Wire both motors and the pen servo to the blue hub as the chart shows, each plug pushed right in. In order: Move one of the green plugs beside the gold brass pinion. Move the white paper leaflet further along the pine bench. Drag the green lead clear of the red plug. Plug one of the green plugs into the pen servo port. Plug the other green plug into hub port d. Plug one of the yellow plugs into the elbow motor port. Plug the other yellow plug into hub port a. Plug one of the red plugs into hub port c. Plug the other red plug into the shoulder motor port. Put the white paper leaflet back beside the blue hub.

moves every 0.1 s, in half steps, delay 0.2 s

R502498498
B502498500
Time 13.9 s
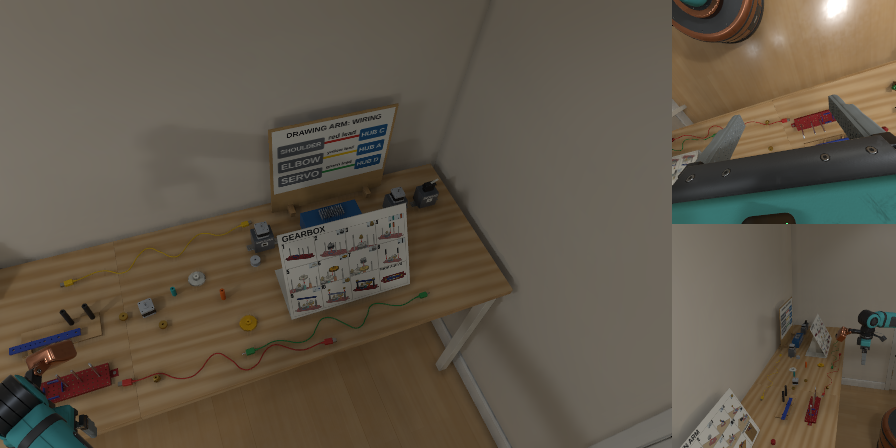C554 R380781313500600500404500473110

B507494500
B515487500
B523479500
B531472501
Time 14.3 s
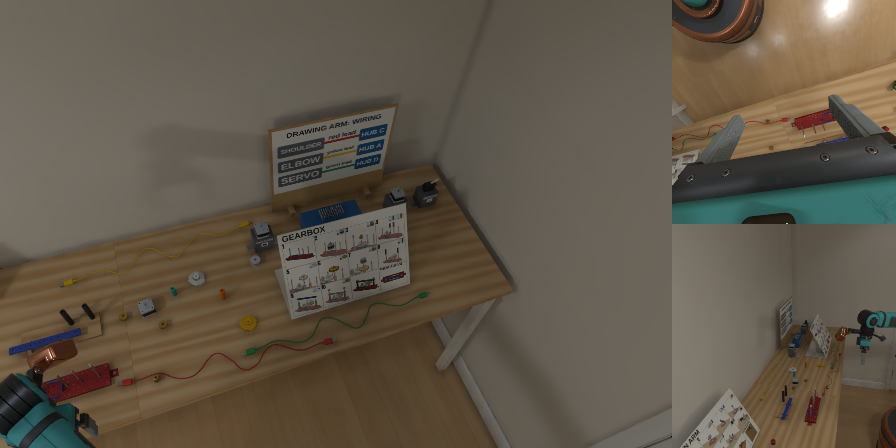C554 R381781315500600500404500473110

B537467501
B543462500
B547457500
R504496500 B552453501
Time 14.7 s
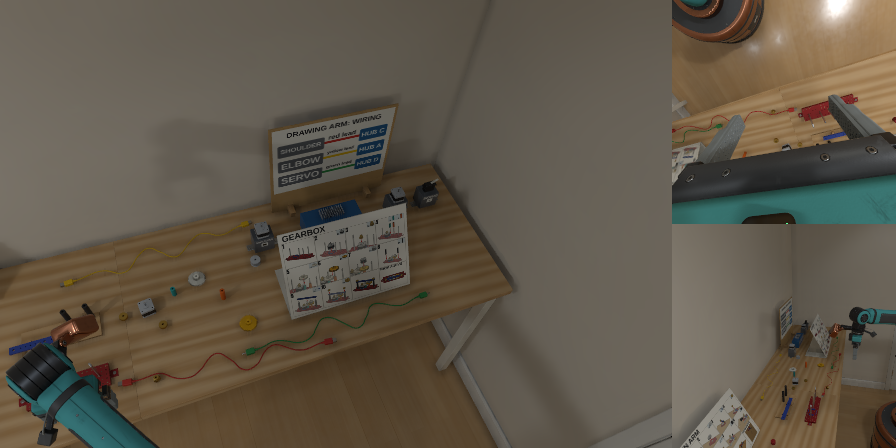C554 R389781330500600500404500473110

B554451501
B556450500
B556450500
B555451501
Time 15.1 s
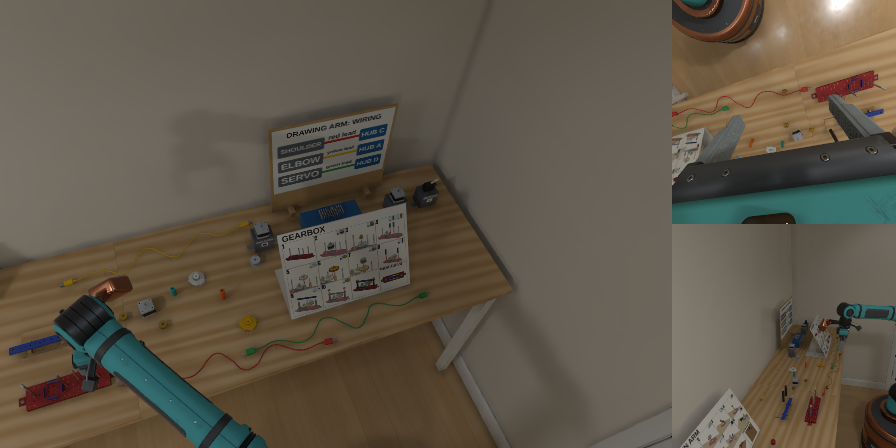C554 R401781355500600500404500473110

B553453501
B550455500
B546459500
B540464500
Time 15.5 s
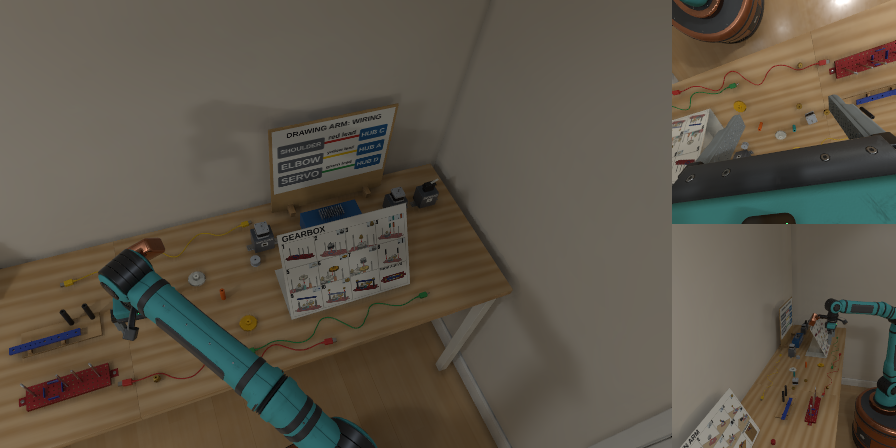C554 R414781381500600500404500473110

B534470501
R502498496 B527476500
B520482500
B511489500
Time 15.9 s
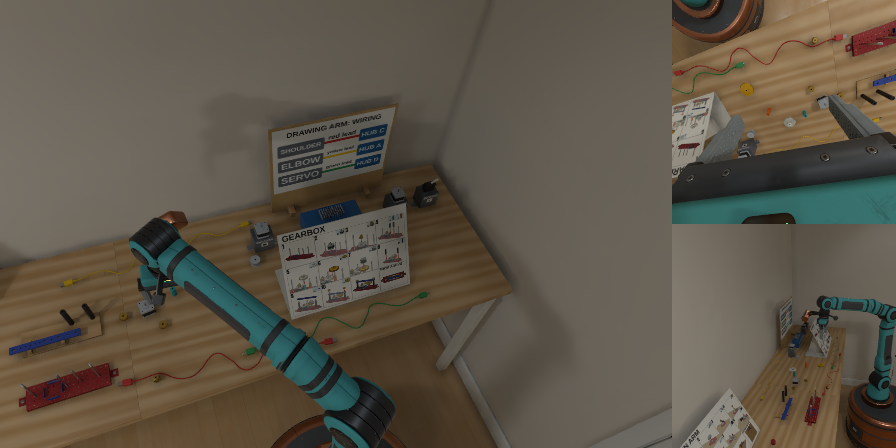C554 R423781399500600500404500473110

hold
hold
hold
hold
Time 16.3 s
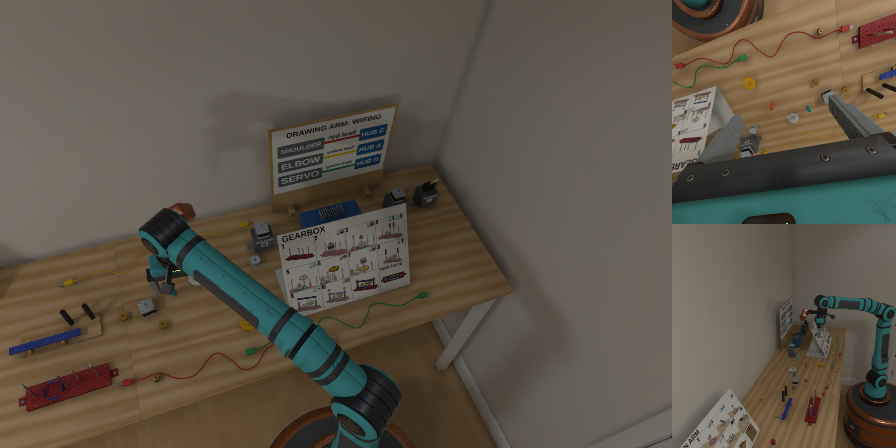C554 R425781404500600500404500473110

hold
hold
R508508497502506500497
R512518497502514500491
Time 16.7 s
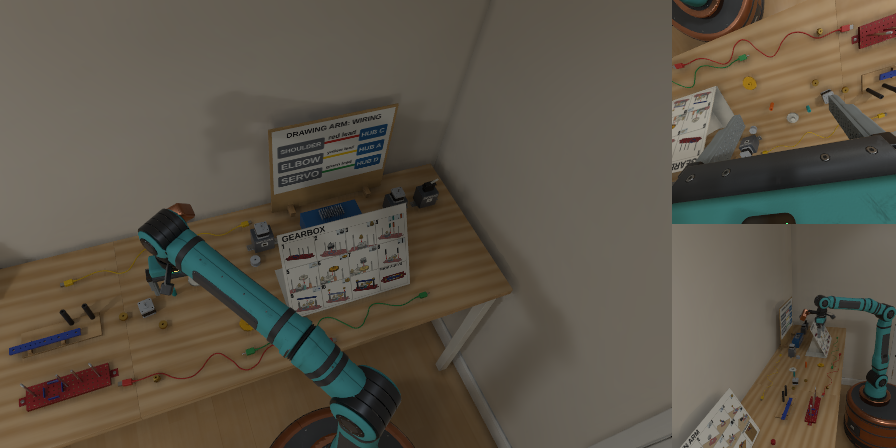C554 R425781404500600500404500473110

R518536496504526500500
R522548496506534497493
R528560495506542497500
R530564495508544497494
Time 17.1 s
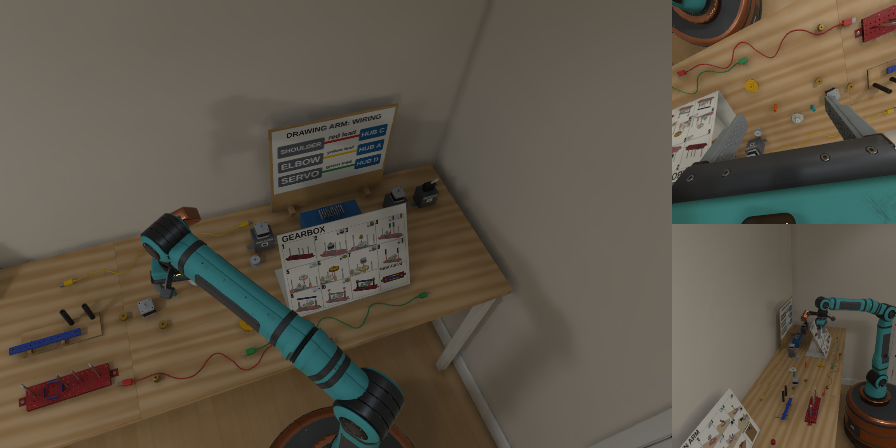C554 R427786404501600502401501484094

R530566495508546497500
R530566495508546497493
R530566495508546497500
R530568495508544497493
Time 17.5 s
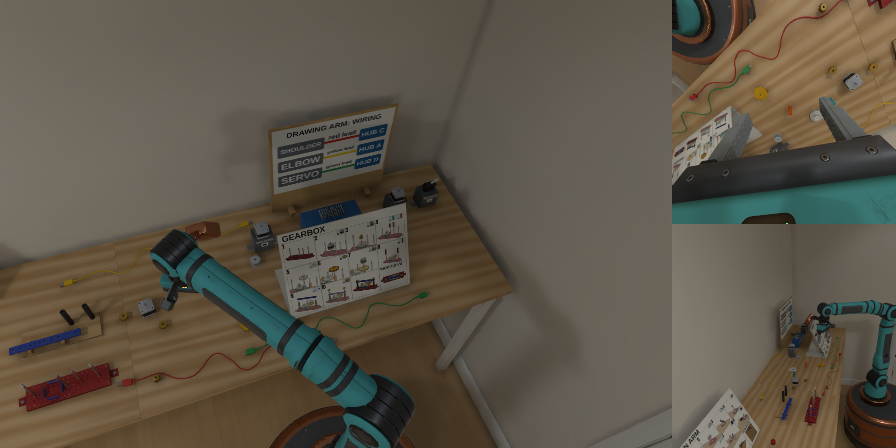C554 R432798403504600505401503511081

R529566493508544497500
R531566493508544497494
R529566493506546497500
R532566494508546497493
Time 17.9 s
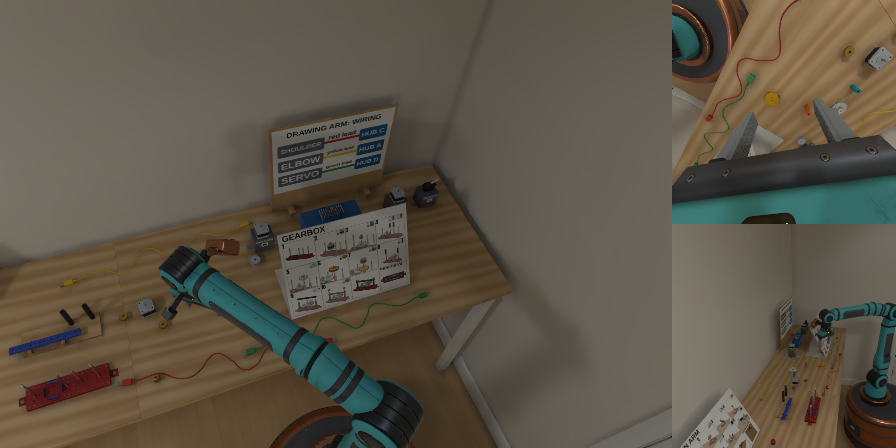C554 R436808402506599508406503534068

R530566495508546495500
R529566493508546495493
R529566493506546497500
R531566493506546497494
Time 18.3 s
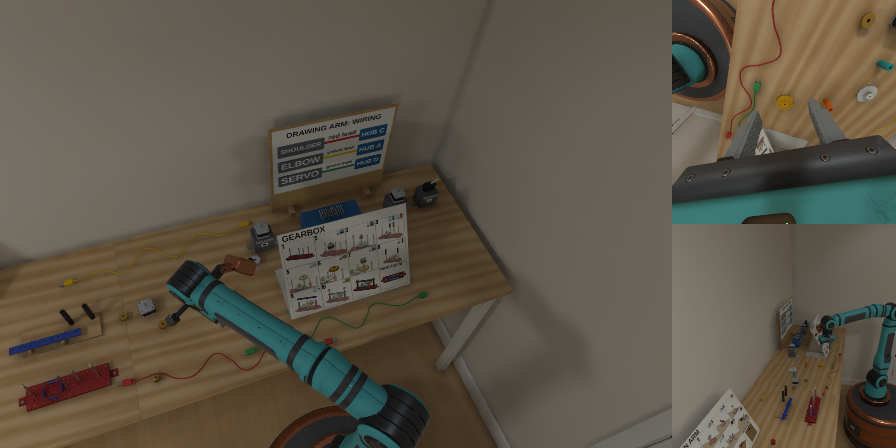C554 R441821401511599510421503561054

R531568493508544497500
R535570492508544495495
R545576489506544497500
R559580485506542497500
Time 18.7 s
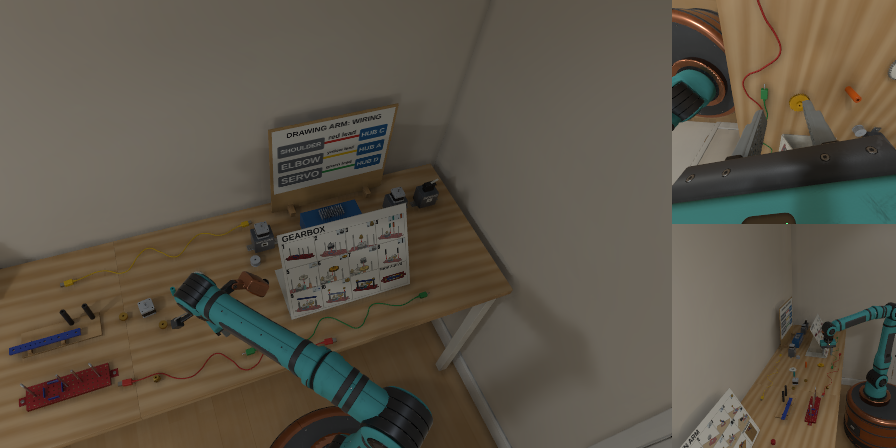C554 R445831400515598510437502578043

R572582482504536500500
R578576479502528498500
R570562482500520500500
R555544486500514498500
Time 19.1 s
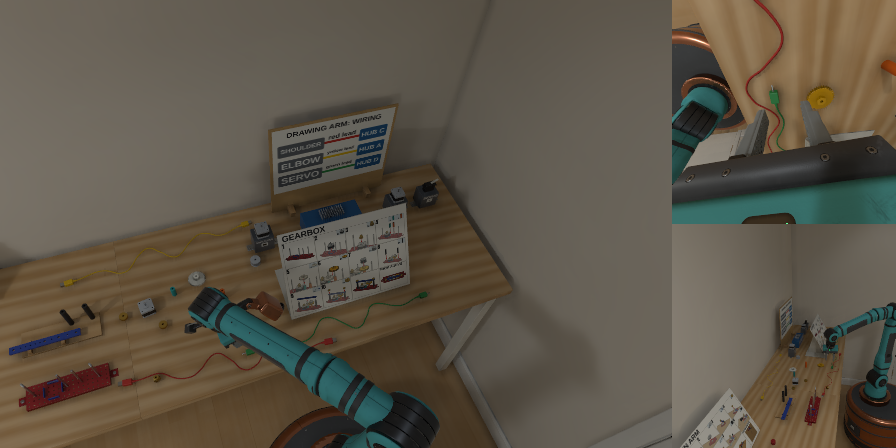C554 R457847398519598509459500591043

R533524490
R515510494
hold
hold
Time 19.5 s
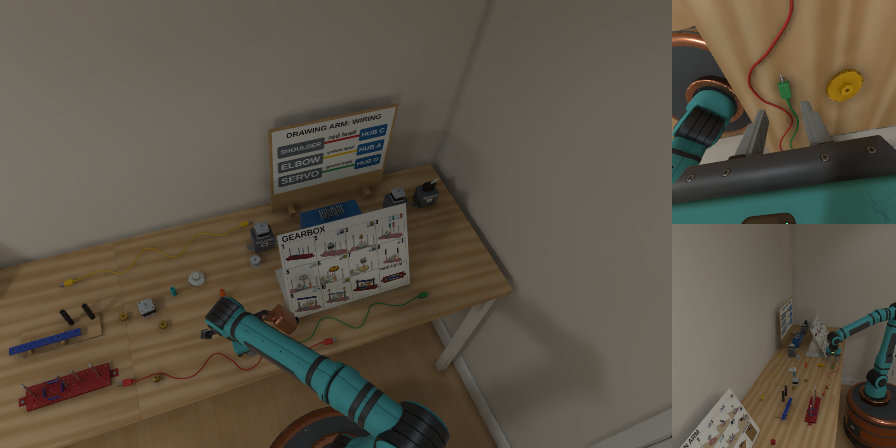C554 R464853396520598507465500594043

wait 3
R502496498
hold
hold
R500512500500500502494
R496528502500498502488
R494548503
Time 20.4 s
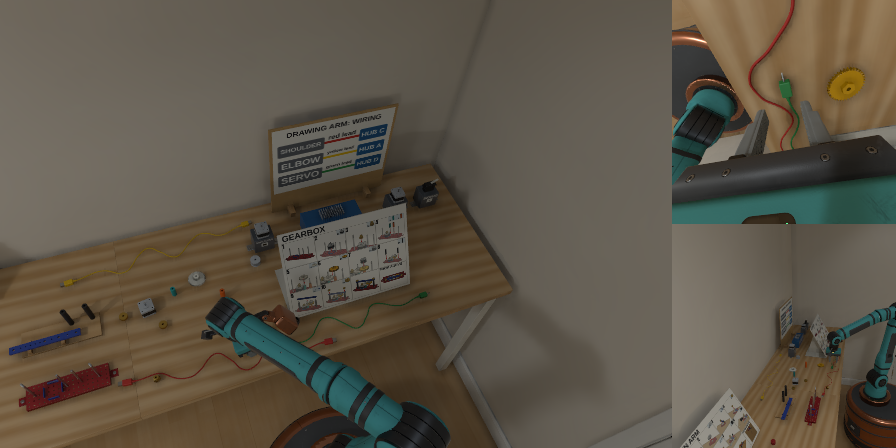C554 R464853396520598507465500593043

R494558503500496500497
R496554502
R498544500
R500524500
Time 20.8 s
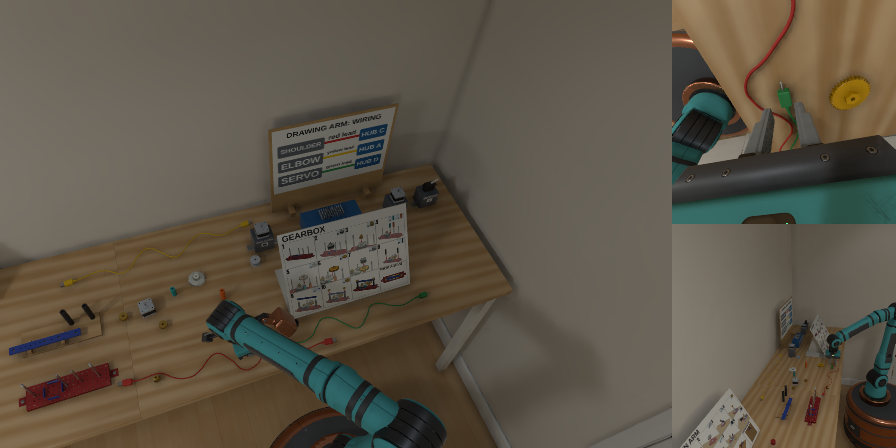C554 R463859396519598507464500593028

R502510498
hold
R502498498500500500472
hold
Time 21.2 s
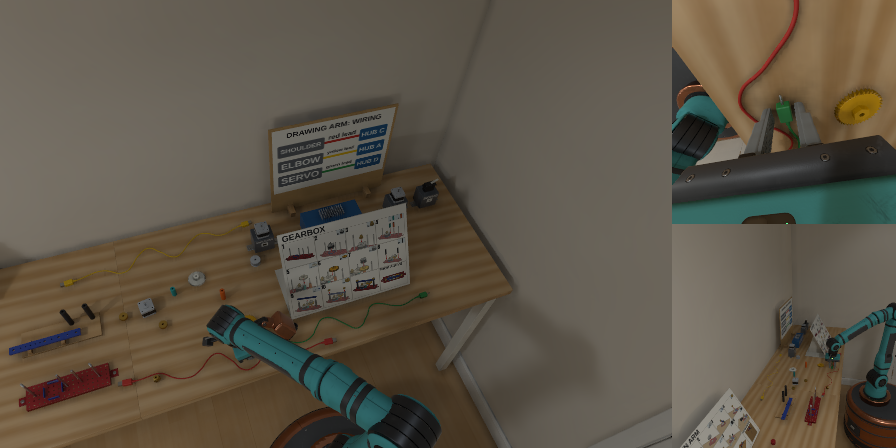C554 R463865397519598508463500593028

R500498500
hold
hold
hold
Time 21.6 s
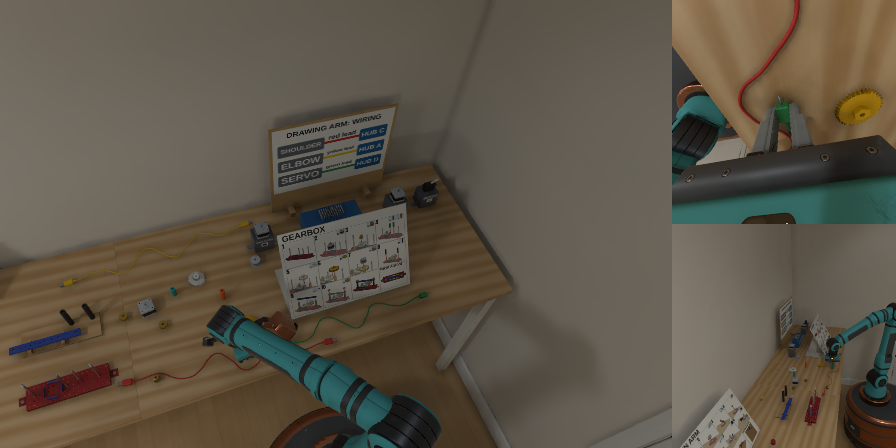C554 R463865396519598508463500593016

R496480496
R487462495
R467440494502502500500
R445432490500504500500
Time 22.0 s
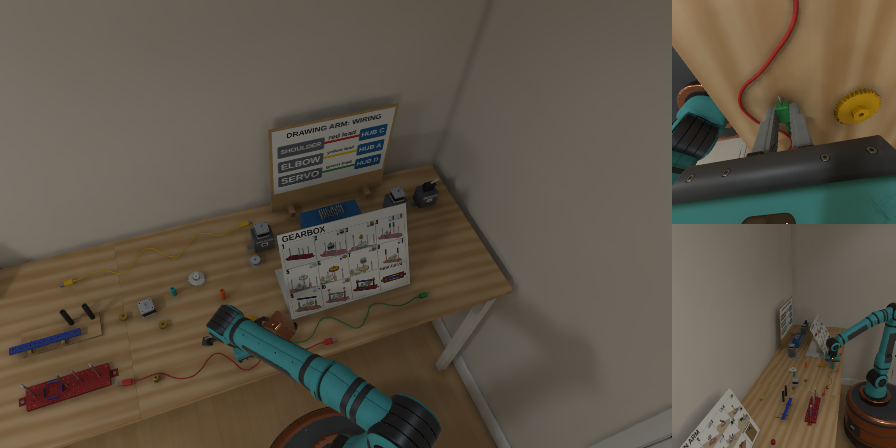C554 R462863396519598508463500593016

R414446485500506500500
R391470482500506500500
R375490478500506500500
R369498476500506500500
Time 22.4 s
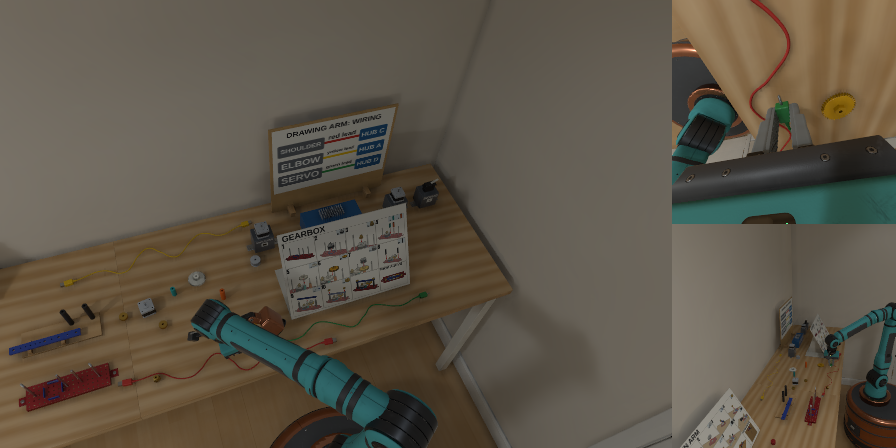C554 R450854395520598508465500594016

R369498476498506502500
R369498476498506502500
R369498478498506502500
R369496478500506502500
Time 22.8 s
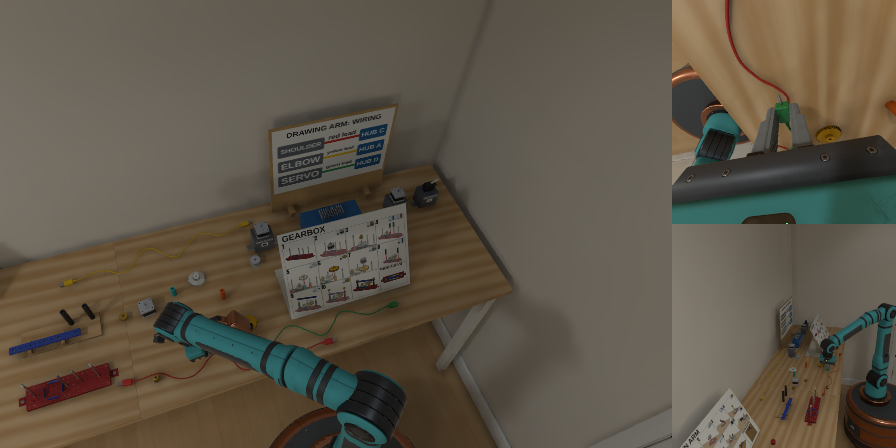C554 R430854392521598507468500595016

R369496478500506502500
R371498478500506502500
R385510480498506502500
R402524483
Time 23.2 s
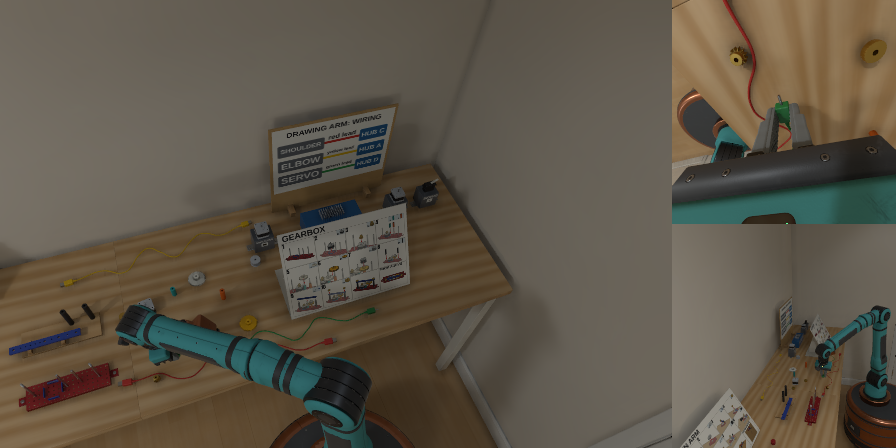C554 R405854388521598506472500596016

R434538487498504502500
R459544490
R479546496
R488540497
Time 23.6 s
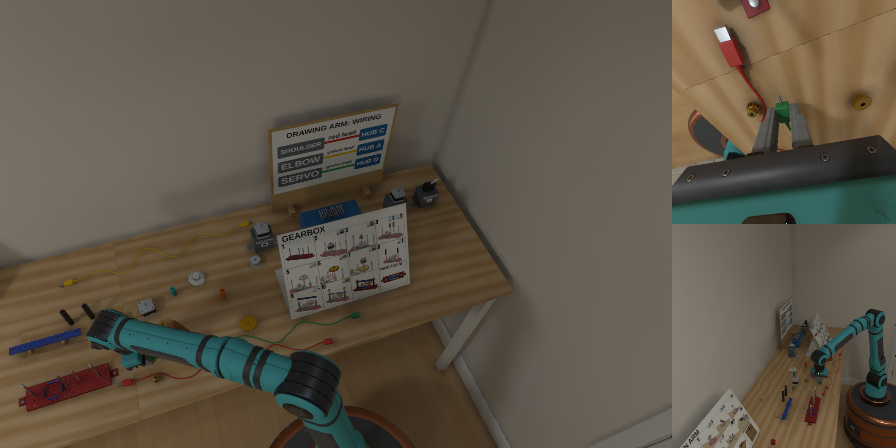C554 R391858386521598505474500597016

R492526499
hold
R502500498
hold
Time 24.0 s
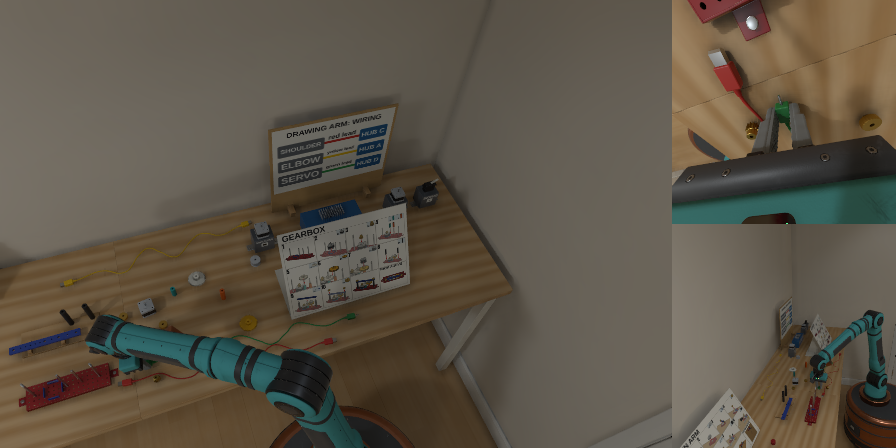C554 R389865385520598505475500597016

hold
R502498500502500500514
hold
R500498498
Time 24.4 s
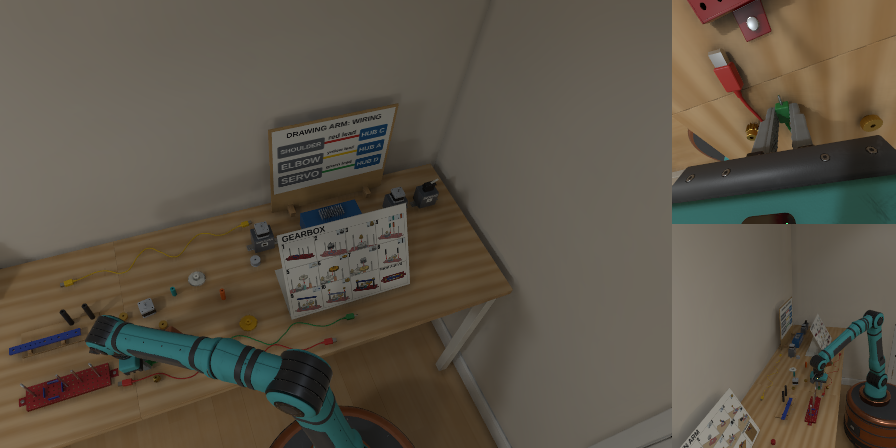C554 R389865385520598505475500597016

R500496498
hold
hold
hold
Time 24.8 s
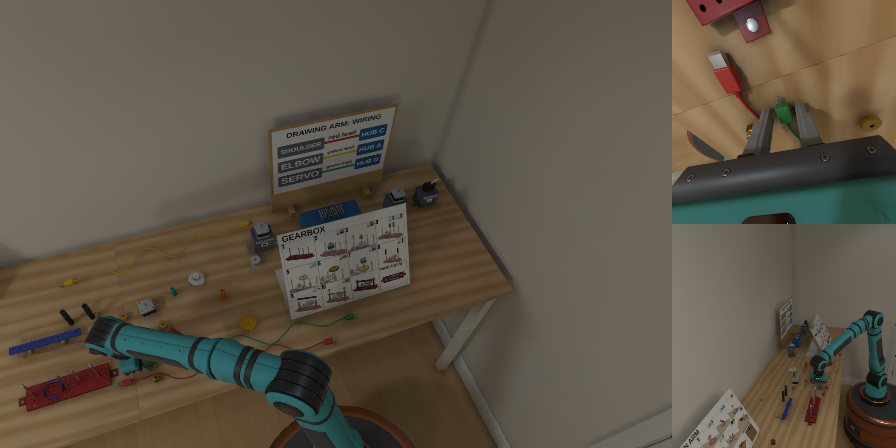C554 R389865385520598506475500597030

hold
R496478496
R492456497
R490420497498500500500
R498394500498500500503
R521382510498498500500
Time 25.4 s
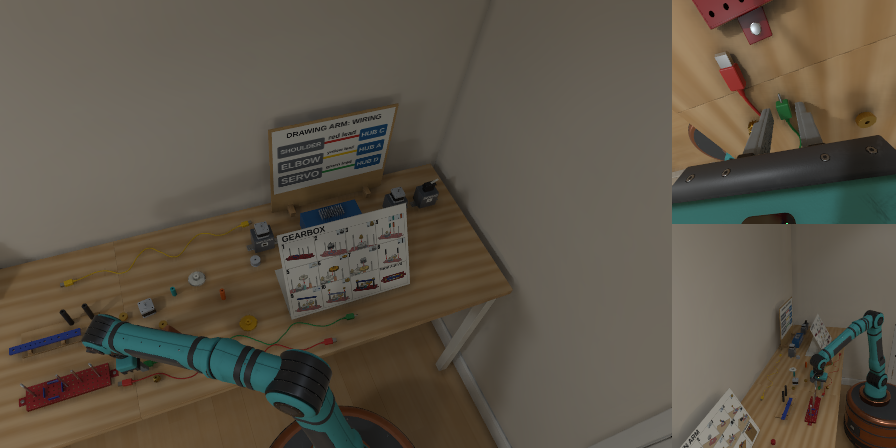C554 R387859385520598506475500597030

R549382521498496500500
R576396534496494500500
R595406542496494500504
R606418545494494501500
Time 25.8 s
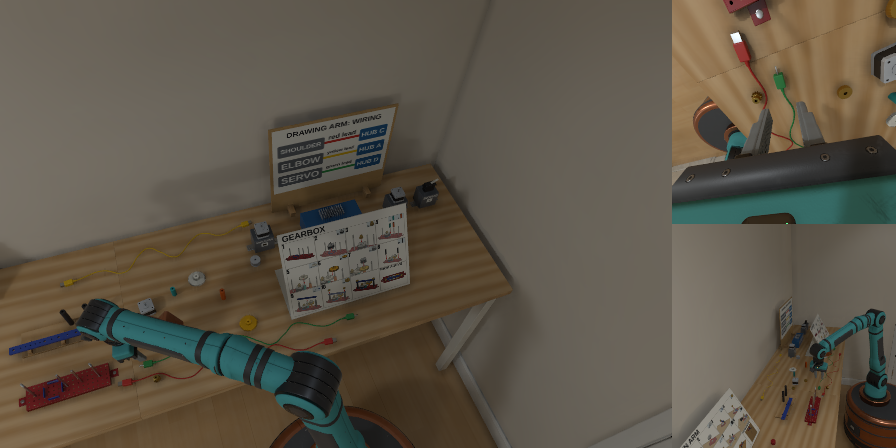C554 R391843387520598505474501596033

R610422546
R610422546496496500500
R608422546496494498504
R608420546496494498500
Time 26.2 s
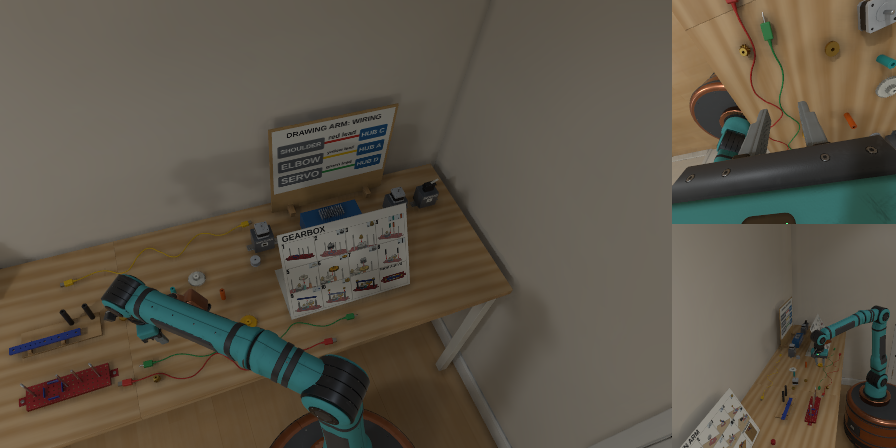C554 R408829395519598502470504595037

R608422546496494498503
R610420546496494500500
R610422546496494500500
R610420546496494500500
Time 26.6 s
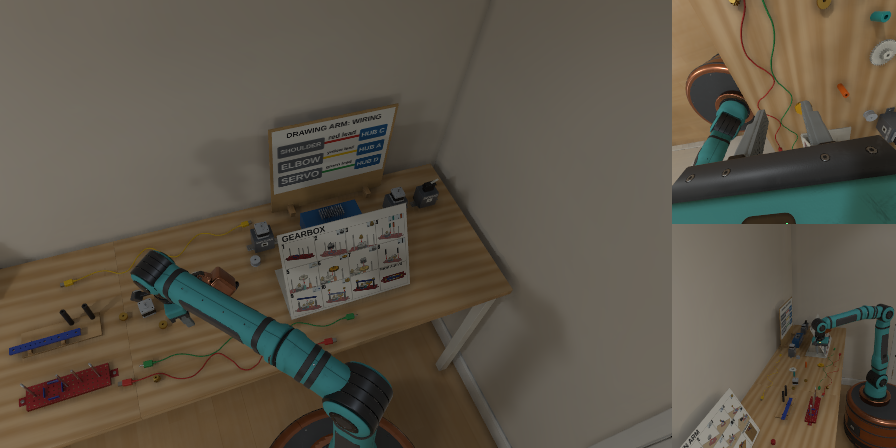C554 R426816403519598500467507594044

R610424548496494498504
R610428550496494496500
R613434556496494496500
R613440562495494494500
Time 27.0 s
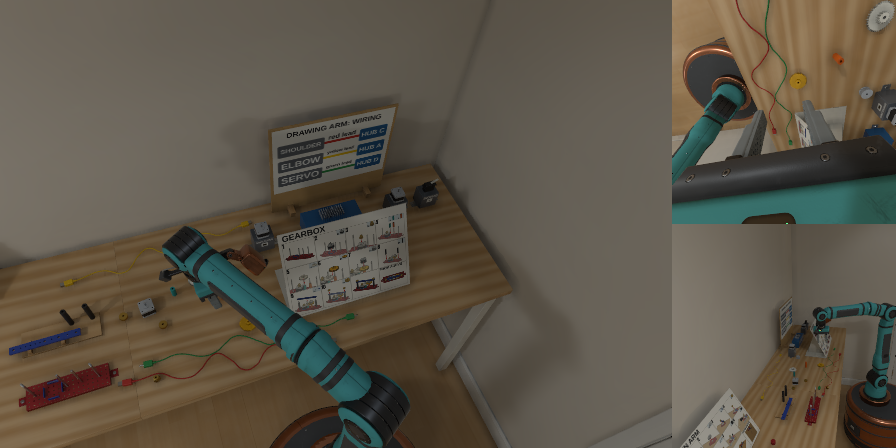C554 R444803410519598497464509593048

R614448570495494492500
R613460576495494489500
R614470582494494487503
R612480586494494483500
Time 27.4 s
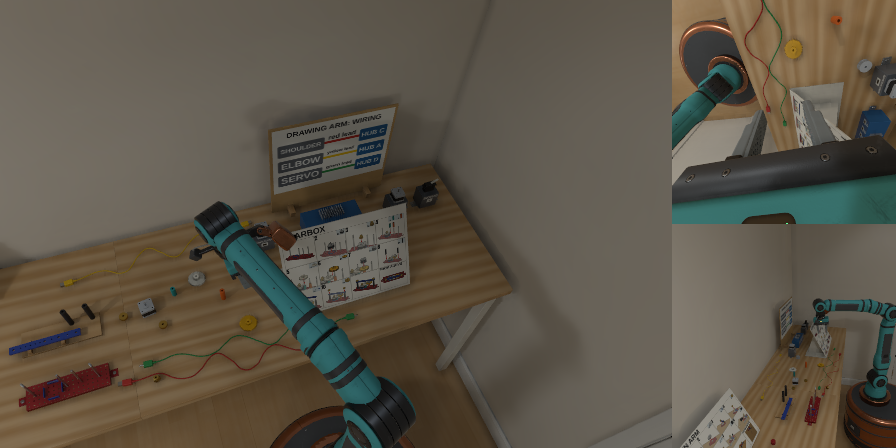C554 R463793421521598495461513591048

R611488590494494483500
R609496593494494481500
R607500597494494479500
R605504597494494479500
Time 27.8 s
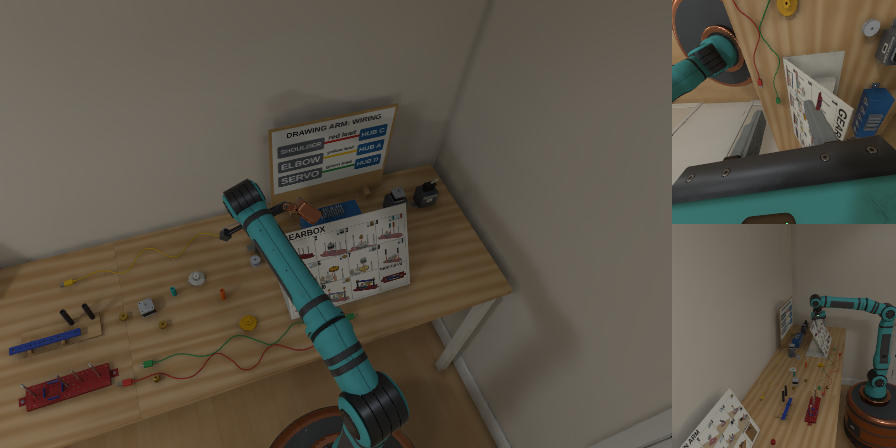C554 R482790435529595492459520589051

R606504599494494479500
R605504597494494479500
R605506597494494479500
R603512593493496477500
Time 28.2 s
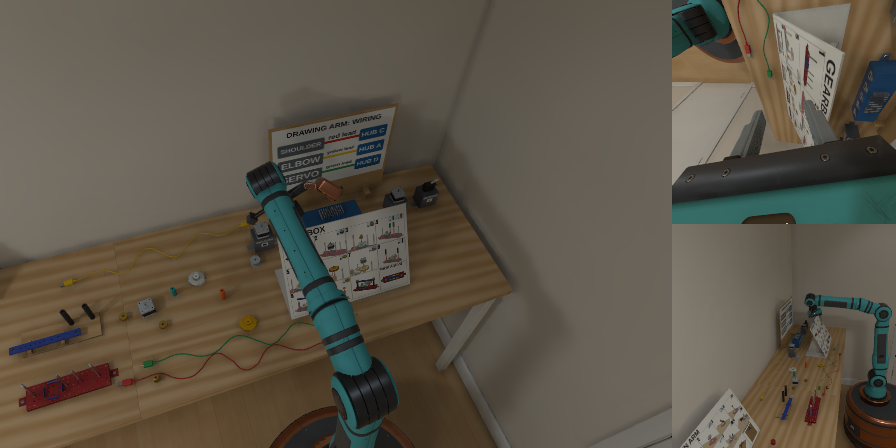C554 R499790451540591489459529586051

R601516591493496475500
R594520586493496473500
R587524579493496471500
R572522565495498474500
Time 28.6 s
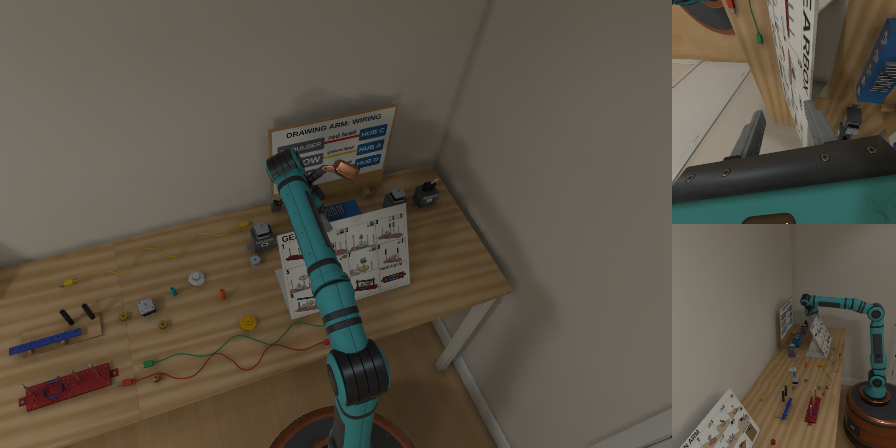C554 R517792467551585486461538584051

R554520548496498480500
R531512529499500488500
hold
hold
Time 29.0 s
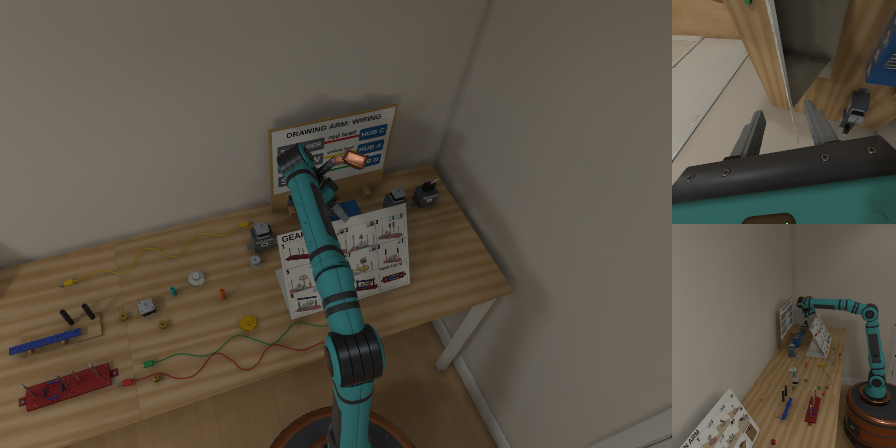C554 R528796478562577483465546582051

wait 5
R500498498
hold
hold
R513512494500500496494
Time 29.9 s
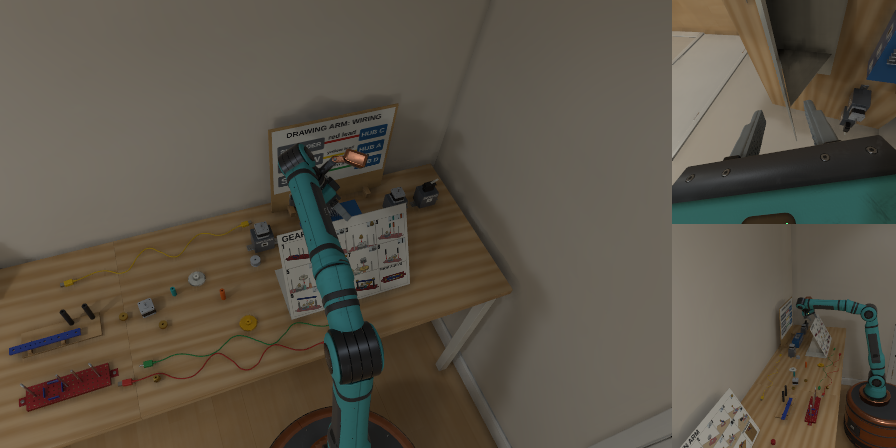C554 R529797479563575483466547582051

R527524491499500494486
R543538487499500492500
R549544485497500492481
R547544485
R541538487497500494500
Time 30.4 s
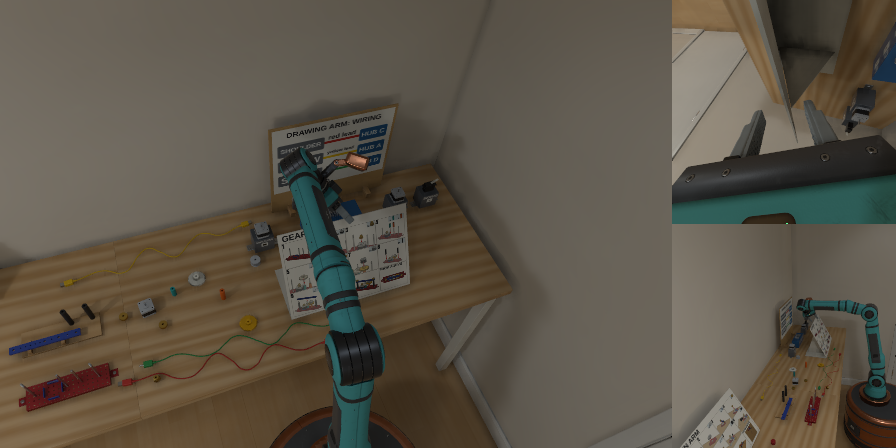C554 R533800478566574483468548582051

R527524491
hold
hold
R500498498502500500468
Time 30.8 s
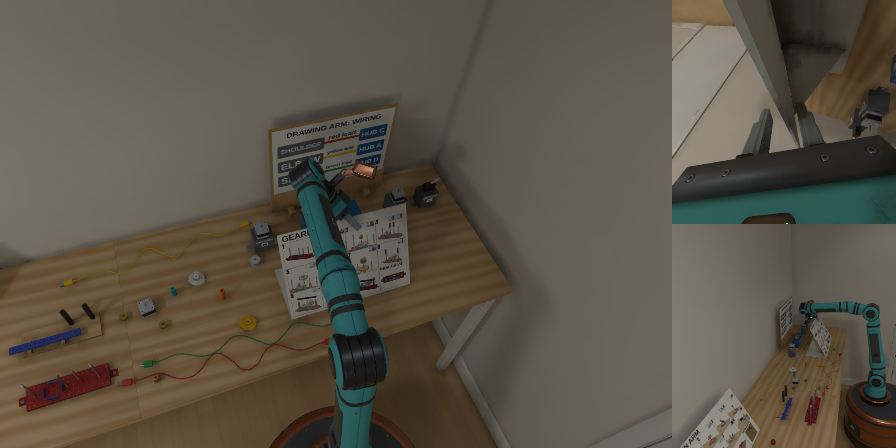C554 R540808476568571482469550581032

hold
hold
hold
hold
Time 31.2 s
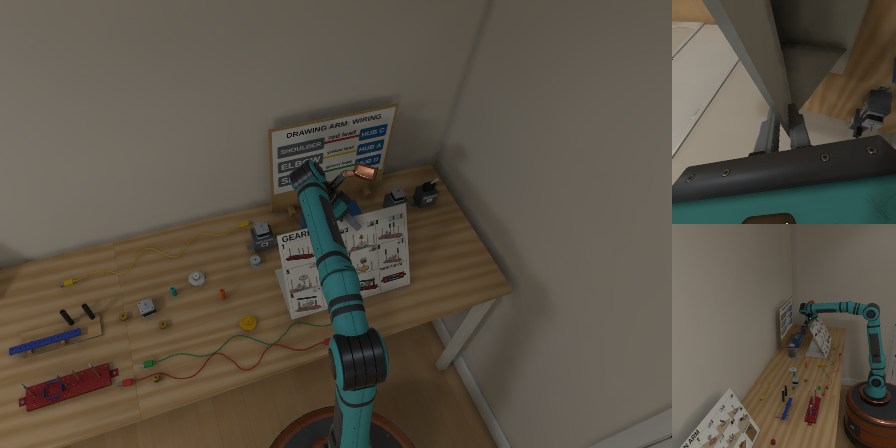C554 R540808476568571482469550581003

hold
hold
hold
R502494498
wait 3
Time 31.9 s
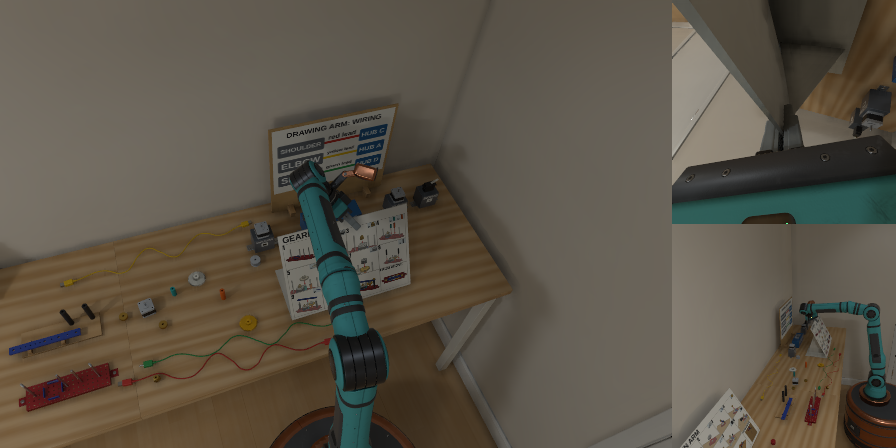C554 R540808476568571483469549581003

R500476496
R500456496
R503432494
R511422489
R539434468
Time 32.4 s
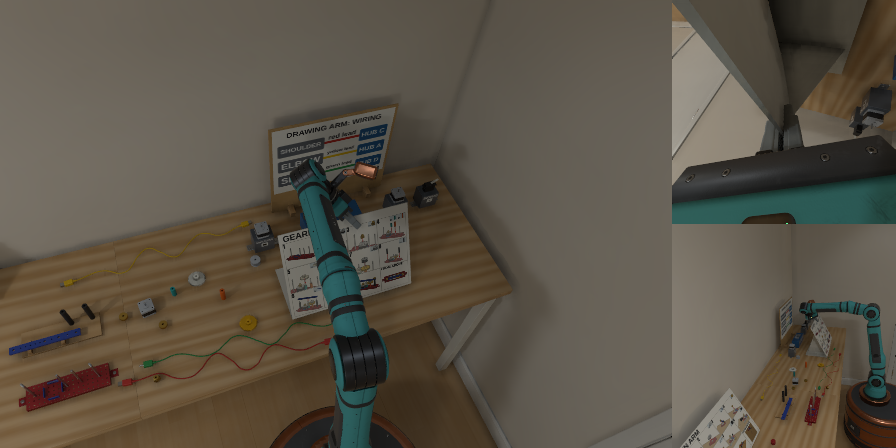C554 R540805476568571483469549581003

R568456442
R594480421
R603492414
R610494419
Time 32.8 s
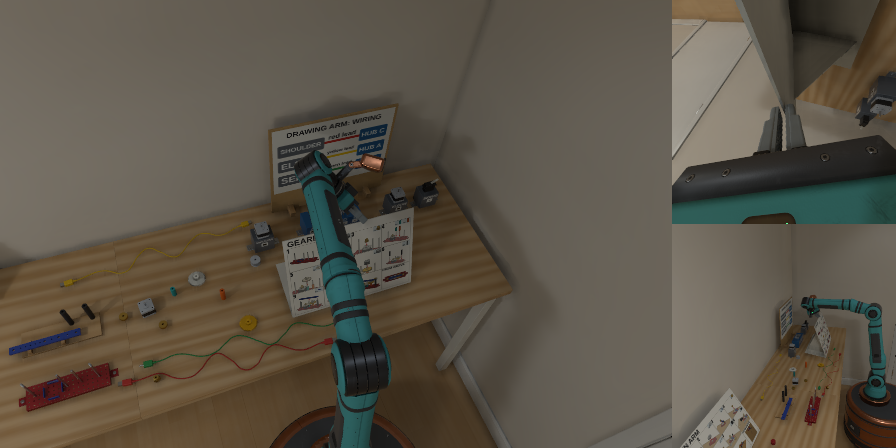C554 R545795472568571482469550581003

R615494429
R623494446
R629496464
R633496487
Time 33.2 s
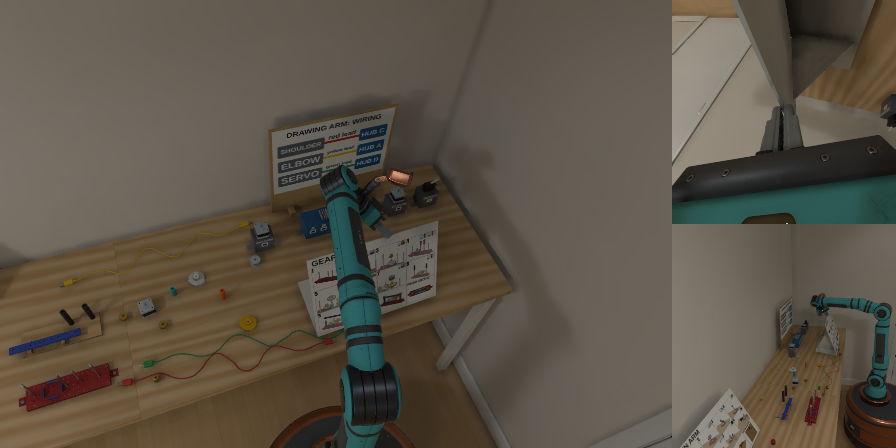C554 R564794458568571483469549582003

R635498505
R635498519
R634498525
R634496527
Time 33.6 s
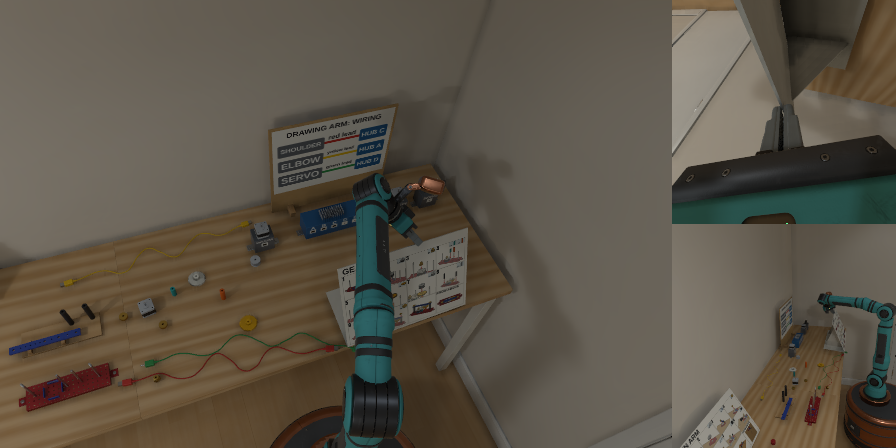C554 R586794454568572482469549581002

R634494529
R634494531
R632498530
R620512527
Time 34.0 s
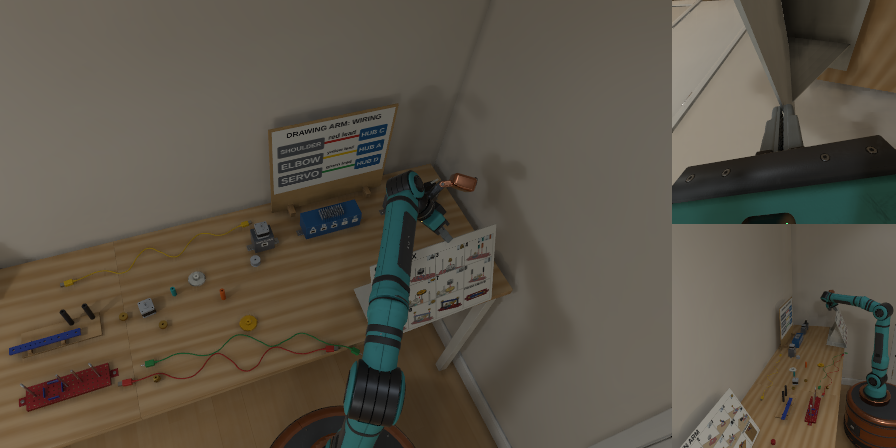C554 R608794459567572482469549581002

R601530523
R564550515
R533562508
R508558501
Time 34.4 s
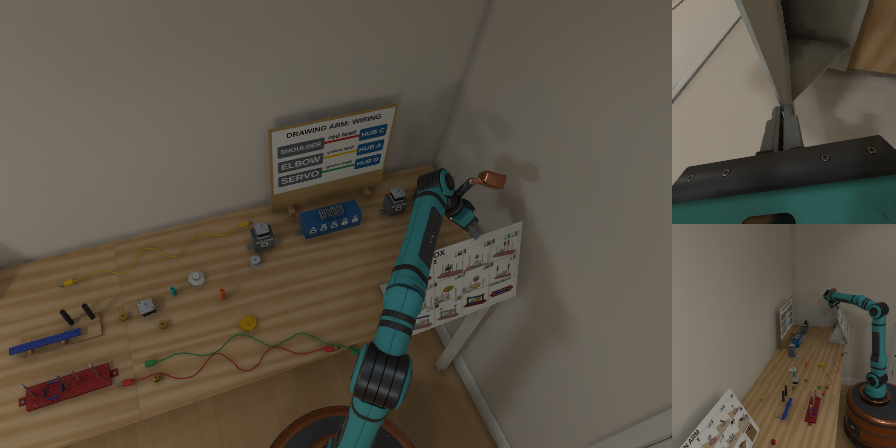C554 R629796463567572482469549581002

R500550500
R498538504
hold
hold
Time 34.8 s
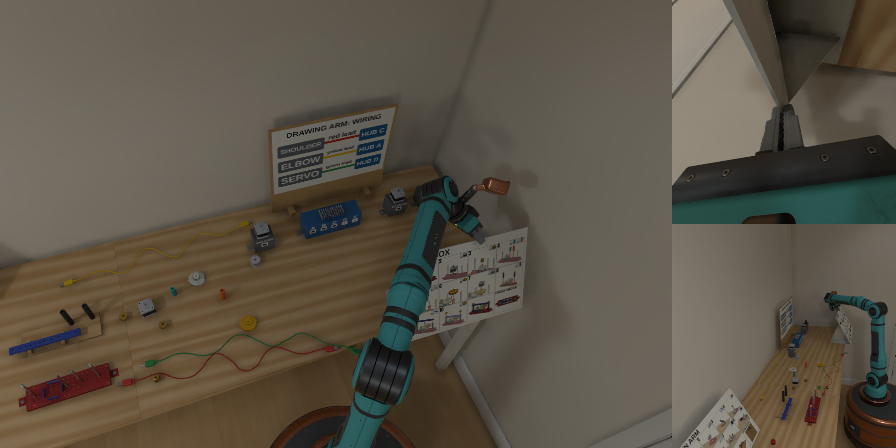C554 R633803463570569481472550582002

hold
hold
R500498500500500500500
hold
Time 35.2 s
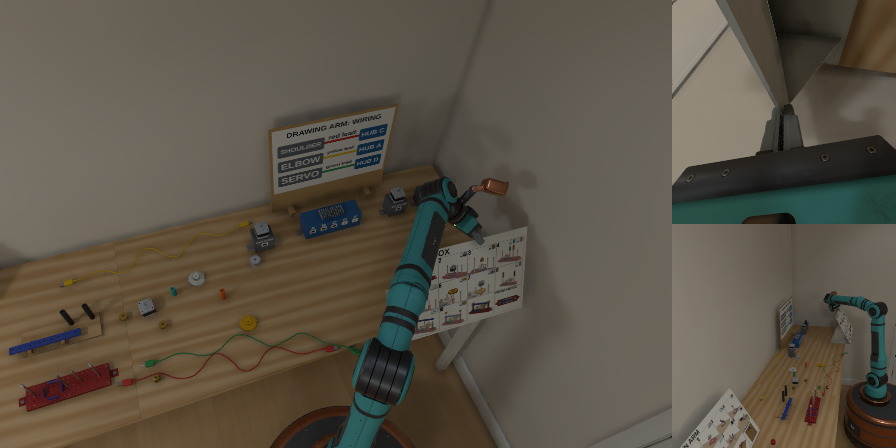C554 R633803464570569481472551581003

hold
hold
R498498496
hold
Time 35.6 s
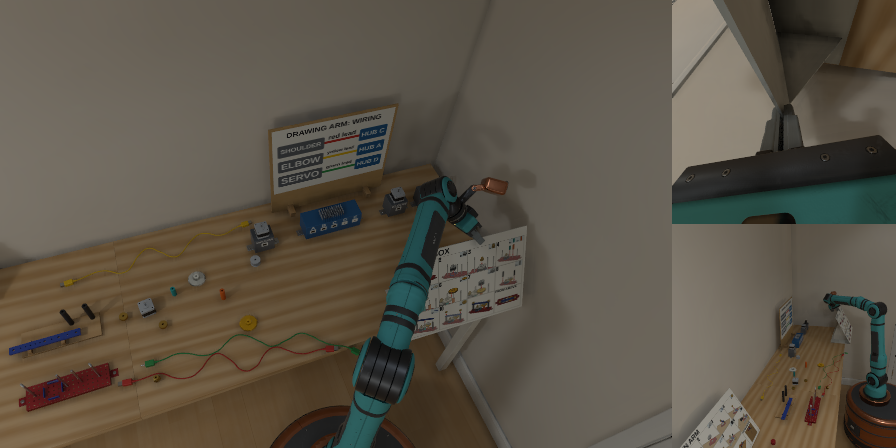C554 R634803464570569481472551581002

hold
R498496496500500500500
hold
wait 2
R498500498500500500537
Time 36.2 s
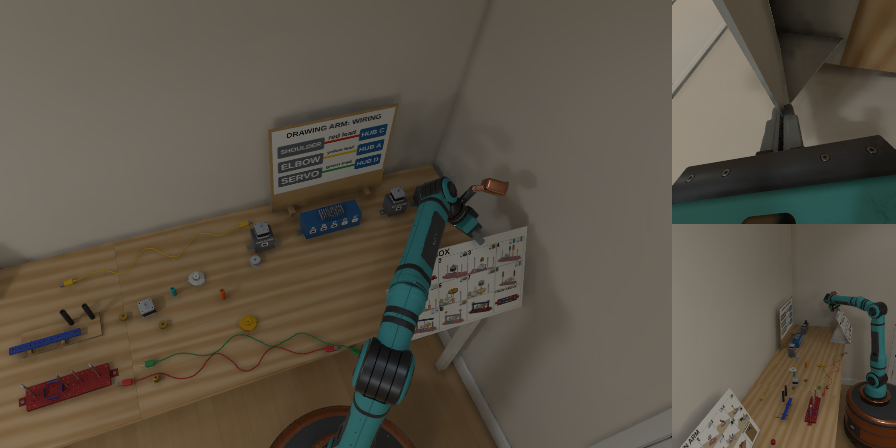C554 R634804464570569481472551581002

R498514502500498504500
R496524504501498506500
R498522504
R498510500
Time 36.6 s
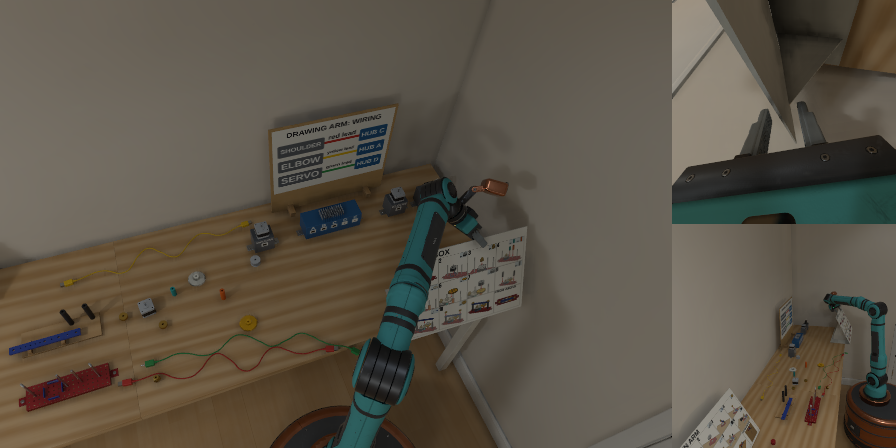C554 R633806464569570482471550581039

hold
hold
R498496498
hold
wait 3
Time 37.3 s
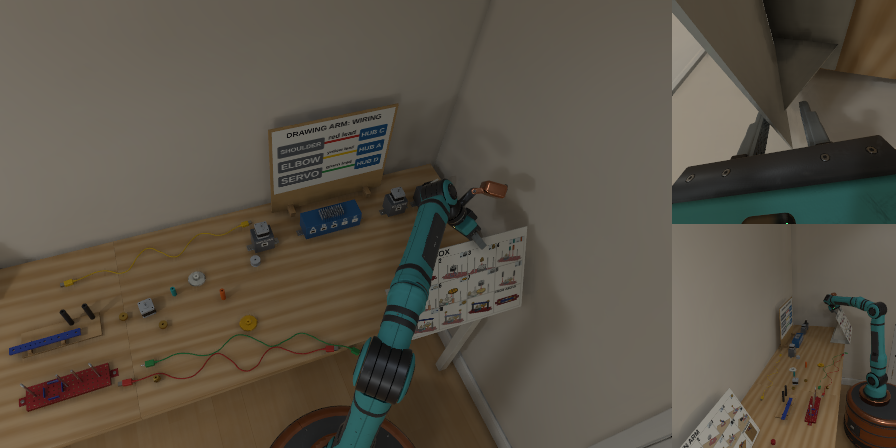C554 R633807465568571482470550581039

hold
R498498496
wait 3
R484484502500500504503
R466466506501500506504
R445440512504500514500
R435422513506500521500
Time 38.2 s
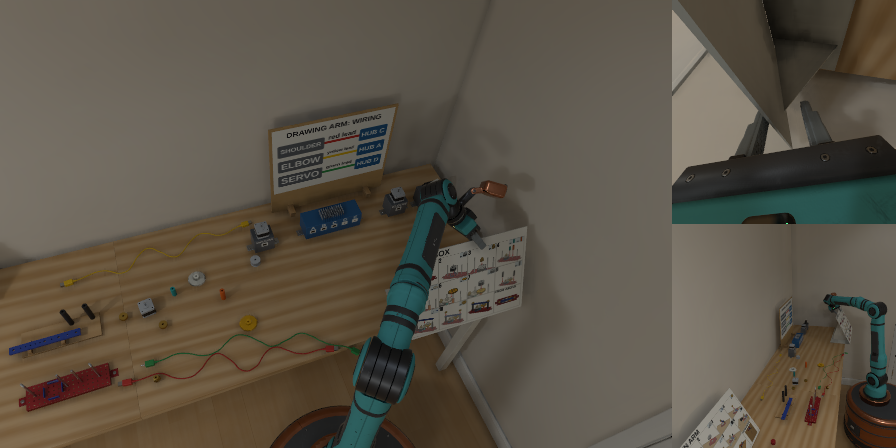C554 R632806465568571482470550581043

R439418509510500533500
R441424498510500539500
R428442482513502541500
R401460463512506537500
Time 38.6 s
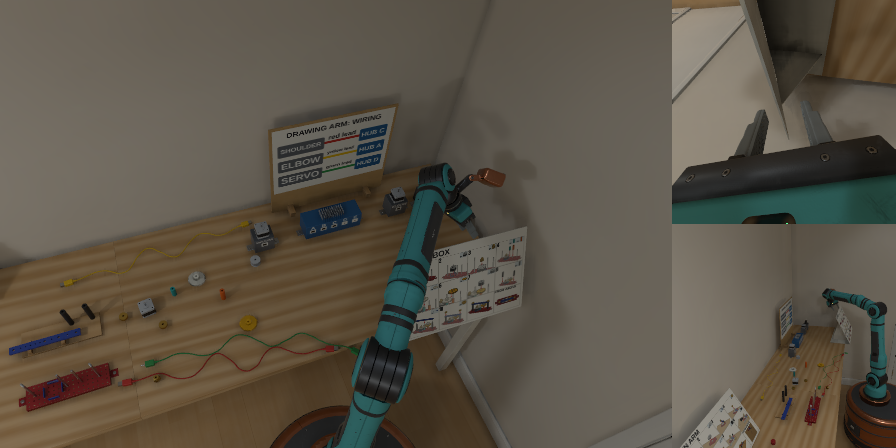C554 R622795467558580485464542583043

R380476449511510531500
R369488442511510525500
R367494440511510523500
R365496441511510523500
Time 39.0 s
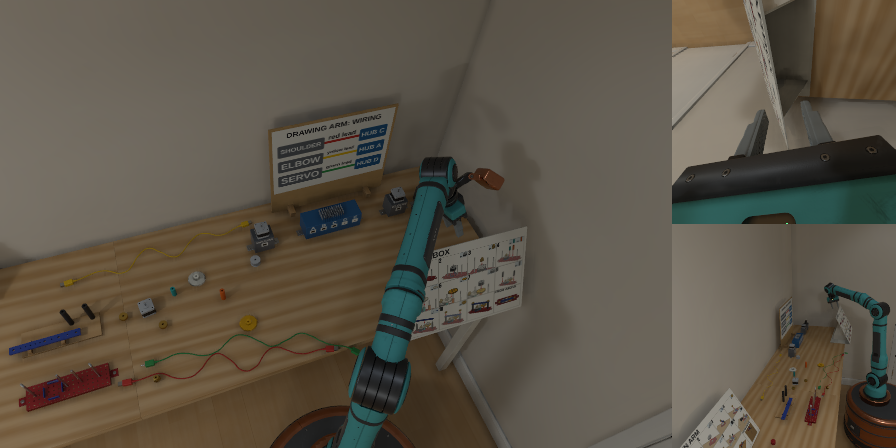C554 R603788461538592489459527587043

R365496441511512523500
R365496441509512523500
R367496440509512523500
R366498438509510523500
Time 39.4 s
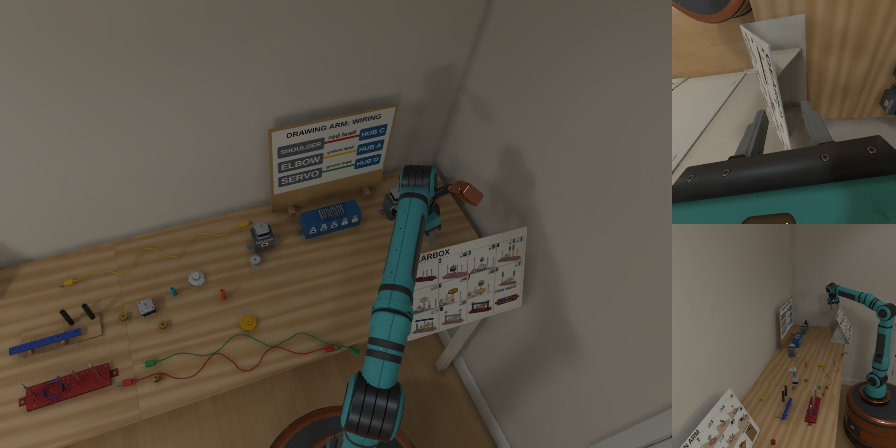C554 R584788452527596493462518591043

R368506436509510523500
R370514434508512521500
R377528429508512519500
R383540428508512517500
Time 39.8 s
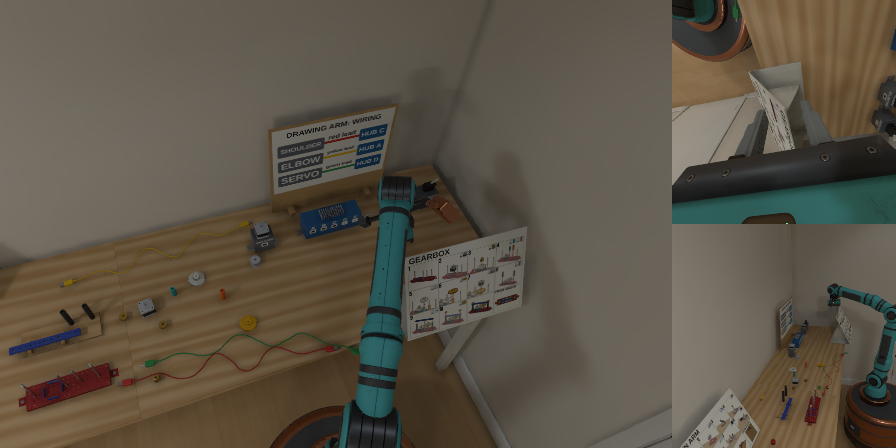C554 R559788441514599497466507594043

R395556425506512513500
R403568422503512512500
R415580421503512508500
R425590420502512504500
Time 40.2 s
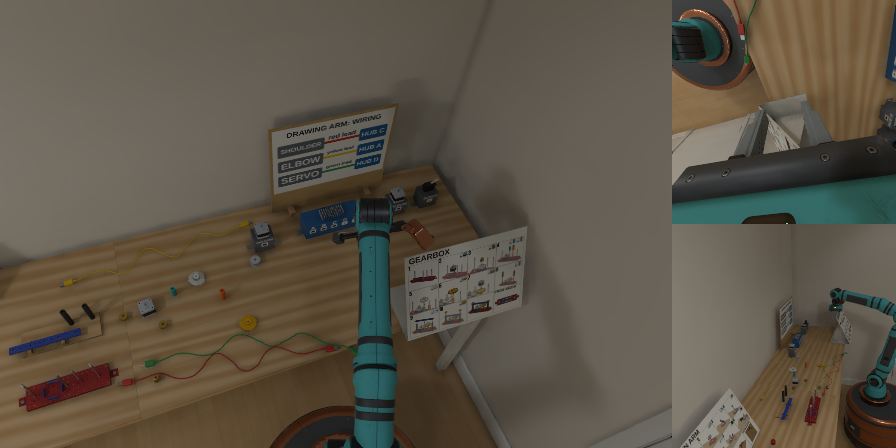C554 R540797429506600500473501596043

R433596421500512502500
R439600422500512502500
R444598426500510502500
R448592429500510502500
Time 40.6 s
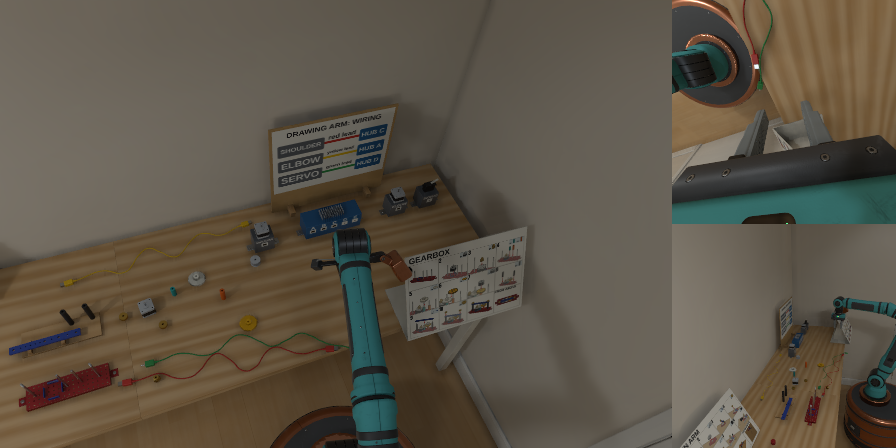C554 R529810418504600501479500598043

R457576440500508500500
R467556455
R481532474500504500500
hold
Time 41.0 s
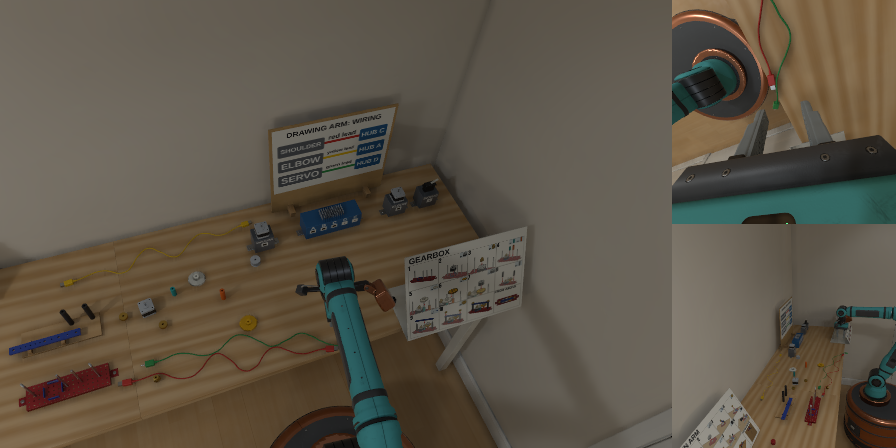C554 R521825407504600501484500599043

hold
hold
hold
hold
R502500500
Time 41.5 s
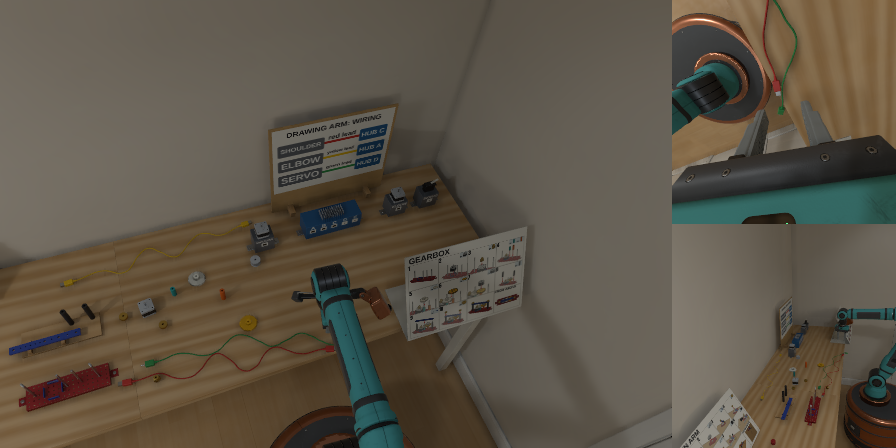C554 R519828405504600501485500599043

hold
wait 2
R498510500500506500497
R494522503500514502494
R489542505500524502500
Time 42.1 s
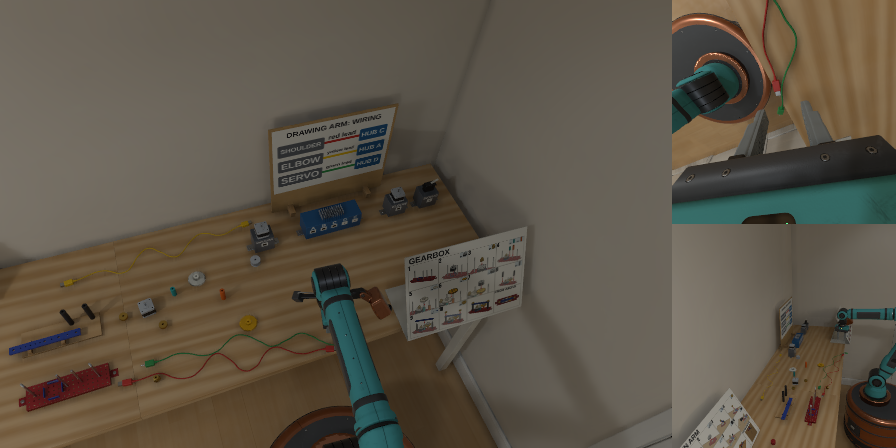C554 R519828405504600501485500599043

R485556508500532502496
R481570508500540502500
R479576510500542502497
R479578510500544504500
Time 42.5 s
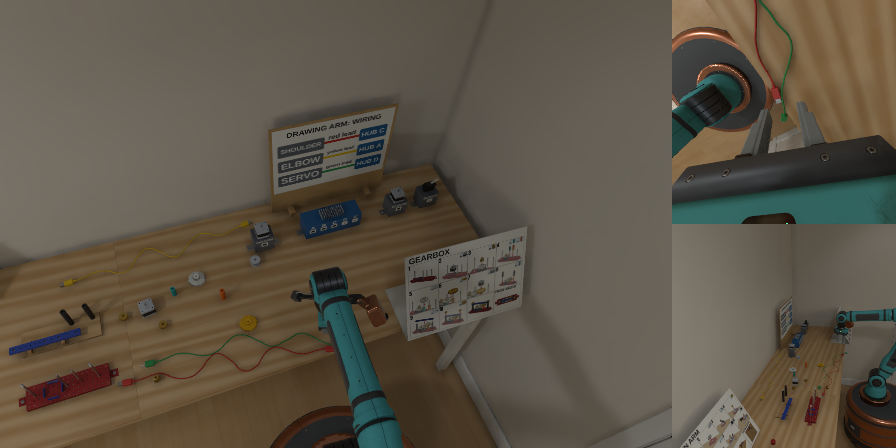C554 R517835406503600500500500600033

R479578510500544504496
R481578510500544504500
R481578510500542502497
R485574508500532502500
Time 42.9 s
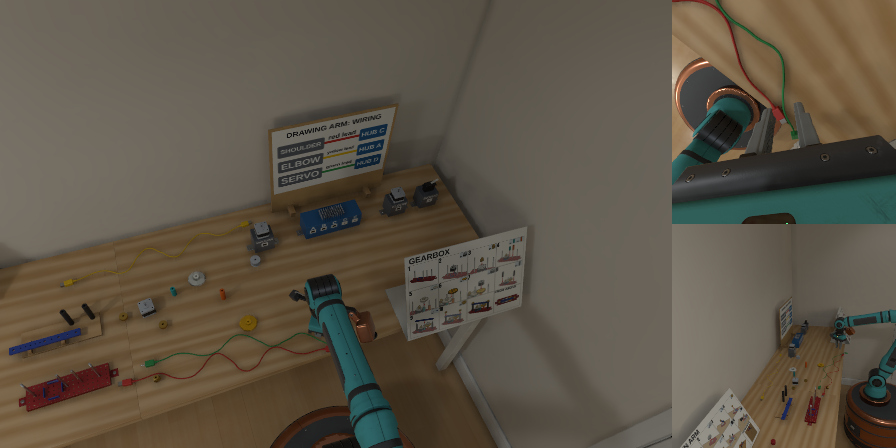C554 R514849408501600500525500597026

R490570503500520502500
R496562500500510500500
R500550498500504500500
R500530498
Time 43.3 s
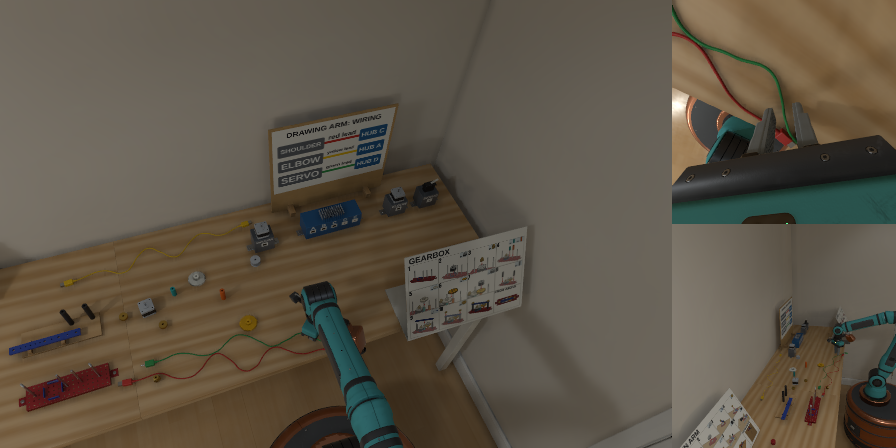C554 R511863410500600500543500590023

hold
hold
R500500498500500500476
hold
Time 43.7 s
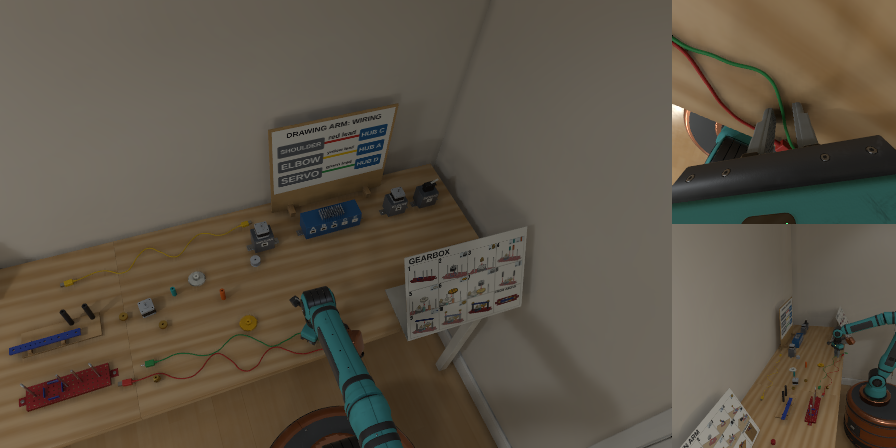C554 R511867409500600500543500590023

hold
hold
hold
hold
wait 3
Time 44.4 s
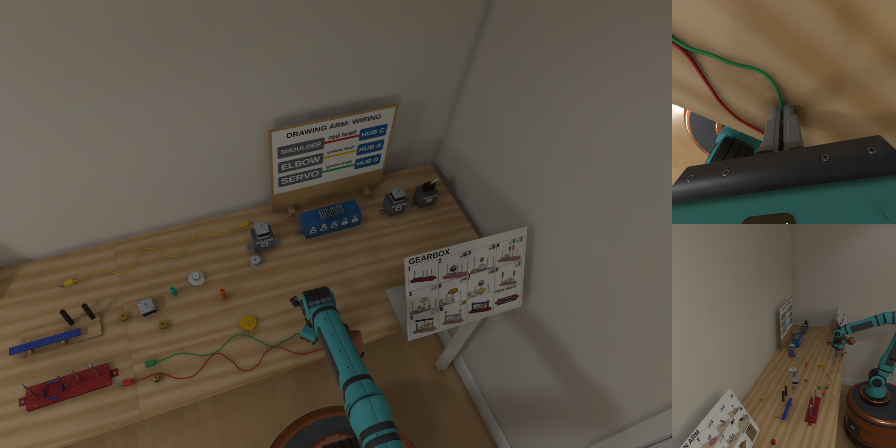C554 R511867409500600500543500590002

hold
R502488500497498494500
R502472500495496489500
R504446502491494477500
R504426502487494469500
R506412503484492464500
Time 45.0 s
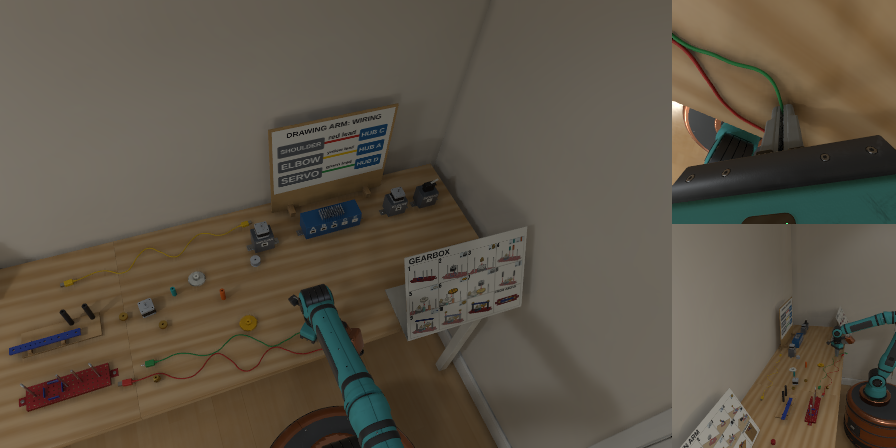C554 R511864410504600498542500591002

R505410506484490462500
R501426512488480467500
R494448521491470477500
R489476529494460487500
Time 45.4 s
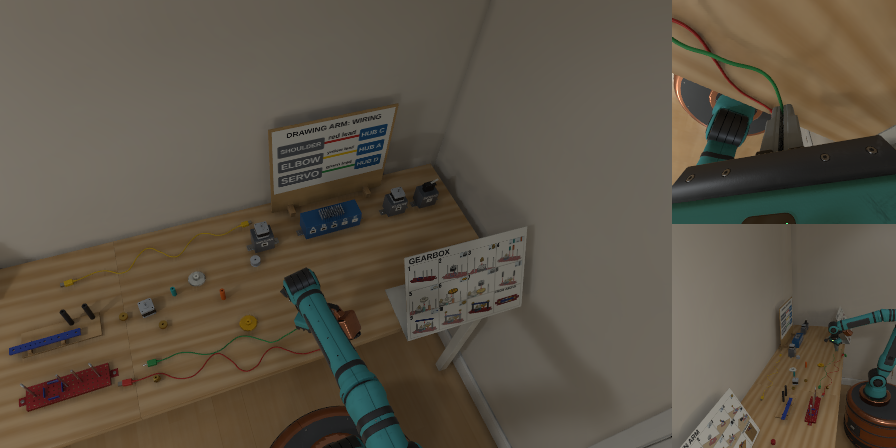C554 R512851410525596491538499593002

R486492534497456494500
R482502536500456498500
R482504536502456500500
R482508536502456502500
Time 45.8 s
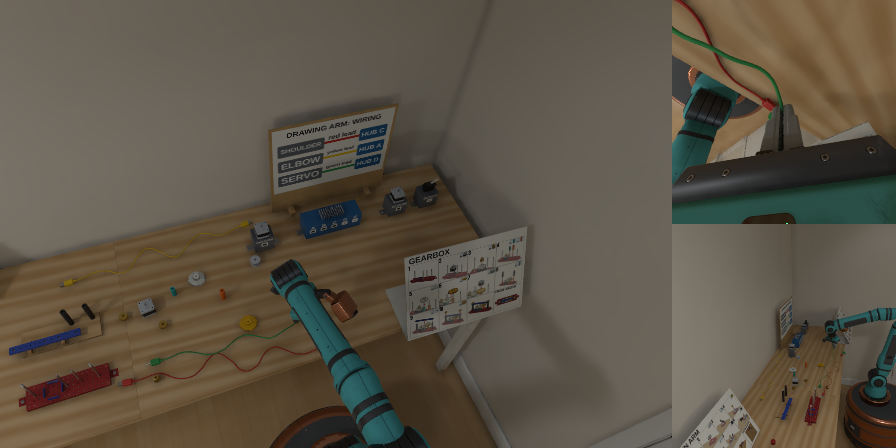C554 R510846416534594494516501599002

R482512534500456504500
R481528528499462512500
R482544522498472522500
R485556514497484530500
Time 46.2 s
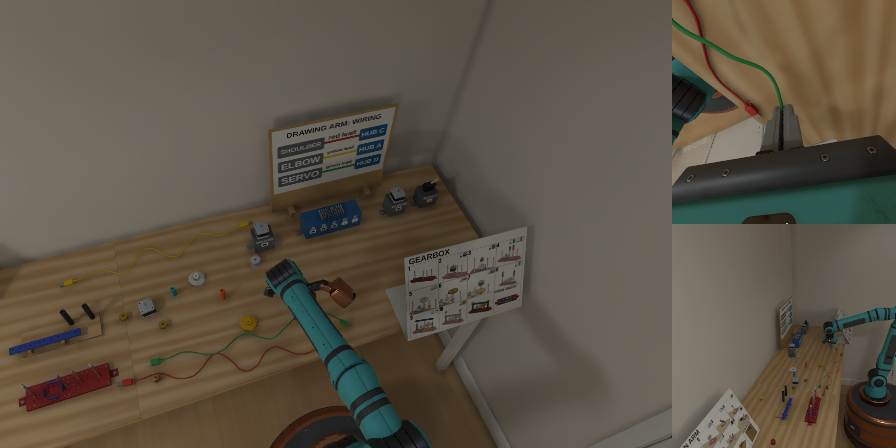C554 R507848422534594503490501600002

R489558507496492533500
R488558503496496533500
R488556503496498533500
R490548503495498529500
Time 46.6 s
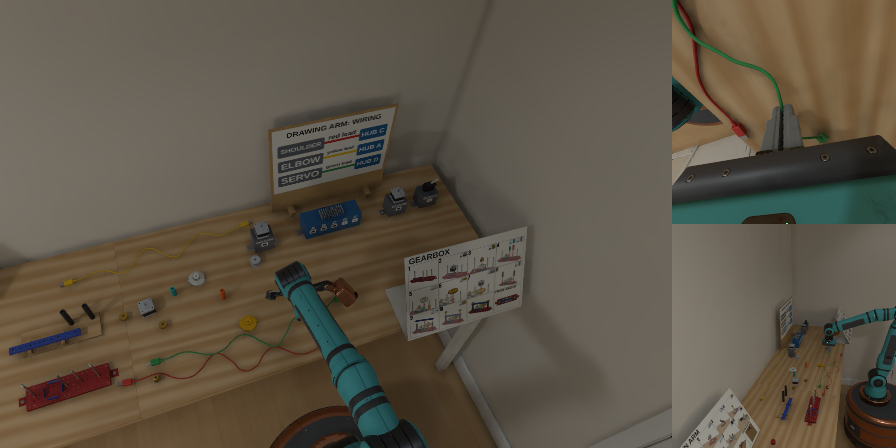C554 R504859425515599503480500598002

R492536503496498523500
R496520500
hold
R500500498500500502500
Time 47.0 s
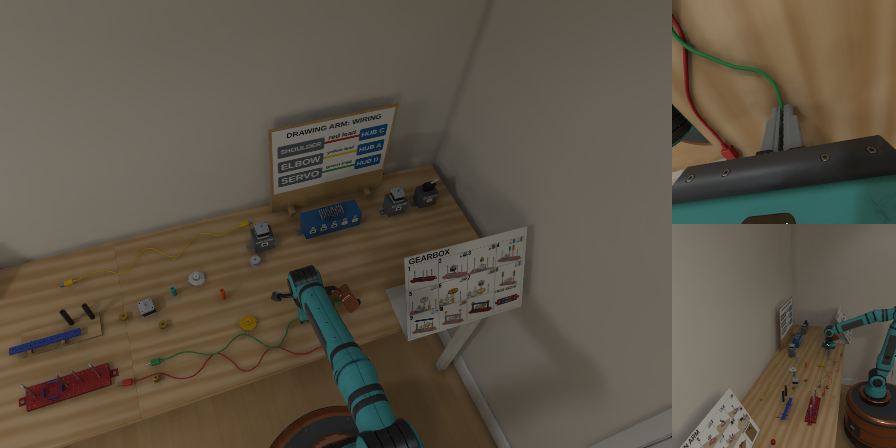C554 R503866425502600500478500598002

hold
hold
R502498498500500500526
hold
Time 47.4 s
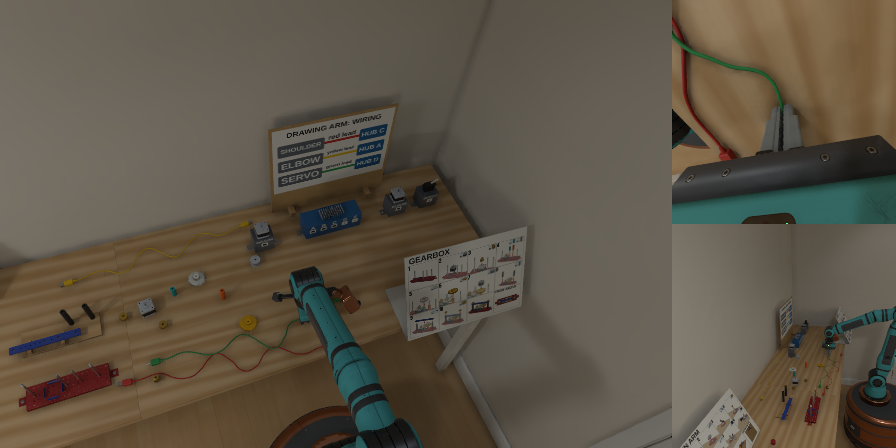C554 R502866425500600500478500598002

R502496498
hold
hold
hold
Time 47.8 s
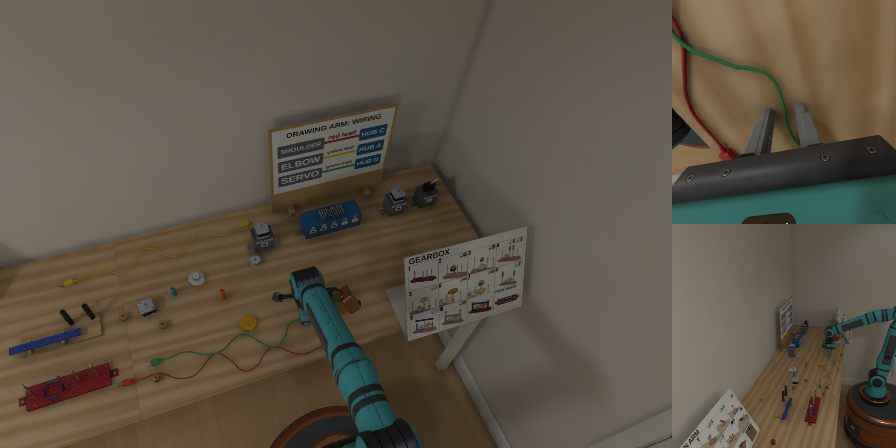C554 R503866425500600500478500598028

R500476498
R502452500500498500507
R513420507502492496500
R526402517503486492504
R546406531506476485500
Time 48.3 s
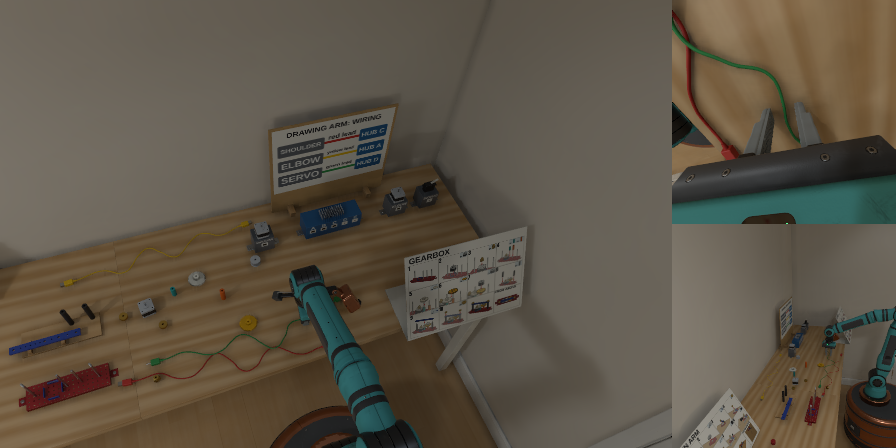C554 R503863425500600500478500598034

R559424542508466481503
R574452550510460477500
R583474557510460477500
R587504561508464481500
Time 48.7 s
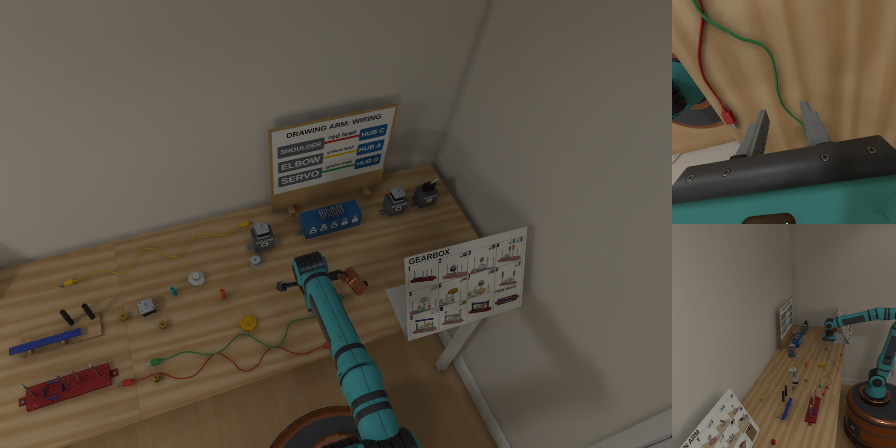C554 R509848429507600504467499594041

R585532559507470487500
R570548549503478492500
R552546534
R530530519502494498500
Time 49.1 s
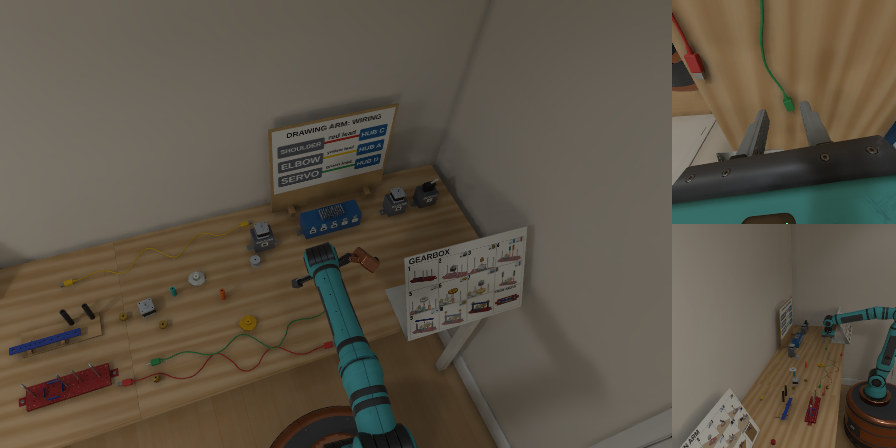C554 R522847439516598510447500585041

hold
hold
hold
hold
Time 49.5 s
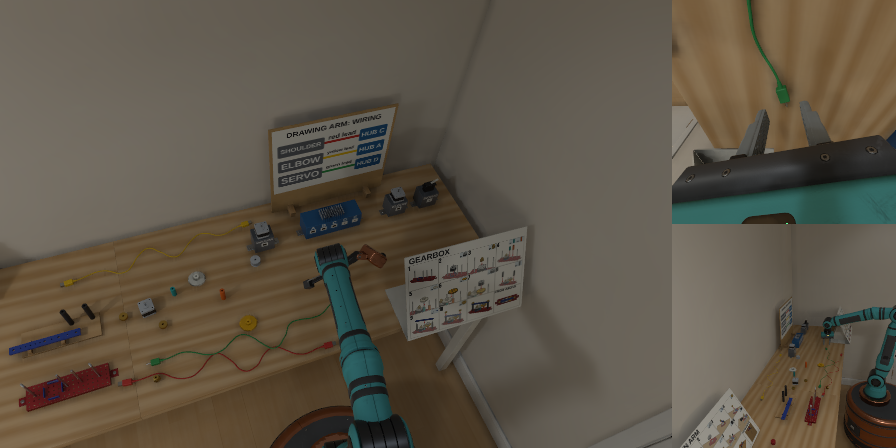C554 R529853444517598512442500581041

R502512500500498500496
R502528500500494500490
R504548500500492500500
R504558500500492500497
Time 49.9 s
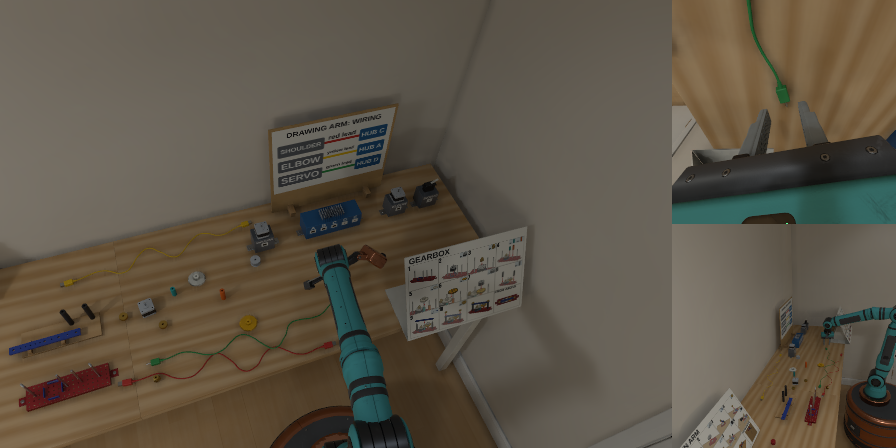C554 R529855444517598512441500581031

R504554500502494500500
R504544500
R502524500
hold
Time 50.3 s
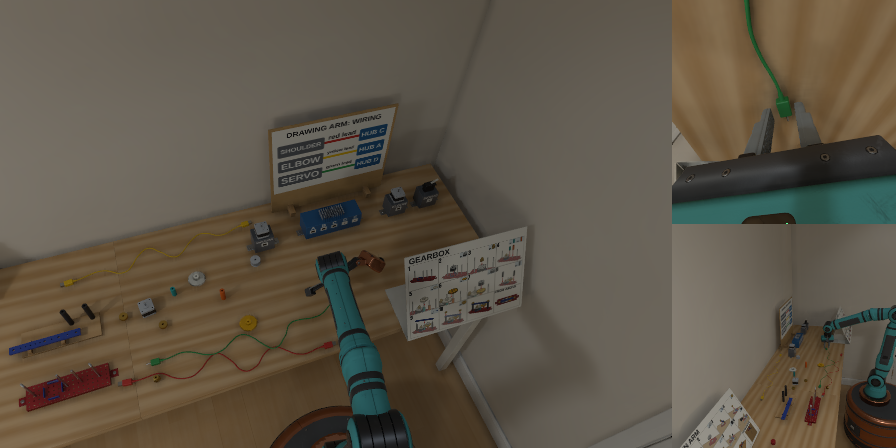C554 R530864444516598513438500578028

R500502498500500500500
R500498498500500500472
hold
hold
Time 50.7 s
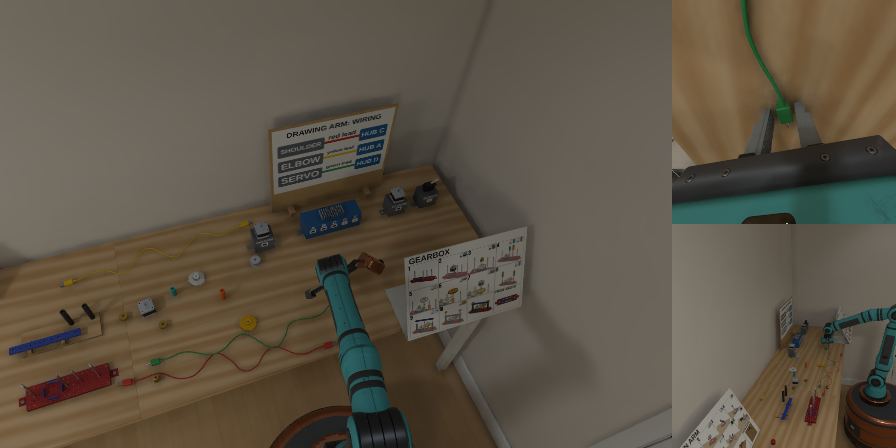C554 R530866444516598513438500578028

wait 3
R503478494500498500500
R507454489500494500500
R512418481500490500500
R517392474500486500500
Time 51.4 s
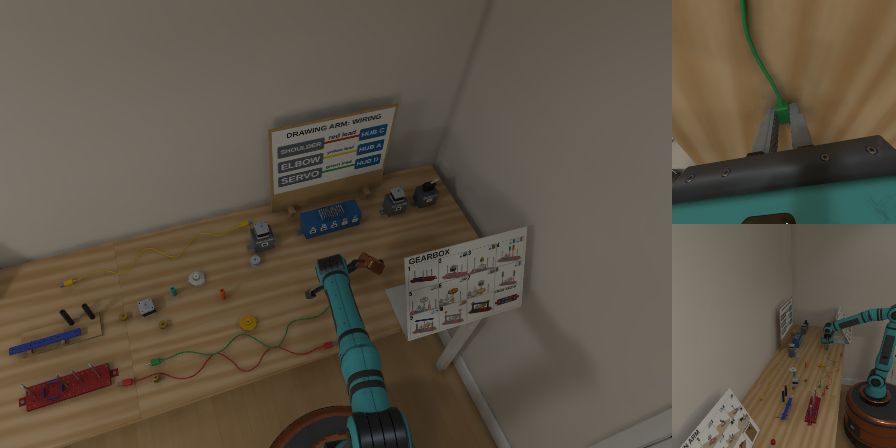C554 R530866444516598513438500578016

R521374468500480500500
R526366463500474500500
R534368466500468500500
R544378477500462500500
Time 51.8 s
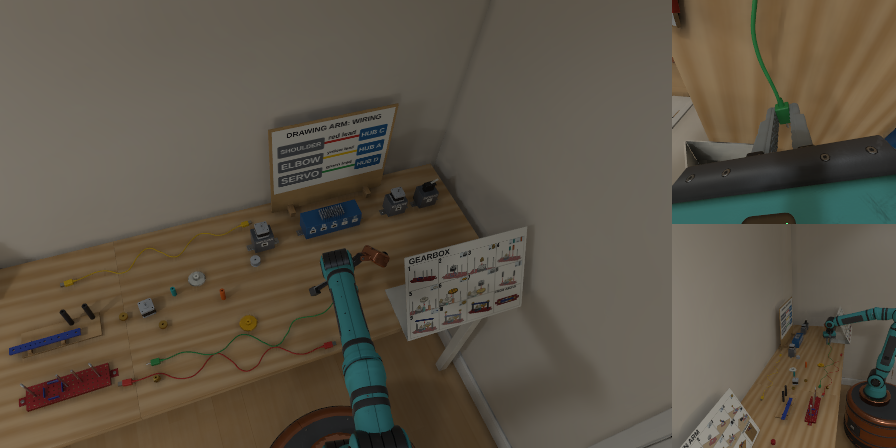C554 R533850441515598515432500573016

R560416514500460500500
R574458552500460500500
R584502587500464498500
R588526603500468498500
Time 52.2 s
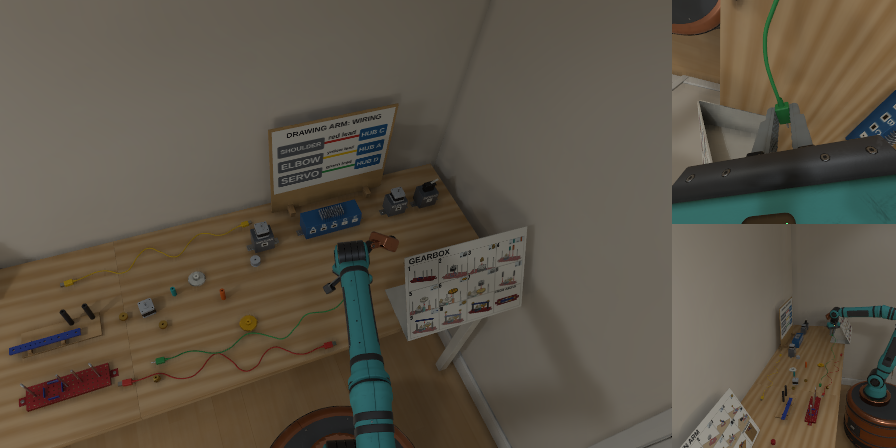C554 R539829437511598518418499558016

R586538607502472498500
R586540607502472500500
R584540607502472500500
R585540609502472500500
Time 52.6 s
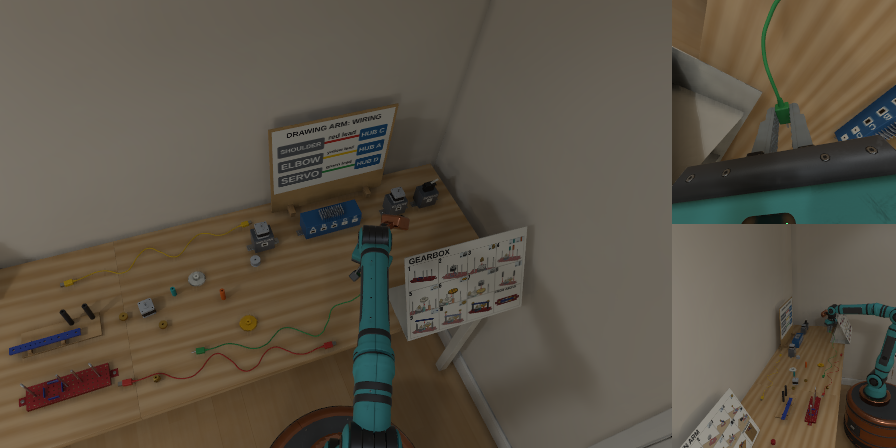C554 R553832453508598519408500540016

R585542609502472500500
R584540607502472500500
R584538607502472500500
R586536605502470498500
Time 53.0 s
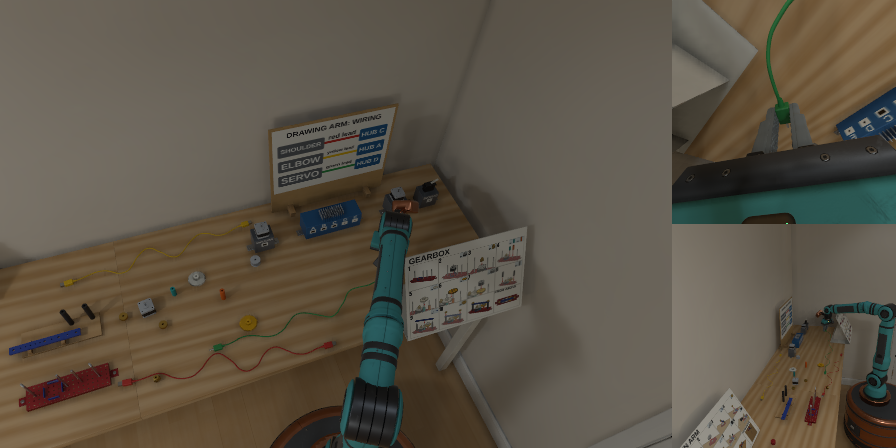C554 R570840473504598520402499522016

R588534605502470498500
R592530603502470498500
R597524598502470500500
R601520593500470500500
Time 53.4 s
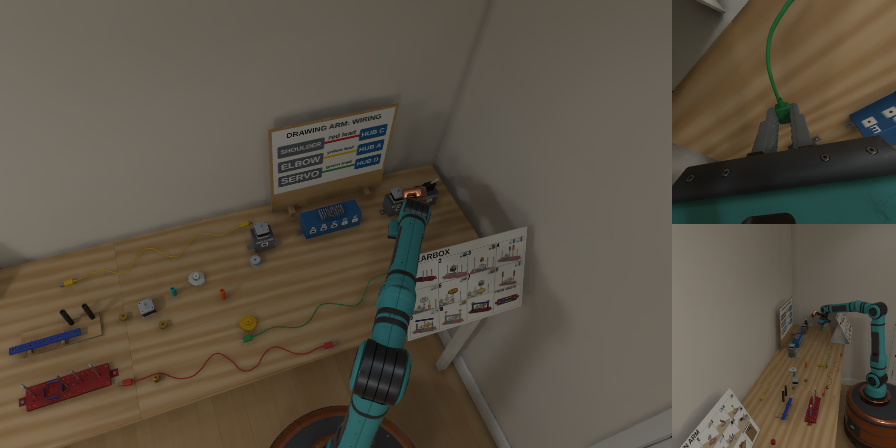C554 R585846491501598521400500505016

R605514591500470500500
R606510589500470500500
R608508589502470500500
R604510587502470500500
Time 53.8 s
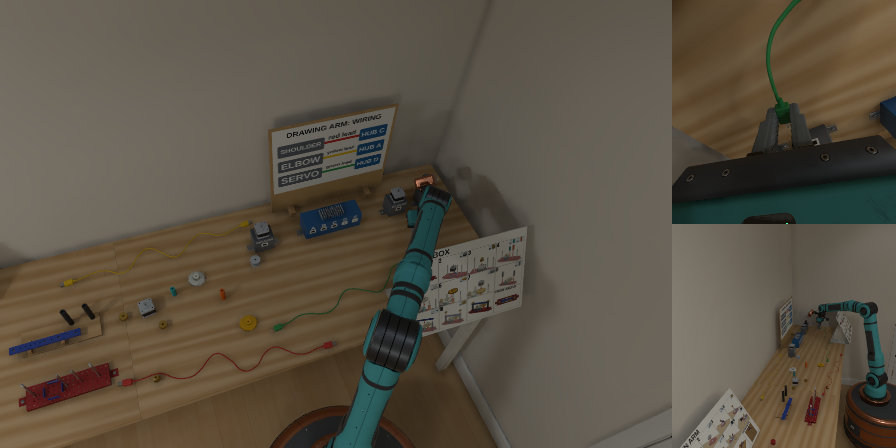C554 R600850506497598520401499489016

R580520590502474500500
R552528589502478500500
R519532578504486500500
R501528560504490500500
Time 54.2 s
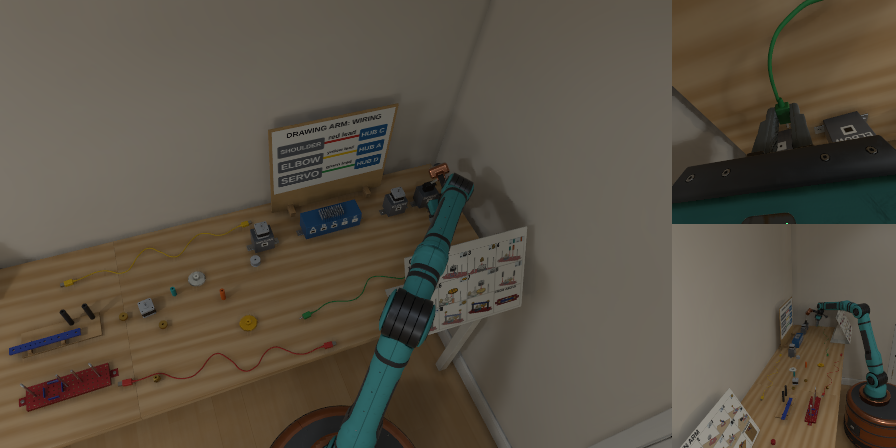C554 R617852521493598520404499472016

R494518535
hold
hold
hold
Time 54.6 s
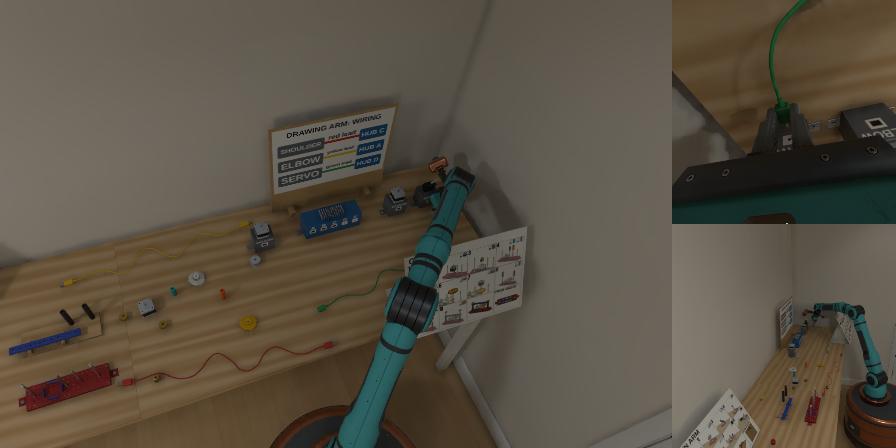C554 R620857533492598521406500465016

R498496498
hold
R496496498
R496494498
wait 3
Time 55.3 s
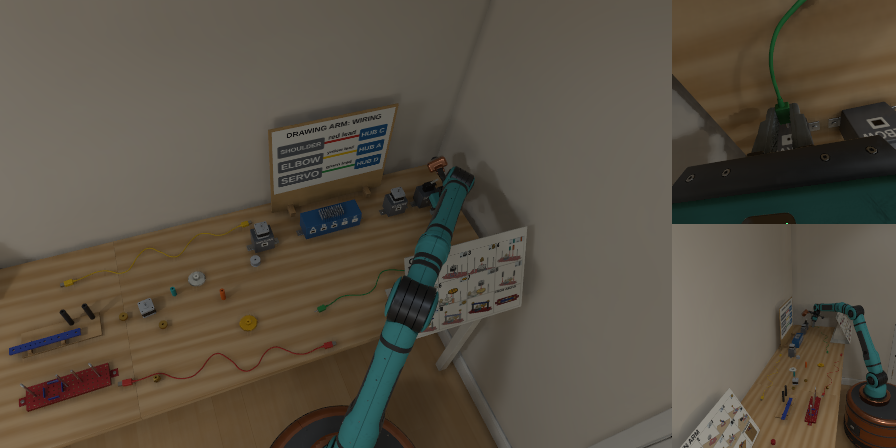C554 R619858533492597521406500465016

hold
R498498502
R497498506
R497498510
R497498512
R497496512
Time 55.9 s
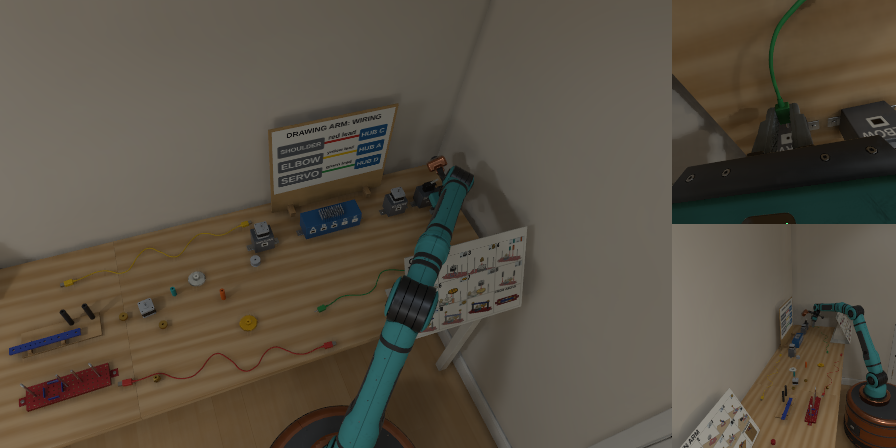C554 R619858534492597521406500465016

R497496510
R497496510
R497496510
R497498512
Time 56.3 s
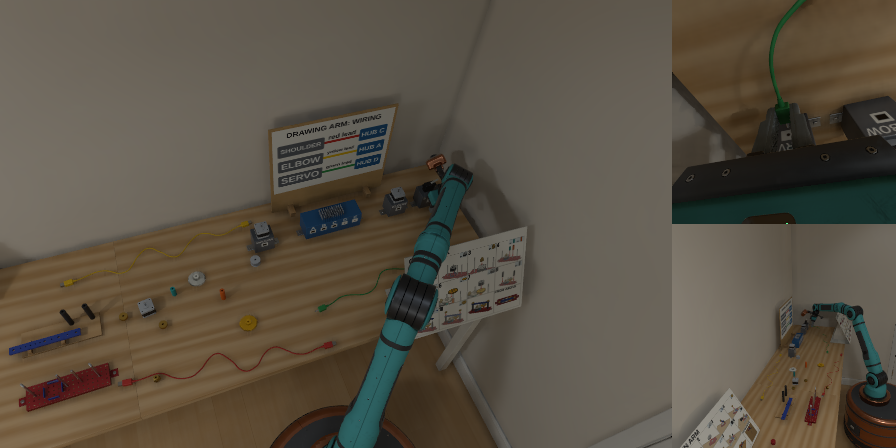C554 R619858536492597521406500465016

R497498512
R497498510
R495496511
R495496509
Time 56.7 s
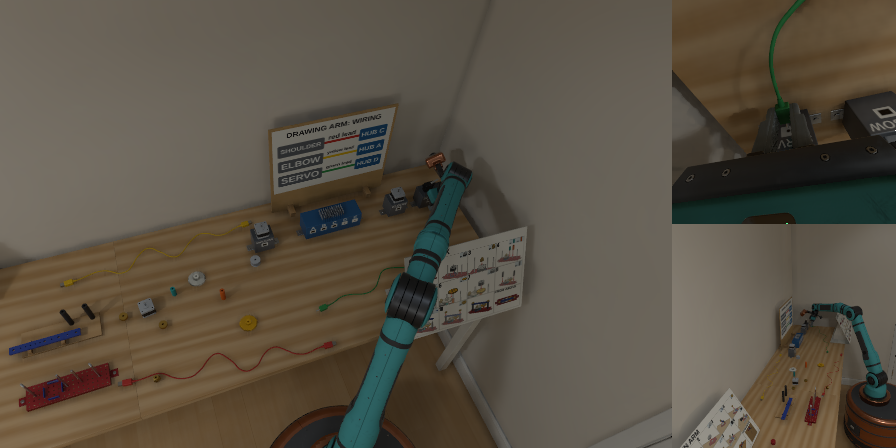C554 R618858538492597521406500465016

R493496511
R493496511
R493496511
R493496511
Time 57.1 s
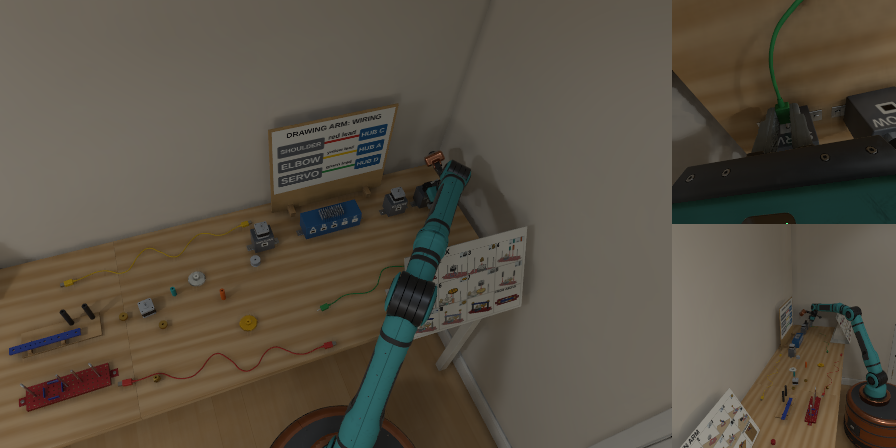C554 R618858540492598521406500465016

R493496513
R493496513
R491496513
R493496513
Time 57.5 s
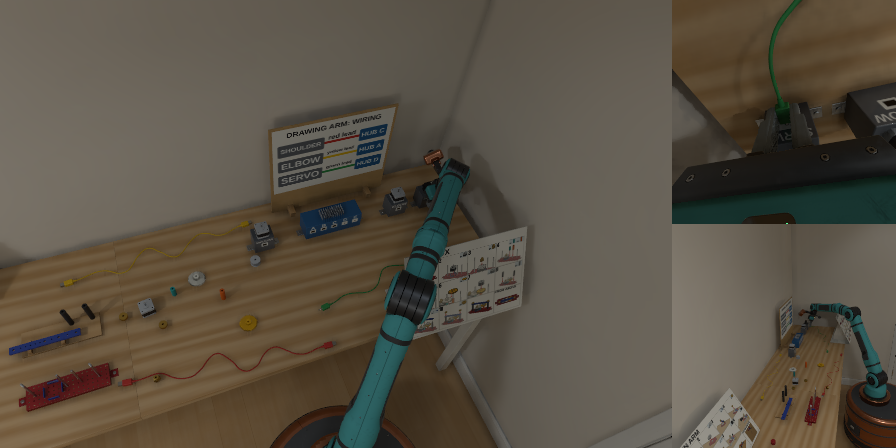C554 R617858542492598520406500465016

hold
hold
hold
hold
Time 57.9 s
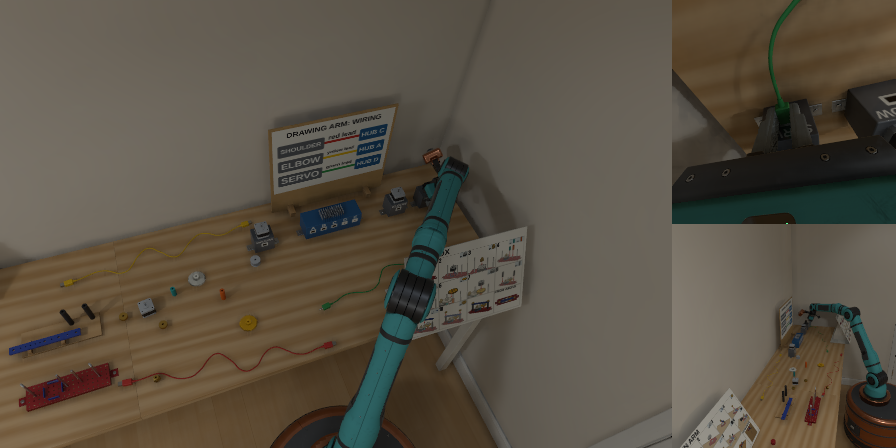C554 R617858543492598520406500465016

R496496502502502500511
R496496500
hold
R500498496
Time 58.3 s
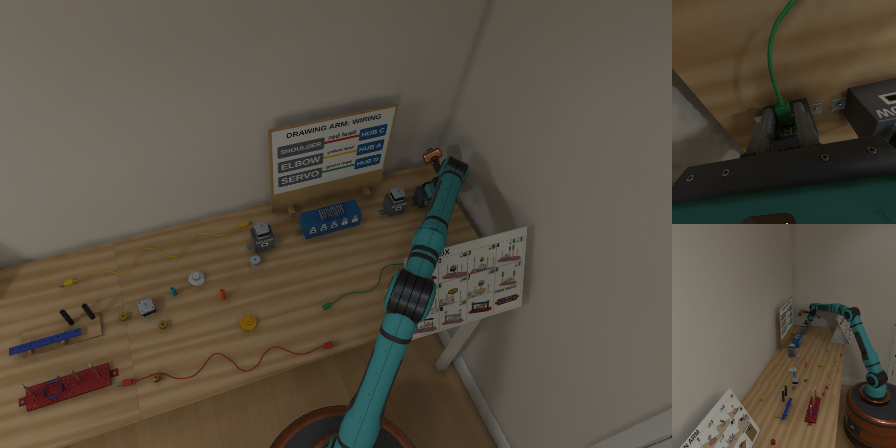C554 R616858544492598520406500465027

hold
R500496496
hold
hold
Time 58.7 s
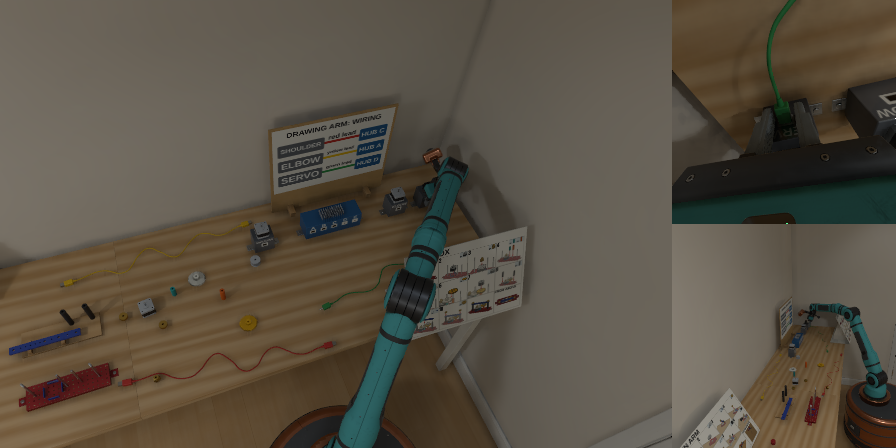C554 R616858544492598520406500465027

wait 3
R500498496
hold
hold
R500496498
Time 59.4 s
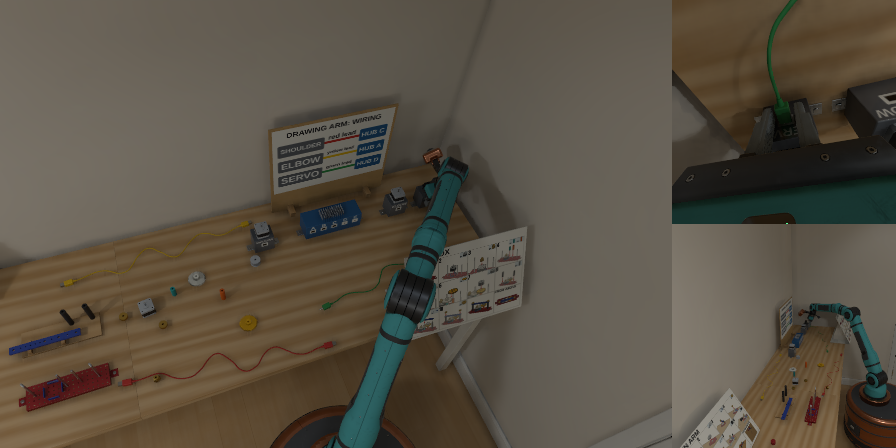C554 R616858543492598520406500465027

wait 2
R501476492
R502454486502498500500
R499420472502496500500
R489402459500490500503
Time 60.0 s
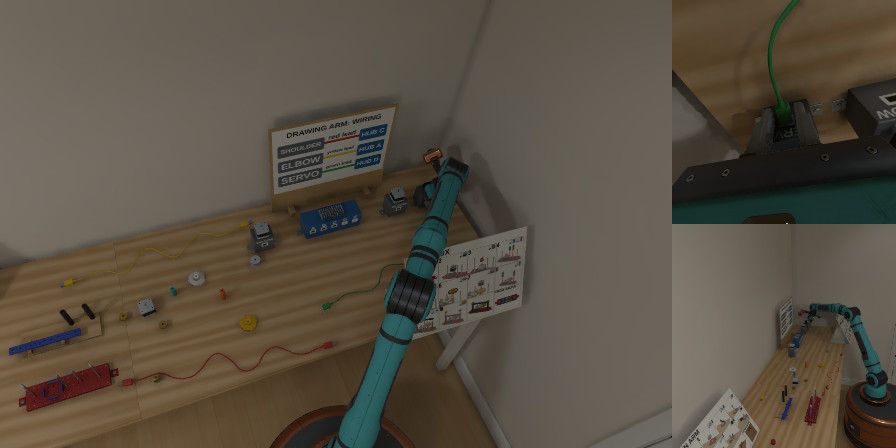C554 R617858543492598520406500465027

R465402441500480500500
R440416426500470500504
R416442417500460500500
R406462414498456500500
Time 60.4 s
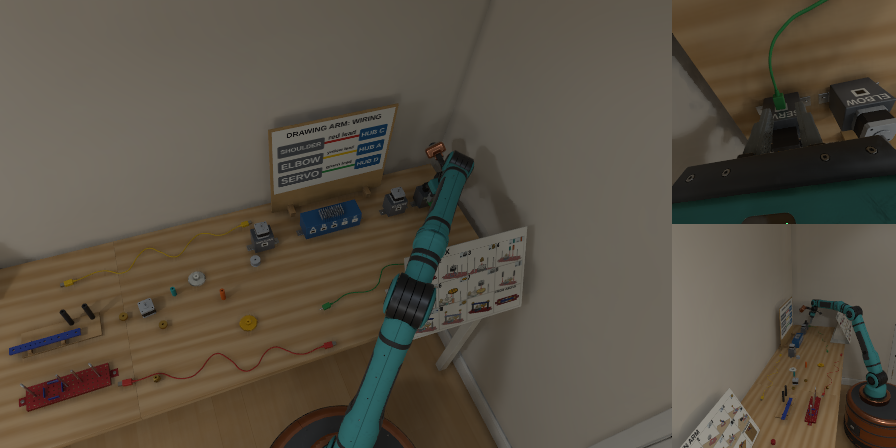C554 R615844538491597520408500461030

R400476414498454500500
R400482414498452500505
R400482412498452500500
R402484412498452500500
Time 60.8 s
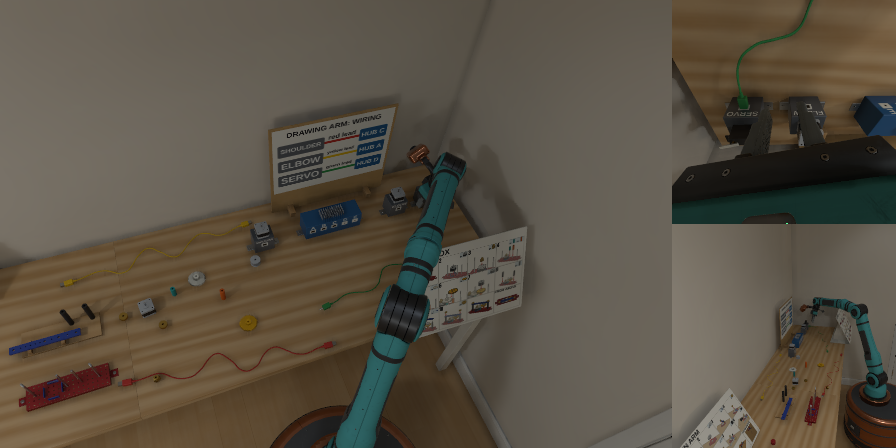C554 R601836524487598518420500440033

R404486412498454500500
R404490410500454500503
R405494408500454500500
R407498406498452500500
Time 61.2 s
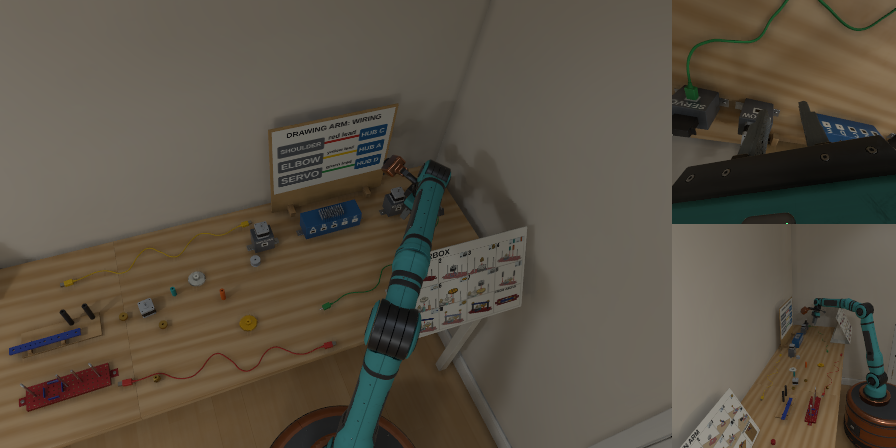C554 R584834510483598513440500420038

R411502403498452500500
R413506403498452502500
R413508401498454502500
R414510399498454502500
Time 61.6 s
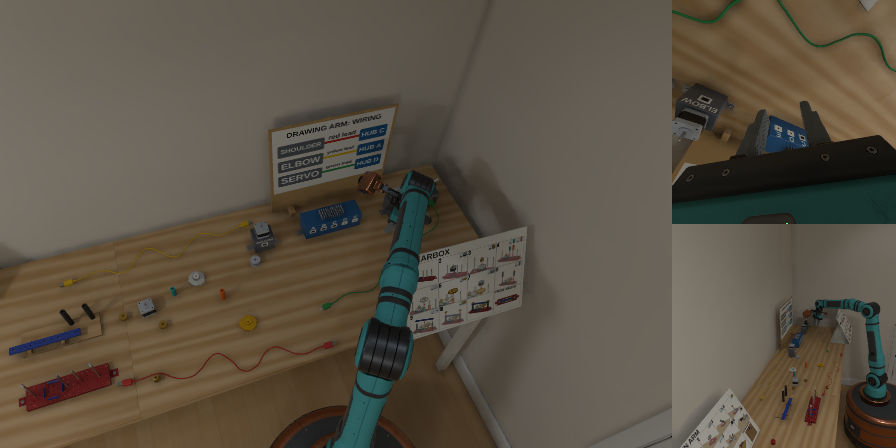C554 R569833495481598508464501407041

R414512399498454500500
R416514399500452500500
R416514399500452500500
R416516399498452500500
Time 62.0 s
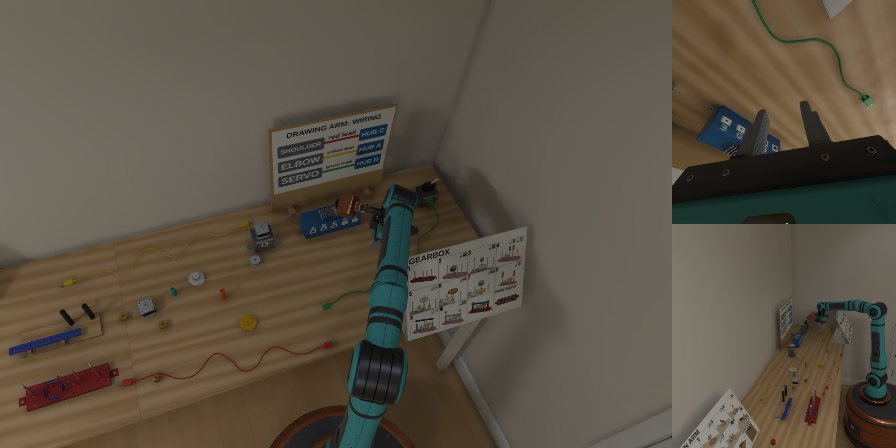C554 R554835478479598502491500400041

R416516397498454500500
R416520399498454502500
R419530400498460502500
R423540404498464502500
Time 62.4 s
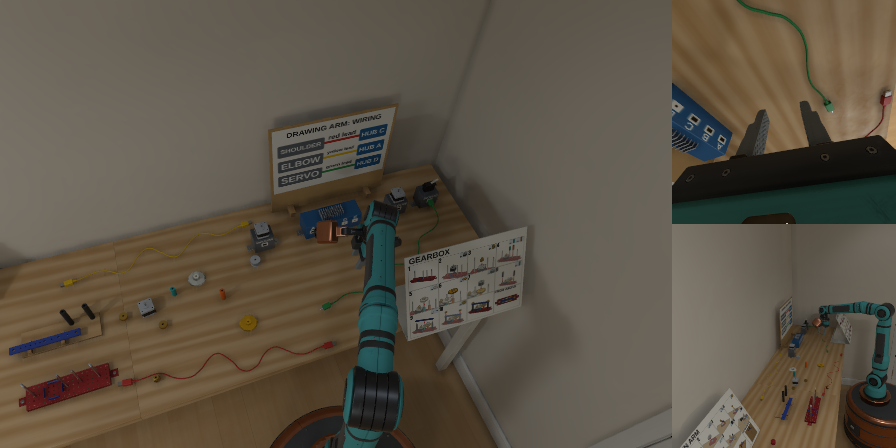C554 R540838462480598496519500402041

R428552411498472500500
R435556421500478500500
R447552435500486500500
R460542452500492502500
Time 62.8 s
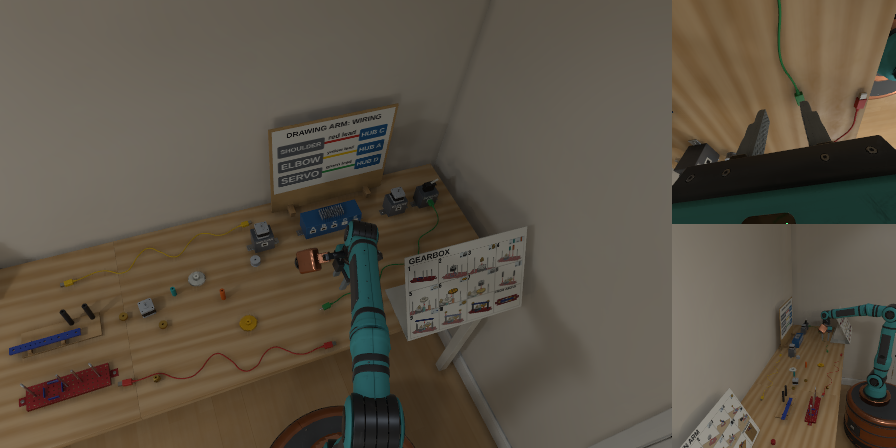C554 R527845446481598492540500408041

R479524472
R491510487
hold
hold
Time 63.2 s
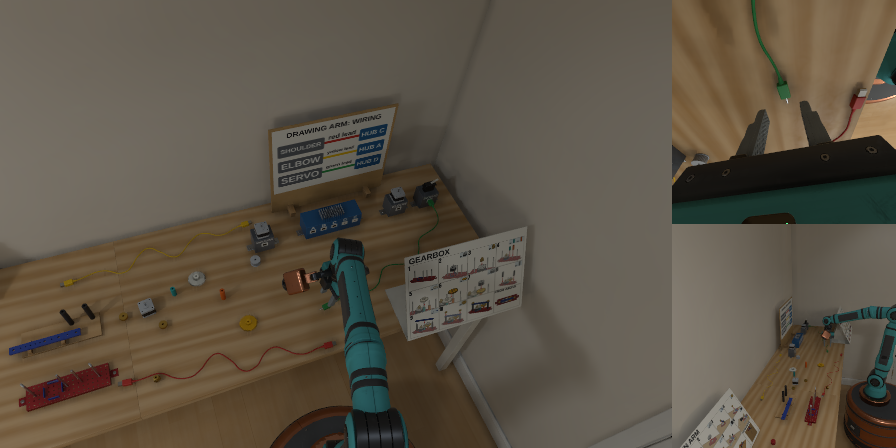C554 R519853436482598490546500411041

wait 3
R502500500
hold
hold
R500498498
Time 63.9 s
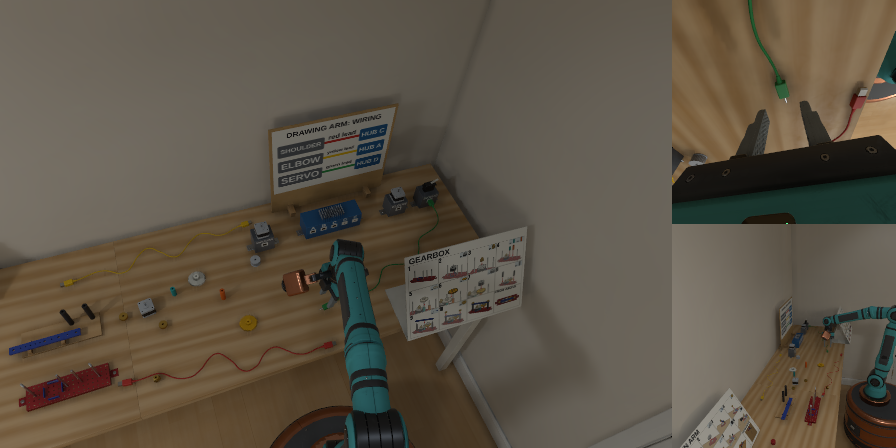C554 R519853436481598490546500411041

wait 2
R502512498500498500496
R504528500500496500489
R508548499500494500500
R508556501500492500500
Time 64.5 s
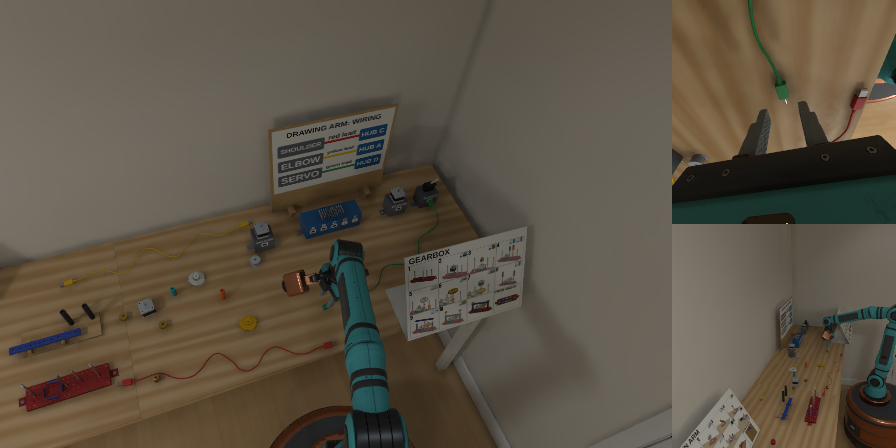C554 R519855436481598490547500412030

R506554499
R502544500
R502526498
R500510498500500500497
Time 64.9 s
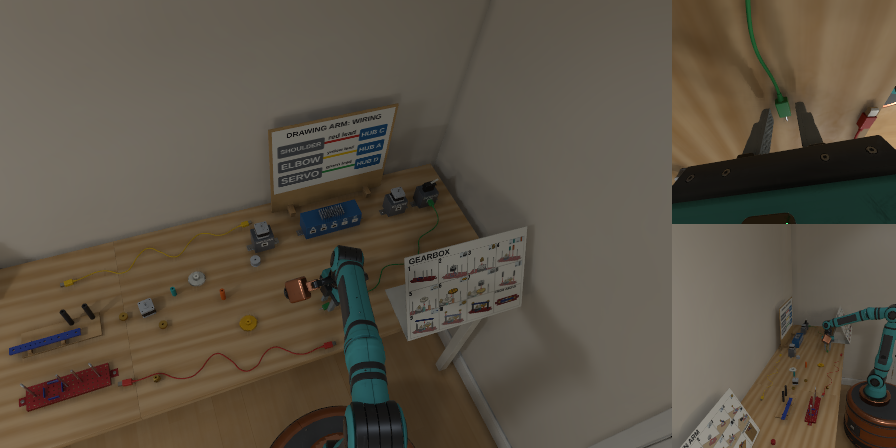C554 R520864437482598489550500413030

hold
R500498498500500500472
hold
hold
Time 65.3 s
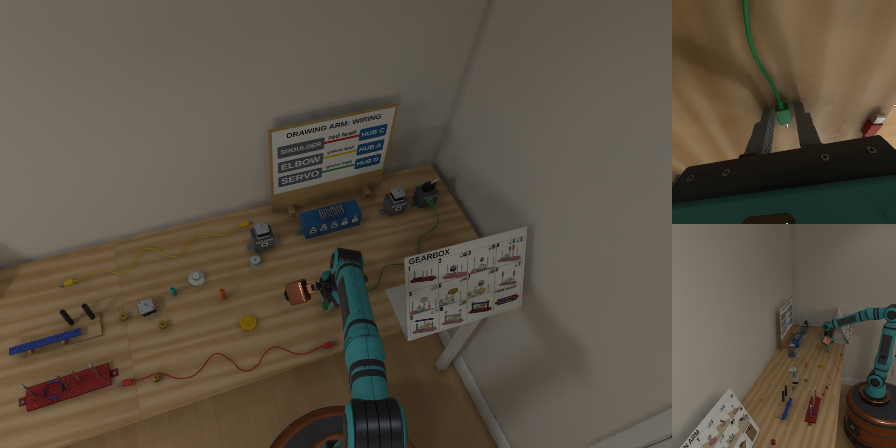C554 R520866437482598489550500413018

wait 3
R503478506500508500500
R506458513500516500500
R511430525500528500500
R514416533502536500500
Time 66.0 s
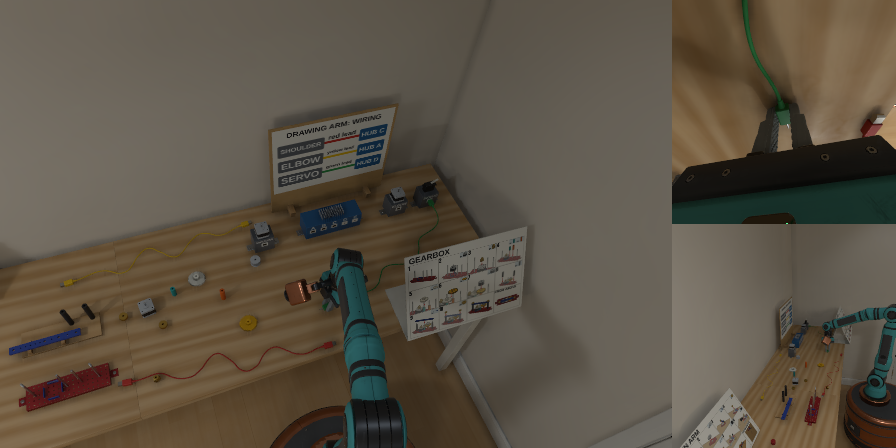C554 R521865437481598489548500412016

R517416542502542500500
R519428546502546500500
R520450550500546500500
R520468550500548500500
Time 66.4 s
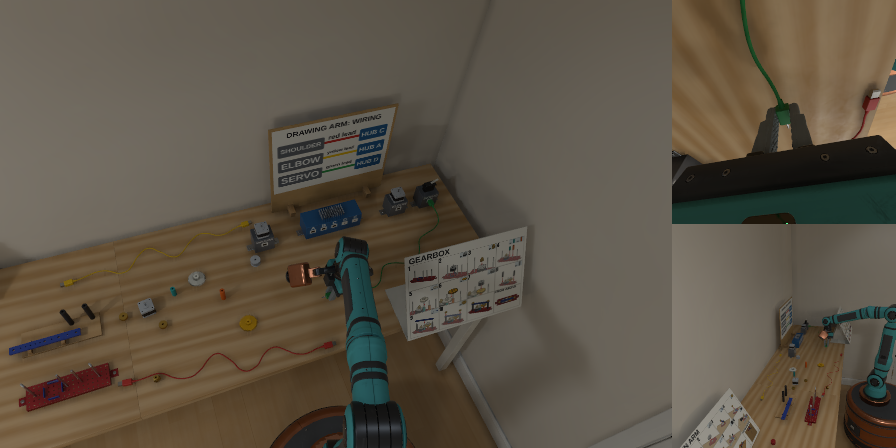C554 R522853442480598493532500405016

R520480550500548500500
R522484550502548500500
R522486550502546500500
R522486550502546498500
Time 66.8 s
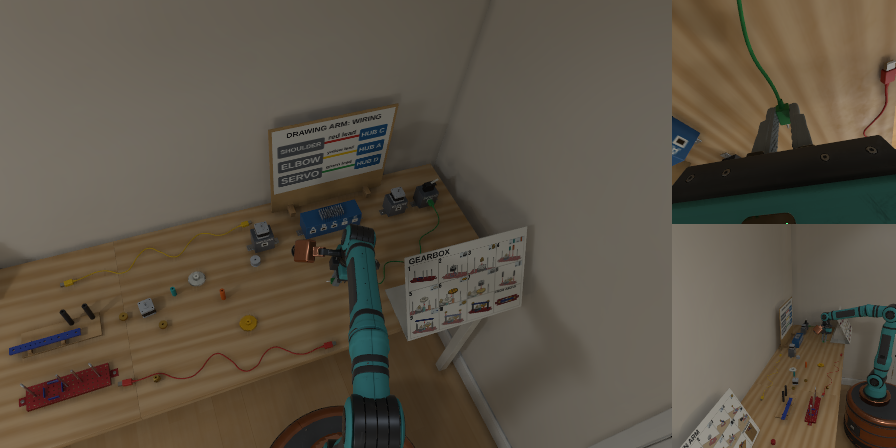C554 R526846452479598499501499400016

R522484552500548498500
R522486550500548500500
R522488552500548500500
R522492552502548500500
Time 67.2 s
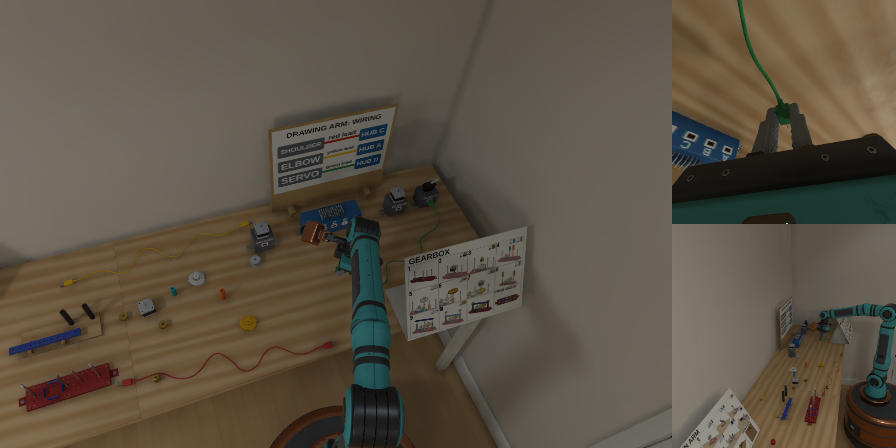C554 R530844461480598505473499404016

R522498556502548500500
R522502558502548500500
R523508560502546500500
R523512562502546498500
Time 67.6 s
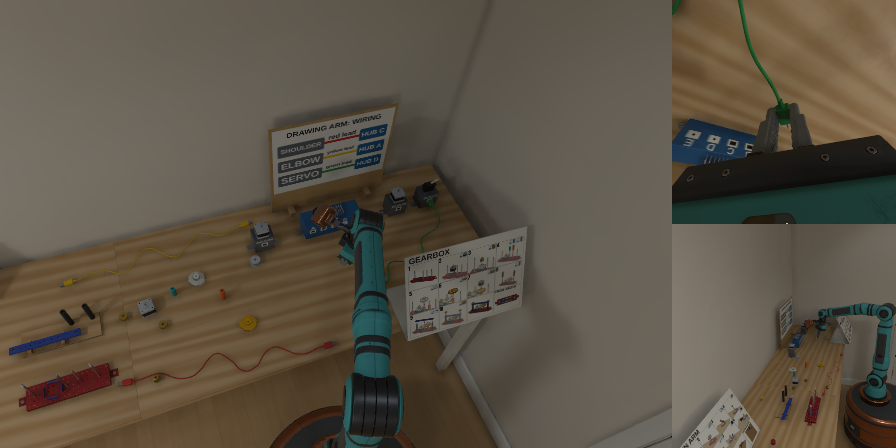C554 R533843469481598510450499413016

R523518564502548498500
R521522566500548498500
R522526568500548500500
R518528572502546500500
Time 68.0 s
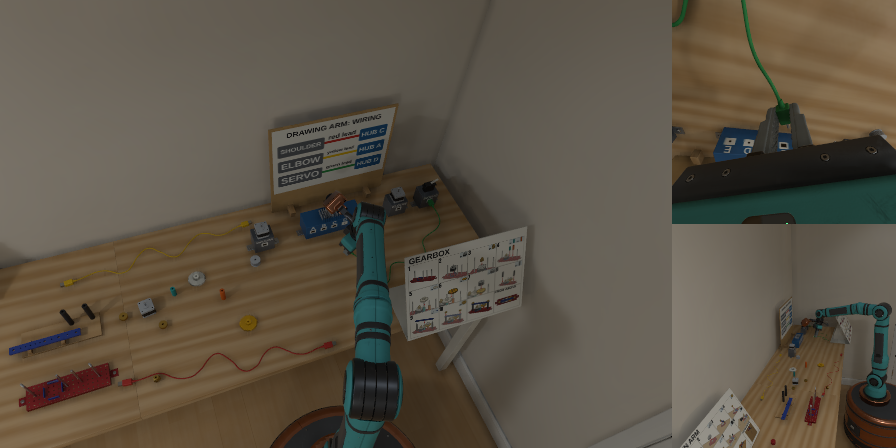C554 R537845479485598515428499430016

R509538578502542500500
R499542583504538500500
R490542574504528500500
R486534558504518500500
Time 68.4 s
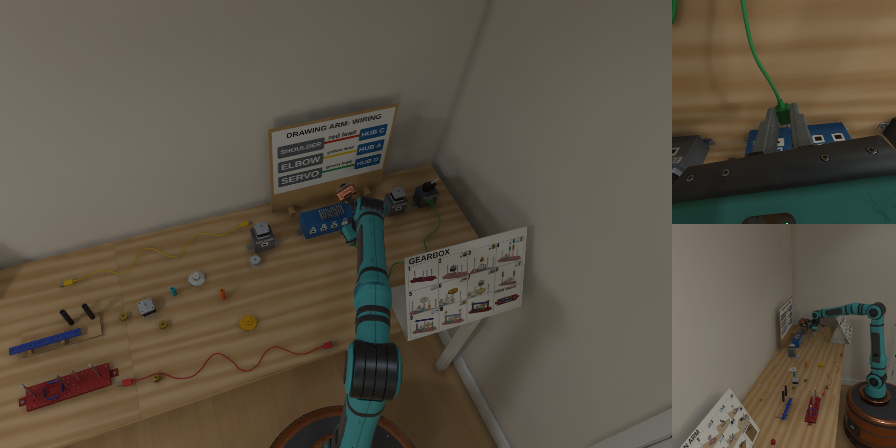C554 R541851492489598518412499453016

R488518534502508500500
hold
hold
hold
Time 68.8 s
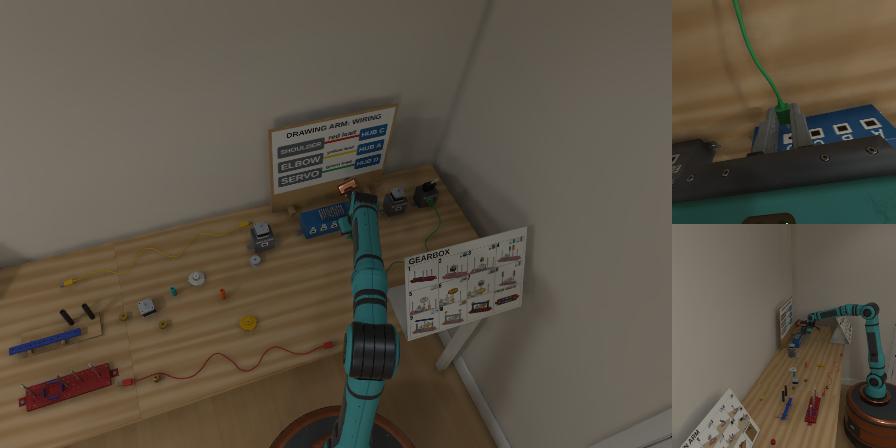C554 R539857503492598521406500465016

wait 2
R500498500
R498498504
R497498508
R495498511
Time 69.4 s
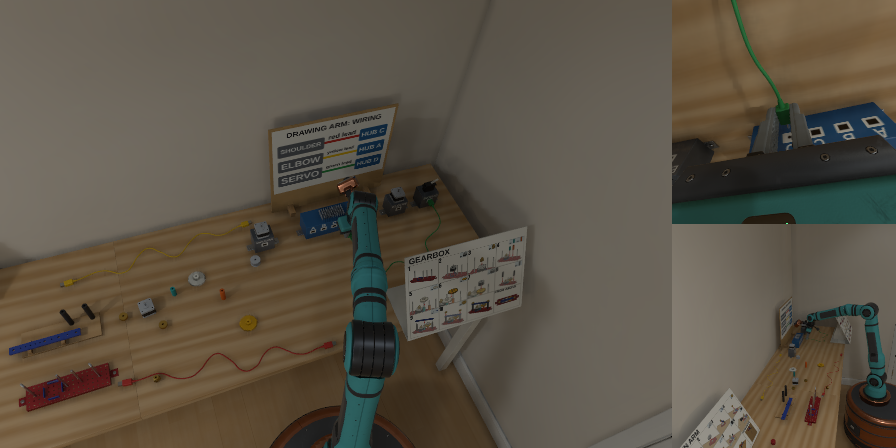C554 R539857503492598521406500465016

R495498513
R497498512
R497498512
R497498510
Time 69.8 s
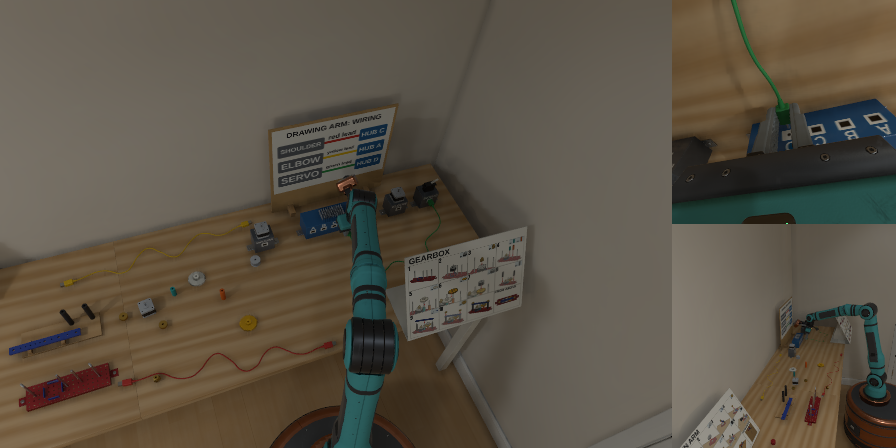C554 R538858506492598520406500465016

R495498511
R495498511
R495498511
R495496511
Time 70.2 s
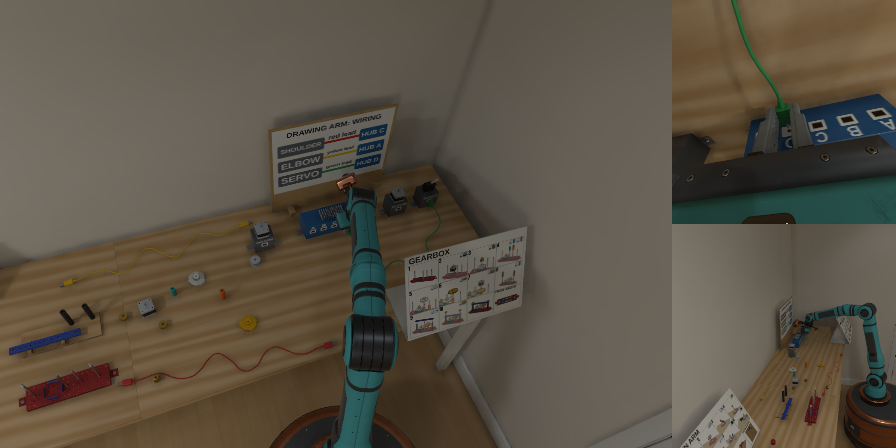C554 R538858508492598521406500465016

R495496511
R495496511
R493498511
R493498513
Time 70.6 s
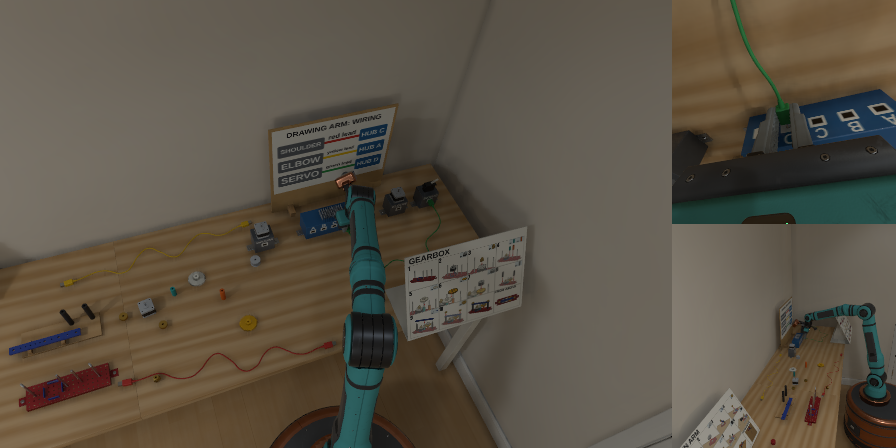C554 R537858510492598520406500465016

R493498513
R493498513
R493498513
hold
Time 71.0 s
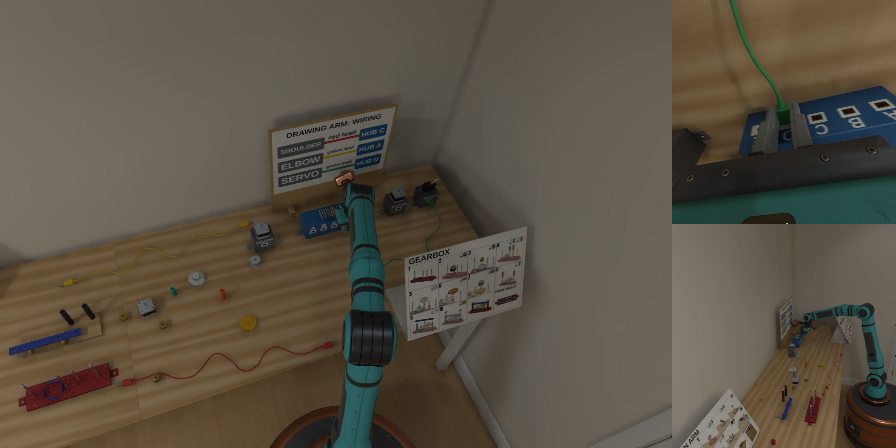C554 R537858511492598520406500465016

hold
hold
R498498502502500502511
R498498500
R500498498
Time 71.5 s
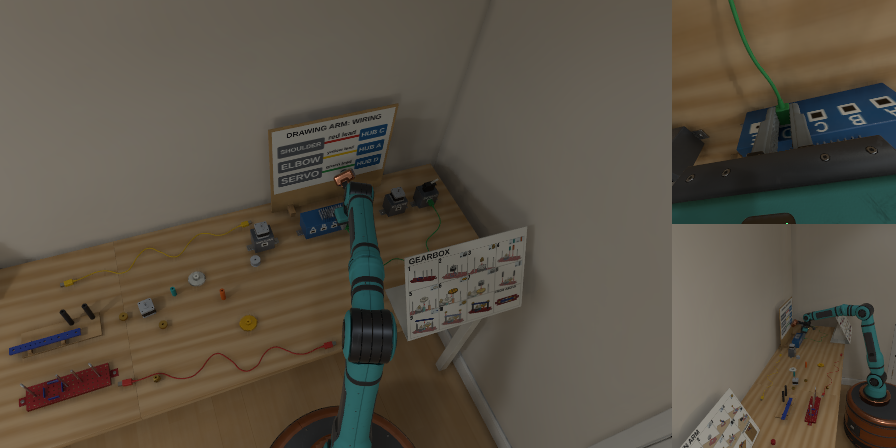C554 R536858512492598520406500465016

R501498492502502500500
hold
hold
hold
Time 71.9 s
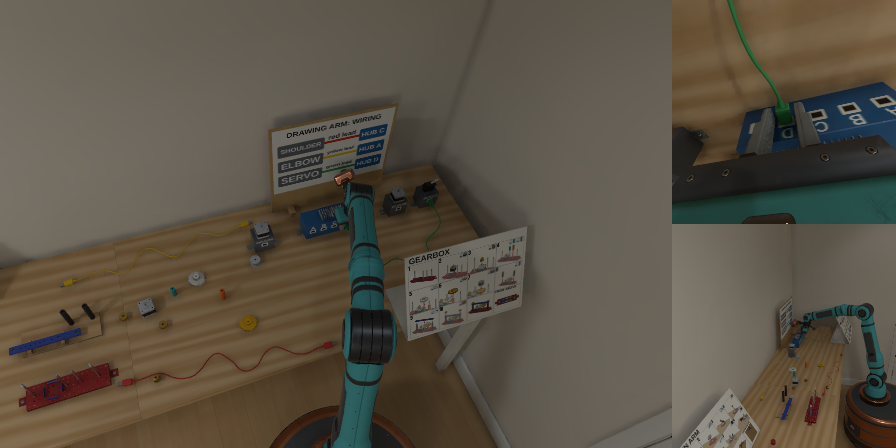C554 R536858512492598521406500465027

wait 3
R498496496
hold
hold
R501478494
R503454488
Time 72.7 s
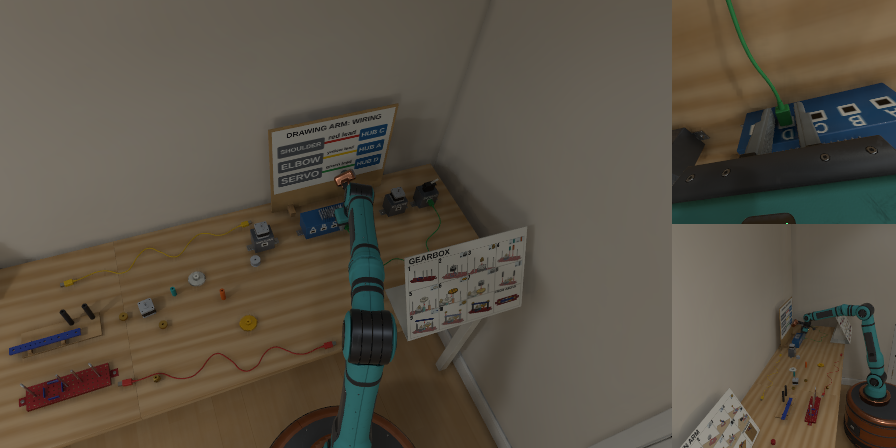C554 R536858512492598521406500465027

R499422474500498500500
R491400459500494500504
R471396441500488500500
R449406425500484500507
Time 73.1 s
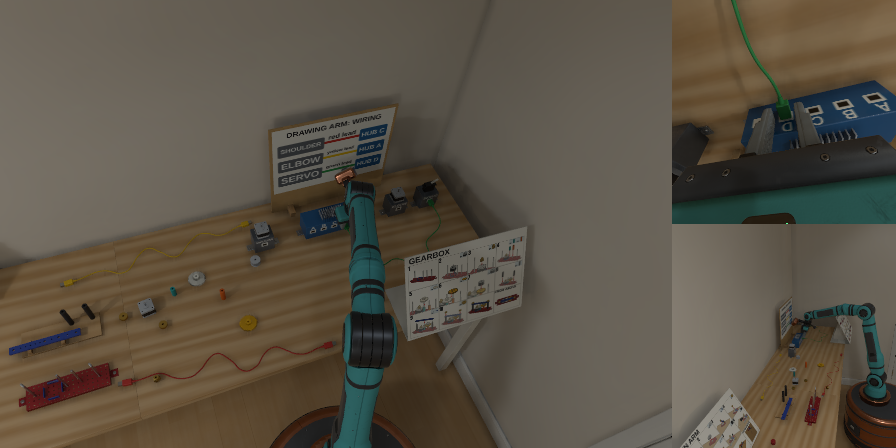C554 R536852510492598521406500465027

R426426412500478498500
R411444407500474498503
R401456406498472500500
R396462411498472500500
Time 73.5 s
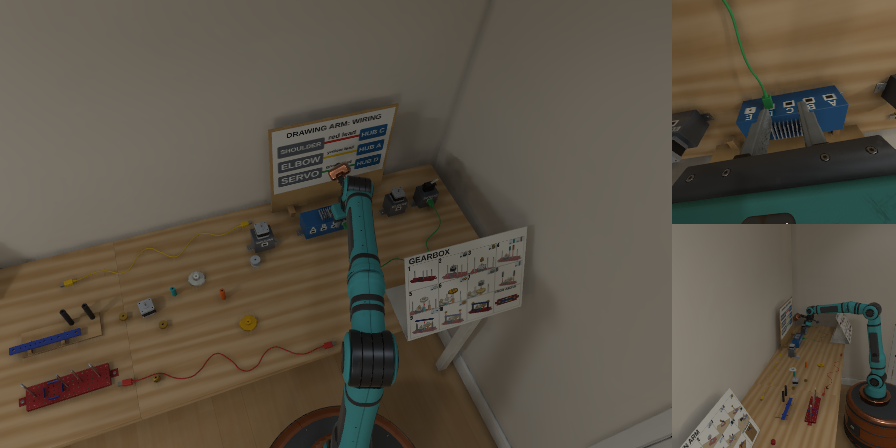C554 R530836499491597520409500458035

R386468418498472500500
R381470425498470500504
R374476435498470500500
R369480446498470502500
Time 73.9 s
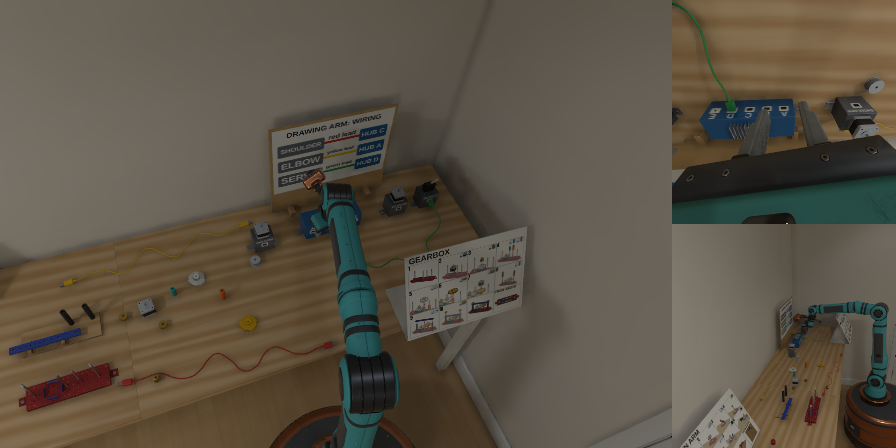C554 R513830484489598518417501444038

R365488461498470502500
R362490469498470502500
R359494477500472502500
R359494479500472502500
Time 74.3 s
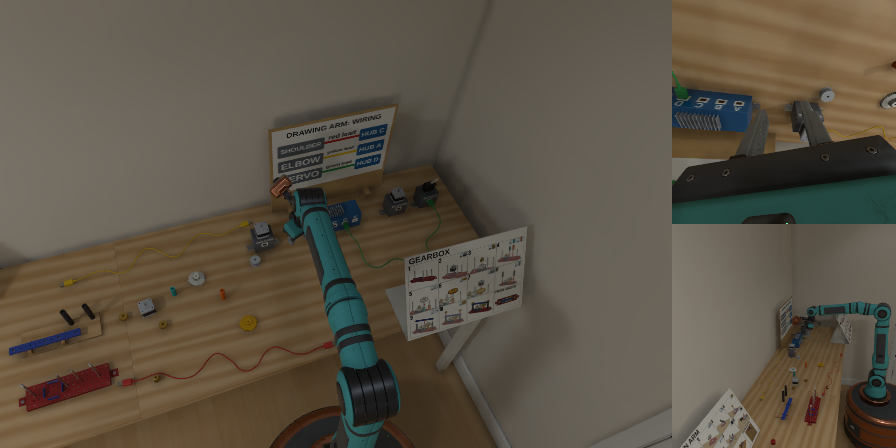C554 R488826474486598515430500428042

R357496482500472502500
R359496481498472502500
R357496482500472502500
R359496481500472502500
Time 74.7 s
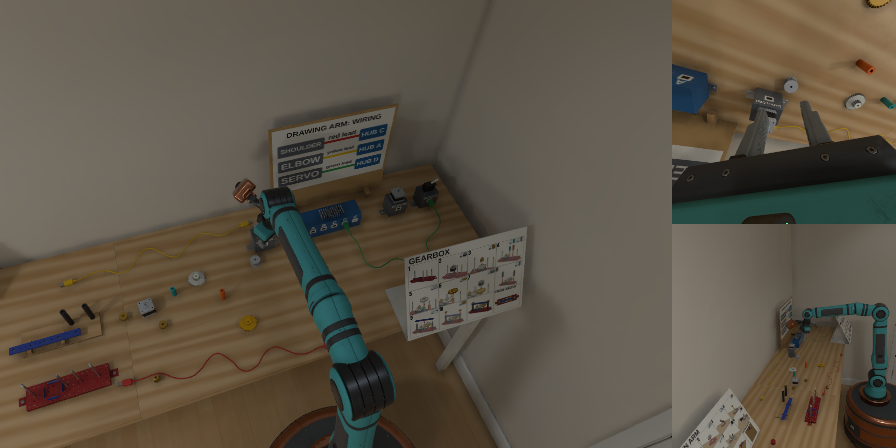C554 R468826471484598512441501419042

R359496481500472502500
R359496481498472502500
R359496481498472502500
R359496483500472502500
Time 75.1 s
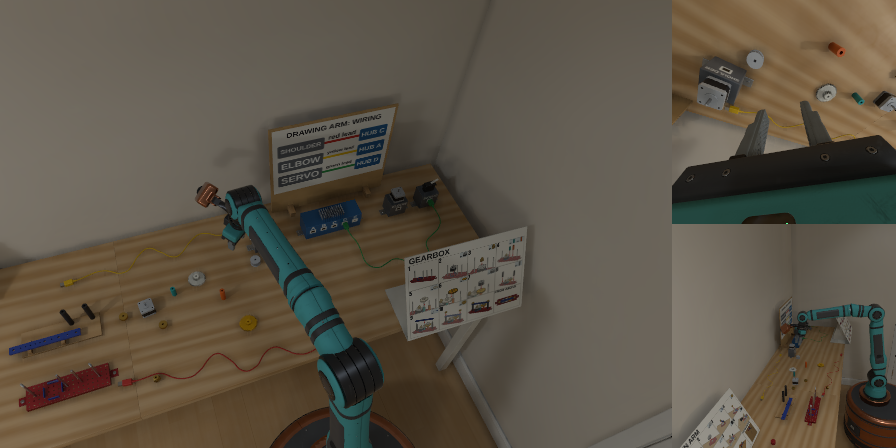C554 R441825468482598509457501410042

R359496483500472502500
R359496481500472502500
R359498481498472502500
R361500481498472502500
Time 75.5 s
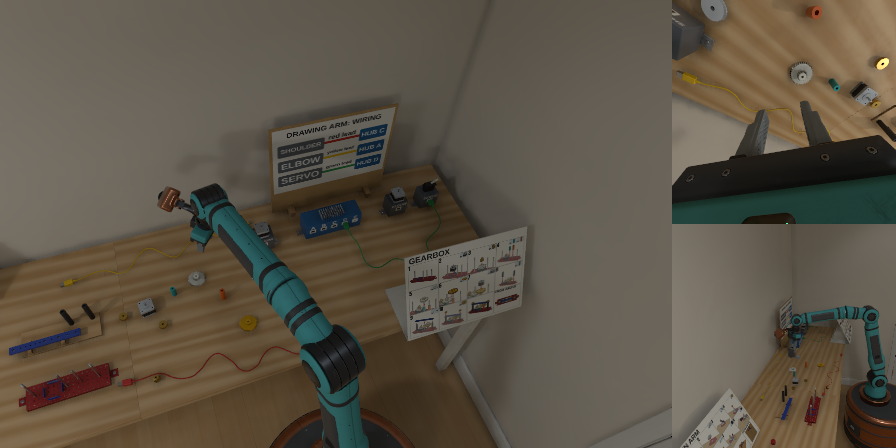C554 R420825466481598507470501404042

R363502481500472502500
R363506481500472502500
R363512479500472502500
R363516481498472502500
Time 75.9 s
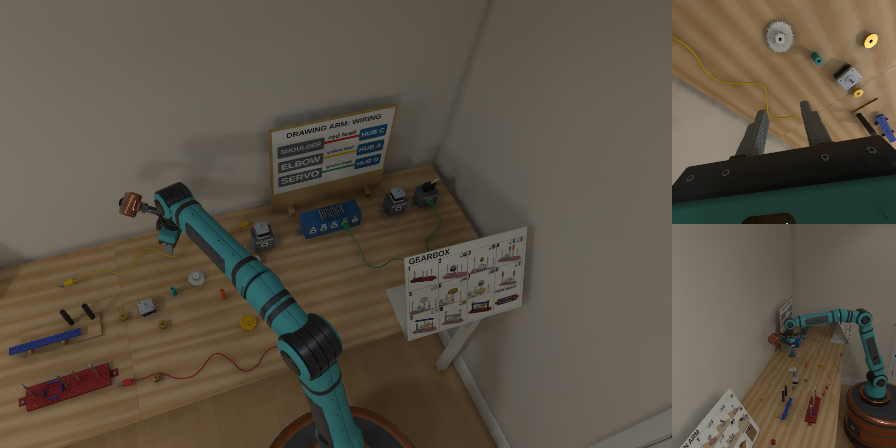C554 R394825463480598502489500401042

R365520481498472500500
R367524480500472500500
R367528479500472502500
R367532479500472502500
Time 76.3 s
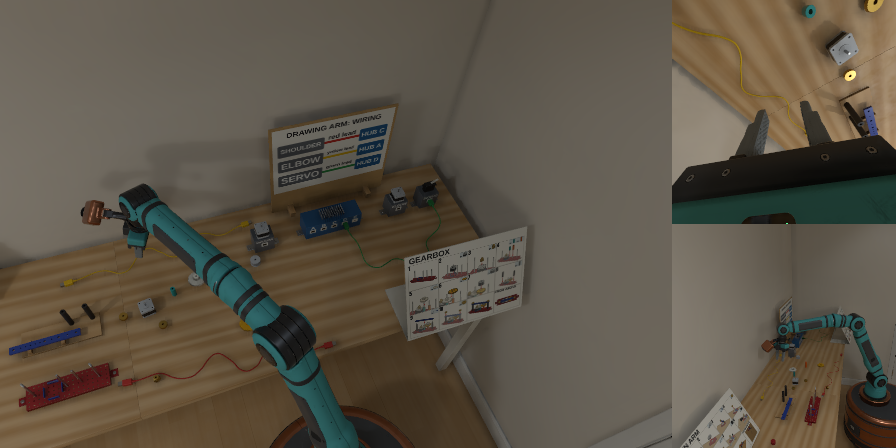C554 R373828460479598499503500400042

R369532480500472502500
R369534478500472502500
R371536478500472502500
R373538478498474502500
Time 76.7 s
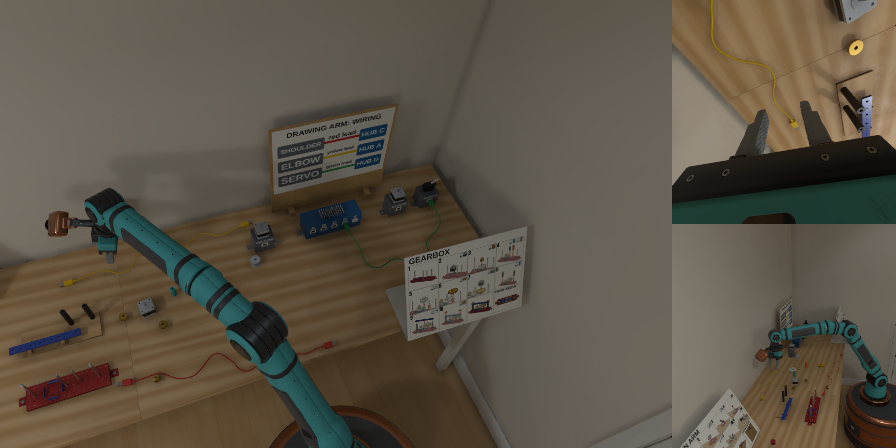C554 R348834457480598496522500402042

R377544481498478500500
R383552483500482500500
R396558483500484500500
R406560484500488502500
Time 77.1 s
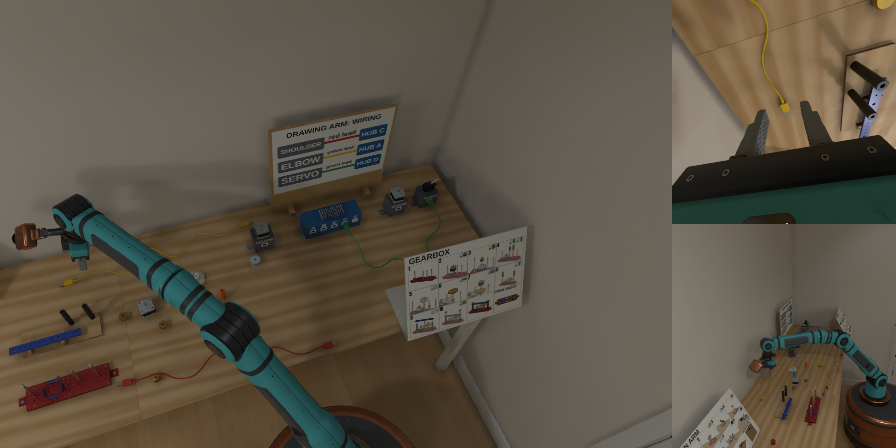C554 R326841453481598492536500407042

R426552488
R445540492500496502500
R469522493
hold
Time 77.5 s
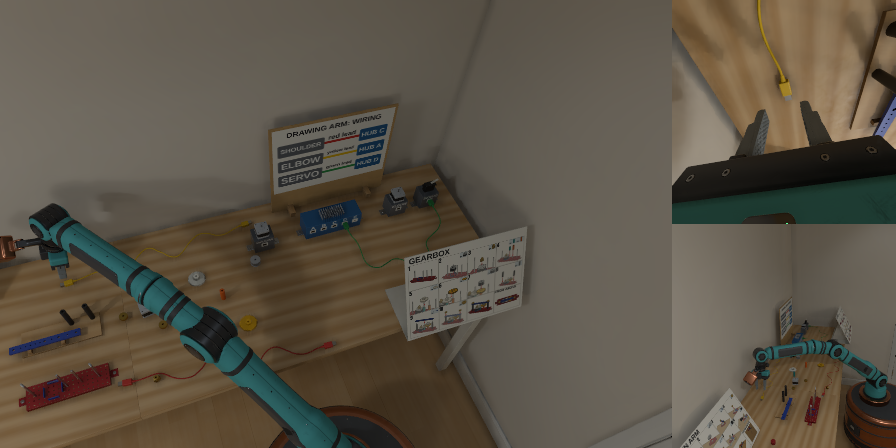C554 R310851451481598491542500409042

hold
hold
hold
hold
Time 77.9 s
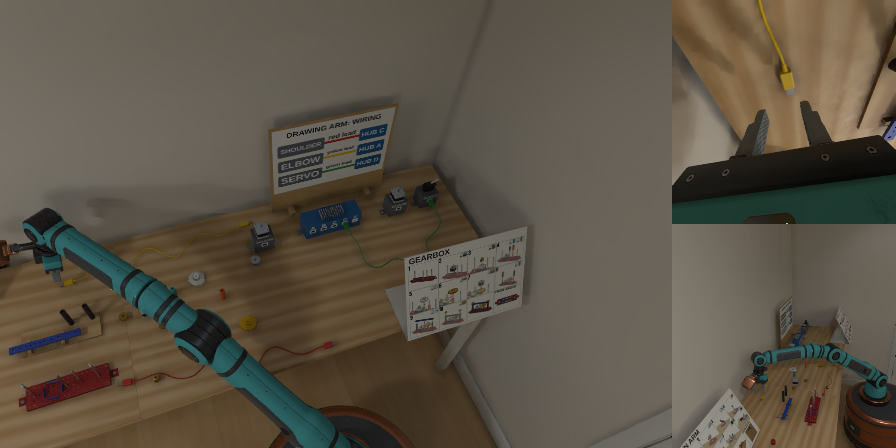C554 R307853451481598491542500409042

R504498500
hold
R506496499
R504496500
R504496500
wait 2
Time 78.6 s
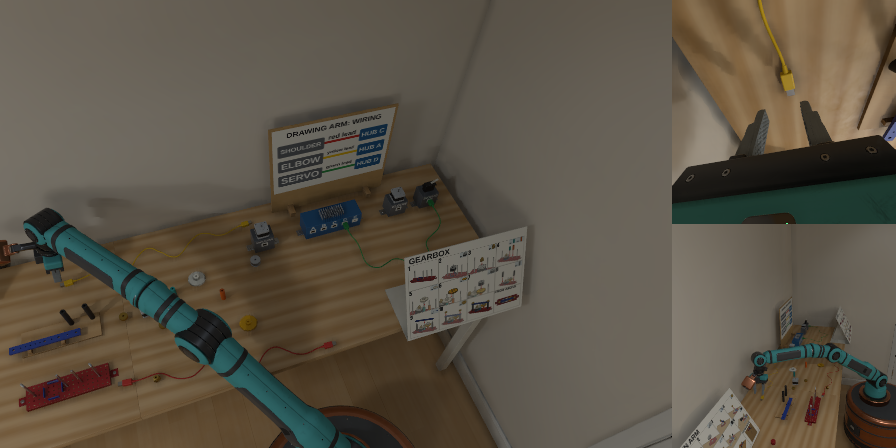C554 R308853451481598491542500409042

R516510498500496500494
R528524497500494500488
R538542496500492500500
R536550494500494500486
R524552495
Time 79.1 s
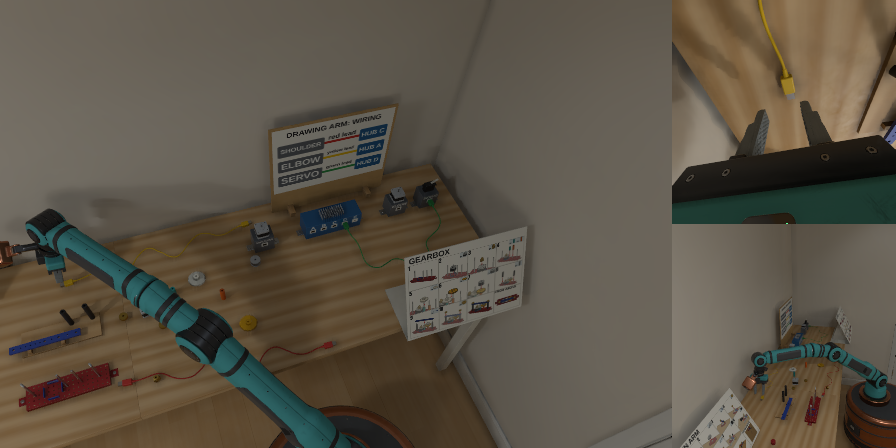C554 R309856451481598491544500410042

R512544497
R504526498
hold
hold
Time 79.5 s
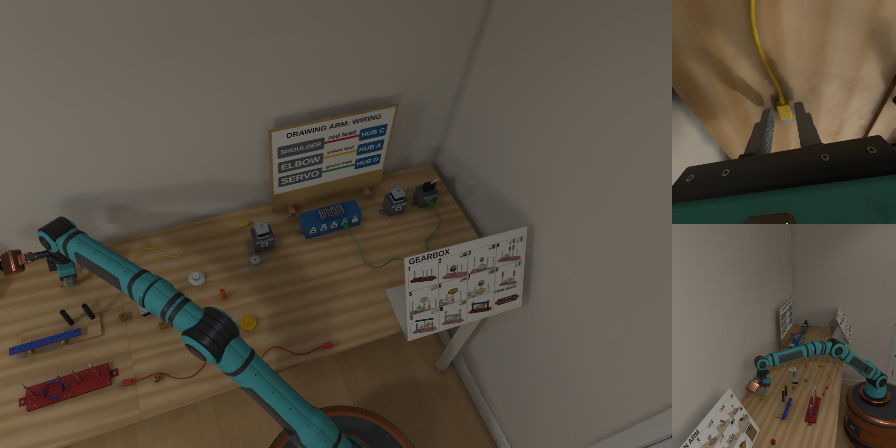C554 R313864450482598490546500411028

R502496500500500500472
hold
hold
hold
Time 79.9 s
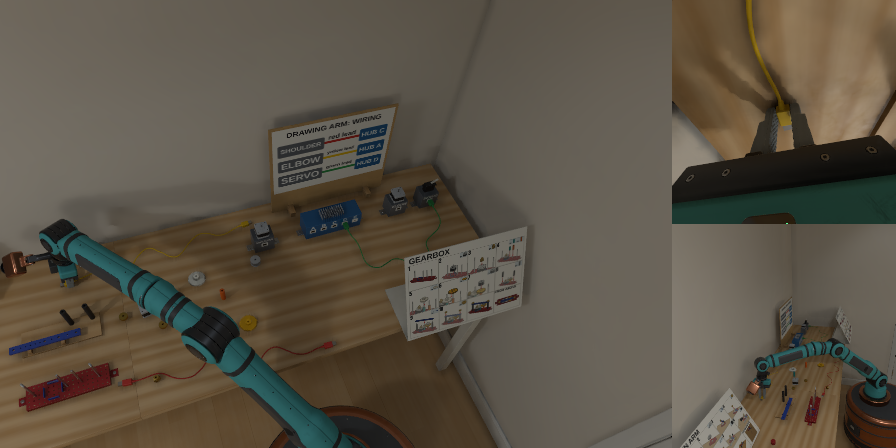C554 R313866450482598490546500411016

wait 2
R508468501500502500500
R515434504500506500500
R525388509500510502500
R532358515500514504500
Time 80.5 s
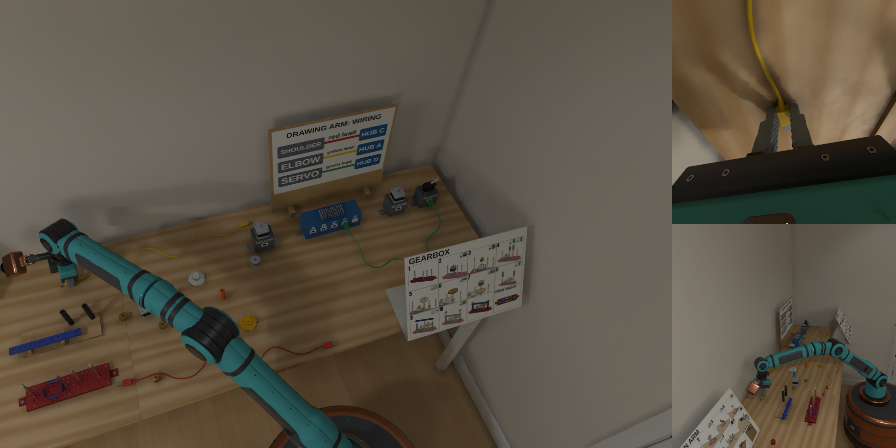C554 R313866451482598490546499411016

R541342522501520508500
R547336527501524512500
R556338532502530518500
R560338534502532522500
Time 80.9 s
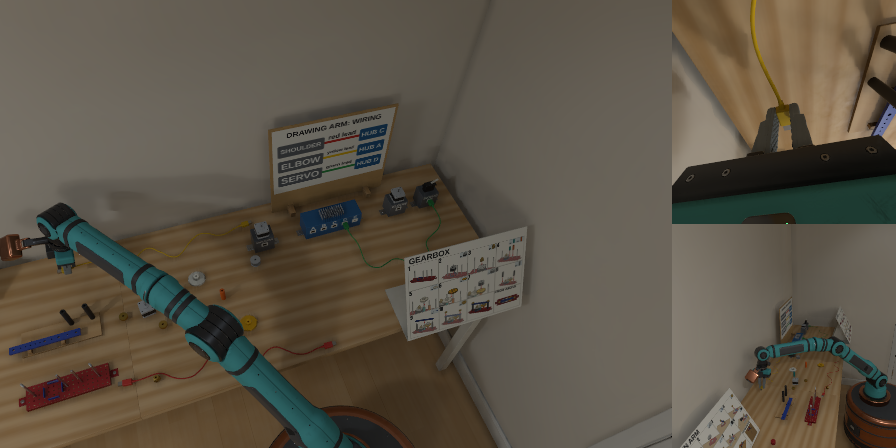C554 R318845453479597492539500408016

R565340539503536526500
R569340543503536530500
R569342543503538530500
R571342542504538532500
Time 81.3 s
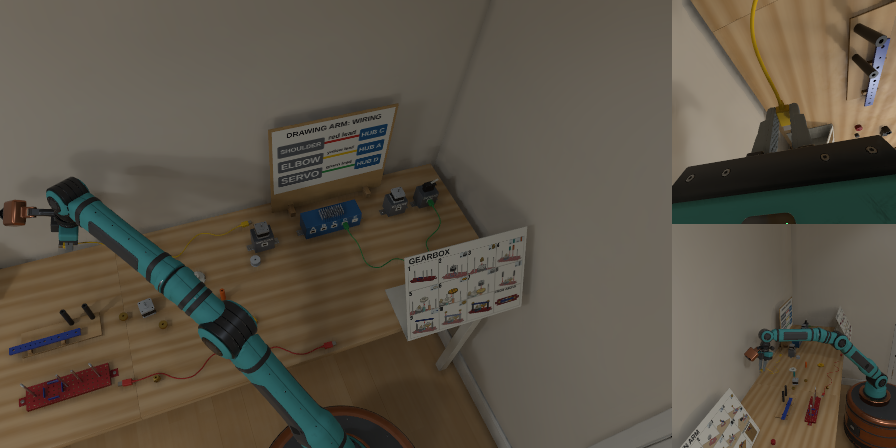C554 R327818459467595497522505402016

R571342542503538530500
R571344544504538532500
R571342544504538532500
R571342544504540532500
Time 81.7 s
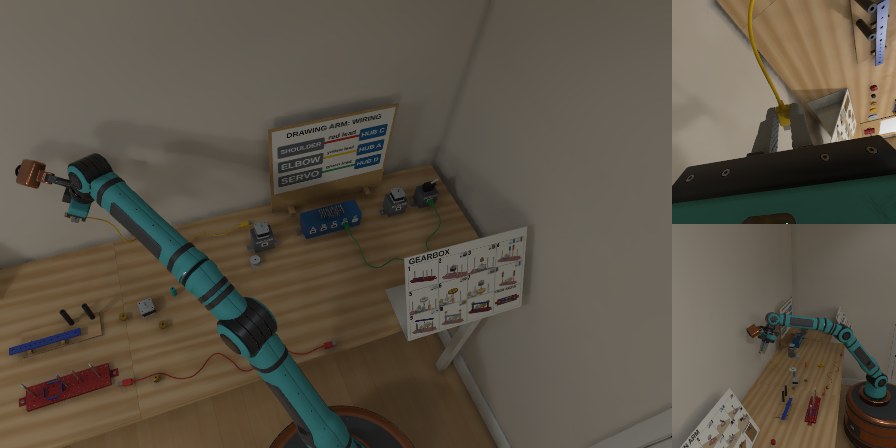C554 R338792466452587507498508400016

R573340544505540530500
R576342546505538530500
R582346547505538530500
R590350548505538530500
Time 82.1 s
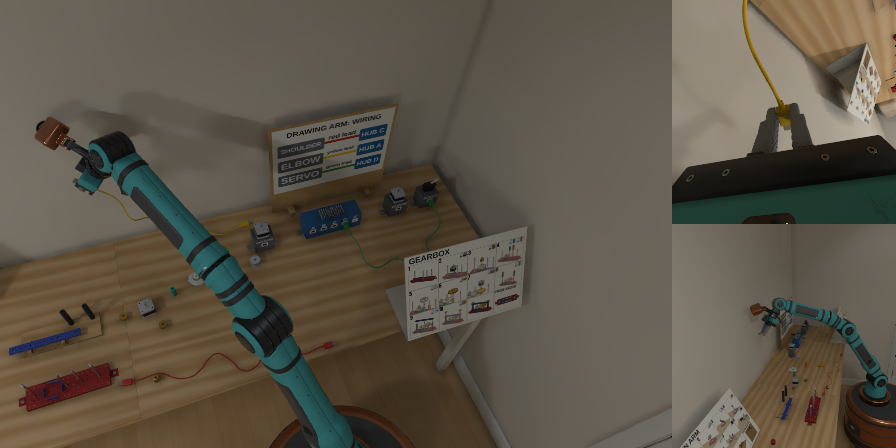C554 R350766474440577521474507404016

R602358549507538527500
R612366550509536525500
R623380553511534523500
R633390554512534521500
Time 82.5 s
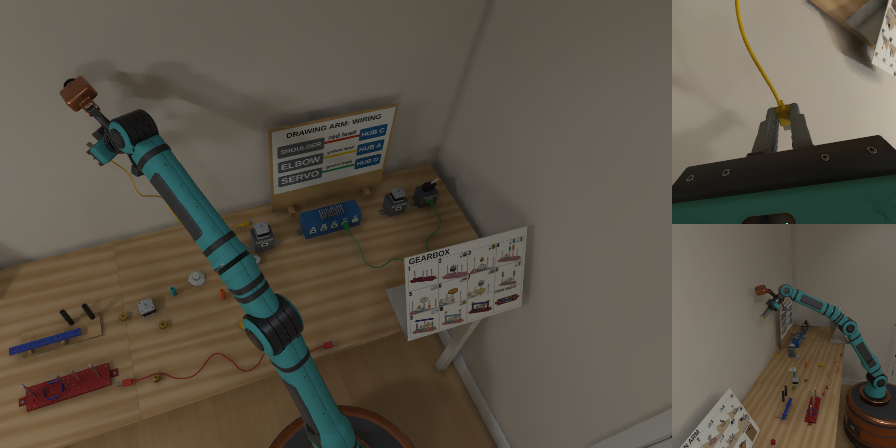C554 R367738483434565539451502413016

R643402555514532517500
R649412554516532514500
R653418556516530514500
R657420553515530512500
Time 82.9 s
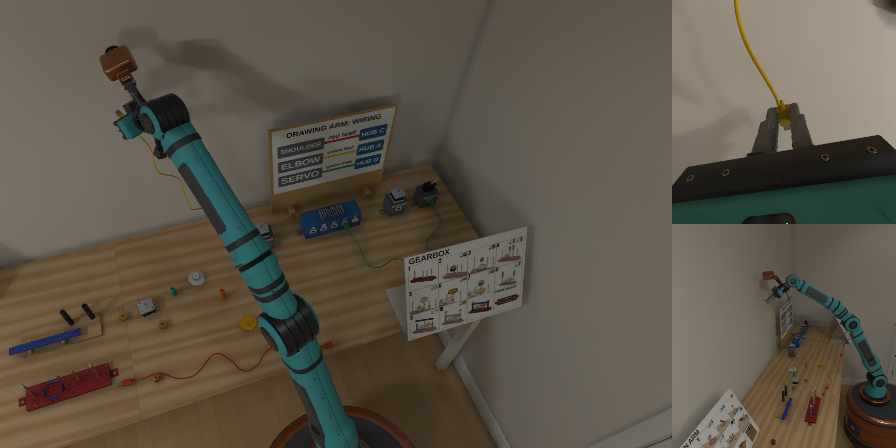C554 R386722491436555553437501423016

R658420547513532513500
R659420537513534511500
R656418513509540509500
R653416485507546507500
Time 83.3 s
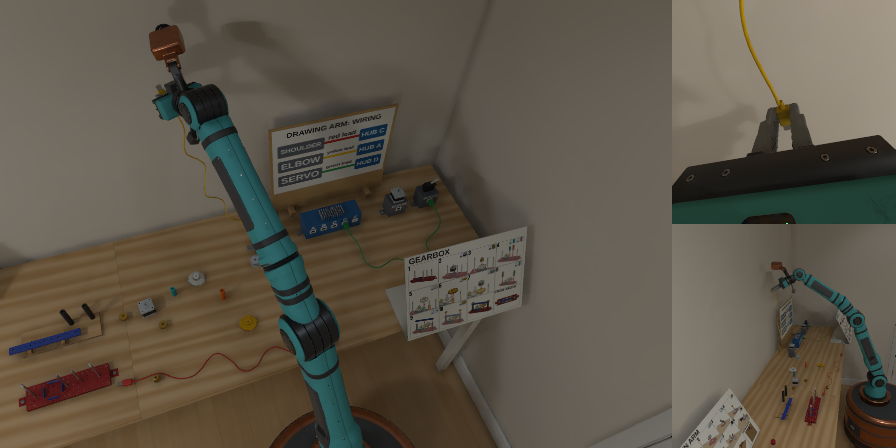C554 R411709501442545568424501435016

R641416444500552504500
R625422412494556501500
R608432383488556497500
R594444371483558496500
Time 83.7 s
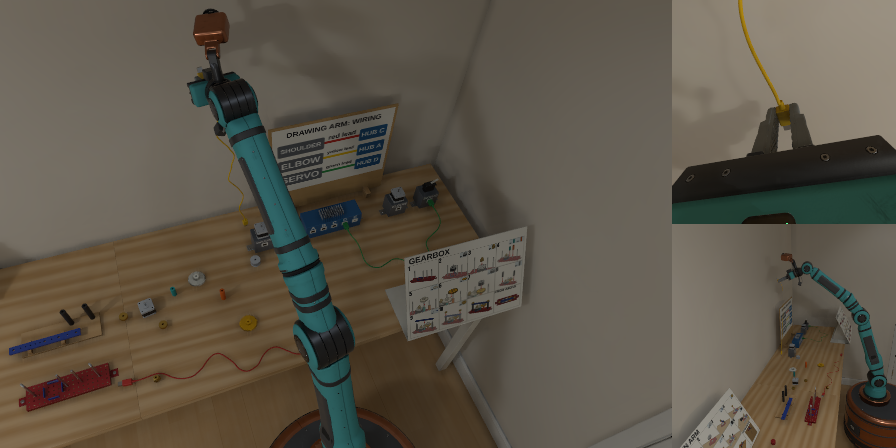C554 R439694498461540583409498458016

R590464369481558496500
R591486377481558496500
R601516394482558498500
R611544413480556498500
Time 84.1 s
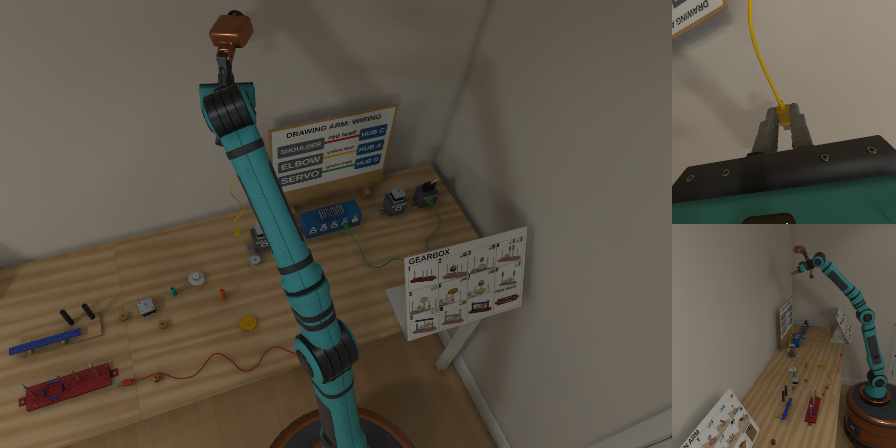C554 R453685480486546588401497486016

R620576440480556500500
R625602462480554502500
R625622482482552504500
R624632492484548504500
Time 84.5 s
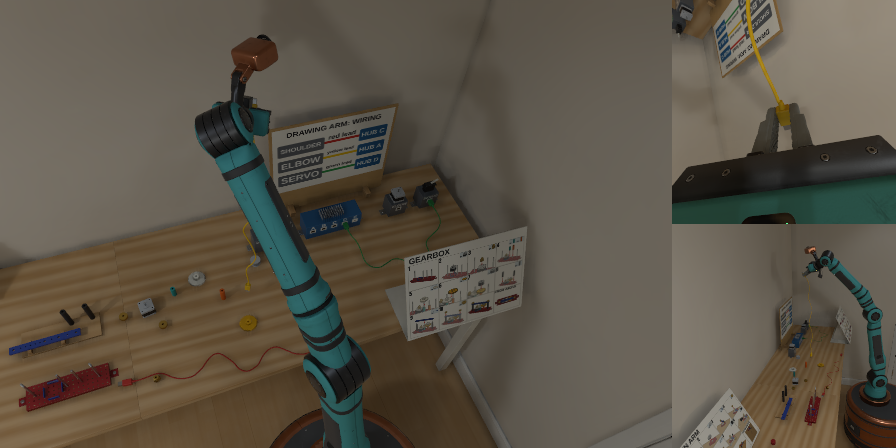C554 R470691465514555583402497518016

R623634499484546504500
R621636501485544506500
R615638503485540506500
R612640508483536506500
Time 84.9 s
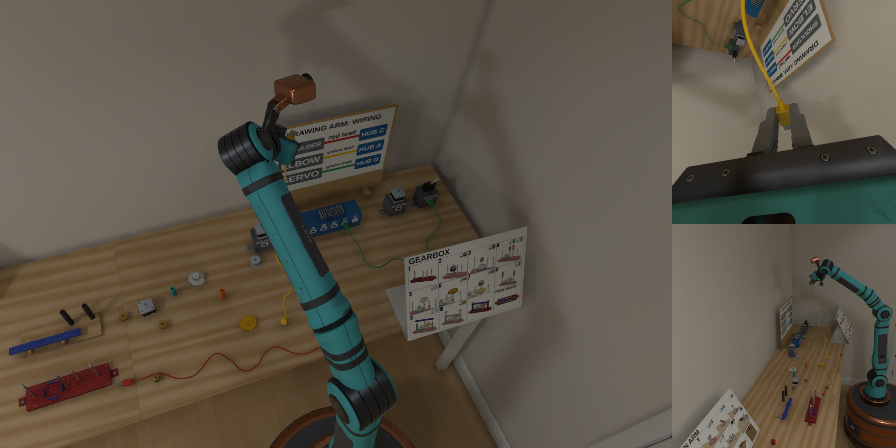C554 R491711463534562571411497545016

R608640512483526506500
R603642519481518508500
R597644525479508508500
R592644532479500510500
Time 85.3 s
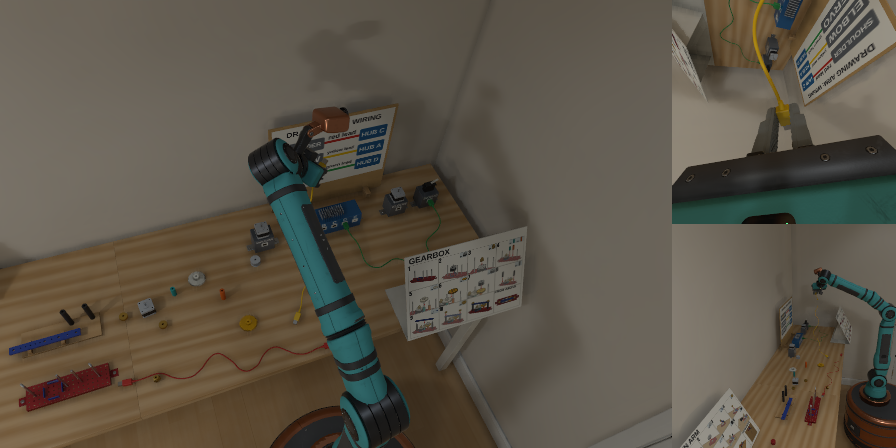C554 R512738465545570555423499564016

R587646541477490511500
R581644545477482513500
R578644548477476515500
R576644550477474515500
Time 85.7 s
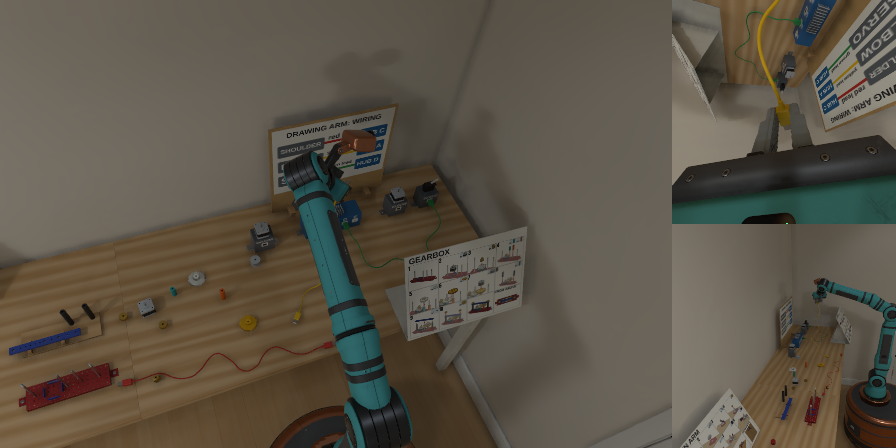C554 R526759470542578547424502565016

R576644550477474515500
R576644550477474515500
R578642550477472515500
R578640552477472515500
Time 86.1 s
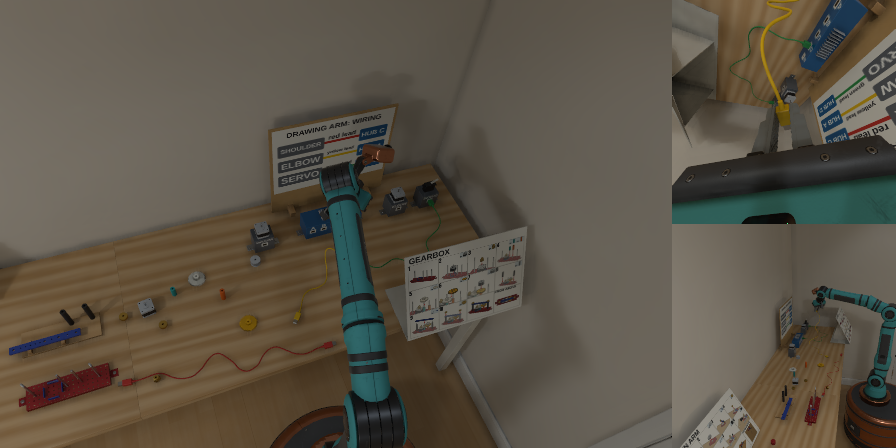C554 R539783479529587540415503553016

R582636551479468512500
R587634555481466510500
R593626556485460508500
R599620559487456506500
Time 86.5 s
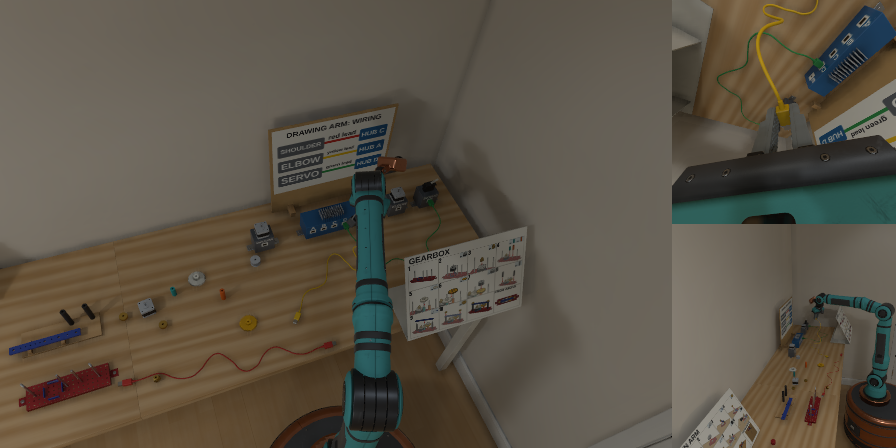C554 R554811489513594531406502535016

R603612561488450503500
R606606563492446501500
R606598563494444501500
R602594565496444500500
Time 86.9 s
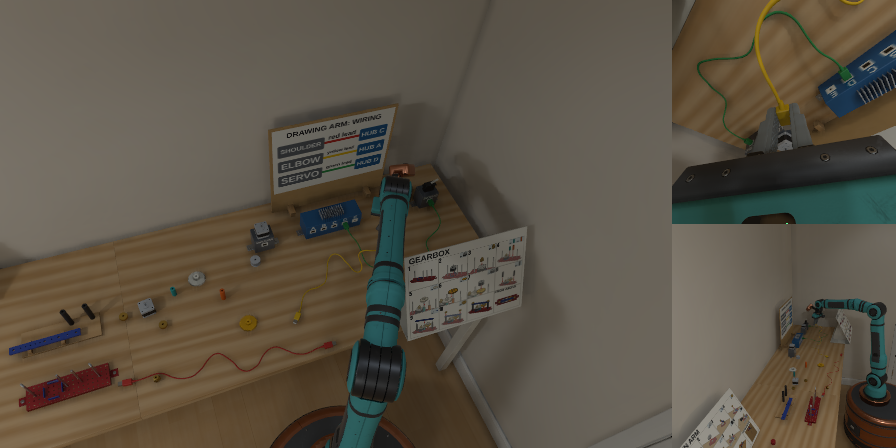C554 R569829498504597525401501513016

R584590571496448500500
R563586578498454500500
R530572575500468500500
R507554566502478500500
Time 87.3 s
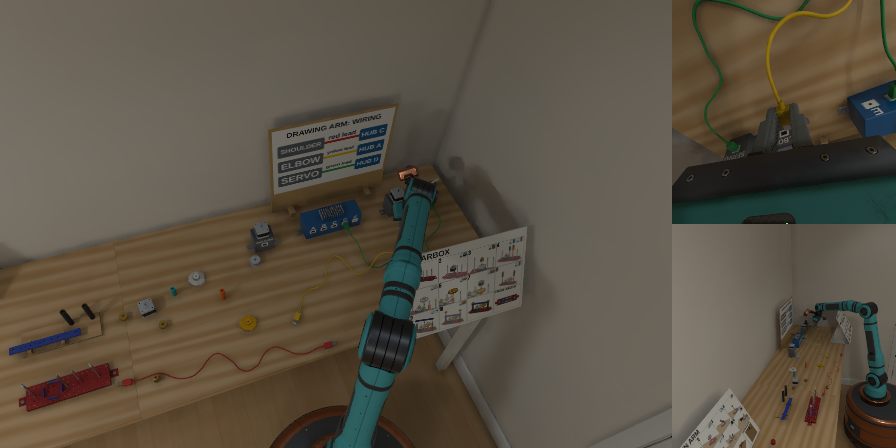C554 R586846509496598521402500481016

R497530543
hold
hold
R498496498
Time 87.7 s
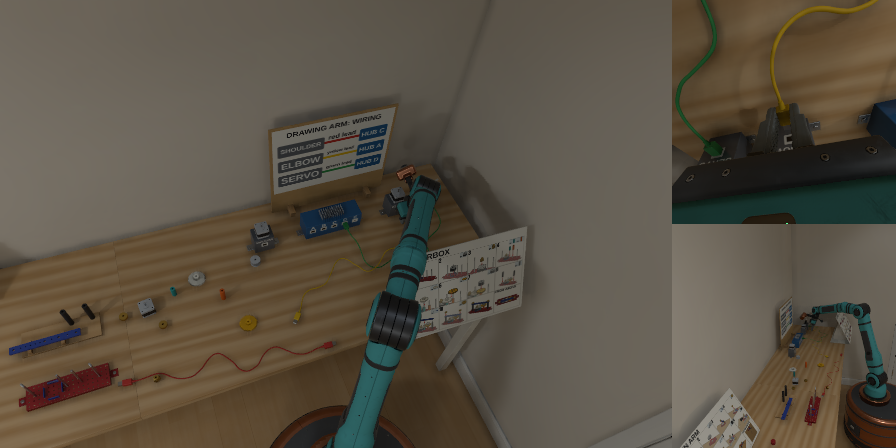C554 R590857521492598520406500465016

hold
hold
hold
R498496498
R496496496
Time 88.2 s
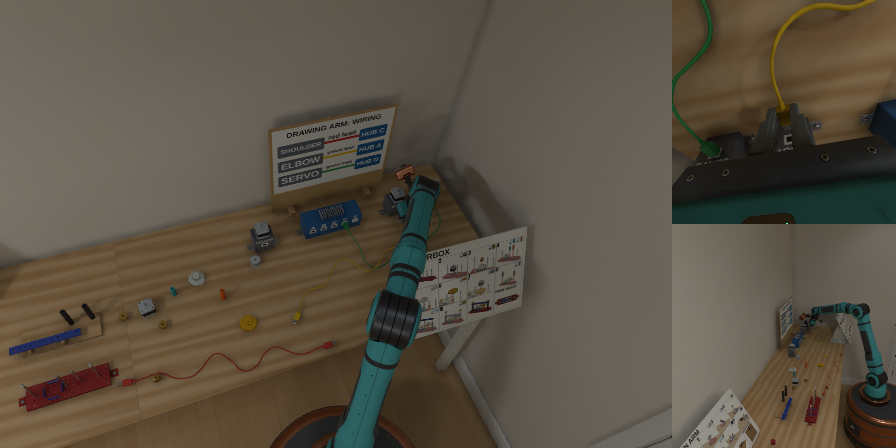C554 R590858522492598521406500465016

hold
hold
R498496498
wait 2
R498496500
R496496504
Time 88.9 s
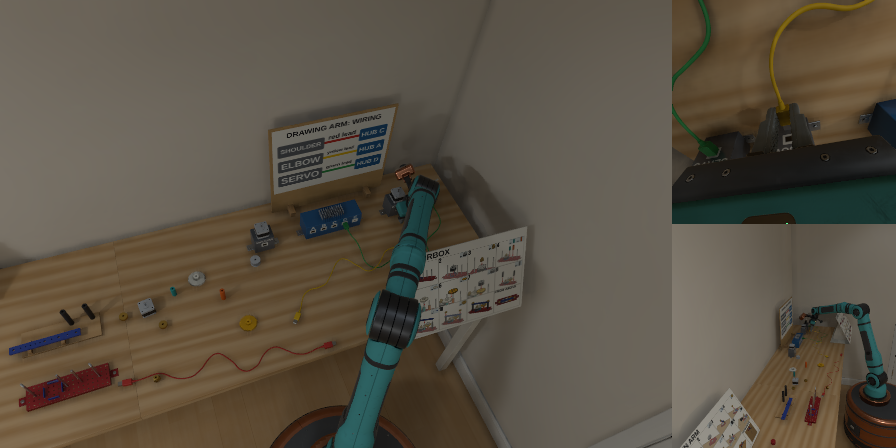C554 R589857522492598521406500465016

R497498508
R495498513
R497498512
R495496513
R495498511
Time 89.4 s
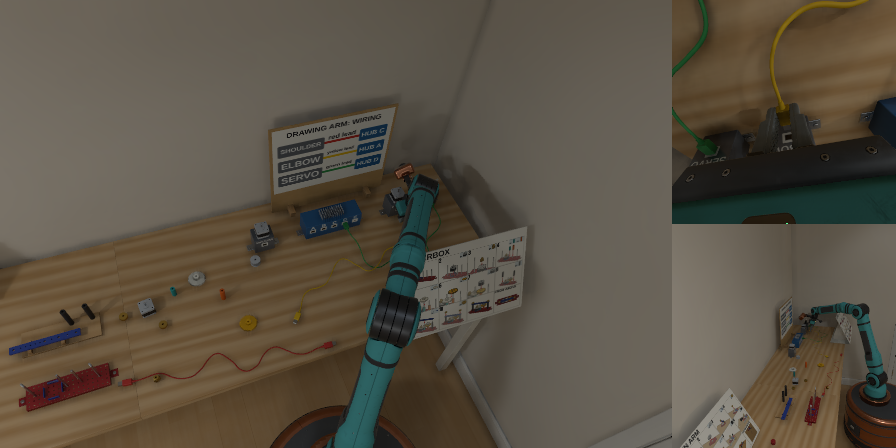C554 R589858523492598521406500465016

R495498513
R495498513
R495496513
R495496511
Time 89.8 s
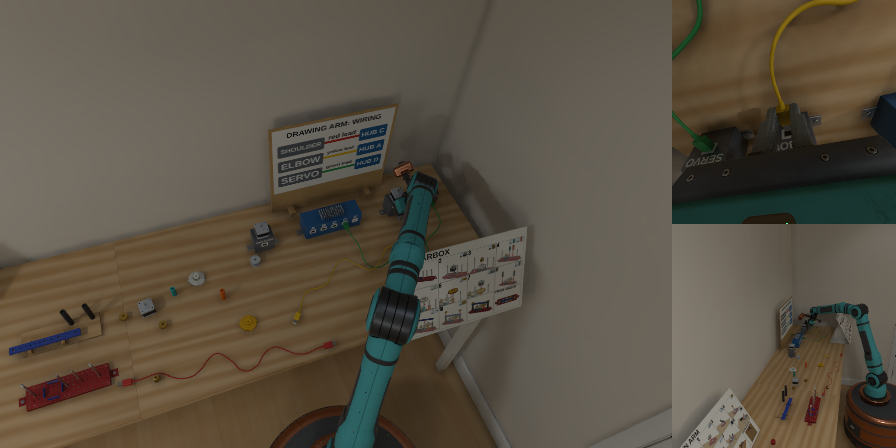C554 R588858525492598520406500465016

R495496511
R495496511
R495498511
R493496511
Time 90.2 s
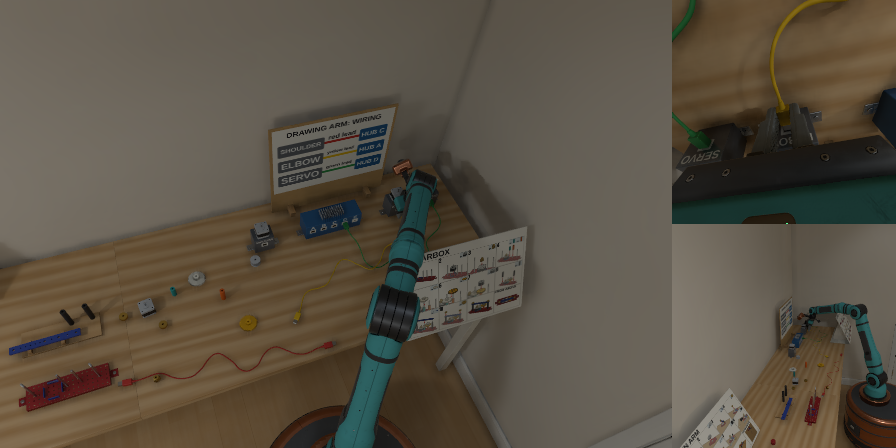C554 R588858528492598521406500465016

R493496513
R494496515
R494496515
R494498515
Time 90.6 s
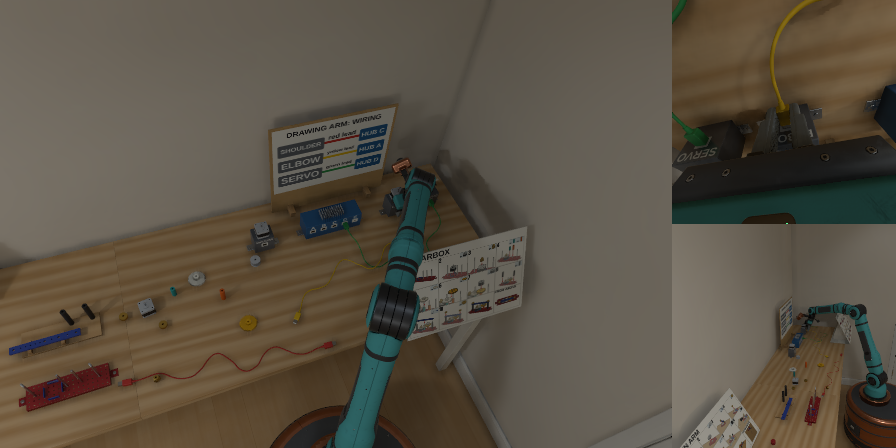C554 R587858529492598520406500465016

hold
hold
R496498504504500502511
R496498502
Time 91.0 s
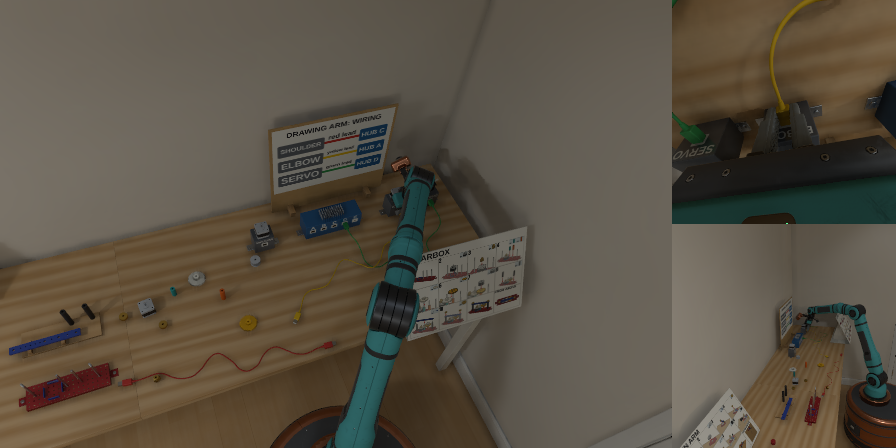C554 R587858531492598519406500465016

R498498498
R501494492
hold
hold
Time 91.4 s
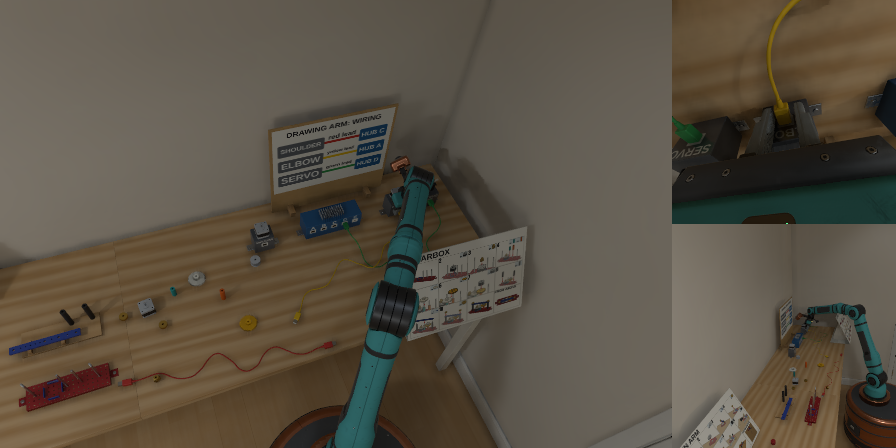C554 R586858532492597521406499465027

hold
hold
R501478492
R502456486
R501420474500496498500
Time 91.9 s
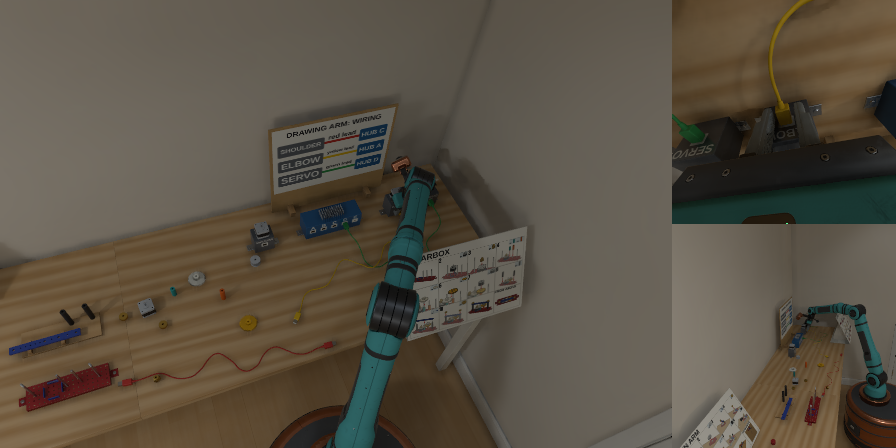C554 R586858531492597521406499465027

R496400462500490498503
R478402450500478498500
R461420438500466500505
R447450435498458500500
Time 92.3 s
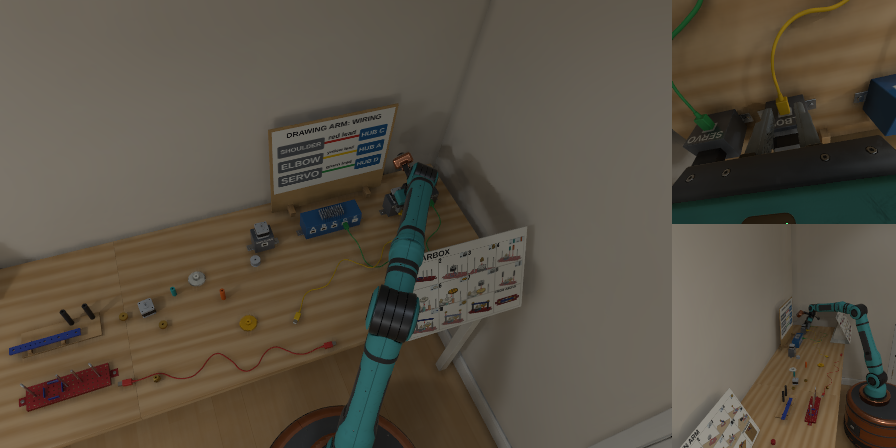C554 R587848528492597521407500463027

R441468436498454500500
R439480438500454500500
R437486439500452500504
R437484437500452500500
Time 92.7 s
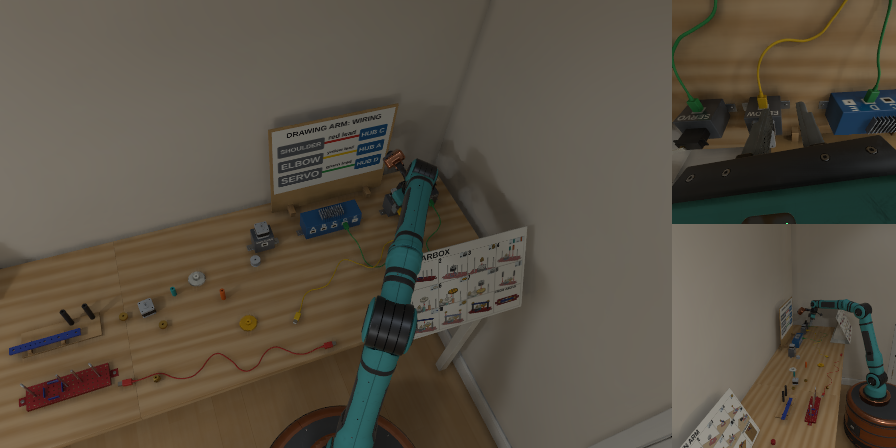C554 R578837517487598518419500441032

R437484439498452500500
R439484438498454500500
R439486438498454500504
R439486436498454500500
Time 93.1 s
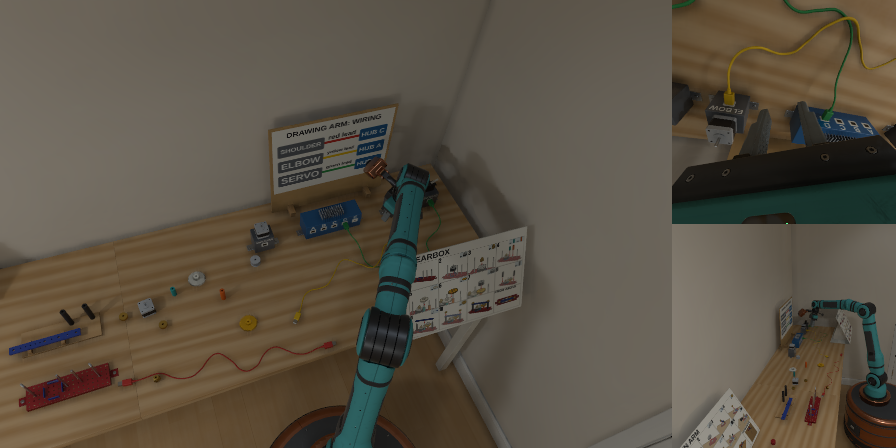C554 R568835507483598514439501421036

R439488436498452500500
R439490436498452500500
R441492438500452500500
R443494436500454502500
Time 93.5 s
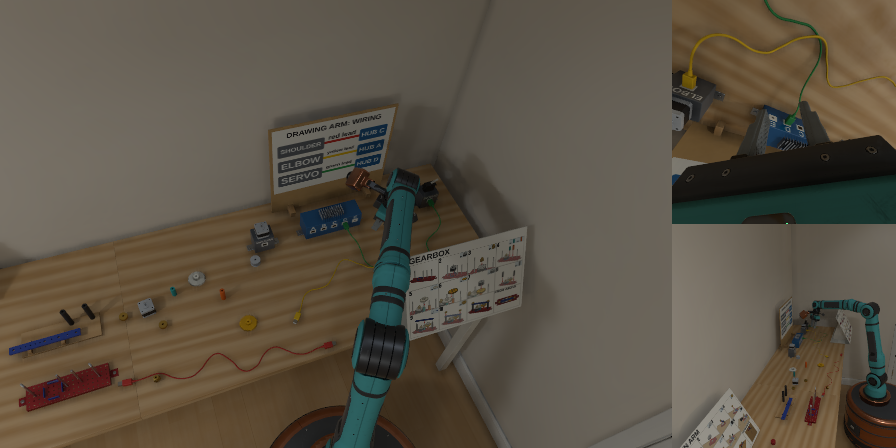C554 R559833498481598509459500409040

R441496436500454502500
R441500436498454500500
R443502436498452500500
R443506436498452500500
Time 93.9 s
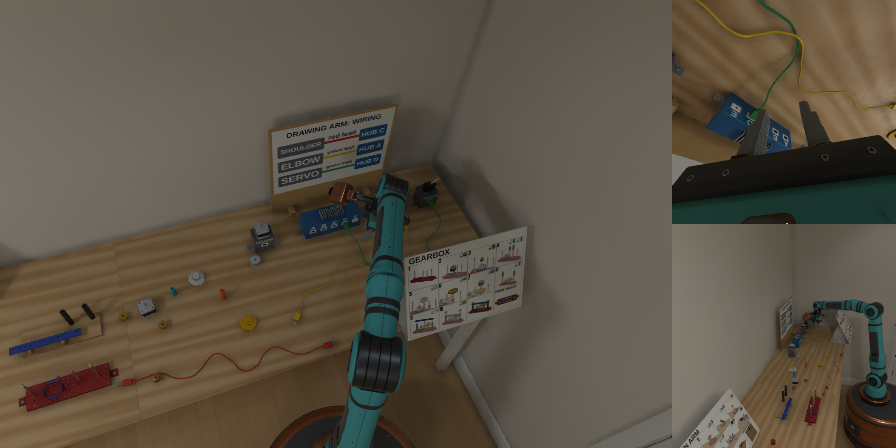C554 R549833488479598503486501401040

R444506434500454500500
R444508434500454500500
R444508434500454500500
R444508434498452500500
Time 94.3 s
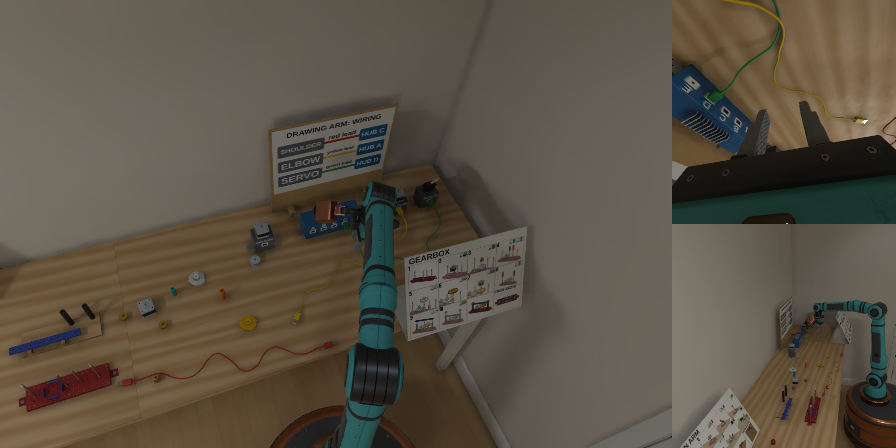C554 R538834476480598497518500402040

R445508436498452500500
R445508436498454500500
R445510436498454502500
R444510434498454502500
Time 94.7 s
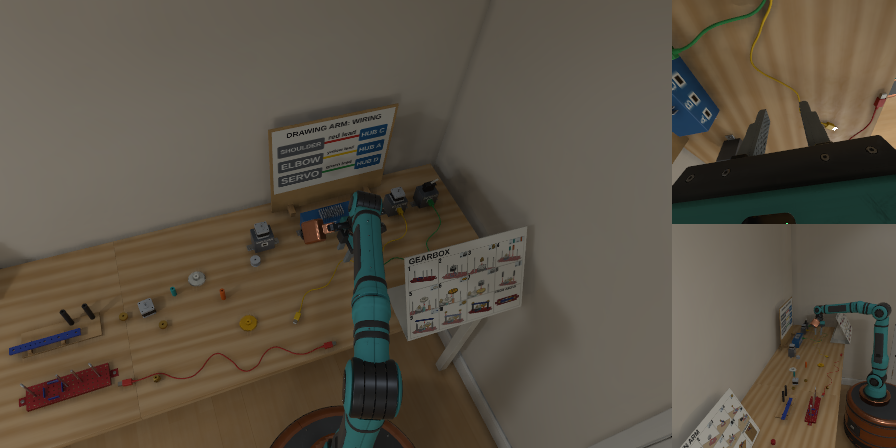C554 R530836466481598492541500409040

R447508435500452500500
R447508435500452500500
R447508435500452500500
R445510436498454500500
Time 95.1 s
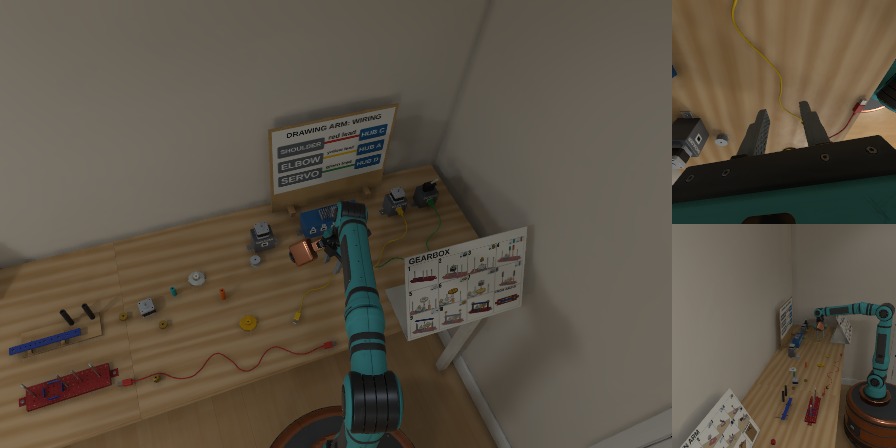C554 R521838456484598486564500423040

R444512434498454500500
R440522428500456500500
R435536423500456502500
R433550421500464502500
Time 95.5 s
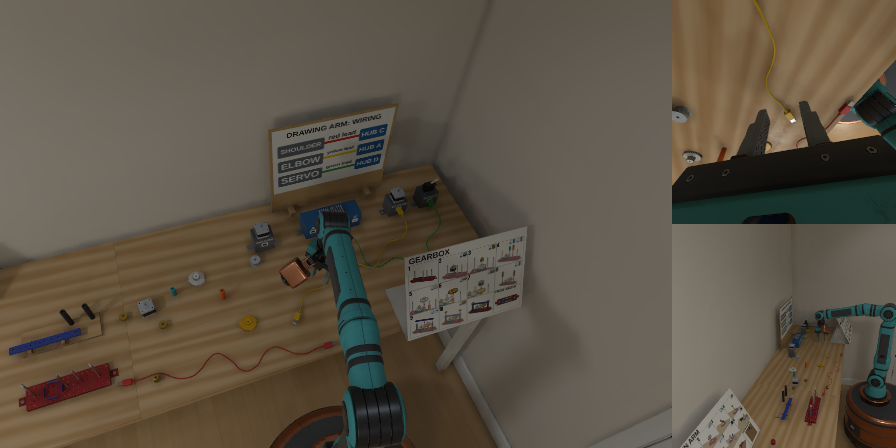C554 R511840445489598483583499444040

R436558427498470502500
R447554439498480500500
R461542456498488500500
R479524472500494500500
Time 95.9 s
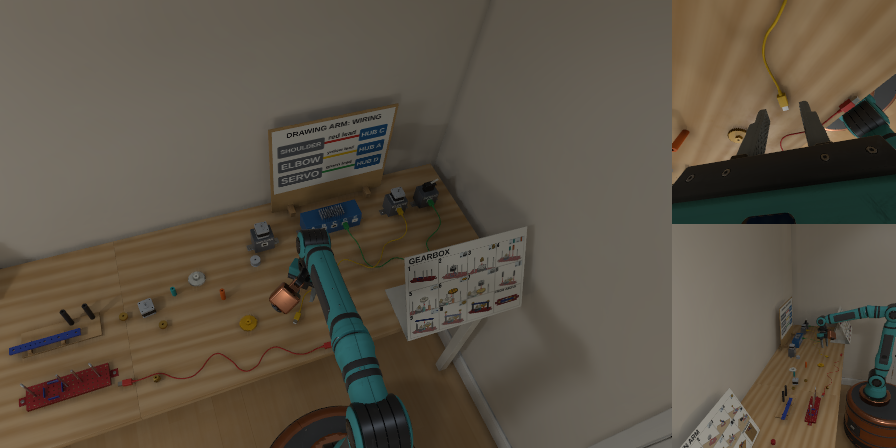C554 R499848431493598480594500466040

hold
hold
hold
R500498500
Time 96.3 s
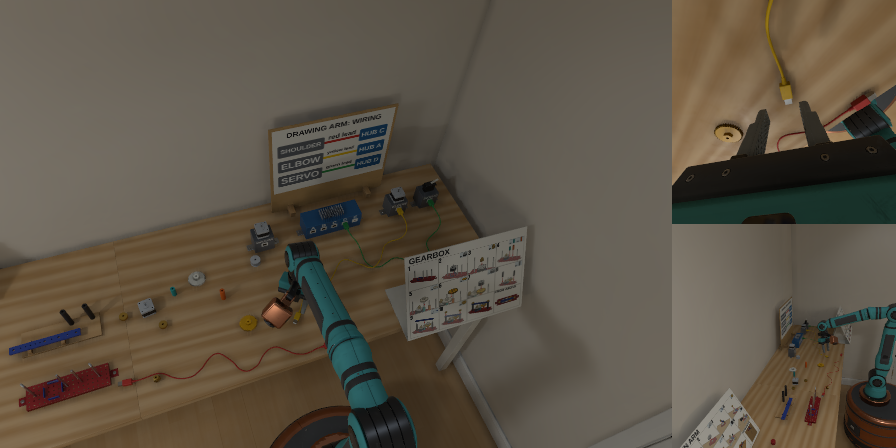C554 R495853427495598480595499470040

hold
hold
R502500500
hold
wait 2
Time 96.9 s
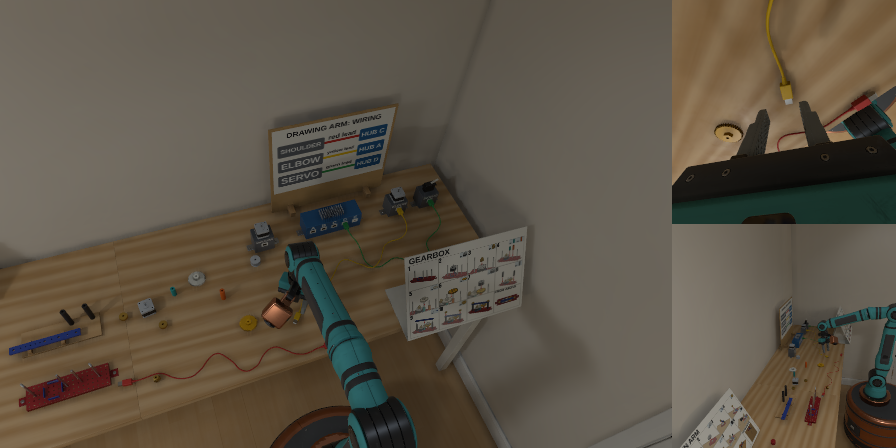C554 R495853427494598480595499470040

R504512498500502500497
R508528499500504500491
R512548499500506500500
R512558499500506500497
R510554499
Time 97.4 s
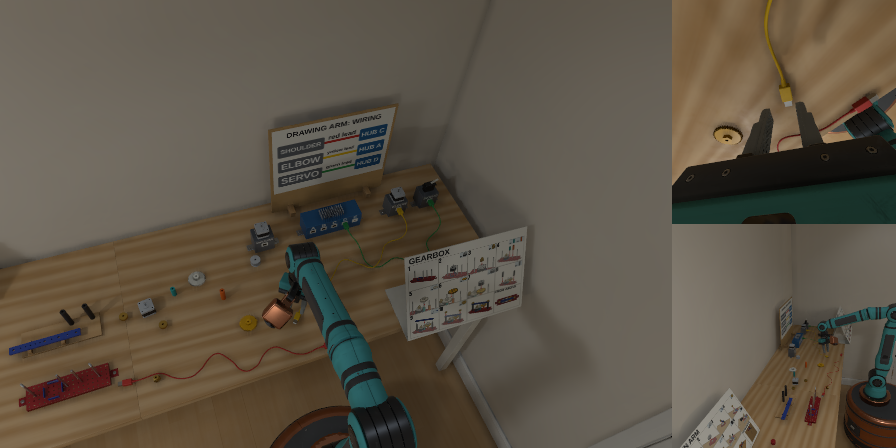C554 R496855427494598480595499469031

R506542499
R502524498
hold
R500502498
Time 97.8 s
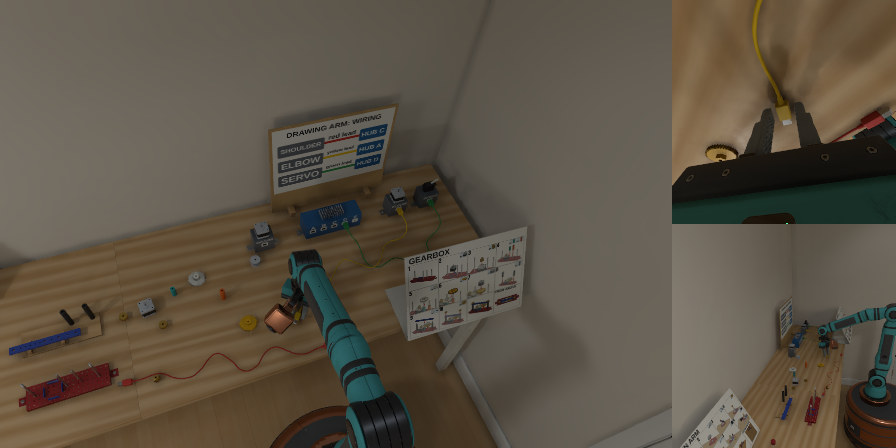C554 R497864427494598480594499467028

R502500498500500500472
hold
hold
hold
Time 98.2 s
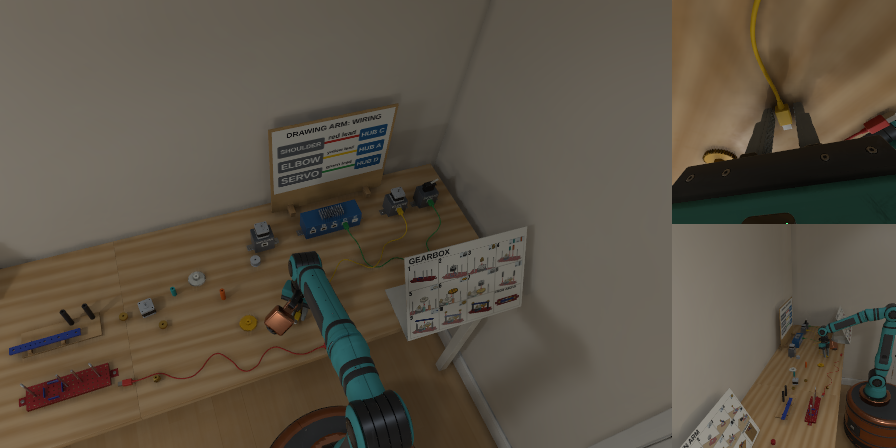C554 R497866427494598480594499467016

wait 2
R502486502500508500500
R503472508500516500500
R506450513500528500500
R506434519500536500500
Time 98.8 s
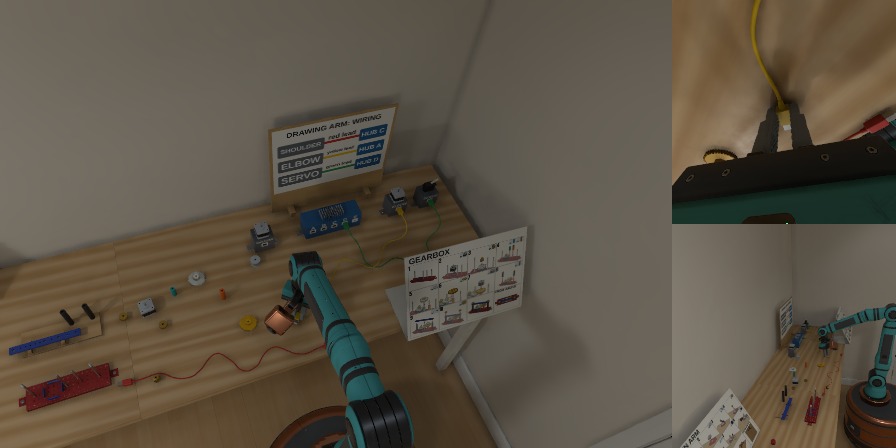C554 R498864428493598480593499463016

R508424521500542500500
R509422523502546500500
R509430525502546502500
R509440527502546502500
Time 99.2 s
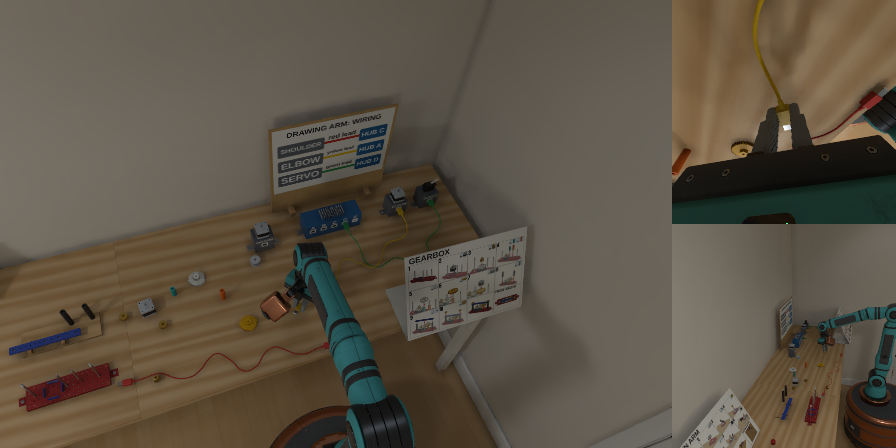C554 R499855431489598482584499446016

R511456527500546500500
R511468529500548500500
R511478527500548500500
R511480529500548500500
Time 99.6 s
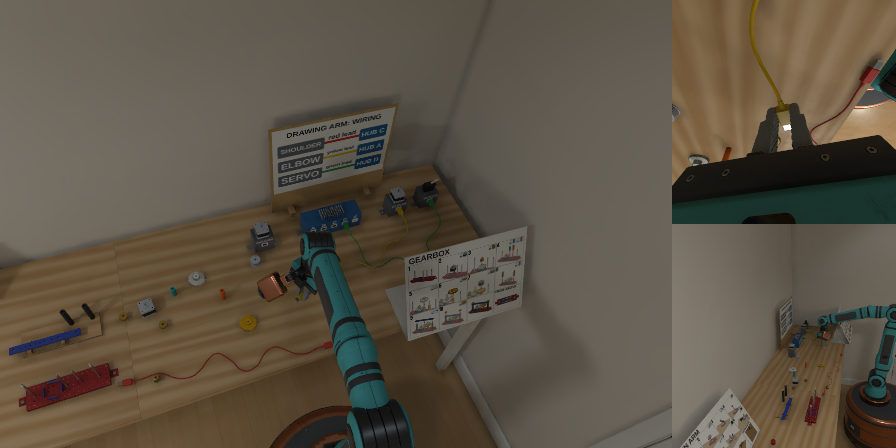C554 R500845436484598486563499423016

R511482529500548500500
R511482529502548500500
R511484529502546500500
R513482529502546500500
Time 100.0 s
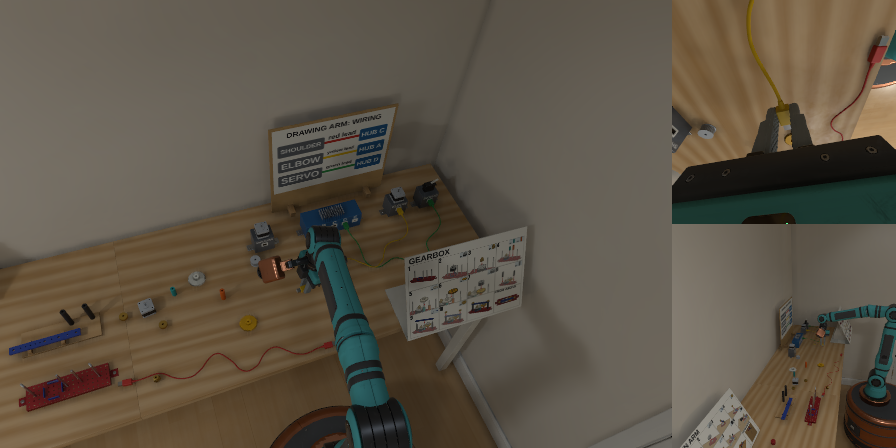C554 R502842441481598490542499409016

R513482531500546500500
R512484533500548500500
R512488533502548500500
R512492535502548500500
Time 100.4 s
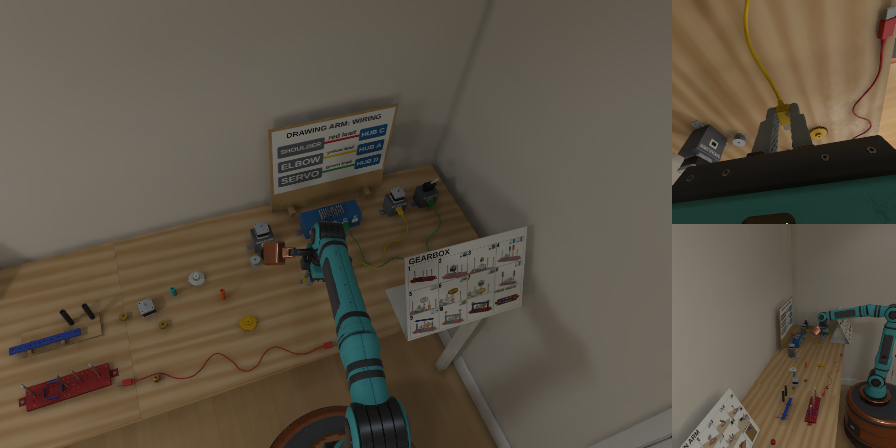C554 R504839447479598496513499401016

R512494537502546500500
R513498541502546500500
R511504545500548500500
R511508547500548500500
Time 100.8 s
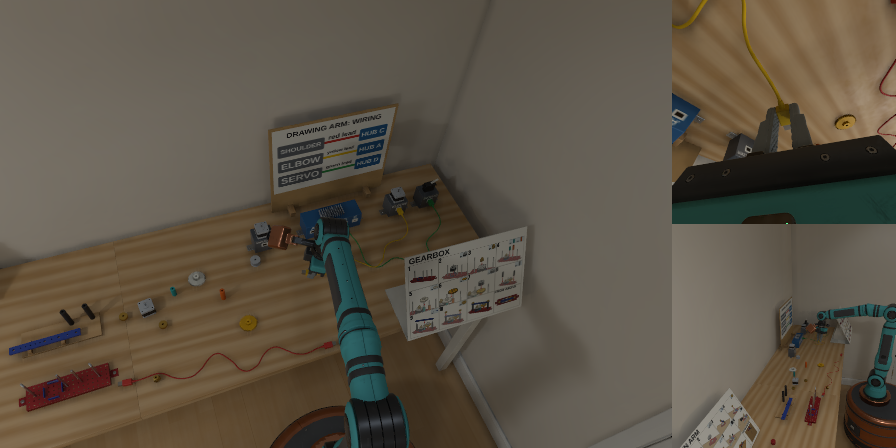C554 R506839452479598502488499401016

R511514549500548500500
R512516551502546500500
R514520553502546498500
R512522557502548498500
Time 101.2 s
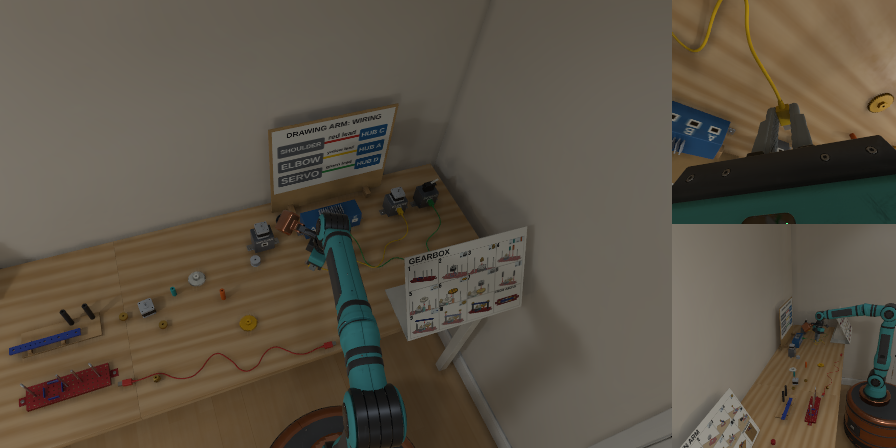C554 R508841461480598508458499409016

R512522557502548500500
R512522557502548500500
R514522555502546500500
R514522555500546500500
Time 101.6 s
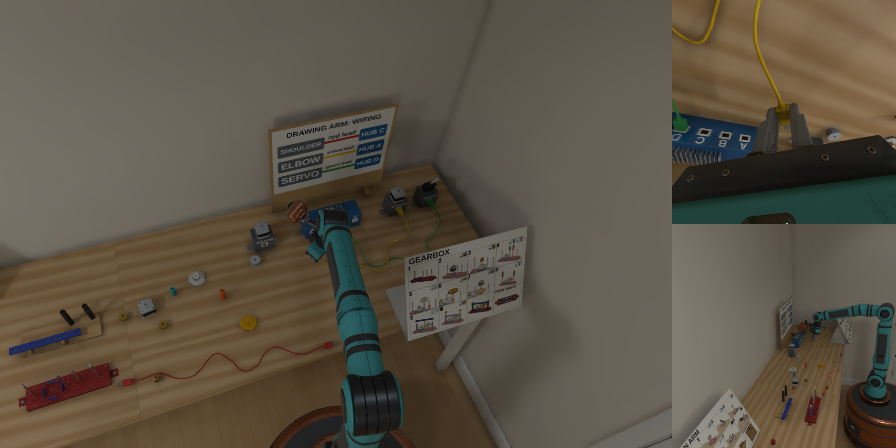C554 R510844470483598513437499423016

R512524557500546500500
R509526559502548500500
R500534568502544500500
R492540573504540500500
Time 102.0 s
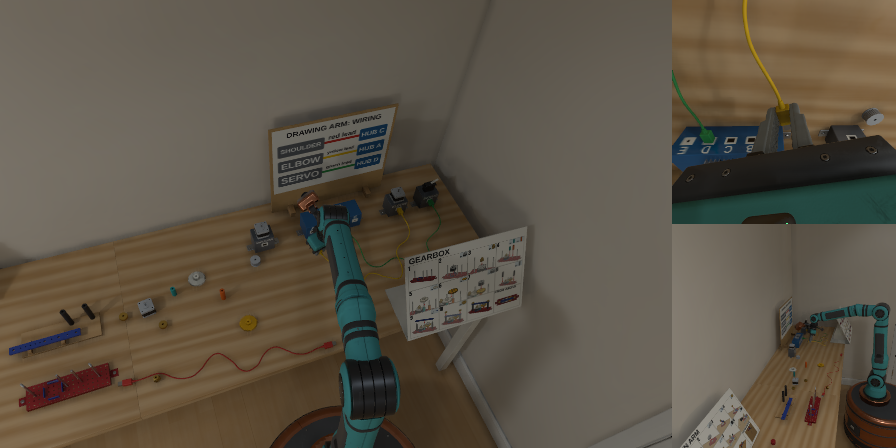C554 R513849481488598517416499446016

R486540570502530500500
R486532558502520500500
R490518533502510500500
hold
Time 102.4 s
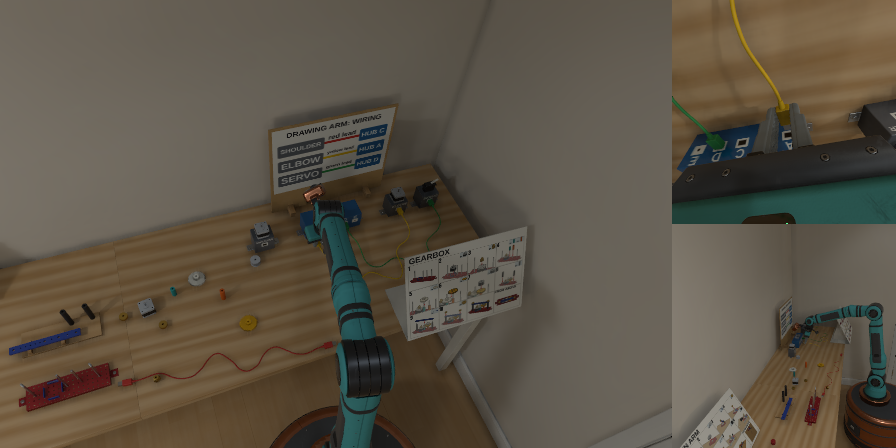C554 R511855492491598520407499462016

hold
hold
R500498498
hold
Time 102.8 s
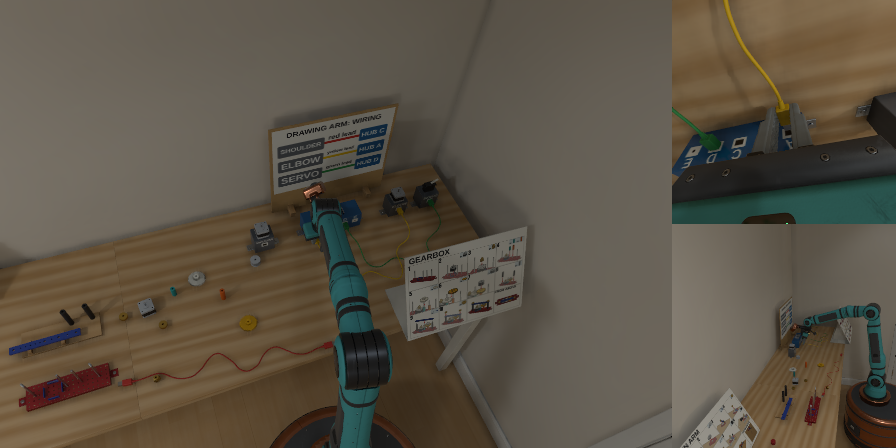C554 R510857495492598521406500465016

R498498502
R499498506
R497500510
R497500512
R495500513
R495498511
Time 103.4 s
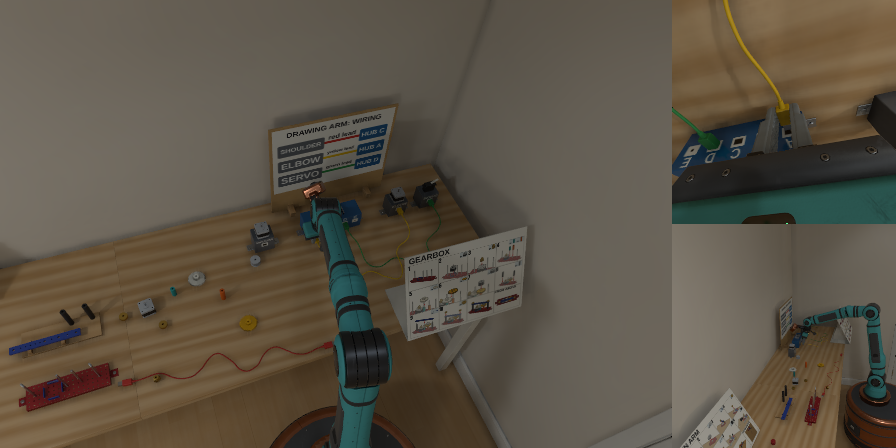C554 R510857496492598521406500465016

R495498509
R495498509
R495498511
R495498513
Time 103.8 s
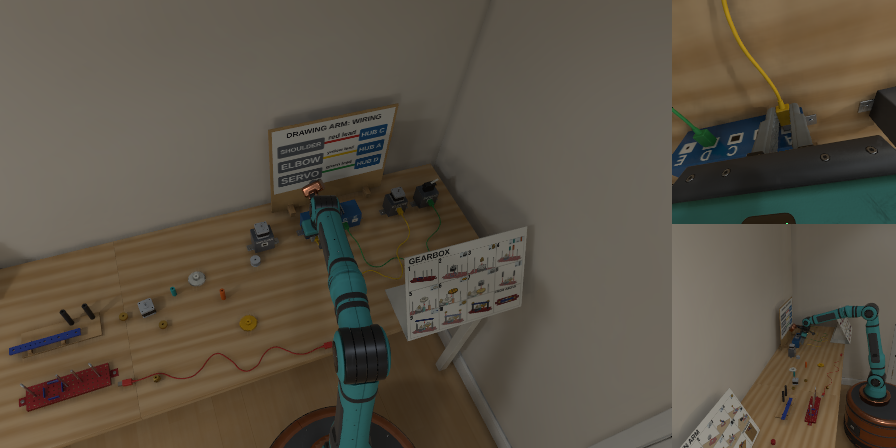C554 R509858498492598521406500465016

R495498513
R495498513
R494498515
R494498515
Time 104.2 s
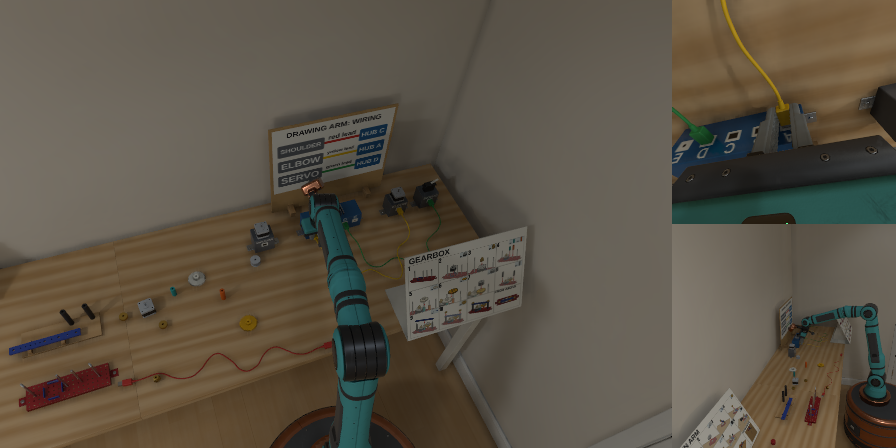C554 R509858500492598520406500465016

R495498513
hold
hold
R497498506504500502511
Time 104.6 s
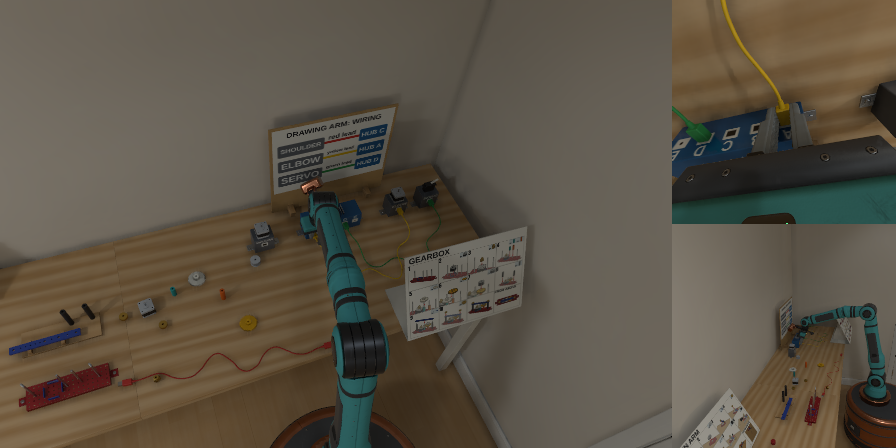C554 R508858501492598519406499465016

R498498504
R500500498
hold
R501496492
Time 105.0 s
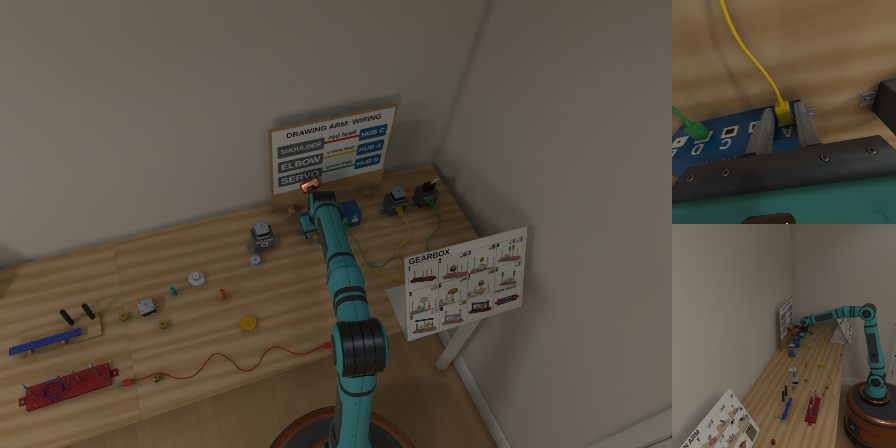C554 R508858502492598520406499465027

hold
hold
hold
hold
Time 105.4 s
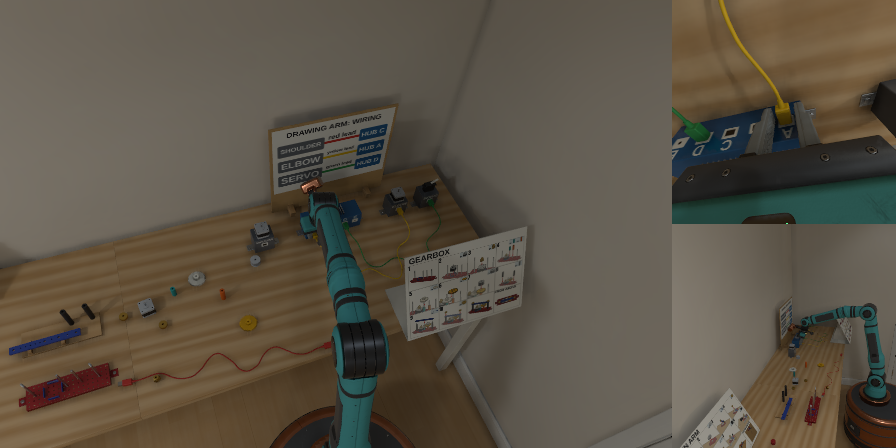C554 R508858501492598520406499465027

hold
hold
R500496498
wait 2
R501478492
R504456485500502500500
R509422473502504500500
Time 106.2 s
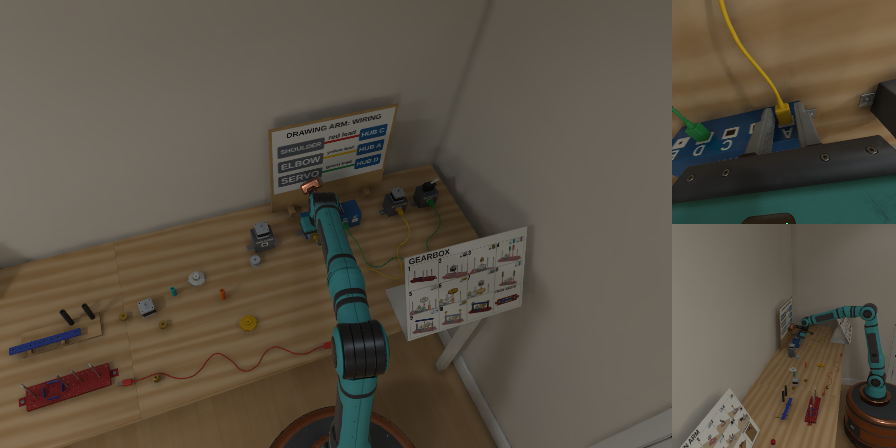C554 R508858501492598521406499465027

R512402458500510500503
R514402440500520500500
R514420422500532500500
R513448414500542498500
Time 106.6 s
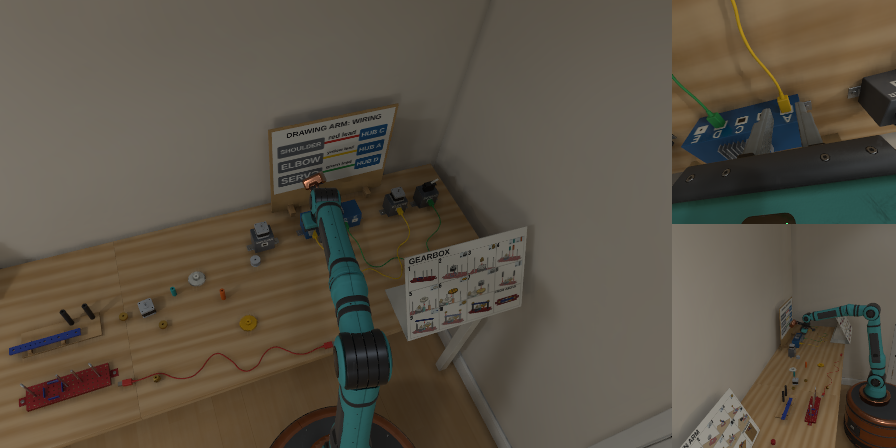C554 R510843495493597521405499470030

R510466412500546500504
R511480414498548500500
R511484414498546500503
R510486412498546498500
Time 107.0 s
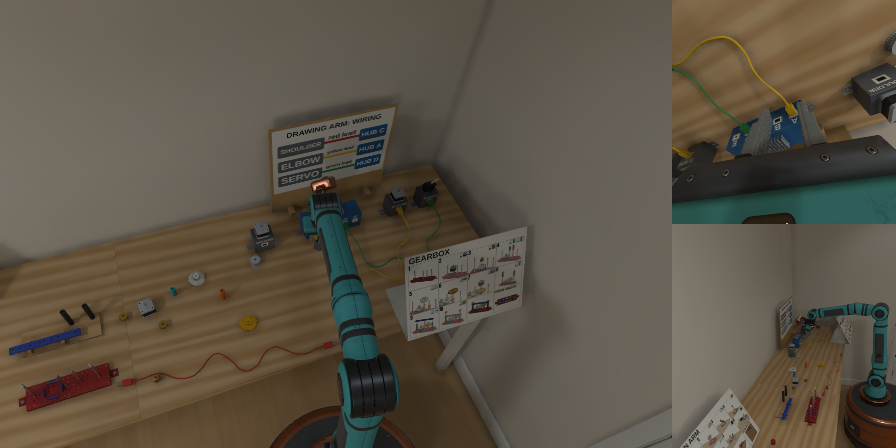C554 R511837483497597522400499491034

R508484413498546498500
R508486413498548500500
R511488414498548500503
R511490414498546500500
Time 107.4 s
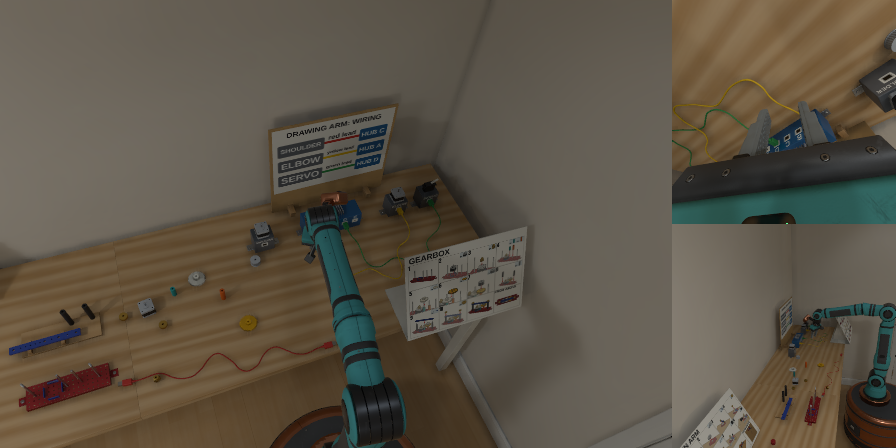C554 R513834467504598521402499522037

R511494414500546498500
R511498414500546498500
R510504412498546500500
R509506415498546500500
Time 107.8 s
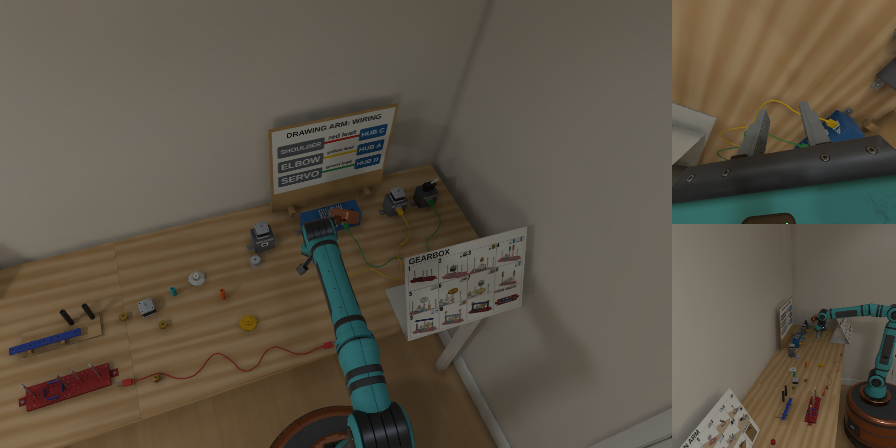C554 R515833454509598519411499545040

R509510415498546500503
R509514415500548498500
R509518415500548500500
R510522412498548500500
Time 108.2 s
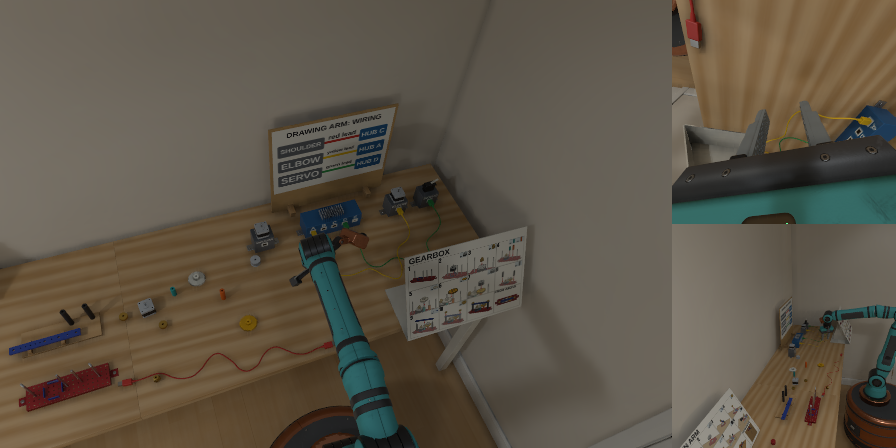C554 R516835440514598516426499568043

R510526412498546500500
R510534404498544500500
R509546398500542500500
R511556396500534500500
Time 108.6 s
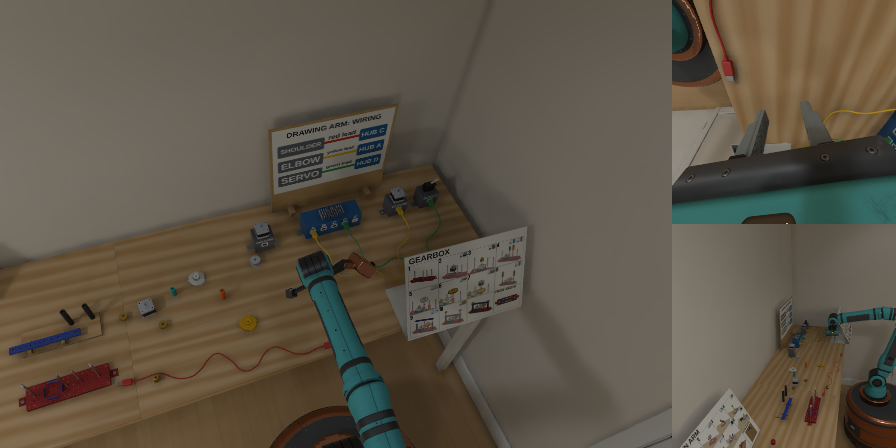C554 R518839426518598511448499585043

R509562402498528500500
R509556419498518500500
R505544439498512500500
R504526463
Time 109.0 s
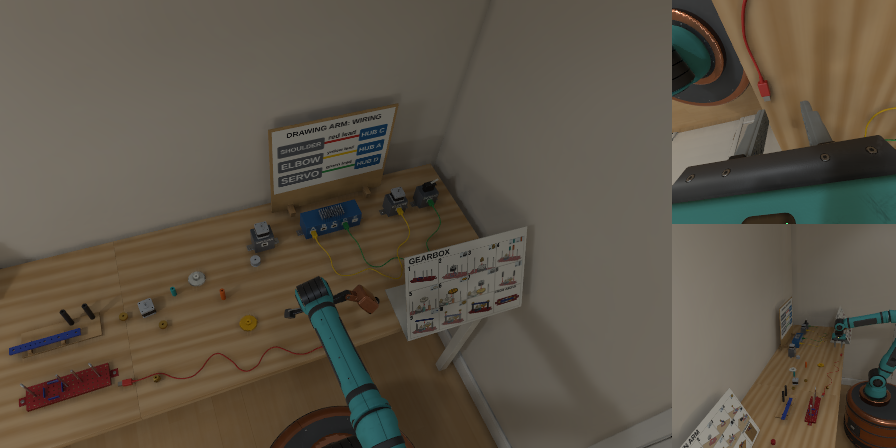C554 R519850407520598508468499595043

hold
hold
hold
hold
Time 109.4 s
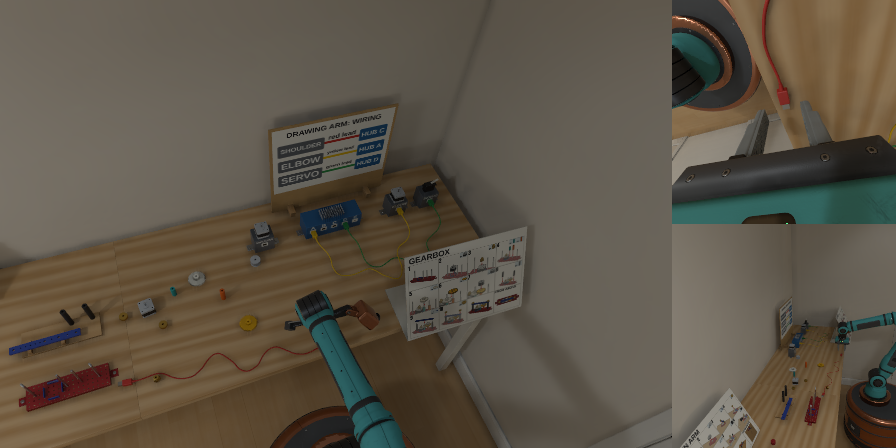C554 R520853403520598507470500595043

hold
R502512500500502500495
R506528501500502500488
R510548501
R512558503500500500497
R508556501
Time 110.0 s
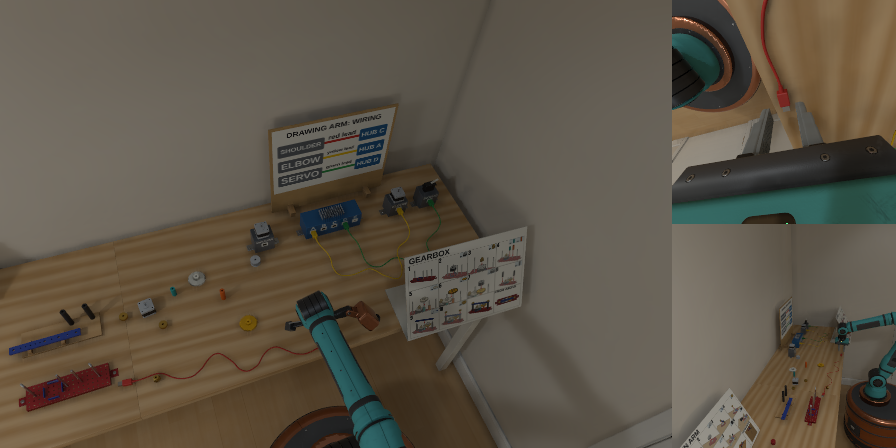C554 R520857403520598506470500596031

R504546502
R502526498
hold
hold
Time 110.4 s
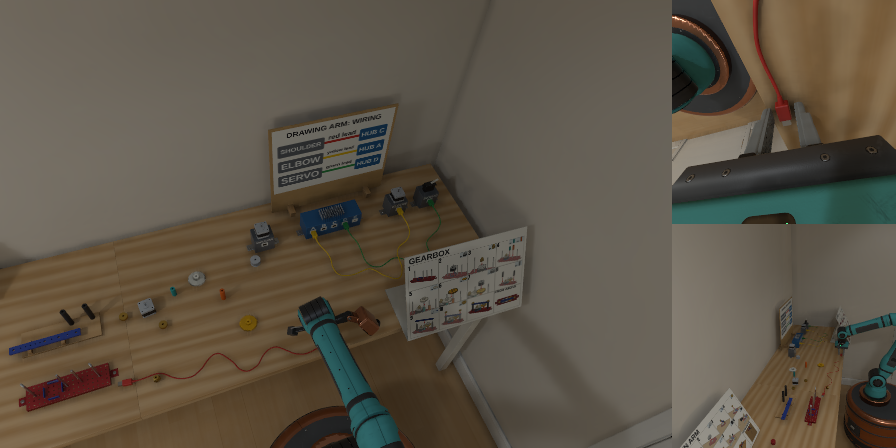C554 R521865404520598506470500595028

R500498498500500500472
hold
hold
hold
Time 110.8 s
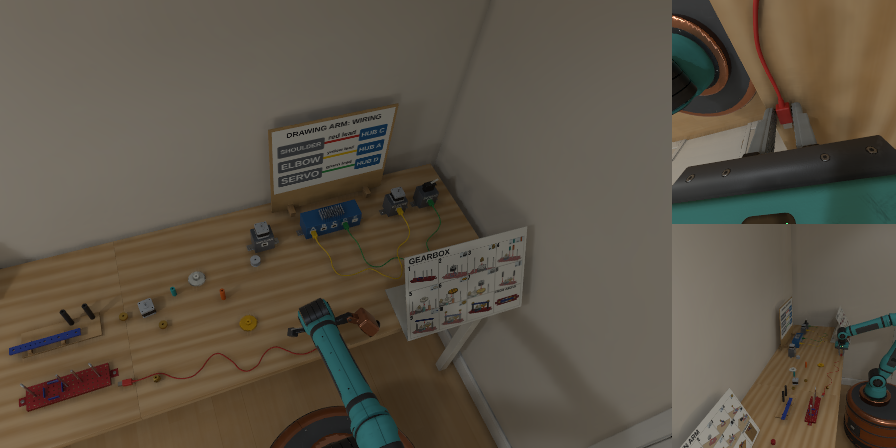C554 R522866403520598506470500595016

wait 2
R496480502
R491456507500498500500
R483422514500496500500
R476398519500494500500
R467382526500492500500
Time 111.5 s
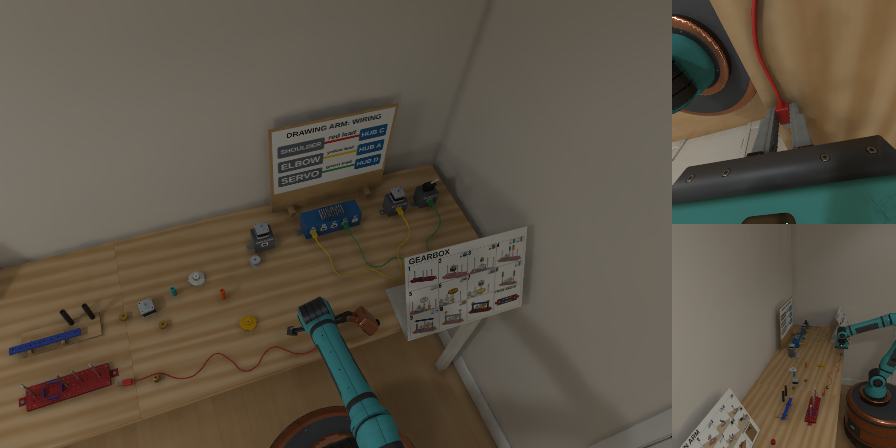C554 R521863404520598506470500595016

R458378535500490500500
R445382544500488500500
R435388553500488500500
R426396558500486500500
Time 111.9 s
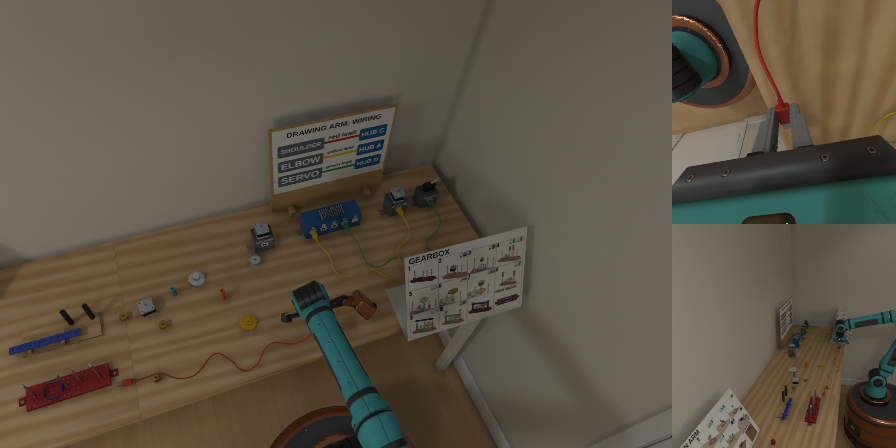C554 R515843409520598508465500594016

R422400563500484502500
R420402563500484502500
R421402565500484502500
R420402563500484500500
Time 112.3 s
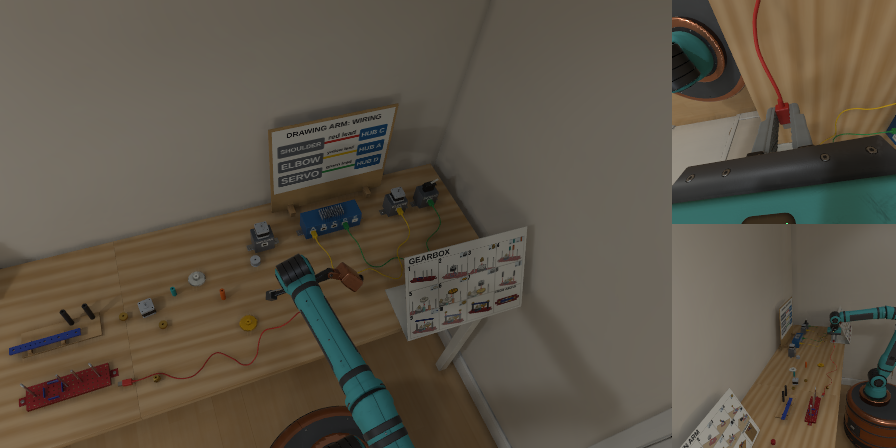C554 R503825419519598509458500591016

R421404565500484500500
R421404565500484500500
R425402567500482502500
R441398569500478502500
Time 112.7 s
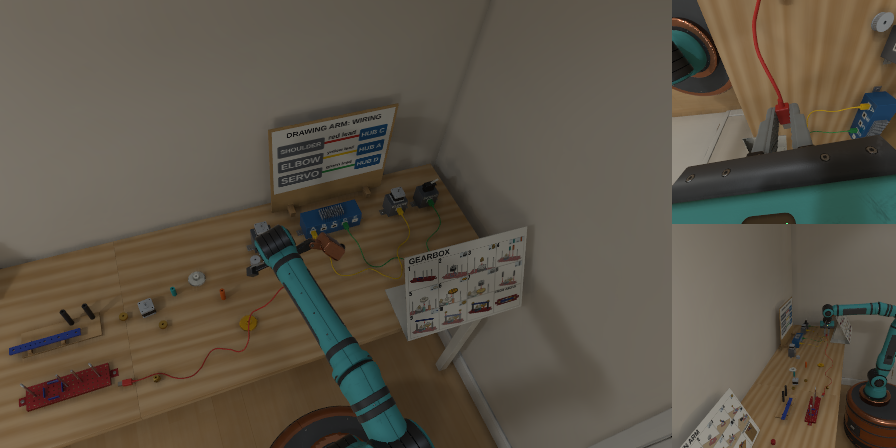C554 R491811429519598511450500587016

R469398570500472502500
R525416560500468500500
R577440544500464500500
R619470523502466500500
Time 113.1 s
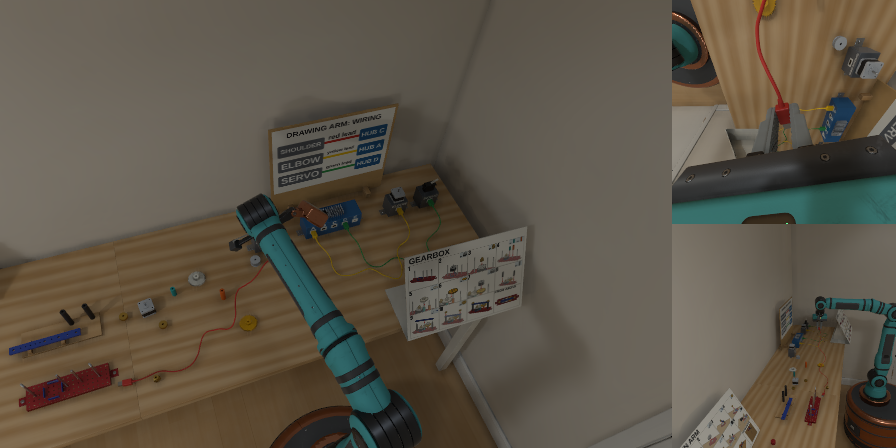C554 R481794440517598512440500580016

R636490509502470500500
R641504499502474500500
R640510497502474500500
R642514496502474498500
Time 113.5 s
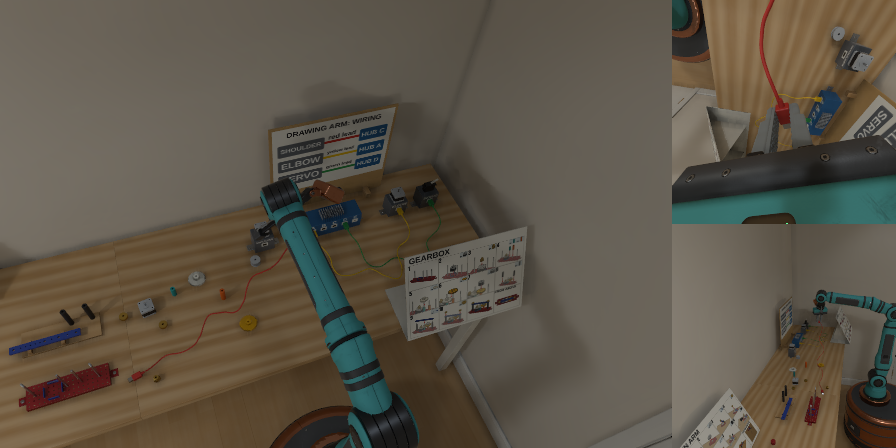C554 R496787446513598515425500567016

R641520501502472498500
R634534511502468498500
R623550525502464498500
R599570543500458498500
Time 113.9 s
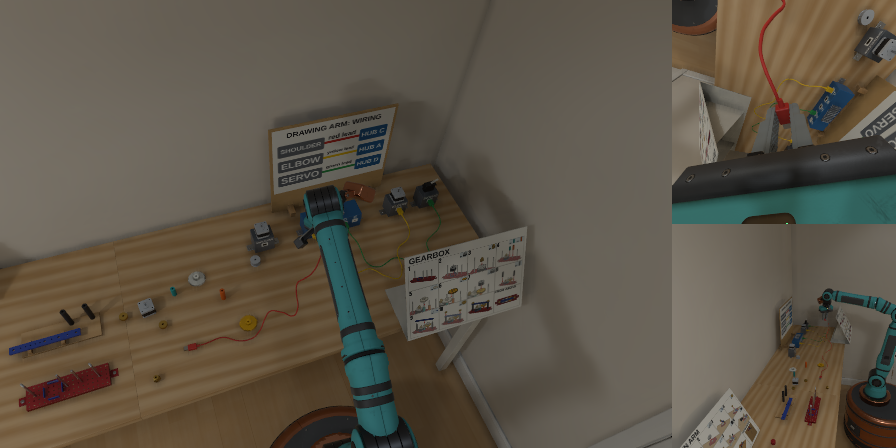C554 R519789446511598517416499554016

R575586560500456498500
R542600574500454500500
R519606582502456500500
R497608585502458500500
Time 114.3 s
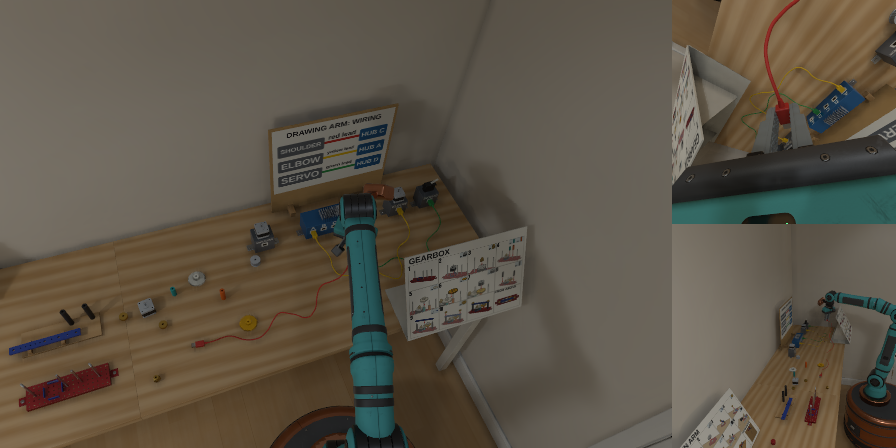C554 R537799452507598519406500534016

R487608586502460500500
R481610585502462500500
R479608585502462500500
R479608585502462502500
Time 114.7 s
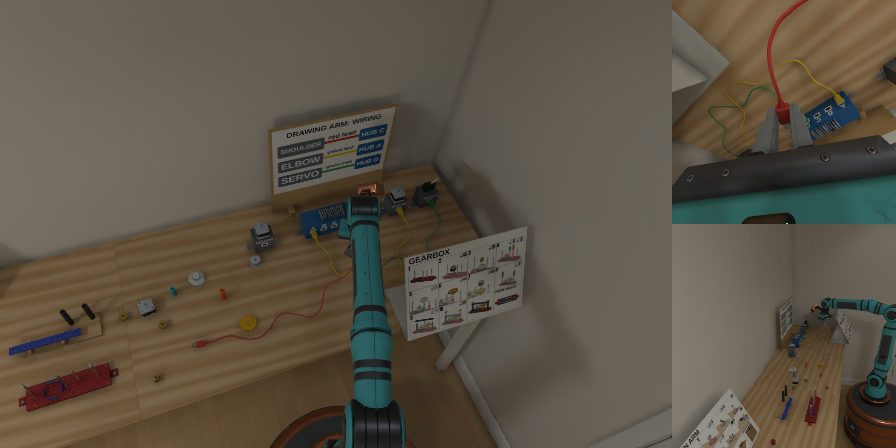C554 R538818466502598520400500509016

R479606587500460502500
R479604587500462502500
R477598585502466500500
R477588581502472500500
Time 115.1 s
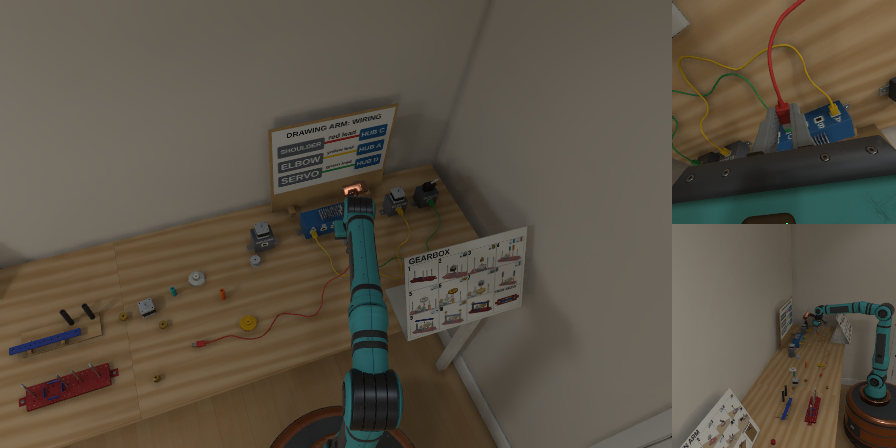C554 R535836480497598520401500486016

R474574577504478502500
R477556567502486502500
R480540553502492502500
R487520530
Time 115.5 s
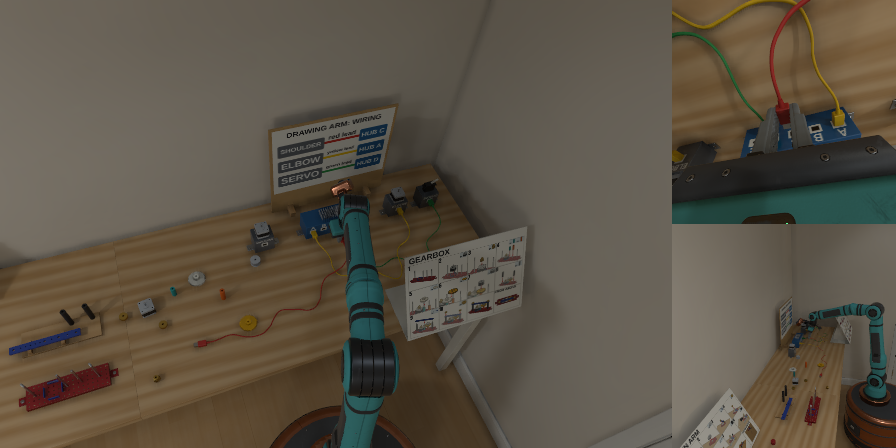C554 R532852495493598520405500469016

hold
hold
hold
hold
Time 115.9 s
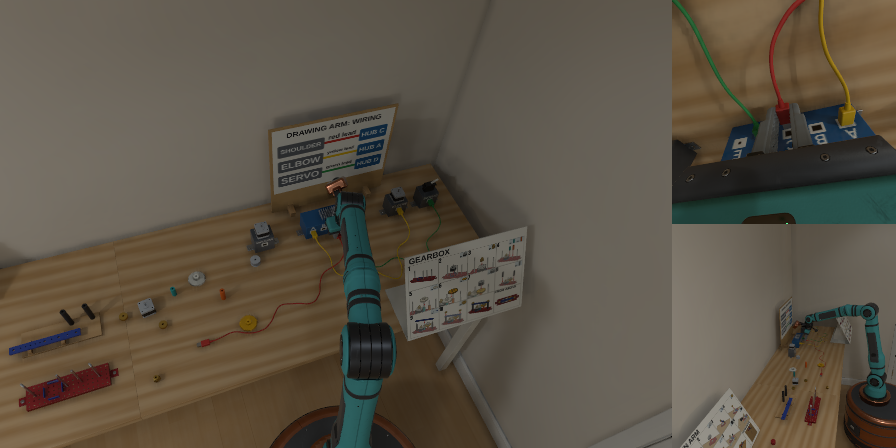C554 R529857502492598520406499465016

R498498500
R498498504
R497498508
R497500510
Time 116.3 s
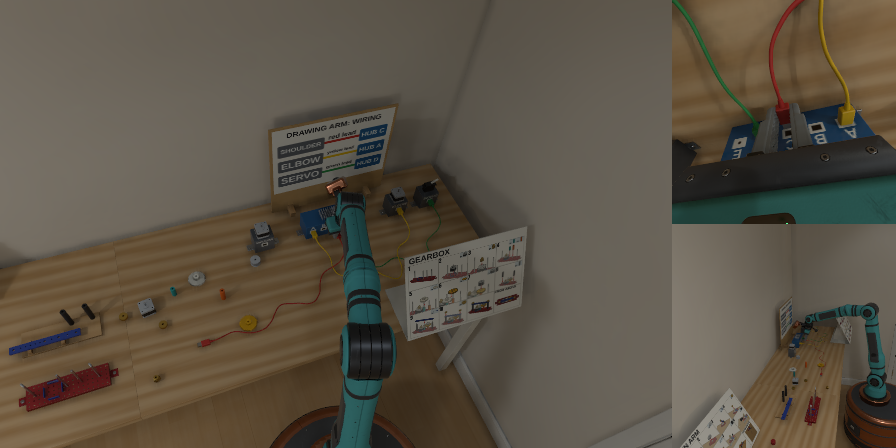C554 R529857502492598520406499465016

R495500511
R495500511
R495498511
R495498513
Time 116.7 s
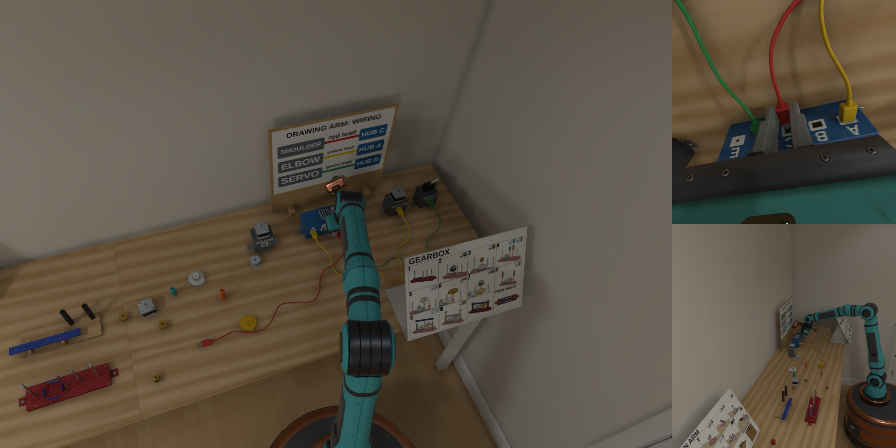C554 R528858504492598520406499465016

R495496513
R495496511502500500500
R495498511
R493498513
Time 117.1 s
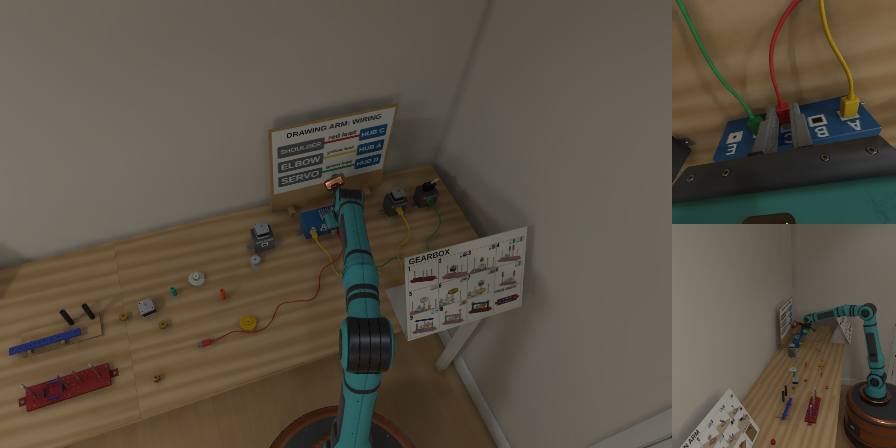C554 R528857506492598520406499465016

R494498515
R494498515
R494498515
R495498513
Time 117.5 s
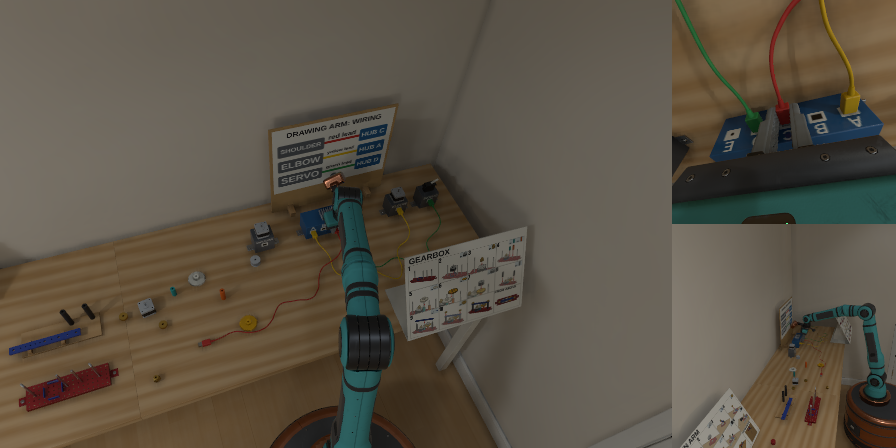C554 R527857508492598520406500465016

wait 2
R497498506504500502511
R498498504
R498498502
R500498500
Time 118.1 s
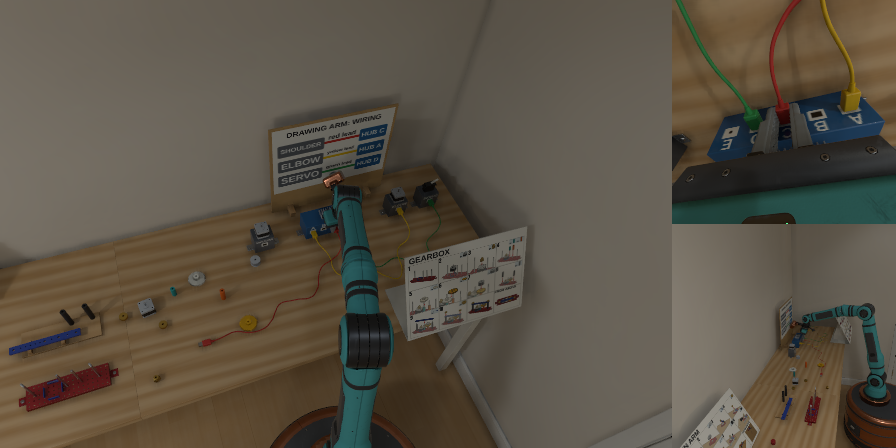C554 R527857509492598519406500465016

hold
hold
hold
hold
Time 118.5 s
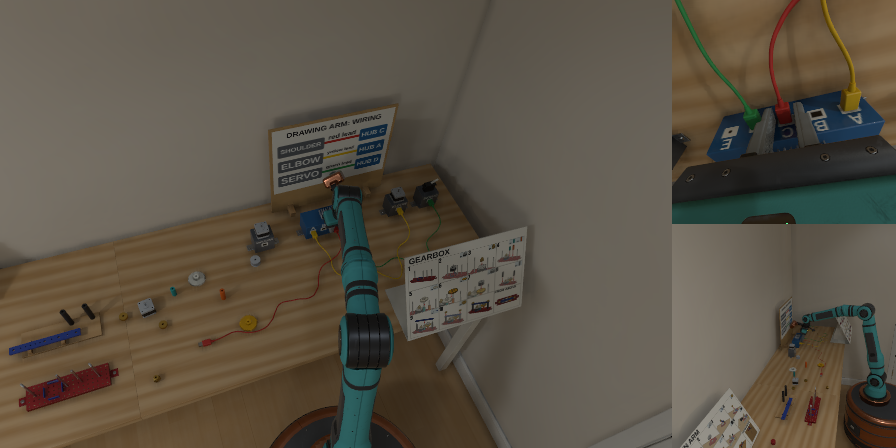C554 R527858509492598520406500465027

hold
hold
R501478492
R502454486
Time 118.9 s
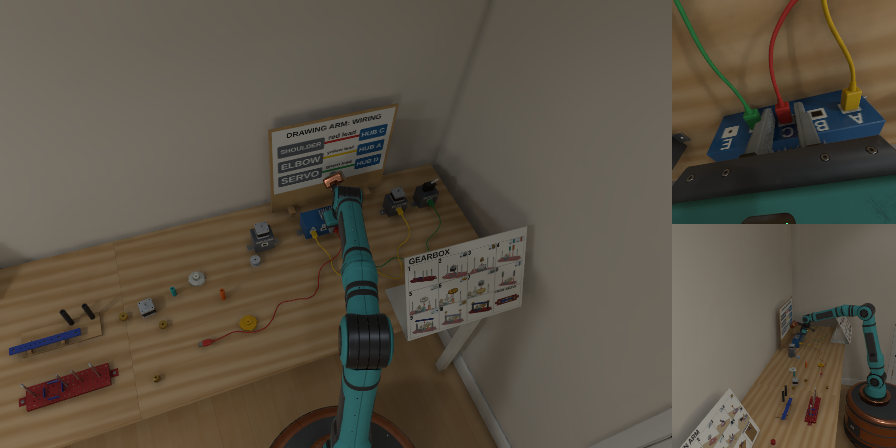C554 R527858509492597521406500465027

R499420470500496500500
R493400454500492500503
R472402429500480498500
R451420407500470498503
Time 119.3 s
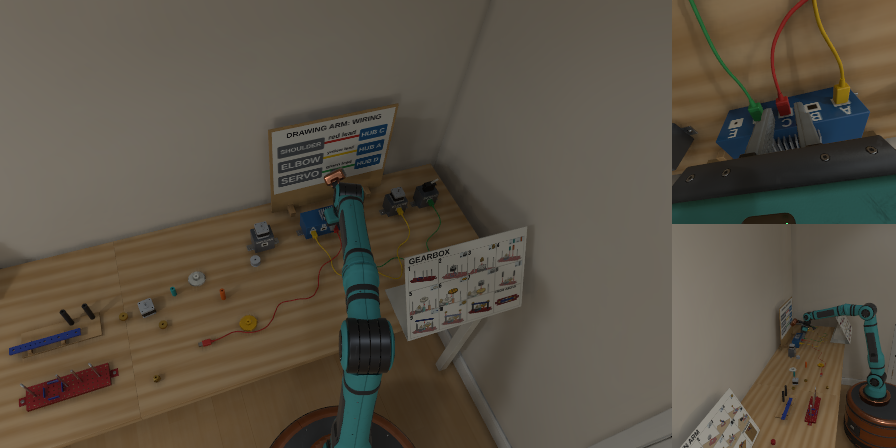C554 R527850506491597521407500464027

R430446391498460498500
R419464384498454500503
R415476383498452500500
R415482383498452500503
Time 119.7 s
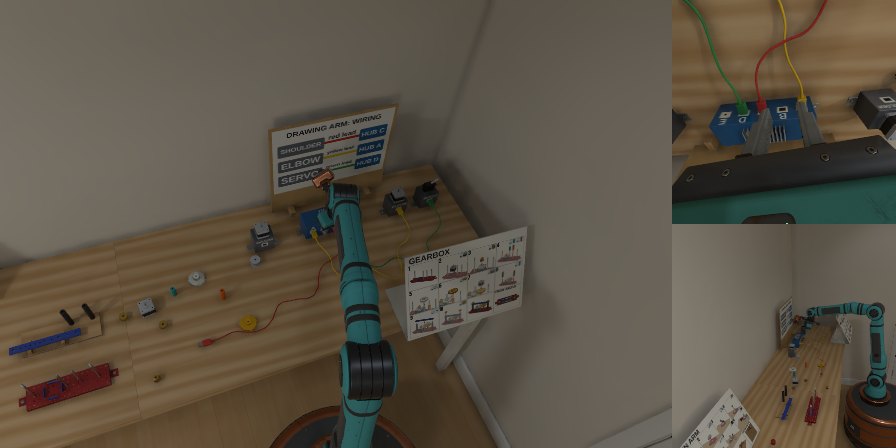C554 R517836489489598519416501445036

R413484383498452500500
R411486385498452500500
R407490388498450502500
R405494388498452502500
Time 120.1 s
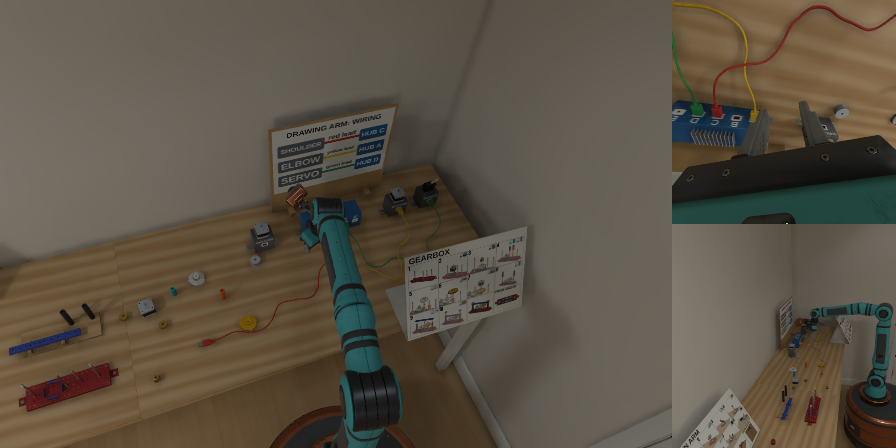C554 R502834470485598514435501424039

R402498392498452502500
R398502395498452500503
R394506399498450500500
R392512401498450500500
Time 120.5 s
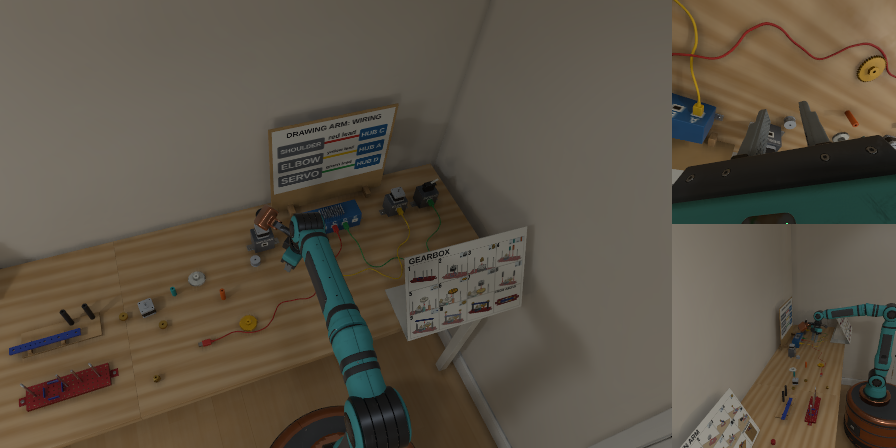C554 R488833454481598510455501411039

R391514403498452502500
R391516405498452502500
R389518408498452502500
R389518408498452502500
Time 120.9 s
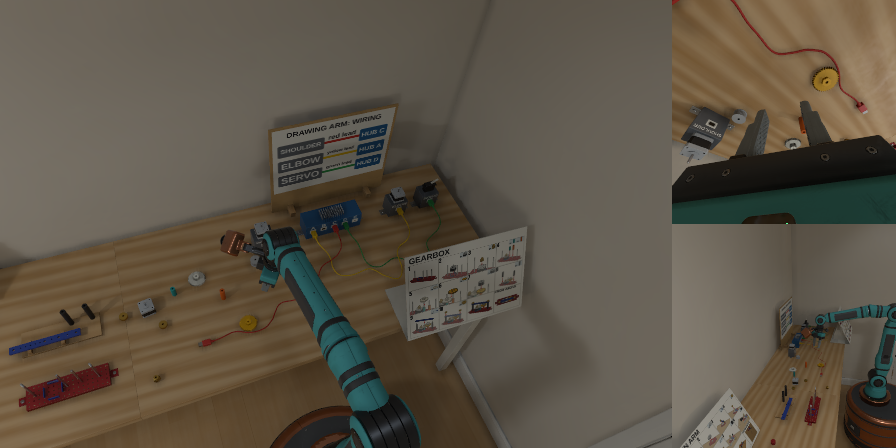C554 R470835438480598504482501402042

R387520408498452502500
R389524408498454502500
R394532413498458502500
R400542416498464502500
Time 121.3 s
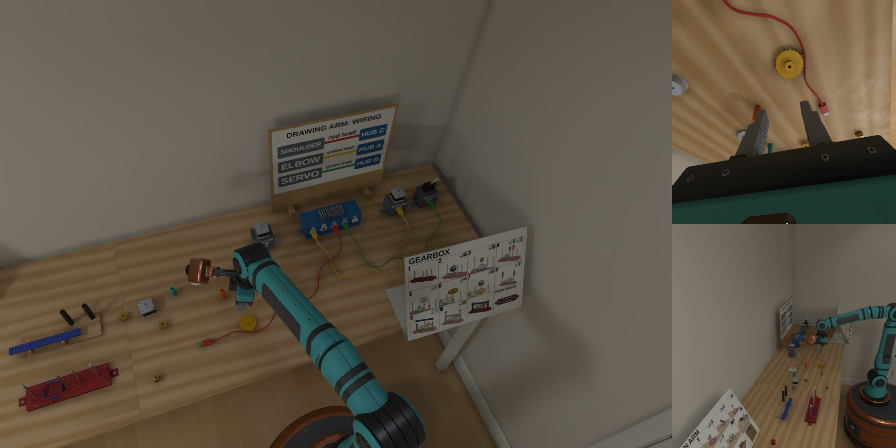C554 R452838423480598498510500401042

R409552424498472502500
R418558433498480502500
R434554447498486500500
R451546461
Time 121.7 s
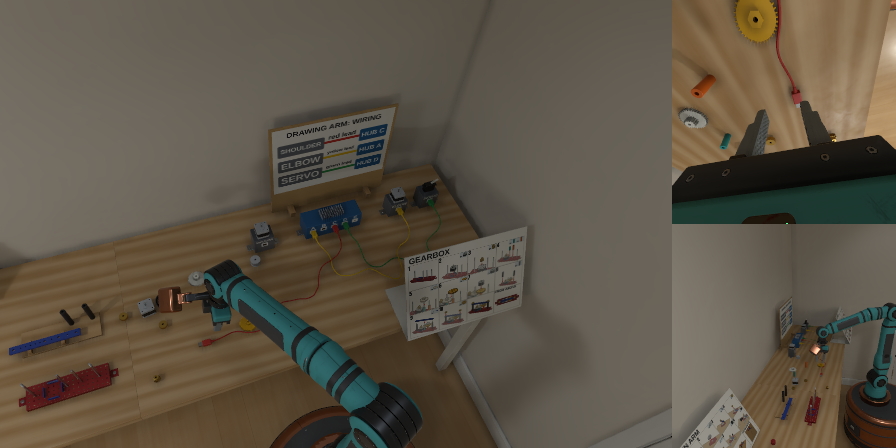C554 R435846409480598494530500405042

R471528475
R487512487500498502500
hold
hold
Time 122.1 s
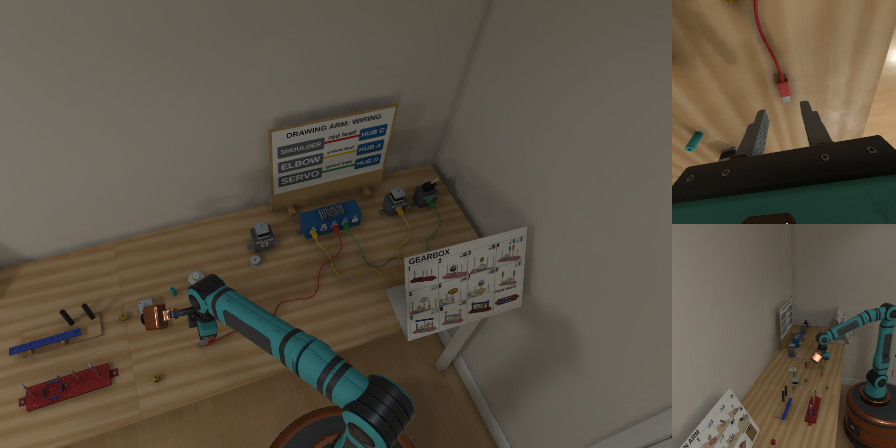C554 R427853403481598492535499406042

hold
hold
hold
R504498500
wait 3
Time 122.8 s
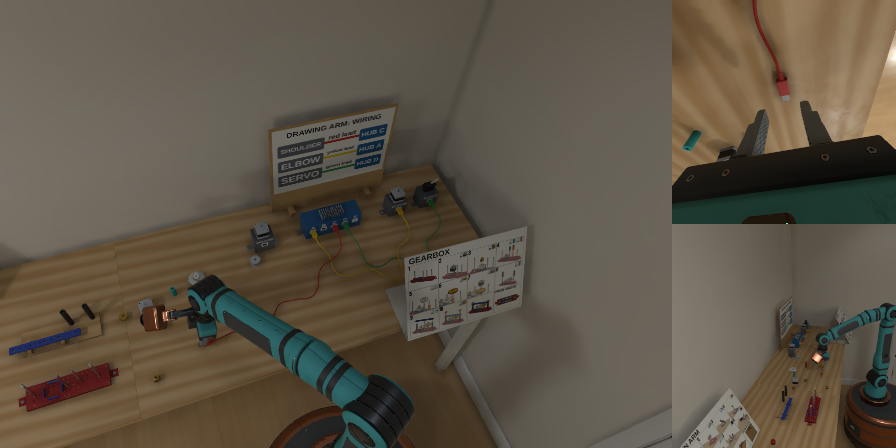C554 R427853403481598493535500406042

R508512499500500500496
R512528501500500500489
R516548500
R518558500500500500497
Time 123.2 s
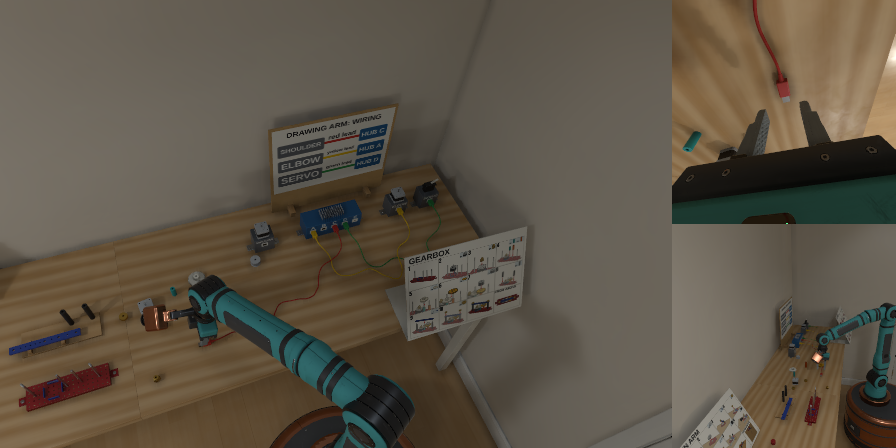C554 R427854403481598493535500406031

R514554498
R510544499
R504524500
R502510498
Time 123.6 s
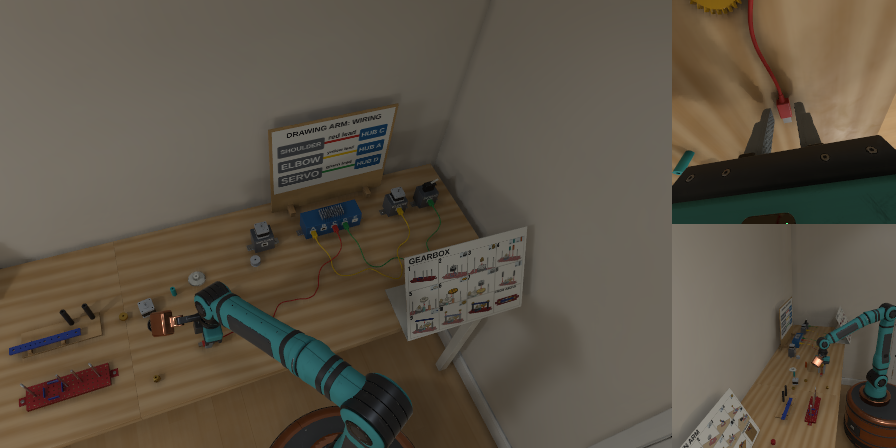C554 R430864403481598492535500406028

hold
R502498498500498500472
hold
R502498500
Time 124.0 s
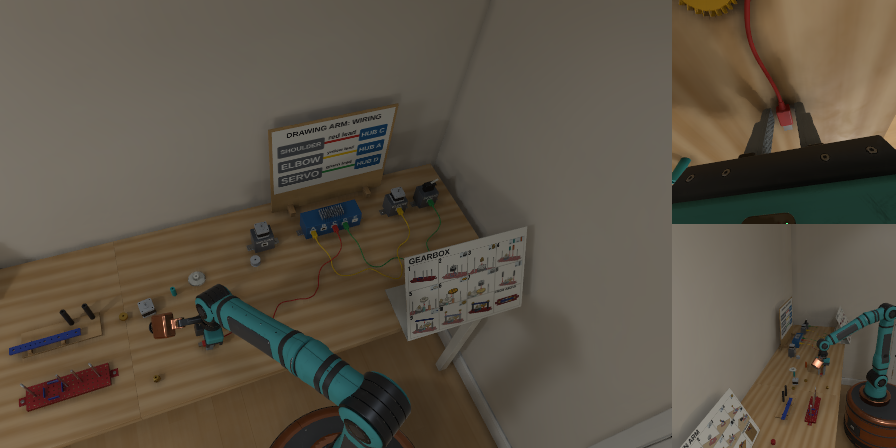C554 R430866403481598492535500406026

hold
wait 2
R506478499500504500500
R510454501500510500500
R518420502500516502500
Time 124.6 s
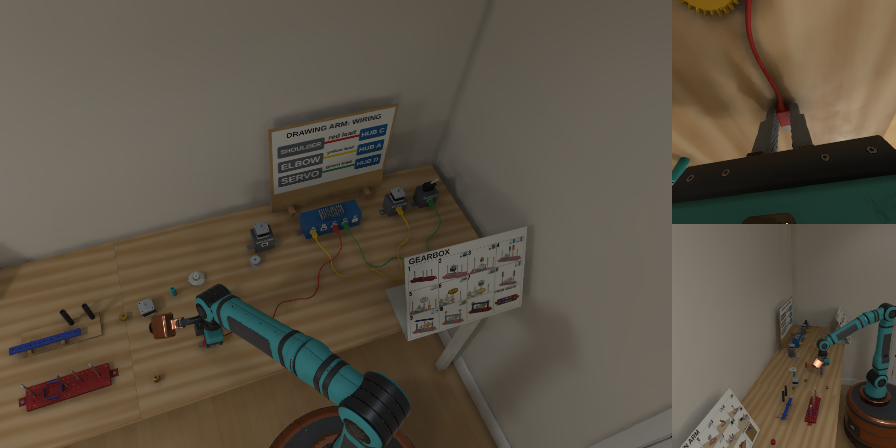C554 R430866403481598492536499407016

R525396503500522502500
R535380506500528500500
R547376509500534500500
R562396511500540500500
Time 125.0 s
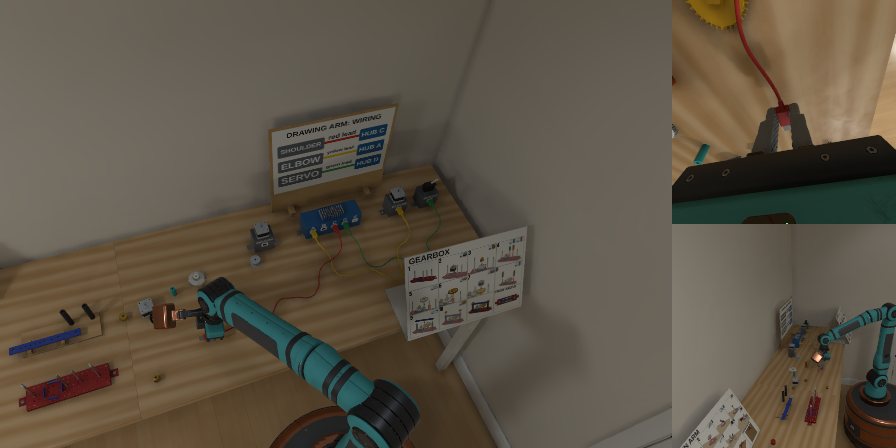C554 R432853404479598494527500404016

R574422514502544500500
R582450515502546498500
R588468516502546498500
R590478516500546498500
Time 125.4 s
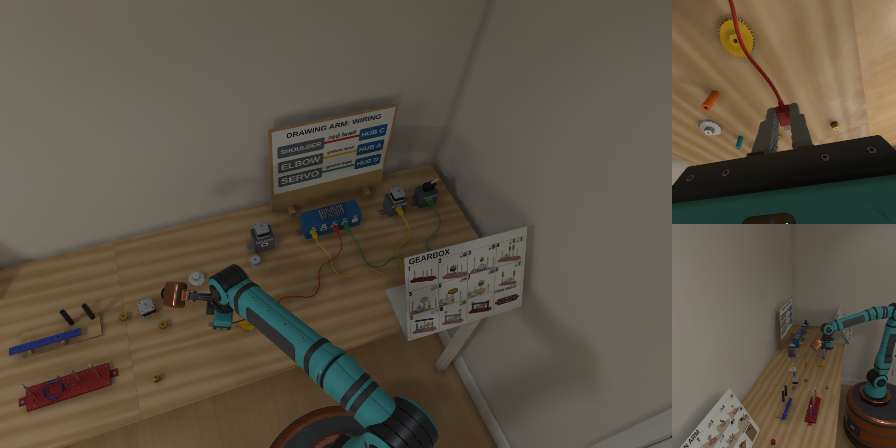C554 R444836406479598500500500400016

R590482516500546500500
R589484520500548500500
R585486527502548500500
R579492538502548498500
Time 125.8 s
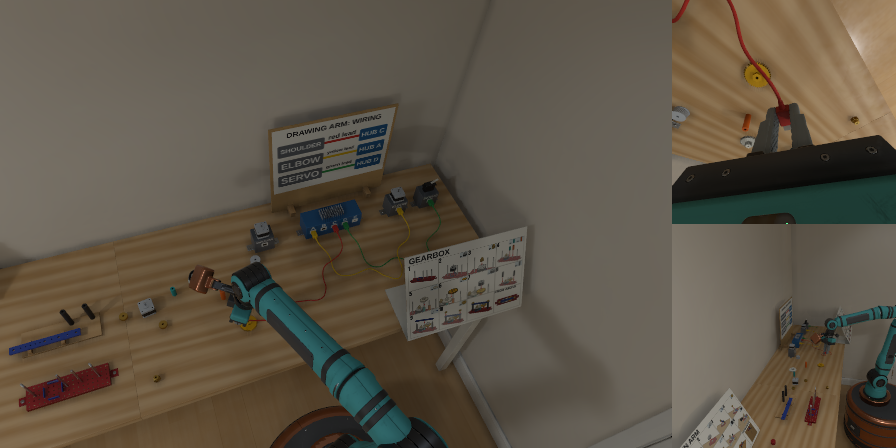C554 R459832409479598505473499404016

R568500549502546498500
R555510562500546498500
R545518578500546498500
R533528595502546498500
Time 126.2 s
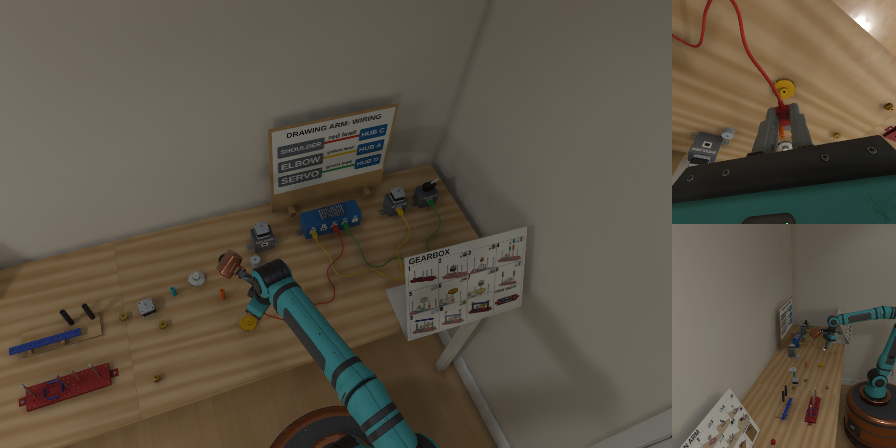C554 R471832417481598510448499415016

R520536610502546498500
R507544622502544498500
R498548627502542498500
R492550630502540500500
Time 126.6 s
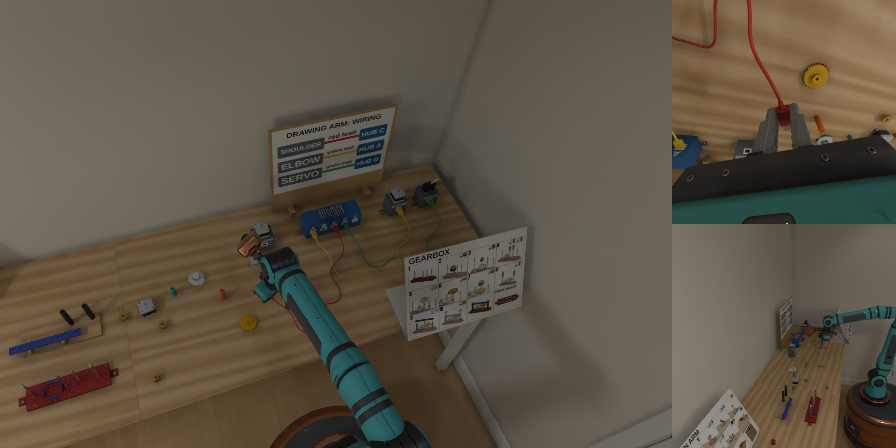C554 R476837434485598514427499432016

R488552630502538500500
R488554628502536500500
R485554622502534500500
R482552611504528500500
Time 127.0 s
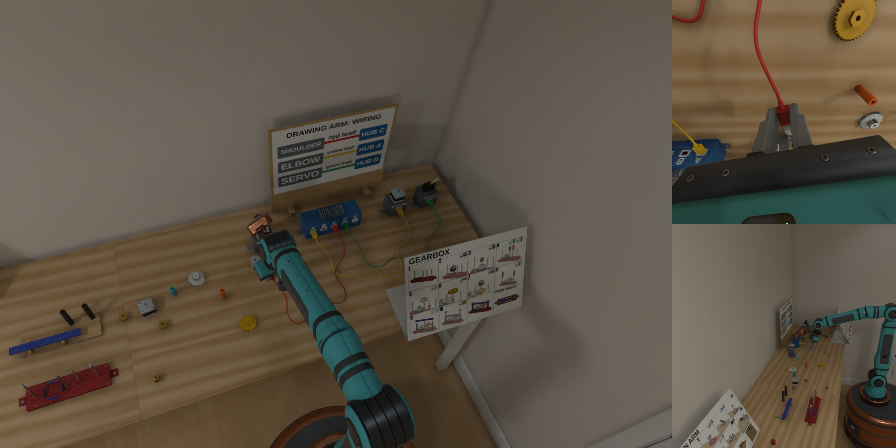C554 R474846455489598517413499450016

R479550599504522500500
R479542579504514500500
R482536558
R490520533
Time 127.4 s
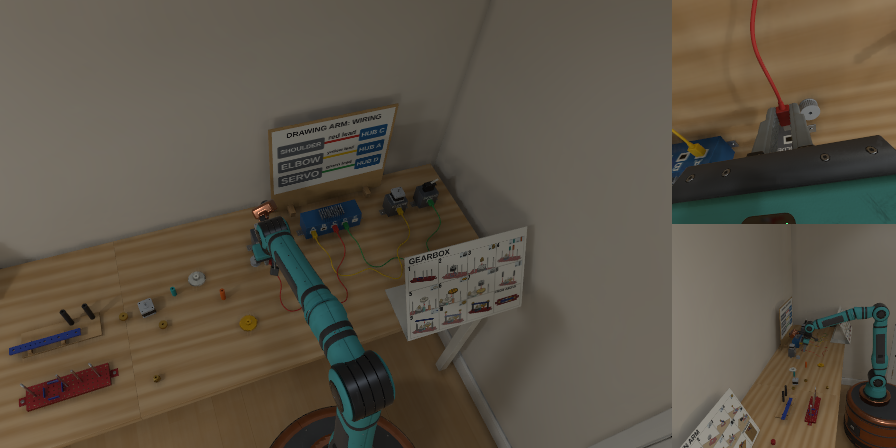C554 R472854471492598520407500463016

R496508515
hold
hold
R500498500
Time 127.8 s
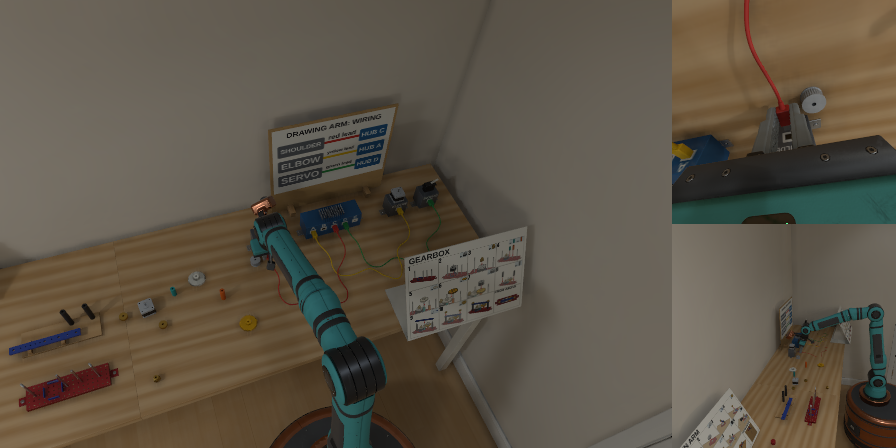C554 R470857477492598521406500465016

R498500504
R499500508
R499500510
R499498512
R499498512
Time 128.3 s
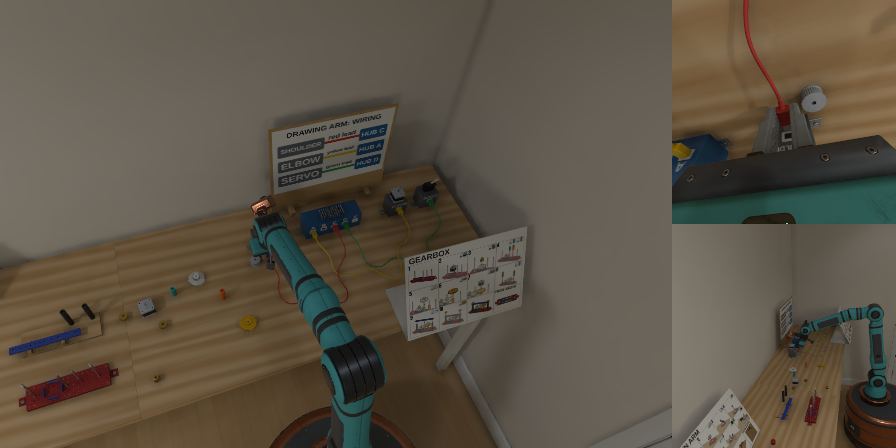C554 R469858478492598521406500465016

R497498512
R497498512
R497498512
R497498512
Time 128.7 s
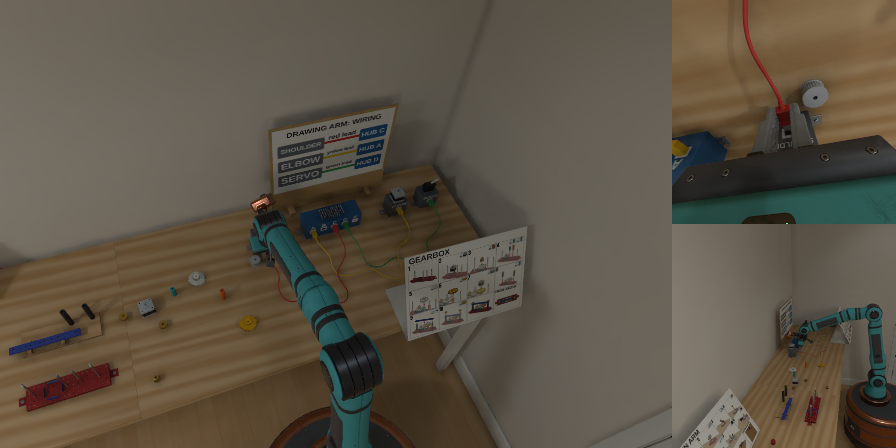C554 R469858481492598521406500465016

R497498512
R495498513
R495498513
R495498513
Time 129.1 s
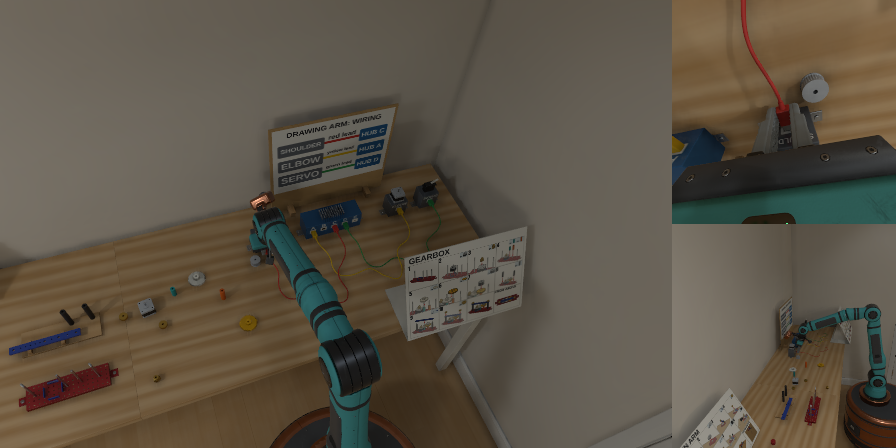C554 R469858483492598520406500465016

R495498513
R496498515502502502500
R494498517
hold
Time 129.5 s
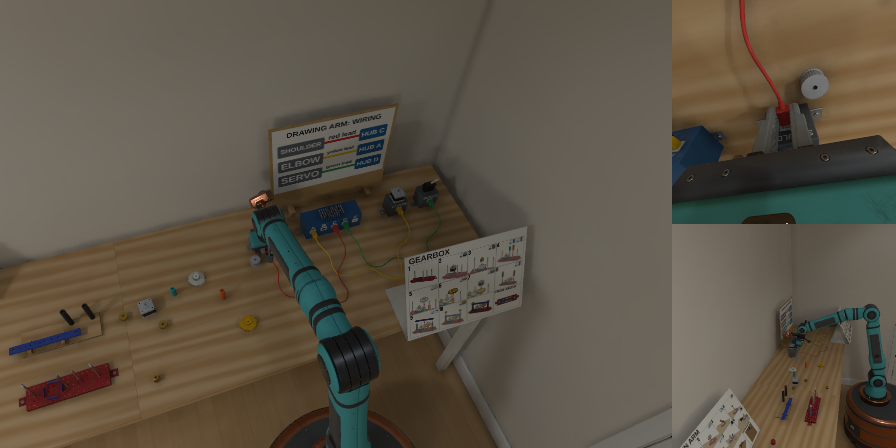C554 R468858484493598520406500465016

R497498508
hold
hold
R499498506504500502511
R498498504
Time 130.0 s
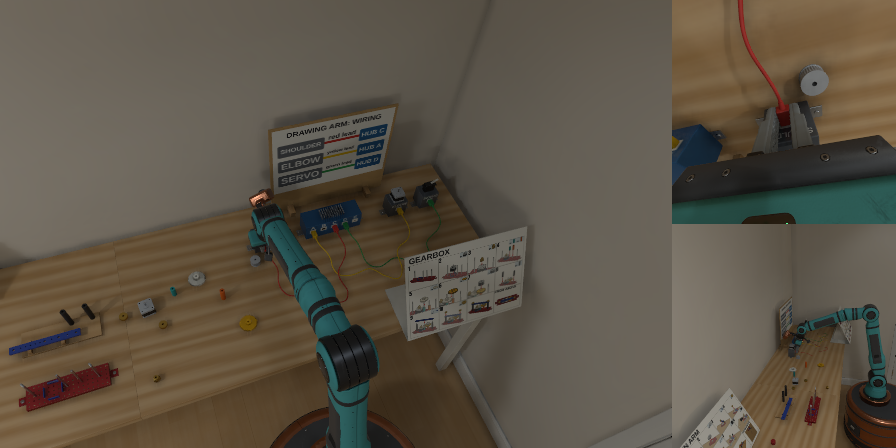C554 R468858485493598519406500465016

R502498498
R503494492
R503496492500500500500
hold
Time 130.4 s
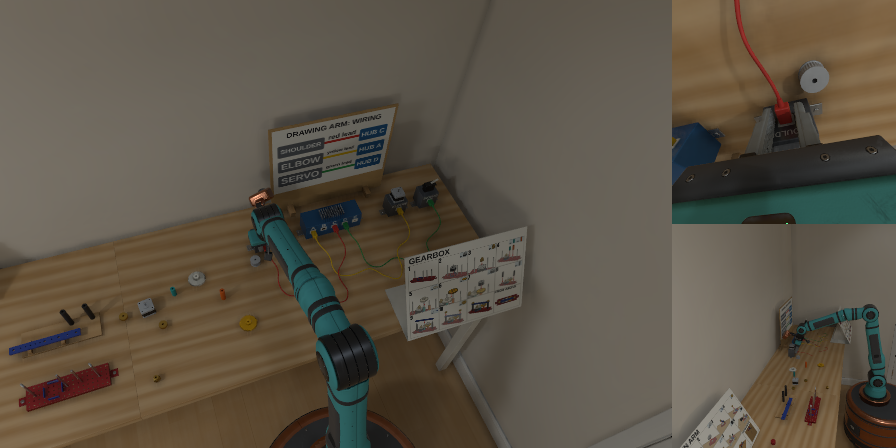C554 R467858486492597521406500465027

hold
hold
hold
R503478494
R507454487
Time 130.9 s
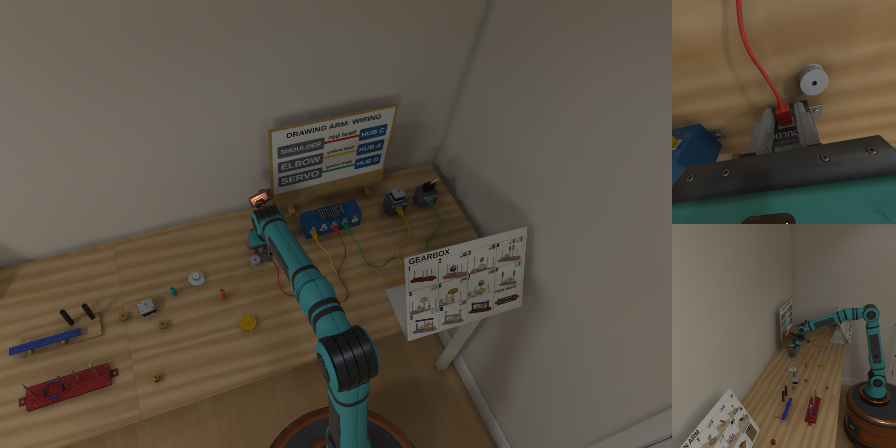C554 R467858485492598521406500465027

R516418478500502500500
R529394471498506498504
R550382464496514496500
R572384460493524493504
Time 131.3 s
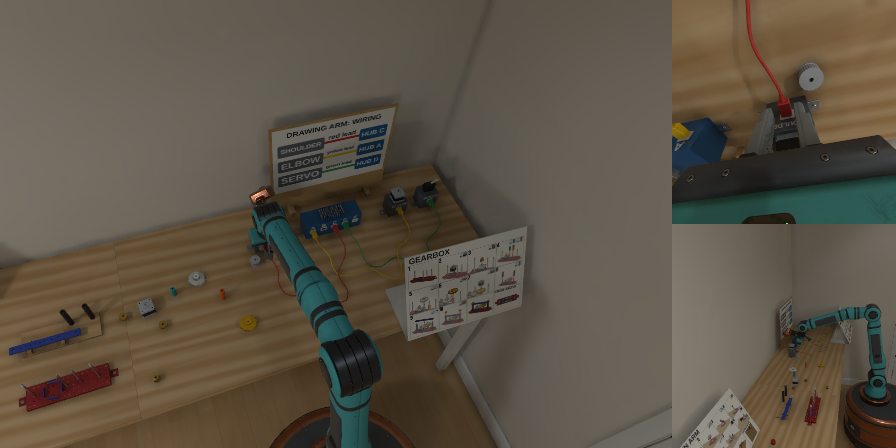C554 R469850483492598521406500466027

R594394457491532491500
R608404456489538489504
R616412455487540487500
R618414457486540485504
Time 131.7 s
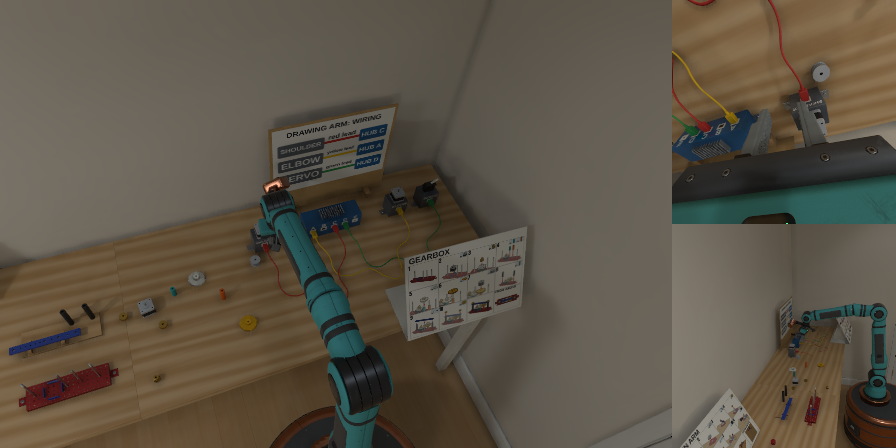C554 R483829476499599517402503481039

R620416457486542485500
R620416457486542485503
R624420458488542485500
R627424462490542485503
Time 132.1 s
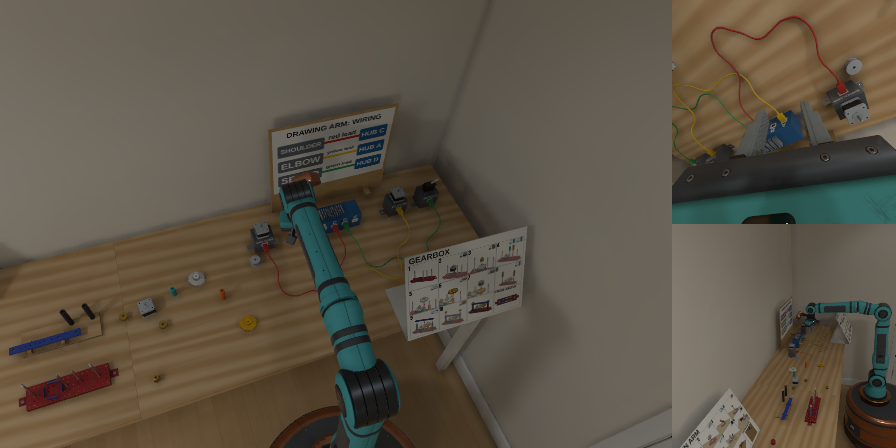C554 R500817470508599509400508502046

R631432469492542483500
R636438473494542483500
R641446480496542480500
R645456484500542480500
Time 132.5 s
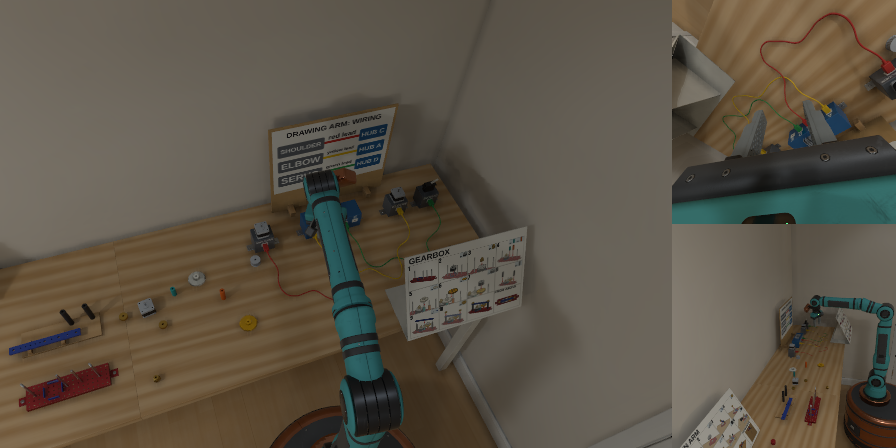C554 R524803463518598500406518528049

R648464492504540477500
R648474496506540477500
R649478502507538475500
R651482503507538475500
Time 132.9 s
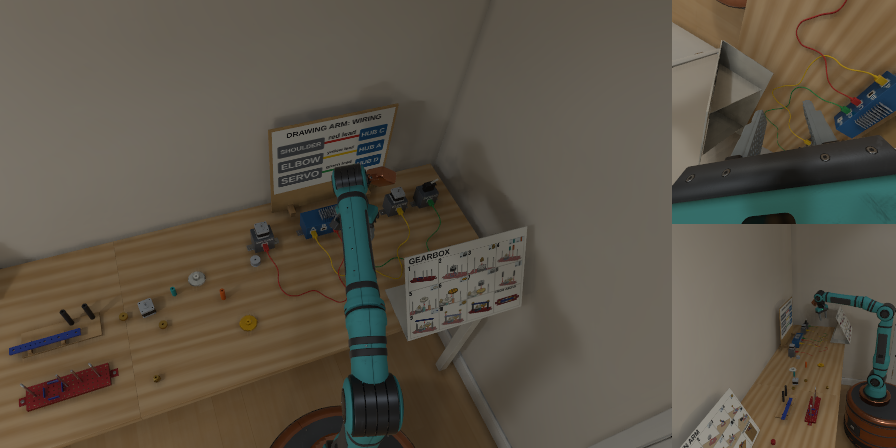C554 R545797461527596495416526547049

R652482505507538475500
R652484505507538475500
R652484505507536475500
R650486506507536475500
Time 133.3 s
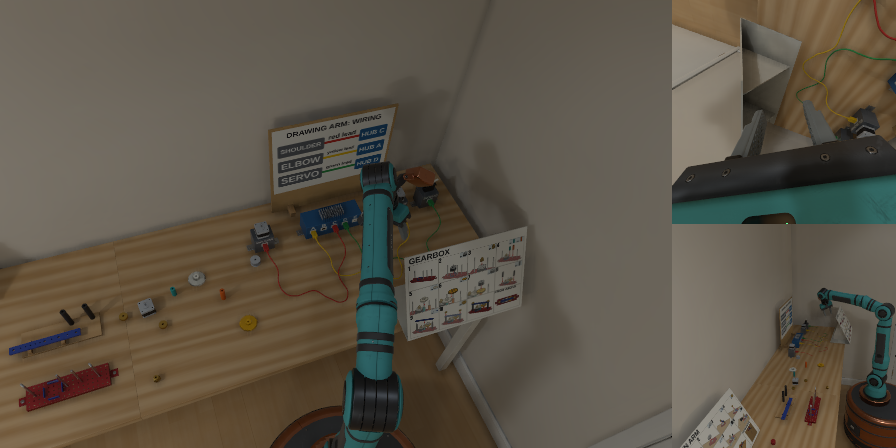C554 R574794462539592491435534568049

R647492504507532473500
R643500502507528471500
R637512503503520470500
R627518502500514468500
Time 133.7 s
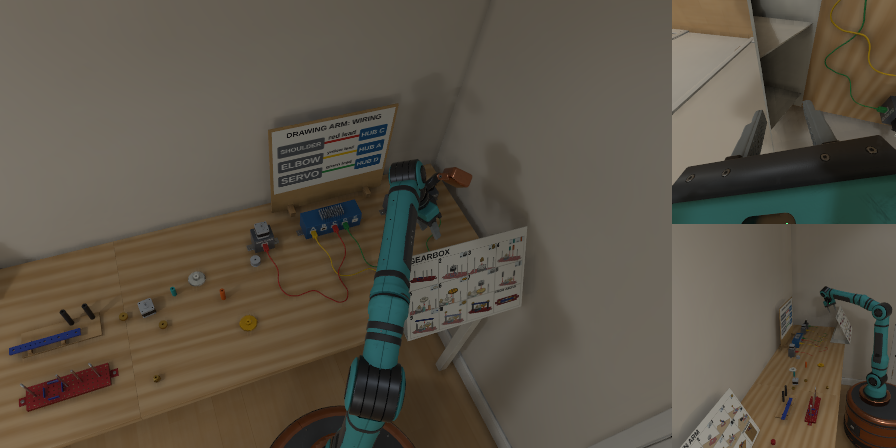C554 R595793462548587487453538579049

R605522502497510472500
R579520501497506476500
R546512501
hold
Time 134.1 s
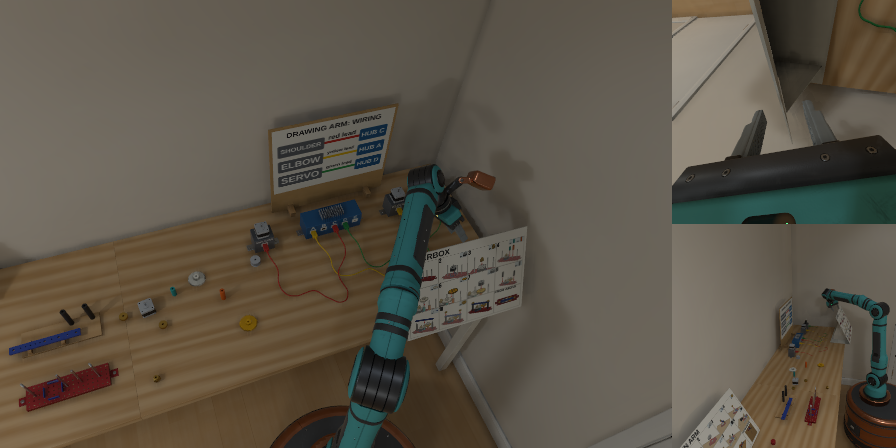C554 R616796463560578482467545583049

hold
R500498498
hold
hold
hold
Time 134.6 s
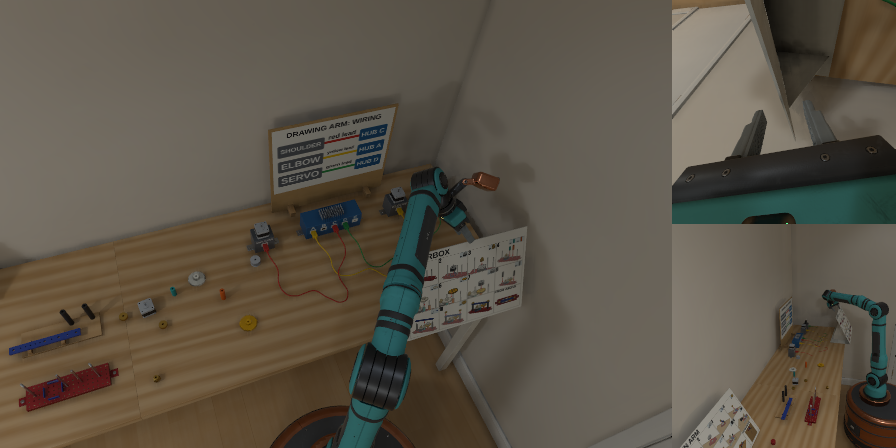C554 R620797463563575481469547583049

R496498496
hold
hold
hold
hold
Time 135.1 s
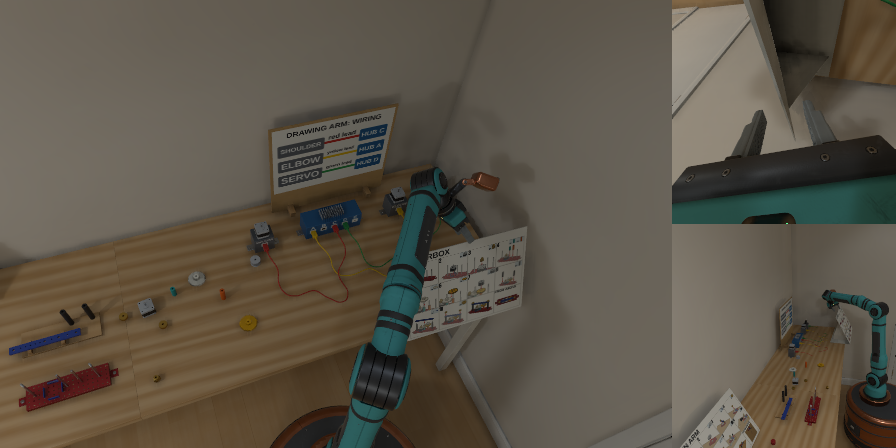C554 R620797463563575481469547583049

R511510493500500498496
R525524489500500496489
R541538485499500492500
R546544483499500492494
R544542483497500492500
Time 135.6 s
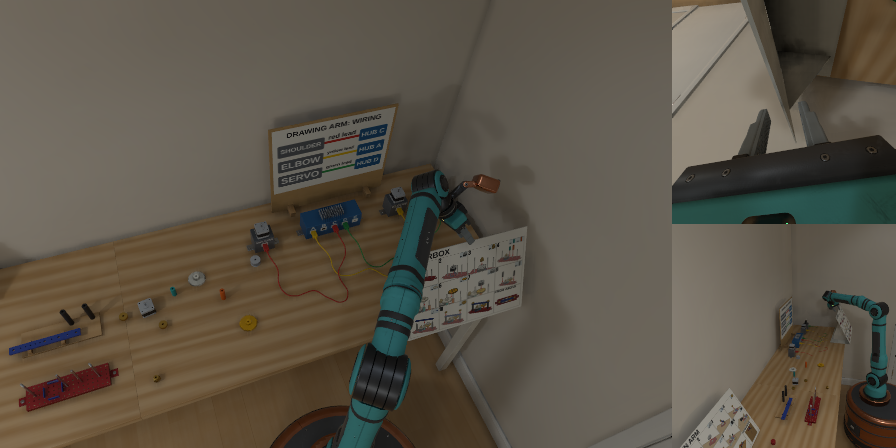C554 R622800462564575481470547583038

R539536486497500494500
R525524489
hold
hold
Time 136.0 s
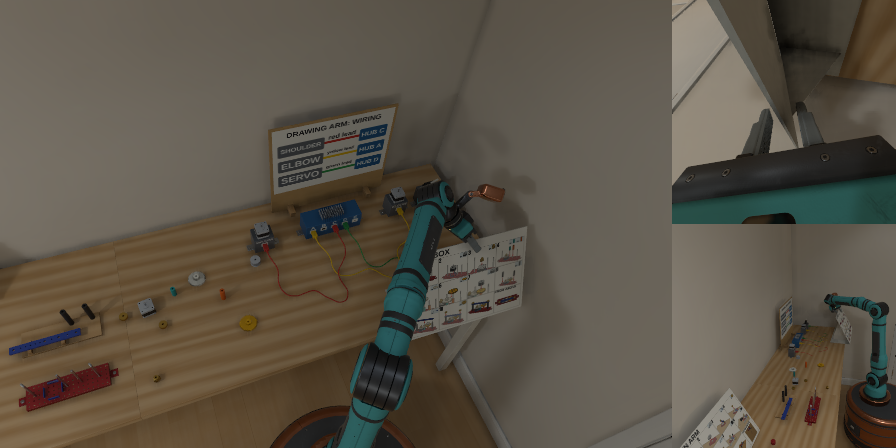C554 R630807460567572480472550582032

R498496498500500498468
hold
hold
hold
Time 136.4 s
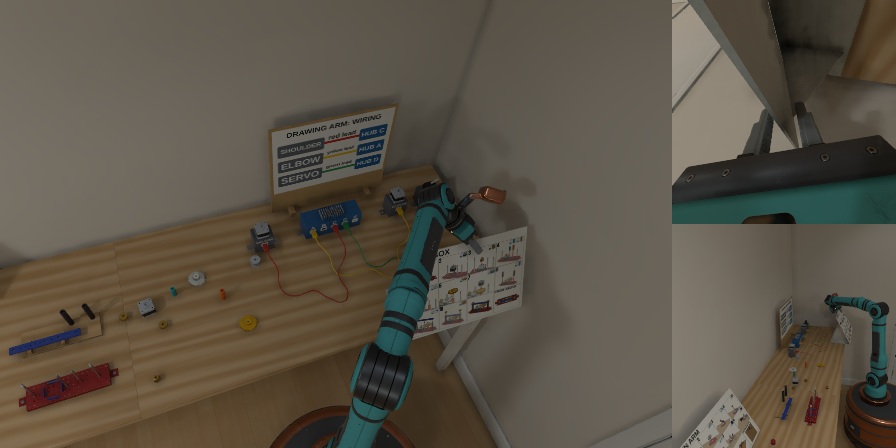C554 R631808460568571480472550582008

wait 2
R498482496
R498464496
R498442496
R498430498
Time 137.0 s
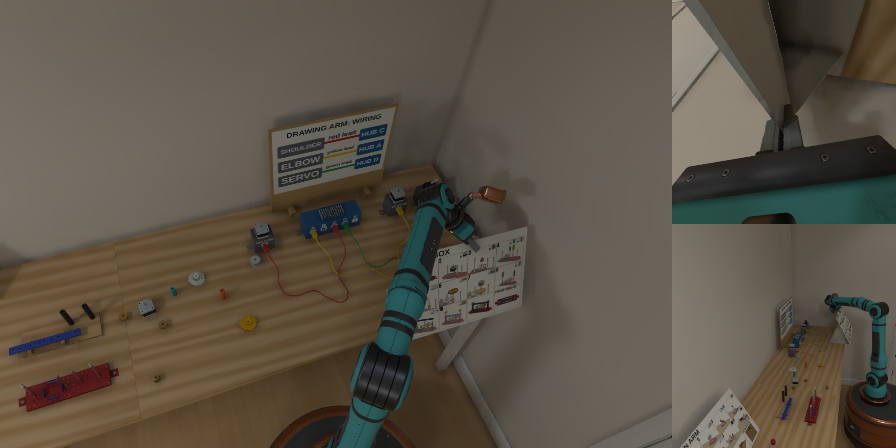C554 R631808460568571480472550582003

R498424498
R500424498
R500432496
R500444496
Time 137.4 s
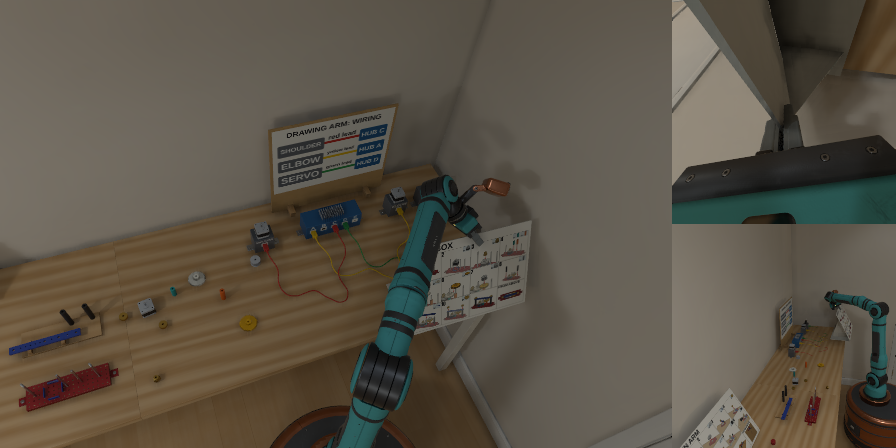C554 R630796460567571480472550582003

R498464498
R498480498
R498492498500500500500
hold
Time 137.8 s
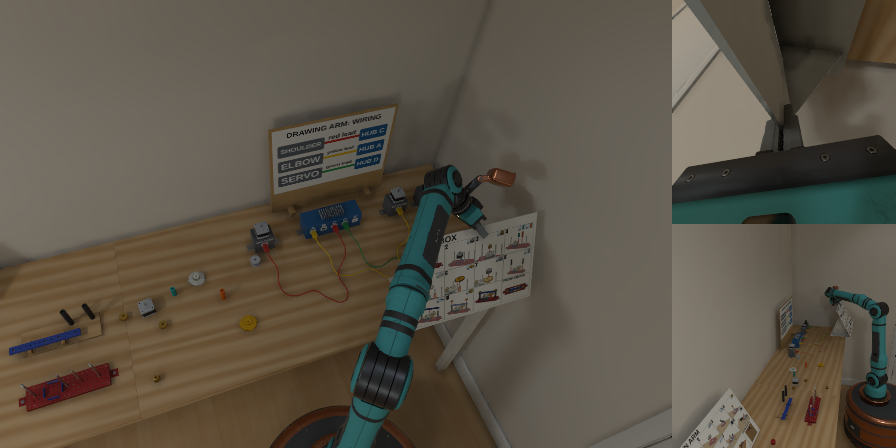C554 R631788460567571480472550582003

hold
R480496498
R458496503
R424496506
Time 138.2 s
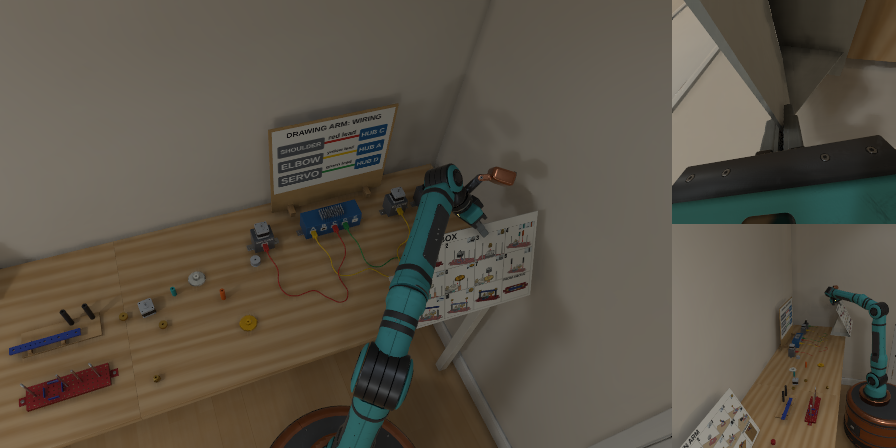C554 R631788460567571480472549582003

R400494509
R381496511498498500500
R373496512
R369498515498498500500
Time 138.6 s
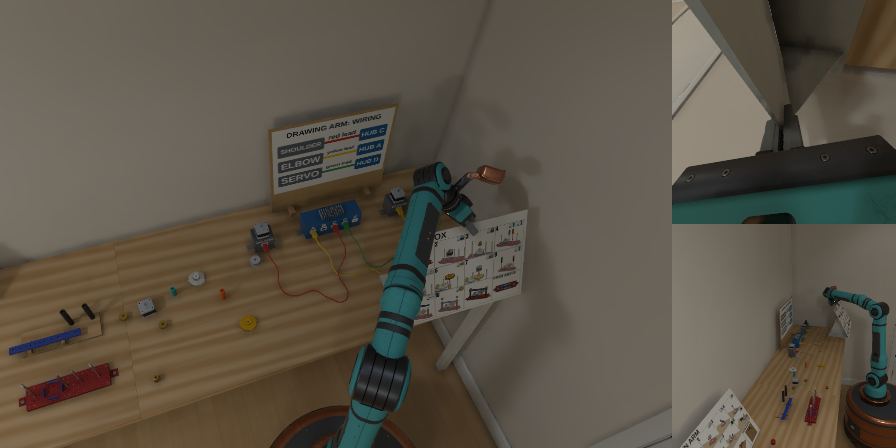C554 R618788461568571480472550582003

R367498515500498500500
R365498515
R365496513500498500500
R365496515
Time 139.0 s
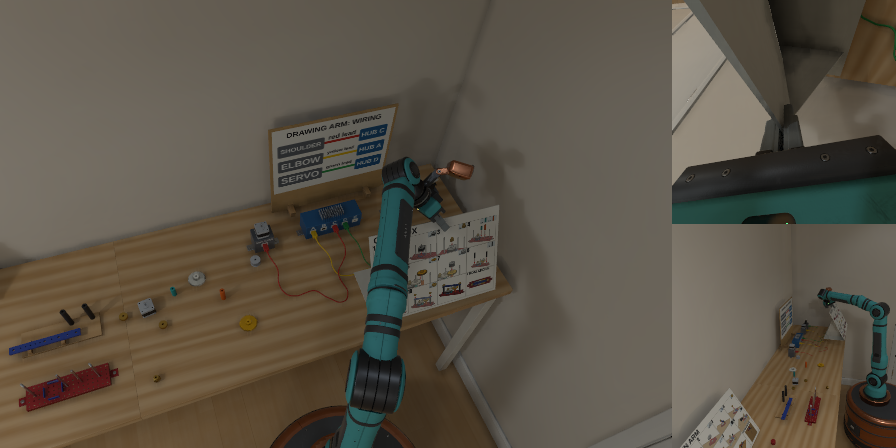C554 R599788464568571480471550582003

R367496515498498500500
R367498515
R367498515498498500500
R365498515
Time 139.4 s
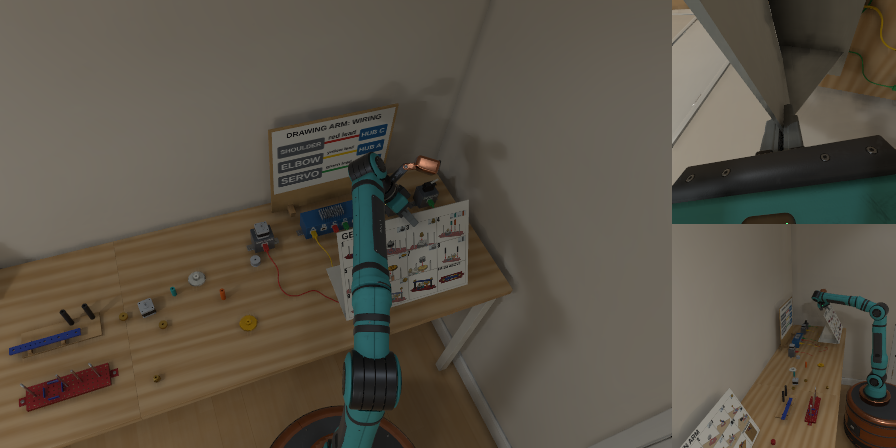C554 R577788467568571481471550582003

R367498515500498500500
R371506514
R383518513
R414540507
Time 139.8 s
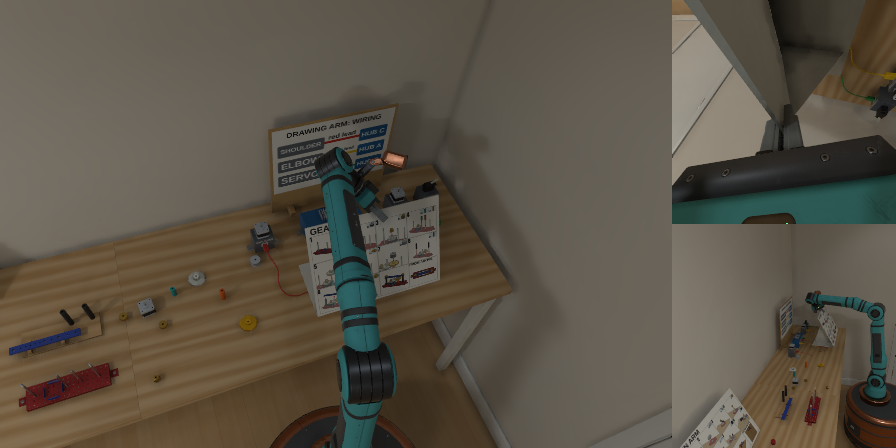C554 R554788470568571482470550581003

R450560504
R482572500
R494574499
R498558498
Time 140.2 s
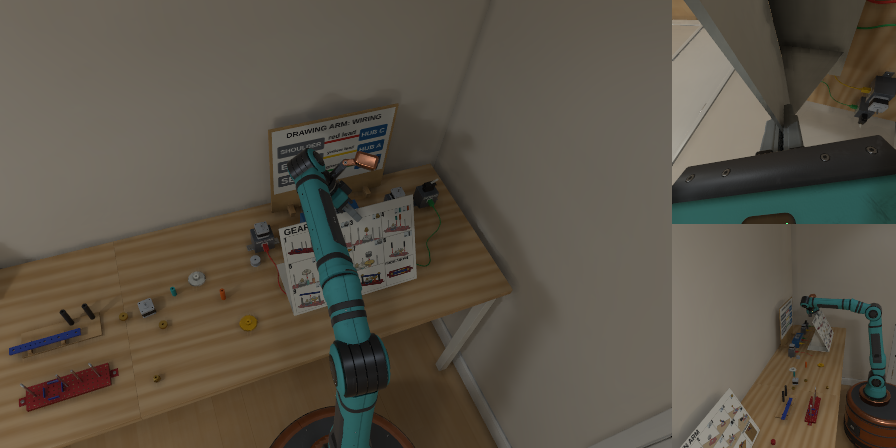C554 R538793472568571482470549581003

R500542498
R500522498
hold
R500500498
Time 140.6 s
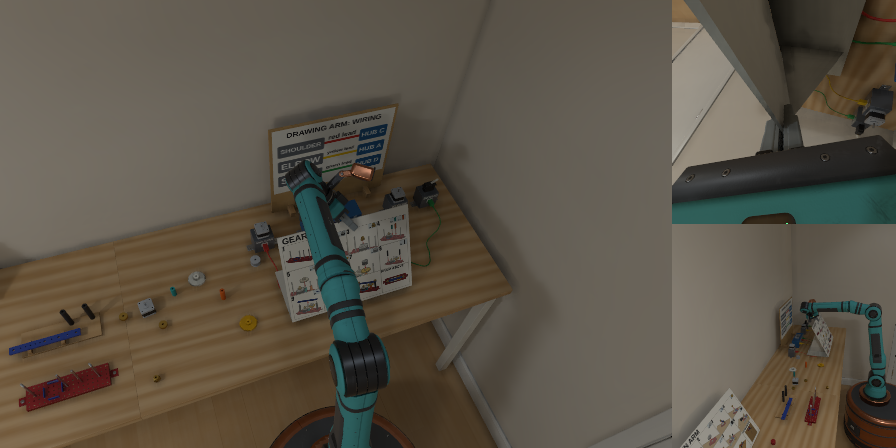C554 R538805472568571482470549581003

hold
hold
R500498498500500500537
hold
hold
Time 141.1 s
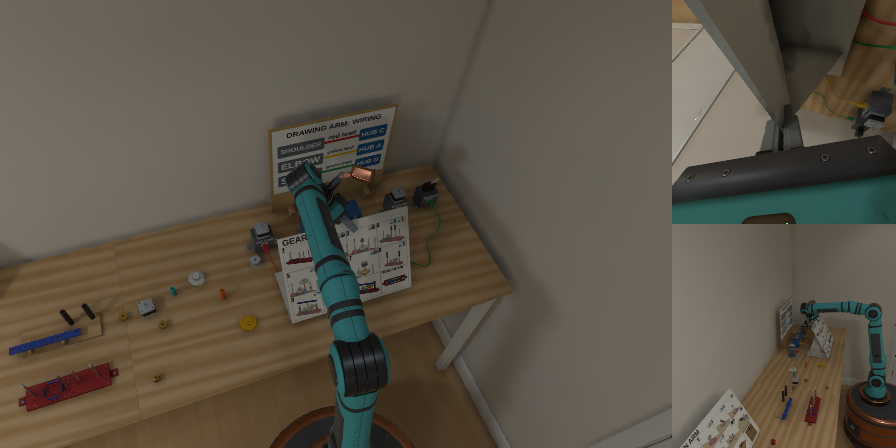C554 R538806472568571482469549581003

hold
hold
hold
hold
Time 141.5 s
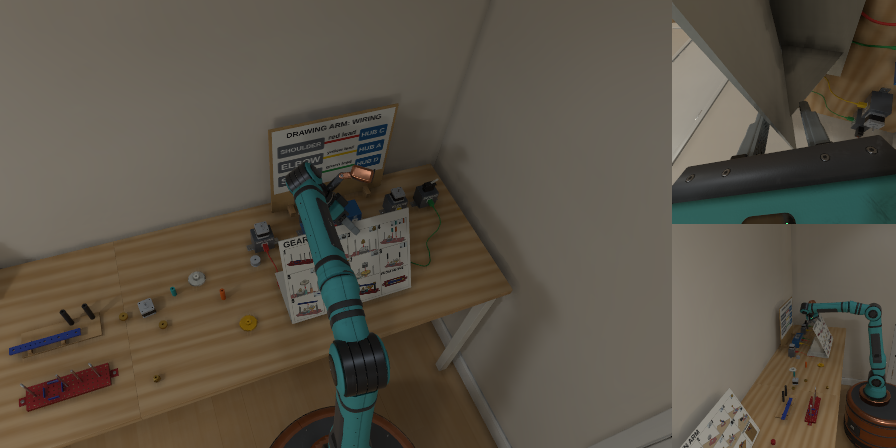C554 R537806472568571482469550581040

R500496498
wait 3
R486486502500500502500
R468472506501500506504
R447448512504500514500
R437432513506500521500
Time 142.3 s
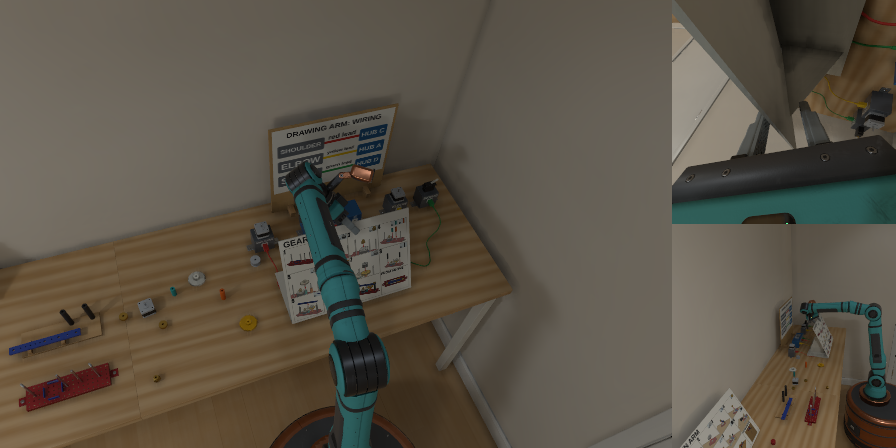C554 R537806472568571482469550581040

R443422508509500531500
R453424495510500539514
R457430471511500543500
R452434445511500545516
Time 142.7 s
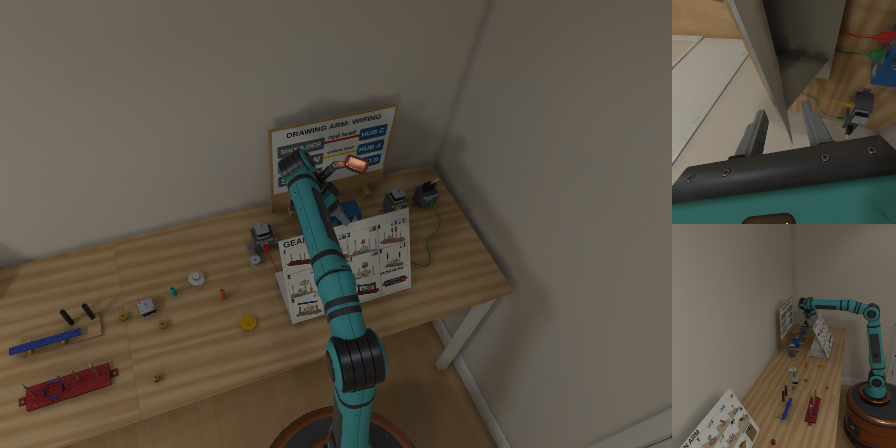C554 R528796475560578484464544583044

R439438422511500543500
R432440409511500543516
R427442401511500541500
R424442398511500541514
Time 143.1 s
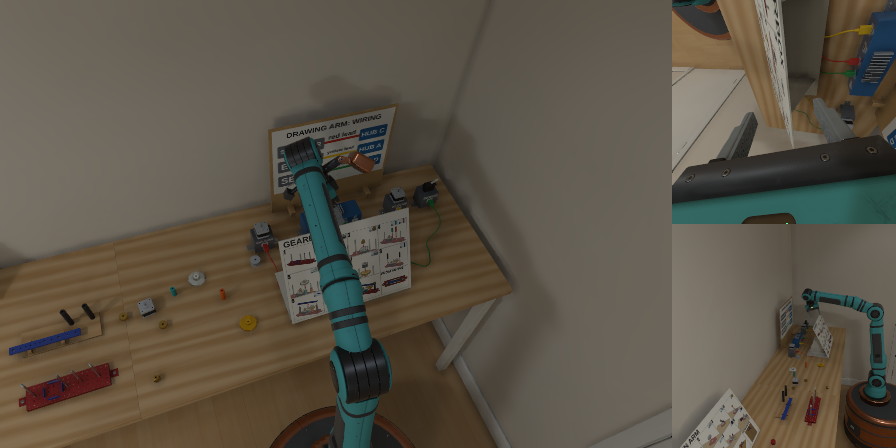C554 R519785468539592490455528585074

R427444399511500541500
R431446407510500539506
R445456424507500531500
R460468444505500524500
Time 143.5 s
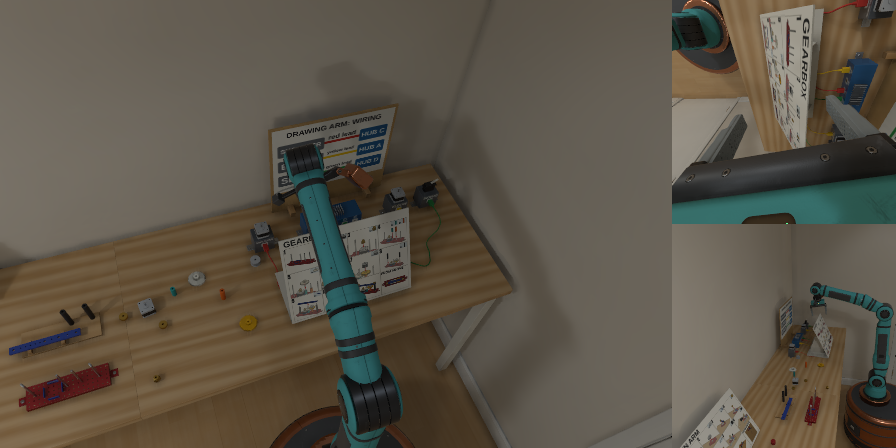C554 R505774450513599497450509586110

R478482466
hold
R497496492500500502500
R500498498
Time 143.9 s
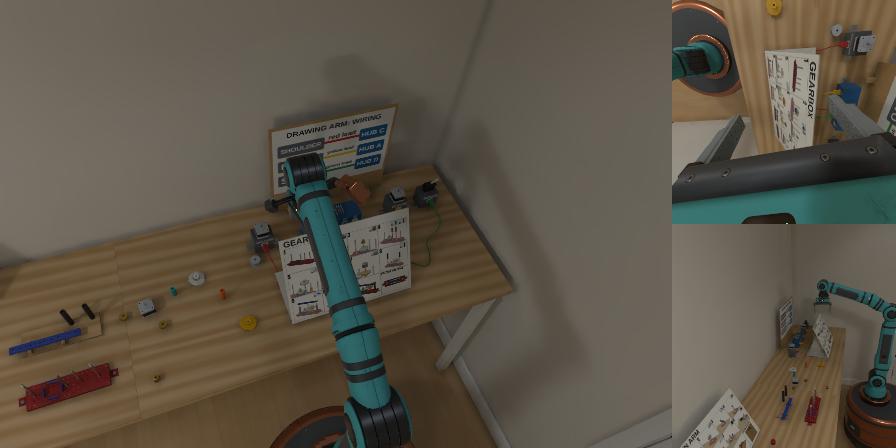C554 R499770441501600500449500586110

hold
hold
hold
R502498498
R504498498
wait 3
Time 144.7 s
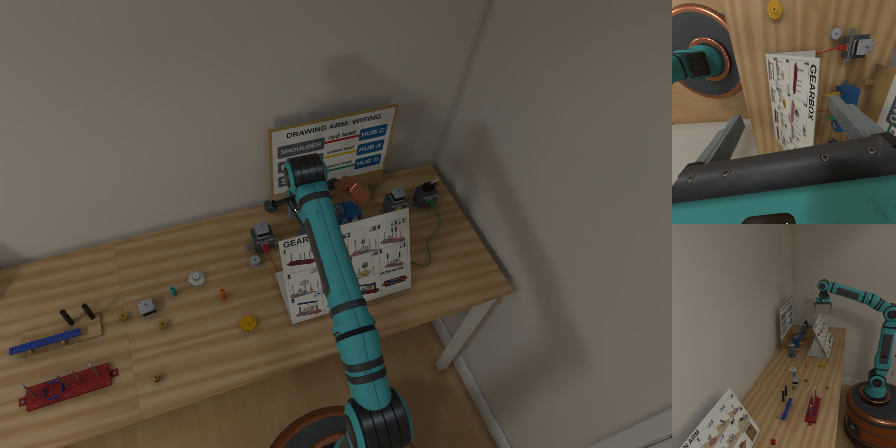C554 R499769441500600500449500586110

hold
hold
hold
hold
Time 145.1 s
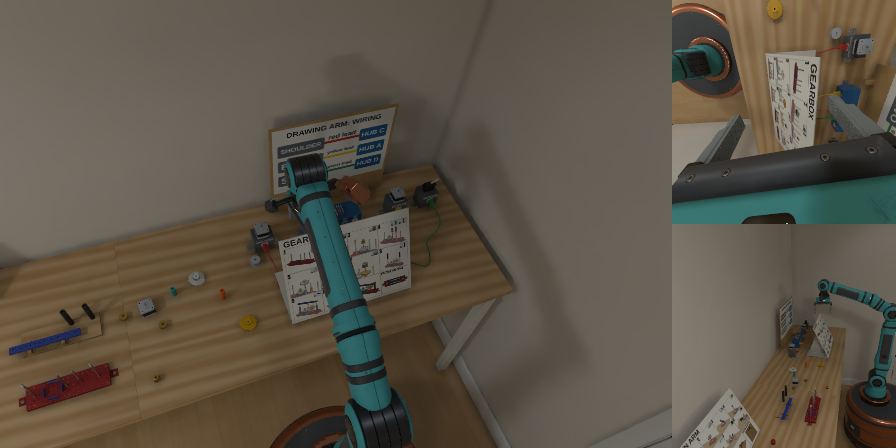C554 R499769441500600500449500586110

hold
hold
hold
hold
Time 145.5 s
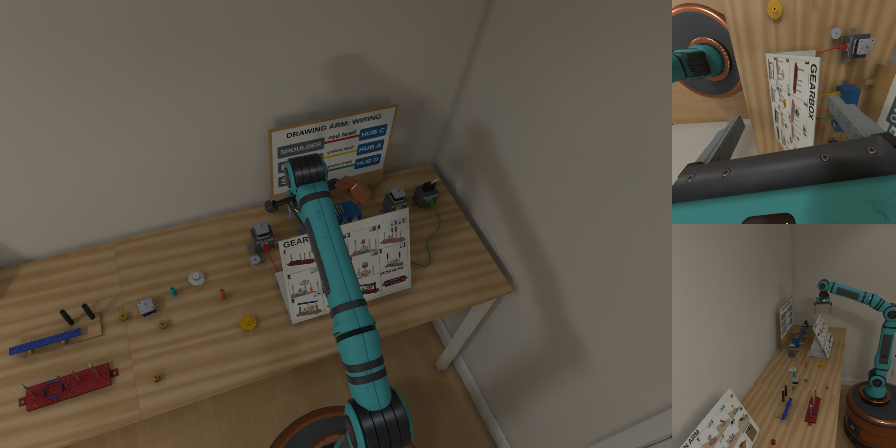C554 R499769441500600500449500586110

done
